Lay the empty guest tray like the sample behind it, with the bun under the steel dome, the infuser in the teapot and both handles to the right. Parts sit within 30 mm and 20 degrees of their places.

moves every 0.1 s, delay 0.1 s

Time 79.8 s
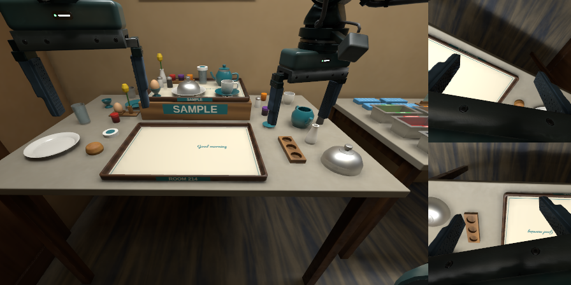C534 R542543336499600500403499477110e596489283 L458528316501600499403500476110e407488262

hold
R500497500 L500497500
R500490500e500491500 L500490500e500491500
R500482500e500482500 L500482500e500482500
R500476500e500477500 L500476500e500477500
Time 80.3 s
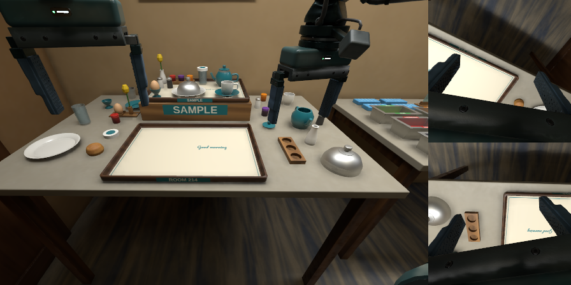C534 R542542336499600500403499477110e596490282 L458528316501600499403500476110e408489262

R500476500e499477500 L500475500e501477500
R500477500e500478500 L500477500e500478500
R500484500e501480501 L500484500e498480500
R500492500 L500493500
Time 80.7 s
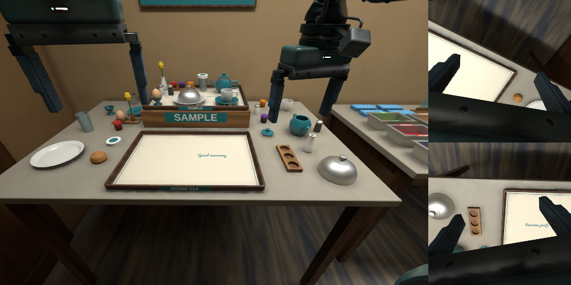C534 R543542336499600500403499477110e596490282 L458527316501600499403500476110e408488262

hold
R500501500
hold
hold
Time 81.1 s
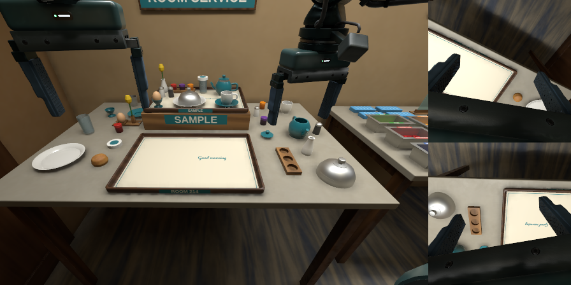C534 R542543336499600500403499477110e596489283 L458528316501600499403500476110e407488262

hold
R501499500
R503498500500501500500
R505497500501503501500
R508496501502505501500
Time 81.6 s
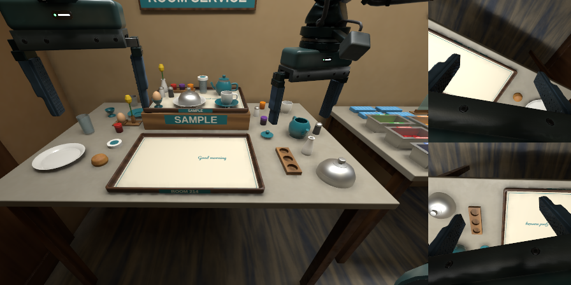C534 R543542336499600500403499477110e596489282 L458528316501600499403500476110e407488262

R511495501502506502500e507499491
R513494501502507502500e508499489
R515493500502509503500e510501487
R518492500502510503500e512503486
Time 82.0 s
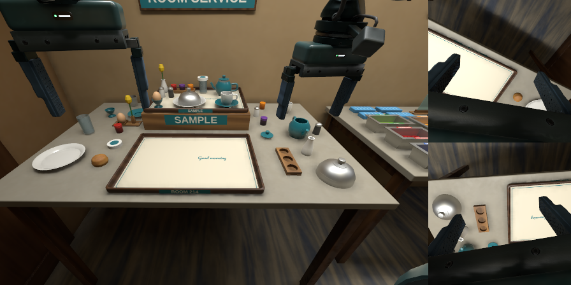C534 R548540337497600504401497487110e599490279 L458529316501600499403500476110e407488262

R520492499502512504500e514504484
R522492499503513505500e515505483
R523492498503513506500e516508481
R524492497502514506500e517509481
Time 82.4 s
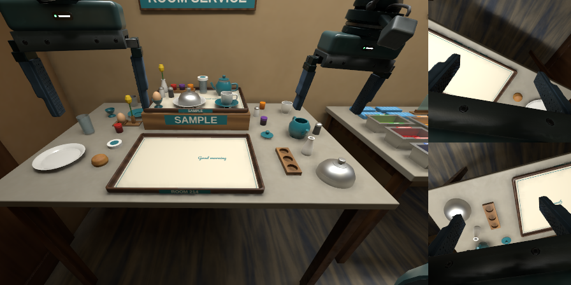C534 R556537336491599508401491504110e605491272 L458529316501600499403500476110e407488262

R525493496502515507500e517511481
R525494496502515508500e518514480
R524496495501516510500e519517480
R522498495501516510500e518519482
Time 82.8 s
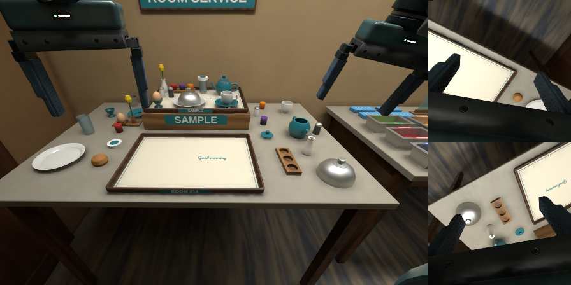C534 R567534334482597514405479525110e612496264 L458528316501600499403500476110e407488262

R520500495500515511500e518521483
R518502495500514512500e517524485
R516503495499514513500
R512505496498513513500
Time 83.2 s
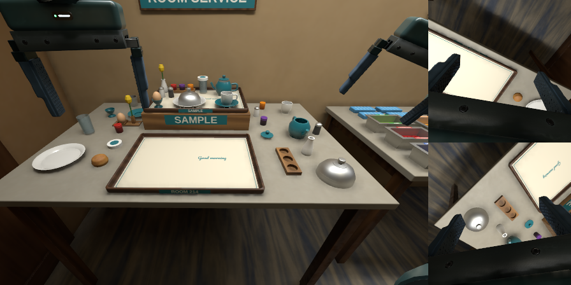C534 R575534332469593520418463544110e620505257 L458529316501600499403500476110e407488262

R508506497497512514500
R503507498497510514500e512530497
R499508500496509514500e511533502
R495508501496508514500e509533506
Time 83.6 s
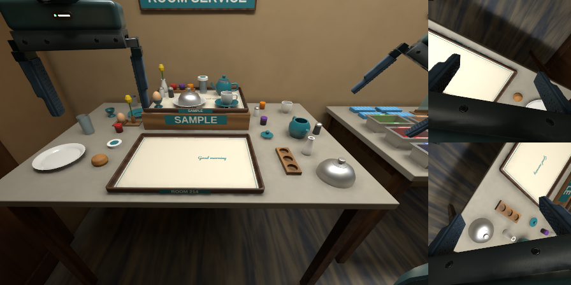C534 R578537331454586523436450558110e626517253 L458528316501600499403500476110e407488262

R490506502495506514500e507531507
R485505502495504513500e504529513
R481504503494503511500e502526517
R478502504494502510500e500523520
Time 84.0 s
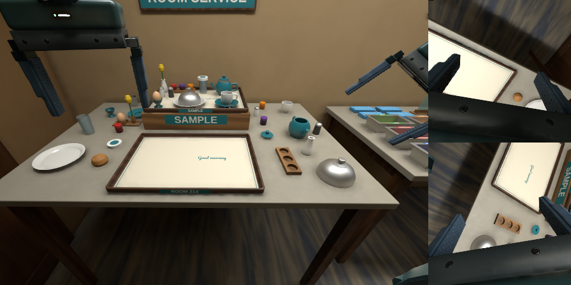C534 R573539332440577521451443567110e629530256 L458528316501600499403500476110e407488262

R476500503493502509500e499519522
R475500503492502507500e496515522
R475500503491502505500e495511523
R478502503489503503500e494508522
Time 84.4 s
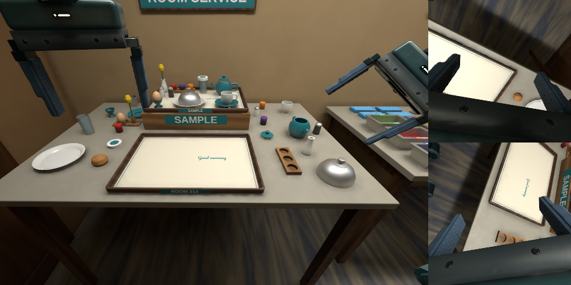C534 R563540333431571515460446574110e628539265 L458528316501600499403500476110e407488262

R480503503488505500500e493503521 Le501499500
R483504503487507498500e493499519
R484506503486509495500e491497520
R486507503486510493500e492493518 Le500500500
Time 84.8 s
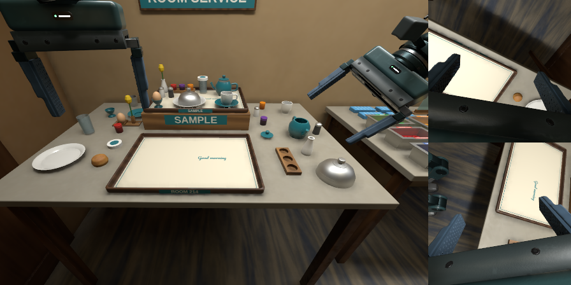C534 R556541334431572509465457583110e626541274 L458529316500600499403500476110e407488262

R491507503486511492500e493491513
R494505503487512492500e492488514
R496505503489513491500e493488511
R497504503490513490500e494487509
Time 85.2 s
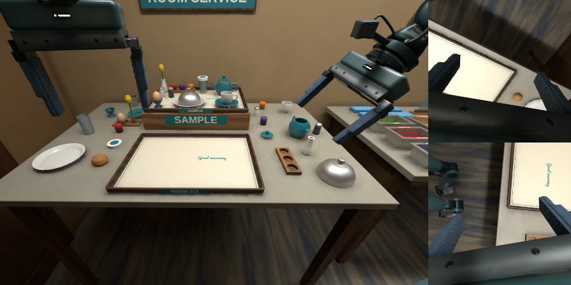C534 R552544336440580503476478595110e622537281 L458528316501600499403500476110e407488262

R499502503491514490500e495485506
R501502503493514491500
R503501503494514491500e495486504
R504501503495513491500e495484503
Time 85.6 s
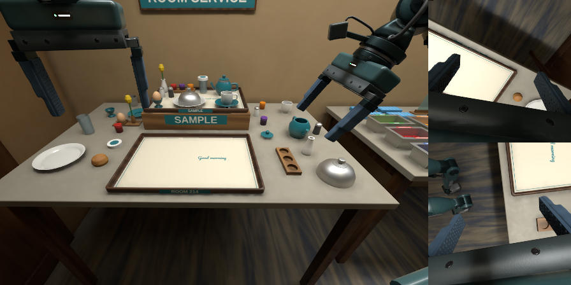C534 R551545337454589503496495600110e620531284 L458528316501600499403500476110e407487262

R505499503496513491500e495482501
R506499502496513491500e496485500
R507498502497512492500e496486500
R507498502498512493500e497488499
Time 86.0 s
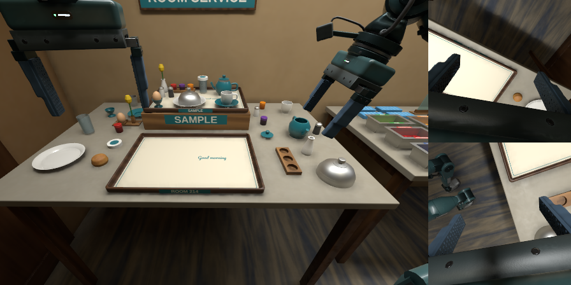C534 R554544338467594504515501599110e618525285 L458528316501600499403500476110e407488262

R507497502498511494500e497489499
R507497501499510495500e498491498
R507498502499508495500e498491498
R506498501499507496500e498492498
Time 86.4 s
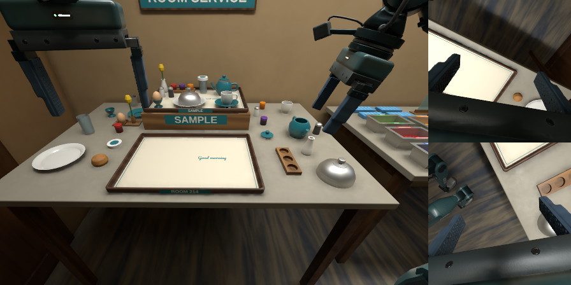C534 R557543339475597507530501595110e617520284 L458528316501600499403500476110e407488262

R505498501500506497500e499494498
R503499500500504498500
R502499500500503498500
hold
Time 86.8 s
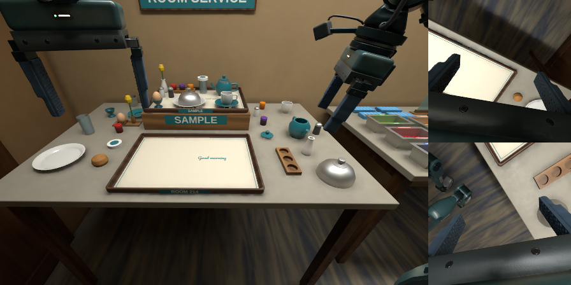C534 R558543339480598508537500593110e616518283 L458529316501600499403500476110e407488262

hold
hold
B502500499
B509501496
B519503492
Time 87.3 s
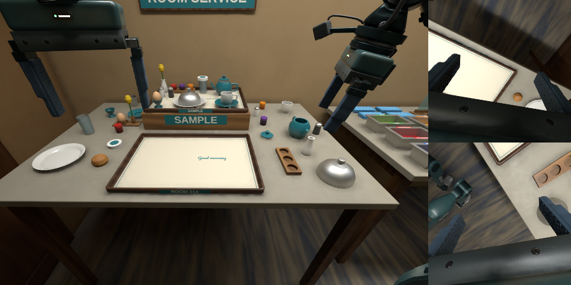C534 R559543339481598508538500592110e616518284 L458529316501600499403500476110e407488262

B530505488
B540506484
R500501501 B549507479
B557508476
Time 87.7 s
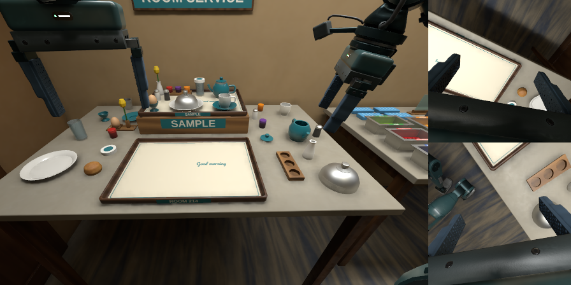C534 R558543339481598508538500593110e616518284 L458528316501600499403500476110e407488262

B563509474
B567509473
B569509471
B569509471
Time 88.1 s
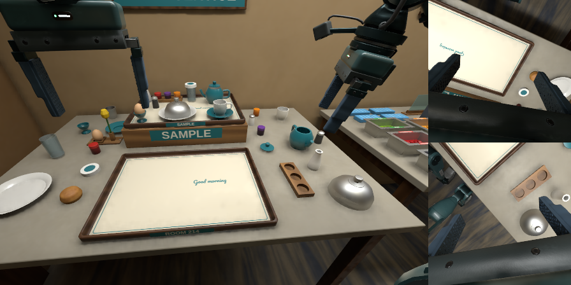C534 R559543339481598508538500593110e617518284 L458529316501600499403500476110e407488262

B567509471
B565509473
B560509475
B554508478
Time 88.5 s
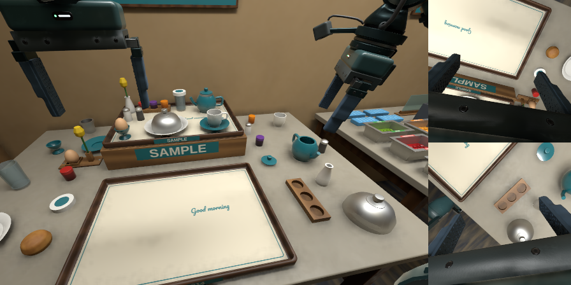C534 R559543339481598508538500593110e616518285 L458529316501600499403500476110e407488266

B546506480
B537505484
B527504488
B516503494
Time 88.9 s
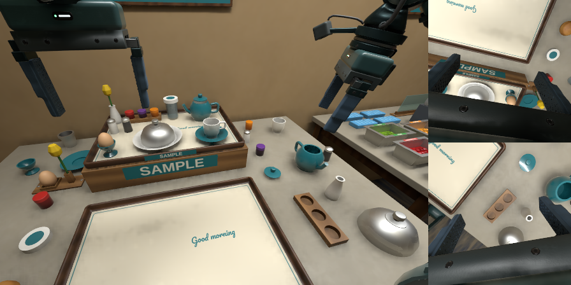C534 R559543339481598508538500593110e616518284 L458529316501600499403500476110e407488264

hold
hold
hold
hold
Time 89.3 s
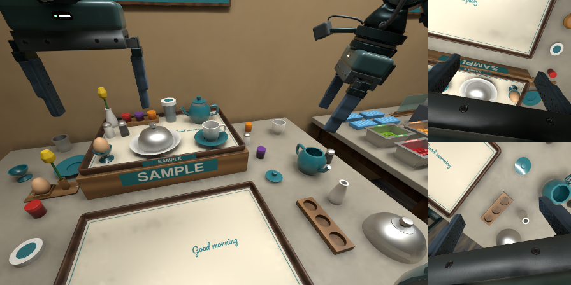C534 R559543339481598508538500593110e616518284 L458529316501600499403500476110e407488262

hold
hold
hold
L487506497500506502460
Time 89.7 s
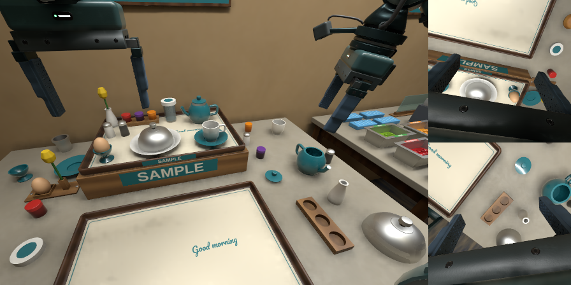C534 R559543339481598508538500593110e616518284 L458529316501600499403500476110e407488262

L471513493499513505460
L455520490499520508460
L446525488499524510500e467514483
L442527487500526511500e464516477
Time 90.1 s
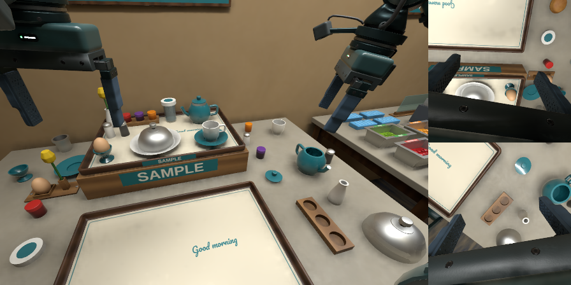C534 R559543339481598508538500593110e616518283 L444535313493600499400493497105e400491259

L441526487501527511460e463520474
L441526488502527511460e463525471
L441526489503527511460e464528466
L443526488505527511460e464533461
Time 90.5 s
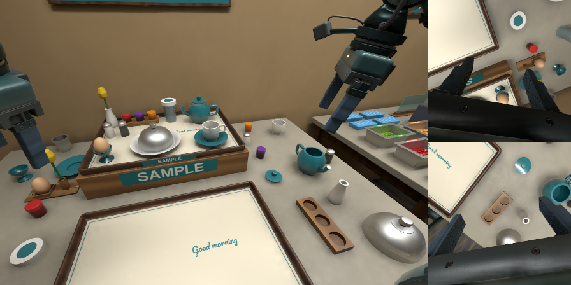C534 R559543339481598508538500593110e616518283 L419546308479597508409477534069e384499249

L444526486505527510460e465538455
L446526483506527509460e468546447
L447526480507528509466e474556441
L450526477508528508500e482566435
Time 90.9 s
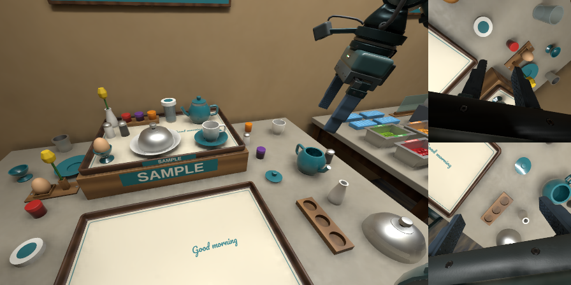C534 R559543339481598508538500593110e616518283 L396557302473593526432462563033e370516230

L452527473508527508500
L455526470508526506500
L458526467509526505500
L460526465509526504500e534578442
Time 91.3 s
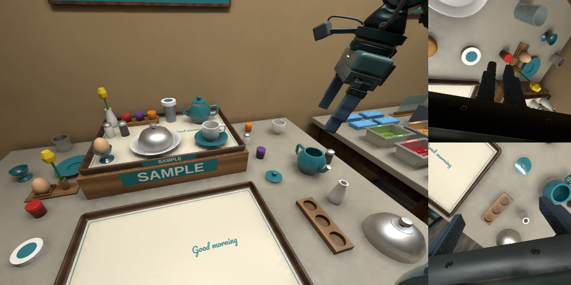C534 R559543339481598508538500593110e616518283 L377568291479586547465448578012e366546202

L461526463509527504500e541569453
L462526462509527503500e541554465
L462527461510527502500e536539476
L462528460510527500500e525527487
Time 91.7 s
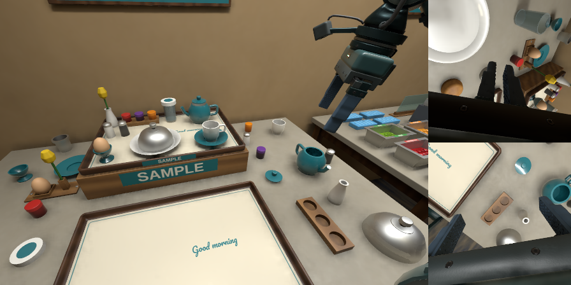C534 R559543339481598508538500593110e616518283 L360579276498577564497436577012e381574181

L463527461510527499500e512515498
L464526460509527498500e499505506
L466525462509527498500e489495511
L473520469507522498500e484490513
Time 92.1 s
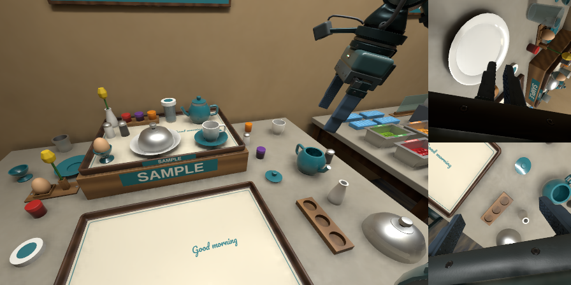C534 R559543339481598508538500593110e616518284 L345590260527565571522424562012e388582179

L481514478505516498500
L490507488502509499500
L496503495
hold
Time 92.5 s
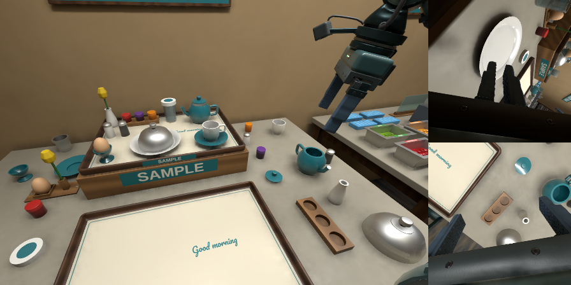C534 R559543339481598508538500593110e616518283 L338594252542559569531419551012e382578184

L500500500
L500501501
L504508500
L508518499
L511525499
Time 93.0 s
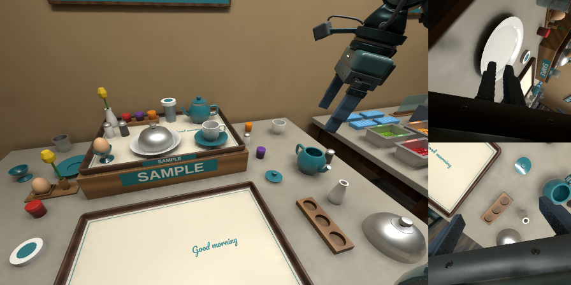C534 R559543339481598508538500593110e616518283 L338596252542560568531420551012e382578183

L512527501e514522502
L512523505e512523506
L510517510e508513503
L509513513e504503498
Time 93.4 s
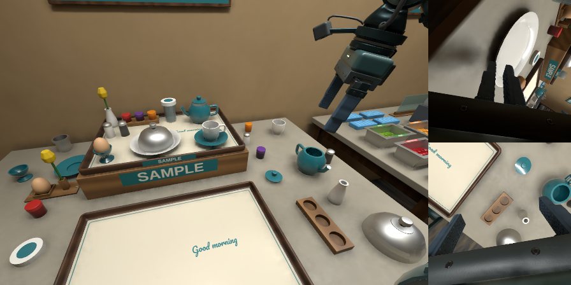C534 R559543339481598508538500593110e616518284 L342605252542560568531420551012e388586184

L508511513e502501498
L505508508
hold
hold
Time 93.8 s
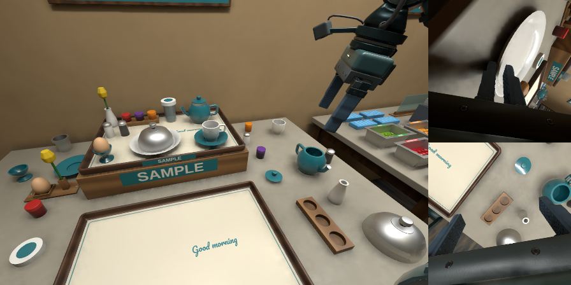C534 R559543339481598508538500593110e616518284 L346610257542560568531420551012e389587183

L500500501500500500488
hold
hold
L500500500
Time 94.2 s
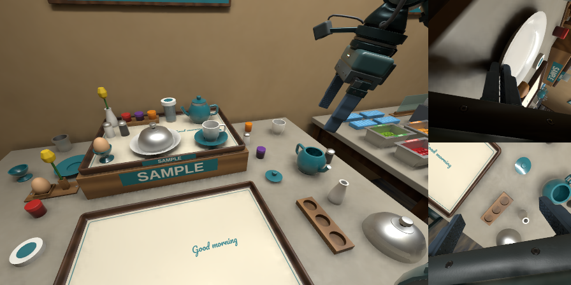C534 R559543339481598508538500593110e616518284 L346611257542560568531420552004e389587183

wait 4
L500499499
hold
hold
hold
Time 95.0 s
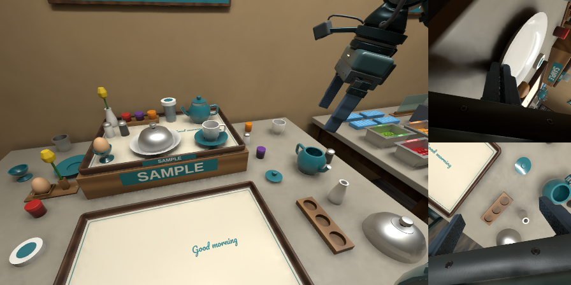C534 R559543339481598508538500593110e616518284 L346611257542560568531420552004e389587183

R503512496499506499460 L501486501
R506525492499512498460 L503471502501501500500
R510540488498519496462 L508457506501503500500
R511549485497523496500 L515450510501504500500
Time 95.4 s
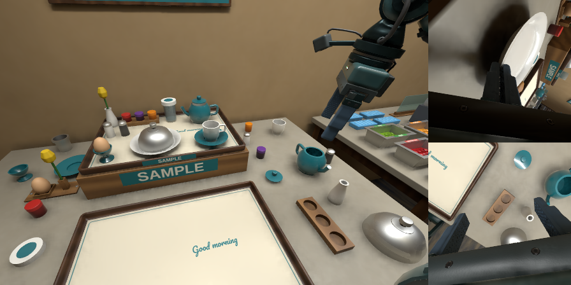C534 R560550337484598509548500588092e618520282 L347603257542560568532420551004e388585182

R512554483496526496500 L521446515501506500500e488480498
R512554482496526496500 L526446518501508499500
R512555482496526496500 L532450522500510499500
R512556482495527496500 L537456526501511499500
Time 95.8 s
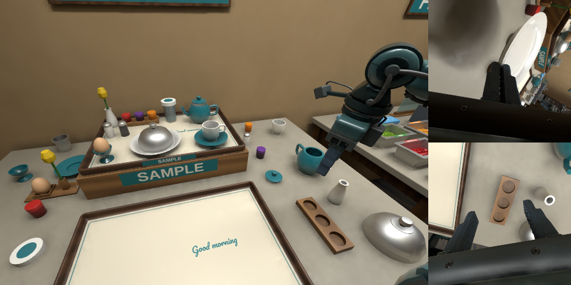C534 R565572330493599508577500564068e623532278 L356582264548561563537420548004e383578182

R512553482495526497500 L543467531501513500500
R510549483495524498500 L548478533501515499500e485485516
R508539486496520499500 L552489534501516499500e485484517
R506527490497514499500 L553495534501516499500e484476515
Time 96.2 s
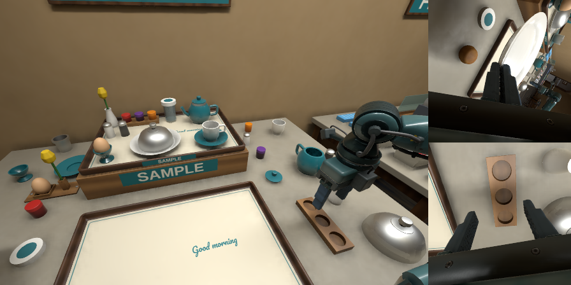C534 R570594323499600502595500532068e626541272 L375569276560561552546421540004e376570188

R503514495 L556499530501517500500e484469514
R501504499500502500500 L559500524501517500500e485465516
L560500516501516499500e487463517
R500499500500500500500 L563500510501517499500e489466519
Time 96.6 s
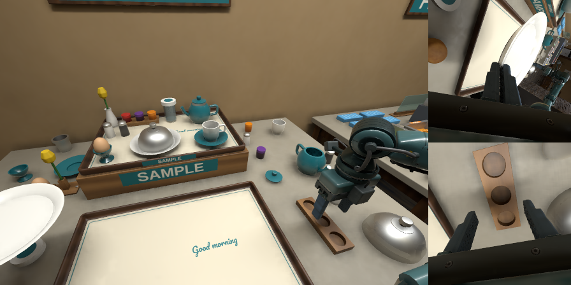C534 R571599321500600500597500523068e627543270 L399569287570561536554421528004e370558194

L565501504501517499500e490470523
R500500500 L563503499501516499500
L561512496501515499500
L558521495501515499500e494481532
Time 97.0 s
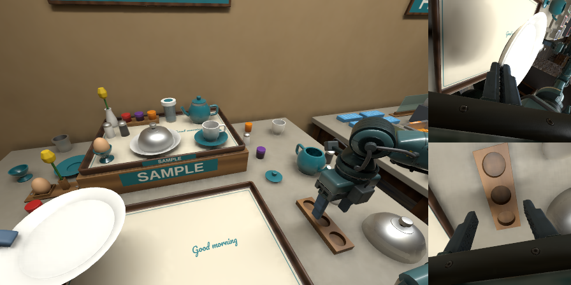C534 R571599321500600500597500523068e627543271 L426571288577561519559421515004e366545204

Re500501500 L551533496501514499500e496489536
L544543496501512499500e497497538
L537549497501509499500e499507539
L530550498501508499500e501513538
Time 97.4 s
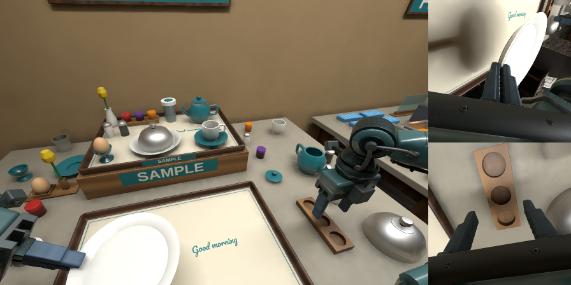C534 R571599321500600500597500523068e627543270 L447585286579561504561421504004e364539219

L522542499501506499500
L514529499501504499500
L507515499
L502505500500500500500
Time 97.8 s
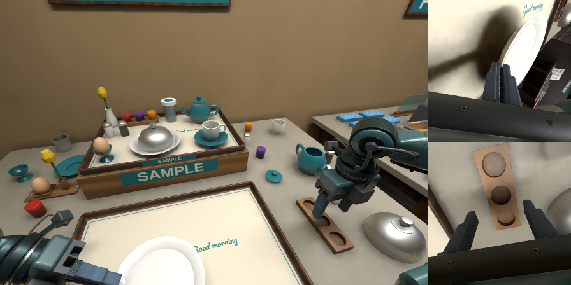C534 R571599321500600500597500523068e627543271 L455601285580560498560420498004e365543232

hold
L500499500500500499500
hold
hold
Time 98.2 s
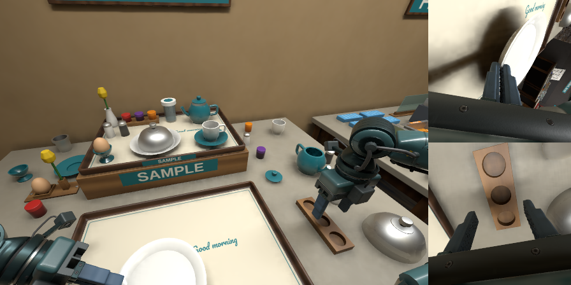C534 R571599321500600500597500523068e627543271 L456601285580561498561420499004e365544233

L499509501
L499518501e501512502
L500519500
L500515499500500500510
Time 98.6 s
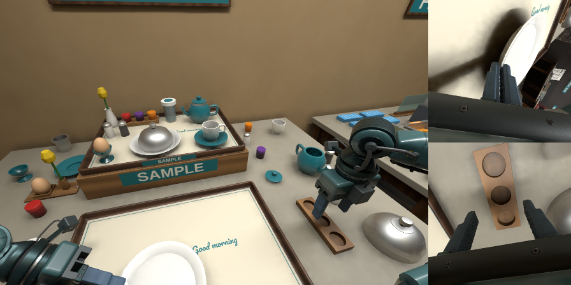C534 R571599321500600500597500523068e627543270 L455606286580560498560420499004e365546233

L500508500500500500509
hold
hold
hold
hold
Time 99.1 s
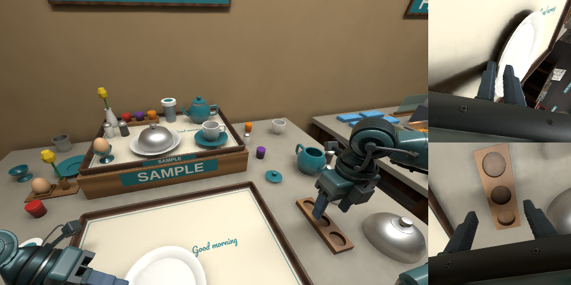C534 R571599321500600500597500523068e627543271 L455609286580560498560420499013e365548234

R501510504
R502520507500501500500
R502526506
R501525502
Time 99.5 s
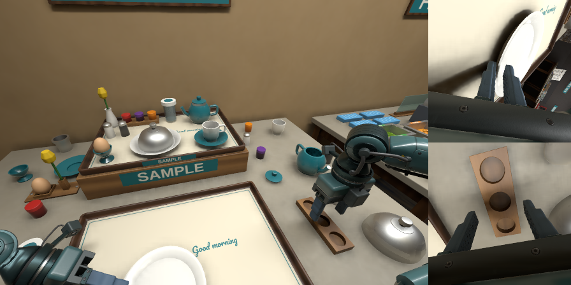C534 R571605323500600500597500523068e626543272 L455609286580560498560420499013e365548234

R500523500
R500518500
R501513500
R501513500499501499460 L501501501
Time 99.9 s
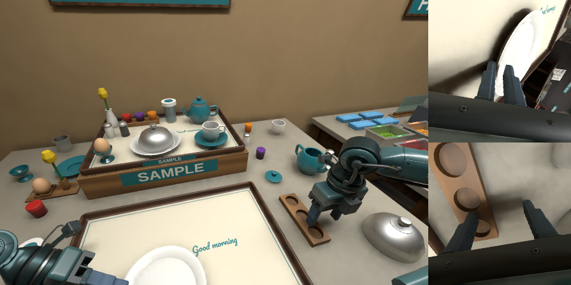C533 R571611324499600501597501523067e626543274 L455609286580560498560420498013e366548235

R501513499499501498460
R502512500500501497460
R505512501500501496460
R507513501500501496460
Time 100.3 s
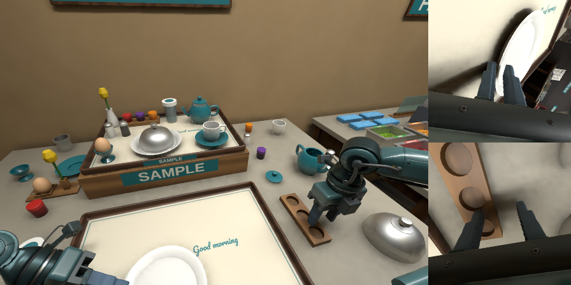C534 R570611324497600500597503523044e627543273 L456610286580560498560420498013e366548235

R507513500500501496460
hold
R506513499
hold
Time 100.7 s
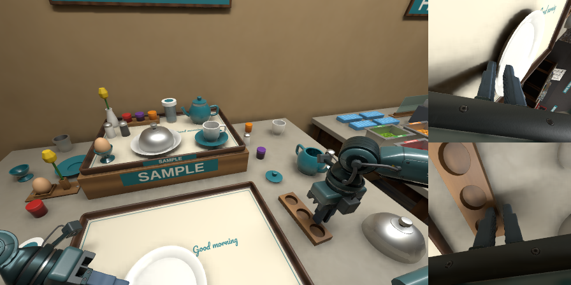C534 R570611324497600500597502523008e626542274 L456610286580560498560420498013e366548235

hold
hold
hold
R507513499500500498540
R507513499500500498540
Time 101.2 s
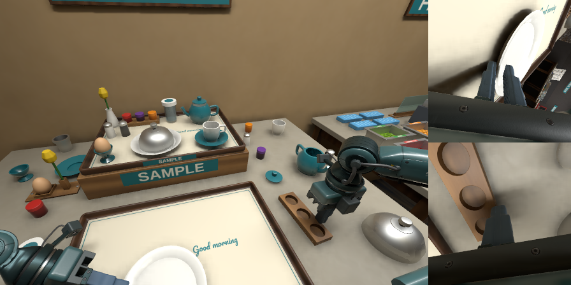C534 R570610324498600500597502523000e626542274 L456609286580560498560420498013e366548235

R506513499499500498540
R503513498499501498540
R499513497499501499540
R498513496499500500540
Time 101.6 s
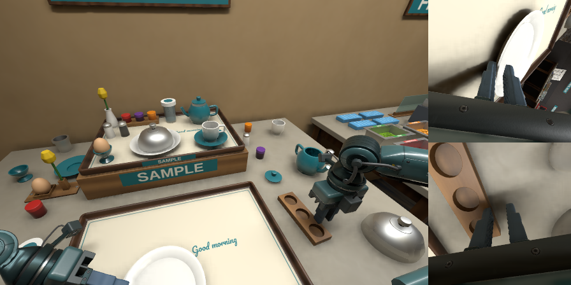C534 R572611324500600501597500523025e626542274 L456609286580560498560420498013e365548235

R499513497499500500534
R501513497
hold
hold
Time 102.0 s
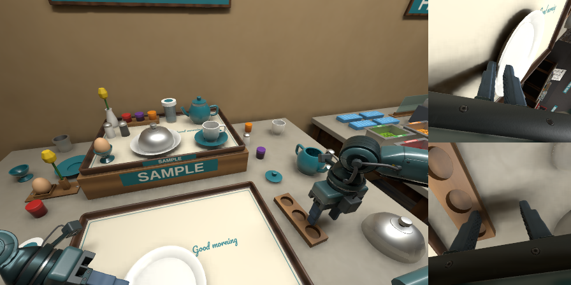C534 R571611324498600500597502523062e626543273 L456609286580560498560420498013e366548235

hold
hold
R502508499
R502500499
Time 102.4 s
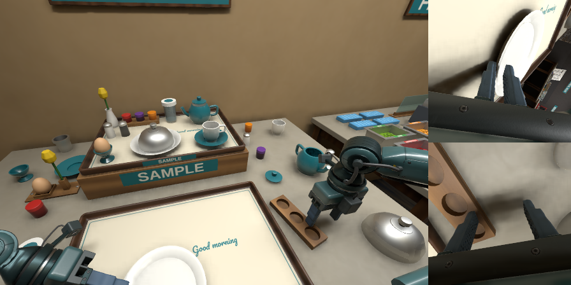C534 R571611324497600500597503523068e626543273 L456609286580560498560420498013e366548235

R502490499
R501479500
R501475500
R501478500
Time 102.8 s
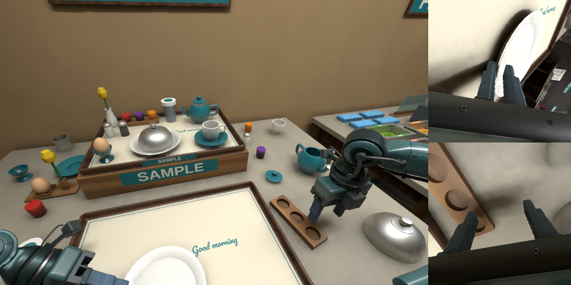C534 R571605323499600500597501523068e626543272 L456609286580560498560420499013e365548234

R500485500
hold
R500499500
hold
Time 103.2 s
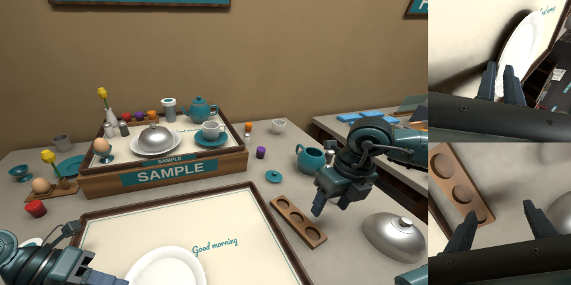C534 R571600323500600500597500522068e626542272 L456609286580560498560420499013e365548234

hold
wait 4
R491500501500496500500 L492494500
R481500502500492500500 L484487500
R470499504500488500500e488485528 L479478501
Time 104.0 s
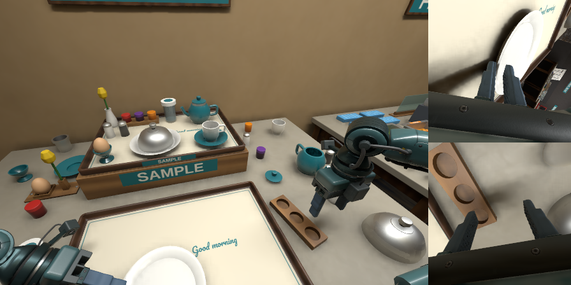C534 R569600323500600500597500526068e626542273 L453608286580560498560420499013e365548233

R467499505500487500500 L480472501500499500540
R471499504500489500500 L481465505500493501540
R479499503501492500500 L482461510500486503540
R489499501501495501500 L482462517499476505533
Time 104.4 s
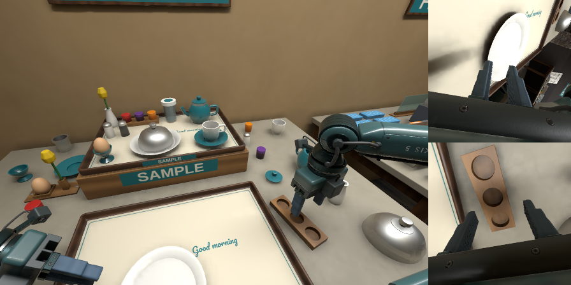C534 R558600325500600500592500540068e620535284 L446597286580561501561420501022e364545224

L482465523498469507500
R500500500 L481467526498464507500
L480469525497464506500
L478474524496463506500
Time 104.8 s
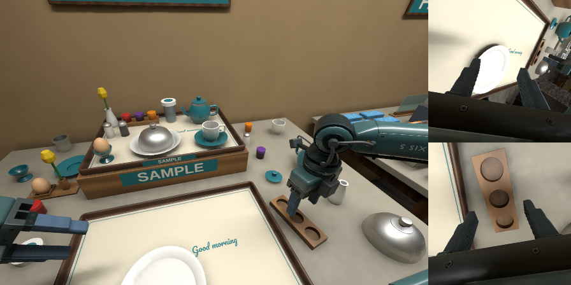C534 R555599325500600500590500544068e619535287 L438582295567568530562427528055e364542213

L478479523495463505500
L478484522494462504500
L478489521493463503500e500485523
L477495521493463503500
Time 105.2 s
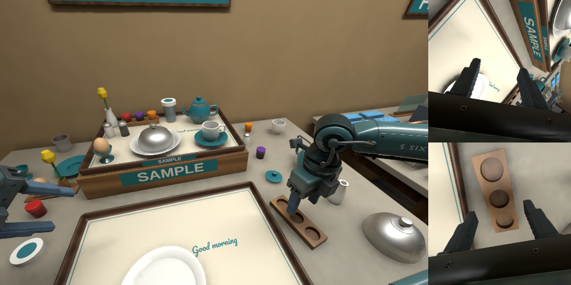C534 R555599326500600500590500544068e619535286 L428572306534577554540436565055e364540215

L477498520493463502500
L478501518492463501500
L478501518492463500500
L479502517492462499500e508483537
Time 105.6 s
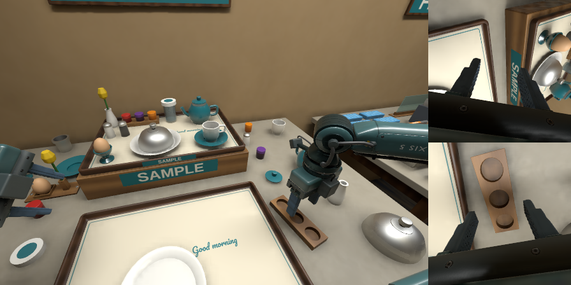C534 R555600326500600501590500544068e619535286 L419572314501584554502446584055e365533228

L479502516492463497500e511482534
L480501515493463497500
L481501515493463496500
L481502515494463495500
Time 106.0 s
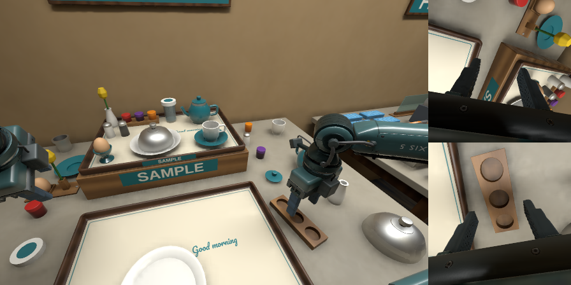C534 R555599325500600500590500544068e619535286 L410572320478590539456456578055e369526243

L481502514494464494500
L481501512495464494500e512494522
L481500511496464493500e511495519
L480501509497464493500e508498514
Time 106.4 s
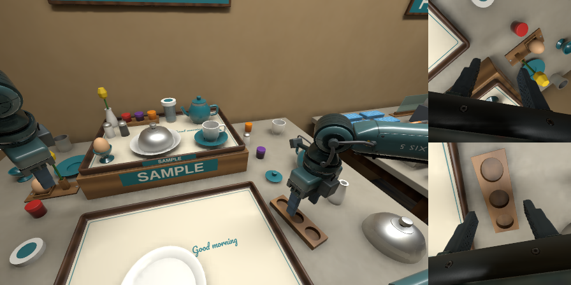C534 R555599325500600501590500544068e619535286 L403572326471594517419466547055e375524254

L480502506498464492500e506501511
L479501504499464492500
L478501504500463492500
L478503503501463492500
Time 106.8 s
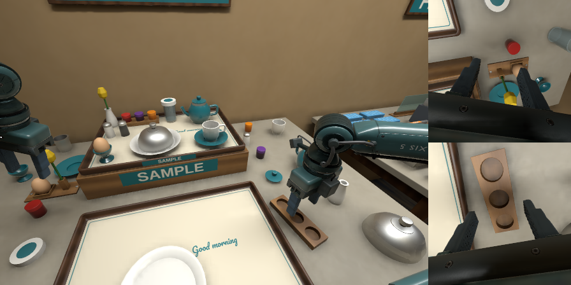C534 R555599325500600500590500544068e619535286 L395572329477597501403477506055e377524259

L478507502502464492500
L477515502504464493500e495508495
L477523503505464494500e494510494
L477535503505464494500e493516494
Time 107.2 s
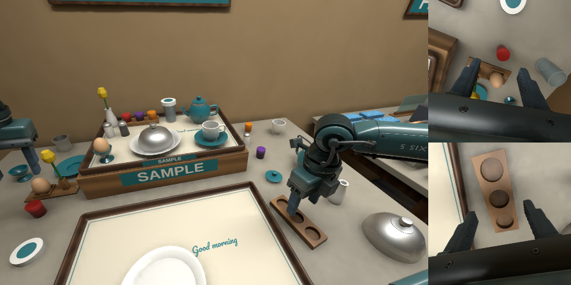C534 R555599326500600501590500544068e619535286 L386575330489599495411488456055e377527259

L478542503505466494500e493519494
L483540502505473496500
L489530502504482498500
R500500500 L495516501502491499500
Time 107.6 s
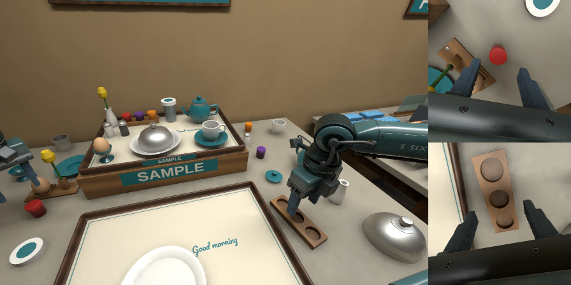C534 R555599325500600500590500544068e619535286 L377592331499600499444499417055e374534257

hold
hold
hold
R500510500
R499520500
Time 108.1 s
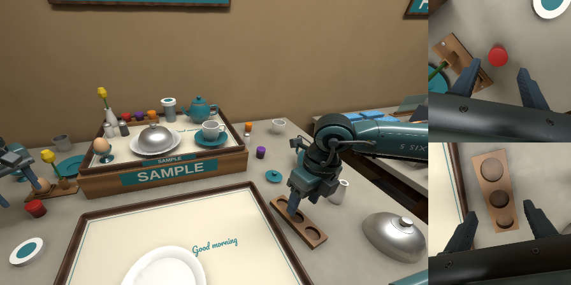C534 R555599326500600500590500544068e619534286 L376595332500600500448500414055e373536256

R500526500
R500525501
R500523500
R500518500
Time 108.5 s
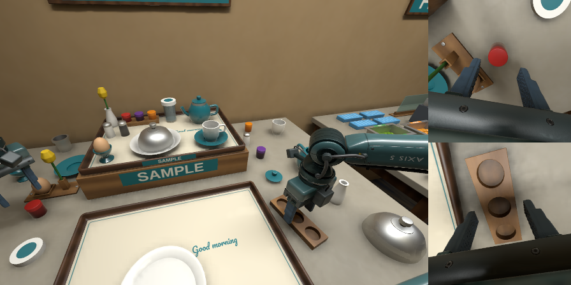C534 R555609326500600500590500544068e618536288 L376595332500600500448500414055e373536256

R500511500
hold
hold
R500499500500500500460
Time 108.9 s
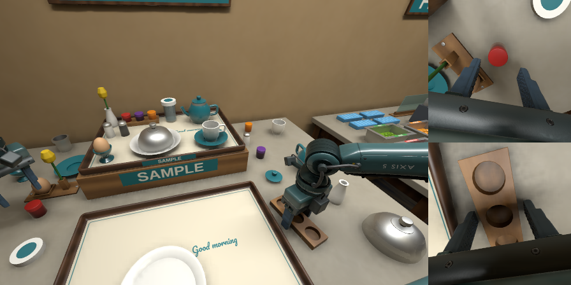C534 R555614326500600500590500544068e618537289 L376595332500600500448500414055e373535256

R500499500500500500460
R500500500500500500460
R500500500500500500460
R500500500500500500490
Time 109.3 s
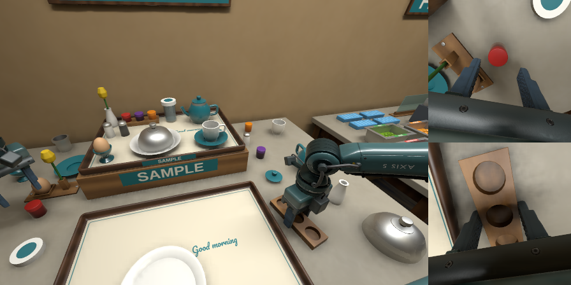C534 R555614326500600500590500544052e618537289 L376595332500600500448500414055e373535256

R500500500500500500490
R500500500500500500490
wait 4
R499487500
R496473500500499500500
R486463500500495500500
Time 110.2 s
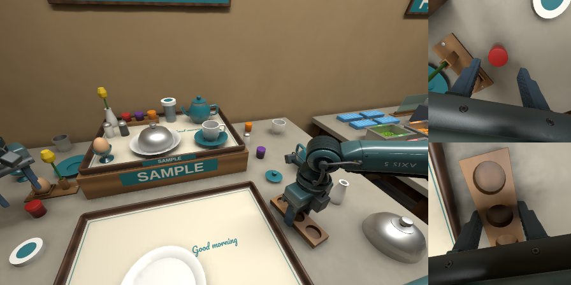C534 R555610326500600501590500544051e618537289 L376595332500600500448500414055e373535256

R474464499500490499500
R458476499500484499500
R446491498499480500500
R438499498499477500500
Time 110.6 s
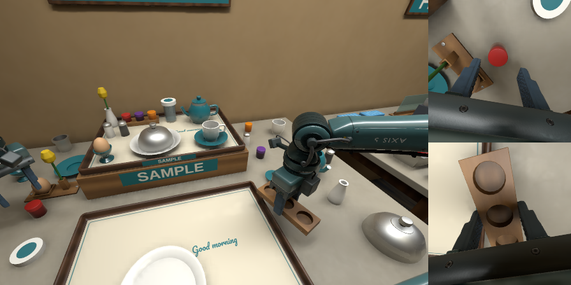C534 R544599326501600501583499556051e612531296 L376595332500600500448500414055e373535256

R436500499500476501500
R436500498500476501500
R435500498500476501500e440494531
R435500499500476500500e439494525
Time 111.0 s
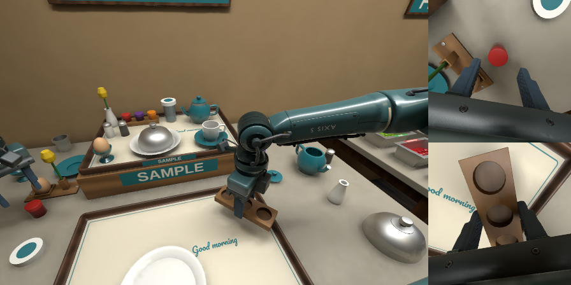C534 R515598325500600500556500583051e590527313 L376595332500600500448500414055e373535256

R435500499501476501500e437497519
R435500499500476501500
R436500499500476501500
R436500499500476500500
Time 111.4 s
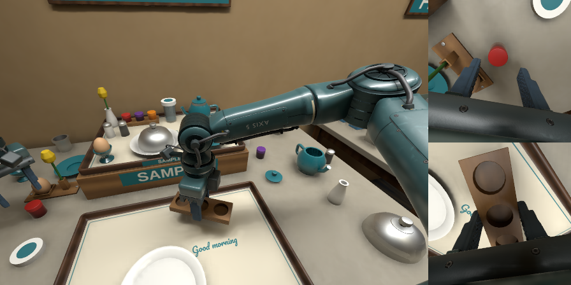C534 R487598324500600500524500597051e564526322 L376595332500600500448500414055e373536256

R436501499501476500500
R437503499501476501500
R442507500501478501500
R456513500500484501500
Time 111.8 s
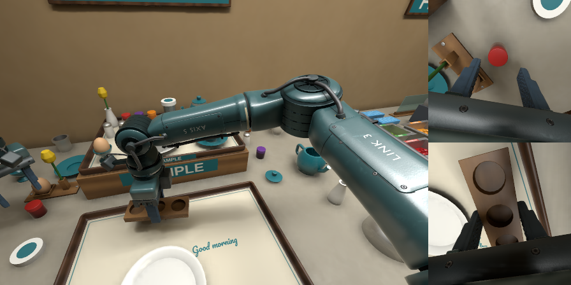C534 R461599323500600500490500599051e538530322 L376595332500600500448500414055e374536256

R472517501501490501500
R488513502501495501500
L500500500
R501500501500500500500
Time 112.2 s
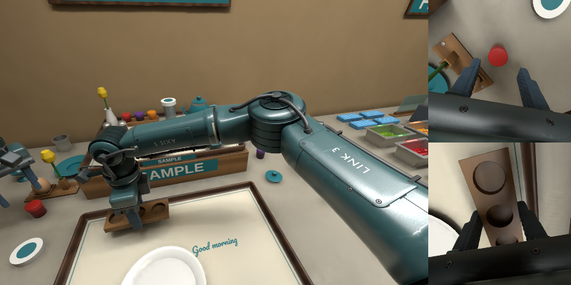C534 R451605323500600500477500597051e525536319 L376595332500600500448500414055e374536256

hold
R500501501
R500509501
R500518500
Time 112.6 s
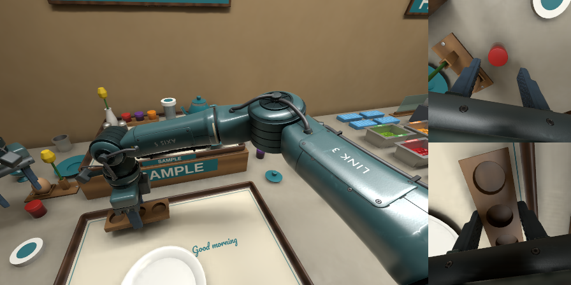C534 R451605323500600500477500597051e525536319 L376595332500600500448500414055e373536256

R500519500
R500514500500500500512
R500508500
hold
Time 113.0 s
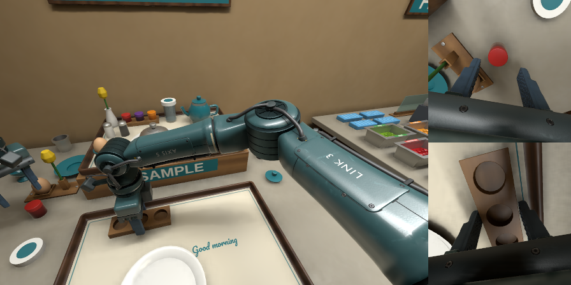C534 R451612323500600500477500597059e524539319 L376595332500600500448500414055e373536256

hold
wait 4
R500499500
hold
hold
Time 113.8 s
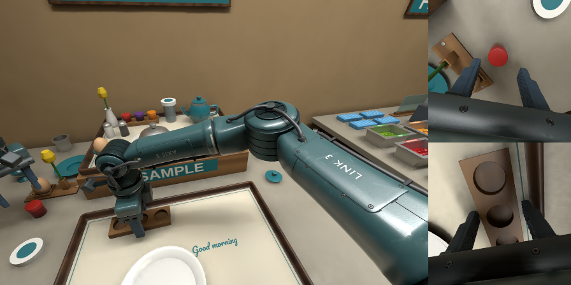C534 R450612323500600500477500597063e524540319 L376595332500600500448500414055e373536256

hold
L501510501
L502520501
R500500501 L502526501
L502525501
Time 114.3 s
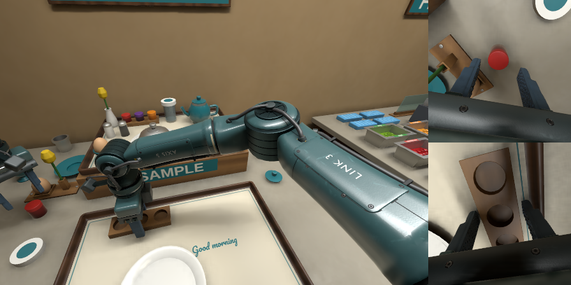C534 R450612323500600500477500597063e524540319 L376599332500600500448500414055e374537257

L501523501
L501518500
L501510500
hold
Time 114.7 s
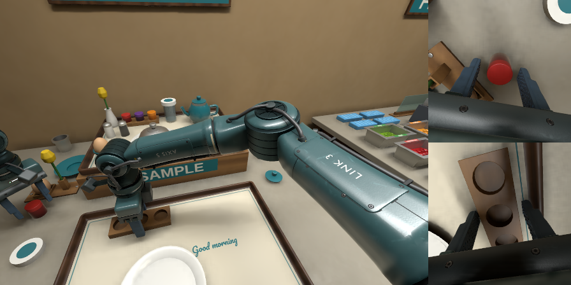C534 R451612323500600500477500597063e524540319 L377609332500600500448500414055e374541258

hold
L500500500500500500460
L499500500500500500460
L499500500500500500460
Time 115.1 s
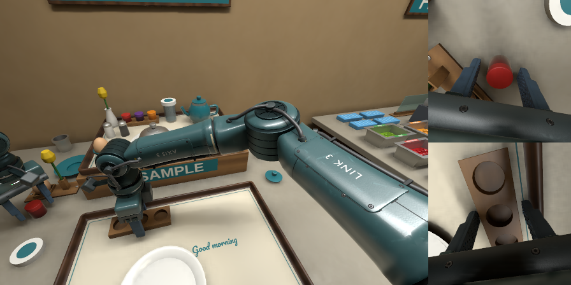C534 R451612323500600500477500597063e524540319 L377610332500600500448500414051e374542258

L500500500500500500460
L500500500500500500466
hold
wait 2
R501486500
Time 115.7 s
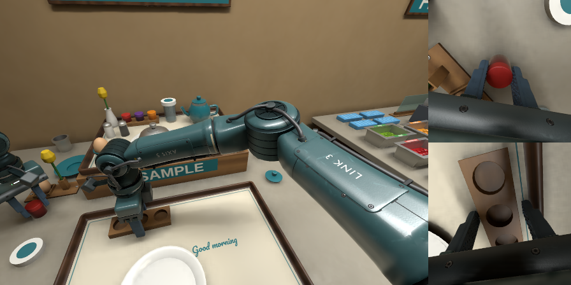C534 R451612323500600500477500597063e524540319 L377610332500600500448500414033e374542258

R505473500500501500497 L501498500
R517466501500503502500 L503486500500499500500
R531468502499505503500e539476509 L507472499500497500500e499486497
R547477504499507505500 L520459497500491500500e499480495
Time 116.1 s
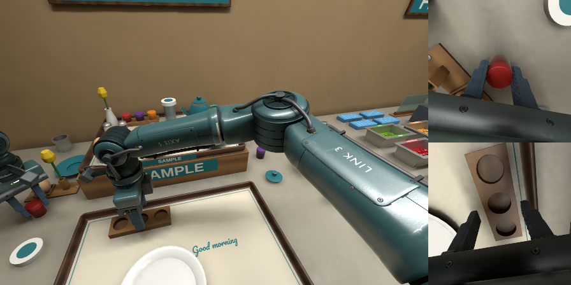C534 R454603323499600500478500598060e528535320 L378608332500600500449500414033e374541258

R558489505498509506500 L533455494500484500500e500478496
R563496505498510506500 L543457493500479500500
R563497505499510506500 L550463491500476500500
R562496505499509506500 L556474490501473499500
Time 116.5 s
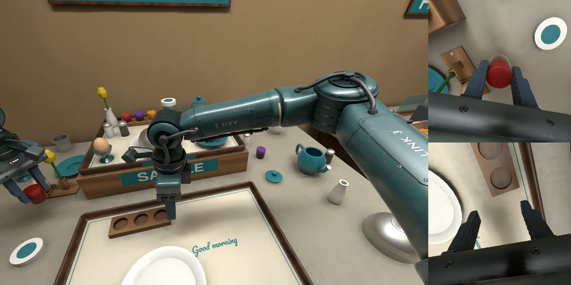C534 R476597325490600499490500600060e555529323 L389590330500600500467500406033e374532256

R563496505499509506500 L561485490501471499500
R563496506500510506500 L563500489500470499500e510491514
R563496506500510506500 L563511489500469499500e513494519
R562496506500510506500 L558522489500471499500e514499521
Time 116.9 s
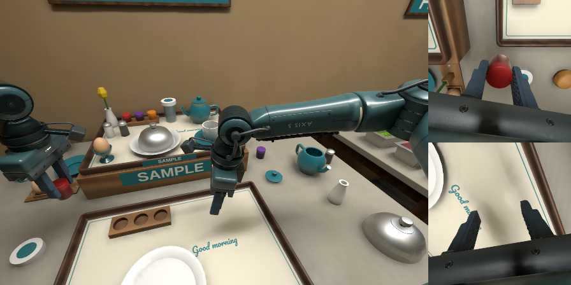C534 R499595327482598501502500600060e586531316 L411583326500600500501500400033e377528259

R563496506500510506500 L553529490500474499500e515505523
R563496506500510506500 L541526493500480499500e513505519
R562496507501509506500 L528519495500486499500
R562496507501510506500 L514510497500492499500
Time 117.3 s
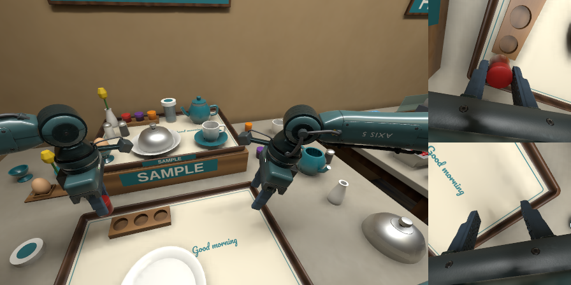C534 R528593330472596505518500598060e612536296 L435594321500600500542500409033e383529268

R562496507501510506500
R563496507502510505500
R563496507502510505500
R563496508502510506500
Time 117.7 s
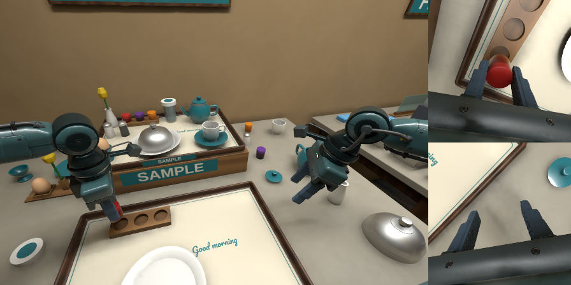C534 R555591333465593512532500595060e626543272 L439596320500600500548500412033e384530270

R563495508502510506500e507516458
R562495508503509505500
R559496507503509505500
R548497506502507504500
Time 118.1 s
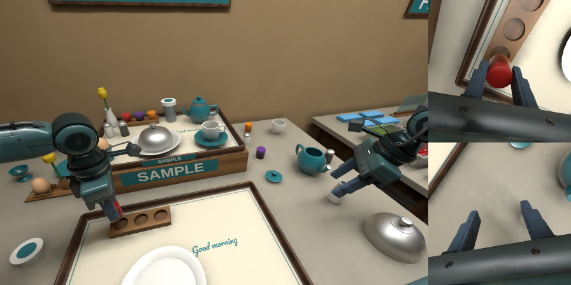C534 R581589335459589521545500589060e630549254 L439596320500600500548500412033e384530270

R535498504501505503500
R517499503501503501500
R506500501
L500500500
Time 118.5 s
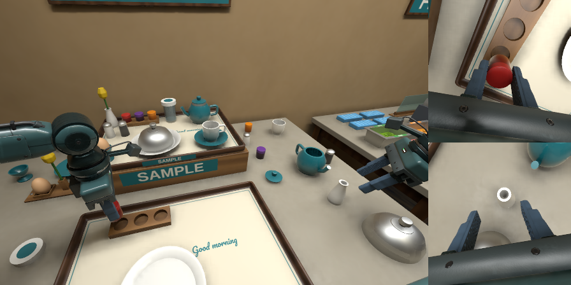C534 R596588337457586526551500586060e630550248 L439596320500600500548500412033e384530270

hold
hold
hold
L501510500500500501500
L502520501499500502500
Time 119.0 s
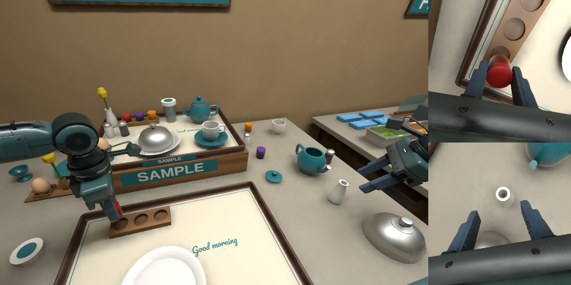C534 R597588337457586526552500585060e630550248 L439596320500600500548500412033e384530270

L502520500
L501513500
L500509500
L500508500
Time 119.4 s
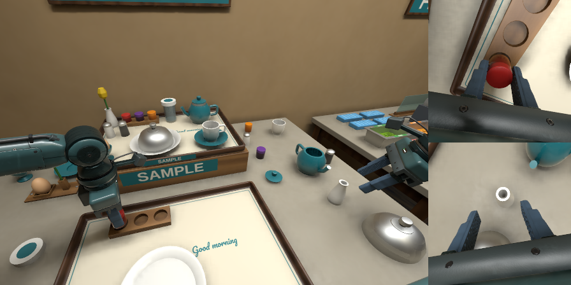C534 R597588337457586526552500585060e630550248 L440604320499600499548500412033e385533272

L500508500
L500508500
L500505500
hold
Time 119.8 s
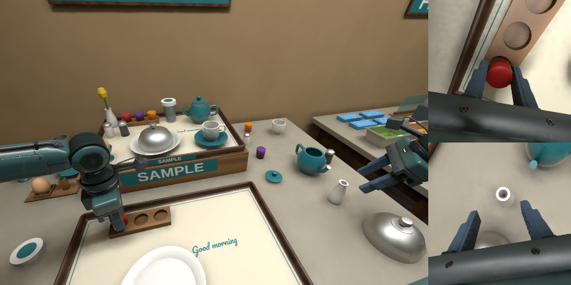C534 R597588337457586526552500585060e630550248 L440607320498600499548500412033e385534272

hold
L500500500500500500513
hold
hold
hold
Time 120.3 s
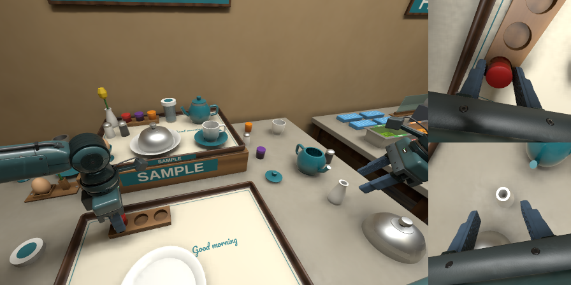C534 R597588337457586526552500585060e630550248 L440607320499600499548500412045e385535273

hold
hold
R499511505
R497523510
R495531510
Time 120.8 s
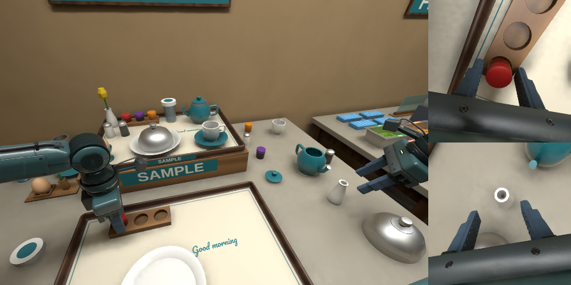C534 R597590338457586526552500585060e630550249 L440607320499600499548500412046e385535273

R493532508
R491531506
R490528506e499499510
R490523506e499501509
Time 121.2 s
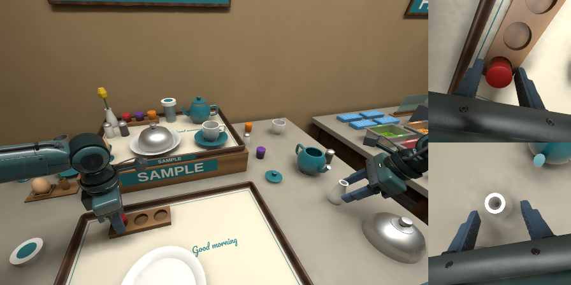C534 R593604342457587526552500585060e630548253 L440607320498600499548500412046e385535272

R492518505
R495511503
hold
hold
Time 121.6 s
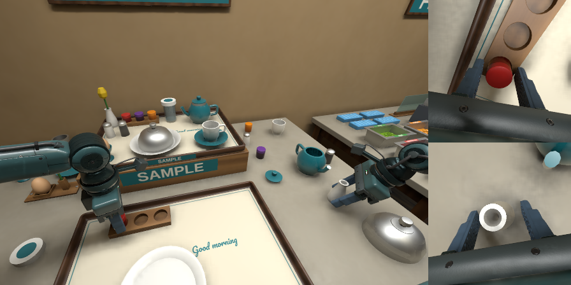C534 R590611343457587526552500585060e630548257 L440607320498600499548500412046e385535272

R500500500500500500460
R500500500500500500460
R500500500500500500460
R500500500500500500460
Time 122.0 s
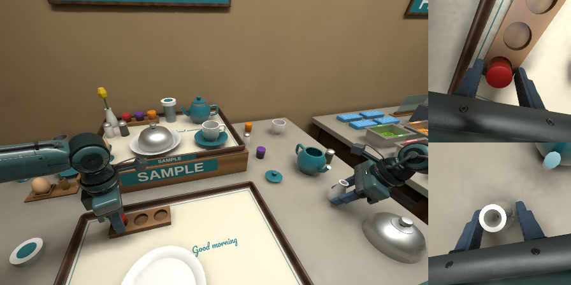C534 R590611343457587526552500585043e630548257 L440607320499600499548500412046e385535272

R500500500500500500490
R500500500500500500490
R500500500500500500490
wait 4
L500487500
R500497500 L500473501500502500500e500485497
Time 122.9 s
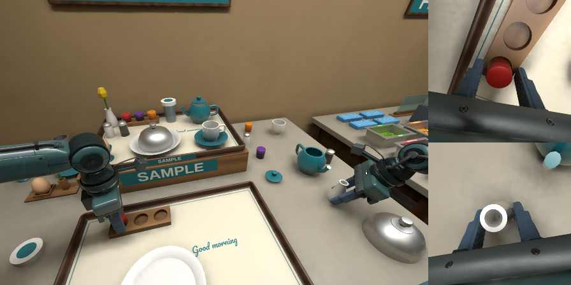C534 R590611343457587526552500585041e630548257 L440607320498600499548500412046e385535272

R499486500 L497462503500509500500
R496472499 L492459505500516500500
R488457498500498500500 L487462507500525499500
R479451497500497500500 L484469509500531499500
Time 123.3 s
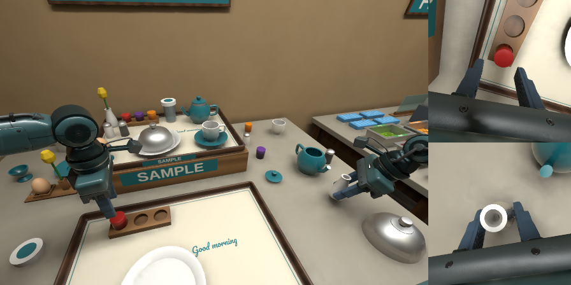C534 R589603343457587526552500585041e630548256 L438591322499600499533500406046e384528270

R463459495500495500500 L482473511500535500500
R450473492500493500500 L481474511500536500500
R441488491500492500500 L481476511499536500500e499493496
R438496490500491500500 L482479510499537499500
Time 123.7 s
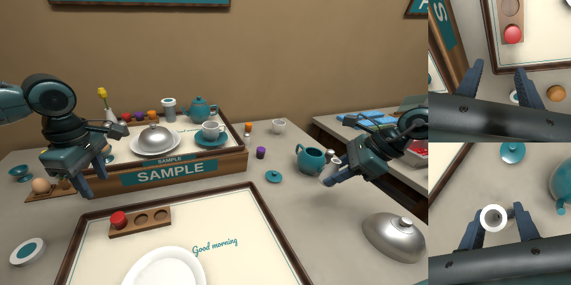C534 R573588341456587523545499589041e629546259 L430580326500600500484500401046e383526268

R436500489499491501500 L483482510499537499500
R436499489500491501500 L482484510500537500500
R436499490500492501500e483487541 L482487510499536500500
R437499490500492500500e478483545 L482490510499536500500
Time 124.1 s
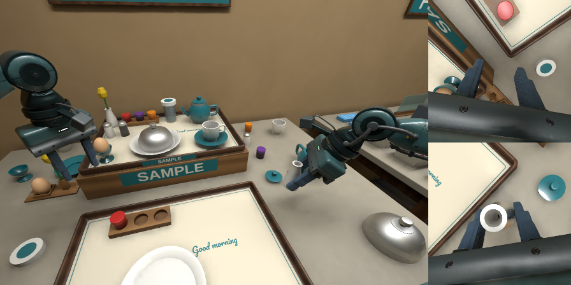C534 R546588337453587517533500594041e626543273 L423572331501600499436500423046e383525267

R437500490500491500500 L482494511499537500500
R438500490500491500500 L481496510499537500500
R437500490500491501500 L481498510499536500500e503500504
R437499490500492501500 L481500510498536500500e504499504
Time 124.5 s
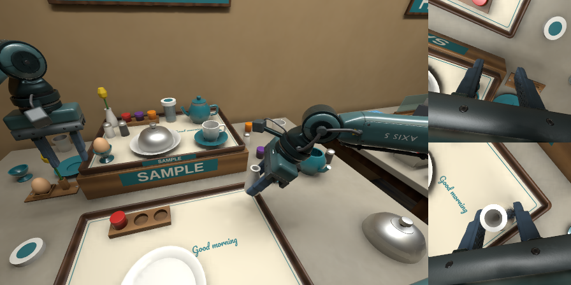C534 R519588333452587510521500598041e615536292 L415569335501600497406500466046e384526268

R437499491500492500500 L482500510498537500500
R437499491500491500500 L482500510499537501500
R436500491501491500500e443491535 L481500510499537501500
R437500491501492501500e442491528 L481500510499536501500
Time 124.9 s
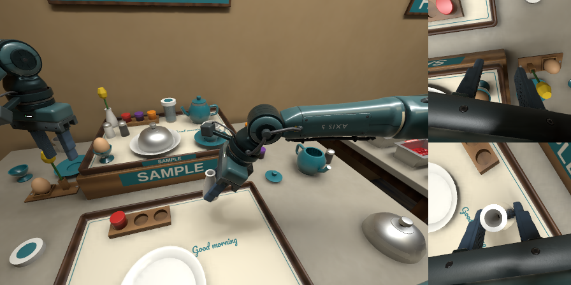C534 R495588329451587505510500599041e595531311 L409569339499600495401500511046e385526271

R436500491500492501500e438495524 L481500510499537501500
R436499491500491501500e439500519 L481500510498537501500
R437499491501491500500e439500513 L481500511498537501500
R437499491501492500500e438503508 L482500511499537501500
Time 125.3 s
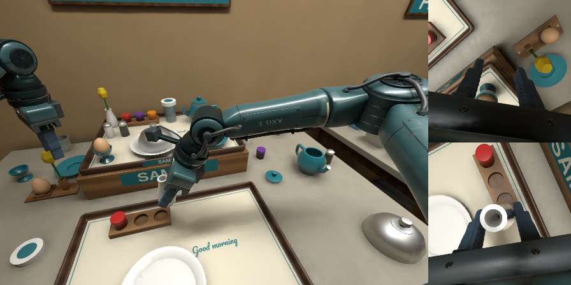C534 R465588325450587498496500600041e570529321 L400569344496600494423500564046e388527273

R437499492500492501500e438506503 L481500511499537501500
R438499492500491501500 L481499511499536501500
R439500492501491501500 L482500511499537502500
R443502493501493501500 L482500511500537502500
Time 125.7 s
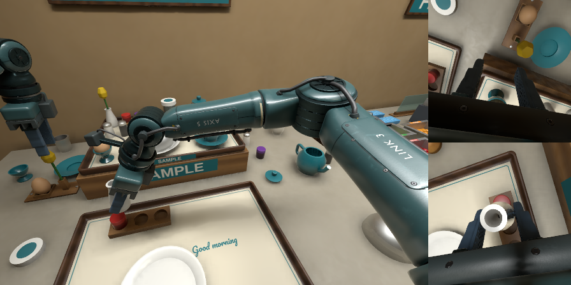C534 R439588320451587491483500599041e544531323 L392569348492600497466501594046e390527276

R459514495500495500500 L482500511500536501500
R476527499500497500500 L483500511500534501500
R490532502 L487500508500527501500
R497528502 L491500506500519501500
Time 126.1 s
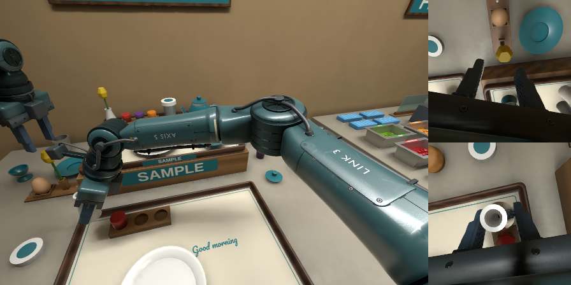C534 R424596318452587488477501597041e525537319 L385569353490600501515500599046e392528278

R501516501 L495500503500510501500
R501506500
hold
L500499500500500500500
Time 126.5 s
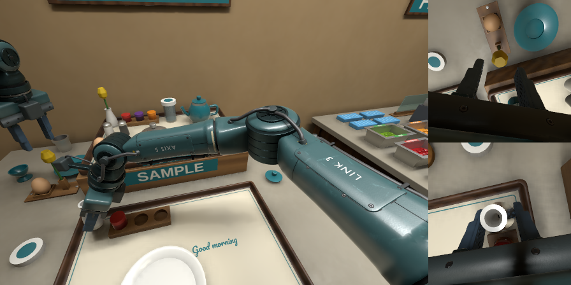C534 R423602318451587488477500597041e524542319 L383569354490599503528500596046e393528278

hold
hold
R500509500 L500500500
R499517500
R499519500
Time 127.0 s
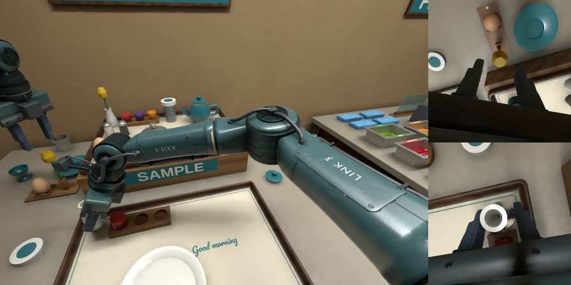C534 R423603318452587488477500597041e524543319 L383569354490599503528500596046e393528279

R500514500500500500512
R500508500
hold
hold
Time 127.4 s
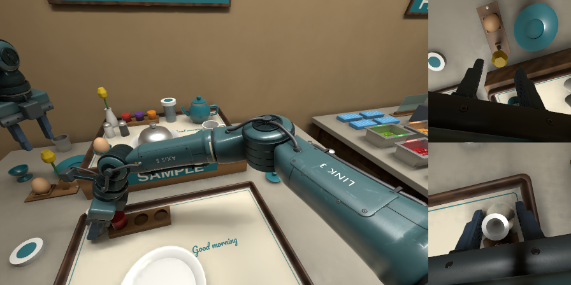C534 R423609318452587488477500597051e523546319 L383569354490599503528500596046e393528279

hold
hold
L500511500e497502498
L500523500e494508496
L499529500e494511497
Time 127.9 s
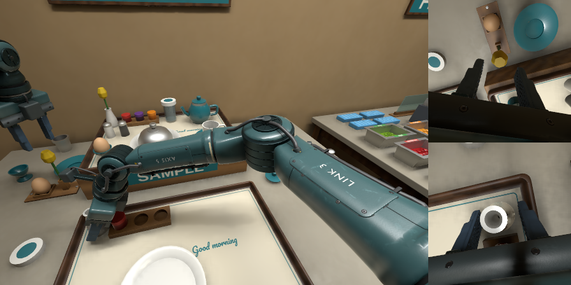C534 R423609318452587488477500597053e523546319 L383569354490599503528500596046e393528278

L499528501500500500497
L499525501
L499520501500500500496
L499511500
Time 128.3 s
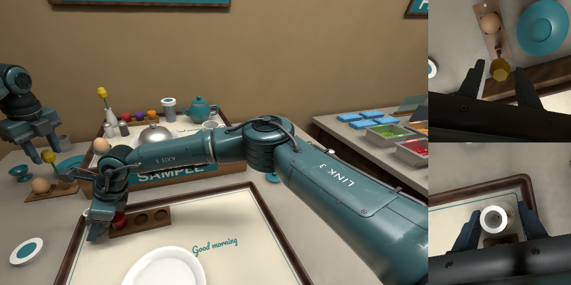C534 R423609318452587488477500597053e523546319 L383582354490599503528500596043e391533278

L500504500501500500497
L500500500
L500500500500500500497
hold
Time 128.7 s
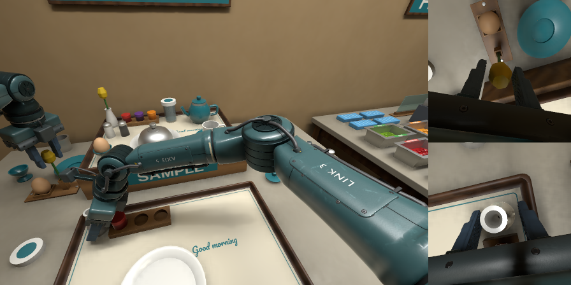C534 R423609318452587488477500597053e523546319 L383585354490599503528500596039e390535277

L500500500500500500497
hold
L500500500500500500497
hold
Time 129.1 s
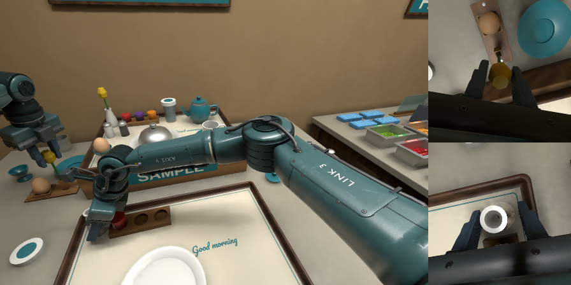C534 R423609318452587488477500597053e523546319 L382585354490599503528500596033e390535277

L500500500500500500497
hold
hold
hold
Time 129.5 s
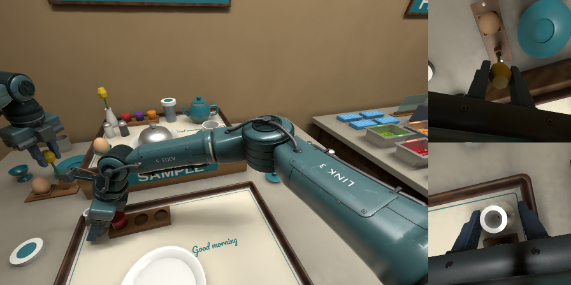C534 R423609318452587488477500597053e523546319 L382585354490599503528500596028e390535277

hold
hold
L500500500500500500497
L500500500500500500496
L500500500500500500509
L500500500500500500497
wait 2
L500500500500500500496
L500500500500500500509
L500500500500500500497
L500500500500500500496
L500500500500500500509
R503494501 L500494500
R507483502 L500482500500500500497
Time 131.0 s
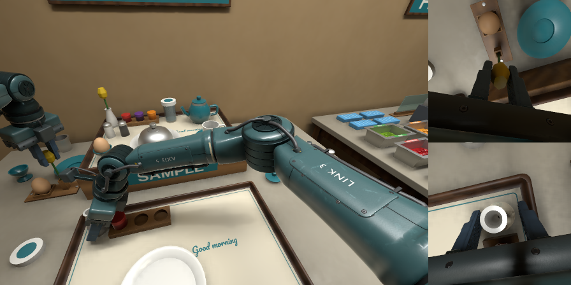C534 R423609318452587488477500597053e523546319 L382585354490599503528500596023e390535277

R511472503 L500471500
R513466503 L500467500
R517465505 L501466497500502500509
R522466507500502500500 L502465491500505500500
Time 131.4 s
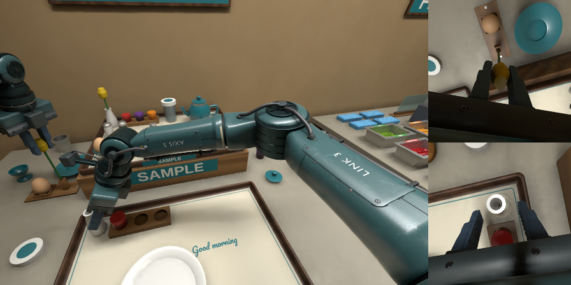C534 R428597320452587489477500597053e528540321 L382573354490599503528500596023e392531278

R530473511500505499503 L505471479499510500500e484484480
R538482514500507498500 L508483466499517500500
R543491518500508498500e540484504 L512493456500522500500
R550497522500510497500e545487502 L520496451500528499500
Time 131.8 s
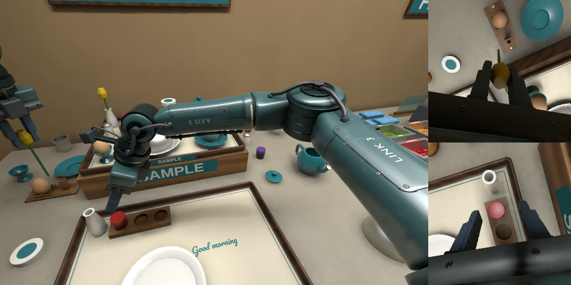C534 R441588325452587493484500599056e540533323 L385564344490599505545500589024e385525270

R555499524500512497500 L531496451499532499500
R558500524500513497500 L545496459499534500500
R558501524500512496500 L554497469499533500500e494498488
R558501525500512496500 L558497477499531500500e500495498
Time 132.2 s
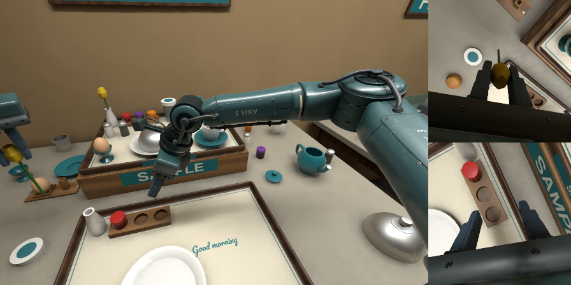C534 R461587333454589500499500600056e561528323 L396562327493599509576500565024e374527254

R558501525499513496500 L556498482499529499500e504495506
R557500524499513497500 L546498487499523499500
R558500524499512497500 L532499491499516499500
R558501524499512496500 L516500496
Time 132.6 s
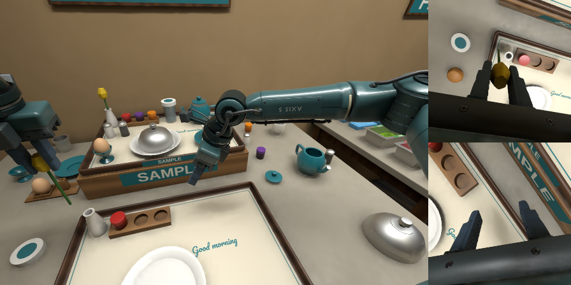C534 R489587344460591508520500598056e580528318 L419561318496599510596501527024e375525255

R558500525499513496500
R557500524499513496500e532501481
R558501524499512497500e530501480
R557501524499512497500
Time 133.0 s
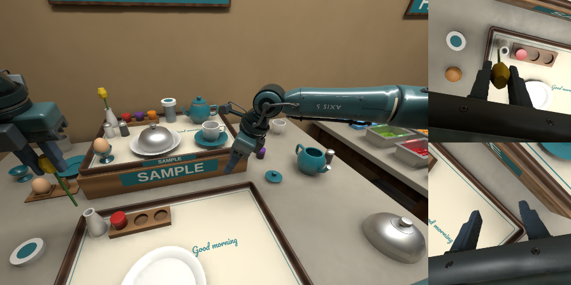C534 R513587354466593513537500593056e595529310 L422561318498599510597500524024e376525256

R558501525499513497500
R557500525499513497500 L500500500
R554500529499513497500
R542500539498513496500
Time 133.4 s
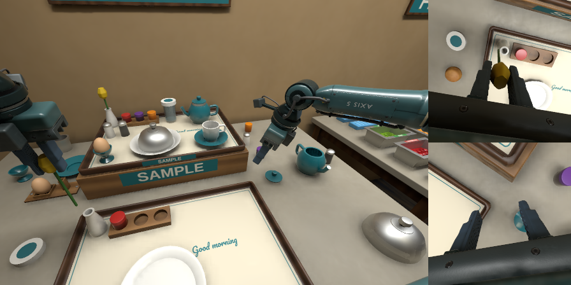C534 R537587364472595517553500585056e605531303 L422561318498599510597500524024e376525257

R527502548498513496500e480496517
R513509554498513497500e467498527 L499500500500501500500
R504515553499511498500e462503528 L500500500
R499519540499508498500
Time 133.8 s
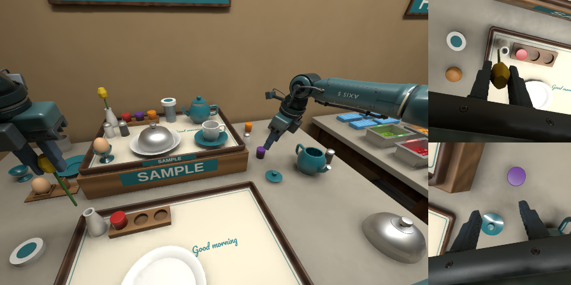C534 R548589381479596518566500575056e600531308 L422561318497599510597500524024e376525256

R498517526500505498500
R499510512
R499503504501501500500
hold
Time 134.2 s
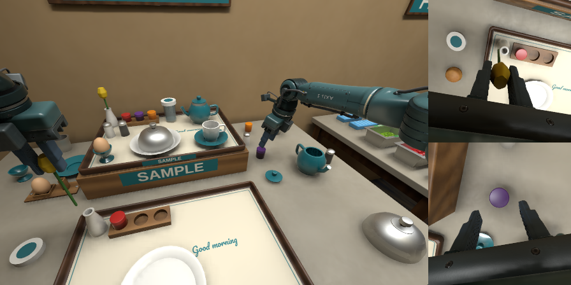C534 R548595393482597519572500569056e589534315 L422561318497599510597500523024e376525256

hold
hold
L501501500
L507506500500500499500
L513512500500500498500
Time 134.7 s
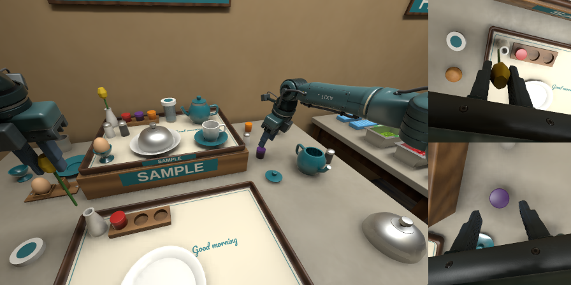C534 R548595393482597519573500569056e589534315 L422561318497599510597500523024e376525257

L511513500500500498500
L504512501
L500511500
L500512500
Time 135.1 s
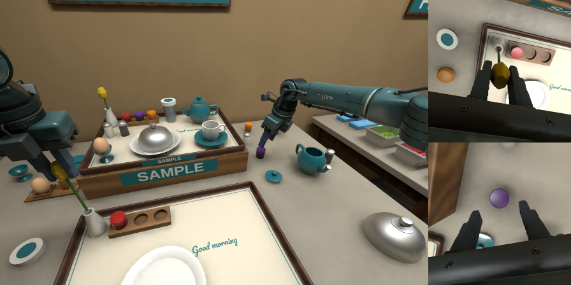C534 R548595393482597519573500569056e589534315 L425565318500600510597498523024e376527258

L500517500
L500522500e497507498
L500525500e497505497
L500525500e497508498
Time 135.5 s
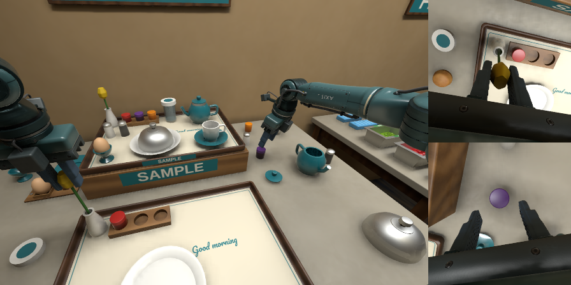C534 R548595393482597519573500569056e589534315 L426573318500600510597498523024e375530257

L499522500e498509499
L499519500
L500512500
hold
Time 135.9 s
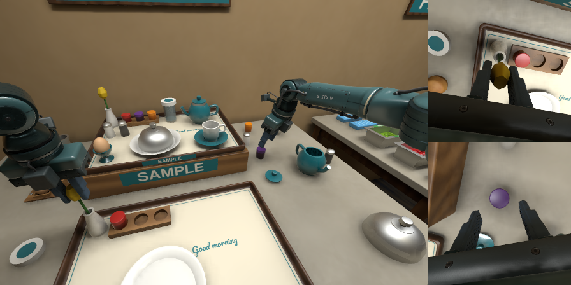C534 R548595393482597519573500569056e589534315 L425582318500600510597498524024e374533257

hold
hold
L500500500500500500515
hold
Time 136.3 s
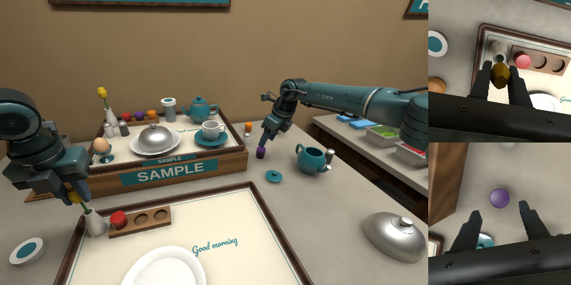C534 R548595393482597519573500569056e589534315 L425583318500600510597498524026e374533257

hold
hold
hold
hold
R498510503
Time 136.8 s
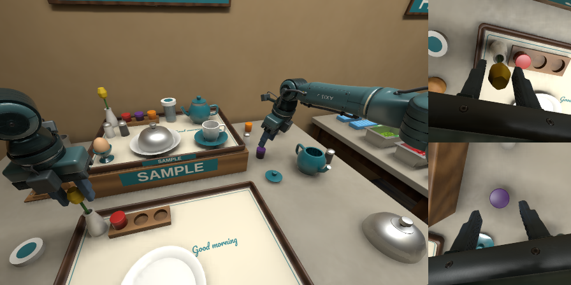C534 R548595393482597519573500569056e589534315 L425583318500600510597498524039e374533257

R496519505
R494525506 L500500500
R494524507
R495522505
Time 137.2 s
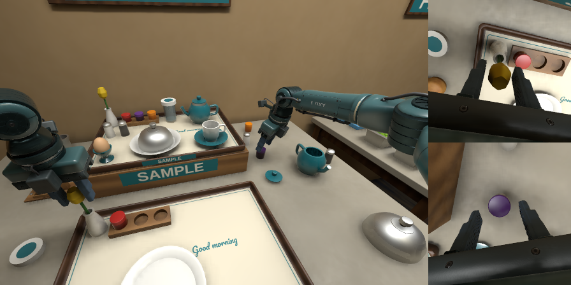C534 R546603395482597519573500569056e587537317 L425583318500600510597498524039e374533257

R497518504
R499510502
R499503501
hold
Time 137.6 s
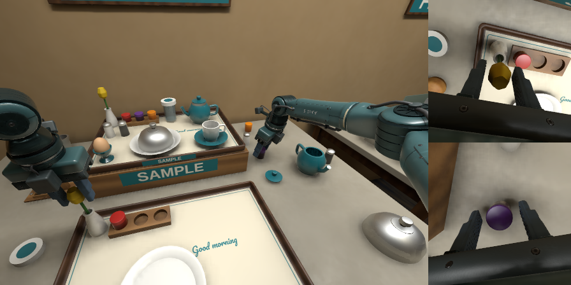C534 R545609397482597519573500569056e584541318 L425583318500600510597498524039e374533257

R500500500500500500460
R500500500500500500460
R500500500500500500460
R500500500500500500460
R500500500500500500465
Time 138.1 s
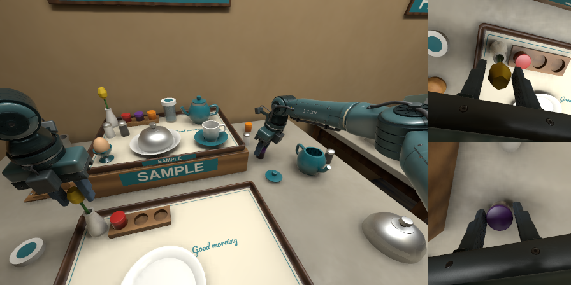C534 R545609397482597519573500569035e583541318 L425583318500600510597498524039e374533257

hold
hold
hold
R501488498 L500488499
R501476493500499500500 L499475498
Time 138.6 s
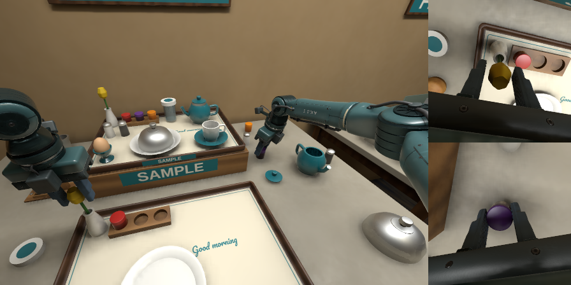C534 R545609397482597519573500569034e583541318 L425583318500600510597498524039e374533257

R503468477500497500500 L497466497
R504471460500495500500 L491466496
R505481448500494500500 L475475497
R501492442499493500500e539492471 L459487499
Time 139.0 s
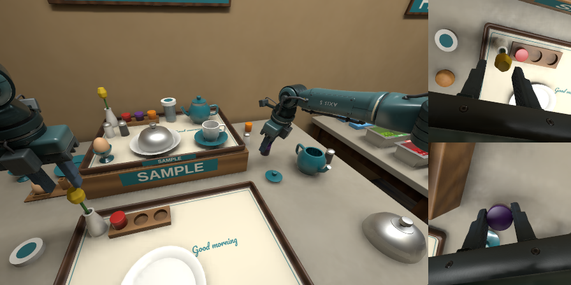C534 R546597385481596519569499572034e593534313 L423569317500599510597498523039e374529256

R486499444499493500500e526495479 L446496500
R470500450499492501500e511495490 L440499500
R456500460499492500500 L439501500
R449501468499493500500 L442501500
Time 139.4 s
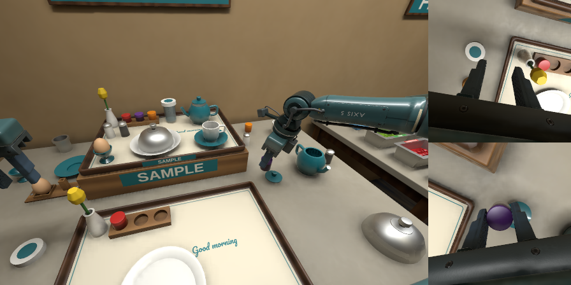C534 R539596364480596517561499579034e604532304 L400568317500599510597497523039e369531246

R444500472499493500500 L454500501
R444500473500493501500 L468500500
R445500473500493501500e467491519 L484500500
R446501473500493500500
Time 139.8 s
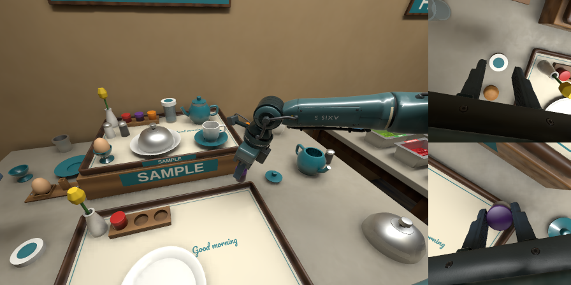C534 R516596352478597514553500585034e596530310 L383568317501599510597497523039e367533240

R445499473500493500500
R444499473500493500500
R445500473500493500500
R446500474500493500500e452496512
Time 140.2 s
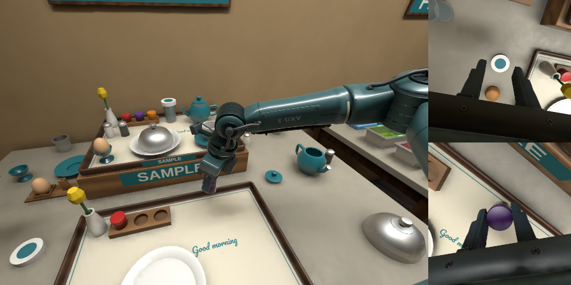C534 R492596341477597512544499590034e579527318 L383568317500599510597497523039e367533240

R446500474500493501500e451495508 Le500496500
R445499474500493501500
R447499474500493501500
R450500475500493500500 L500500500499500500500
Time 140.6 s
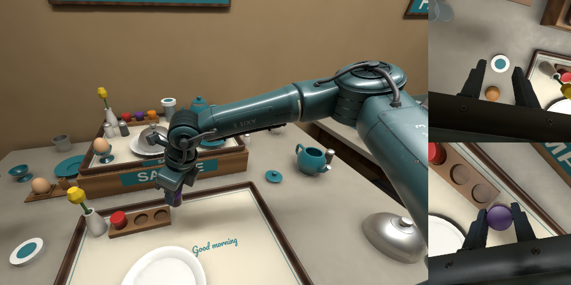C534 R469596330476597509535500594034e558525322 L383568317500599511597498523039e367532240

R459500480500495500500
R472500486500497500500
R486499493500498501500
hold
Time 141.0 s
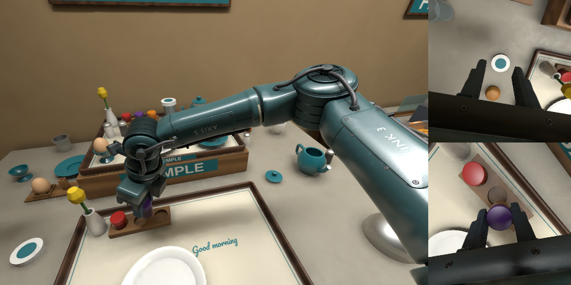C534 R454596323476597507529500596034e542526322 L383568317500600510597498523039e368532240

hold
hold
R494504502
R488508504500500499500
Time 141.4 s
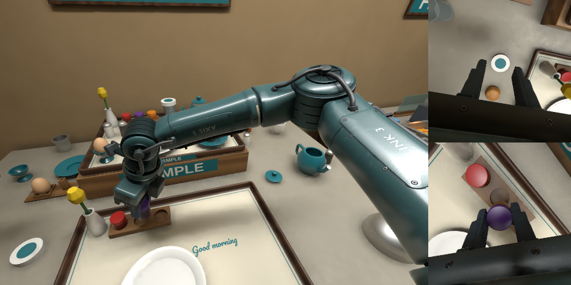C534 R454596323475597507528500596034e541526322 L383568317500600510597498523039e367532240

R489511504
R493512502
R497510501500500500500
R499509500
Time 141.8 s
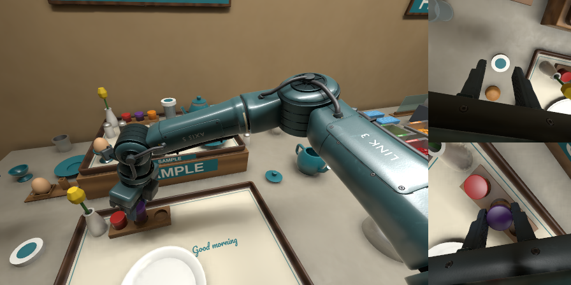C534 R450601324476597507528500596034e536529322 L383568317500600510597498523039e367532240

R500509500
R500509500
R500509500
R500507500
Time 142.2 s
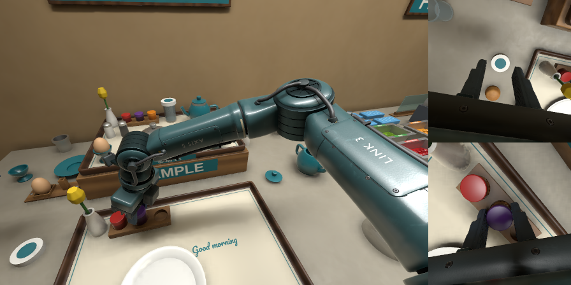C534 R449605324476597507528500596034e535532322 L383568317500600510597498523039e367532240

R500505500
hold
hold
R500500500500500500513
hold
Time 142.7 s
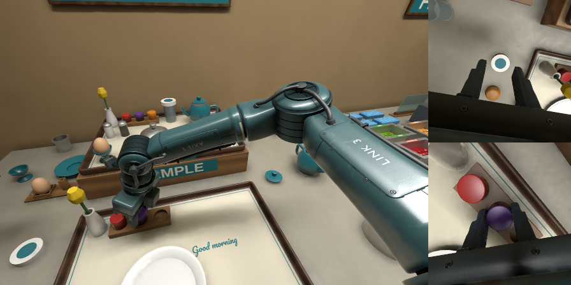C534 R449606324476597507528500596034e535533322 L383568317500600510597498523039e367532240

hold
hold
hold
hold
R504488499 L504509489500502500533
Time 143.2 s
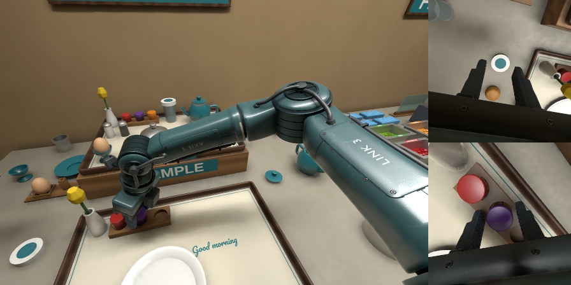C534 R449606324476597507528500596047e535533322 L383568317500600510597498523039e367532240

R509475500e511481499 L509519477499504500500
R519467504500502501500e523477500 L514528463497506500500
R530469509501504502504e535480501 L517534455496508500500
R542480517501507504500 L519538451496509500500
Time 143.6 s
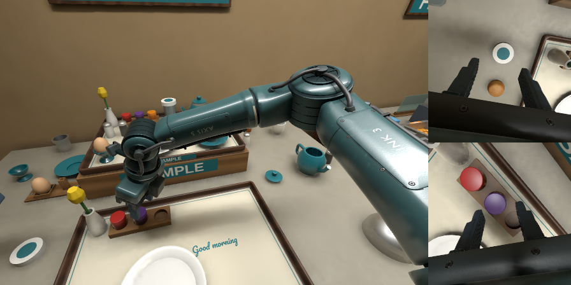C534 R455596325475597508530500595047e540527322 L387576306500600507599499517064e366535233

R550491523501509505500 L519538451497509500500
R555498527502509505500 L518538452497509500500
R556500528502509505500 L518536453496509500500
R556500528502510505500 L514528462497507500500
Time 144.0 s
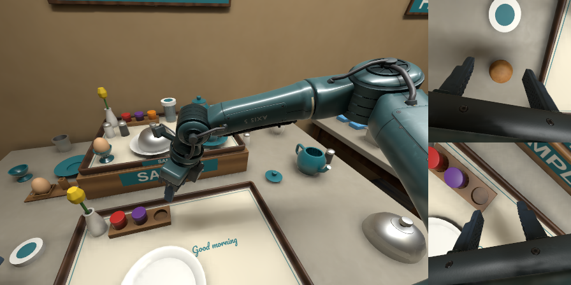C534 R476592335470594514541500591051e563524322 L394592285500600503600500504072e364541217

R555500528502510505500e556505483 L510519474498505500500
R556500528503510505500e554506479 L505511487
R555499528503509505500e551509476
R556500529503509505500e548511473 L500500500
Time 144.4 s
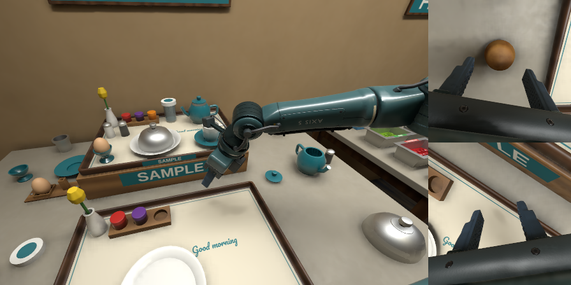C534 R497592345465591521552500585051e587527315 L398600276500600501600500498072e365543208

R555500529503510504500
R556499529504510504500
R556499529504510504500 L500500500
R555499532504510504500
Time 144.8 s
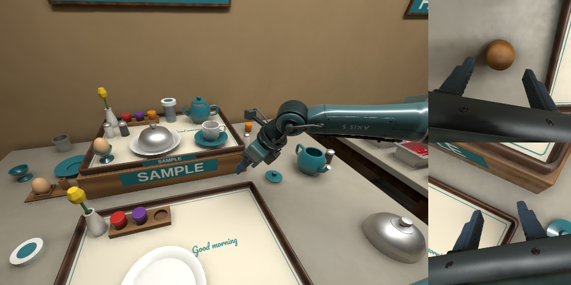C534 R523592358463587532565500576051e605532303 L398600276500600500600500498072e365543208

R551499536504510504500
R538500546505511505500e505504495
R524499556506512505500e491498510
R506499562506511504500
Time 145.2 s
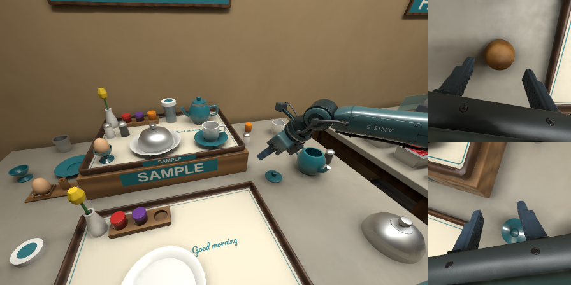C534 R543592375462582543576501565051e613537295 L398600276500600500600500498072e365543208

R495499564505510503500
R488500563505510503500
R487501561505510503500
R488502548505508502500
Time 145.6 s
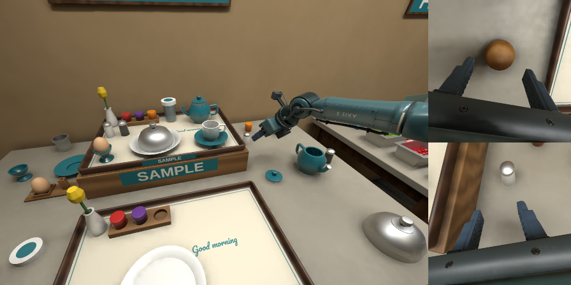C534 R542591398465578552584501555051e602536307 L398599276500600500600500498072e365543208

R491501534504505501500
R494501518
hold
hold
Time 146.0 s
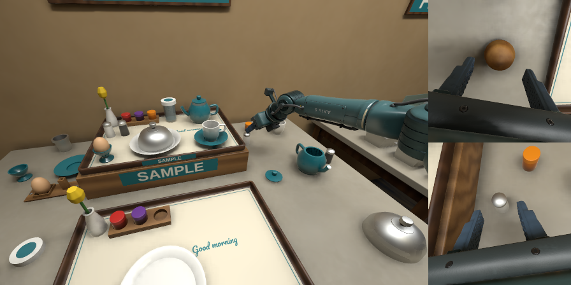C534 R539592413468574559588500548051e591538314 L398599276500600500600500498072e365543208

hold
hold
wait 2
L500501501
hold
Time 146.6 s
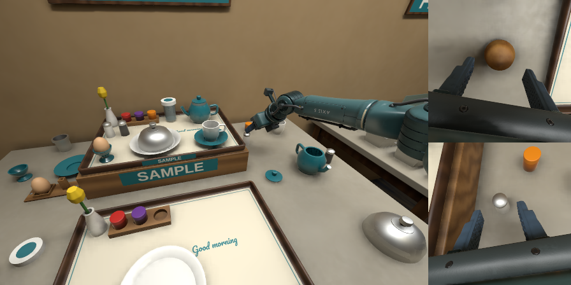C534 R539592413468574559588500548051e591538315 L398599276500600500600500498072e365543208

hold
hold
L500509500
L500519500
L500524501
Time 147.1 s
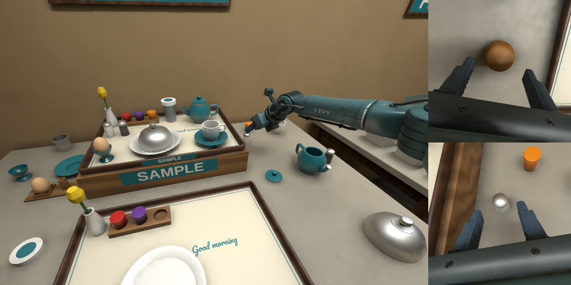C534 R539592413468574559588500548051e591538315 L398601276500600500600500498072e365543208

L500524501500501500497
L500521500
L500517500
L500510500500499500497
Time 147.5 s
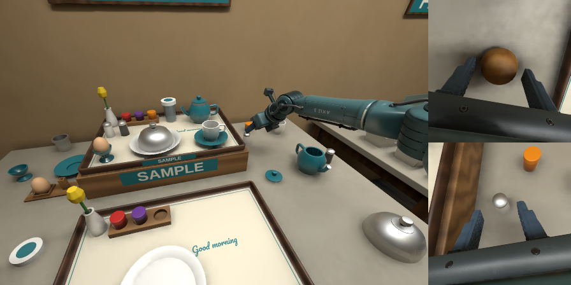C534 R539592413468574559588500548051e591538315 L398610276500600500600500497069e365544210

hold
hold
L500500500500500500497
hold
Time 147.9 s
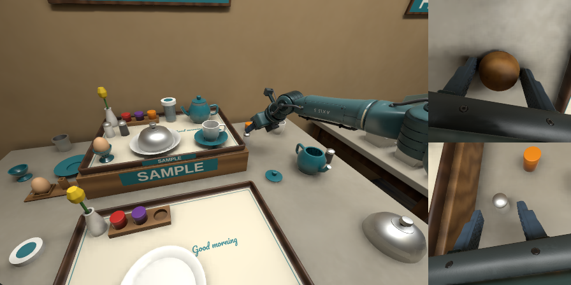C534 R539592413468574559588500548051e591538315 L398613277500600500600500498066e364545210

L500500500500500500497
hold
L500500500500501500497
hold
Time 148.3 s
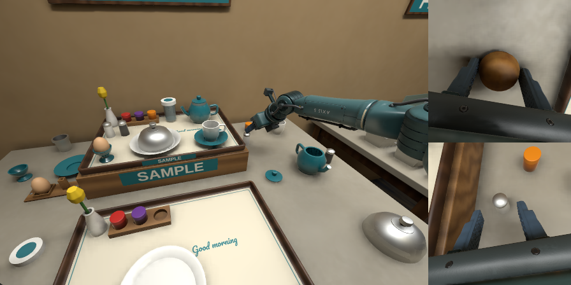C534 R539592413468574559588500548051e591538315 L398613277500600500600500498060e364545210

L500500500500500500497
hold
hold
hold
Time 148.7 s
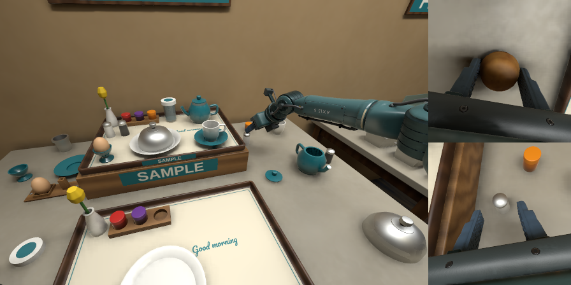C534 R539592413468574559588500548051e591538315 L398613277500600500600500498055e364545210

hold
L500500500500500500497
L500500500500500500496
hold
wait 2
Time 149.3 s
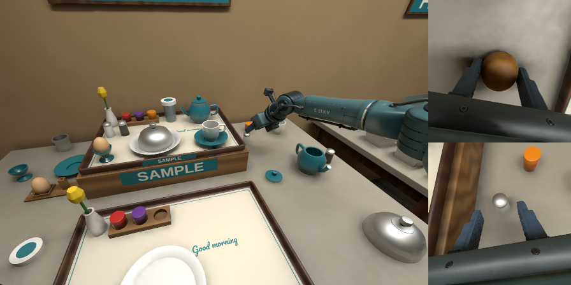C534 R539592413468574559588500548051e591538315 L398613277500600500600500498051e364545210

L502486502500501500500
L507472505500502500500
L520464515500506500500e497492523
Re499497500 L534466524500511500500e498489544
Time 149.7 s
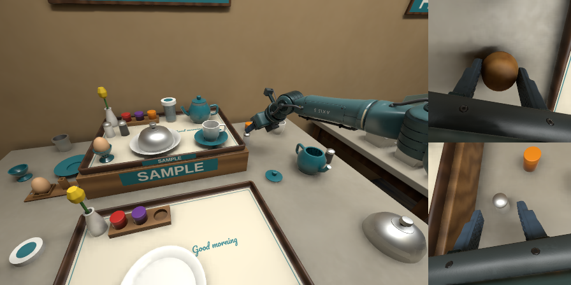C534 R539592413468574559588500548051e591538315 L400606278500600500600500495051e364544211

L544475533500514500500e501489561
L549487535500516500500e508491569
L554495533500517500500e513492569
L558499528500518500500e519495567
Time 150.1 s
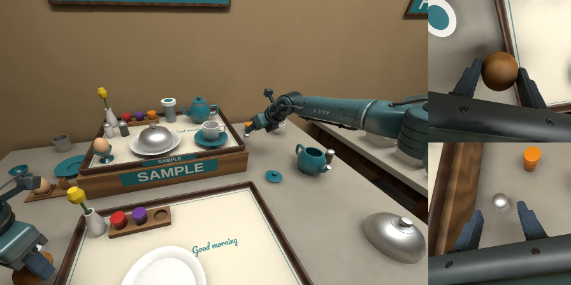C534 R539592413468574559588500548051e590538315 L419597291500600500597500474051e365540234

L562500516500518500500e523494561
L563501502500518499500
L564502489501518499500
R500499500 L562503483501517499500
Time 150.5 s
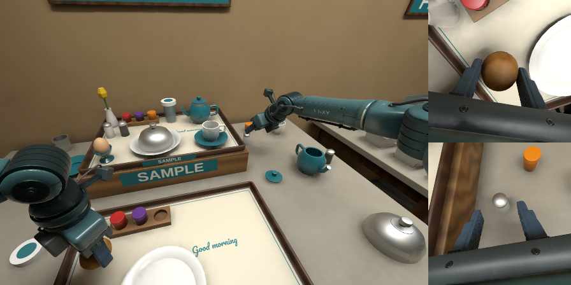C534 R539593413468574559588500548051e590538315 L444597296500600500587500450051e375538260

L561508479500517499500
L557512481500515499500
L545513485500512499500e539505533
L531511489500509500500
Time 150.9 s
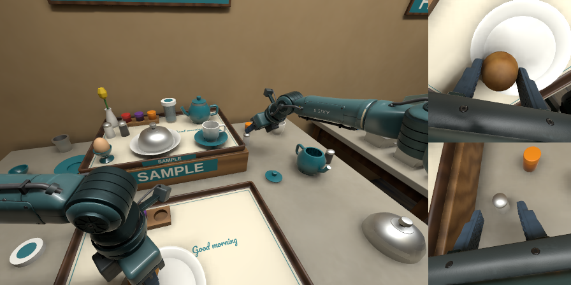C534 R539592413468574559588500548051e590538315 L466600288500600500575500433051e391539279

L515507494
hold
hold
hold
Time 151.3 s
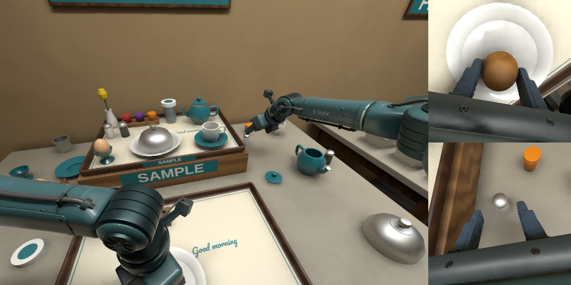C534 R539593413468574559588500548051e590538315 L474605285499600500569500428051e400542285

hold
hold
L500509499
L499517498
L499519498
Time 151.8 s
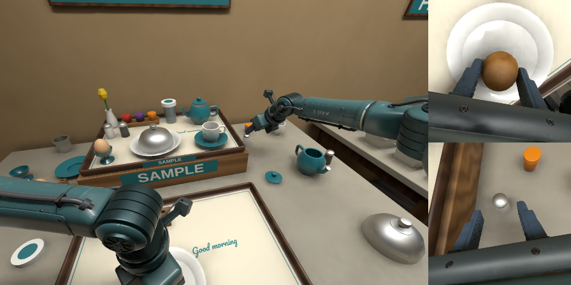C534 R539593413468574559588500548051e590538315 L474606285500600500569500428051e399542285

L500514499500500500515
L500508500
hold
hold
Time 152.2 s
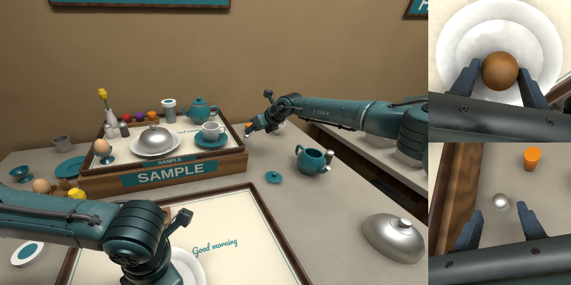C534 R539593413468574559588500548051e590538315 L474612285500600500569500428061e400546285

hold
hold
R497510505
R494521511
R492527515
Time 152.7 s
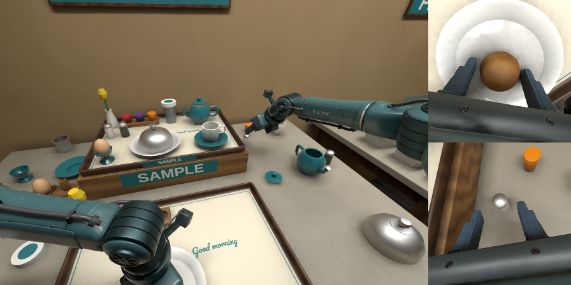C534 R539593413468574559588500548051e590539315 L474612285500600500569500428066e399546285

R492525515
R492521514
R493517512
R496510507
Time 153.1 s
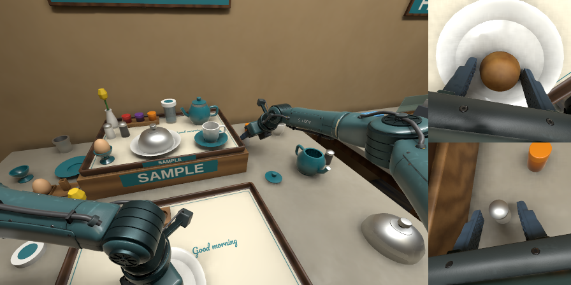C534 R535605420468574559588500548051e580547320 L474612285500600500569500428066e399546285

hold
hold
R500500500500501500460
R500500500500501500460
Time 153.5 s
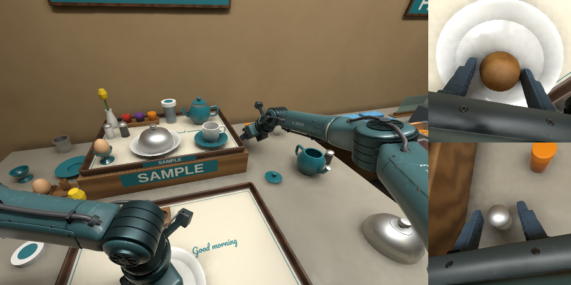C534 R534608421468574559588500548051e577549321 L474612285500600500569500428066e399546285

R499500500500500500460
R500500500500500500460
R500500500
hold
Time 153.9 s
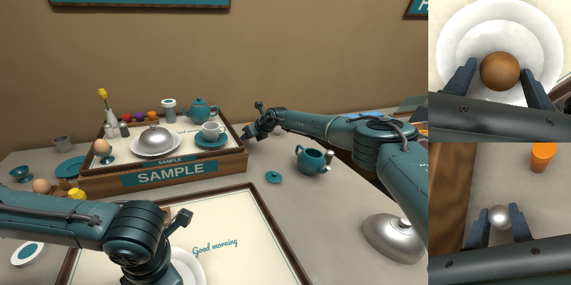C534 R534608421468574559588500548028e577549321 L474612285500600500569500428066e399546285

hold
hold
R501487498500499500500 L500487500
R502472493 L500472500
R505460481500497500500 L499459500
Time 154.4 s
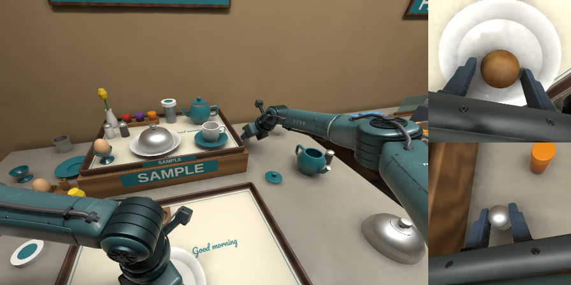C534 R534604421468574559588500548027e578548320 L474608284500600500569500428066e399545285

R508458467500495500500 L498453500
R511461455500492500500 L497446501500499500500
R512469447499491501500 L495442501e494466490
R513482442499490501500 L489441501500498500500e489466484
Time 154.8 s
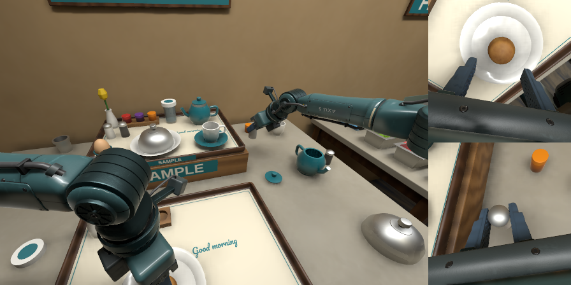C534 R537589409465574557584499554027e593537313 L473591285500600500569500428066e398534283

R513492438499490500500 L481442501501496499500
R508498435499489500500 L465453501501493499500
R499500435500488500500 L451468501502491499500
R484500439500487500500e522503472 L440483501502489499500
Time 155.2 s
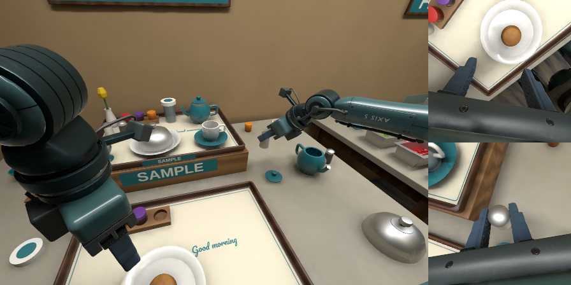C534 R542583381456574550575500566027e612536297 L462565285502600502574500433066e390522274

R469500445499487500500e510498486 L436494501502488498500
R455500453499488500500 L435500502502488498500
R447501460499489500500 L435501502503488499500e470518439
R445500465500489500500 L436500502503488500500
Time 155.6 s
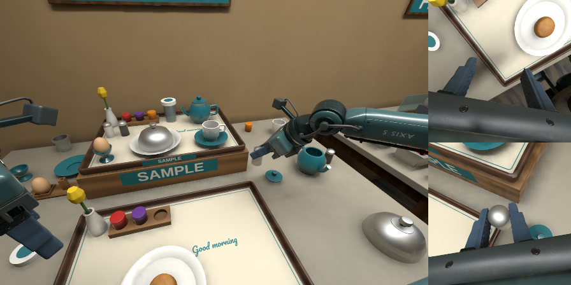C534 R531583362449574543564500577027e617536290 L440562286504600505583499444066e372528251

R445500466500489501500 L435501502503488500500
R444500466500490501500 L435502502503488499500
R444500466500490500500 L436504501503489499500
R444500466500489500500e463490530 L442516501502490500500
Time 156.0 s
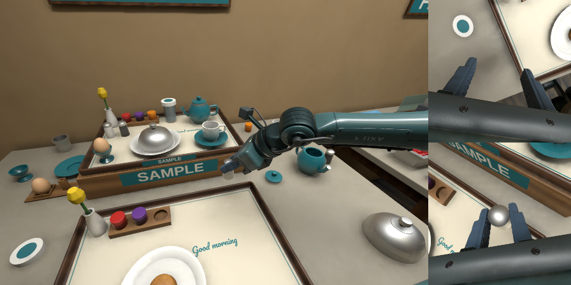C534 R504584346442574534550500586027e608534301 L410562287505599511592499461066e365535228

R446500467500490500500e461488528 L452528501502491500500
R446500466500490500500 L468533501501494501500
R445501466500490500500 L483528500501497501500
R445504466500490501500e449497523 L495516501
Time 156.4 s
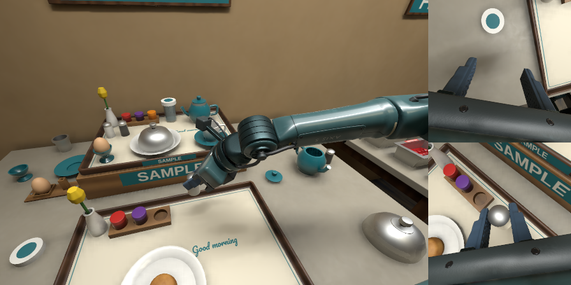C534 R481583332438575525537499593027e592530313 L393573287504599514596500471066e364540213

R446507467500490501500 L499506501
R446508467500490500500
R446510467500489500500
R447514467500490500500e442508508
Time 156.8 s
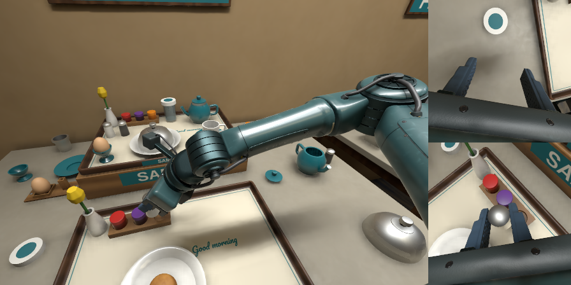C534 R458586318435575515523500597027e569530322 L392576288504599514596500472066e364541211

R448516468500490500500e441510503
R449517469500491500500e444513499
R452518471500491501500e448514495
R462515477500493501500
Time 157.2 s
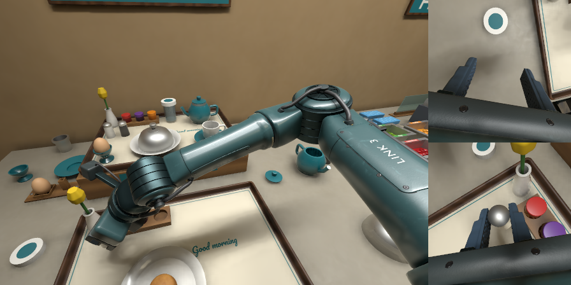C534 R435593304434575506509500600027e544534324 L392576288504599514596500472066e364541211

R474510485500495501500
R487505492500497500500
R496501498
R500500501
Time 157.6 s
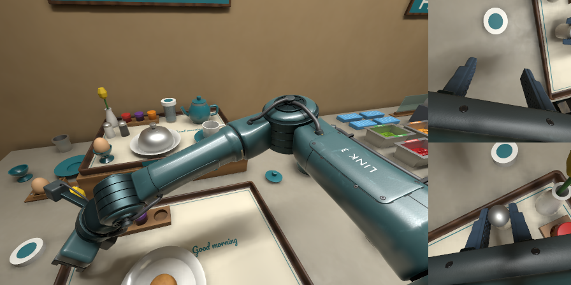C534 R426597298433574501502500600027e532538322 L392576288504599514596500472066e364541211

hold
hold
hold
R500509500
R500518500
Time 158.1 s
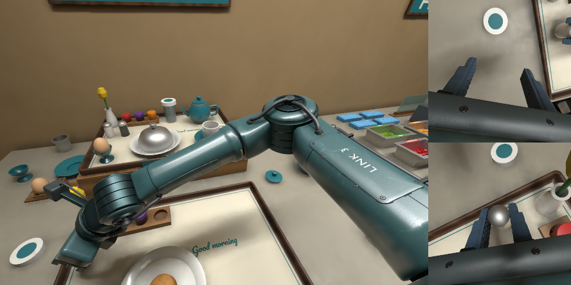C534 R426597298433574502502500600027e532538322 L392576288504599514596500472066e364541211

R500520499
R501515499500500500514
R500508499
hold
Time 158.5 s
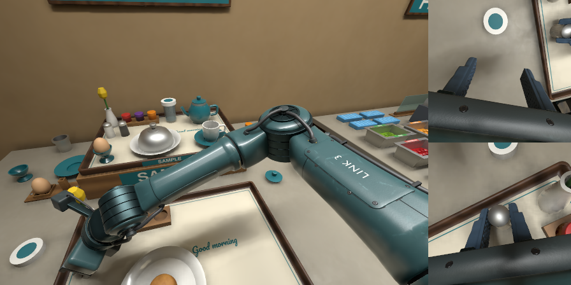C534 R426604298433575502503500600027e531543322 L392576288504599514596500472066e364541211

R500501501
R500501501500500500500 L500500500
hold
hold
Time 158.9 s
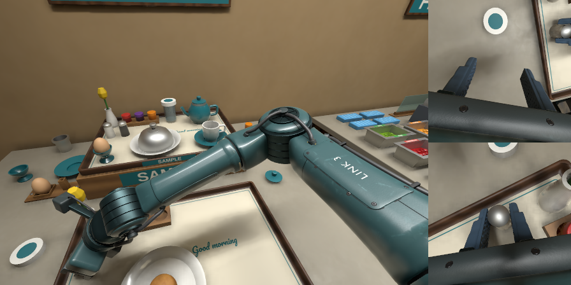C534 R426605298433574502503500600033e531544322 L392576288504599514596500472066e364541211

hold
hold
hold
R507489500e507490502 L494500514503497499500
R515479500e513482503 L488501530506494498500
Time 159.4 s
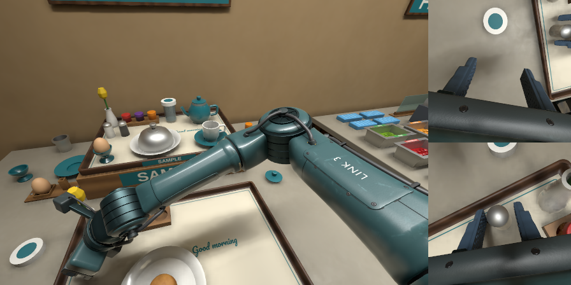C534 R426605298433574502503500600041e531544322 L392576288504599515596500472066e364541211

R523472501e524478505 L482501546510491498500
R529471503e529478504 L478501557512489498500
R538473508e541478504 L475500562513489498500
R546479512e549483502 L474501563514488499500
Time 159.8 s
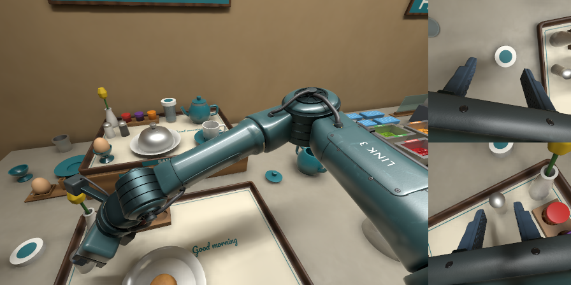C534 R436593299433574502503500600041e540535323 L384576308505596529599500485066e364541219

R553485516e559487499 L474500563515488500500
R556489518e563489494 L474500563515488500500e503499532
R559491519 L473500564515488501500e506499534
R558491519 L473499563514488501500
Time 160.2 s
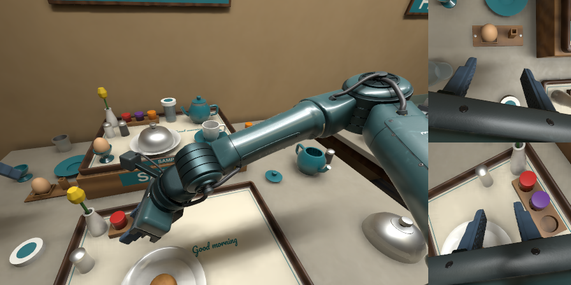C534 R459587306433574502503500600041e564529323 L373577334499588547600500502066e365541233

R558491519 L474500562514488502500
R558491520 L474499559514488502500
R559492520 L479499547511490502500
R558492520 L485499533508493502500
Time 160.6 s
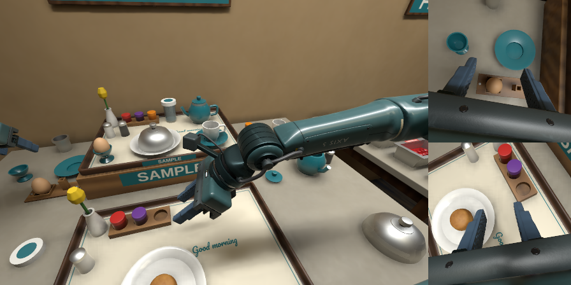C534 R483583313433574502503500600041e591529313 L363577359488578561598499519066e369543248

R558491520 L492499517505496502500
R558492520 L497499506
R557492519500500500500
R554492519
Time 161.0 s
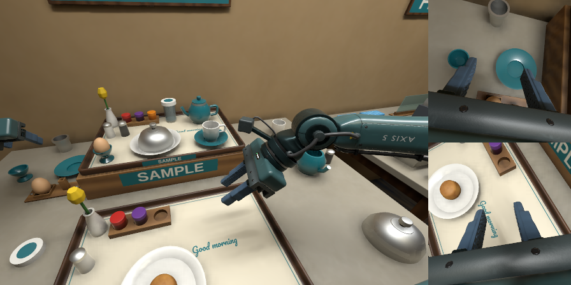C534 R507579321433574502503499600041e613535296 L360577365484574565597500524066e372544255

R544494516
R531496512
R516499506
R506500502
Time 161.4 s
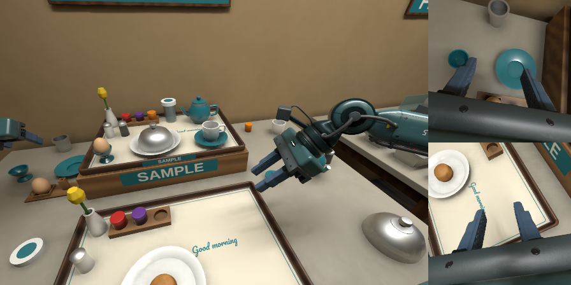C534 R524576327433574502503499600041e622539282 L360577365484574565597500524066e372544255

hold
hold
hold
B500504500
B500512500
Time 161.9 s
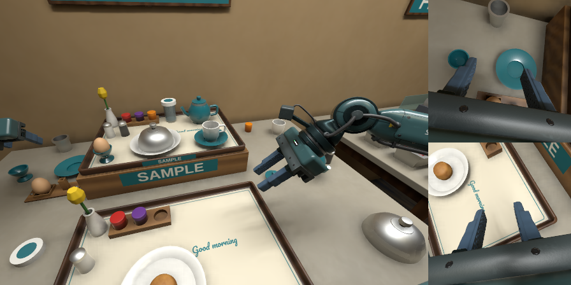C534 R524576327433574502503500600041e622540282 L360577365484574565597500524066e372544255

B500520499
B499527499
B499530499
B500532499
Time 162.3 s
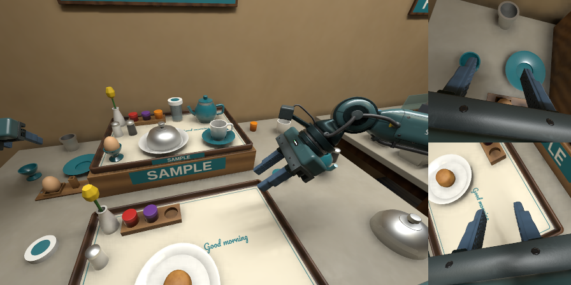C534 R524577327433574502503500600041e624540282 L360577365484574565597500524066e374544255

B500531499
B500528499
B500522499
B500514500
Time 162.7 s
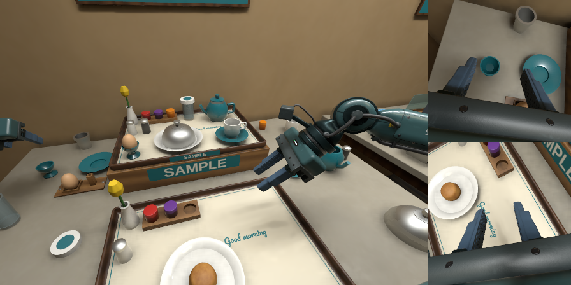C534 R525576327433574502503499600041e624540282 L360577366484574565597500524066e374544255

B500506500
hold
hold
hold
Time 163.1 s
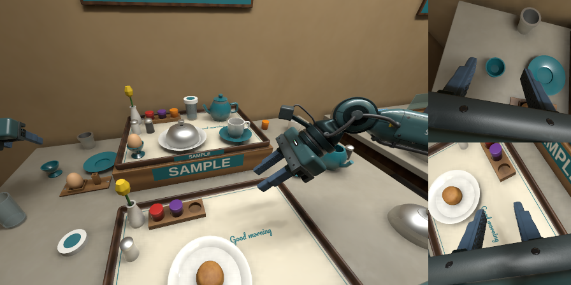C534 R524576327433574502503499600041e622540282 L360576365484574565597500524066e372544255

hold
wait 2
B499502498
B497506491
B493513480
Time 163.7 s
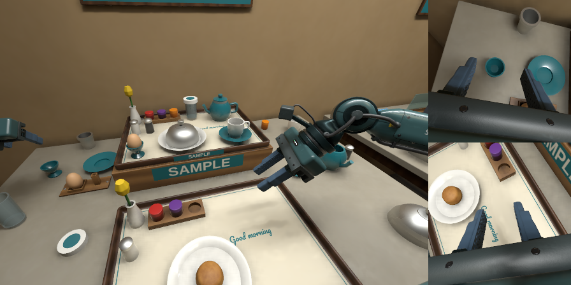C534 R524576327433574502503500600041e622540281 L360577365484574565597500524066e372544255

B489521469
B486528461
B484532455
B483535450
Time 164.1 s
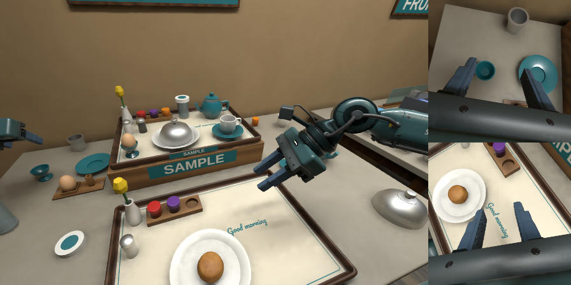C534 R524576327433574502503500600041e622540282 L360576365484574565597500524066e372544255

B482536448
B482535449
B484532453
B486528459
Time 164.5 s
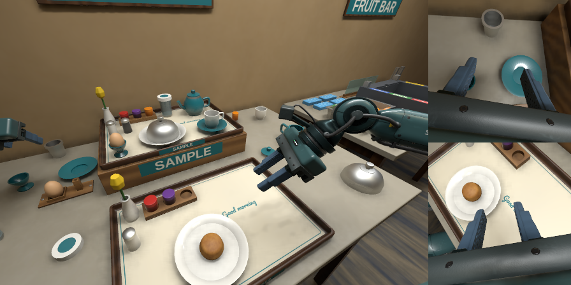C534 R524576327433574502503499600041e622540282 L360577366484574565597500524066e372544255

B489524466
B491517475
B495509486
hold
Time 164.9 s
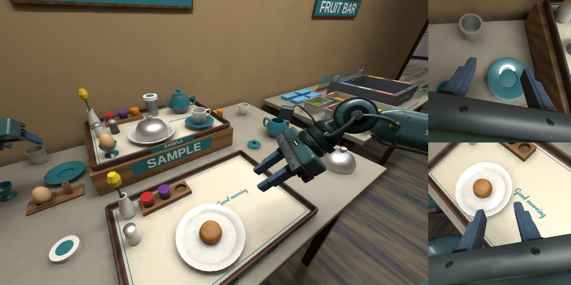C534 R525576327433574502503499600041e622540282 L360577366484574565597500524066e372544255

hold
hold
hold
hold
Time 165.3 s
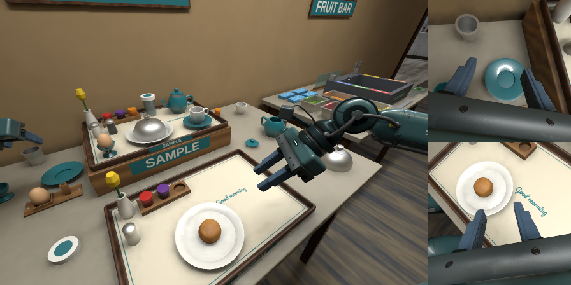C534 R524576327433574502503499600041e622540282 L360577365484574565597500524066e372544255

hold
R512501508500506498500 L499501497497499496497
R525503518500512496500 L498501494495497490496
R539504528499519494500 L497501491493494484500
R548505534498523493500 L496502490492493480497
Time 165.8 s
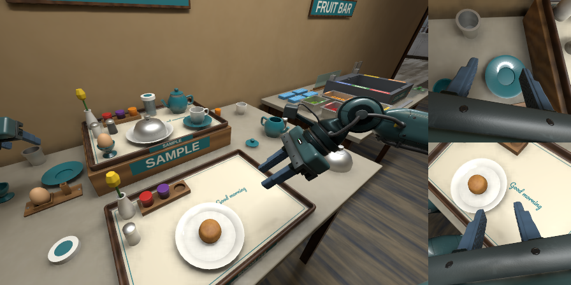C534 R529577330436576507511499599041e623540279 L360577364487577562596495526062e373544255

R553506537498526492500 L496502489493491477500
R554506537497526492500 L496501489494490475497
R554506537496526492500 L497503489496489474500
R555506536496526493500 L496505490499488474497
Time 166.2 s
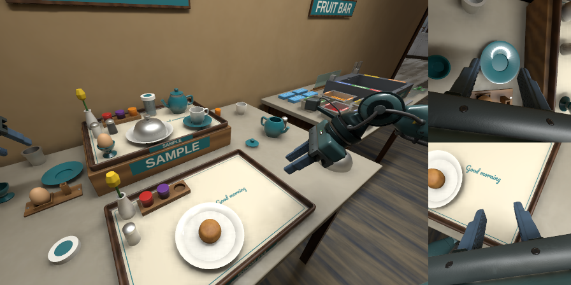C534 R551579345450583525544500590041e626542273 L358577360507584553587468539056e374543259

R554505535496525493500 L496512491502487474500
R555505535495526493500 L495519492504485474497
R555505535494526494500 L495530492505484475500
R555505535494526495500 L495535493506484476497
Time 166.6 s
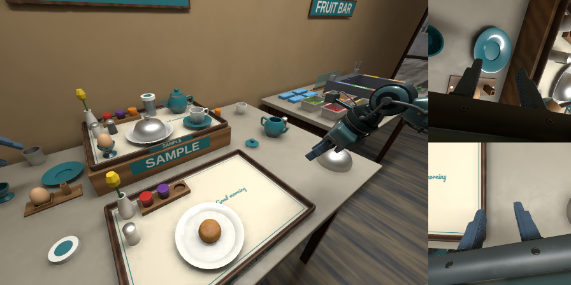C534 R574582359469589534574500567041e625542274 L357582356528577558560439552050e373548257

R555505535493526495500e490492519 L496532494507487481500e494523481
R554506534493526496500 L497523497506491487497e497516486
R554504533493526496500 L498513498503495494500e498507492
R550505530493524497500 L499504500501498498497
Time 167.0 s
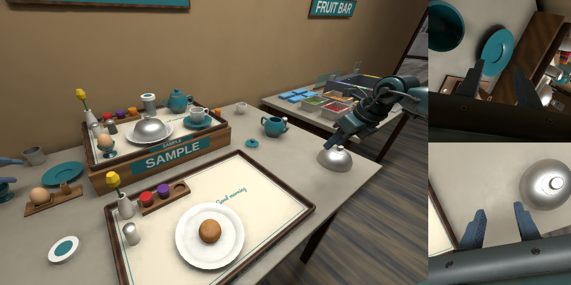C534 R597584373487594533593501536041e622539282 L355594354535563569530422555044e371558249

R539503525494519498500
R528503518496514499500 L500500500500500500497
R513501509498507499500
R504500503 L500500499500500500497
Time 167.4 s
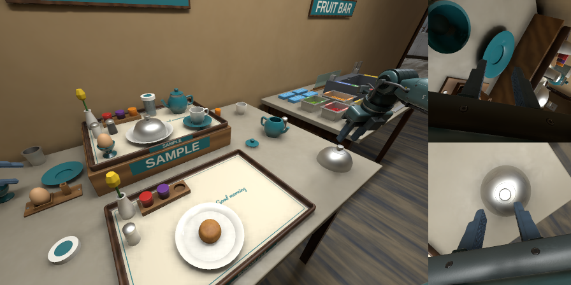C534 R613585382497596527600501510041e615537293 L354595354535561571527421555038e371558249

hold
L500500500500500500497
hold
L500500501500500500497
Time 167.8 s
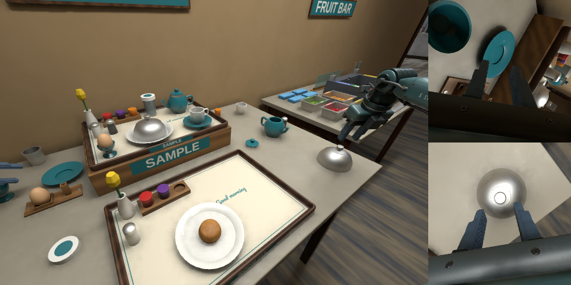C534 R615585384499597526600500506041e614537294 L354595354535561571527421555032e371558248

R500500501
L500500500500500500497
R500500501
L500500499500500500497
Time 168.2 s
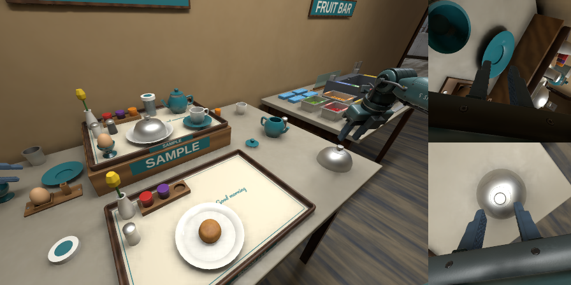C534 R615585384499597526600500506041e614537295 L354595354535561571527421555026e371558249

hold
L500500500500500500497
hold
L500500501500500500497
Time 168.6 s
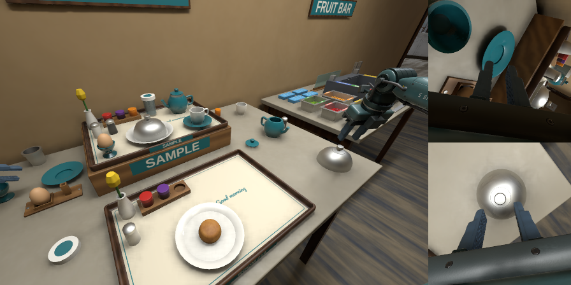C534 R615585384499597526600500506041e614537295 L354595354535561571527421555020e371558248

hold
L500500500500500500495
L504506500
L509516500
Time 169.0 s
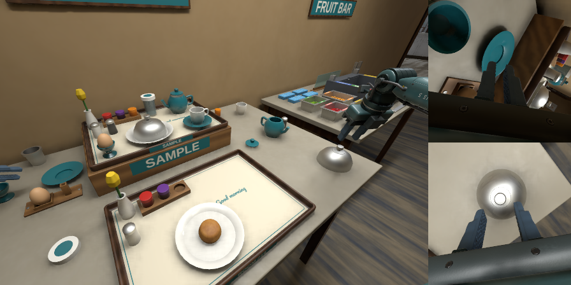C534 R615585384499597526600500506041e614537295 L354595354535561571527421555012e371558249

L514524502
L515526503
L514524506500501500500
L511519510
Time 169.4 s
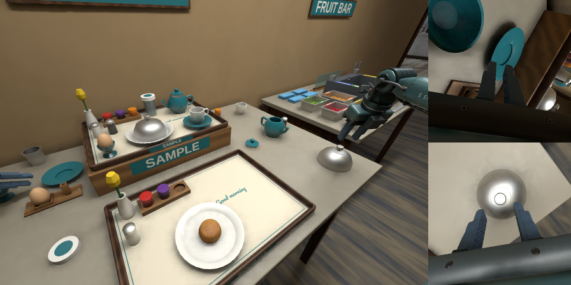C534 R615585384499597526600500506041e614537295 L359602354535561571527421555012e372562247

L508514513
L507513513
L505509510
hold
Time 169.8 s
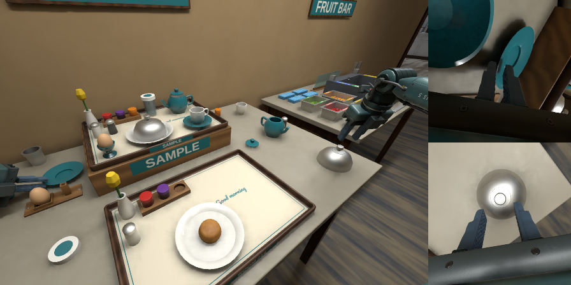C534 R615585384499597526600500506041e614537295 L363610358536561570528421555012e375566253

hold
L500501501500500500488
hold
hold
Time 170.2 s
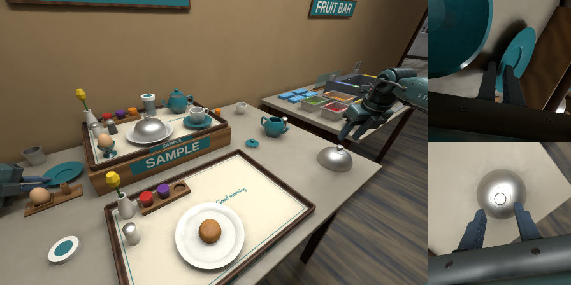C534 R615585384499597526600500506041e614537295 L364611360536561570528421555011e376566254

hold
hold
L500505499498500501500
hold
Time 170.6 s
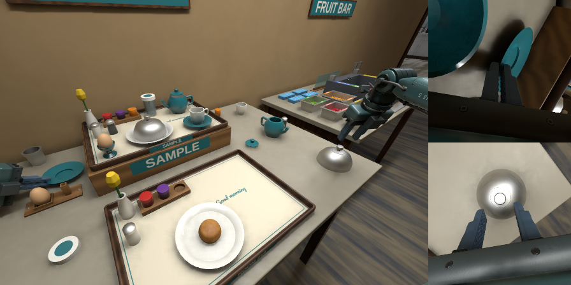C534 R615585384499597526600500506041e614537295 L364611361536560572527420553005e376566254

hold
L500493499
L501479499
L502465496
R500500500 L503458492498501501500e488478488
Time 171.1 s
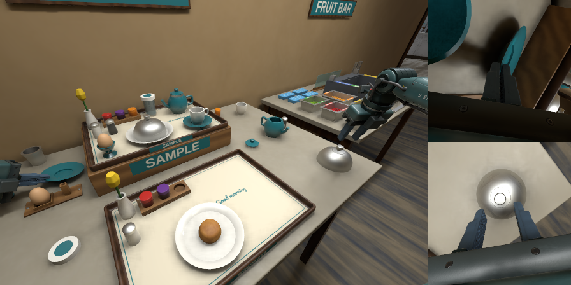C534 R615586384499597526600500506041e614537295 L364608361536560572527420553003e375564253

L508446489499503500500e488475484
L513441484500504500500e487474481
L516439482500505500500
L517440480500505500500
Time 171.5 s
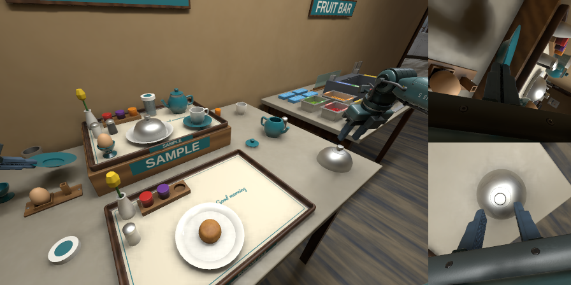C534 R615586384499597526600500506041e614537295 L367586356538562569530421554002e370555246

L521441477501506499500
L525446471501507499500
L531457464500510500500
L536468457500512500500
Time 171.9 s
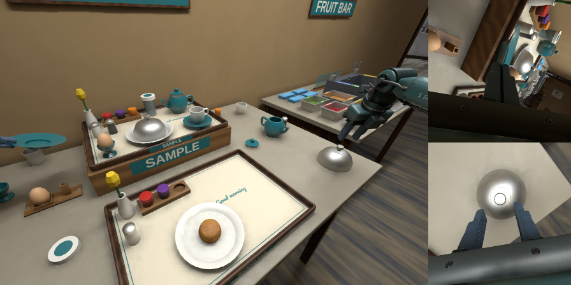C534 R615585384499597526600500506041e614537295 L376562346543562566534421551002e366548238

L541481453500513499500e494492464
L544491451500513499500
L551498455500514499500
L557500462500516499500
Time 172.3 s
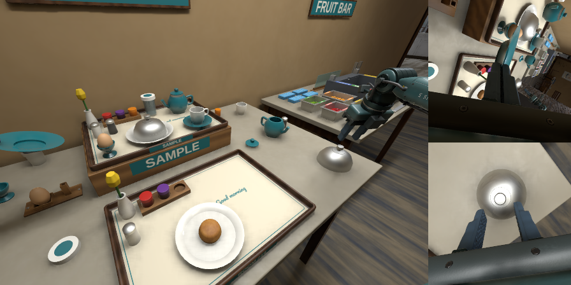C534 R615585384499597526600500506041e614537295 L392552327553562558542421545002e364544224

L561501476500516499500
L565500488500516500500
L568501501500515500500
L566500510500514499500e504504544
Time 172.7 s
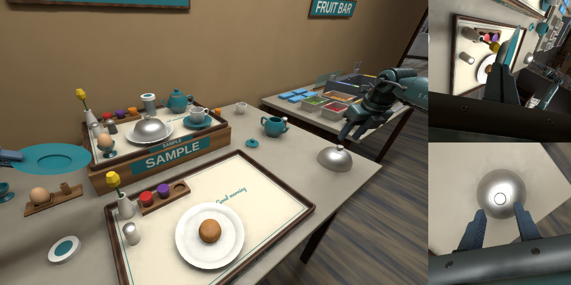C534 R615585384499597526600500506041e614537295 L416553316565562544551422535002e364545222

L565499514500514499500e508502551
L564499515500513499500e513501554
L564500515501513499500e517502554
L563499515501513499500e523500555
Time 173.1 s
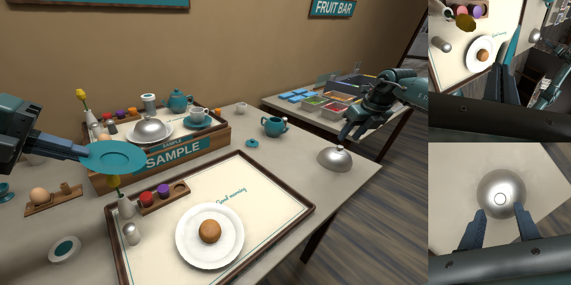C534 R615586384499597526600500506041e614537295 L444553320572562530557422524002e368546243

L563501515500513500500e528500555
L563502515500513500500e532500552
L562509515500512499500e537504549
L561514515500512499500e539505544
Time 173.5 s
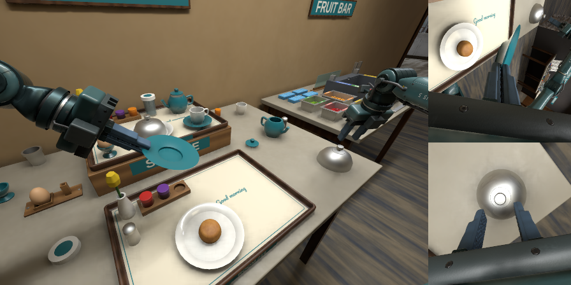C534 R615585384499597526600500506041e614537295 L470553326577562516561422513002e379546266

L558522514500512499500e541509539
L555529514501511500500e543514534
L550536513501510500500e542517528
L547543511500510500500e541522522
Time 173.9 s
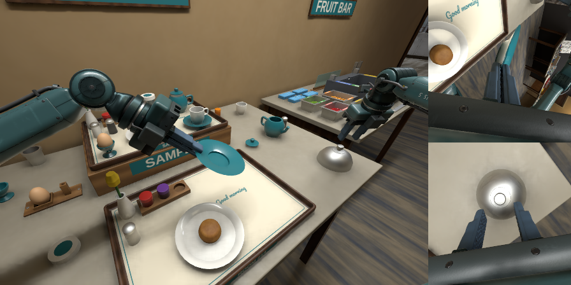C534 R615585384499597526600500506041e614537295 L495561331578562502562422502002e397549283

L543547511500509499500e541524518
L541550510500508499500e542526514
L538551510500508500500e543525510
L536548510500507500500e544521508
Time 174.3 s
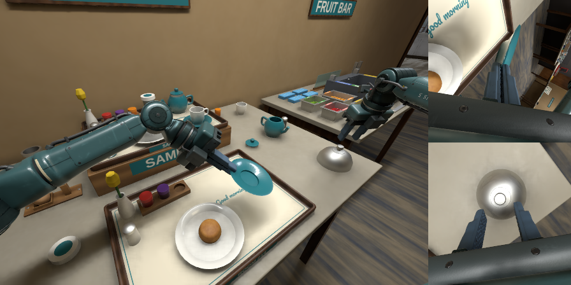C534 R615585384499597526600500506041e614537295 L514580335578562491561421494002e415558291

L529539508500506500500
L520527506501504500500
L509515503
hold
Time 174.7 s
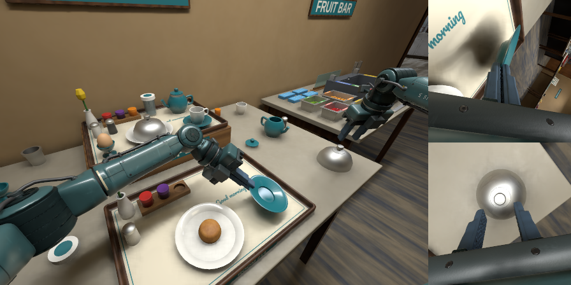C534 R615585384499597526600500506041e614537295 L527596338577562484561421488002e431565293

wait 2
L500500500
hold
L500500501
hold
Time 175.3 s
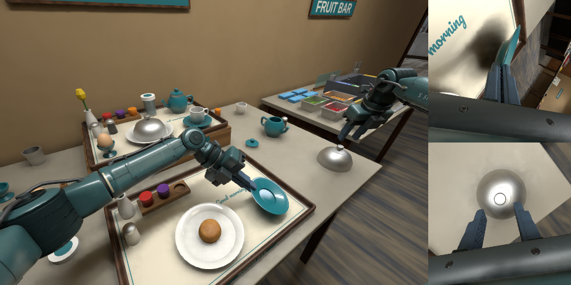C534 R615585384499597526600500506041e614537295 L528598339577562485561422487002e432565293

L500499501
hold
hold
hold
L500509500
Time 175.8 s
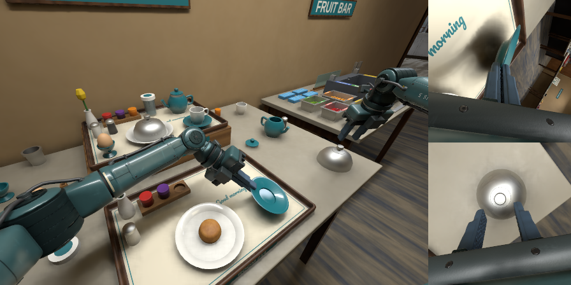C534 R615585384499597526600500506041e614537295 L528598339577562485561422487002e432565294

L500519500
L500525500
L500524500
L500522499
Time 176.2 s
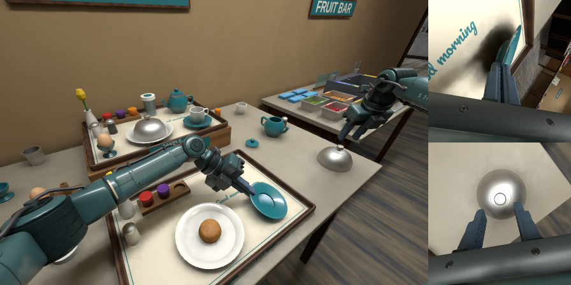C534 R615585384499597526600500506041e614537295 L528604339578561484559420487002e434569293

L502521499500500502510
L503514499500501503500
hold
hold
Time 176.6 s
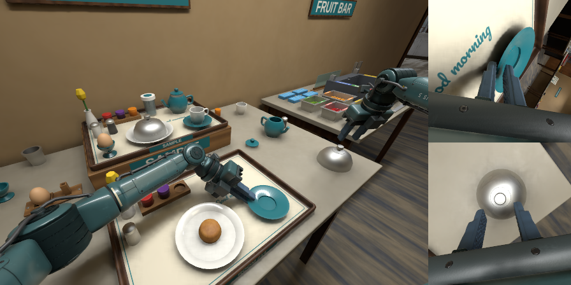C534 R615585384499597526600500506041e614537295 L528610339578561484559420488012e435572291

hold
hold
R500510503
R500520506
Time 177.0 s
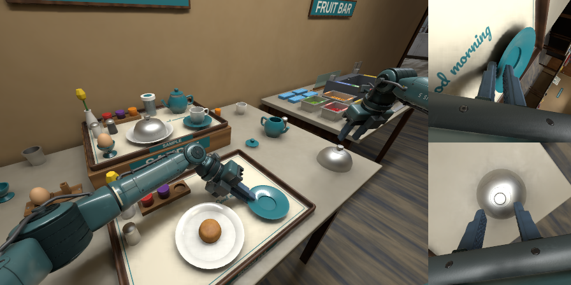C534 R615585384499597526600500506041e614537295 L528610339577561484560421488012e435572292

R500526507
R500524507
R500521506
R500518505
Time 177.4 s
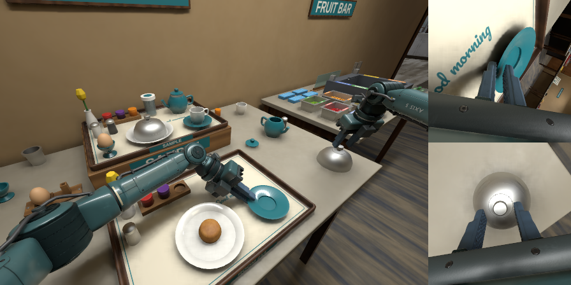C534 R615596387499597526600500506041e612540297 L528610339577562484560421487012e435572292

R500510503
R500504501
hold
R500500500500500500460
hold
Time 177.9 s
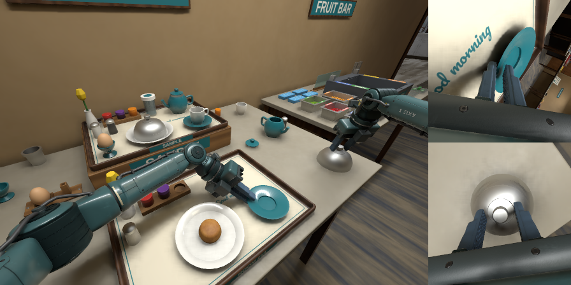C534 R615599388499597526600500506041e611541299 L528610339577562484560421487012e435572292

hold
hold
hold
hold
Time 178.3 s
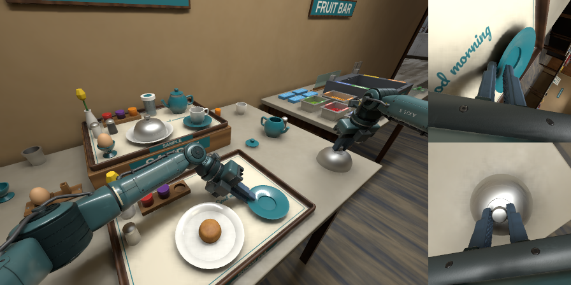C534 R615599388499597526600500506021e611541299 L528610339577562484560421487012e435572292

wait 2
R497489498500499500500 L493496502e493495501
R490478495500497500500 L485489503e485492501
R475477485500492500500 L479477504e481488502
R460485476500488500500 L479469502e480485502
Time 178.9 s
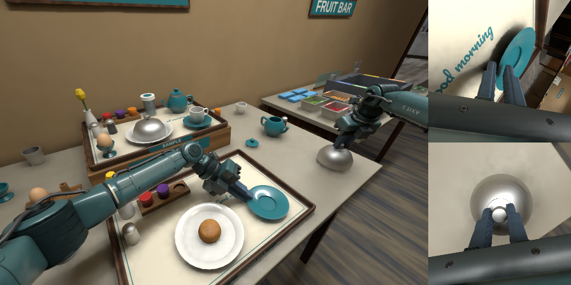C534 R614596387498597526600500507021e612540297 L526609339577562484561421488012e432570292

R451492470500485501500 L475462497501500503500
R446494467500483501500 L469460490501501507500
R444495466499483501500e508498487 L462461481501501511500
R443495466499482500500e505498492 L456463473502502515500
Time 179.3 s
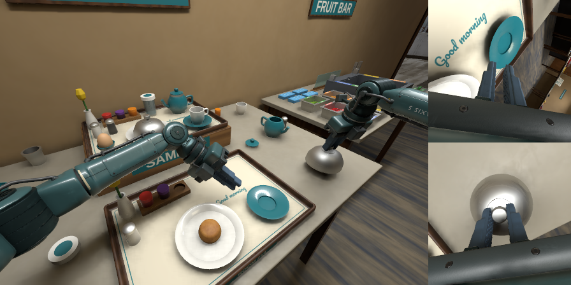C534 R594590376493596525596500528021e618539289 L514593338574565484564424486012e422562292

R444495466500482500500e503499495 L452467468502502515500
R445495466500482501500e501498498 L450470467501502513500
R445495466499483501500 L449476464499502510500
R444495466499483501500 L448481462497501506500e457487472
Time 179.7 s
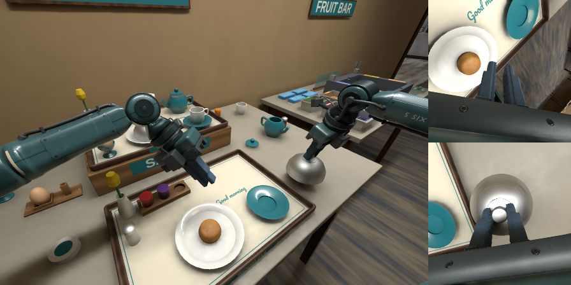C534 R571588362487596523586499551021e619538286 L495579327559579485577439483012e404549288

R444495466499482500500 L448490460495500501500e454498464
R445494467500482500500 L449495459494500496500e454505457
R445495466500483500500 L449501457492500493500
R446494466500483501500 L451503457492499492500
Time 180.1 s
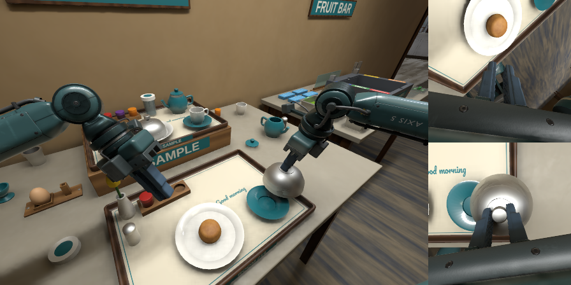C534 R548586348482597518570499571021e616537291 L473574310557580481579440486012e385547273

R446495466499483501500e478489524 L451504456492498492500
R446495467499483500500e473487527 L452503455493498492500
R446495467500482500500e469487528 L455502452495498491500
R446495467500483500500e464489529 L460502449497499492500
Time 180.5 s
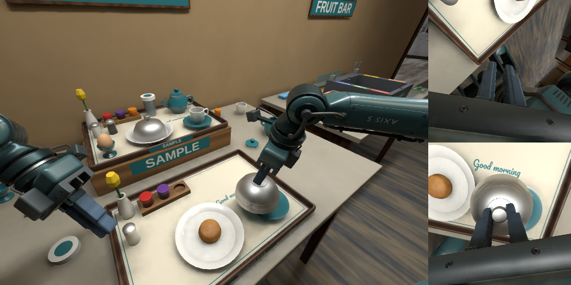C534 R525584334478597513551500586021e608532301 L452574293566571475572431495012e370551248

R447494467500483500500e460487528 L466500445500499493500
R450495468500484500500 L472499443503500494500
R462496475500487501500 L479498442505500495500
R473497483500491501500 L485497444507500496500e515474421
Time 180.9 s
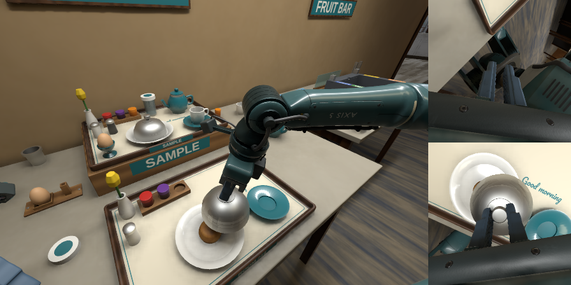C534 R505582322476597508531500595021e591527313 L439575274573564477565424497012e364546216

R486498491 L491497457506500498500e517488440
R494499497 L496498473505500498500e513507463
Re500499500 L498499484503501498500e509517477
L499499487503501499500e509517483
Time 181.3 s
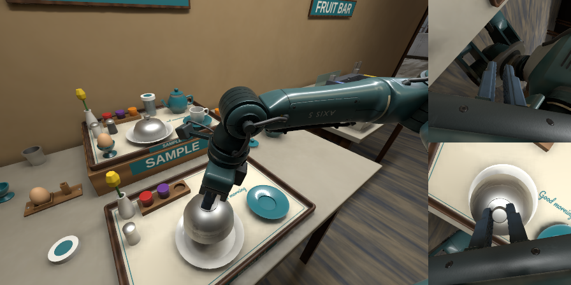C534 R495581316475597506521500598021e584526316 L433573253577562483561422490012e370541190

R501500500 Le504509490
L500500497500500500500
R500500500500499500500
hold
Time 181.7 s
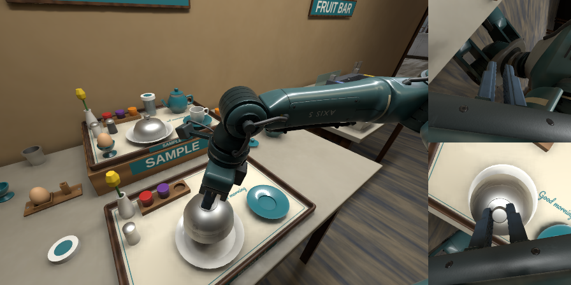C534 R495581316475597506521500598021e584526316 L433573249577562484560421487012e372545185

hold
R501511500
R501522499
R501528499
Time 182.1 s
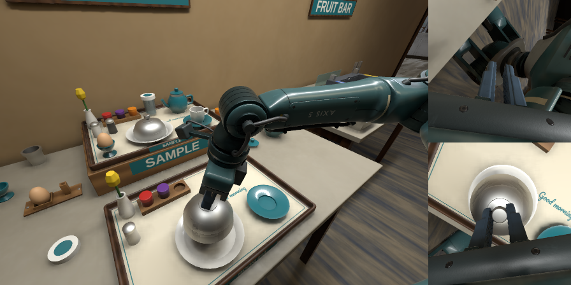C534 R495582316475597506520500598021e584527316 L433573249577562484560421488012e372545185

R500527499
R500523500
R500517500500500500510
R500509500
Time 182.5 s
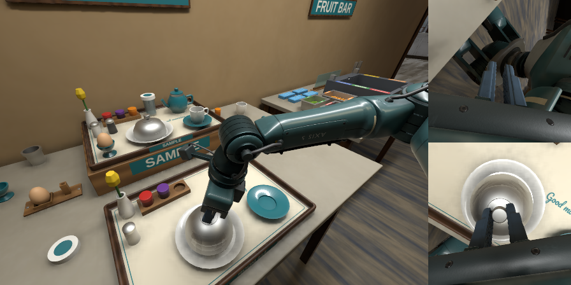C534 R495593316475597505520500598021e584532317 L433573249577562484560421488012e372545185

hold
hold
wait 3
L499501502500499501500
L497503506500497502500
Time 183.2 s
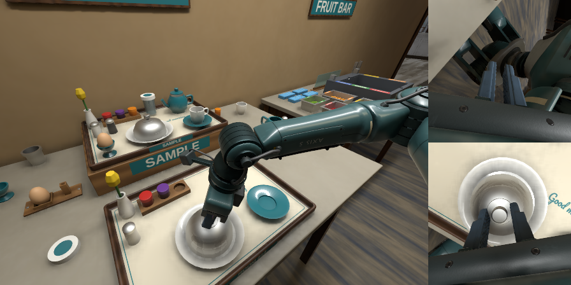C534 R495596316475597505520500598031e584533318 L433573249577562484560421488012e372545185

L494506511501494504500
L491508515501492505500
L488509520501490507500
L485511524501488508500
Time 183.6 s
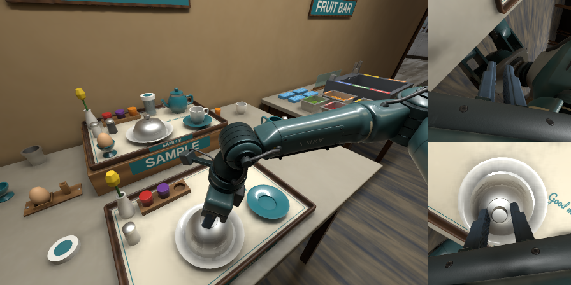C534 R495596316475597506520500598031e584533318 L431575253575566490565425492012e372545185

L482512529502485509500e498502505
Re500496500 L478512533504483510500e498503505
R500500500 L474512537505481511500e498503506
L469511541506479512500
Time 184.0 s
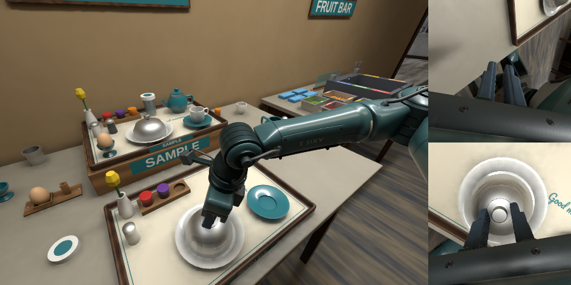C534 R495596316475597506520500598031e584533318 L422581267565576509576435506012e371546188

L464509544507478512500
L460505546509477512500
L456501548511475511500
L453496550513475511500
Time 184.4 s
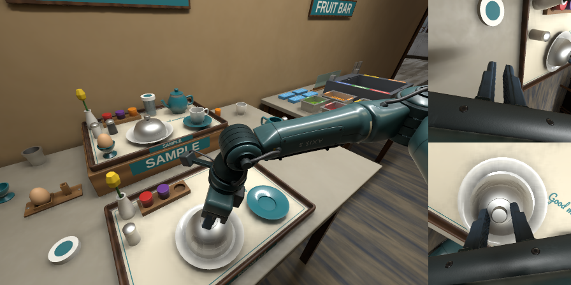C534 R495597316475597506520500598031e584533318 L409584283547582532581445523012e369545192

L449490551516475511500
L448483550518476510500e497501511
L448476549521478509500e497501511
L450469548523480509500e496499512
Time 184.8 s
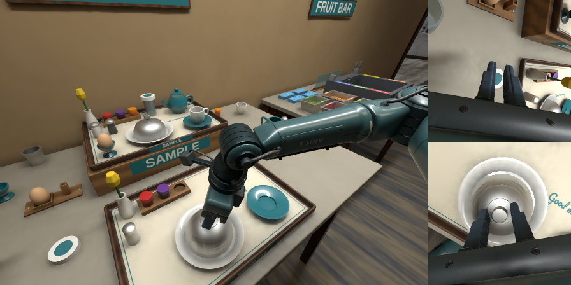C534 R495596316475597506520500598031e584533318 L389581304519577560577450540012e367544196

L453463545525482508500e496497513
L458458542526485508500
L464453538527489508500
L472450535527494507500
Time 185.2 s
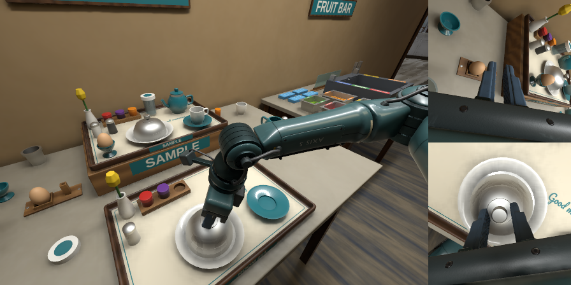C534 R495596316475597506520500598031e584533318 L368564325490549587572444540012e366543202

L480449531526498507500
L489451527524502507500
L499455524522507508500e498496514
Re500498499 L507461520519510508500e498494514
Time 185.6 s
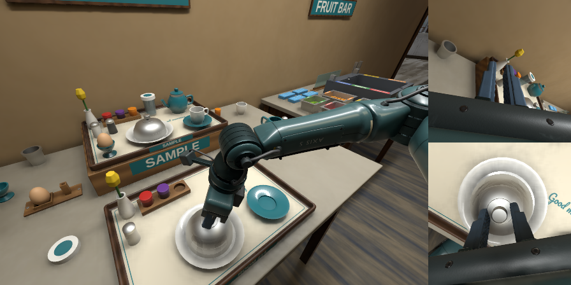C534 R495596316475597506520500598031e584533318 L360543338485514598577440520012e365543208

L513468518515513508500e499495514
L518474516511516509500e499496515
L522485514506517509500e499495515
L523495511501517509500e499495515
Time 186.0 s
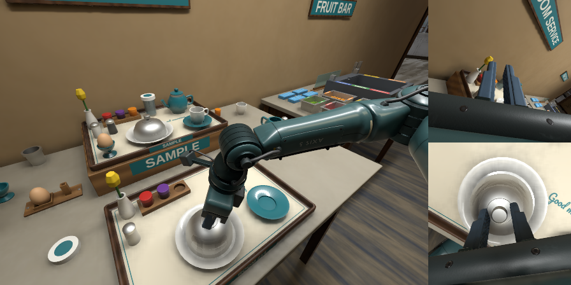C534 R495596316475597506520500598031e584533317 L366531345505493600585448492012e364541214

L523505509496517510500e500495514
L519516508491515510500e500495514
L515522506488513510500e500496515
L510529505484511510500e501494513
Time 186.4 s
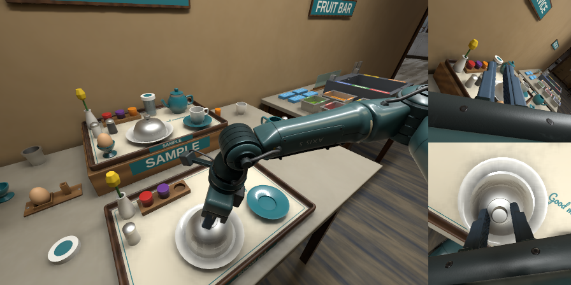C534 R495596316475597506520500598031e584533318 L375534349528503596588459475012e364538220

L503534503482508510500e501494514
L497535500480505510500e501495513
L491537498479502510500e501496513
L484535496479498509500e502494510
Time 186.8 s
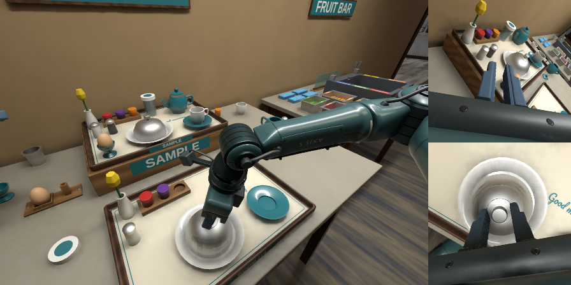C534 R495596316475597506520500598031e584533318 L376548350536532588590465475012e364537226

L479534494479495509500e502494510
L474530492479493510500e502495510
L472527491480492510500e502495510
L471523490482490509500e502495509
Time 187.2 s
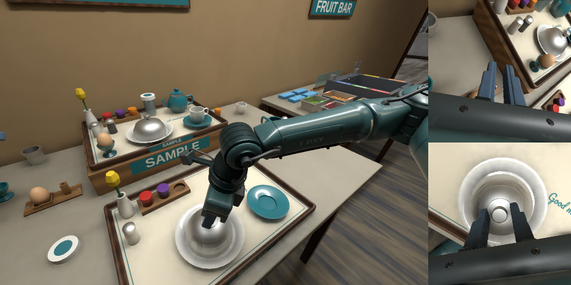C534 R495596316475597506520500598031e584532317 L367561347524561576596473492012e365534231

L471519489484489509500e502496508
L470515488486489508500e502496507
L472511488487489508500e502496507
L474508489489489507500e501499508
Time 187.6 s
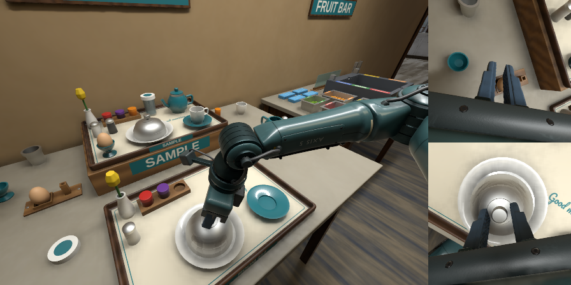C534 R495596316475597505520500598031e584532317 L355569343505578562598484511012e366532234

L477506490491490506500
L481505491493491506500
L484502492494492505500
L488501494495494504500
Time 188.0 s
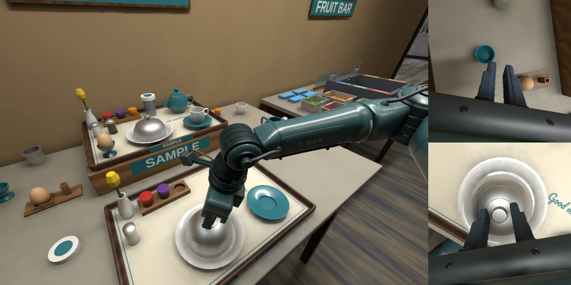C534 R495596316475597506520500598031e584533318 L346572339490585552596496526012e367532236

L491500496497496503500
L495500498
L498500499499499500500
hold
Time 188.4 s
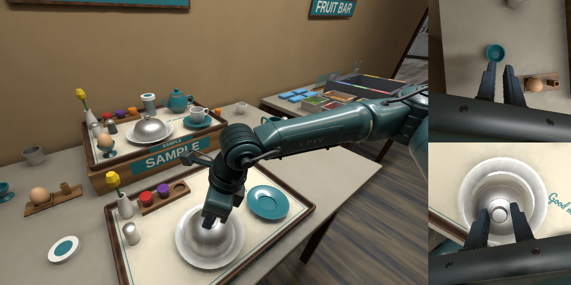C534 R495596316475597506520500598031e584533318 L343572337484586548595500531012e367531237

hold
hold
R504487500 L499512503500500500540
R509475502500501500500 L498526506500500500540
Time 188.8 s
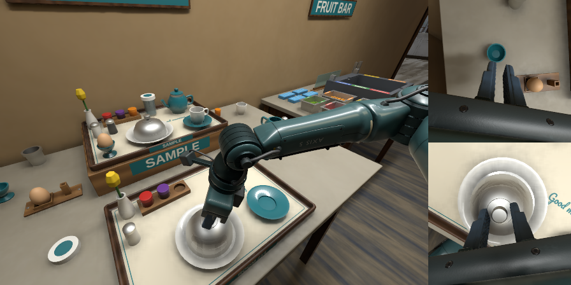C534 R495596316475597505520500598031e584533318 L343572337485587547595500531012e367531238

R517468509500503500500 L496540508500500500540
R524469518500504500500 L496545510501500501540
R533477532500506500500 L496540509501500501538
R539488542500508500500 L498529506
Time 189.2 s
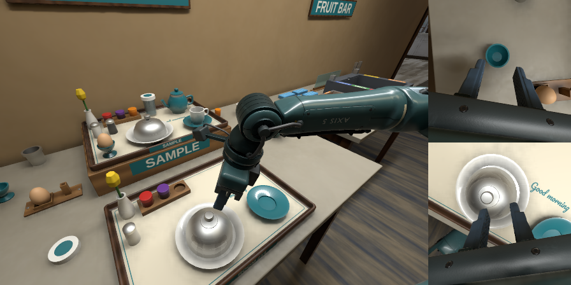C534 R503583321475596507524499597031e591529313 L341588341484586548595500532047e367535241

R542494548500510500500 L499515503500500500500
R541496548500510500500
R541496548500510500500e518504486
R542497548500510500500e514501488
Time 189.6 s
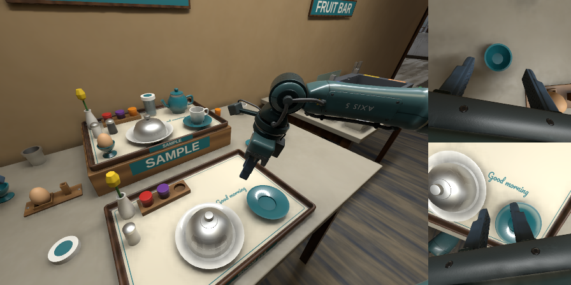C534 R521580340475596510537500593031e603531305 L341594342484586548595500532072e368538243

R542496549501510500500
R542496549501510500500
R542496549500510500500
R542496548500510500500
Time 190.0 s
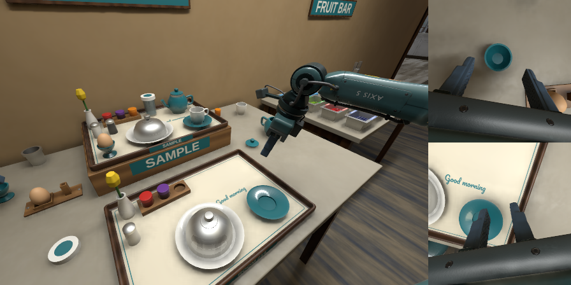C534 R539579360476596513550500586031e607533302 L341594342484586548595500532072e368538243

R541496549501510499500
R541496549501510499500
R541496548501510500500
R539496545501509500500
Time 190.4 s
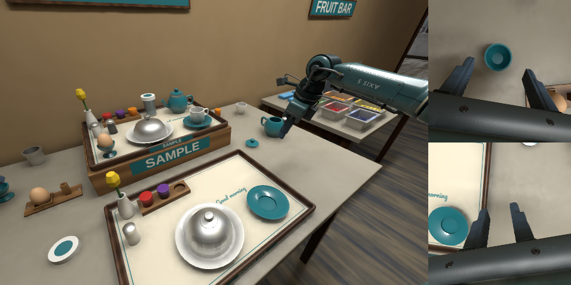C534 R555577378478596516561501579031e604533304 L341594342484586548595500532072e368538243

R530497536501507499500
R521498526501505499500
R510499515
hold
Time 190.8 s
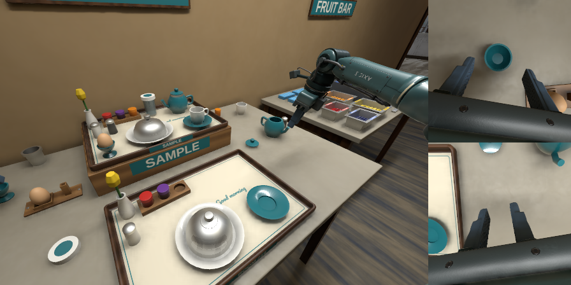C534 R568576393480596518569501573031e597533310 L341594342484586548595500532072e368538243

hold
R500500500
R500500500500501500500 L500502501
L498510504
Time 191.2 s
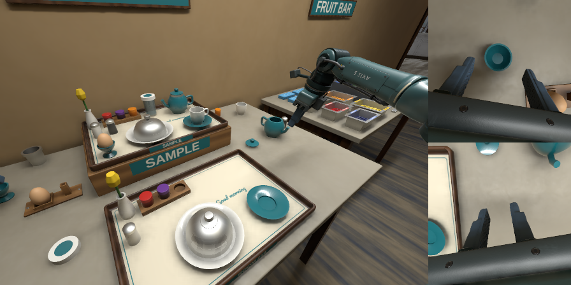C534 R569576394480596519569500572031e596533311 L341594342484586548595500532072e368538243

L496519508
L495524511
L495524512
L496521510
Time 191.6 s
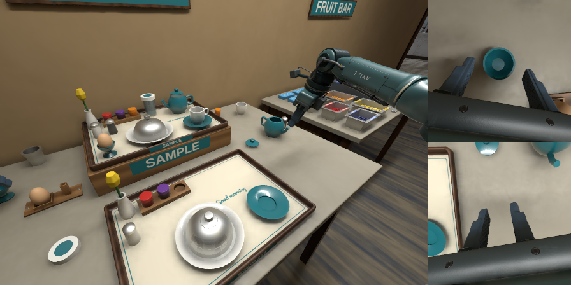C534 R569576394480596519570500572031e596533311 L339602346484586548595500532072e369541247

L496517509500500500500
L498509505
hold
L500500500
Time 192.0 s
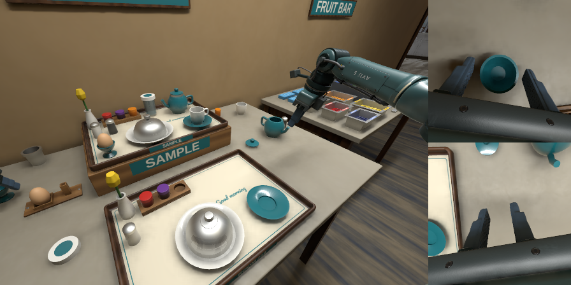C534 R569576394480596519570500572031e596533311 L338608349484586548595500532072e371544253

L499500500500500500460
L500500500500500500460
L500500500500500500460
L500500500500500500460
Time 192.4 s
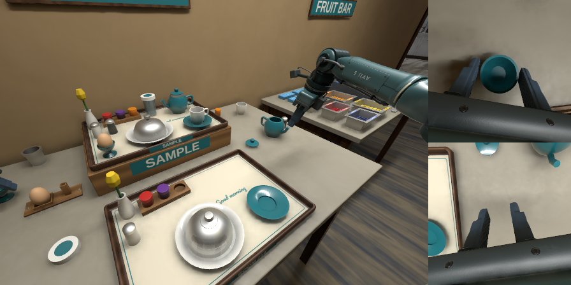C534 R569576394480596519570500572031e596533311 L338608349484586548595500532053e371544253

L500500500500500500460
L500500500500500500490
L500500500500500500490
L500500500500500500490
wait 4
L503487498500502500500
L508475495500504500500
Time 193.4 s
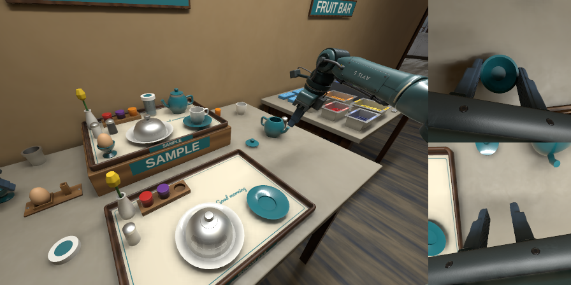C534 R569576394480596519570500572031e596533311 L338608349484586548595500532049e371544253

L521467486500511500500
L535470476500519500500
L545477468500525500500
L551485464500528499500
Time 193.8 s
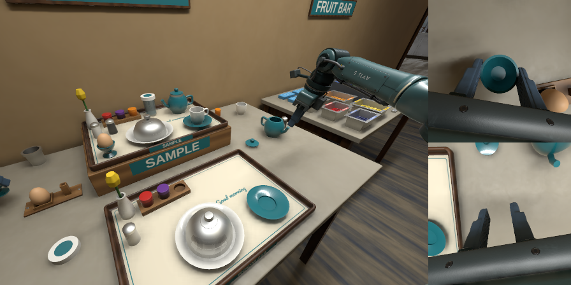C534 R569576394480596519570500572031e596533311 L346596343491586550599501517049e367540243

L554493463499529499500
L555498463499529500500
L556500464499529500500
L557501466499530499500
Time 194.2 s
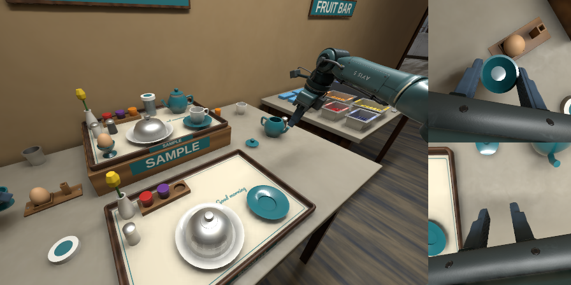C534 R569576394480596519570500572031e596533311 L368592328511586549597501477049e364540225

L559501468499530499500
L560501471500530499500
L562501474500530500500e501498497
L562501477499530500500e501495506
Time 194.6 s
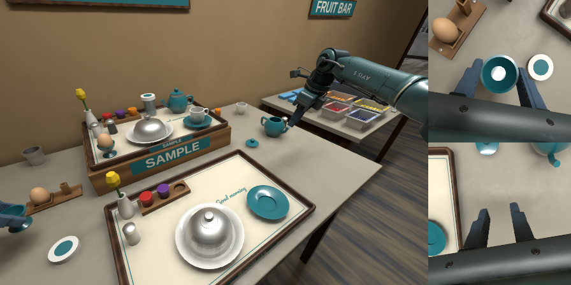C534 R569576394480596519570500572031e596533311 L391592314530587540579501439049e364542217

L562500478499529500500
L562500479499529499500
R500499500 L561501479500529499500
L560502479500529499500
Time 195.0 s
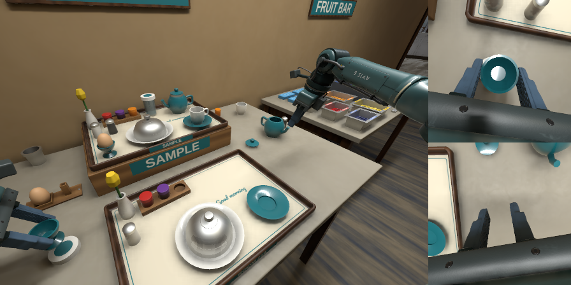C534 R569576394480596519570500572031e596533311 L417593305543587524547501412049e364540222

L560503478500529500500
L560504478499529500500e506493541
L559505479499528500500e511493548
L558507479500528500500e516495552
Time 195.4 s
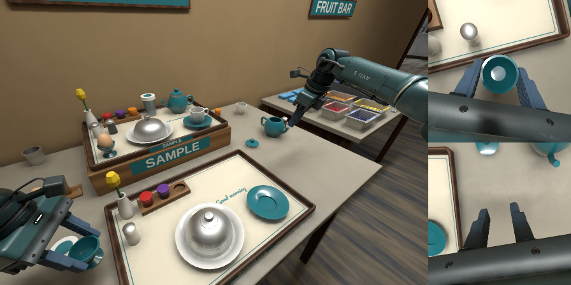C534 R569576394480596519570500572031e596533311 L442594295549587504507500400049e366539236

L557509479500528499500e522499555
L552509480500526499500
L542508485500521500500
L529506490500514500500
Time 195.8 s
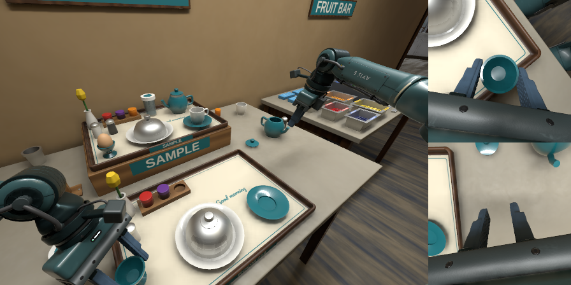C534 R569576394480596519570500572031e596533311 L466598286547587484467500405049e375538259

L514503495500507499500
L504501498
L500500500
hold
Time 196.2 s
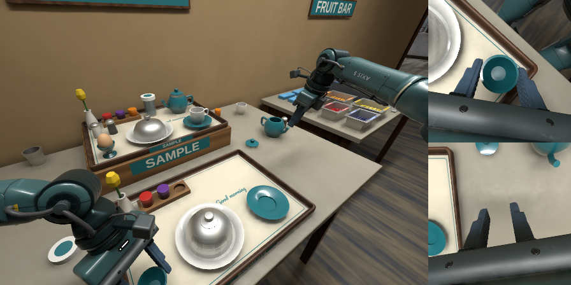C534 R569576394480596519570500572031e596533311 L474599283545587478455500411049e380539267

L500501500
L500509501
L501518501
L501519501
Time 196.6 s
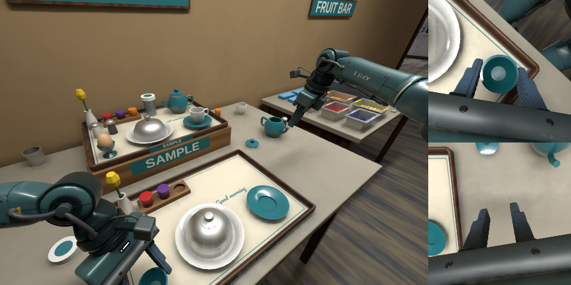C534 R569576394480596519570500572031e596533311 L474601283545587478455500411049e380540267

L500515500500500500513
L500508500
hold
hold
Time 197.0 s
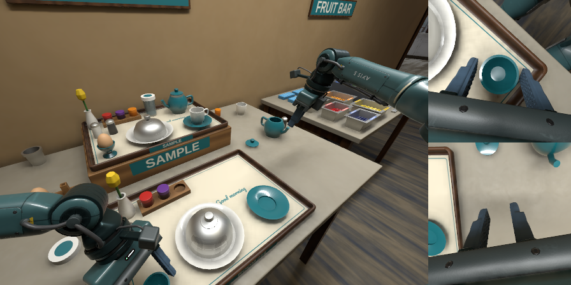C534 R569576394480596519570500572031e596533311 L474607283545587478455500411062e381543268

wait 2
L494488503
L487476507500499501500
L478469512501497502500
L469471518501494503497e486483478
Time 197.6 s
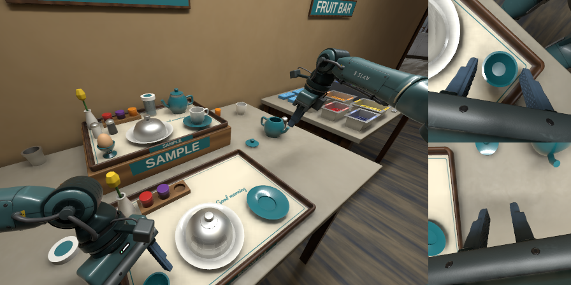C534 R569576394480596519570500572031e596533311 L472602285545587478456500410062e379541266

L457480525502489505500e485485473
Re500497499 L448490531502485507500e485490472
L443497533502483509500
L442500534502482509500
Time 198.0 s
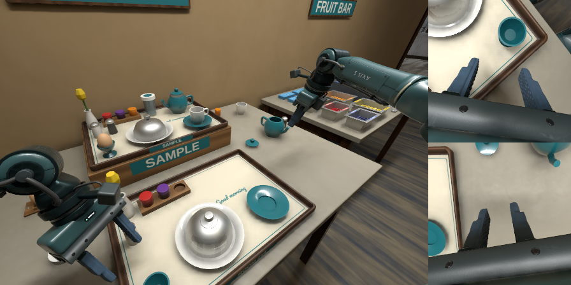C534 R569576394480596519570500572031e596533311 L455593295541590487469500405059e373535256

L441501535502481510500
L440501535501481510500
L441500534500481510500
L441500533500481510500e501494500
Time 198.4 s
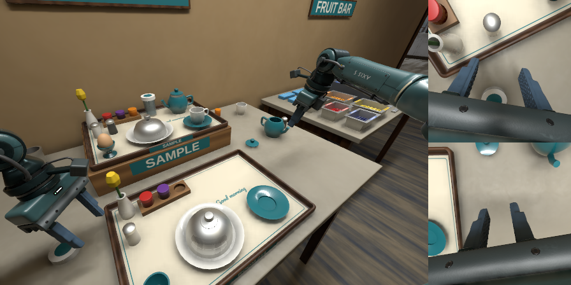C534 R569576394480596519570500572031e596532311 L430593309531595498495500400059e370535249

L441500533499482510500e503493505
L441500534499482510500e505496511
L441501533498481510500e507497515
L441501533497481510500e511497522
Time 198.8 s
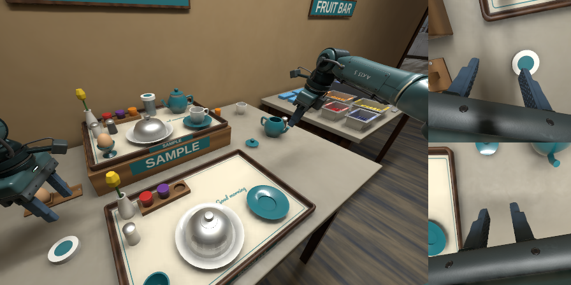C534 R569576394480596519570500572031e596532311 L406593323518598504522500402059e371533250

L441500532497482509500e514497527
L445500530497483508500
L456500525497486507500
L469501518498490505500
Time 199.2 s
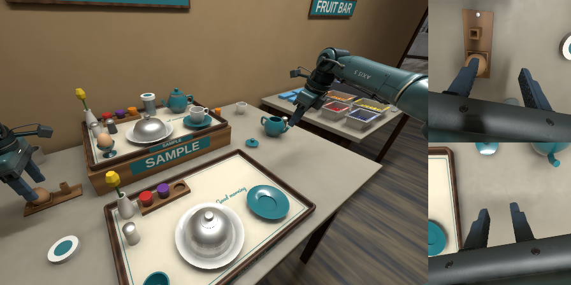C534 R569576394480596519570500572031e596532311 L381592337505600502547500412059e376532260

L484501510499495503500
hold
L500500501500500501500
L501500500
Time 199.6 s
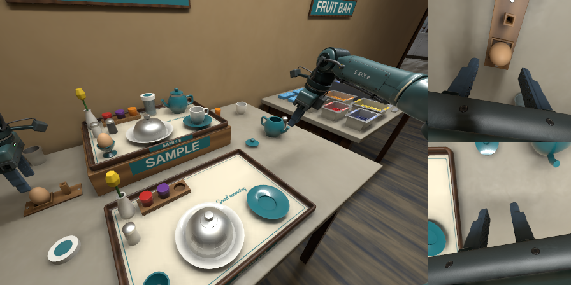C534 R569576394480596519570500572031e596532311 L373593341500600500555500416059e381532267

hold
hold
L501512501
L501523501
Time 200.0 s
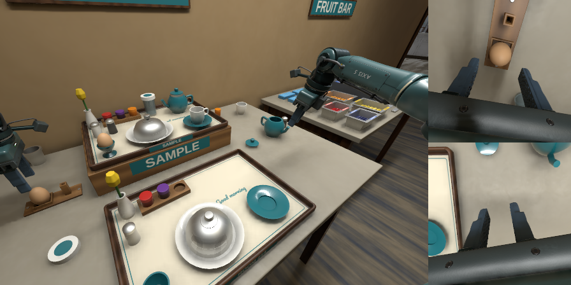C534 R569576394480596519570500572031e596532311 L373593341500600500555500416059e380532266

L501530500
L501528500500500500497
L502525500
L501521501
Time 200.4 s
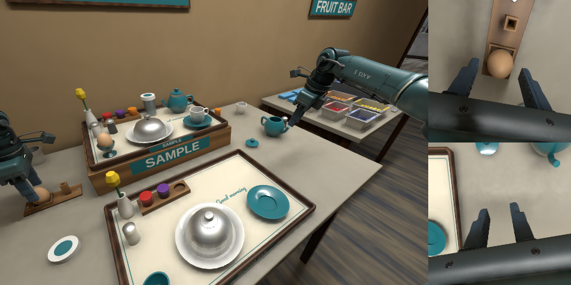C534 R569576394480596519570500572031e596532311 L373603342500600500555500416058e381537267

L500511501500500500497
L500504500
hold
L500500500500500500497
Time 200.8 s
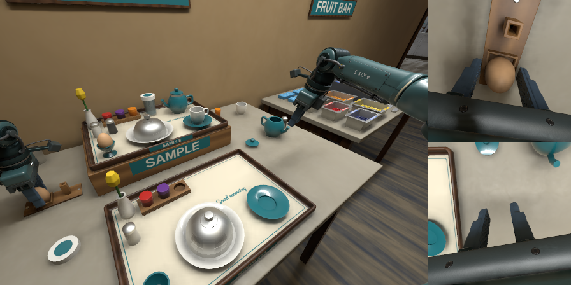C534 R569576394480596519570500572031e596532311 L374609342500600500555500416053e381540268

hold
L500500500500500500497
hold
L500500500501500500497
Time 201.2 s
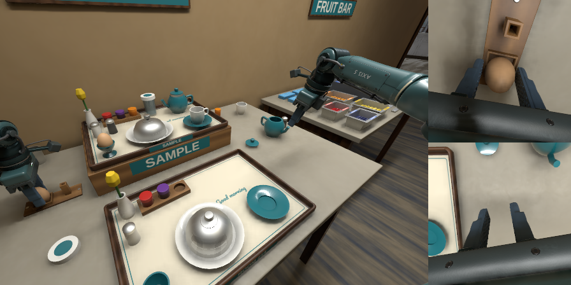C534 R569576394480596519570500572031e596532311 L374609342500600500555500416047e381540268

hold
L499499500500500500497
hold
L500500500500500500497
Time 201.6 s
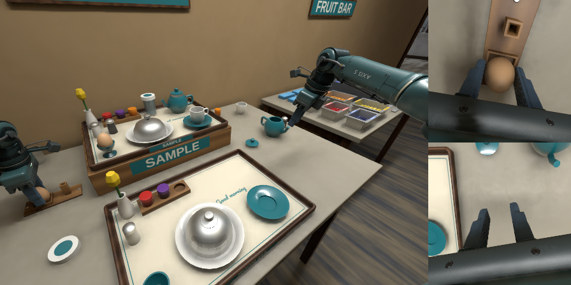C534 R569576394480596519570500572031e596532311 L374609342500600501555501416042e381540268

hold
hold
hold
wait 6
L503486499
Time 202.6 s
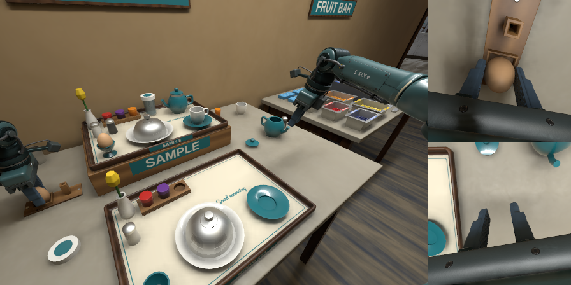C534 R569576394480596519570500572031e596532311 L374609342500600500555500416041e381540268

L509474496
L524473487
L539482477
L550489471
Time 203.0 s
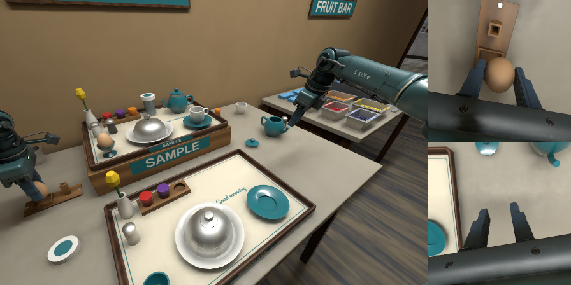C534 R569576394480596519570500572031e596532311 L380600338500600501555501416041e378535264

L555493469e491488482
L557494468e494489486
L558495467e497490491
L558495467500500499500
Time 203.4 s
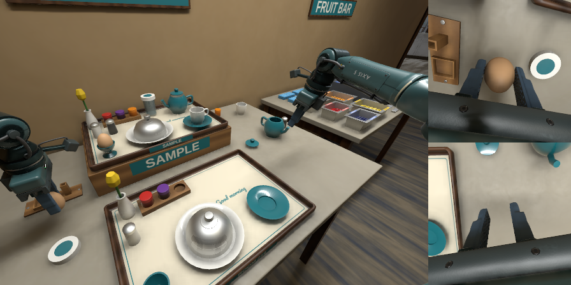C534 R569576394480596519570500572031e596532311 L403597325499600500555501416041e374531257

L558495467
L558495468
L558495468
L558494468e513488517
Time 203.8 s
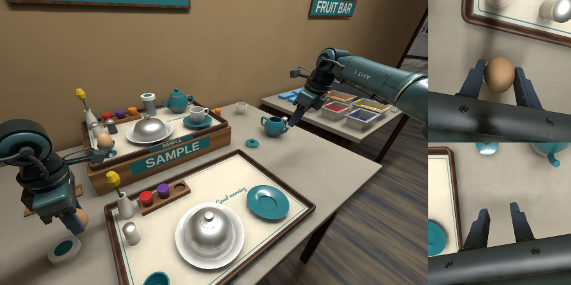C534 R569576394480596519570500572031e596532311 L426595311499600500555501416041e375528256

L557494468
L558495467
L558495467500500499500
L557495468
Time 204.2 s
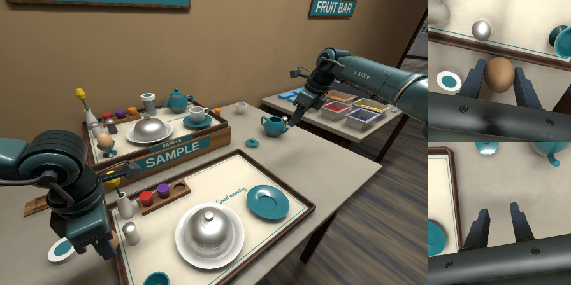C534 R569576394480596519570500572031e596532311 L450593297499600500555501416041e382523265

L554495470e537486532
L544496476e535486526
L531497483
L516499491
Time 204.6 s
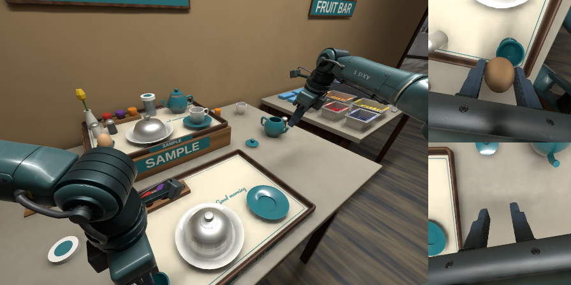C534 R569576394480596519570500572031e596532311 L470591285499600500555501416041e396517277

hold
hold
hold
L500509500
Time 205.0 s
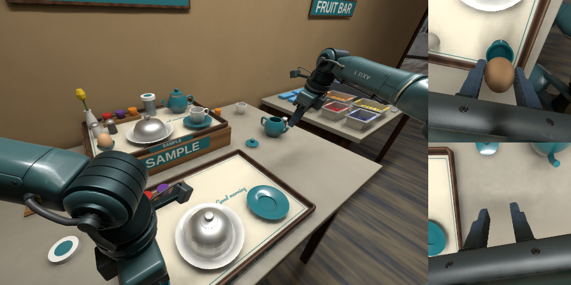C534 R569576394480596519570500572031e596532311 L472591284499600500555501416041e400516280

L500517500
L500521500
L500520500
L500517500
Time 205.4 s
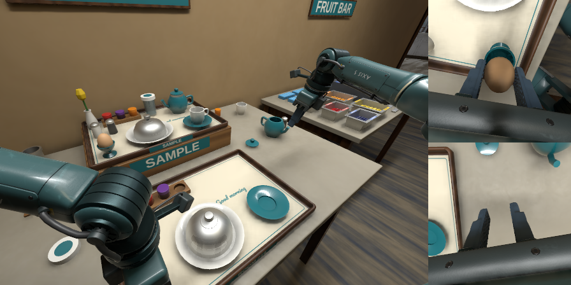C534 R569576394480596519570500572031e596532311 L472598284499600500555500416041e401519281

L499513500500500500512
L500507500
L500503500
hold
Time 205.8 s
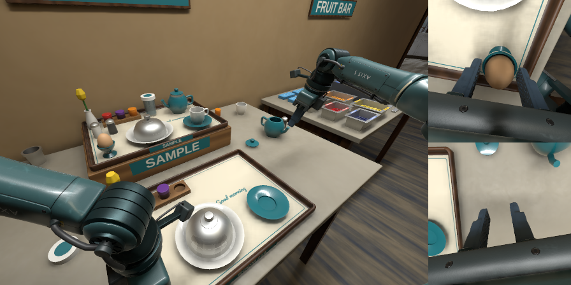C534 R569576394480596519570500572031e596532311 L472603284499600500555500417053e401523283

hold
hold
R512500495501507501500 L500487500
R525500489501516501500 L499473501
R540500482502526501500 L492464501
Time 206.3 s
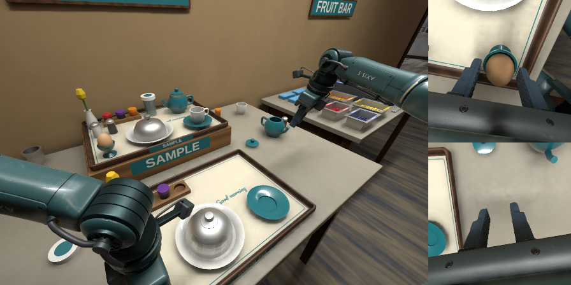C534 R572576393481596521574500567031e598532309 L472599284500600500555500417053e401522282

R547501478503532502500 L481463502
R552501475503535502500 L464471504500500501500e466489466
R554501474503535501500 L449480505e457498456
R553501475503535500500 L441488506e455508450
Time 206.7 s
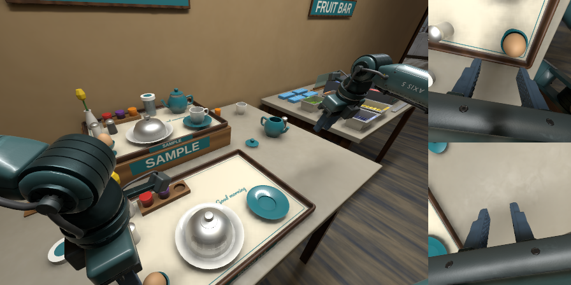C534 R592576384491595531596500527031e612534296 L462586285499600500555501416053e392516273

R555501475503536500500 L437491507
R555501474503536500500 L437493507
R555501474503535500500 L437493507
R555501473503535499500 L437493507
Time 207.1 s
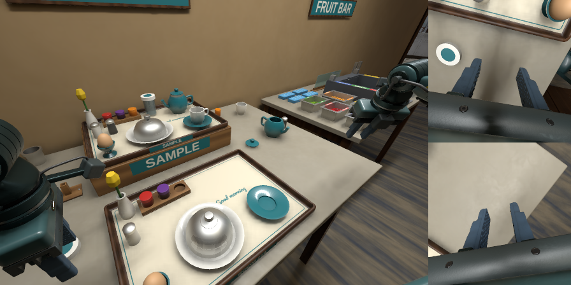C534 R615577373509593536597500476031e622538281 L436582288500600500555500416053e374521251

R555501473503536498500 L441493507
R556501472503536498500 L452495505e492509470
R556501472502536497500 L466497504
R556501471502536497500 L482498503
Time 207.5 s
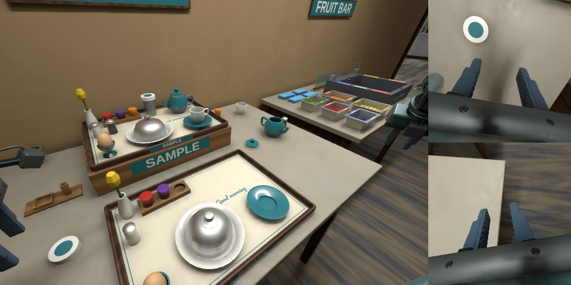C534 R638577361528591530573500432031e627542271 L415579291500600500555500416053e367528233

R555501471502536497500
R554501470501535497500 L499500500
R554500470501535496500 L500500500500499501500
R552500471500535496500
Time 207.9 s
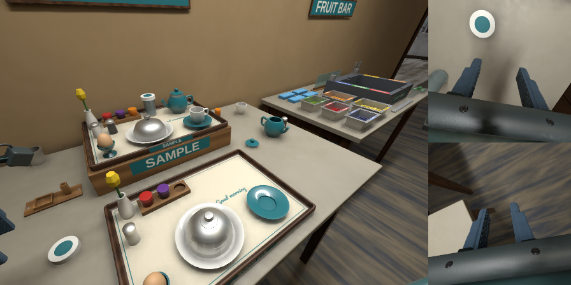C534 R661577348543589513530500404031e628543268 L411579291500600500555501416053e366529231

R549500472500533496500
R538500478500526497500
R527500483500518498500
R513500493500509498500
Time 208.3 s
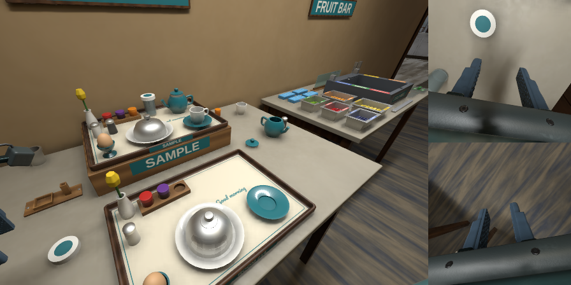C534 R679577337549587493487500401031e627542271 L411579291499600501555501417053e366529231

R505500498
hold
hold
B500499501
B499498503
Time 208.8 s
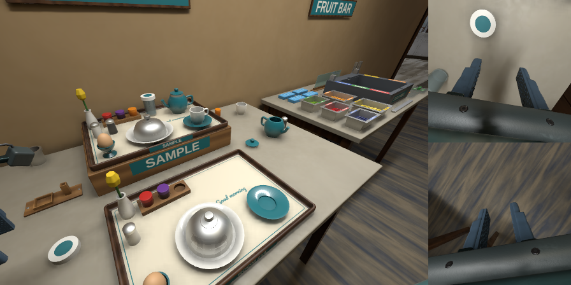C534 R681577336550586491482500402031e626542272 L411579291499600501555501417053e366529231

B498496506
B497493509
B496490512
B494488516
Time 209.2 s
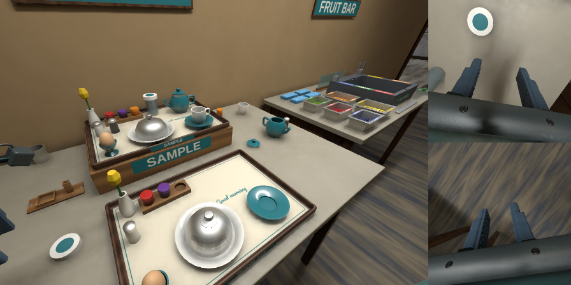C534 R681577336550586491482500402031e626542272 L411579291499600501555501417053e366529231

B493486519
B492484521
B492482524
B491480527
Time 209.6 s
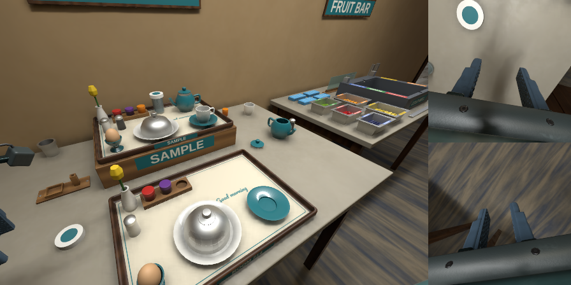C534 R681577336550586491482500402031e626542271 L411579291499600500555501417053e365529233

B490477531
B488475533
B487473536
B487472538
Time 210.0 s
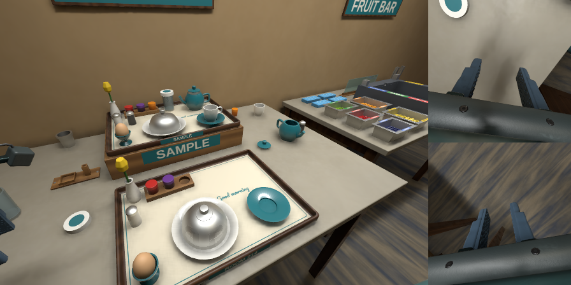C534 R681578336550586491482500402031e625542271 L411579291499600501555501417053e365529233

B487470540
B486468542
B485466545
B484465547
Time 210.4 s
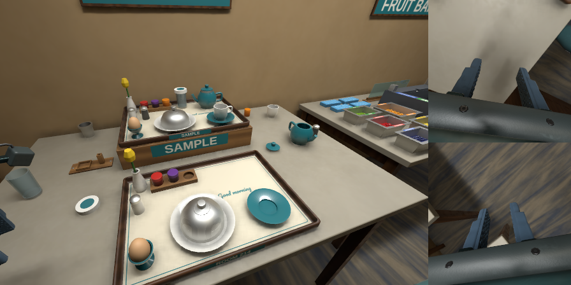C534 R681577336550586491482500402031e625542270 L411579291499600501555501417053e364529234

B484464548
B484463549
B483461552
B482460553
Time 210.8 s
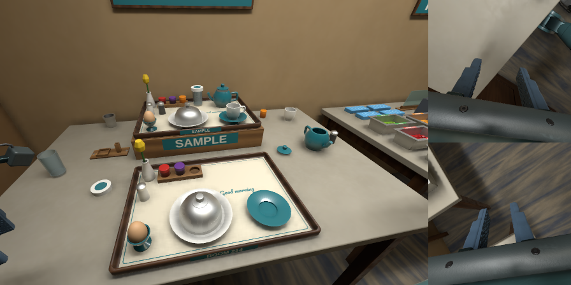C534 R681577336550586491482500402031e625542270 L411579291499600501555501417053e364529234

B482459554
B482459555
B482458555
B481457557
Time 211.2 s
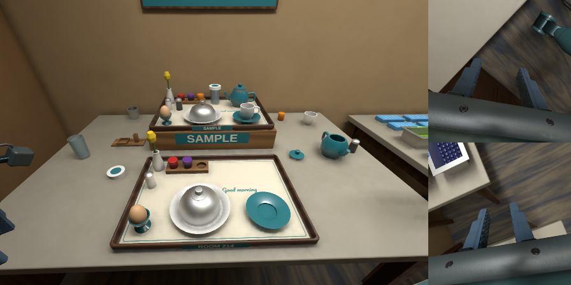C534 R681578336550586491482500402031e625542270 L411579291499600501555501417053e364529234

B481457557
B482457557
B482457557
B482457557
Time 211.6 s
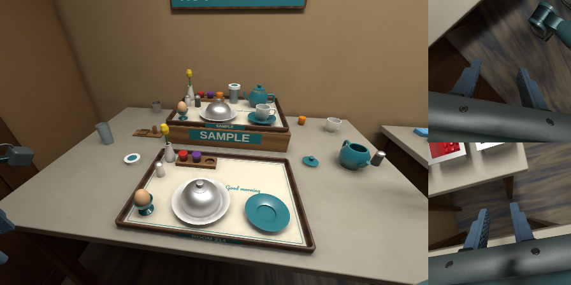C534 R681577336550586491482500402031e625542270 L411579291499600501555501417053e364529234

B481457558
B481457557
B481458555
B482459554
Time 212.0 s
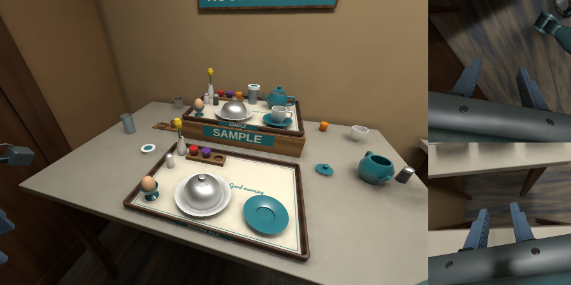C534 R681577336550586491482500402031e625542270 L411579291499600501555501417053e364529234

B482460554
B483460553
B483461551
B484462550
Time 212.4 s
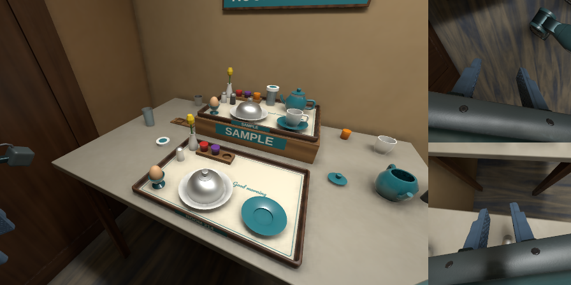C534 R681577336550586491482500402031e625542270 L411579291499600501555501417053e364529234

B484464548
B484466546
B485466545
B486468542
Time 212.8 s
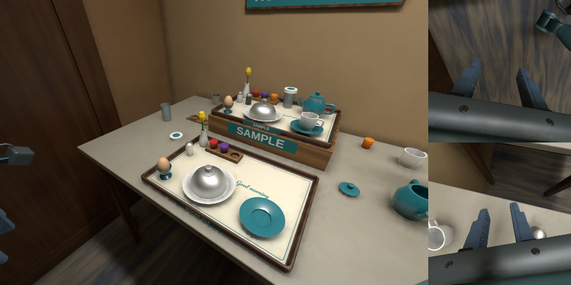C534 R681577336550586491482500402031e625542270 L411579291499600501555501417053e364529234

B487470540
B487472538
B488474536
B488476533
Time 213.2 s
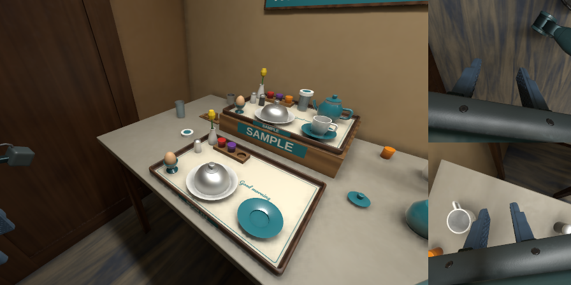C534 R681577336550586491482500402031e625542271 L411579291499600501555501417053e365529233

B489478530
B490479527
B492481524
B493484522
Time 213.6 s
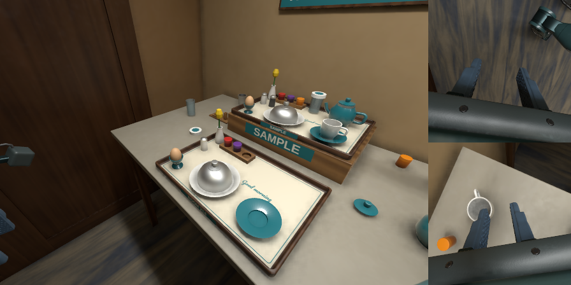C534 R681577336550586491482500402031e626542271 L411579291499600501555501417053e365529233

B494486519
B494489515
B495491512
B497493509
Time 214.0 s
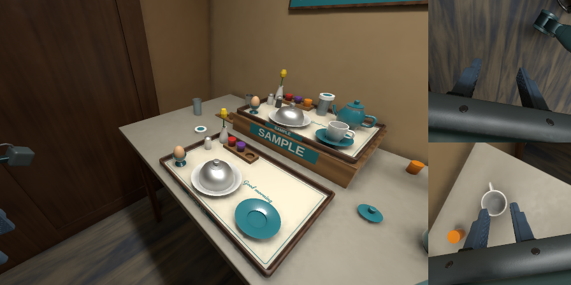C534 R681578336550586491482500402031e626542272 L411579291499600501555501417053e366529232

B498495506
hold
hold
hold
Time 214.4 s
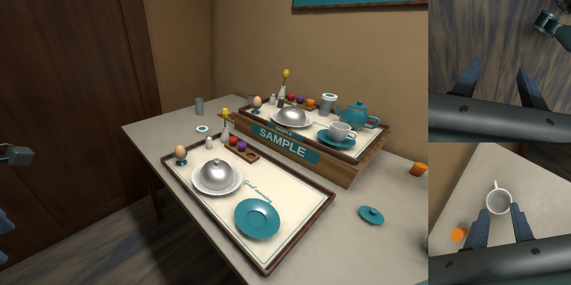C534 R681578336550586491482500402031e626542272 L411578291499600501555501417053e366529231

hold
hold
hold
R503515502500500500540
R505530503500500500540
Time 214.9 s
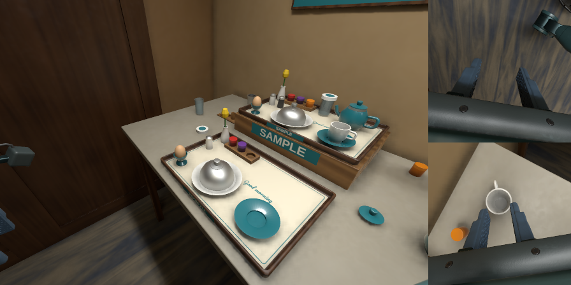C534 R681577336550586491482500402031e626542272 L411579291499600500555501417053e366529231

R506536503500500500540
R505529504500500501535
R503517502
hold
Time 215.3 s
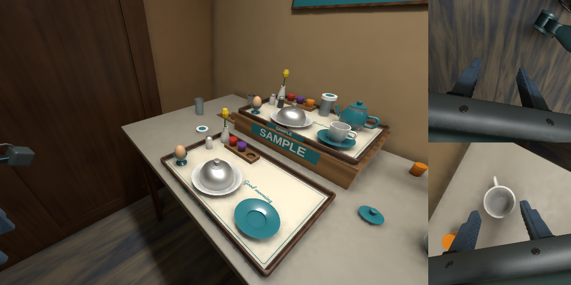C534 R683590337549587491482500402063e626543274 L411579291499600501555501417053e366529231

hold
R500500500
hold
hold
hold
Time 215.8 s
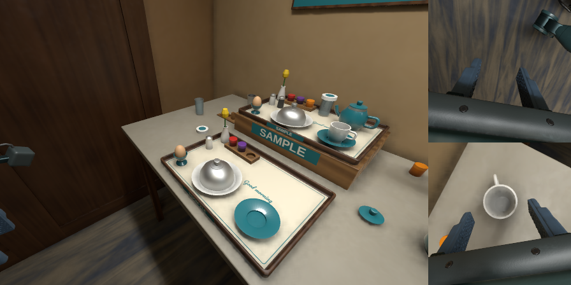C534 R684592338549587491482500402080e625543274 L411579291499600500555501417053e366529231

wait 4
R503510498
R508520497
R511525497
R511524498
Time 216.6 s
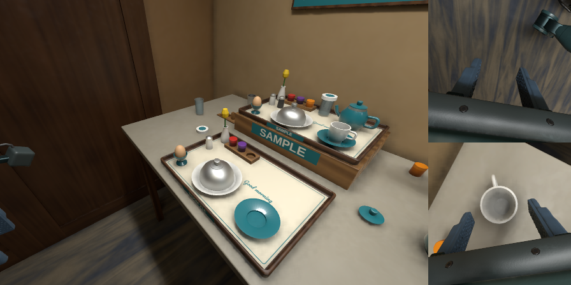C534 R686597337549587491482500402080e625543274 L411579291499600501555501417053e366529231

R510521498
R509517498
R506510499
hold
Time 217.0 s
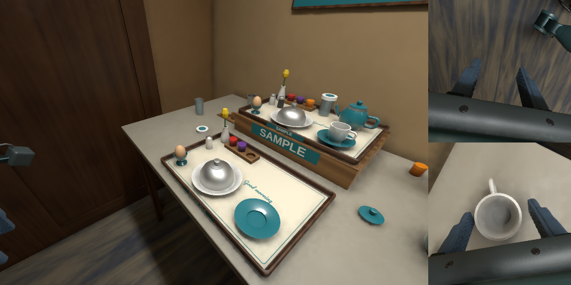C534 R690605336549587491482500402080e624545278 L411579291499600501555501417053e366529231

hold
R500500500501500500460
R500500500501500500460
R500500500500500500460
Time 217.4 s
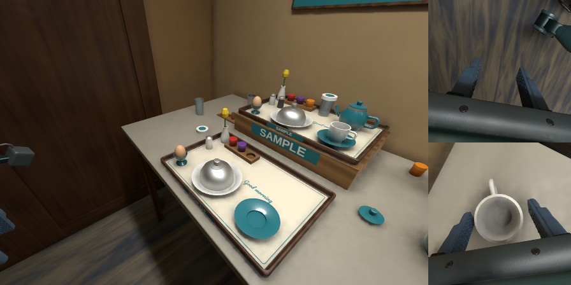C534 R690606336549587491482500402075e624545278 L411579291499600500555501417053e366529231

R500500500500500500460
R500500500500500500460
R500500500500500500490
R500500500500500500490
R500500500500500500490
hold
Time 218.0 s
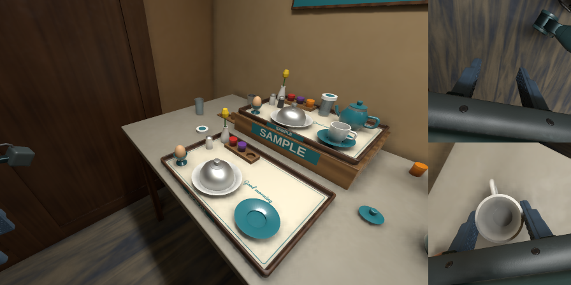C534 R690605336549587491482500402059e624545278 L411579291499600500555501417053e366529231

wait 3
R497488500500497500500
R492477500500493500500
R483476500500484500500
R474484501500475500500
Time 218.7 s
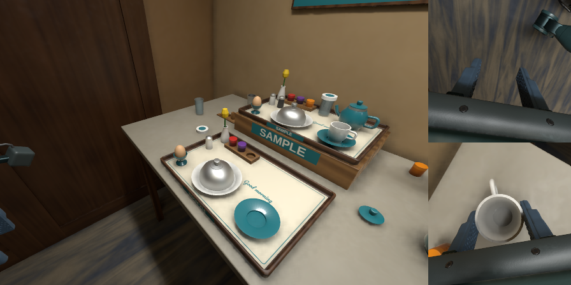C534 R688599336549587495489500401059e626544274 L411579291499600500555501417053e366529231

R466490501500468500500
R462491501500464500500e507507455
R459492501500463500500e505508460
R458492501500462501500e502507463
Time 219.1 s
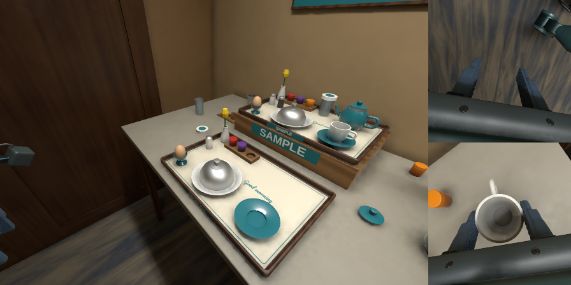C534 R674594337547586518535500406059e630545256 L411578291499600500555501417053e366528231

R458492500500462501500e500507467
R458492500500462501500
R458493500500463500500
R457493500500462500500
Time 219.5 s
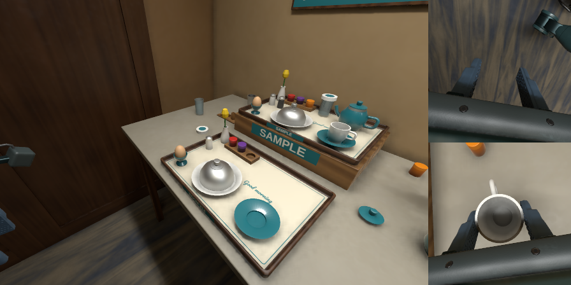C534 R657592337531586539578500438059e630548242 L411579291499600500555501417053e366529231

R456493499500462501500e498504485
R457494498500462501500e498507489
R457495497500463501500e498508491
R457496497500462500500
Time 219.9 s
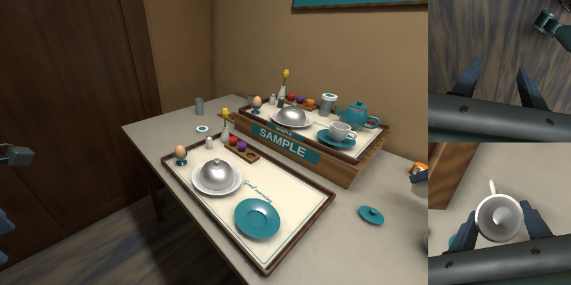C534 R639589336507586550599500487059e629550235 L411579291499600500555501417053e366529231

R457497496500462500500
R457498495500462500500
R457499494500463500500e501503508
R458499494500463500500e501505513
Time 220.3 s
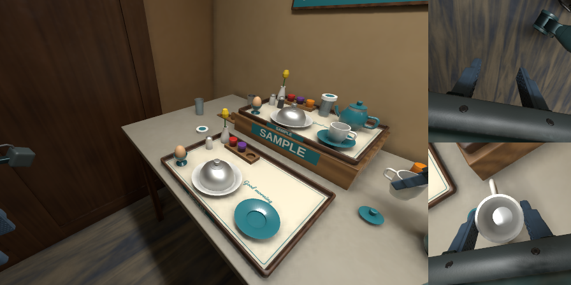C534 R621588335480587546592500540059e629551234 L411579291499600500555501417053e366529231

R459499494500463500500
R459499493500463500500
R459501492500462500500
R459500492500462500500
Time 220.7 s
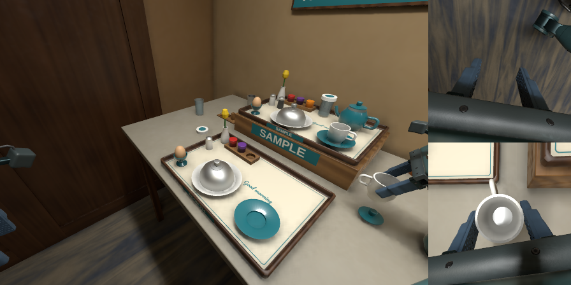C534 R603588332460587529558500581059e630552240 L411579291499600500555501417053e366529231

R461500492500463500500e501495527
R461500491500463500500e499495532
R462499492500463501500e498493533
R463499492500463501500
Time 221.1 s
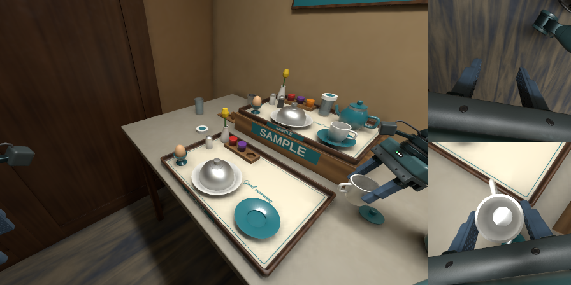C534 R586588329451587504507500600059e630548252 L411578291499600500555501417053e366529231

R464501491500463500500
R464501492500463500500
R464501492500463500500
R465502492500463500500
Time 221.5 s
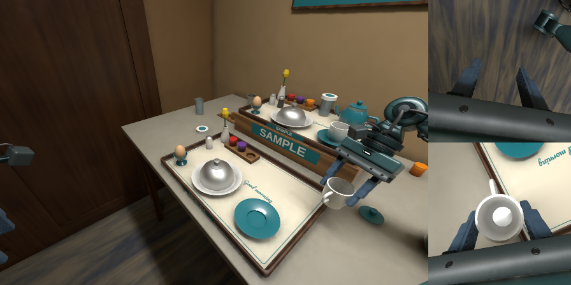C534 R571588325455587478455500589059e628544267 L411578291499600501555501417053e366529231

R465503493500463500500
R466503494500463500500e476488545
R467504494500463500500e473489544
R468504495500463500500e470491542
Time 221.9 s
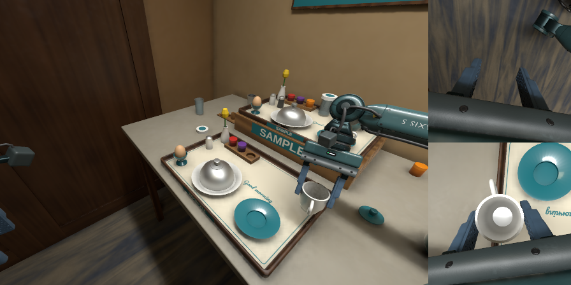C534 R556589323474587458415500553059e620540286 L411579291499600500555501417053e366529231

R467505495500463500500e466492541
R467504496500464500500e462493539
R467504496500463500500e460495536
R468504497500464500500e457496533
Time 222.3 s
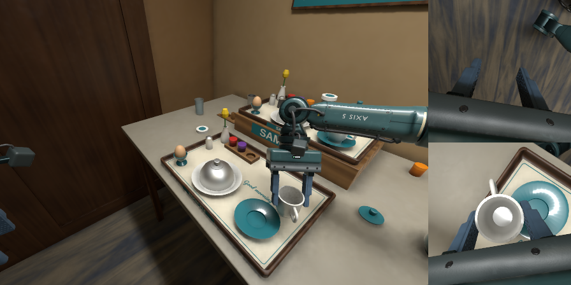C534 R542591321499587450400500502059e606536303 L411579291499600500555501417053e366529231

R467505498500464501500e455498530
R469504498500466500500e456498525
R475503499500472500500e461499519
R482502499500480500500e472499512
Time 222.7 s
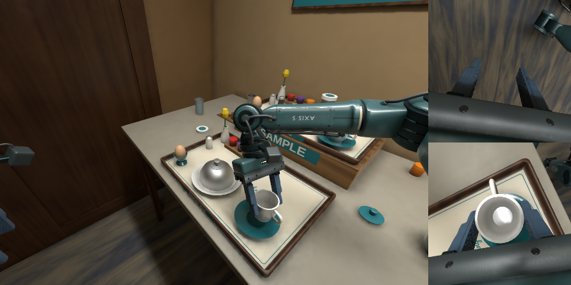C534 R529593320524586456412500453059e588535316 L411579291499600501555501417053e366529231

R490501500500490501500
hold
hold
R501500500500500500500
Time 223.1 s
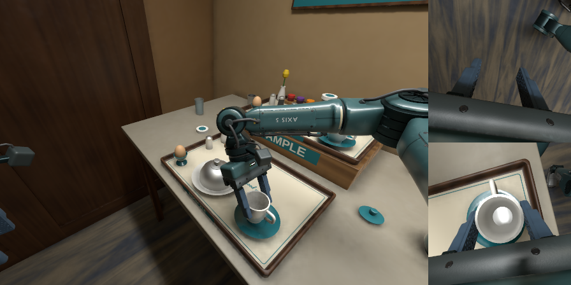C534 R525594320529587459419500441059e580535319 L411579291499600500555501417053e366529231

hold
R501501501
R505510507
R510519511
R509522509
R504519504501499500512
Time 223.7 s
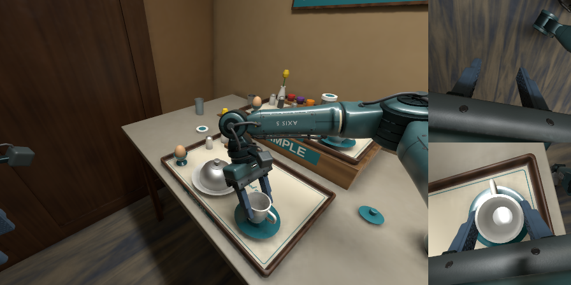C534 R528598322529587459419500441059e581537319 L411579291499600500555501417053e366529231

R500512501
hold
R500500500
hold
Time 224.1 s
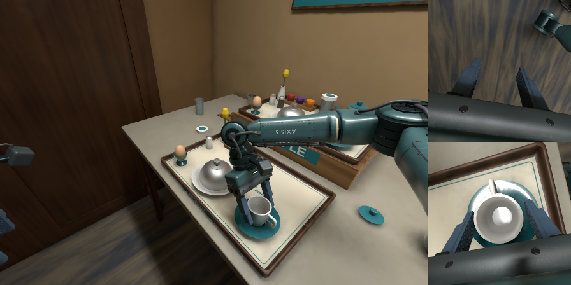C534 R528603323530587460420500441071e581539319 L411579291499600500555501417053e366529231

hold
hold
R497488505
R495476509500502500500
R498465512499507500500
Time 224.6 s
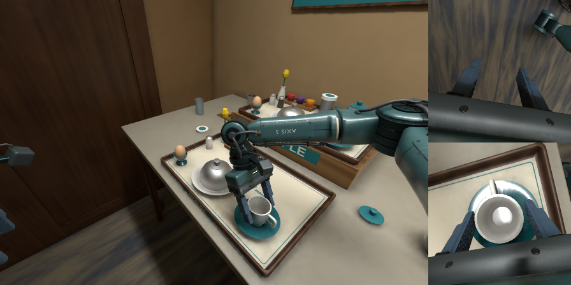C534 R528602324529587460420500441071e581539319 L411579291499600500555501417053e366529231

R507461511499513499483e508477494
R521463506499523499500e525478486
R534468500499531499500e541487478
R542474498498535500500e550496471
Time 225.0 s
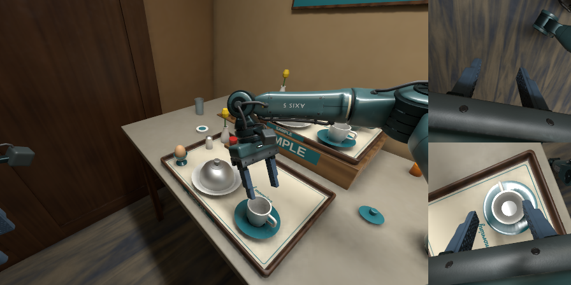C534 R531586328522586455410500457061e585531317 L411579291499600500555501417053e366529231

R543479498498536500500e549500467
R543485497497536500500
R542489498498536500500
R543493499498536500500
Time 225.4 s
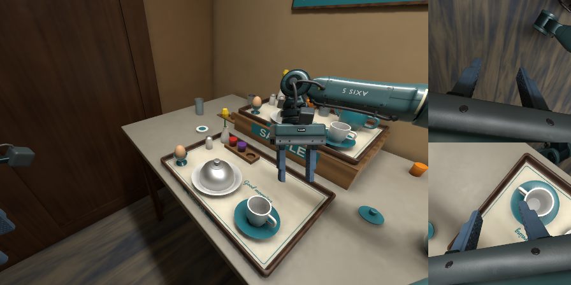C534 R549577327496585447400500507054e605531303 L411579291499600500555501417053e366529231

R543497500498536500500
R543499501498536501500
R543500502498536501500
R542500502499535501500
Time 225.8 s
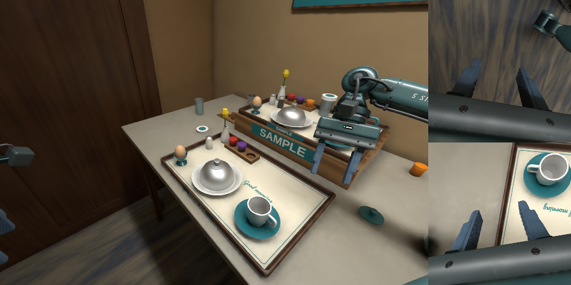C534 R567575326468583455418499557054e620537285 L411579291499600500555501417053e366529231

R544500503499536501500
R544500504499535501500
R544500506499535501500
R544500509499536501500e506515469
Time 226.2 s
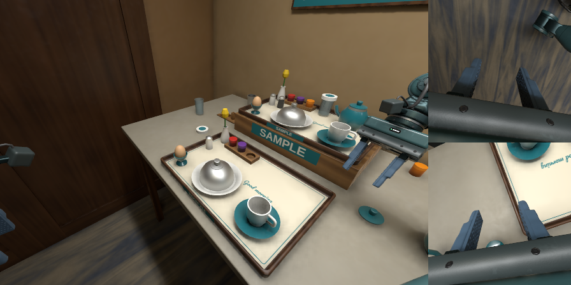C534 R585575328448582475457500590054e627543268 L411579291499600501555501417053e366529231

R545500511500536502500e505515472
R545500514500536502500e503513477
R545500516500536501500e502509482
R545500519500536501500e501507487
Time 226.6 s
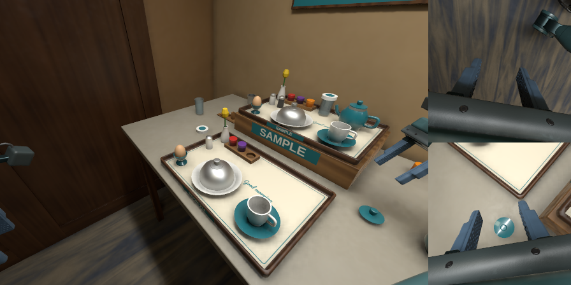C534 R604575332440580505508500600054e630549256 L411578291499600501555501417053e366529231

R545500521501536501500e500507488
R546500523501536501500
R546500524501535501500
R547501525502535501500
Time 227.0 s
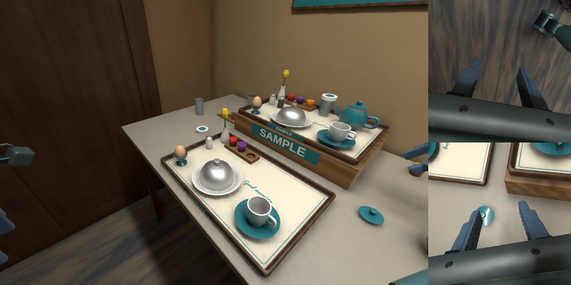C534 R621575339447579532552500586054e630552251 L411579291499600501555501417053e366529231

R548503525502536500500
R548507524502537500500e500502500
R547512524502536500500
R549518524502537500500
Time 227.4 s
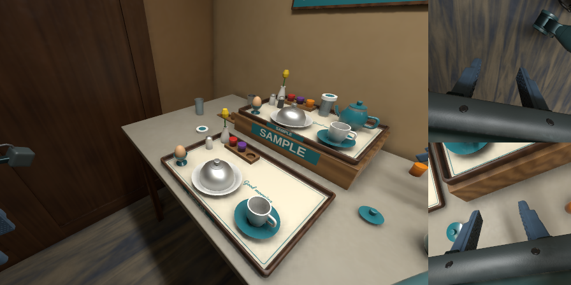C534 R641576348469577555587500549054e630551251 L411579291499600500555501417053e366529231

R548523522502536500500
R548528521502536499500
R546531520502534499500
R536527516501527499500
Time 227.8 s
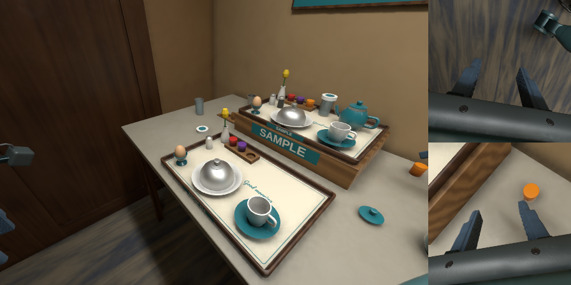C534 R664585359505575566600501492054e630549255 L411579291499600501555501417053e366529231

R525521510501518499500
R512512505501509499500
R504505502500503499500
hold
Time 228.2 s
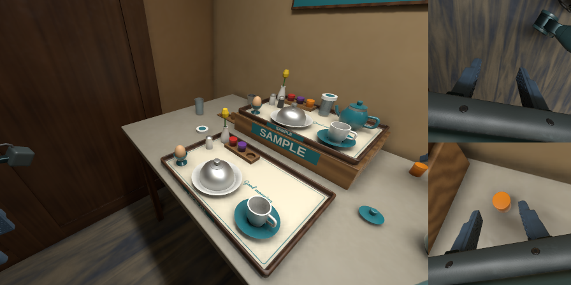C534 R676594363524574563593501464054e629546261 L411579291499600501555501417053e366529231

hold
R499500500500500500500
hold
R501506503
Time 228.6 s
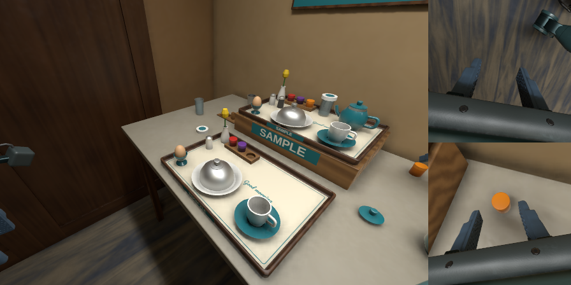C534 R676594363525574562593500463054e629546262 L411579291499600500555501417053e366529231

R503516508
R505524513
R507525515
R507522515
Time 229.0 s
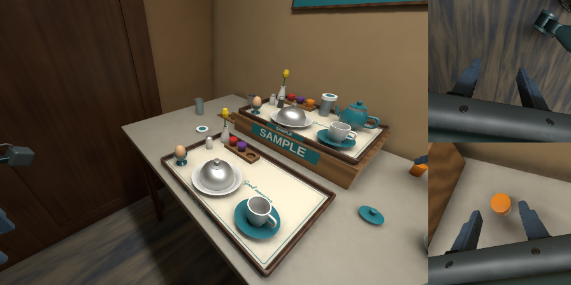C534 R677600366524574562593500463054e628545267 L411579291499600500555501417053e366529231

R506518513
R504512510
R502506505
hold
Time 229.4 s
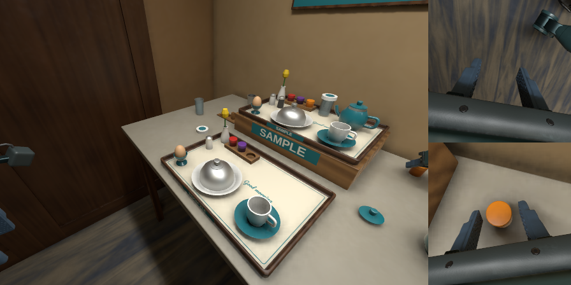C534 R679608372524574562593500464054e624545279 L411579291499600501555501417053e366529231

hold
R500500500500501500460
R500500500500501500460
R500500500500500500460
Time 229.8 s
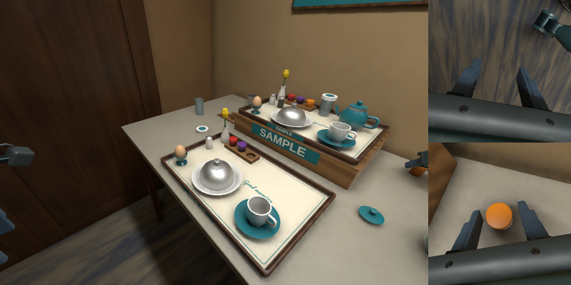C534 R680608372525574562593500463048e623545280 L411579291499600500555501417053e366529231

R500500500500500500460
R500500500500500500465
hold
hold
hold
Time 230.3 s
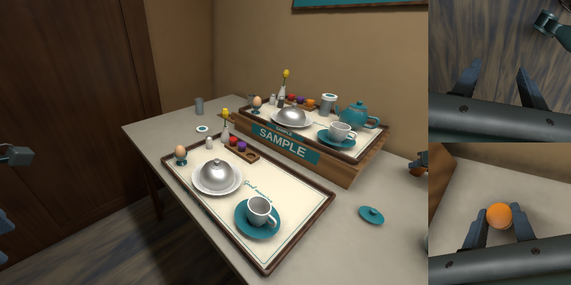C534 R680608372525574562593500463033e623545280 L411579291499600500555501417053e366529231

R499487500
R497475498499499500500
R488468494500498501500
R477471488500496501500
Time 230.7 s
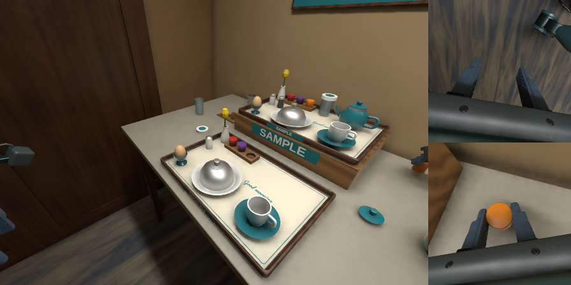C534 R679603372525574562593500463033e624544277 L411579291499600500555501417053e366529231

R462482480500494500500
R451492474500492499500
R444498471501491500500e506518447
R441500469500491501500e502518452
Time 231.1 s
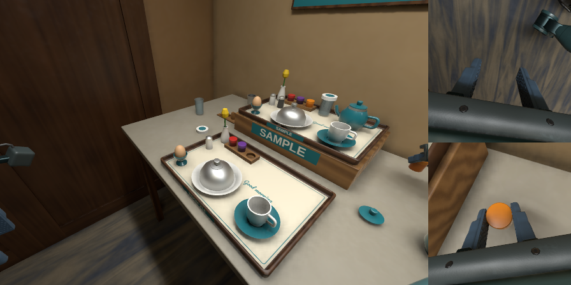C534 R662595363519574564596499472033e629548258 L411579291499600500555501417053e366529231

R440501469500491501500
R441501469499490500500
R441502469499490500500e496507467
R440502471499490501500e495508472
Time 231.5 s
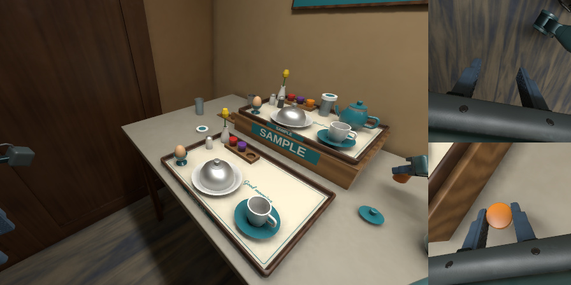C534 R641594352512574566598500482033e629553240 L411579291499600500555501417053e366529231

R437501476500490501500
R435502483499490501500
R434502493499489501500e502497505
R434502503499489500500e504498522
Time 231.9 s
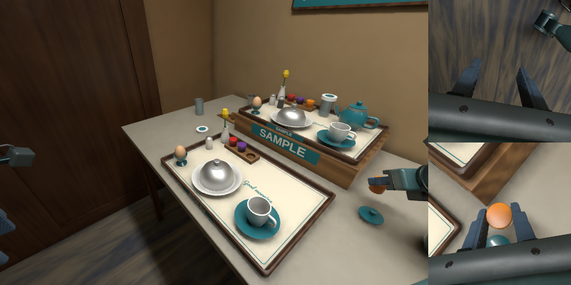C534 R612595342502574567600500497033e628555231 L411579291499600500555501417053e366529231

R436501514500489500500
R439500522500490500500
R442501528499490501500
R444500532500491500500
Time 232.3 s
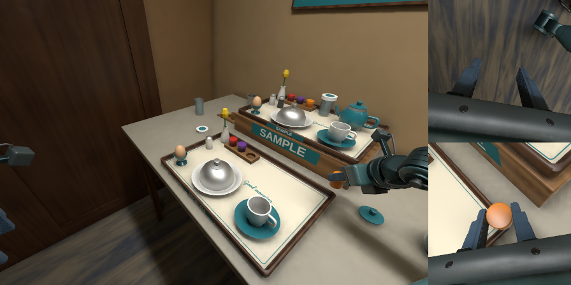C534 R586595349492574567599500512033e630552245 L411579291499600501555501417053e366529231

R445500534500491500500
R446500535500491500500
R446500535500491500500
R446500534500491500500
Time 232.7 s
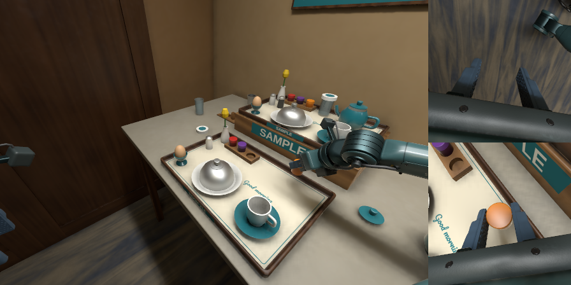C534 R563595364483575565597500525033e626543273 L411579291499600501555501417053e366529231

R446499534500491500500e466483555
R450499532501492500500e465484547
R460498526501494500500
R472499519500495500500
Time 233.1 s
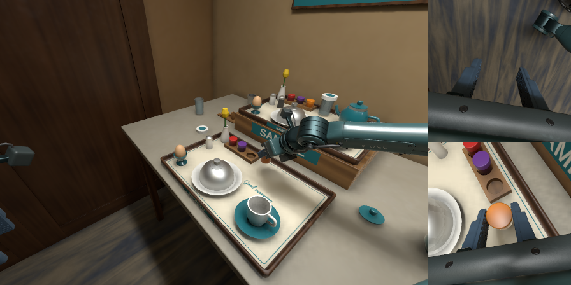C534 R541595378476574562593500537033e613536296 L411578291499600500555501417053e366528231

R486499510
hold
R500499500
hold
R500500503
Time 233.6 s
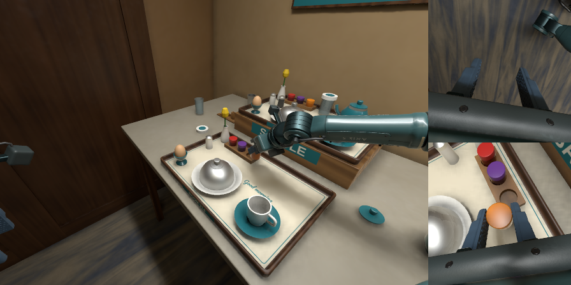C534 R535594381474575561592500540033e607535302 L411578291499600501555501417053e366528231

R500504515500500501500
R498508527
R498512530500500501500
R498512524501500501500
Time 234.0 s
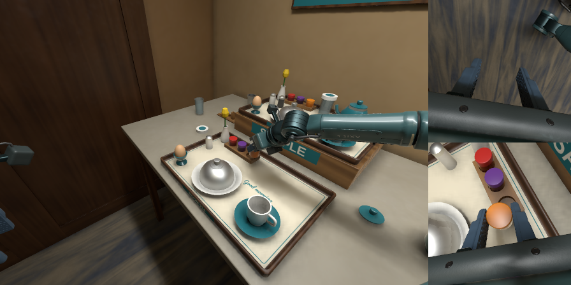C534 R535596387473574561592501540033e604535305 L411578291499600501555501417053e366528231

R499511513
R500509505
R501509501
R501509500
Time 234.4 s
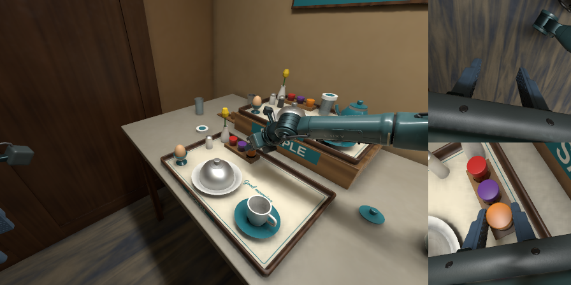C534 R535601394472574562592501540033e600537308 L411578291499600500555501417053e366528231

R500509499
R500507499
R500504500
hold
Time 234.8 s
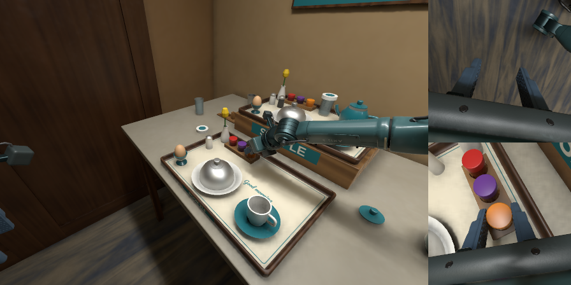C534 R535604393472574562592501540033e600539309 L411578291499600500555501417053e366528231

hold
hold
R500500499500500500513
hold
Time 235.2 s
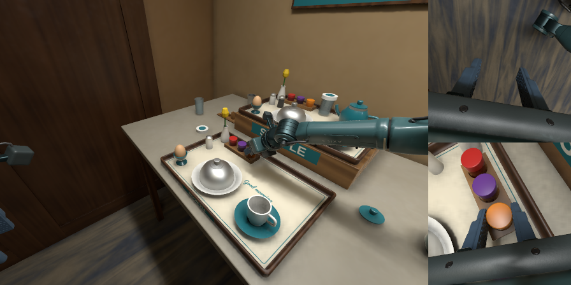C534 R535605394472574562592501540034e600539309 L411578291499600500555501417053e366528231

R500500500
hold
hold
hold
R503489493e506492495
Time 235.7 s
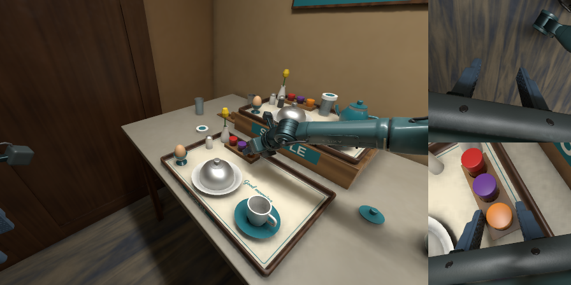C534 R535605394472574562592501540046e600539309 L411578291499600500555501417053e366528231

R507478485
R513470477499498500500
R518472470498496499540
R527477462497493498540
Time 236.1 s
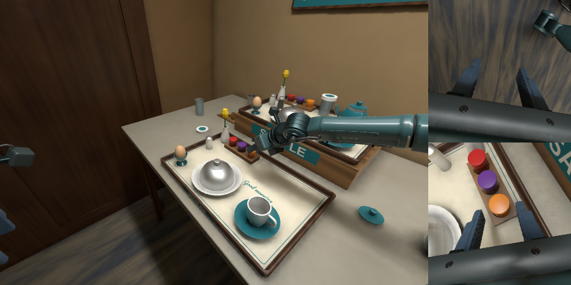C534 R538597387472574561591501541047e605536304 L411579291499600500555501417053e366529231

R534486455496489498540
R540493450494486497540
R541496449494485496540
R542498448494485496500
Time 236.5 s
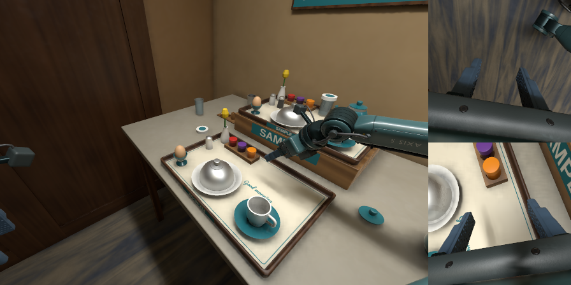C534 R553591368466579551584501555083e619538286 L411579291499600500555501417053e366529231

R543498448495485496500
R544499448495484495500e514526445
R544498448495484495500e510526446
R543498448495484495500e504525451
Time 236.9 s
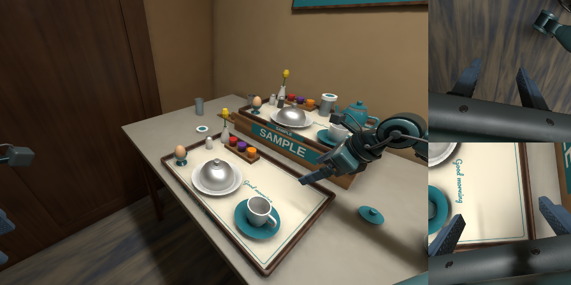C534 R569590349462584540572500569110e629547263 L411579291499600500555501417053e366529231

R544498449495485494500e500522455
R545498449495485494500e497520458
R546499449495485494500e495516459
R549498452496484494500e494512464
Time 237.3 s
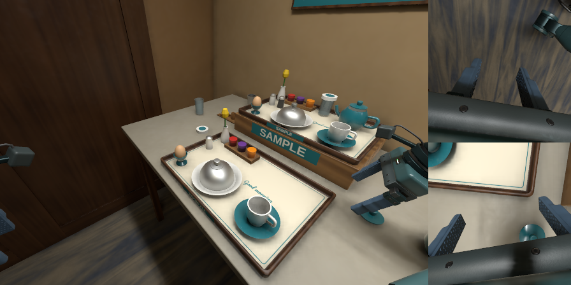C534 R589589324462589524553500585110e629557243 L411579291499600500555501417053e366529231

R552498455497484493500e493509470
R556498461497484493500e496495475
R561498468497484493500e500474480
R564498477497484492500e503464489
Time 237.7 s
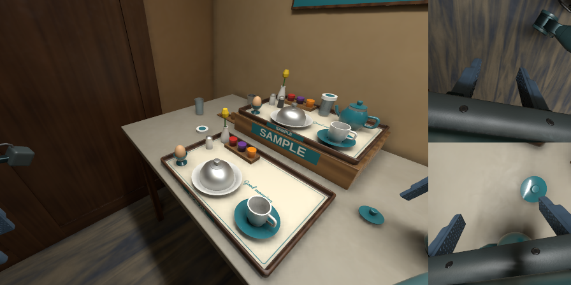C534 R610588307466593512533500594110e626560229 L411578291499600501555501417053e366529231

R563497484498484492500e504463499
R552497491499487494500e503476504
R538498496499491496500e503484508
R520500500499496497500e502492507
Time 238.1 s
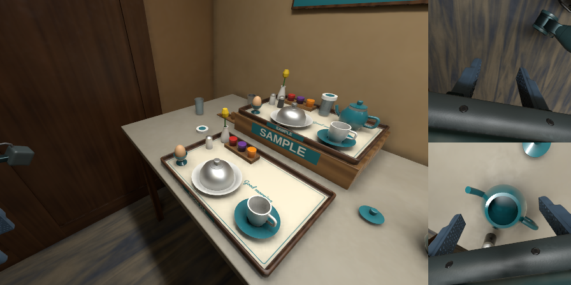C534 R633586301472596504514499599110e628547227 L411578291499600501555501417053e366529231

R508500501e501495503
R502500500
hold
R499502500
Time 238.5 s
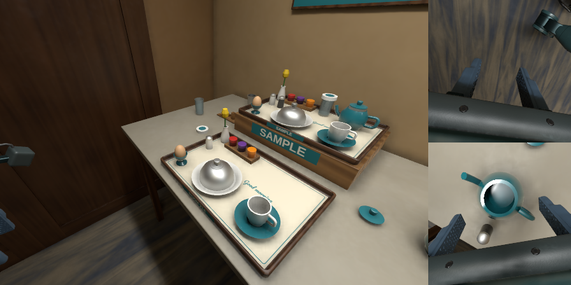C534 R637586300474597503511500599110e628544228 L411578291499600500555501417053e366529231

R498511501
R497521501
R495528500
R494530500
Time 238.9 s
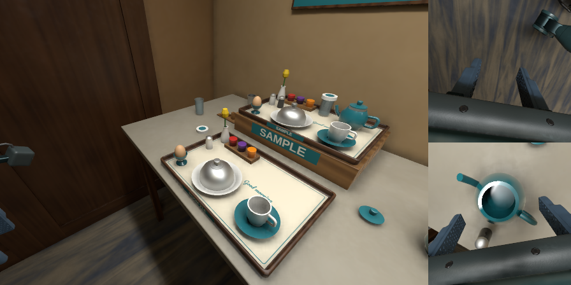C534 R636592301474597503512500599110e628545228 L411578291499600500555501417053e366529231

R494529500e499507498
R495527501e500506500
R495523501501500500500
R495518500
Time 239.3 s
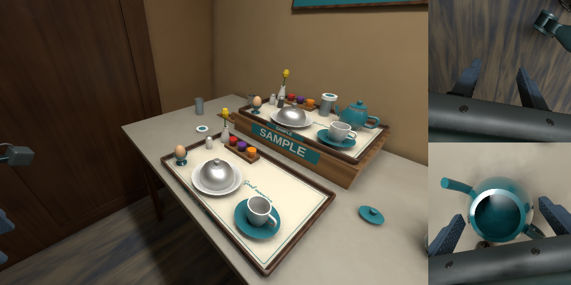C534 R633604301474597503512500599110e628546227 L411578291499600500555501417053e366528231

R497509500
R499504500
hold
R500500500500500500460
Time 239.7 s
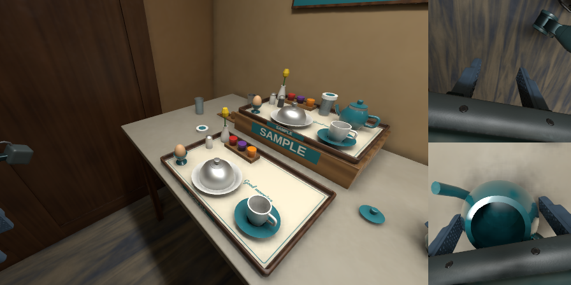C534 R632607301474597503511500599110e628546227 L411578291499600501555501417053e366528231

R500499500500500500460
R500499500500500500460
R500500500500500500460
R500500500500500500460
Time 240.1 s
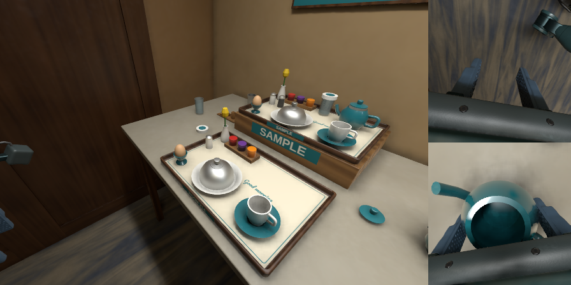C534 R632607301474597503511500599089e628546227 L411578291499600500555501417053e366528231

R500500500500500500490
R500500500500500500490
R500500500500500500490
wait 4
R497488502500502500500
R492477505500505500500
R479472514500512500500e501498504
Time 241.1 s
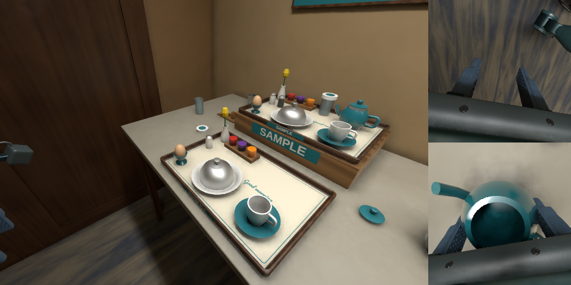C534 R632607301474597503512500599089e628546227 L411578291499600500555501417053e366528231

R466475523500520500500e502499508
R456480530500525500500e503499514
R452484531500528500500e504498518
R451488532500529501500e504498523
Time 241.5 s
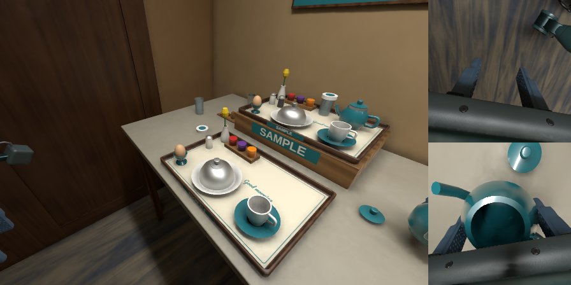C534 R619596310477597509537500593089e628545229 L411578291499600500555501417053e366528231

R450491533500530501500e505497529
R450494533500531500500e503496535
R451498532500531500500e502497542
R451500533501531500500e499497549
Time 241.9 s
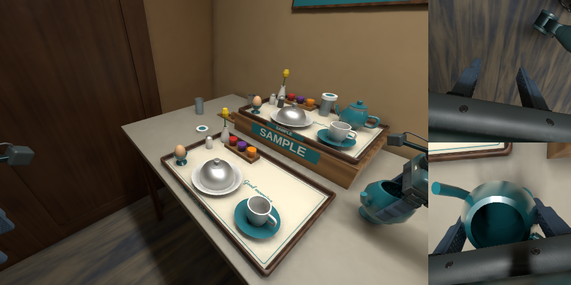C534 R601593322481597517568500573089e630544242 L411578291499600500555501417053e366528231

R451502532500530500500
R451504532500530501500
R452506532500530501500
R453509531501530500500
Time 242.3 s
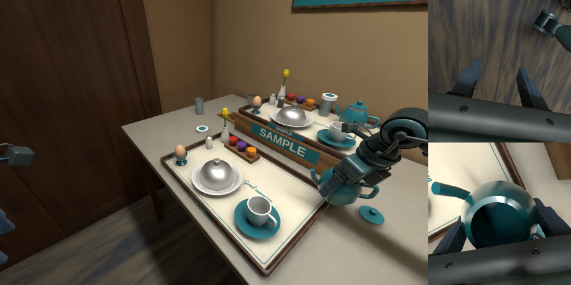C534 R578594337492597524594500533089e628543264 L411578291499600500555501417053e366529231

R456509529501528500500
R465508522500522500500
R476505515500515500500
R488502507500508500500e490498516
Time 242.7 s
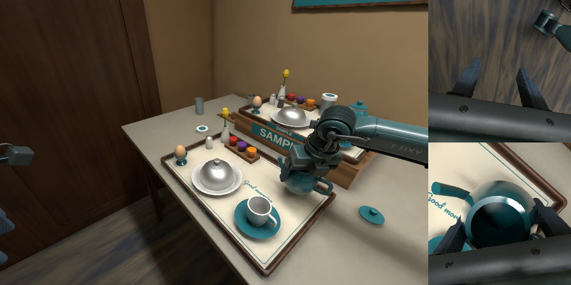C534 R561598349501597526600500495089e619544288 L411578291499600500555501417053e366529231

R497500502500503500500e497496505
R500499500
hold
R500500500
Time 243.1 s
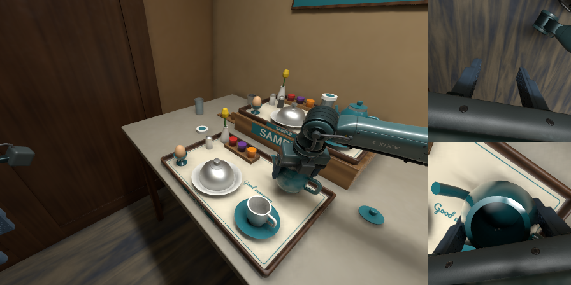C534 R557599351503597526599500488089e616544292 L411579291499600501555501417053e366529231

R500508500
R500516499
R500518499
R500515500500500500514
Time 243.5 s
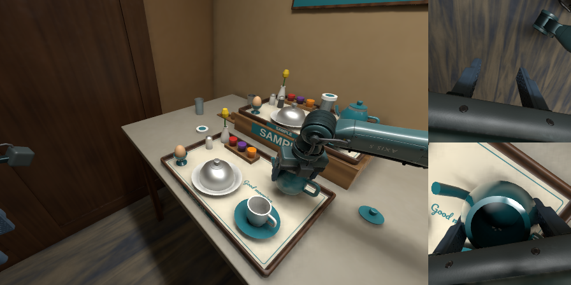C534 R557603351503597526599500488089e616545292 L411579291499600500555501417053e366529231

R500508500
hold
hold
hold
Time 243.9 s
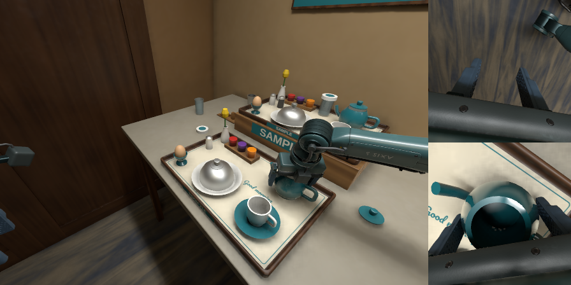C534 R557607351503597526599500488102e616546293 L411579291499600500555501417053e366529231

hold
R500488498
R500475495
R499466493
R499463492
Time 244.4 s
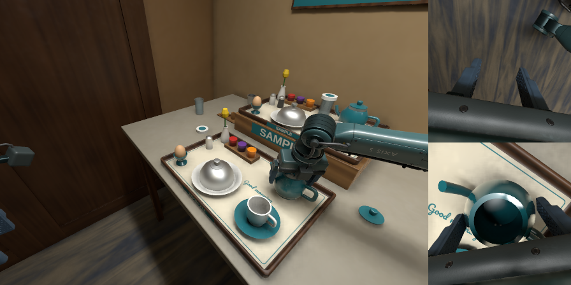C534 R557602350503597526599500488103e616545292 L411579291499600500555501417053e366529231

R500459493500500500500
R500455495
R500450497
R499449498e495484505
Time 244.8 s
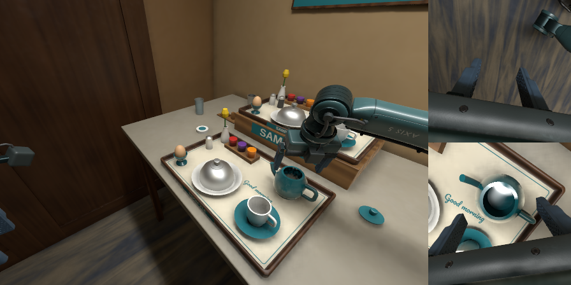C534 R557585348503597526599500488103e617541291 L411579291499600500555501417053e366529231

R500457499
R500470500
R500484500
hold
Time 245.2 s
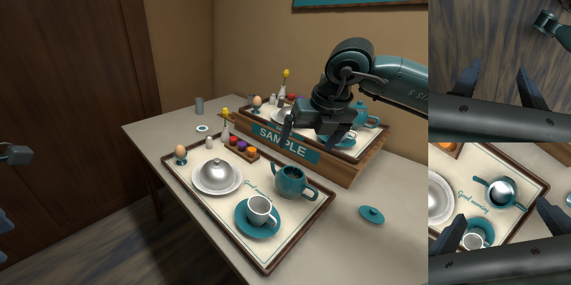C534 R557567347503597526599500488103e615535293 L411578291499600500555501417053e366528231

hold
hold
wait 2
B500501499
B500502497
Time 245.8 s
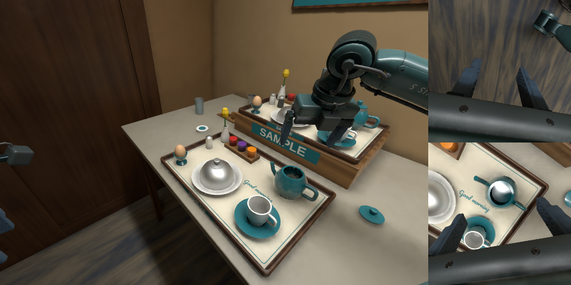C534 R557565347503597526599500488103e615535293 L411578291499600501555501417053e366528231

B499504495
B499505492
B499507490
B499508488
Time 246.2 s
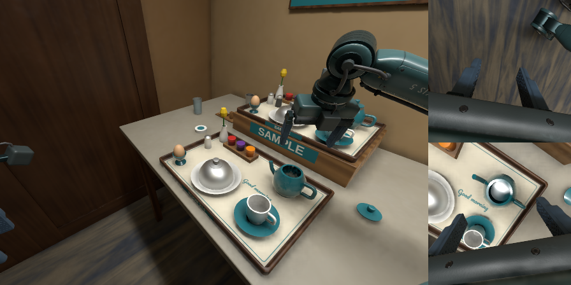C534 R557565347503597526599500488103e615535293 L411578291499600501555501417053e366528231

B499510486
B498511483
B498512481
B498514479
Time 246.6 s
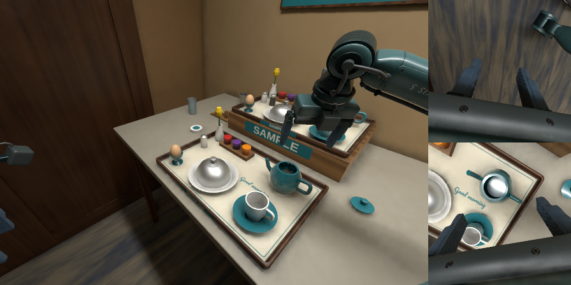C534 R557565347503597526599500488103e615535294 L411578291499600500555501417053e367528231

B498515478
B498517475
B497518473
B497520470
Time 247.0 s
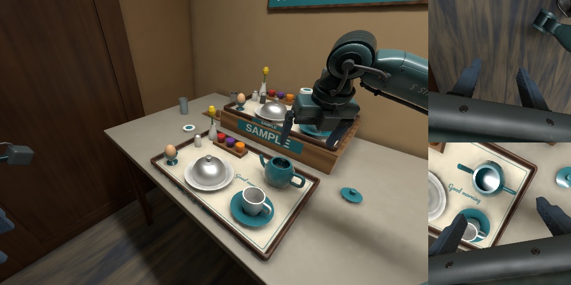C534 R557565347503597526599500488103e615535294 L411578291499600500555501417053e367528230

B497521469
B497523467
B497524465
B497525462
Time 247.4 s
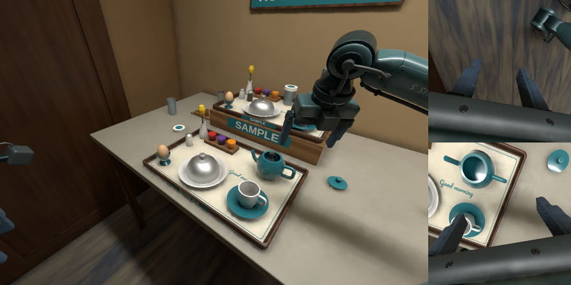C534 R557565347503597526599500488103e615535295 L411578291499600500555501417053e367528230

B497525461
B497527459
B496529458
B496530457
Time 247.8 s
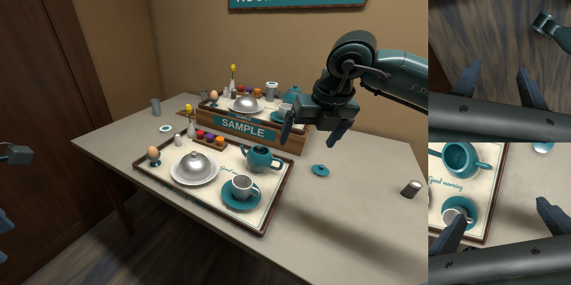C534 R557565347503597526599500488103e615535295 L411578291499600500555501417053e367528230

B496530455
B497532453
B496533451
B496534450
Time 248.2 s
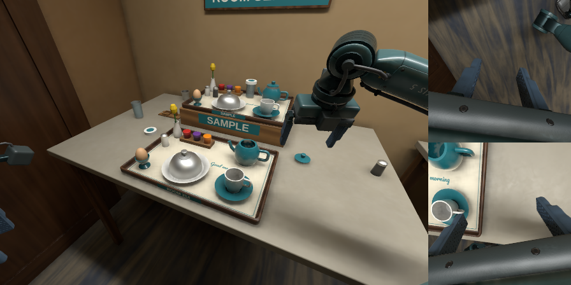C534 R557565347503597526599500488103e615535295 L411578291499600500555501417053e368528230

B496534448
B496535448
B496536446
B496538444
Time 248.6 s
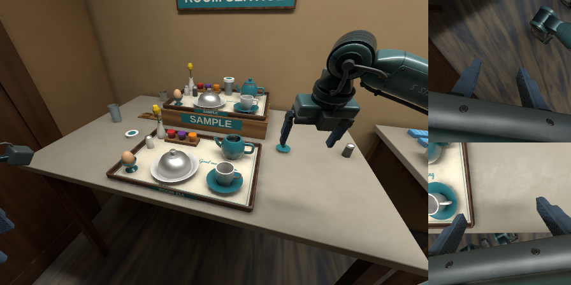C534 R557565347503597526599500488103e615535296 L411578291499600500555501417053e368528229

B496538444
B496538444
B495539442
B495540441
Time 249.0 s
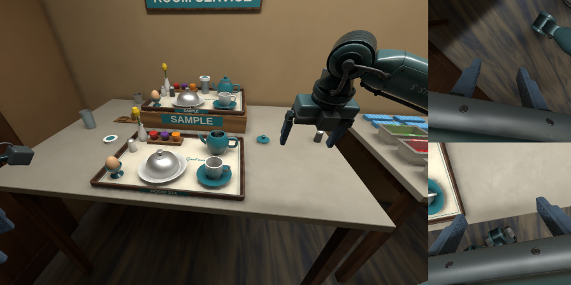C534 R557565347503597526599500488103e615535296 L411578291499600500555501417053e368528229

B496541439
B496541438
B496541439
B495542438
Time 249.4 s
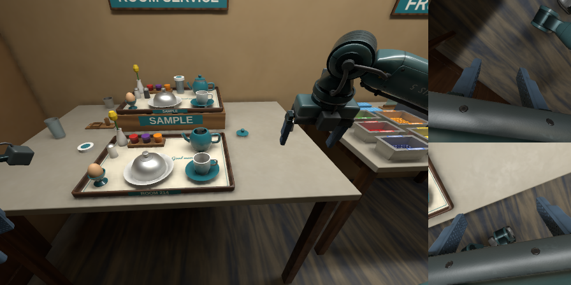C534 R557565347503597526599500488103e615535296 L411578291499600500555501417053e368528229

B495542438
B495542437
B496543436
B496544435
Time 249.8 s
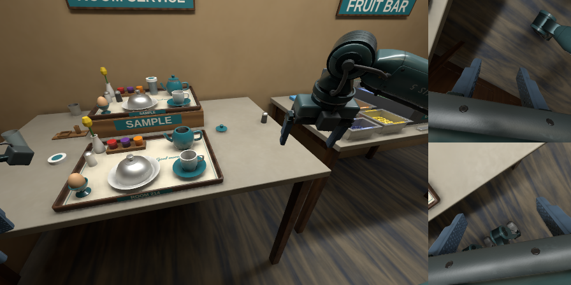C534 R557565347503597526599500488103e615535296 L411578291499600500555501417053e368528229

B496543436
B495543436
B495544436
B495544436
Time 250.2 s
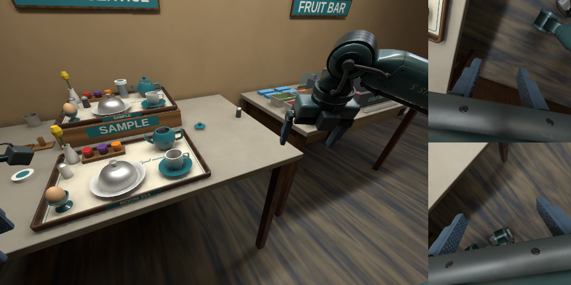C534 R557565347503597526599500488103e615535296 L411578291499600500555501417053e368528229

B496544435
B496543435
B496543436
B495542437
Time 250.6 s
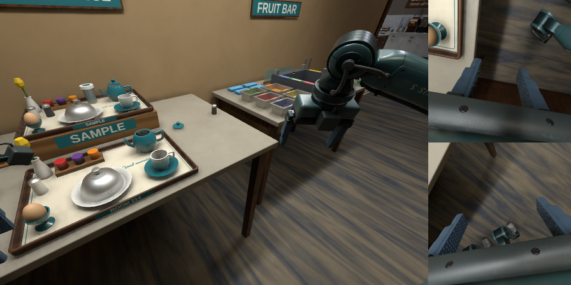C534 R557565347503597526599500488103e615535296 L411578291499600500555501417053e368528229

B495543437
B495542437
B496542437
B496541439
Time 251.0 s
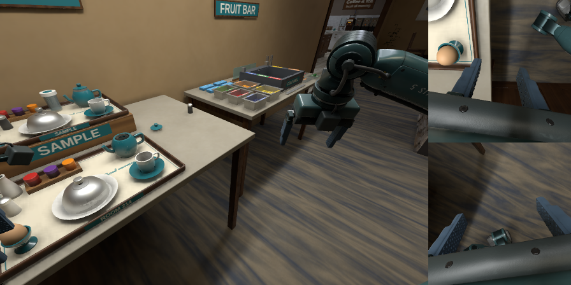C534 R557565347503597526599500488103e615535296 L411578291499600500555501417053e368528229

B496541440
B496541440
B496540441
B495539443
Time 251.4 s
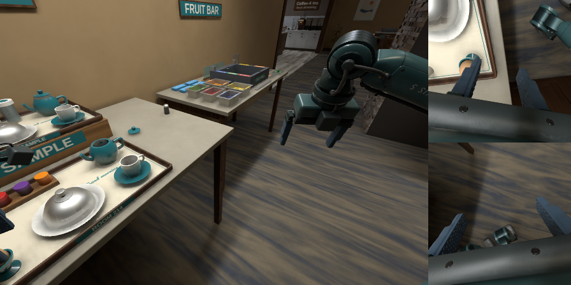C534 R557565347503597526599500488103e615535296 L411578291499600500555501417053e368528229

B495538443
B496537444
B496536445
B496536447
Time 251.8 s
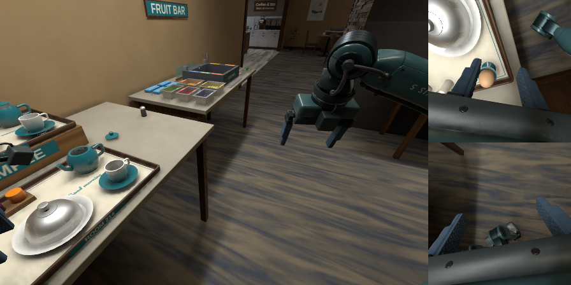C534 R557565347503597526599500488103e615535293 L411578291499600500555501417053e366528231

B496536447
B496535448
B496534450
B496532452
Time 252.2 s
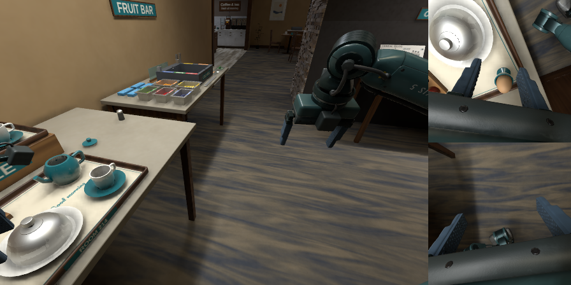C534 R557565347503597526599500488103e615535296 L411578291499600500555501417053e368528230

B496531454
B496530455
B497529457
B497528458
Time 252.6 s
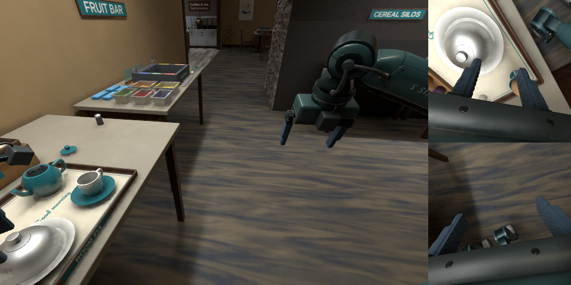C534 R557565347503597526599500488103e615535293 L411578291499600500555501417053e366528231

B497527460
B496526462
B496525464
B497523466
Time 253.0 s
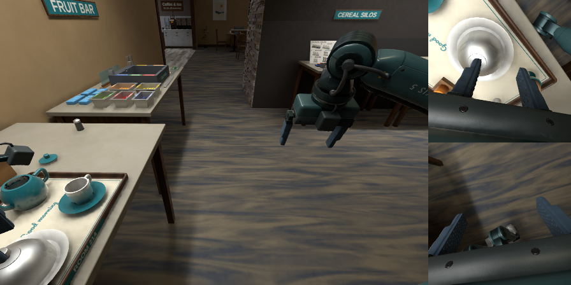C534 R557565347503597526599500488103e615535295 L411578291499600500555501417053e367528230

B497521467
B497520469
B497519471
B498518474
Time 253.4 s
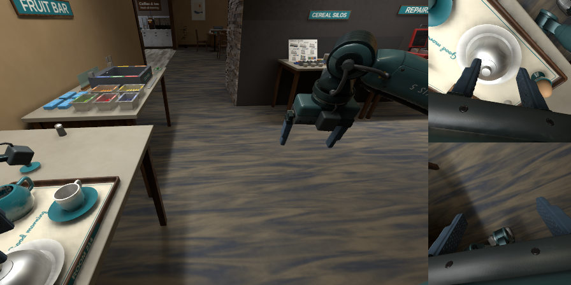C534 R557565347503597526599500488103e615535294 L411578291499600500555501417053e367528230

B498517476
B498515478
B498514480
B498512482
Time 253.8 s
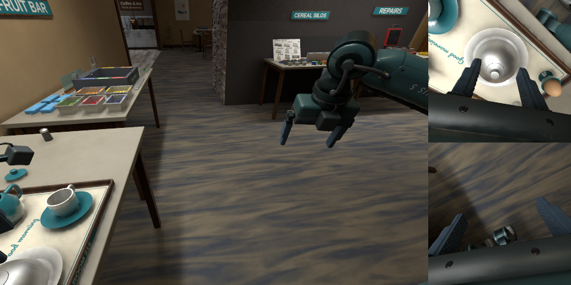C534 R557565347503597526599500488103e615535294 L411578291499600500555501417053e367528231

B498511484
B499509486
B499507489
B499506491
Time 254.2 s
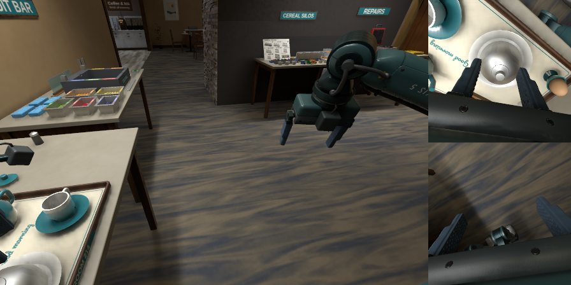C534 R557565347503597526599500488103e615535293 L411578291499600501555501417053e366528231

B499505493
B500503495
hold
hold
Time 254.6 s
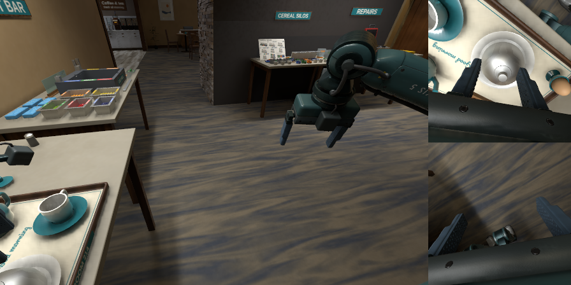C534 R557565347503597526599500488103e615535293 L411578291499600501555501417053e366528231

hold
hold
hold
L499499498500499500526
L491497490501493499500
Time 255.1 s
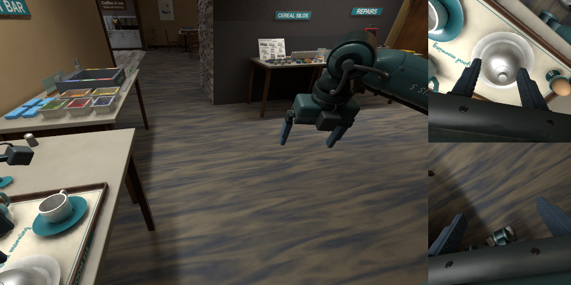C534 R557565347503597526599500488103e615535293 L411578291499600500555501417053e366528231

L480493480502486498500
L468489468503479497500
L461486460504473496500
L458484456504470496500
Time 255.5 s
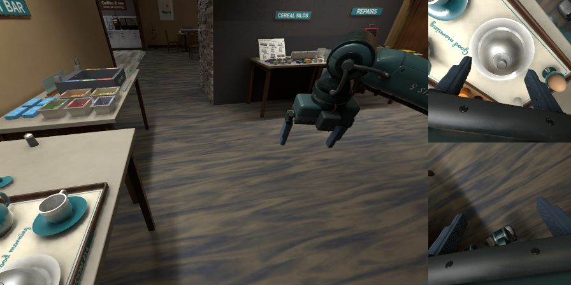C534 R557565347503597526599500488103e615535293 L406576286501600502566501425079e364534219

L457485456504470497500
L456486455505470498500
L456487455505470498500
L455489455505469499500e523519454
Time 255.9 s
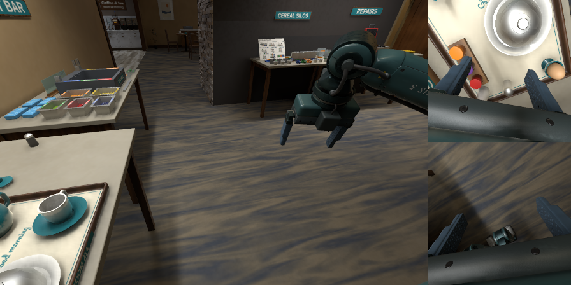C534 R557565347503597526599500488103e615535293 L386569266504599512593501463079e368549194

L454491455505469500500e526505454
L453492453505469501500e531494450
L453494453506469501500e534486453
L453496454505470502500e536478456
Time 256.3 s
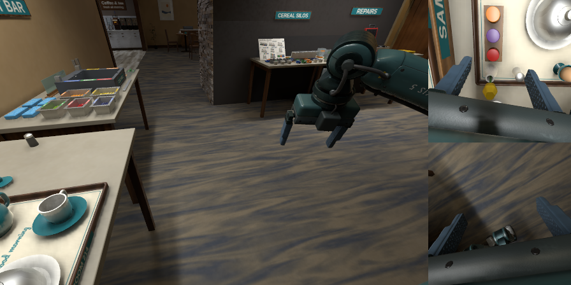C534 R557565347503597526599500488103e615535293 L367565247498598520600500507079e379554174

L453497454505470502500e535474463
L452498454505469503500e530483472
L452499453505469504500
L452500453505470505500
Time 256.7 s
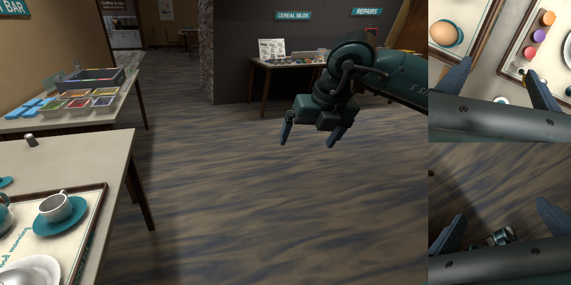C534 R557565347503597526599500488103e615535293 L347564228486596525587500549079e393545159

L452502452504469505500
L453505453504470505500e505507497
L453509453503470506500e501511500
L454512454503470506500e499508501
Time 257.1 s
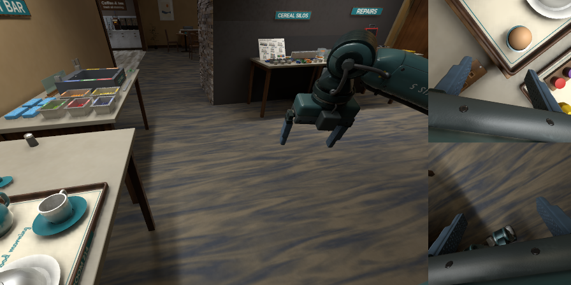C534 R557565347503597526599500488103e615535293 L327564208470593521557500582079e398545155

L454515453502470506500e498505502
L454518453501470506500e493503505
L455521454501471506500e491504507
L457523456500472506500e488499509
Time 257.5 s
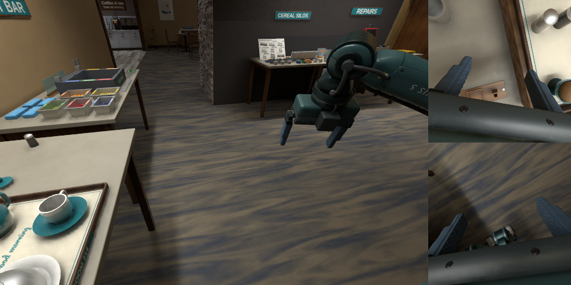C534 R557565347503597526599500488103e615535293 L307571188456590508517500598079e397548157

L457524456499472507500
L457525456499472506500
L460524458499474506500
L468519467498479505500
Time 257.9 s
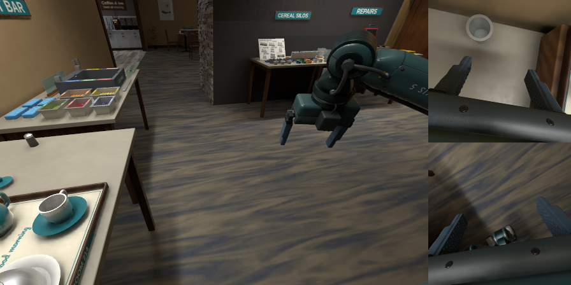C534 R557565347503597526599500488103e615535293 L289580169450586488477500597079e390547162

L477514477498485503500
L488507490499492502500
hold
hold
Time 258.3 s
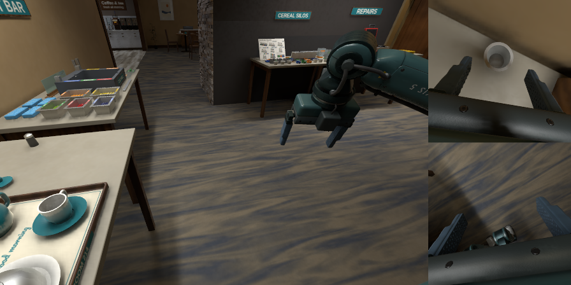C534 R557565347503597526599500488103e615535293 L280586158450583475455500589079e382546170

hold
hold
hold
L495511498
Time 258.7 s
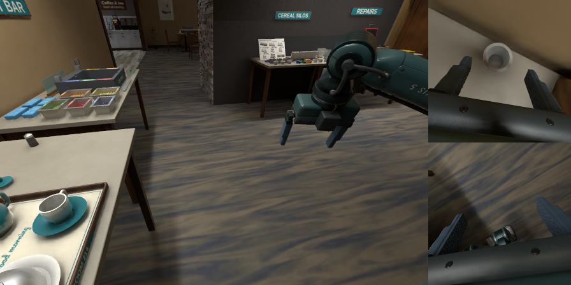C534 R557565347503597526599500488103e615535293 L279586158450583475454500589079e382546170

L490521495
L487527494
L487525494
L489522495
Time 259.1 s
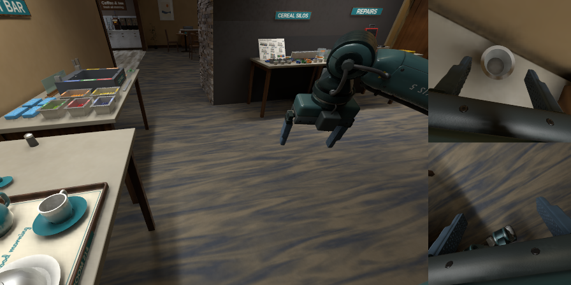C534 R557565347503597526599500488103e615535293 L275594156450583475454500589079e379548174

L491517495500500499500
L494510497
hold
hold
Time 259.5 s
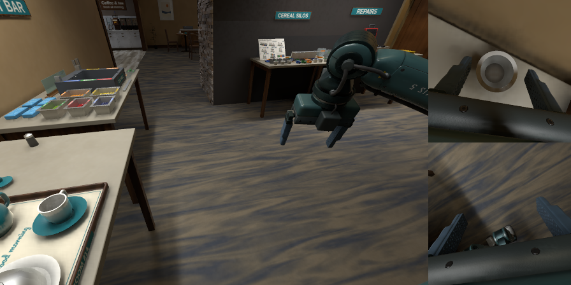C534 R557565347503597526599500488103e615535293 L272600154450583475454500589079e373550184

L500499500500500500494
L500500500
hold
L500500500500500500494
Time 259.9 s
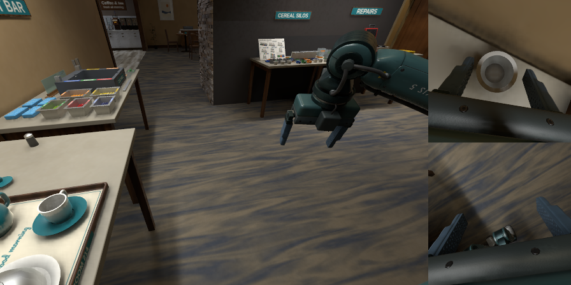C534 R557565347503597526599500488103e615535293 L272600154450583475454500589073e373550184

L500500500
L500500500500500500494
hold
L500500500500500500494
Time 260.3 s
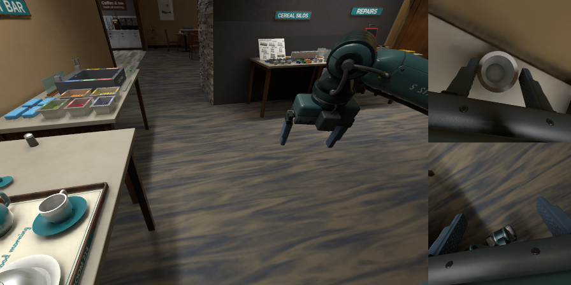C534 R557565347503597526599500488103e615535293 L272600154450583474454500589061e373550184

hold
L500500500500500500494
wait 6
L500500499
hold
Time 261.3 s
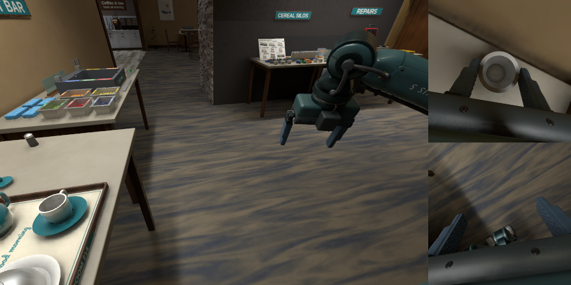C534 R557565347503597526599500488103e615535293 L272600154450583475454500589056e373550184

hold
hold
L501486503500501500500
L504473507500502500500
L509465515500505501500e517494470
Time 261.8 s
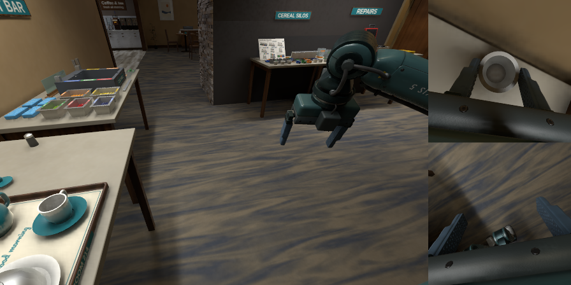C534 R557565347503597526599500488103e615535293 L272598154450583475455500589056e373549183

L514466524500507501500e521497468
L518464531500509501500e522495470
L522462538500511500500
L524460542500512500500
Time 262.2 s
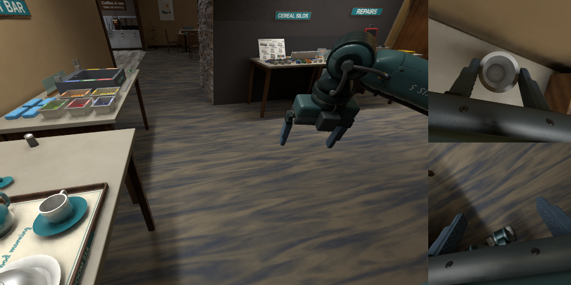C534 R557565347503597526599500488103e615535293 L277586162448583479462500592056e381547171

L525459545500513500500
L526460546500513499500
L526462547501513499500
L527465548501513499500e501496499
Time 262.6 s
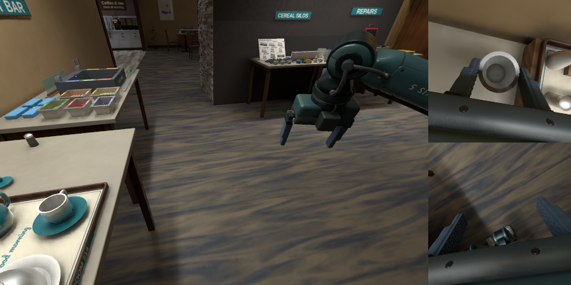C534 R557565347503597526599500488103e615535293 L288567181445583489481500598056e387542164

L528469550500514500500e499499501
L529474554500516500500
L531480556501516500500
L532486557501516499500
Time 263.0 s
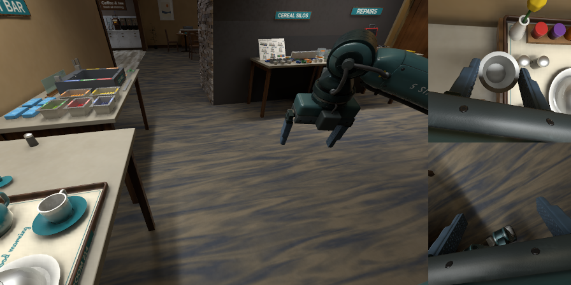C534 R557565347503597526599500488103e615535293 L300553202443582500501501600056e388540164

L532492558500517499500
L532496559500517499500e488503512
L533499560501517499500
L534501559501517499500
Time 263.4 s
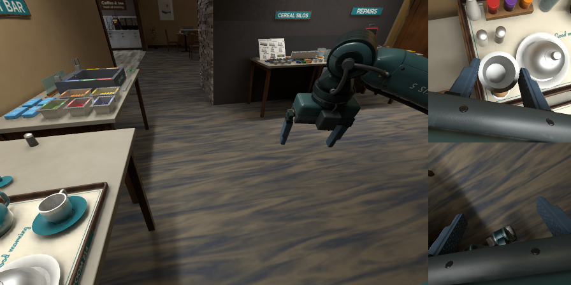C534 R557565347503597526599500488103e615535293 L314549225445583513524501597056e385540166

L534502557500517500500
L534503558500517500500
L533506558501516500500
L534510558501516499500e482502526
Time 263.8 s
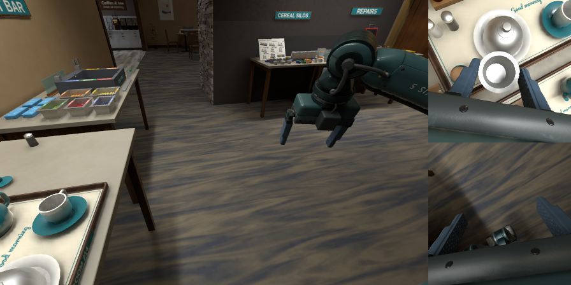C534 R557565347503597526599500488103e615535293 L329549249450583526547501589056e379540173

L534513556500517499500
L533515555500517500500
L533519555500516500500
L533521554500515500500
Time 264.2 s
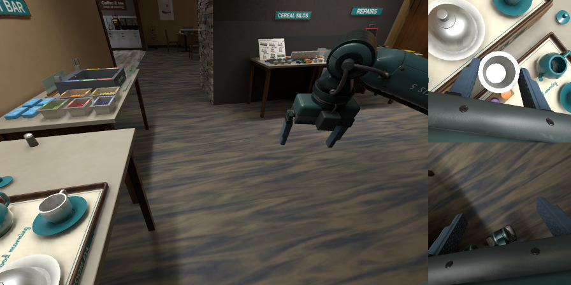C534 R557565347503597526599500488103e615535293 L341553270457583535564500577056e373540184

L533523553500515500500
L532524553501516500500
L531524551501515500500
L528521545501513500500
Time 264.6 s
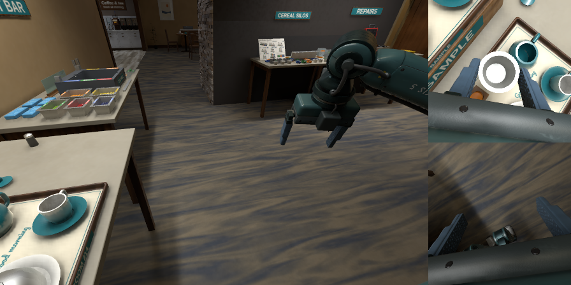C534 R557565347503597526599500488103e615535293 L357564295467583545581500559056e367541199

L522516534500510500500
L514511522500507500500
hold
L501501502
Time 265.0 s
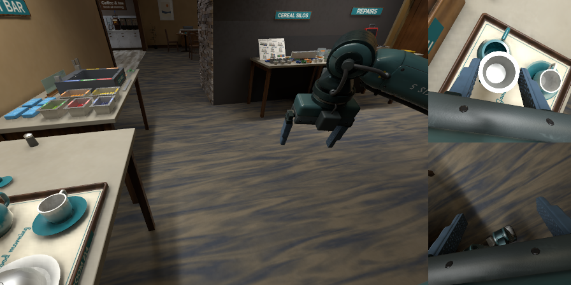C534 R557565347503597526599500488103e615535293 L366571309474583549588501547056e364543211

hold
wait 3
L499499500
hold
hold
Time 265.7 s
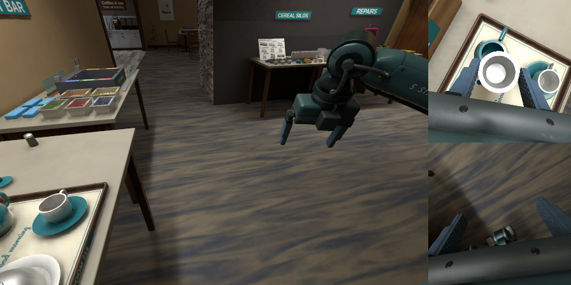C534 R557565347503597526599500488103e615535293 L367571310474583550589500545056e364543211

hold
L491504510
L482509519
L481513521499500499500
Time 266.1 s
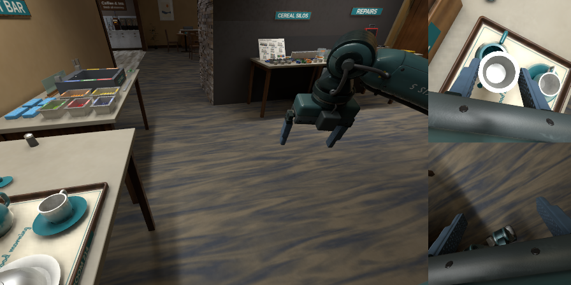C534 R557565347503597526599500488103e615535293 L364572313474583550589500546056e364543213

L485513516
L492512509
L497512503
L500512500
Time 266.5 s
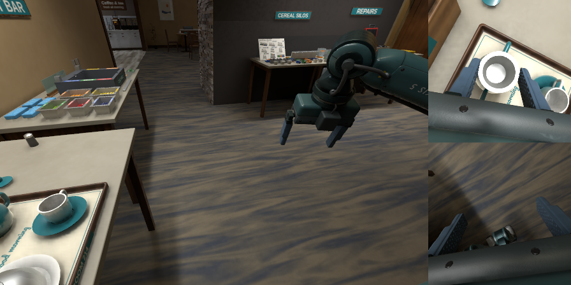C534 R557565347503597526599500488103e615535293 L359578319475583549589500546056e364545218

L500513499
L501519500
L500523500
L500524500
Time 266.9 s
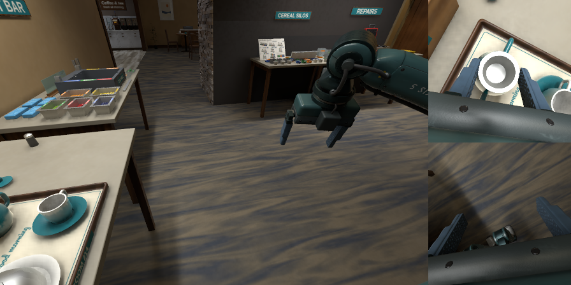C534 R557565347503597526599500488103e615535293 L359585319475583549589500546056e364546217

L500520500500501500500
L500512500
hold
hold
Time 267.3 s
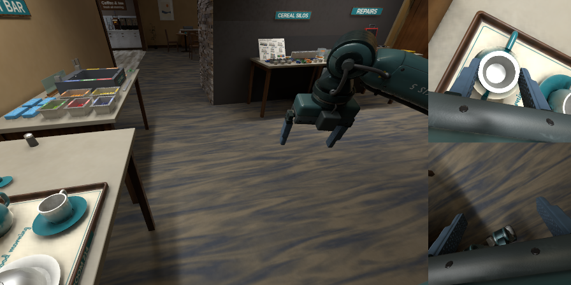C534 R557565347503597526599500488103e615535293 L359592319475583549589500545056e364547217

hold
L501500500500500500514
hold
L500500500
hold
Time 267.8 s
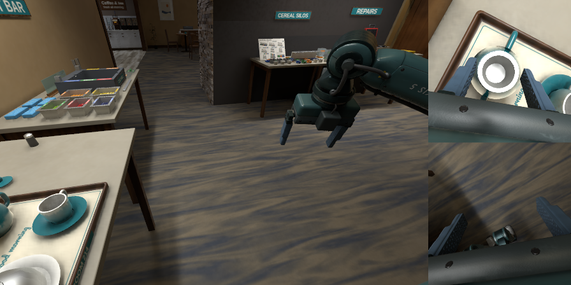C534 R557565347503597526599500488103e615535293 L359592319475583549589500545070e364547217

hold
hold
R511506507500499500500 L503490495
R522513514500498500500 L505479490
R536521522500497500500 L507468487
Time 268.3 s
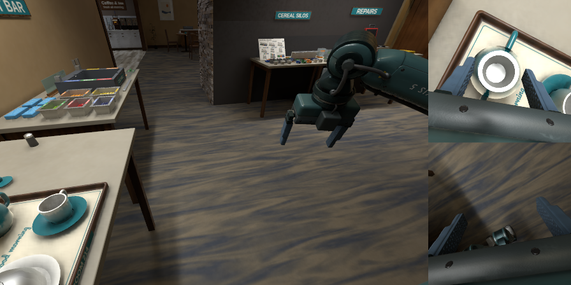C534 R558566348503597526599500489103e616535292 L360591318475583549589500545070e364547216

R542525527500495500500 L507464488
R547527531500495500500 L505459490500499500500
R547527530501495500500 L504457492
R547527530501495500500 L502463496
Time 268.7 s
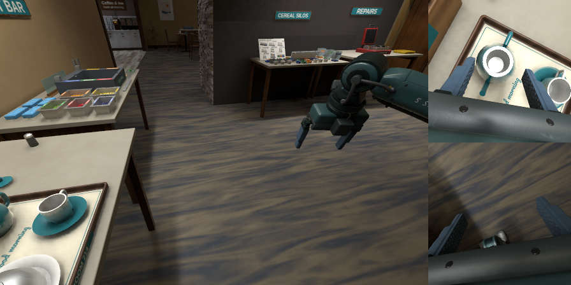C534 R575575358501597525600500495103e619539287 L362576313475583549589500545070e364544213

R545526529501495500500 L501473498e500495507
R536520524 L500487500e500496505
R525514516501498499500 Le500498502
R512507508
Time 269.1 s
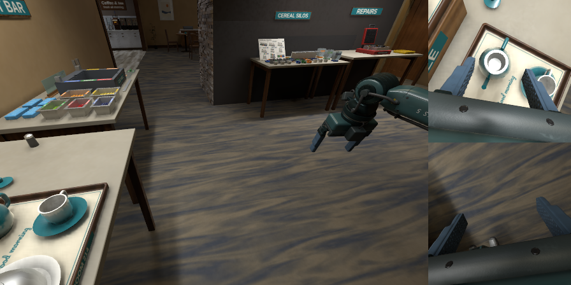C534 R593587369499597526600500501103e620542285 L363565312475583549589500545070e364543214

R504502503
L500500500
hold
hold
hold
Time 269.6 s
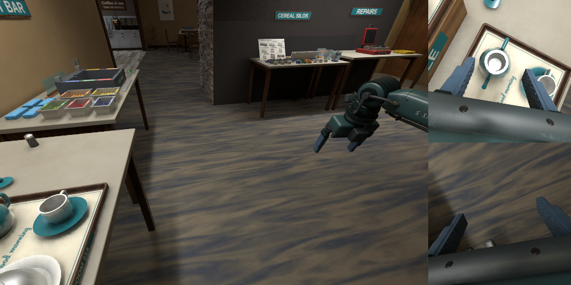C534 R596588371500596526600500502103e620542286 L363565312475583549589500545070e364543214

hold
L500500501
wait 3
B501500502
B502498506
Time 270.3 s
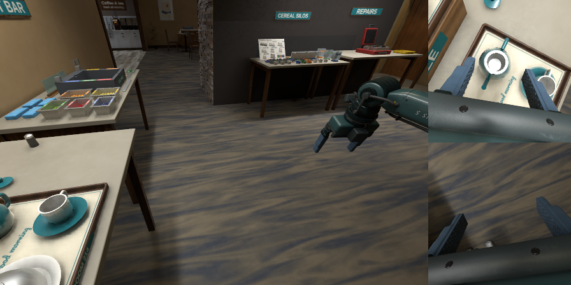C534 R596588371500596527600500502103e620542286 L363565312475583549589500545070e364543215

B505496513
B507495520
B510493528
B512492534
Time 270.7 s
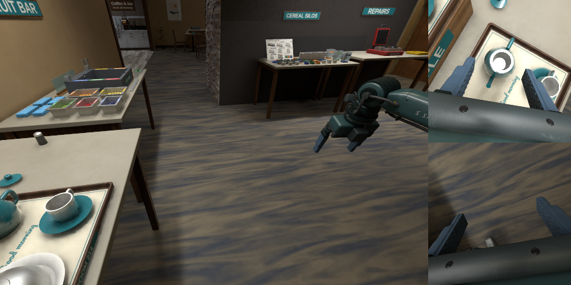C534 R596588371500596527600500502103e620542284 L363565312475583549589500545070e364543215

B515490541
B517488547
B520487553
B522486558
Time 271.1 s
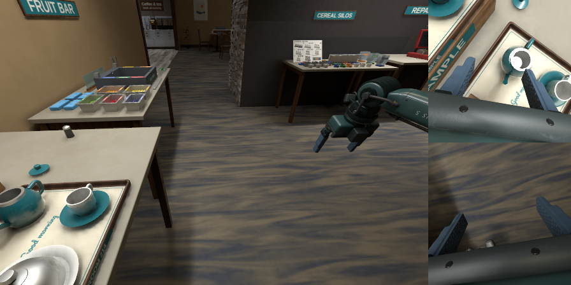C534 R596588371500596527600500502103e620542286 L363565312475583549589500545070e364543215

B524485563
B525484568
B527483573
B529482577
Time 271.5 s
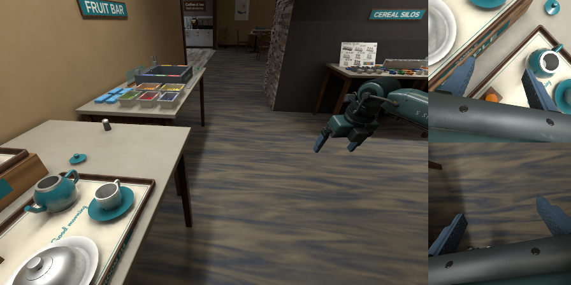C534 R596588371500596526600500502103e620542286 L363565312475583549589500545070e364543215

B530481580
B531481583
B532480585
B532480586
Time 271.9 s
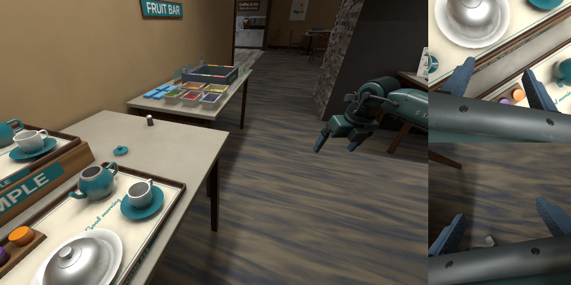C534 R596588371500596526600500502103e620542286 L363564312475583549589500545070e364543215

B532480587
B533480588
B533480588
B533480587
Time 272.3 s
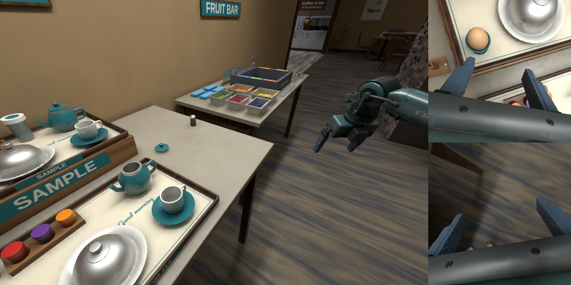C534 R596588371500596526600500502103e621542280 L363565312475583549589500545070e363543217

B532480586
B532480584
B531481582
B529482578
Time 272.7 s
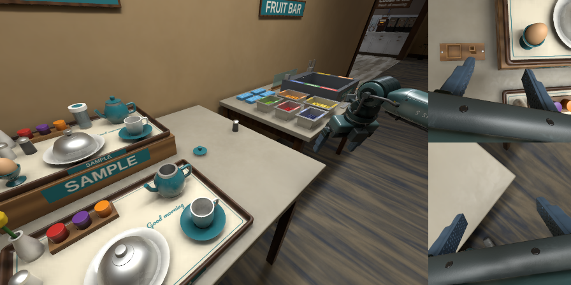C534 R596588371500596526600500502103e620542286 L363565312475583549589500545070e364543215

B527483574
B526483569
R500500500 B524484566
B522485561
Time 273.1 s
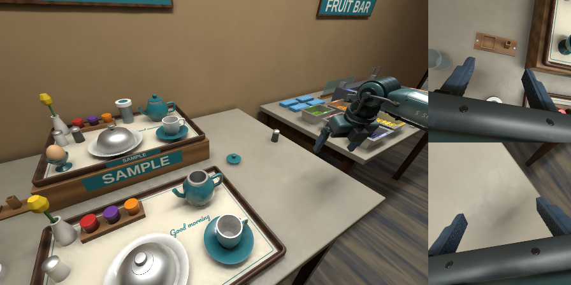C534 R596588371500596526600500502103e621542281 L363565312475583549589500545070e363543216

B520487555
B519488549
B516490543
B513491537
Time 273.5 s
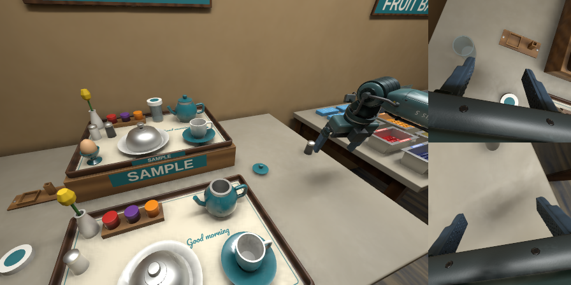C534 R596588371500596526600500502103e621542283 L363565312475583549589500545070e364543216

B511492530
B509494524
B506496516
B503498509
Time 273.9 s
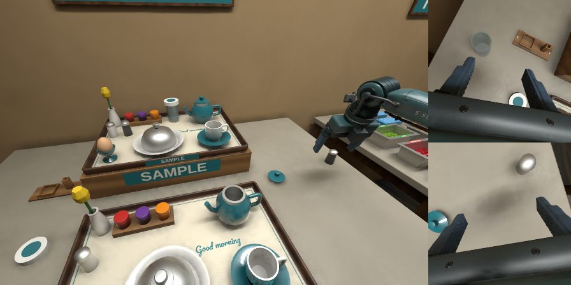C534 R596588371500596526600500502103e620542284 L363565312475583549589500545070e364543215

hold
hold
hold
hold
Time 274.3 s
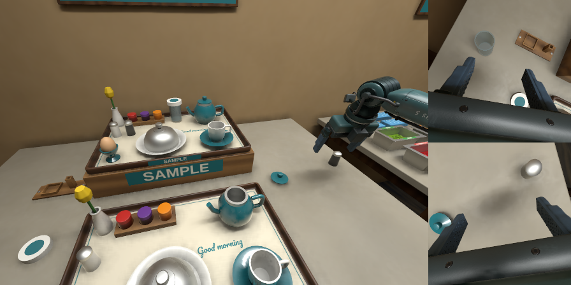C534 R596588371500596526600500502103e620542286 L363565312475583549589500545070e364543215

hold
R509503506500501500460
R519506513500502500460
R529509519500503500460
R533510522500504500460
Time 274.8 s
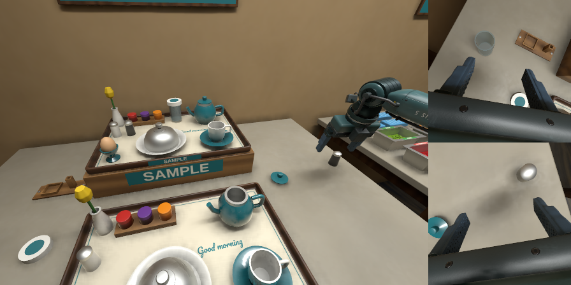C534 R600589374500596526600500500090e619543287 L363565312475583549589500545070e364543215

R530509519500503500500
R521506514500502500500
R511503508
R504501503500501500500
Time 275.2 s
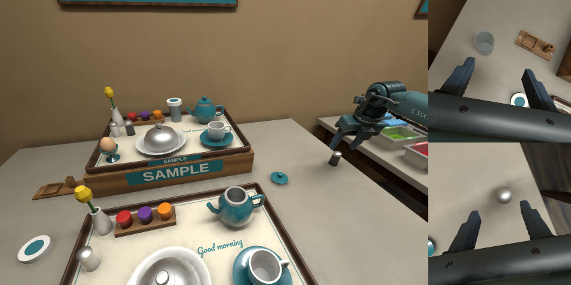C534 R612593381501597526600500496054e616543292 L363565312475583549589500545070e364543215

hold
hold
R500510502
R501520505
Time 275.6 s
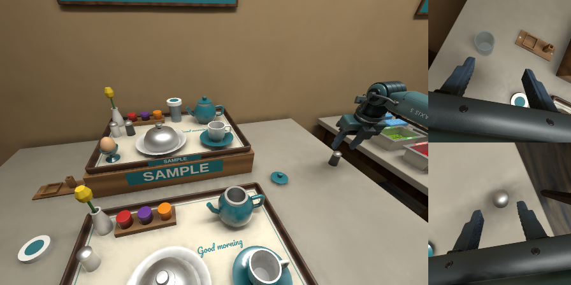C534 R613593382501597526600500495050e616544293 L363565312475583549589500545070e364543215

R502526506
R501525507
R501522506
R500518505
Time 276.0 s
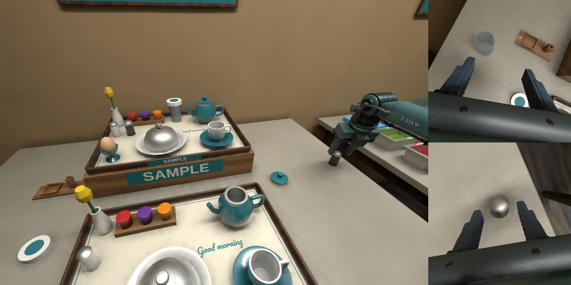C534 R613603384501597526600500495050e614546295 L363565312475583549589500545070e364543215

R500511503
R500504501
hold
R500499499500500500460
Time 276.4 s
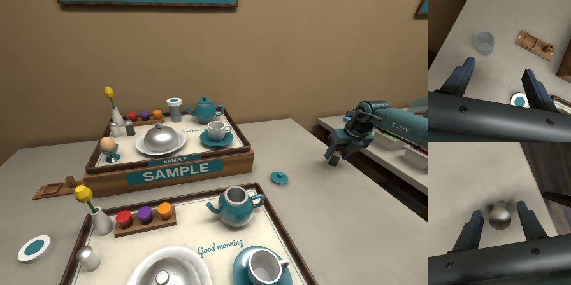C534 R613608386501597526600500495050e612548297 L363565312475583549589500545070e364543215

R500500500500500500460
R500500500500500500460
R500500500500500500463
hold
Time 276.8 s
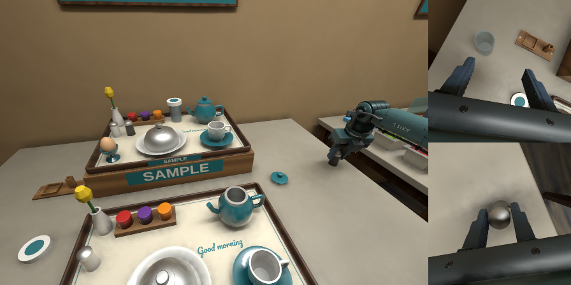C534 R613608386501597526600500495033e613548296 L363565312475583549589500545070e364543215

hold
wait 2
R497486498500499500500 L491512505495504498500
R490473495500498500500 L480525511490508495500
R474468489500495500500 L470539517485513493500
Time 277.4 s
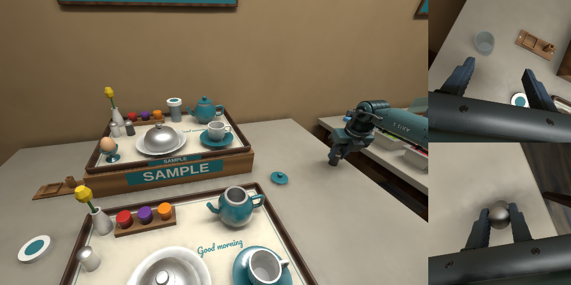C534 R613606385501597526600500496027e613547296 L361566313476585548590500544070e364543216

R459470481500491500500 L466543519482515493500
R450473475500489500500 L471538516484513495500
R447474473500488500500 L478527512488510497500
R446475473499488501500e503492495 L488514506494505499500e503502518
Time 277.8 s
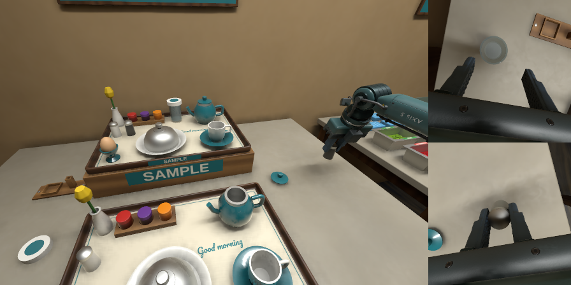C534 R598593378499596526600500507027e617544291 L349582320492595530597499526070e365547231

R445475473499488501500e500491500 L496505502
R444477472499487500500 L499500499500500501500
R444480472500487500500
R443483472499487501500
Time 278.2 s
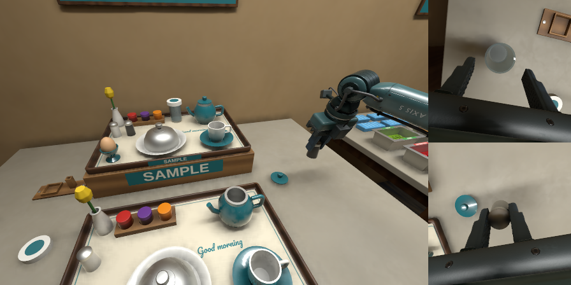C534 R575583367494597525597499524027e617541290 L346586322495597526598500521070e366548235

R442486472499487501500
R441490471500487500500
R442493471500487500500e484494519
R441496471499487500500e480491522
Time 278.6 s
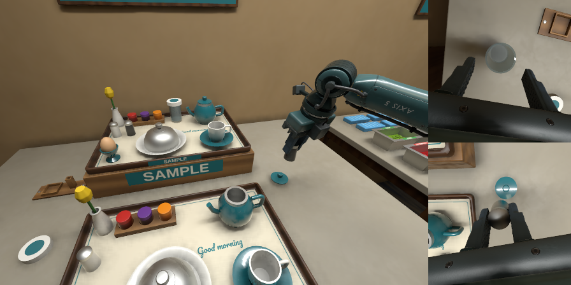C534 R555577357490597524592500539027e613540295 L346586322494597525598500521070e366548235

R442498471499487501500
R442500471500487501500
R442500471500487500500
R441502471500487500500
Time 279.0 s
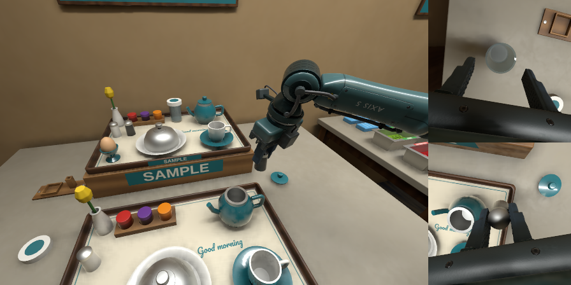C534 R527576344485597521582500558027e604537305 L346586322494597525598500521070e366548235

R442503471500487500500
R442506471500487501500e454496524
R443508472500488501500e452495521
R444511472500488500500
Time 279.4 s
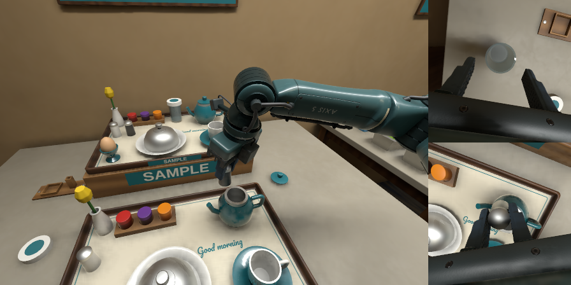C534 R502577332482597518569499572027e586536317 L346586322494597525598500521070e366548235

R443514472500487500500
R444518472500487501500
R445520472500488501500
R446522472500488500500
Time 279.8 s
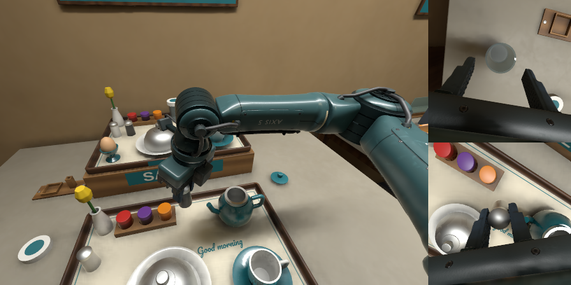C534 R478583320479597515555500584027e564536324 L346586322494597525598500521070e366548235

R446523473500488500500
R447524474500488501500
R450522475500489501500
R459518480500491501500
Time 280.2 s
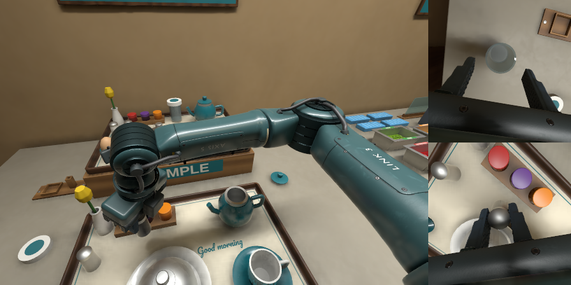C534 R458591310477597511542500591027e541541324 L346586322494597525598500521070e366548235

R471512486500493501500
R486506494
hold
R500500501500500500500
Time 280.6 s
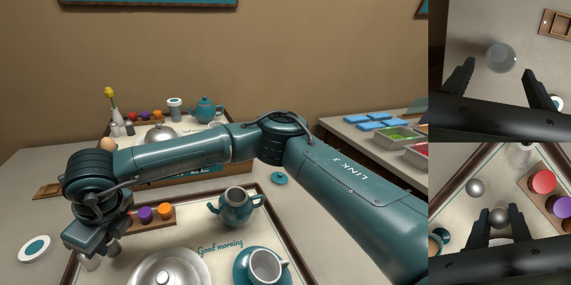C534 R443598302475597508531500595027e528545321 L346586322494597525598500521070e366548235

hold
R501501500
R501509499
R502518499
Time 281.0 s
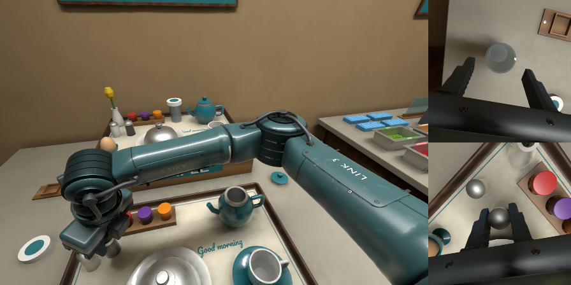C534 R442598302475597508530500595027e528545321 L346586322494597525598500521070e366548235

R501519500
R501515500500500500514
R500508500
hold
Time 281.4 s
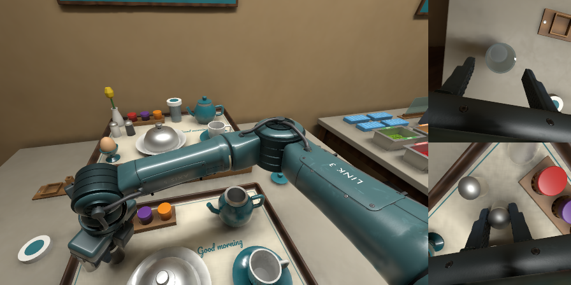C534 R443605302475597508530500595032e528548321 L346586322494597525598500521070e366548235

hold
hold
hold
L500511504
L499521507
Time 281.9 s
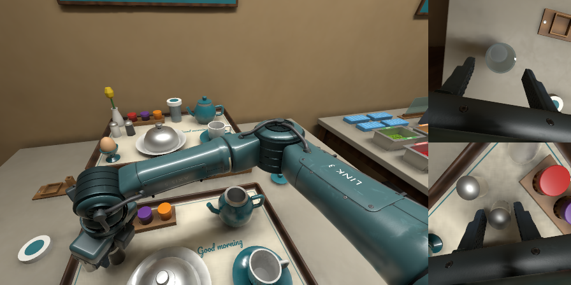C534 R443606302475597508530500595041e528549321 L346586322494596526598500521070e366548235

L499528508
L499527507
L499524506
L499519505
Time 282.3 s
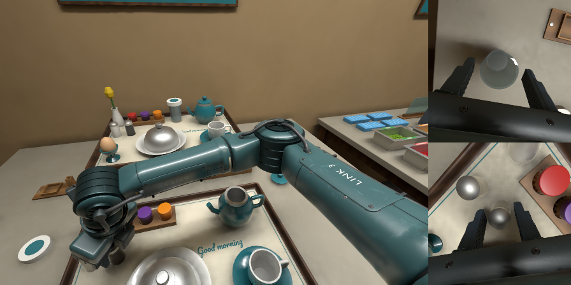C534 R443606302475597508530500595041e528549321 L346597325494597525598500521070e366551237

L499511503
hold
hold
L500500500500500500460
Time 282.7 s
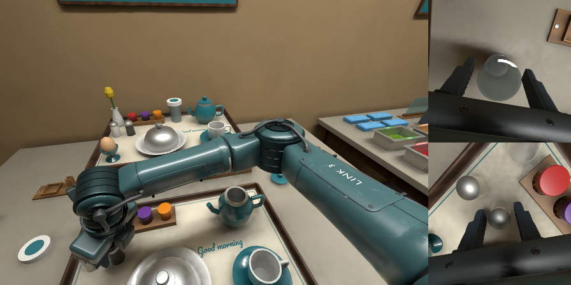C534 R443606302475597508530500595041e528549321 L345601326494597526598500521070e367553239

L500500500500500500460
L500500500500500500460
L500500500500500500460
L500500500500500500460
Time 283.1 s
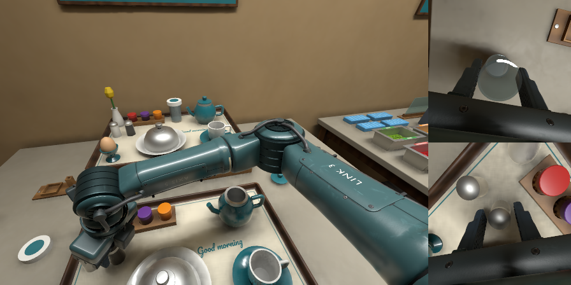C534 R443606302475597508530500595041e528549321 L345601326494596526598500521051e367553239

L500500500500500500490
L500500500500500500490
L500500500500500500490
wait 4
R504487499 L501486500
R508474499 L501470500
R516464503500501500500 L503452500500501500500
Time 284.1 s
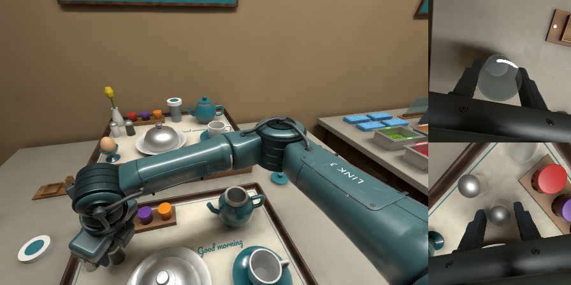C534 R444603302475597508530500595041e529548321 L346598326494597525598500521051e367552239

R524464508499501499497 L506443500
R535467517499502498500 L507437501500502500500
R545472524499503497500 L509435501500502500500
R551476529499504496500 L516437501500504500500
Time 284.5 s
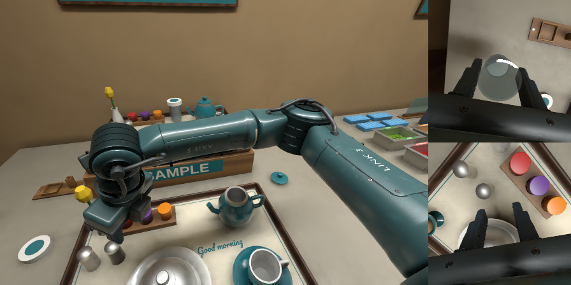C534 R456588307477597508532500595038e538540323 L348574326495597526598500519051e367546241

R552480531498504496500e551488502 L525442501500506500500
R553484532498504496500 L538452502500510500500
R554487533499503496500 L550463503500513500500
R555491533499503496500 L559478504500516500500e504490507
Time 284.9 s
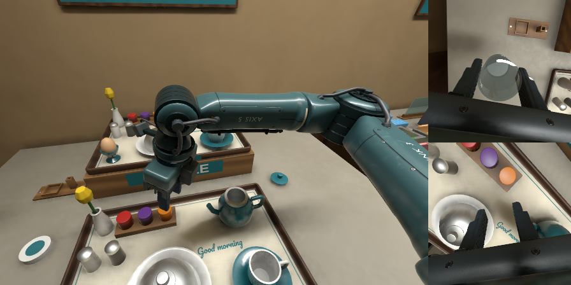C534 R478581320482598507538500593038e559536324 L361552326498596526600500508051e369538247

R554494532498504496500 L563489504500518500500e503492505
R554498533498504496500 L566497503500518499500e503491505
R555500534499504496500 L568500504499518499500e505493509
R555505533498504496500 L567501504499518499500e508494515
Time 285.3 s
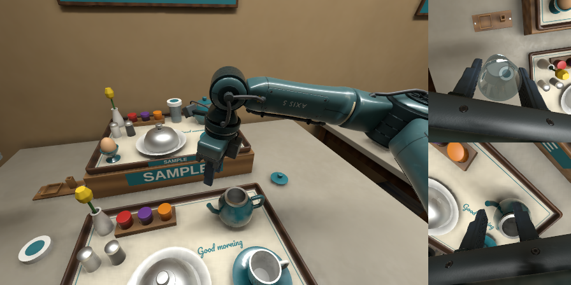C534 R501579333487599505542501591038e579536320 L387547327504597526599500483051e371534250

R554507533498504496500 L566501504500519499500e510497520
R554511532498504496500 L566500503500518499500
R554515532499504496500 L568501503500518500500
R553519532499504496500 L568500504500518500500
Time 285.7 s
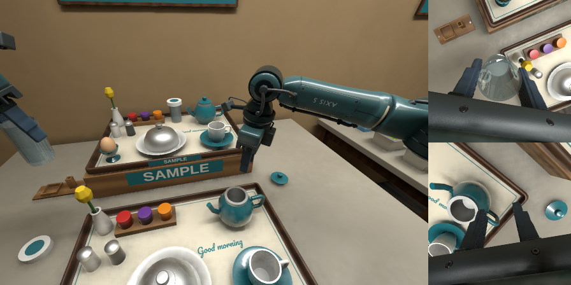C534 R521581345492600503547501588038e593538313 L411547328510597524592500461051e375532257

R551522531499504496500 L566500503500518500500
R550525530499503497500 L566500503500519499500
R547526528499503497500 L566500503500519499500
R537520522499503497500 L566500503500518499500
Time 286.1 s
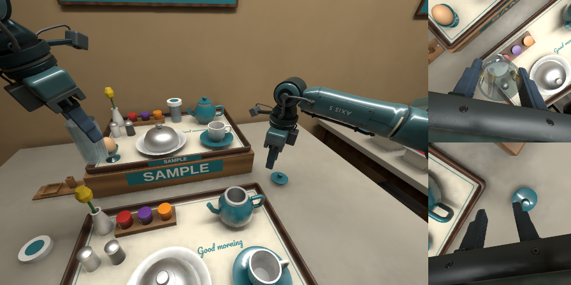C534 R543590358497600501551500586038e601542308 L439547329516597520578500438051e384530270

R525514516499502498500 L565500503500517500500
R513507508 L565502502500518500500
L564508502500518500500
L551524502500514500500
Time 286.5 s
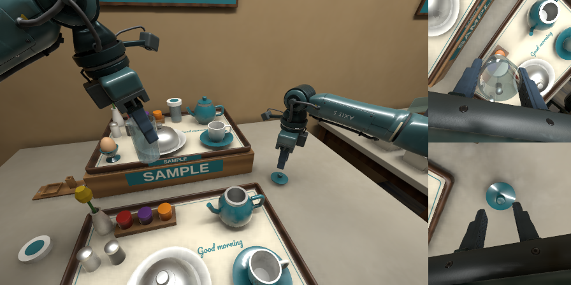C534 R555597365500600499554501584038e603544307 L467548330520597515560500420051e400528283

L536541501501510499500
L519555501501505499500
L507562500
L501564500
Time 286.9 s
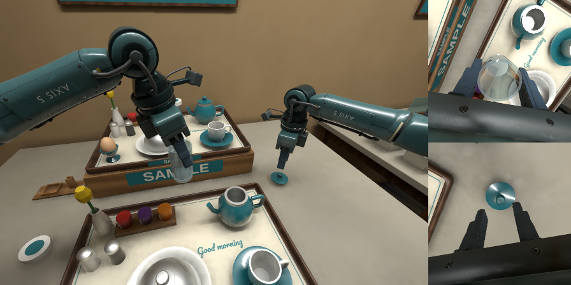C534 R555597365500600500554500584038e603544307 L483563330523597512546500411051e408535289

L499561500
L500550499499501500500
L499534500
L499517500500500500500
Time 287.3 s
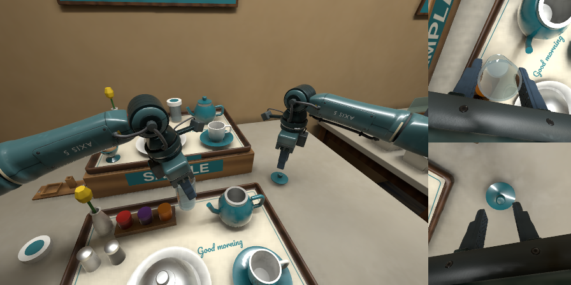C534 R555597365500600500554500584038e603544306 L484589330523597511546500411051e406548288

hold
hold
hold
L500509500
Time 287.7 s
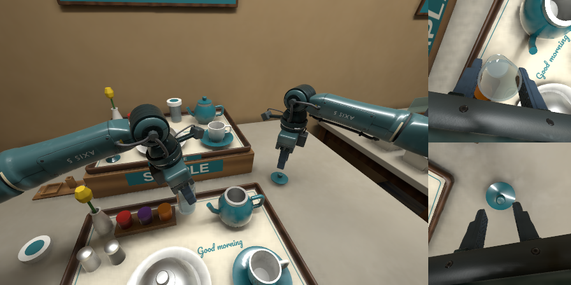C534 R555597365500600500554500584038e603544307 L483592330523597512546500411051e405551288

L500518501
L500520500
L500514500500500500511
hold
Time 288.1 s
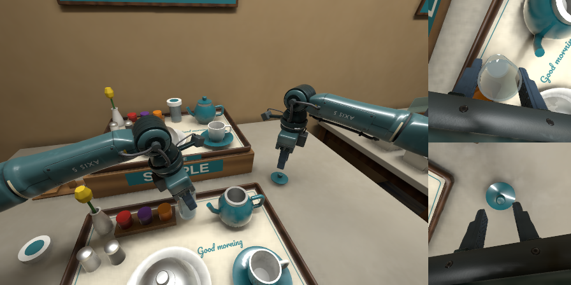C534 R555597365500600500554500584038e603544307 L483599330523597512546500411051e405554287

L500502500
hold
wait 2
R501510500
R501520500e500504500
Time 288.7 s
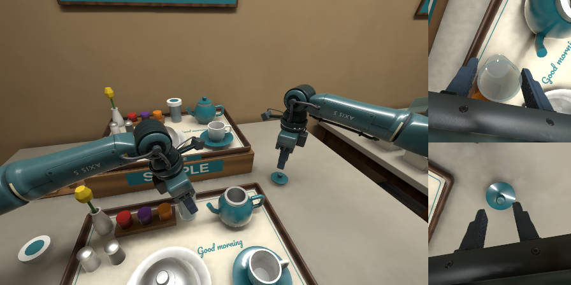C534 R555597365500600500554500584038e603544307 L483600330523597512546500411062e405555287

R502525500e501504499
R501524500
R500522500
R500518500
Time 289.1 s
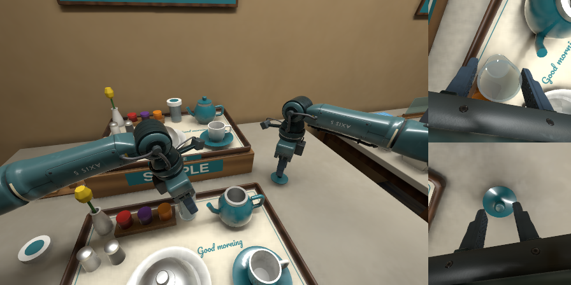C534 R555606365500600500554500584038e603546306 L483600330523597512546500411062e405555287

R500510500
hold
hold
R500500500500500500494
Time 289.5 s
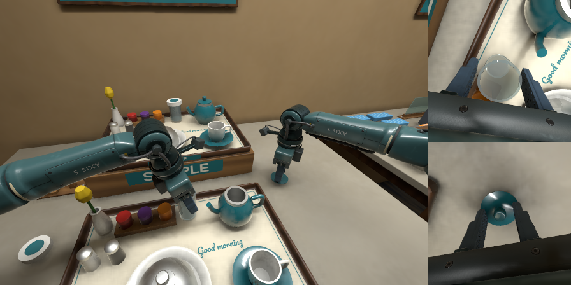C534 R555611365500600500554500584038e602548307 L483600330523597512546500411062e405554287

hold
hold
R500499500500500500494
hold
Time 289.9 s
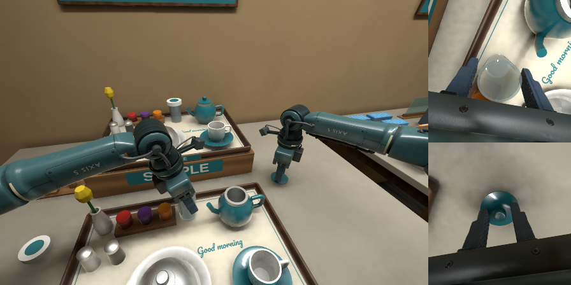C534 R555611365500600500554500584032e602548307 L483600330523597512546500411062e405554287

R500500500500500500494
hold
R500500500500500500494
hold
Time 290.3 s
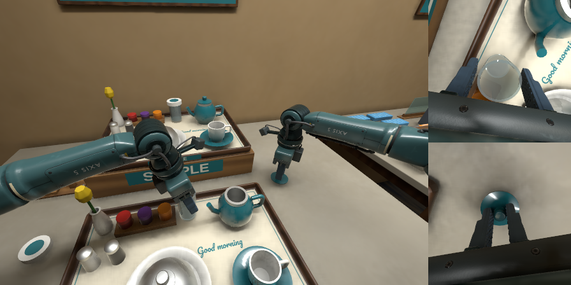C534 R555611365500600500554500584020e602548307 L483600330523597512546500411062e405555287

R500500500500500500494
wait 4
R499487499 L497488499
R496473496 L493475497
R489459489 L488464495
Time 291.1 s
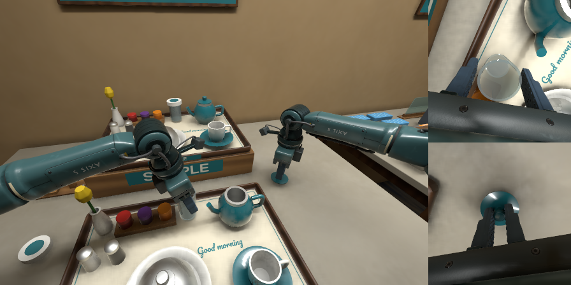C534 R555609364500600500554500584017e603547306 L483598330523597512546500411062e405554287

R482454482 L482460493500500501513
R477452476 L472458491499500502500
R473454472 L463458490498500503500
R467465467 L457461489498500503500
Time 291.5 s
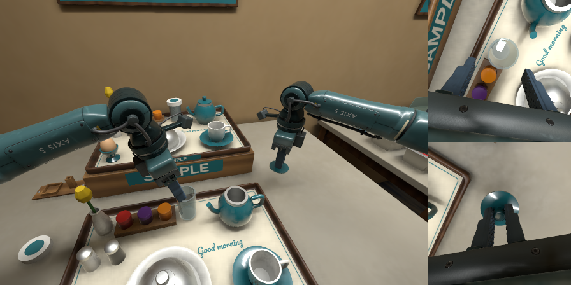C534 R548591358500600500554500584017e603542306 L475582327522597511546500411073e399546285

R462476462 L453463488498500504500
R460488458e488491509 L447470486498500505500e474482475
R458495457e484492511 L443476485497500505500e472486471
R458500456e480494513 L440485484497500505500e471490467
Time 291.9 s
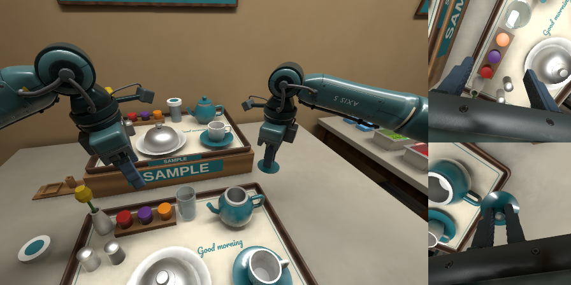C534 R533580343500600500554500584017e599538309 L456567323517598509546500411075e389538276

R460501459 L439494484497500505500e472489463
R468500467 L439504484497500505500e473495461
R477500477 L441514484497499505500
R488500488 L445527485497499505500
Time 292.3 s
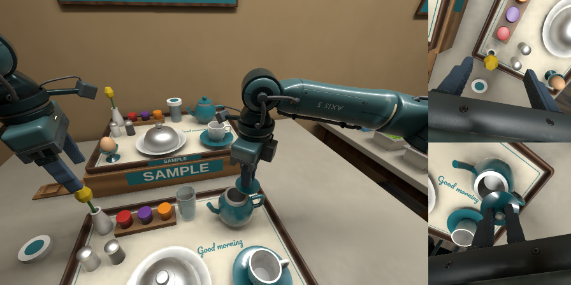C534 R519579328500600500554500584017e591535314 L434563317511599506546500411075e377534261

L451537487497500504500
R500500500 L457544489498500504500
L462548490498500504500
L466549491499500503500
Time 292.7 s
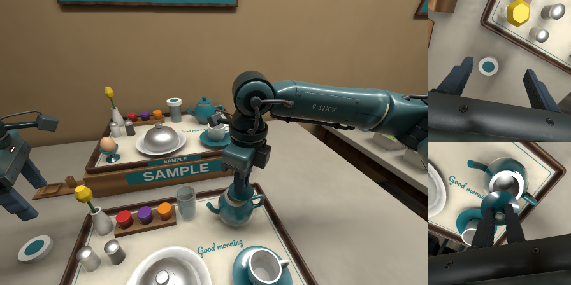C534 R514579323500600500554500584017e589535316 L410577311505600502546500411075e369541247

L467549491499500503500
L473539493499500502500
L482526495499500502500
L491513498
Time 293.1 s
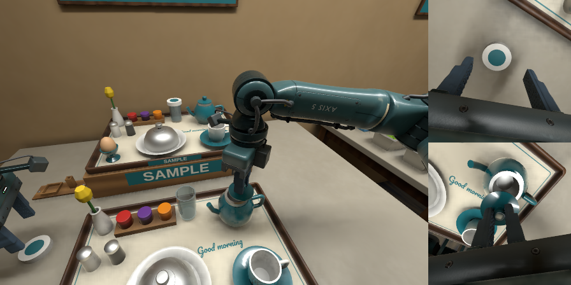C534 R514579323500600500554500584017e589535316 L397595308501600500546500411075e366547238

hold
hold
hold
R498504507
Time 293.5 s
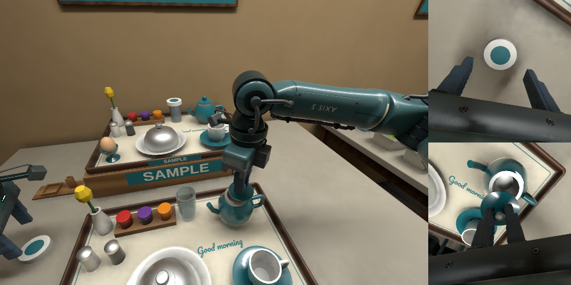C534 R514580323500600500554500584017e589535315 L394600307500600500546500411075e366548237

R496509514
R495512514
R497512510
R499512505
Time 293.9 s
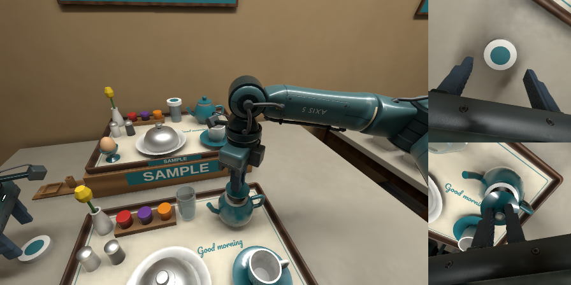C534 R513583327500600499554501584017e587537316 L394600307500600500546500411075e366547237

R499511501
R500510500
R500509499
hold
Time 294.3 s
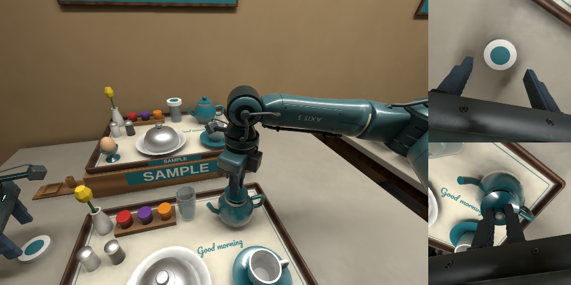C534 R513588329500600500554500584017e587539317 L394600307500600500546500411075e366547237

R500502500
hold
hold
R500500500500500500512
hold
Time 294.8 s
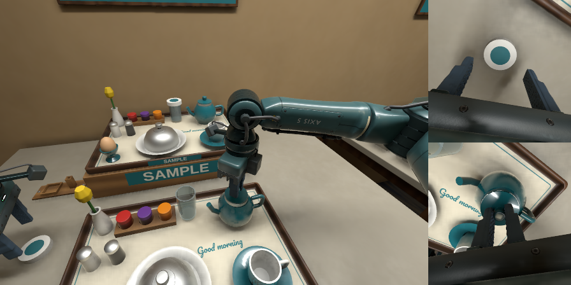C534 R513589329500600500554500584017e587540317 L394600307500600500546500411075e366547237

hold
hold
hold
hold
L501510500
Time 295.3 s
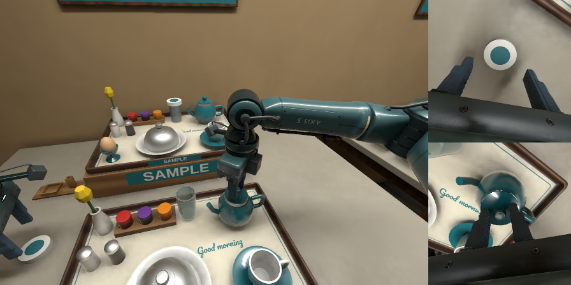C534 R513589329500600500554500584029e587540317 L394600307500600500546500411075e366547237

L501520500
L501525500
L501524501500501500497
L501522501e501503503
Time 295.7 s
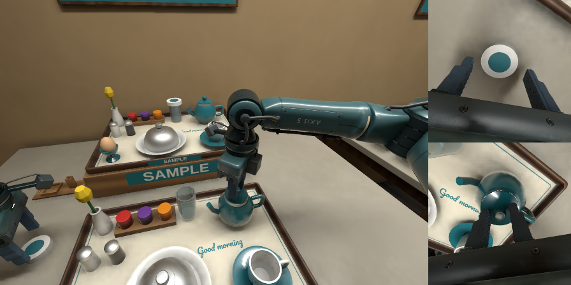C534 R513589329500600500554500584029e587540317 L394607307500600500546500411075e366549237

L500518500500500500500
L500510500501499500497
L500504500
L500500500500500500500
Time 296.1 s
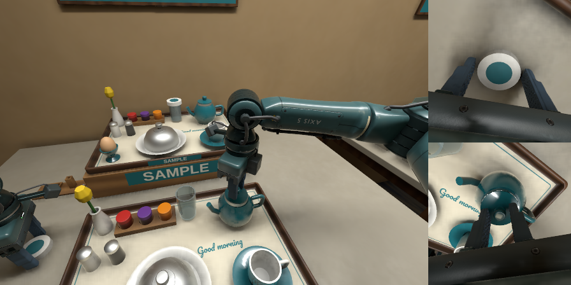C534 R513589329500600500554500584029e587540317 L395614307500600500546500411069e366551238

L500499500500500500497
hold
L499500500500500500497
hold
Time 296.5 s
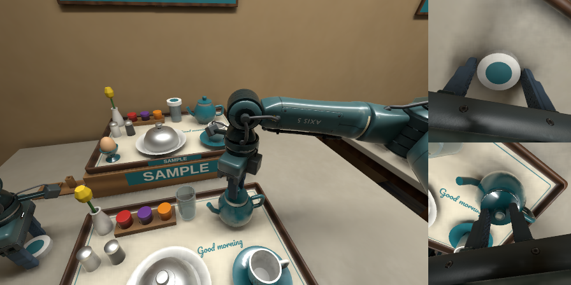C534 R513589329500600500554500584029e587540317 L395614307500600500546500411063e366551237

L500500500500500500497
hold
L500500500500500500497
hold
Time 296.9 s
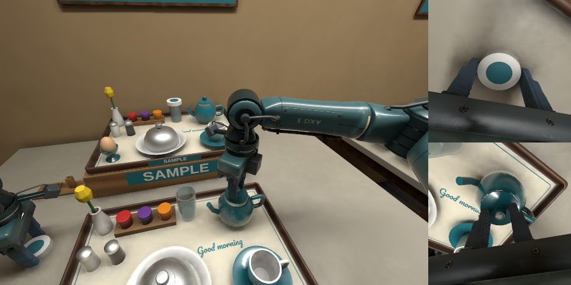C534 R513589329500600500554500584029e587540317 L395614307500600500546500411059e366551237

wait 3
L500500500500500500497
L500500500500500500496
L500500500500500500509
L500500500500500500497
L500500500500500500496
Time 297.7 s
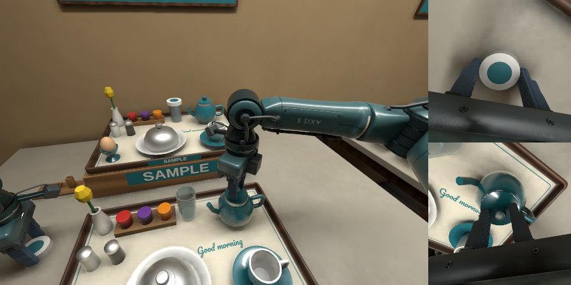C534 R513589329500600500554500584029e587540317 L395614307500600500546500411055e366551237

L500500500500500500509
L500500500500500500497
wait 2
L500500500500500500496
L500500500500500500509
hold
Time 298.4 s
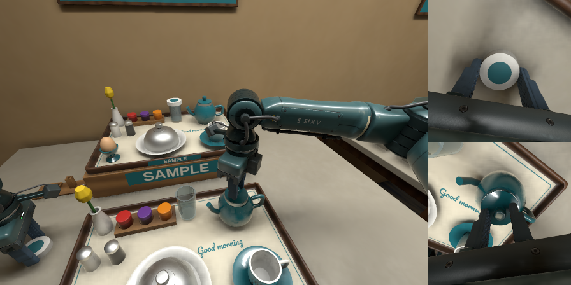C534 R513589329500600500554500584029e587540317 L395614307500600500546500411054e366551237

L500500500500500500497
L500500500500500500509
R501492500 L501493500
R502479501500501500500 L502481501
R510470503501505501500 L507467502
R524468506503510503500 L516457503
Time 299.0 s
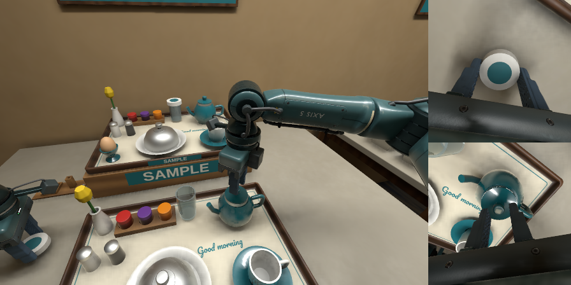C534 R513585329500600500554500584029e587538317 L395611307500600500546500411054e366550237

R540476509504516505500 L524451505
R553487513506522507500 L528448506
R561497515507525507500 L530447507
R564500516507526506500 L530447507e509479525
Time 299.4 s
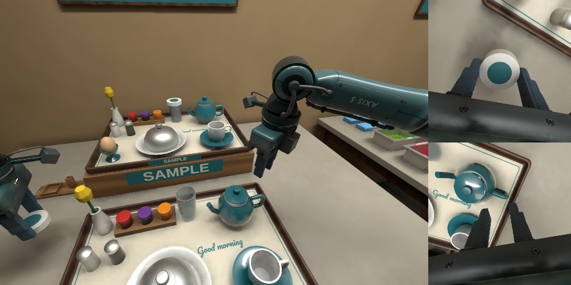C534 R531575333493599508574500567029e602536307 L405588309500600500546500411054e368545243

R562500515508525505500 L531450507
R562500516509525504500 L535453508e515470528
R555500514508522503500 L543461509e519463528
R542500511506516502500 L550471511e523467530
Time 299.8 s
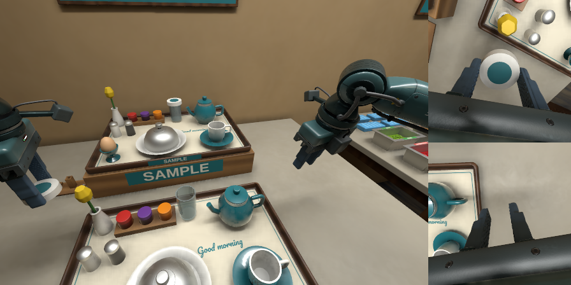C534 R555575339491597521592500540029e620540286 L417570312500600500546500411054e373535255

R526500506504510501500 L555482513e528478535
R511500503 L557493513500500499500e531487537
L558503513
L557512513
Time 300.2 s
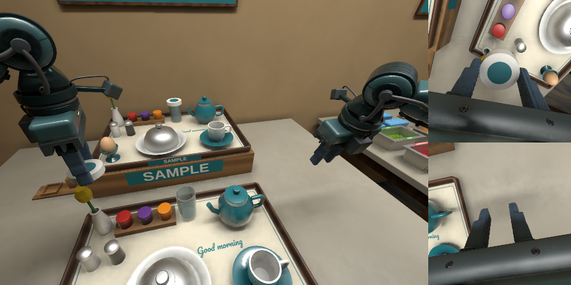C534 R567575342493595529597500524029e625541276 L442561317499600500546500411054e384525269

L555520512
L553527512
L549533511
L545536510
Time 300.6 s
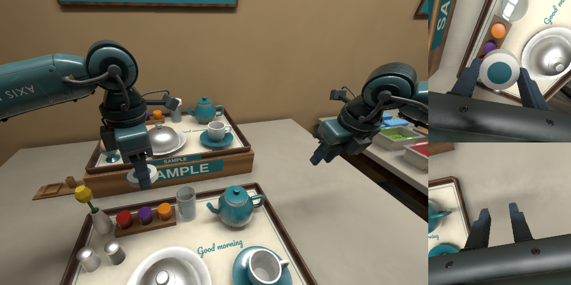C534 R567575342493596529597500524029e625541276 L465570322499600499546500411054e399526282

L538532508
L529525506
L517515504
L507507502
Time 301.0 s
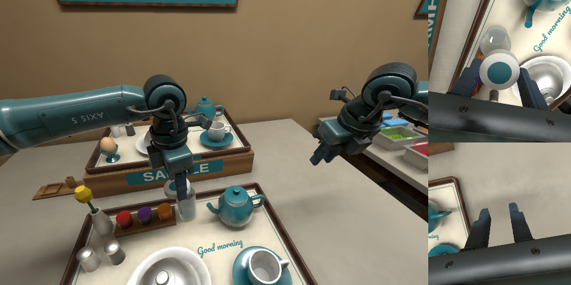C534 R567575342493596529597500524029e624541276 L480582325500600499546500411054e412531290

hold
hold
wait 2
L501505506
L502510511500500501500
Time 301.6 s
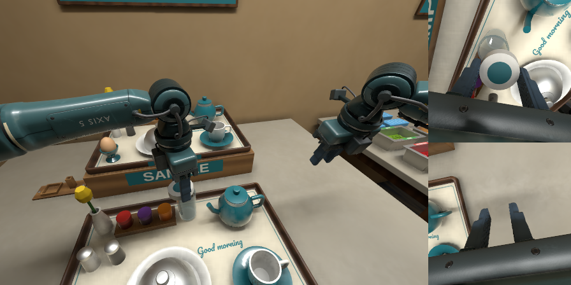C534 R567575342493596529597500524029e625541276 L481583325500600500546500411054e413532291

L503514511
L502514508500500501500
L500512504
L500509501
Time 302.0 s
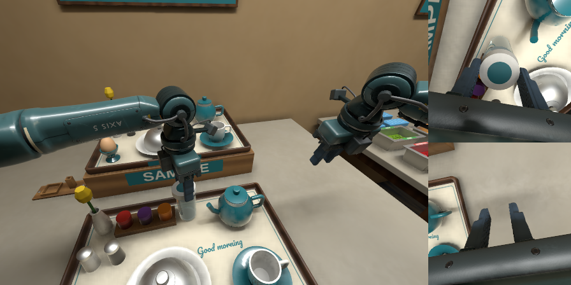C534 R567575342493596529597500524029e625541276 L482588329499600499546500411054e416535293

L500509500
L500509500
L500510500499500500509
L500510500
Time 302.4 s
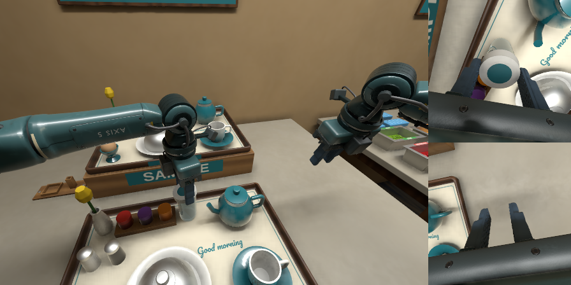C534 R567575342493596529597500524029e625541277 L482592329499600500546500411055e416536293

L500507500500500500509
hold
L500502500500500500509
L500501500
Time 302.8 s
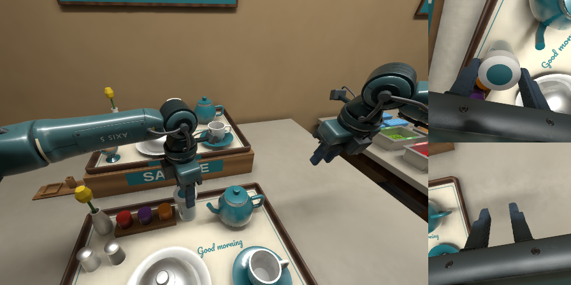C534 R567575342493596529597500524029e625541277 L482594329499600500546500411056e416538293

hold
hold
hold
hold
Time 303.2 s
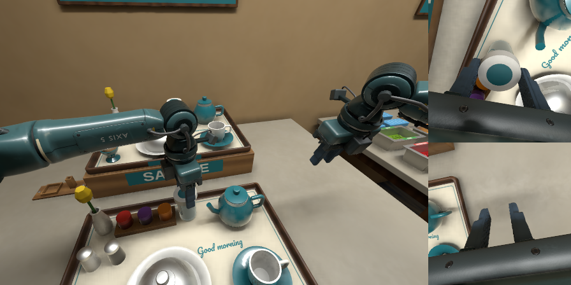C534 R567575342493596529597500524029e625541277 L482594329499600499546500411056e416538293

L500500500500500500514
hold
hold
hold
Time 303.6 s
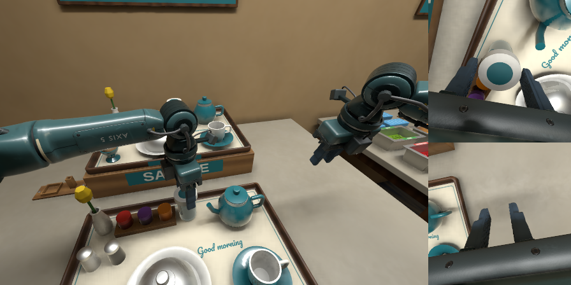C534 R567575342493596529597500524029e625541276 L482594329499600499546500411068e416538293

hold
hold
R500500500500501500540 L499487500
R500500500500501500540 L498473499
R500500500500500500540 L493461496500498500500
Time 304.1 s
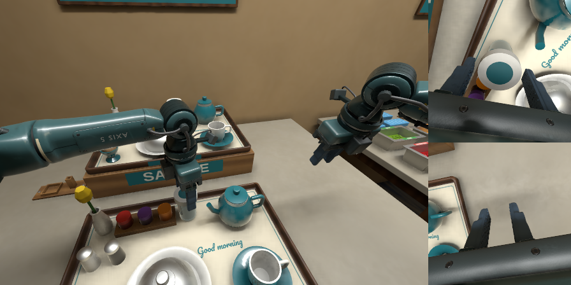C534 R567575342493596529597500524029e625541277 L482594329499600499546500411070e416537293

R500500500500499500540 L486457492500496499540
R500500500500500500540 L475456487501493499500e474476484
R500499500500500500540 L465458482501491498500e464477477
R500499500500500500540 L458462478502489498500
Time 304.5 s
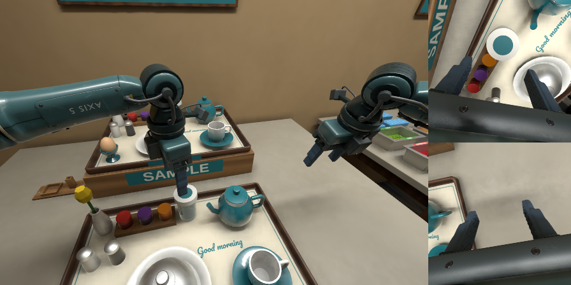C534 R567575342493596529597500524070e624541276 L476576326500600500551500414083e410528289

L453468476502487498500
L450477473502486498500
L448485472501486497500
L445492471501486497500
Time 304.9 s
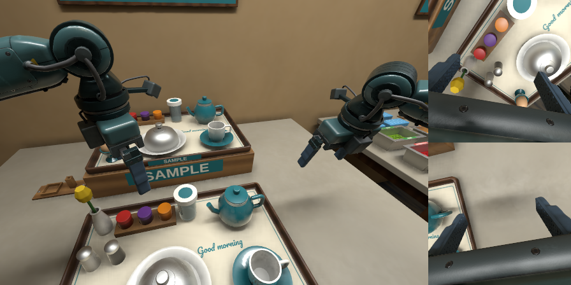C534 R567575342493596529597500524101e625541277 L460563318502600503563501423110e392522276

L444497471502485498500
L444500471502485499500
L445500471502485499500
L445500471502486498500
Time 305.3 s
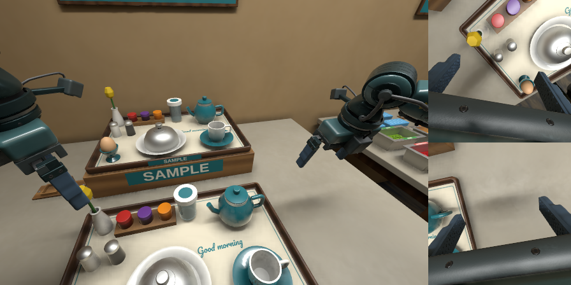C534 R567575342493596529597500524110e625541277 L437560306505600507578500437110e375526255

L448500473502487498500
L458501478502489499500
L471501485501492500500
L485501492500496500500
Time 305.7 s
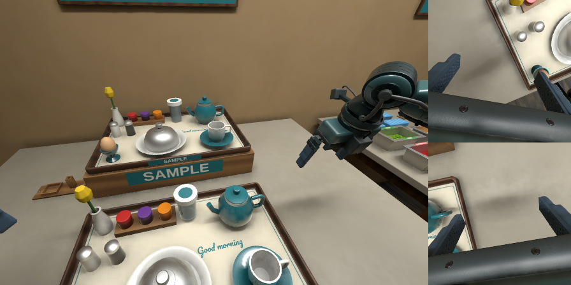C534 R567575342493596529597500524110e625541277 L413560294507599512589499455110e366533233

hold
hold
L501500501500500501500
hold
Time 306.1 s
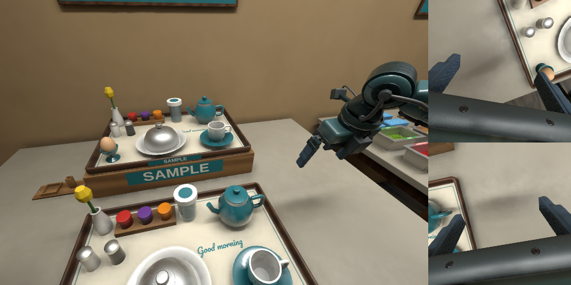C534 R567575342493596529597500524110e625541277 L409560292506599513591499458110e365534228

L500500500
hold
hold
hold
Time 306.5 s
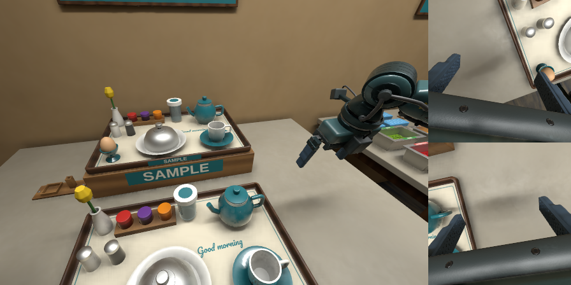C534 R567575342493596529597500524110e624541277 L409560292506599513591500459110e365534229

hold
hold
hold
hold
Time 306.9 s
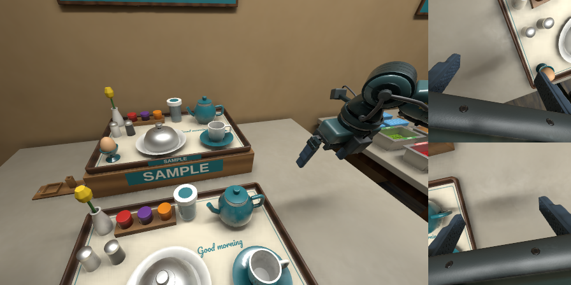C534 R567575342493596529597500524110e624541277 L409560292506599513591500459110e365534229

hold
hold
hold
hold
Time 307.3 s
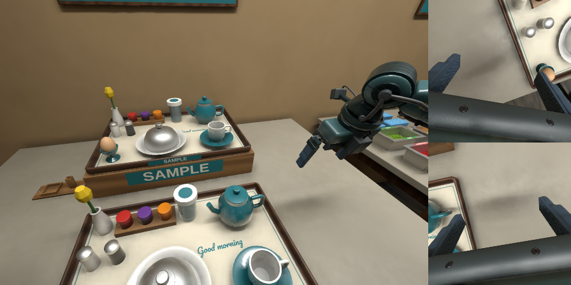C534 R567575342493596529597500524110e624541277 L409560292506599513591500459110e365534229

done
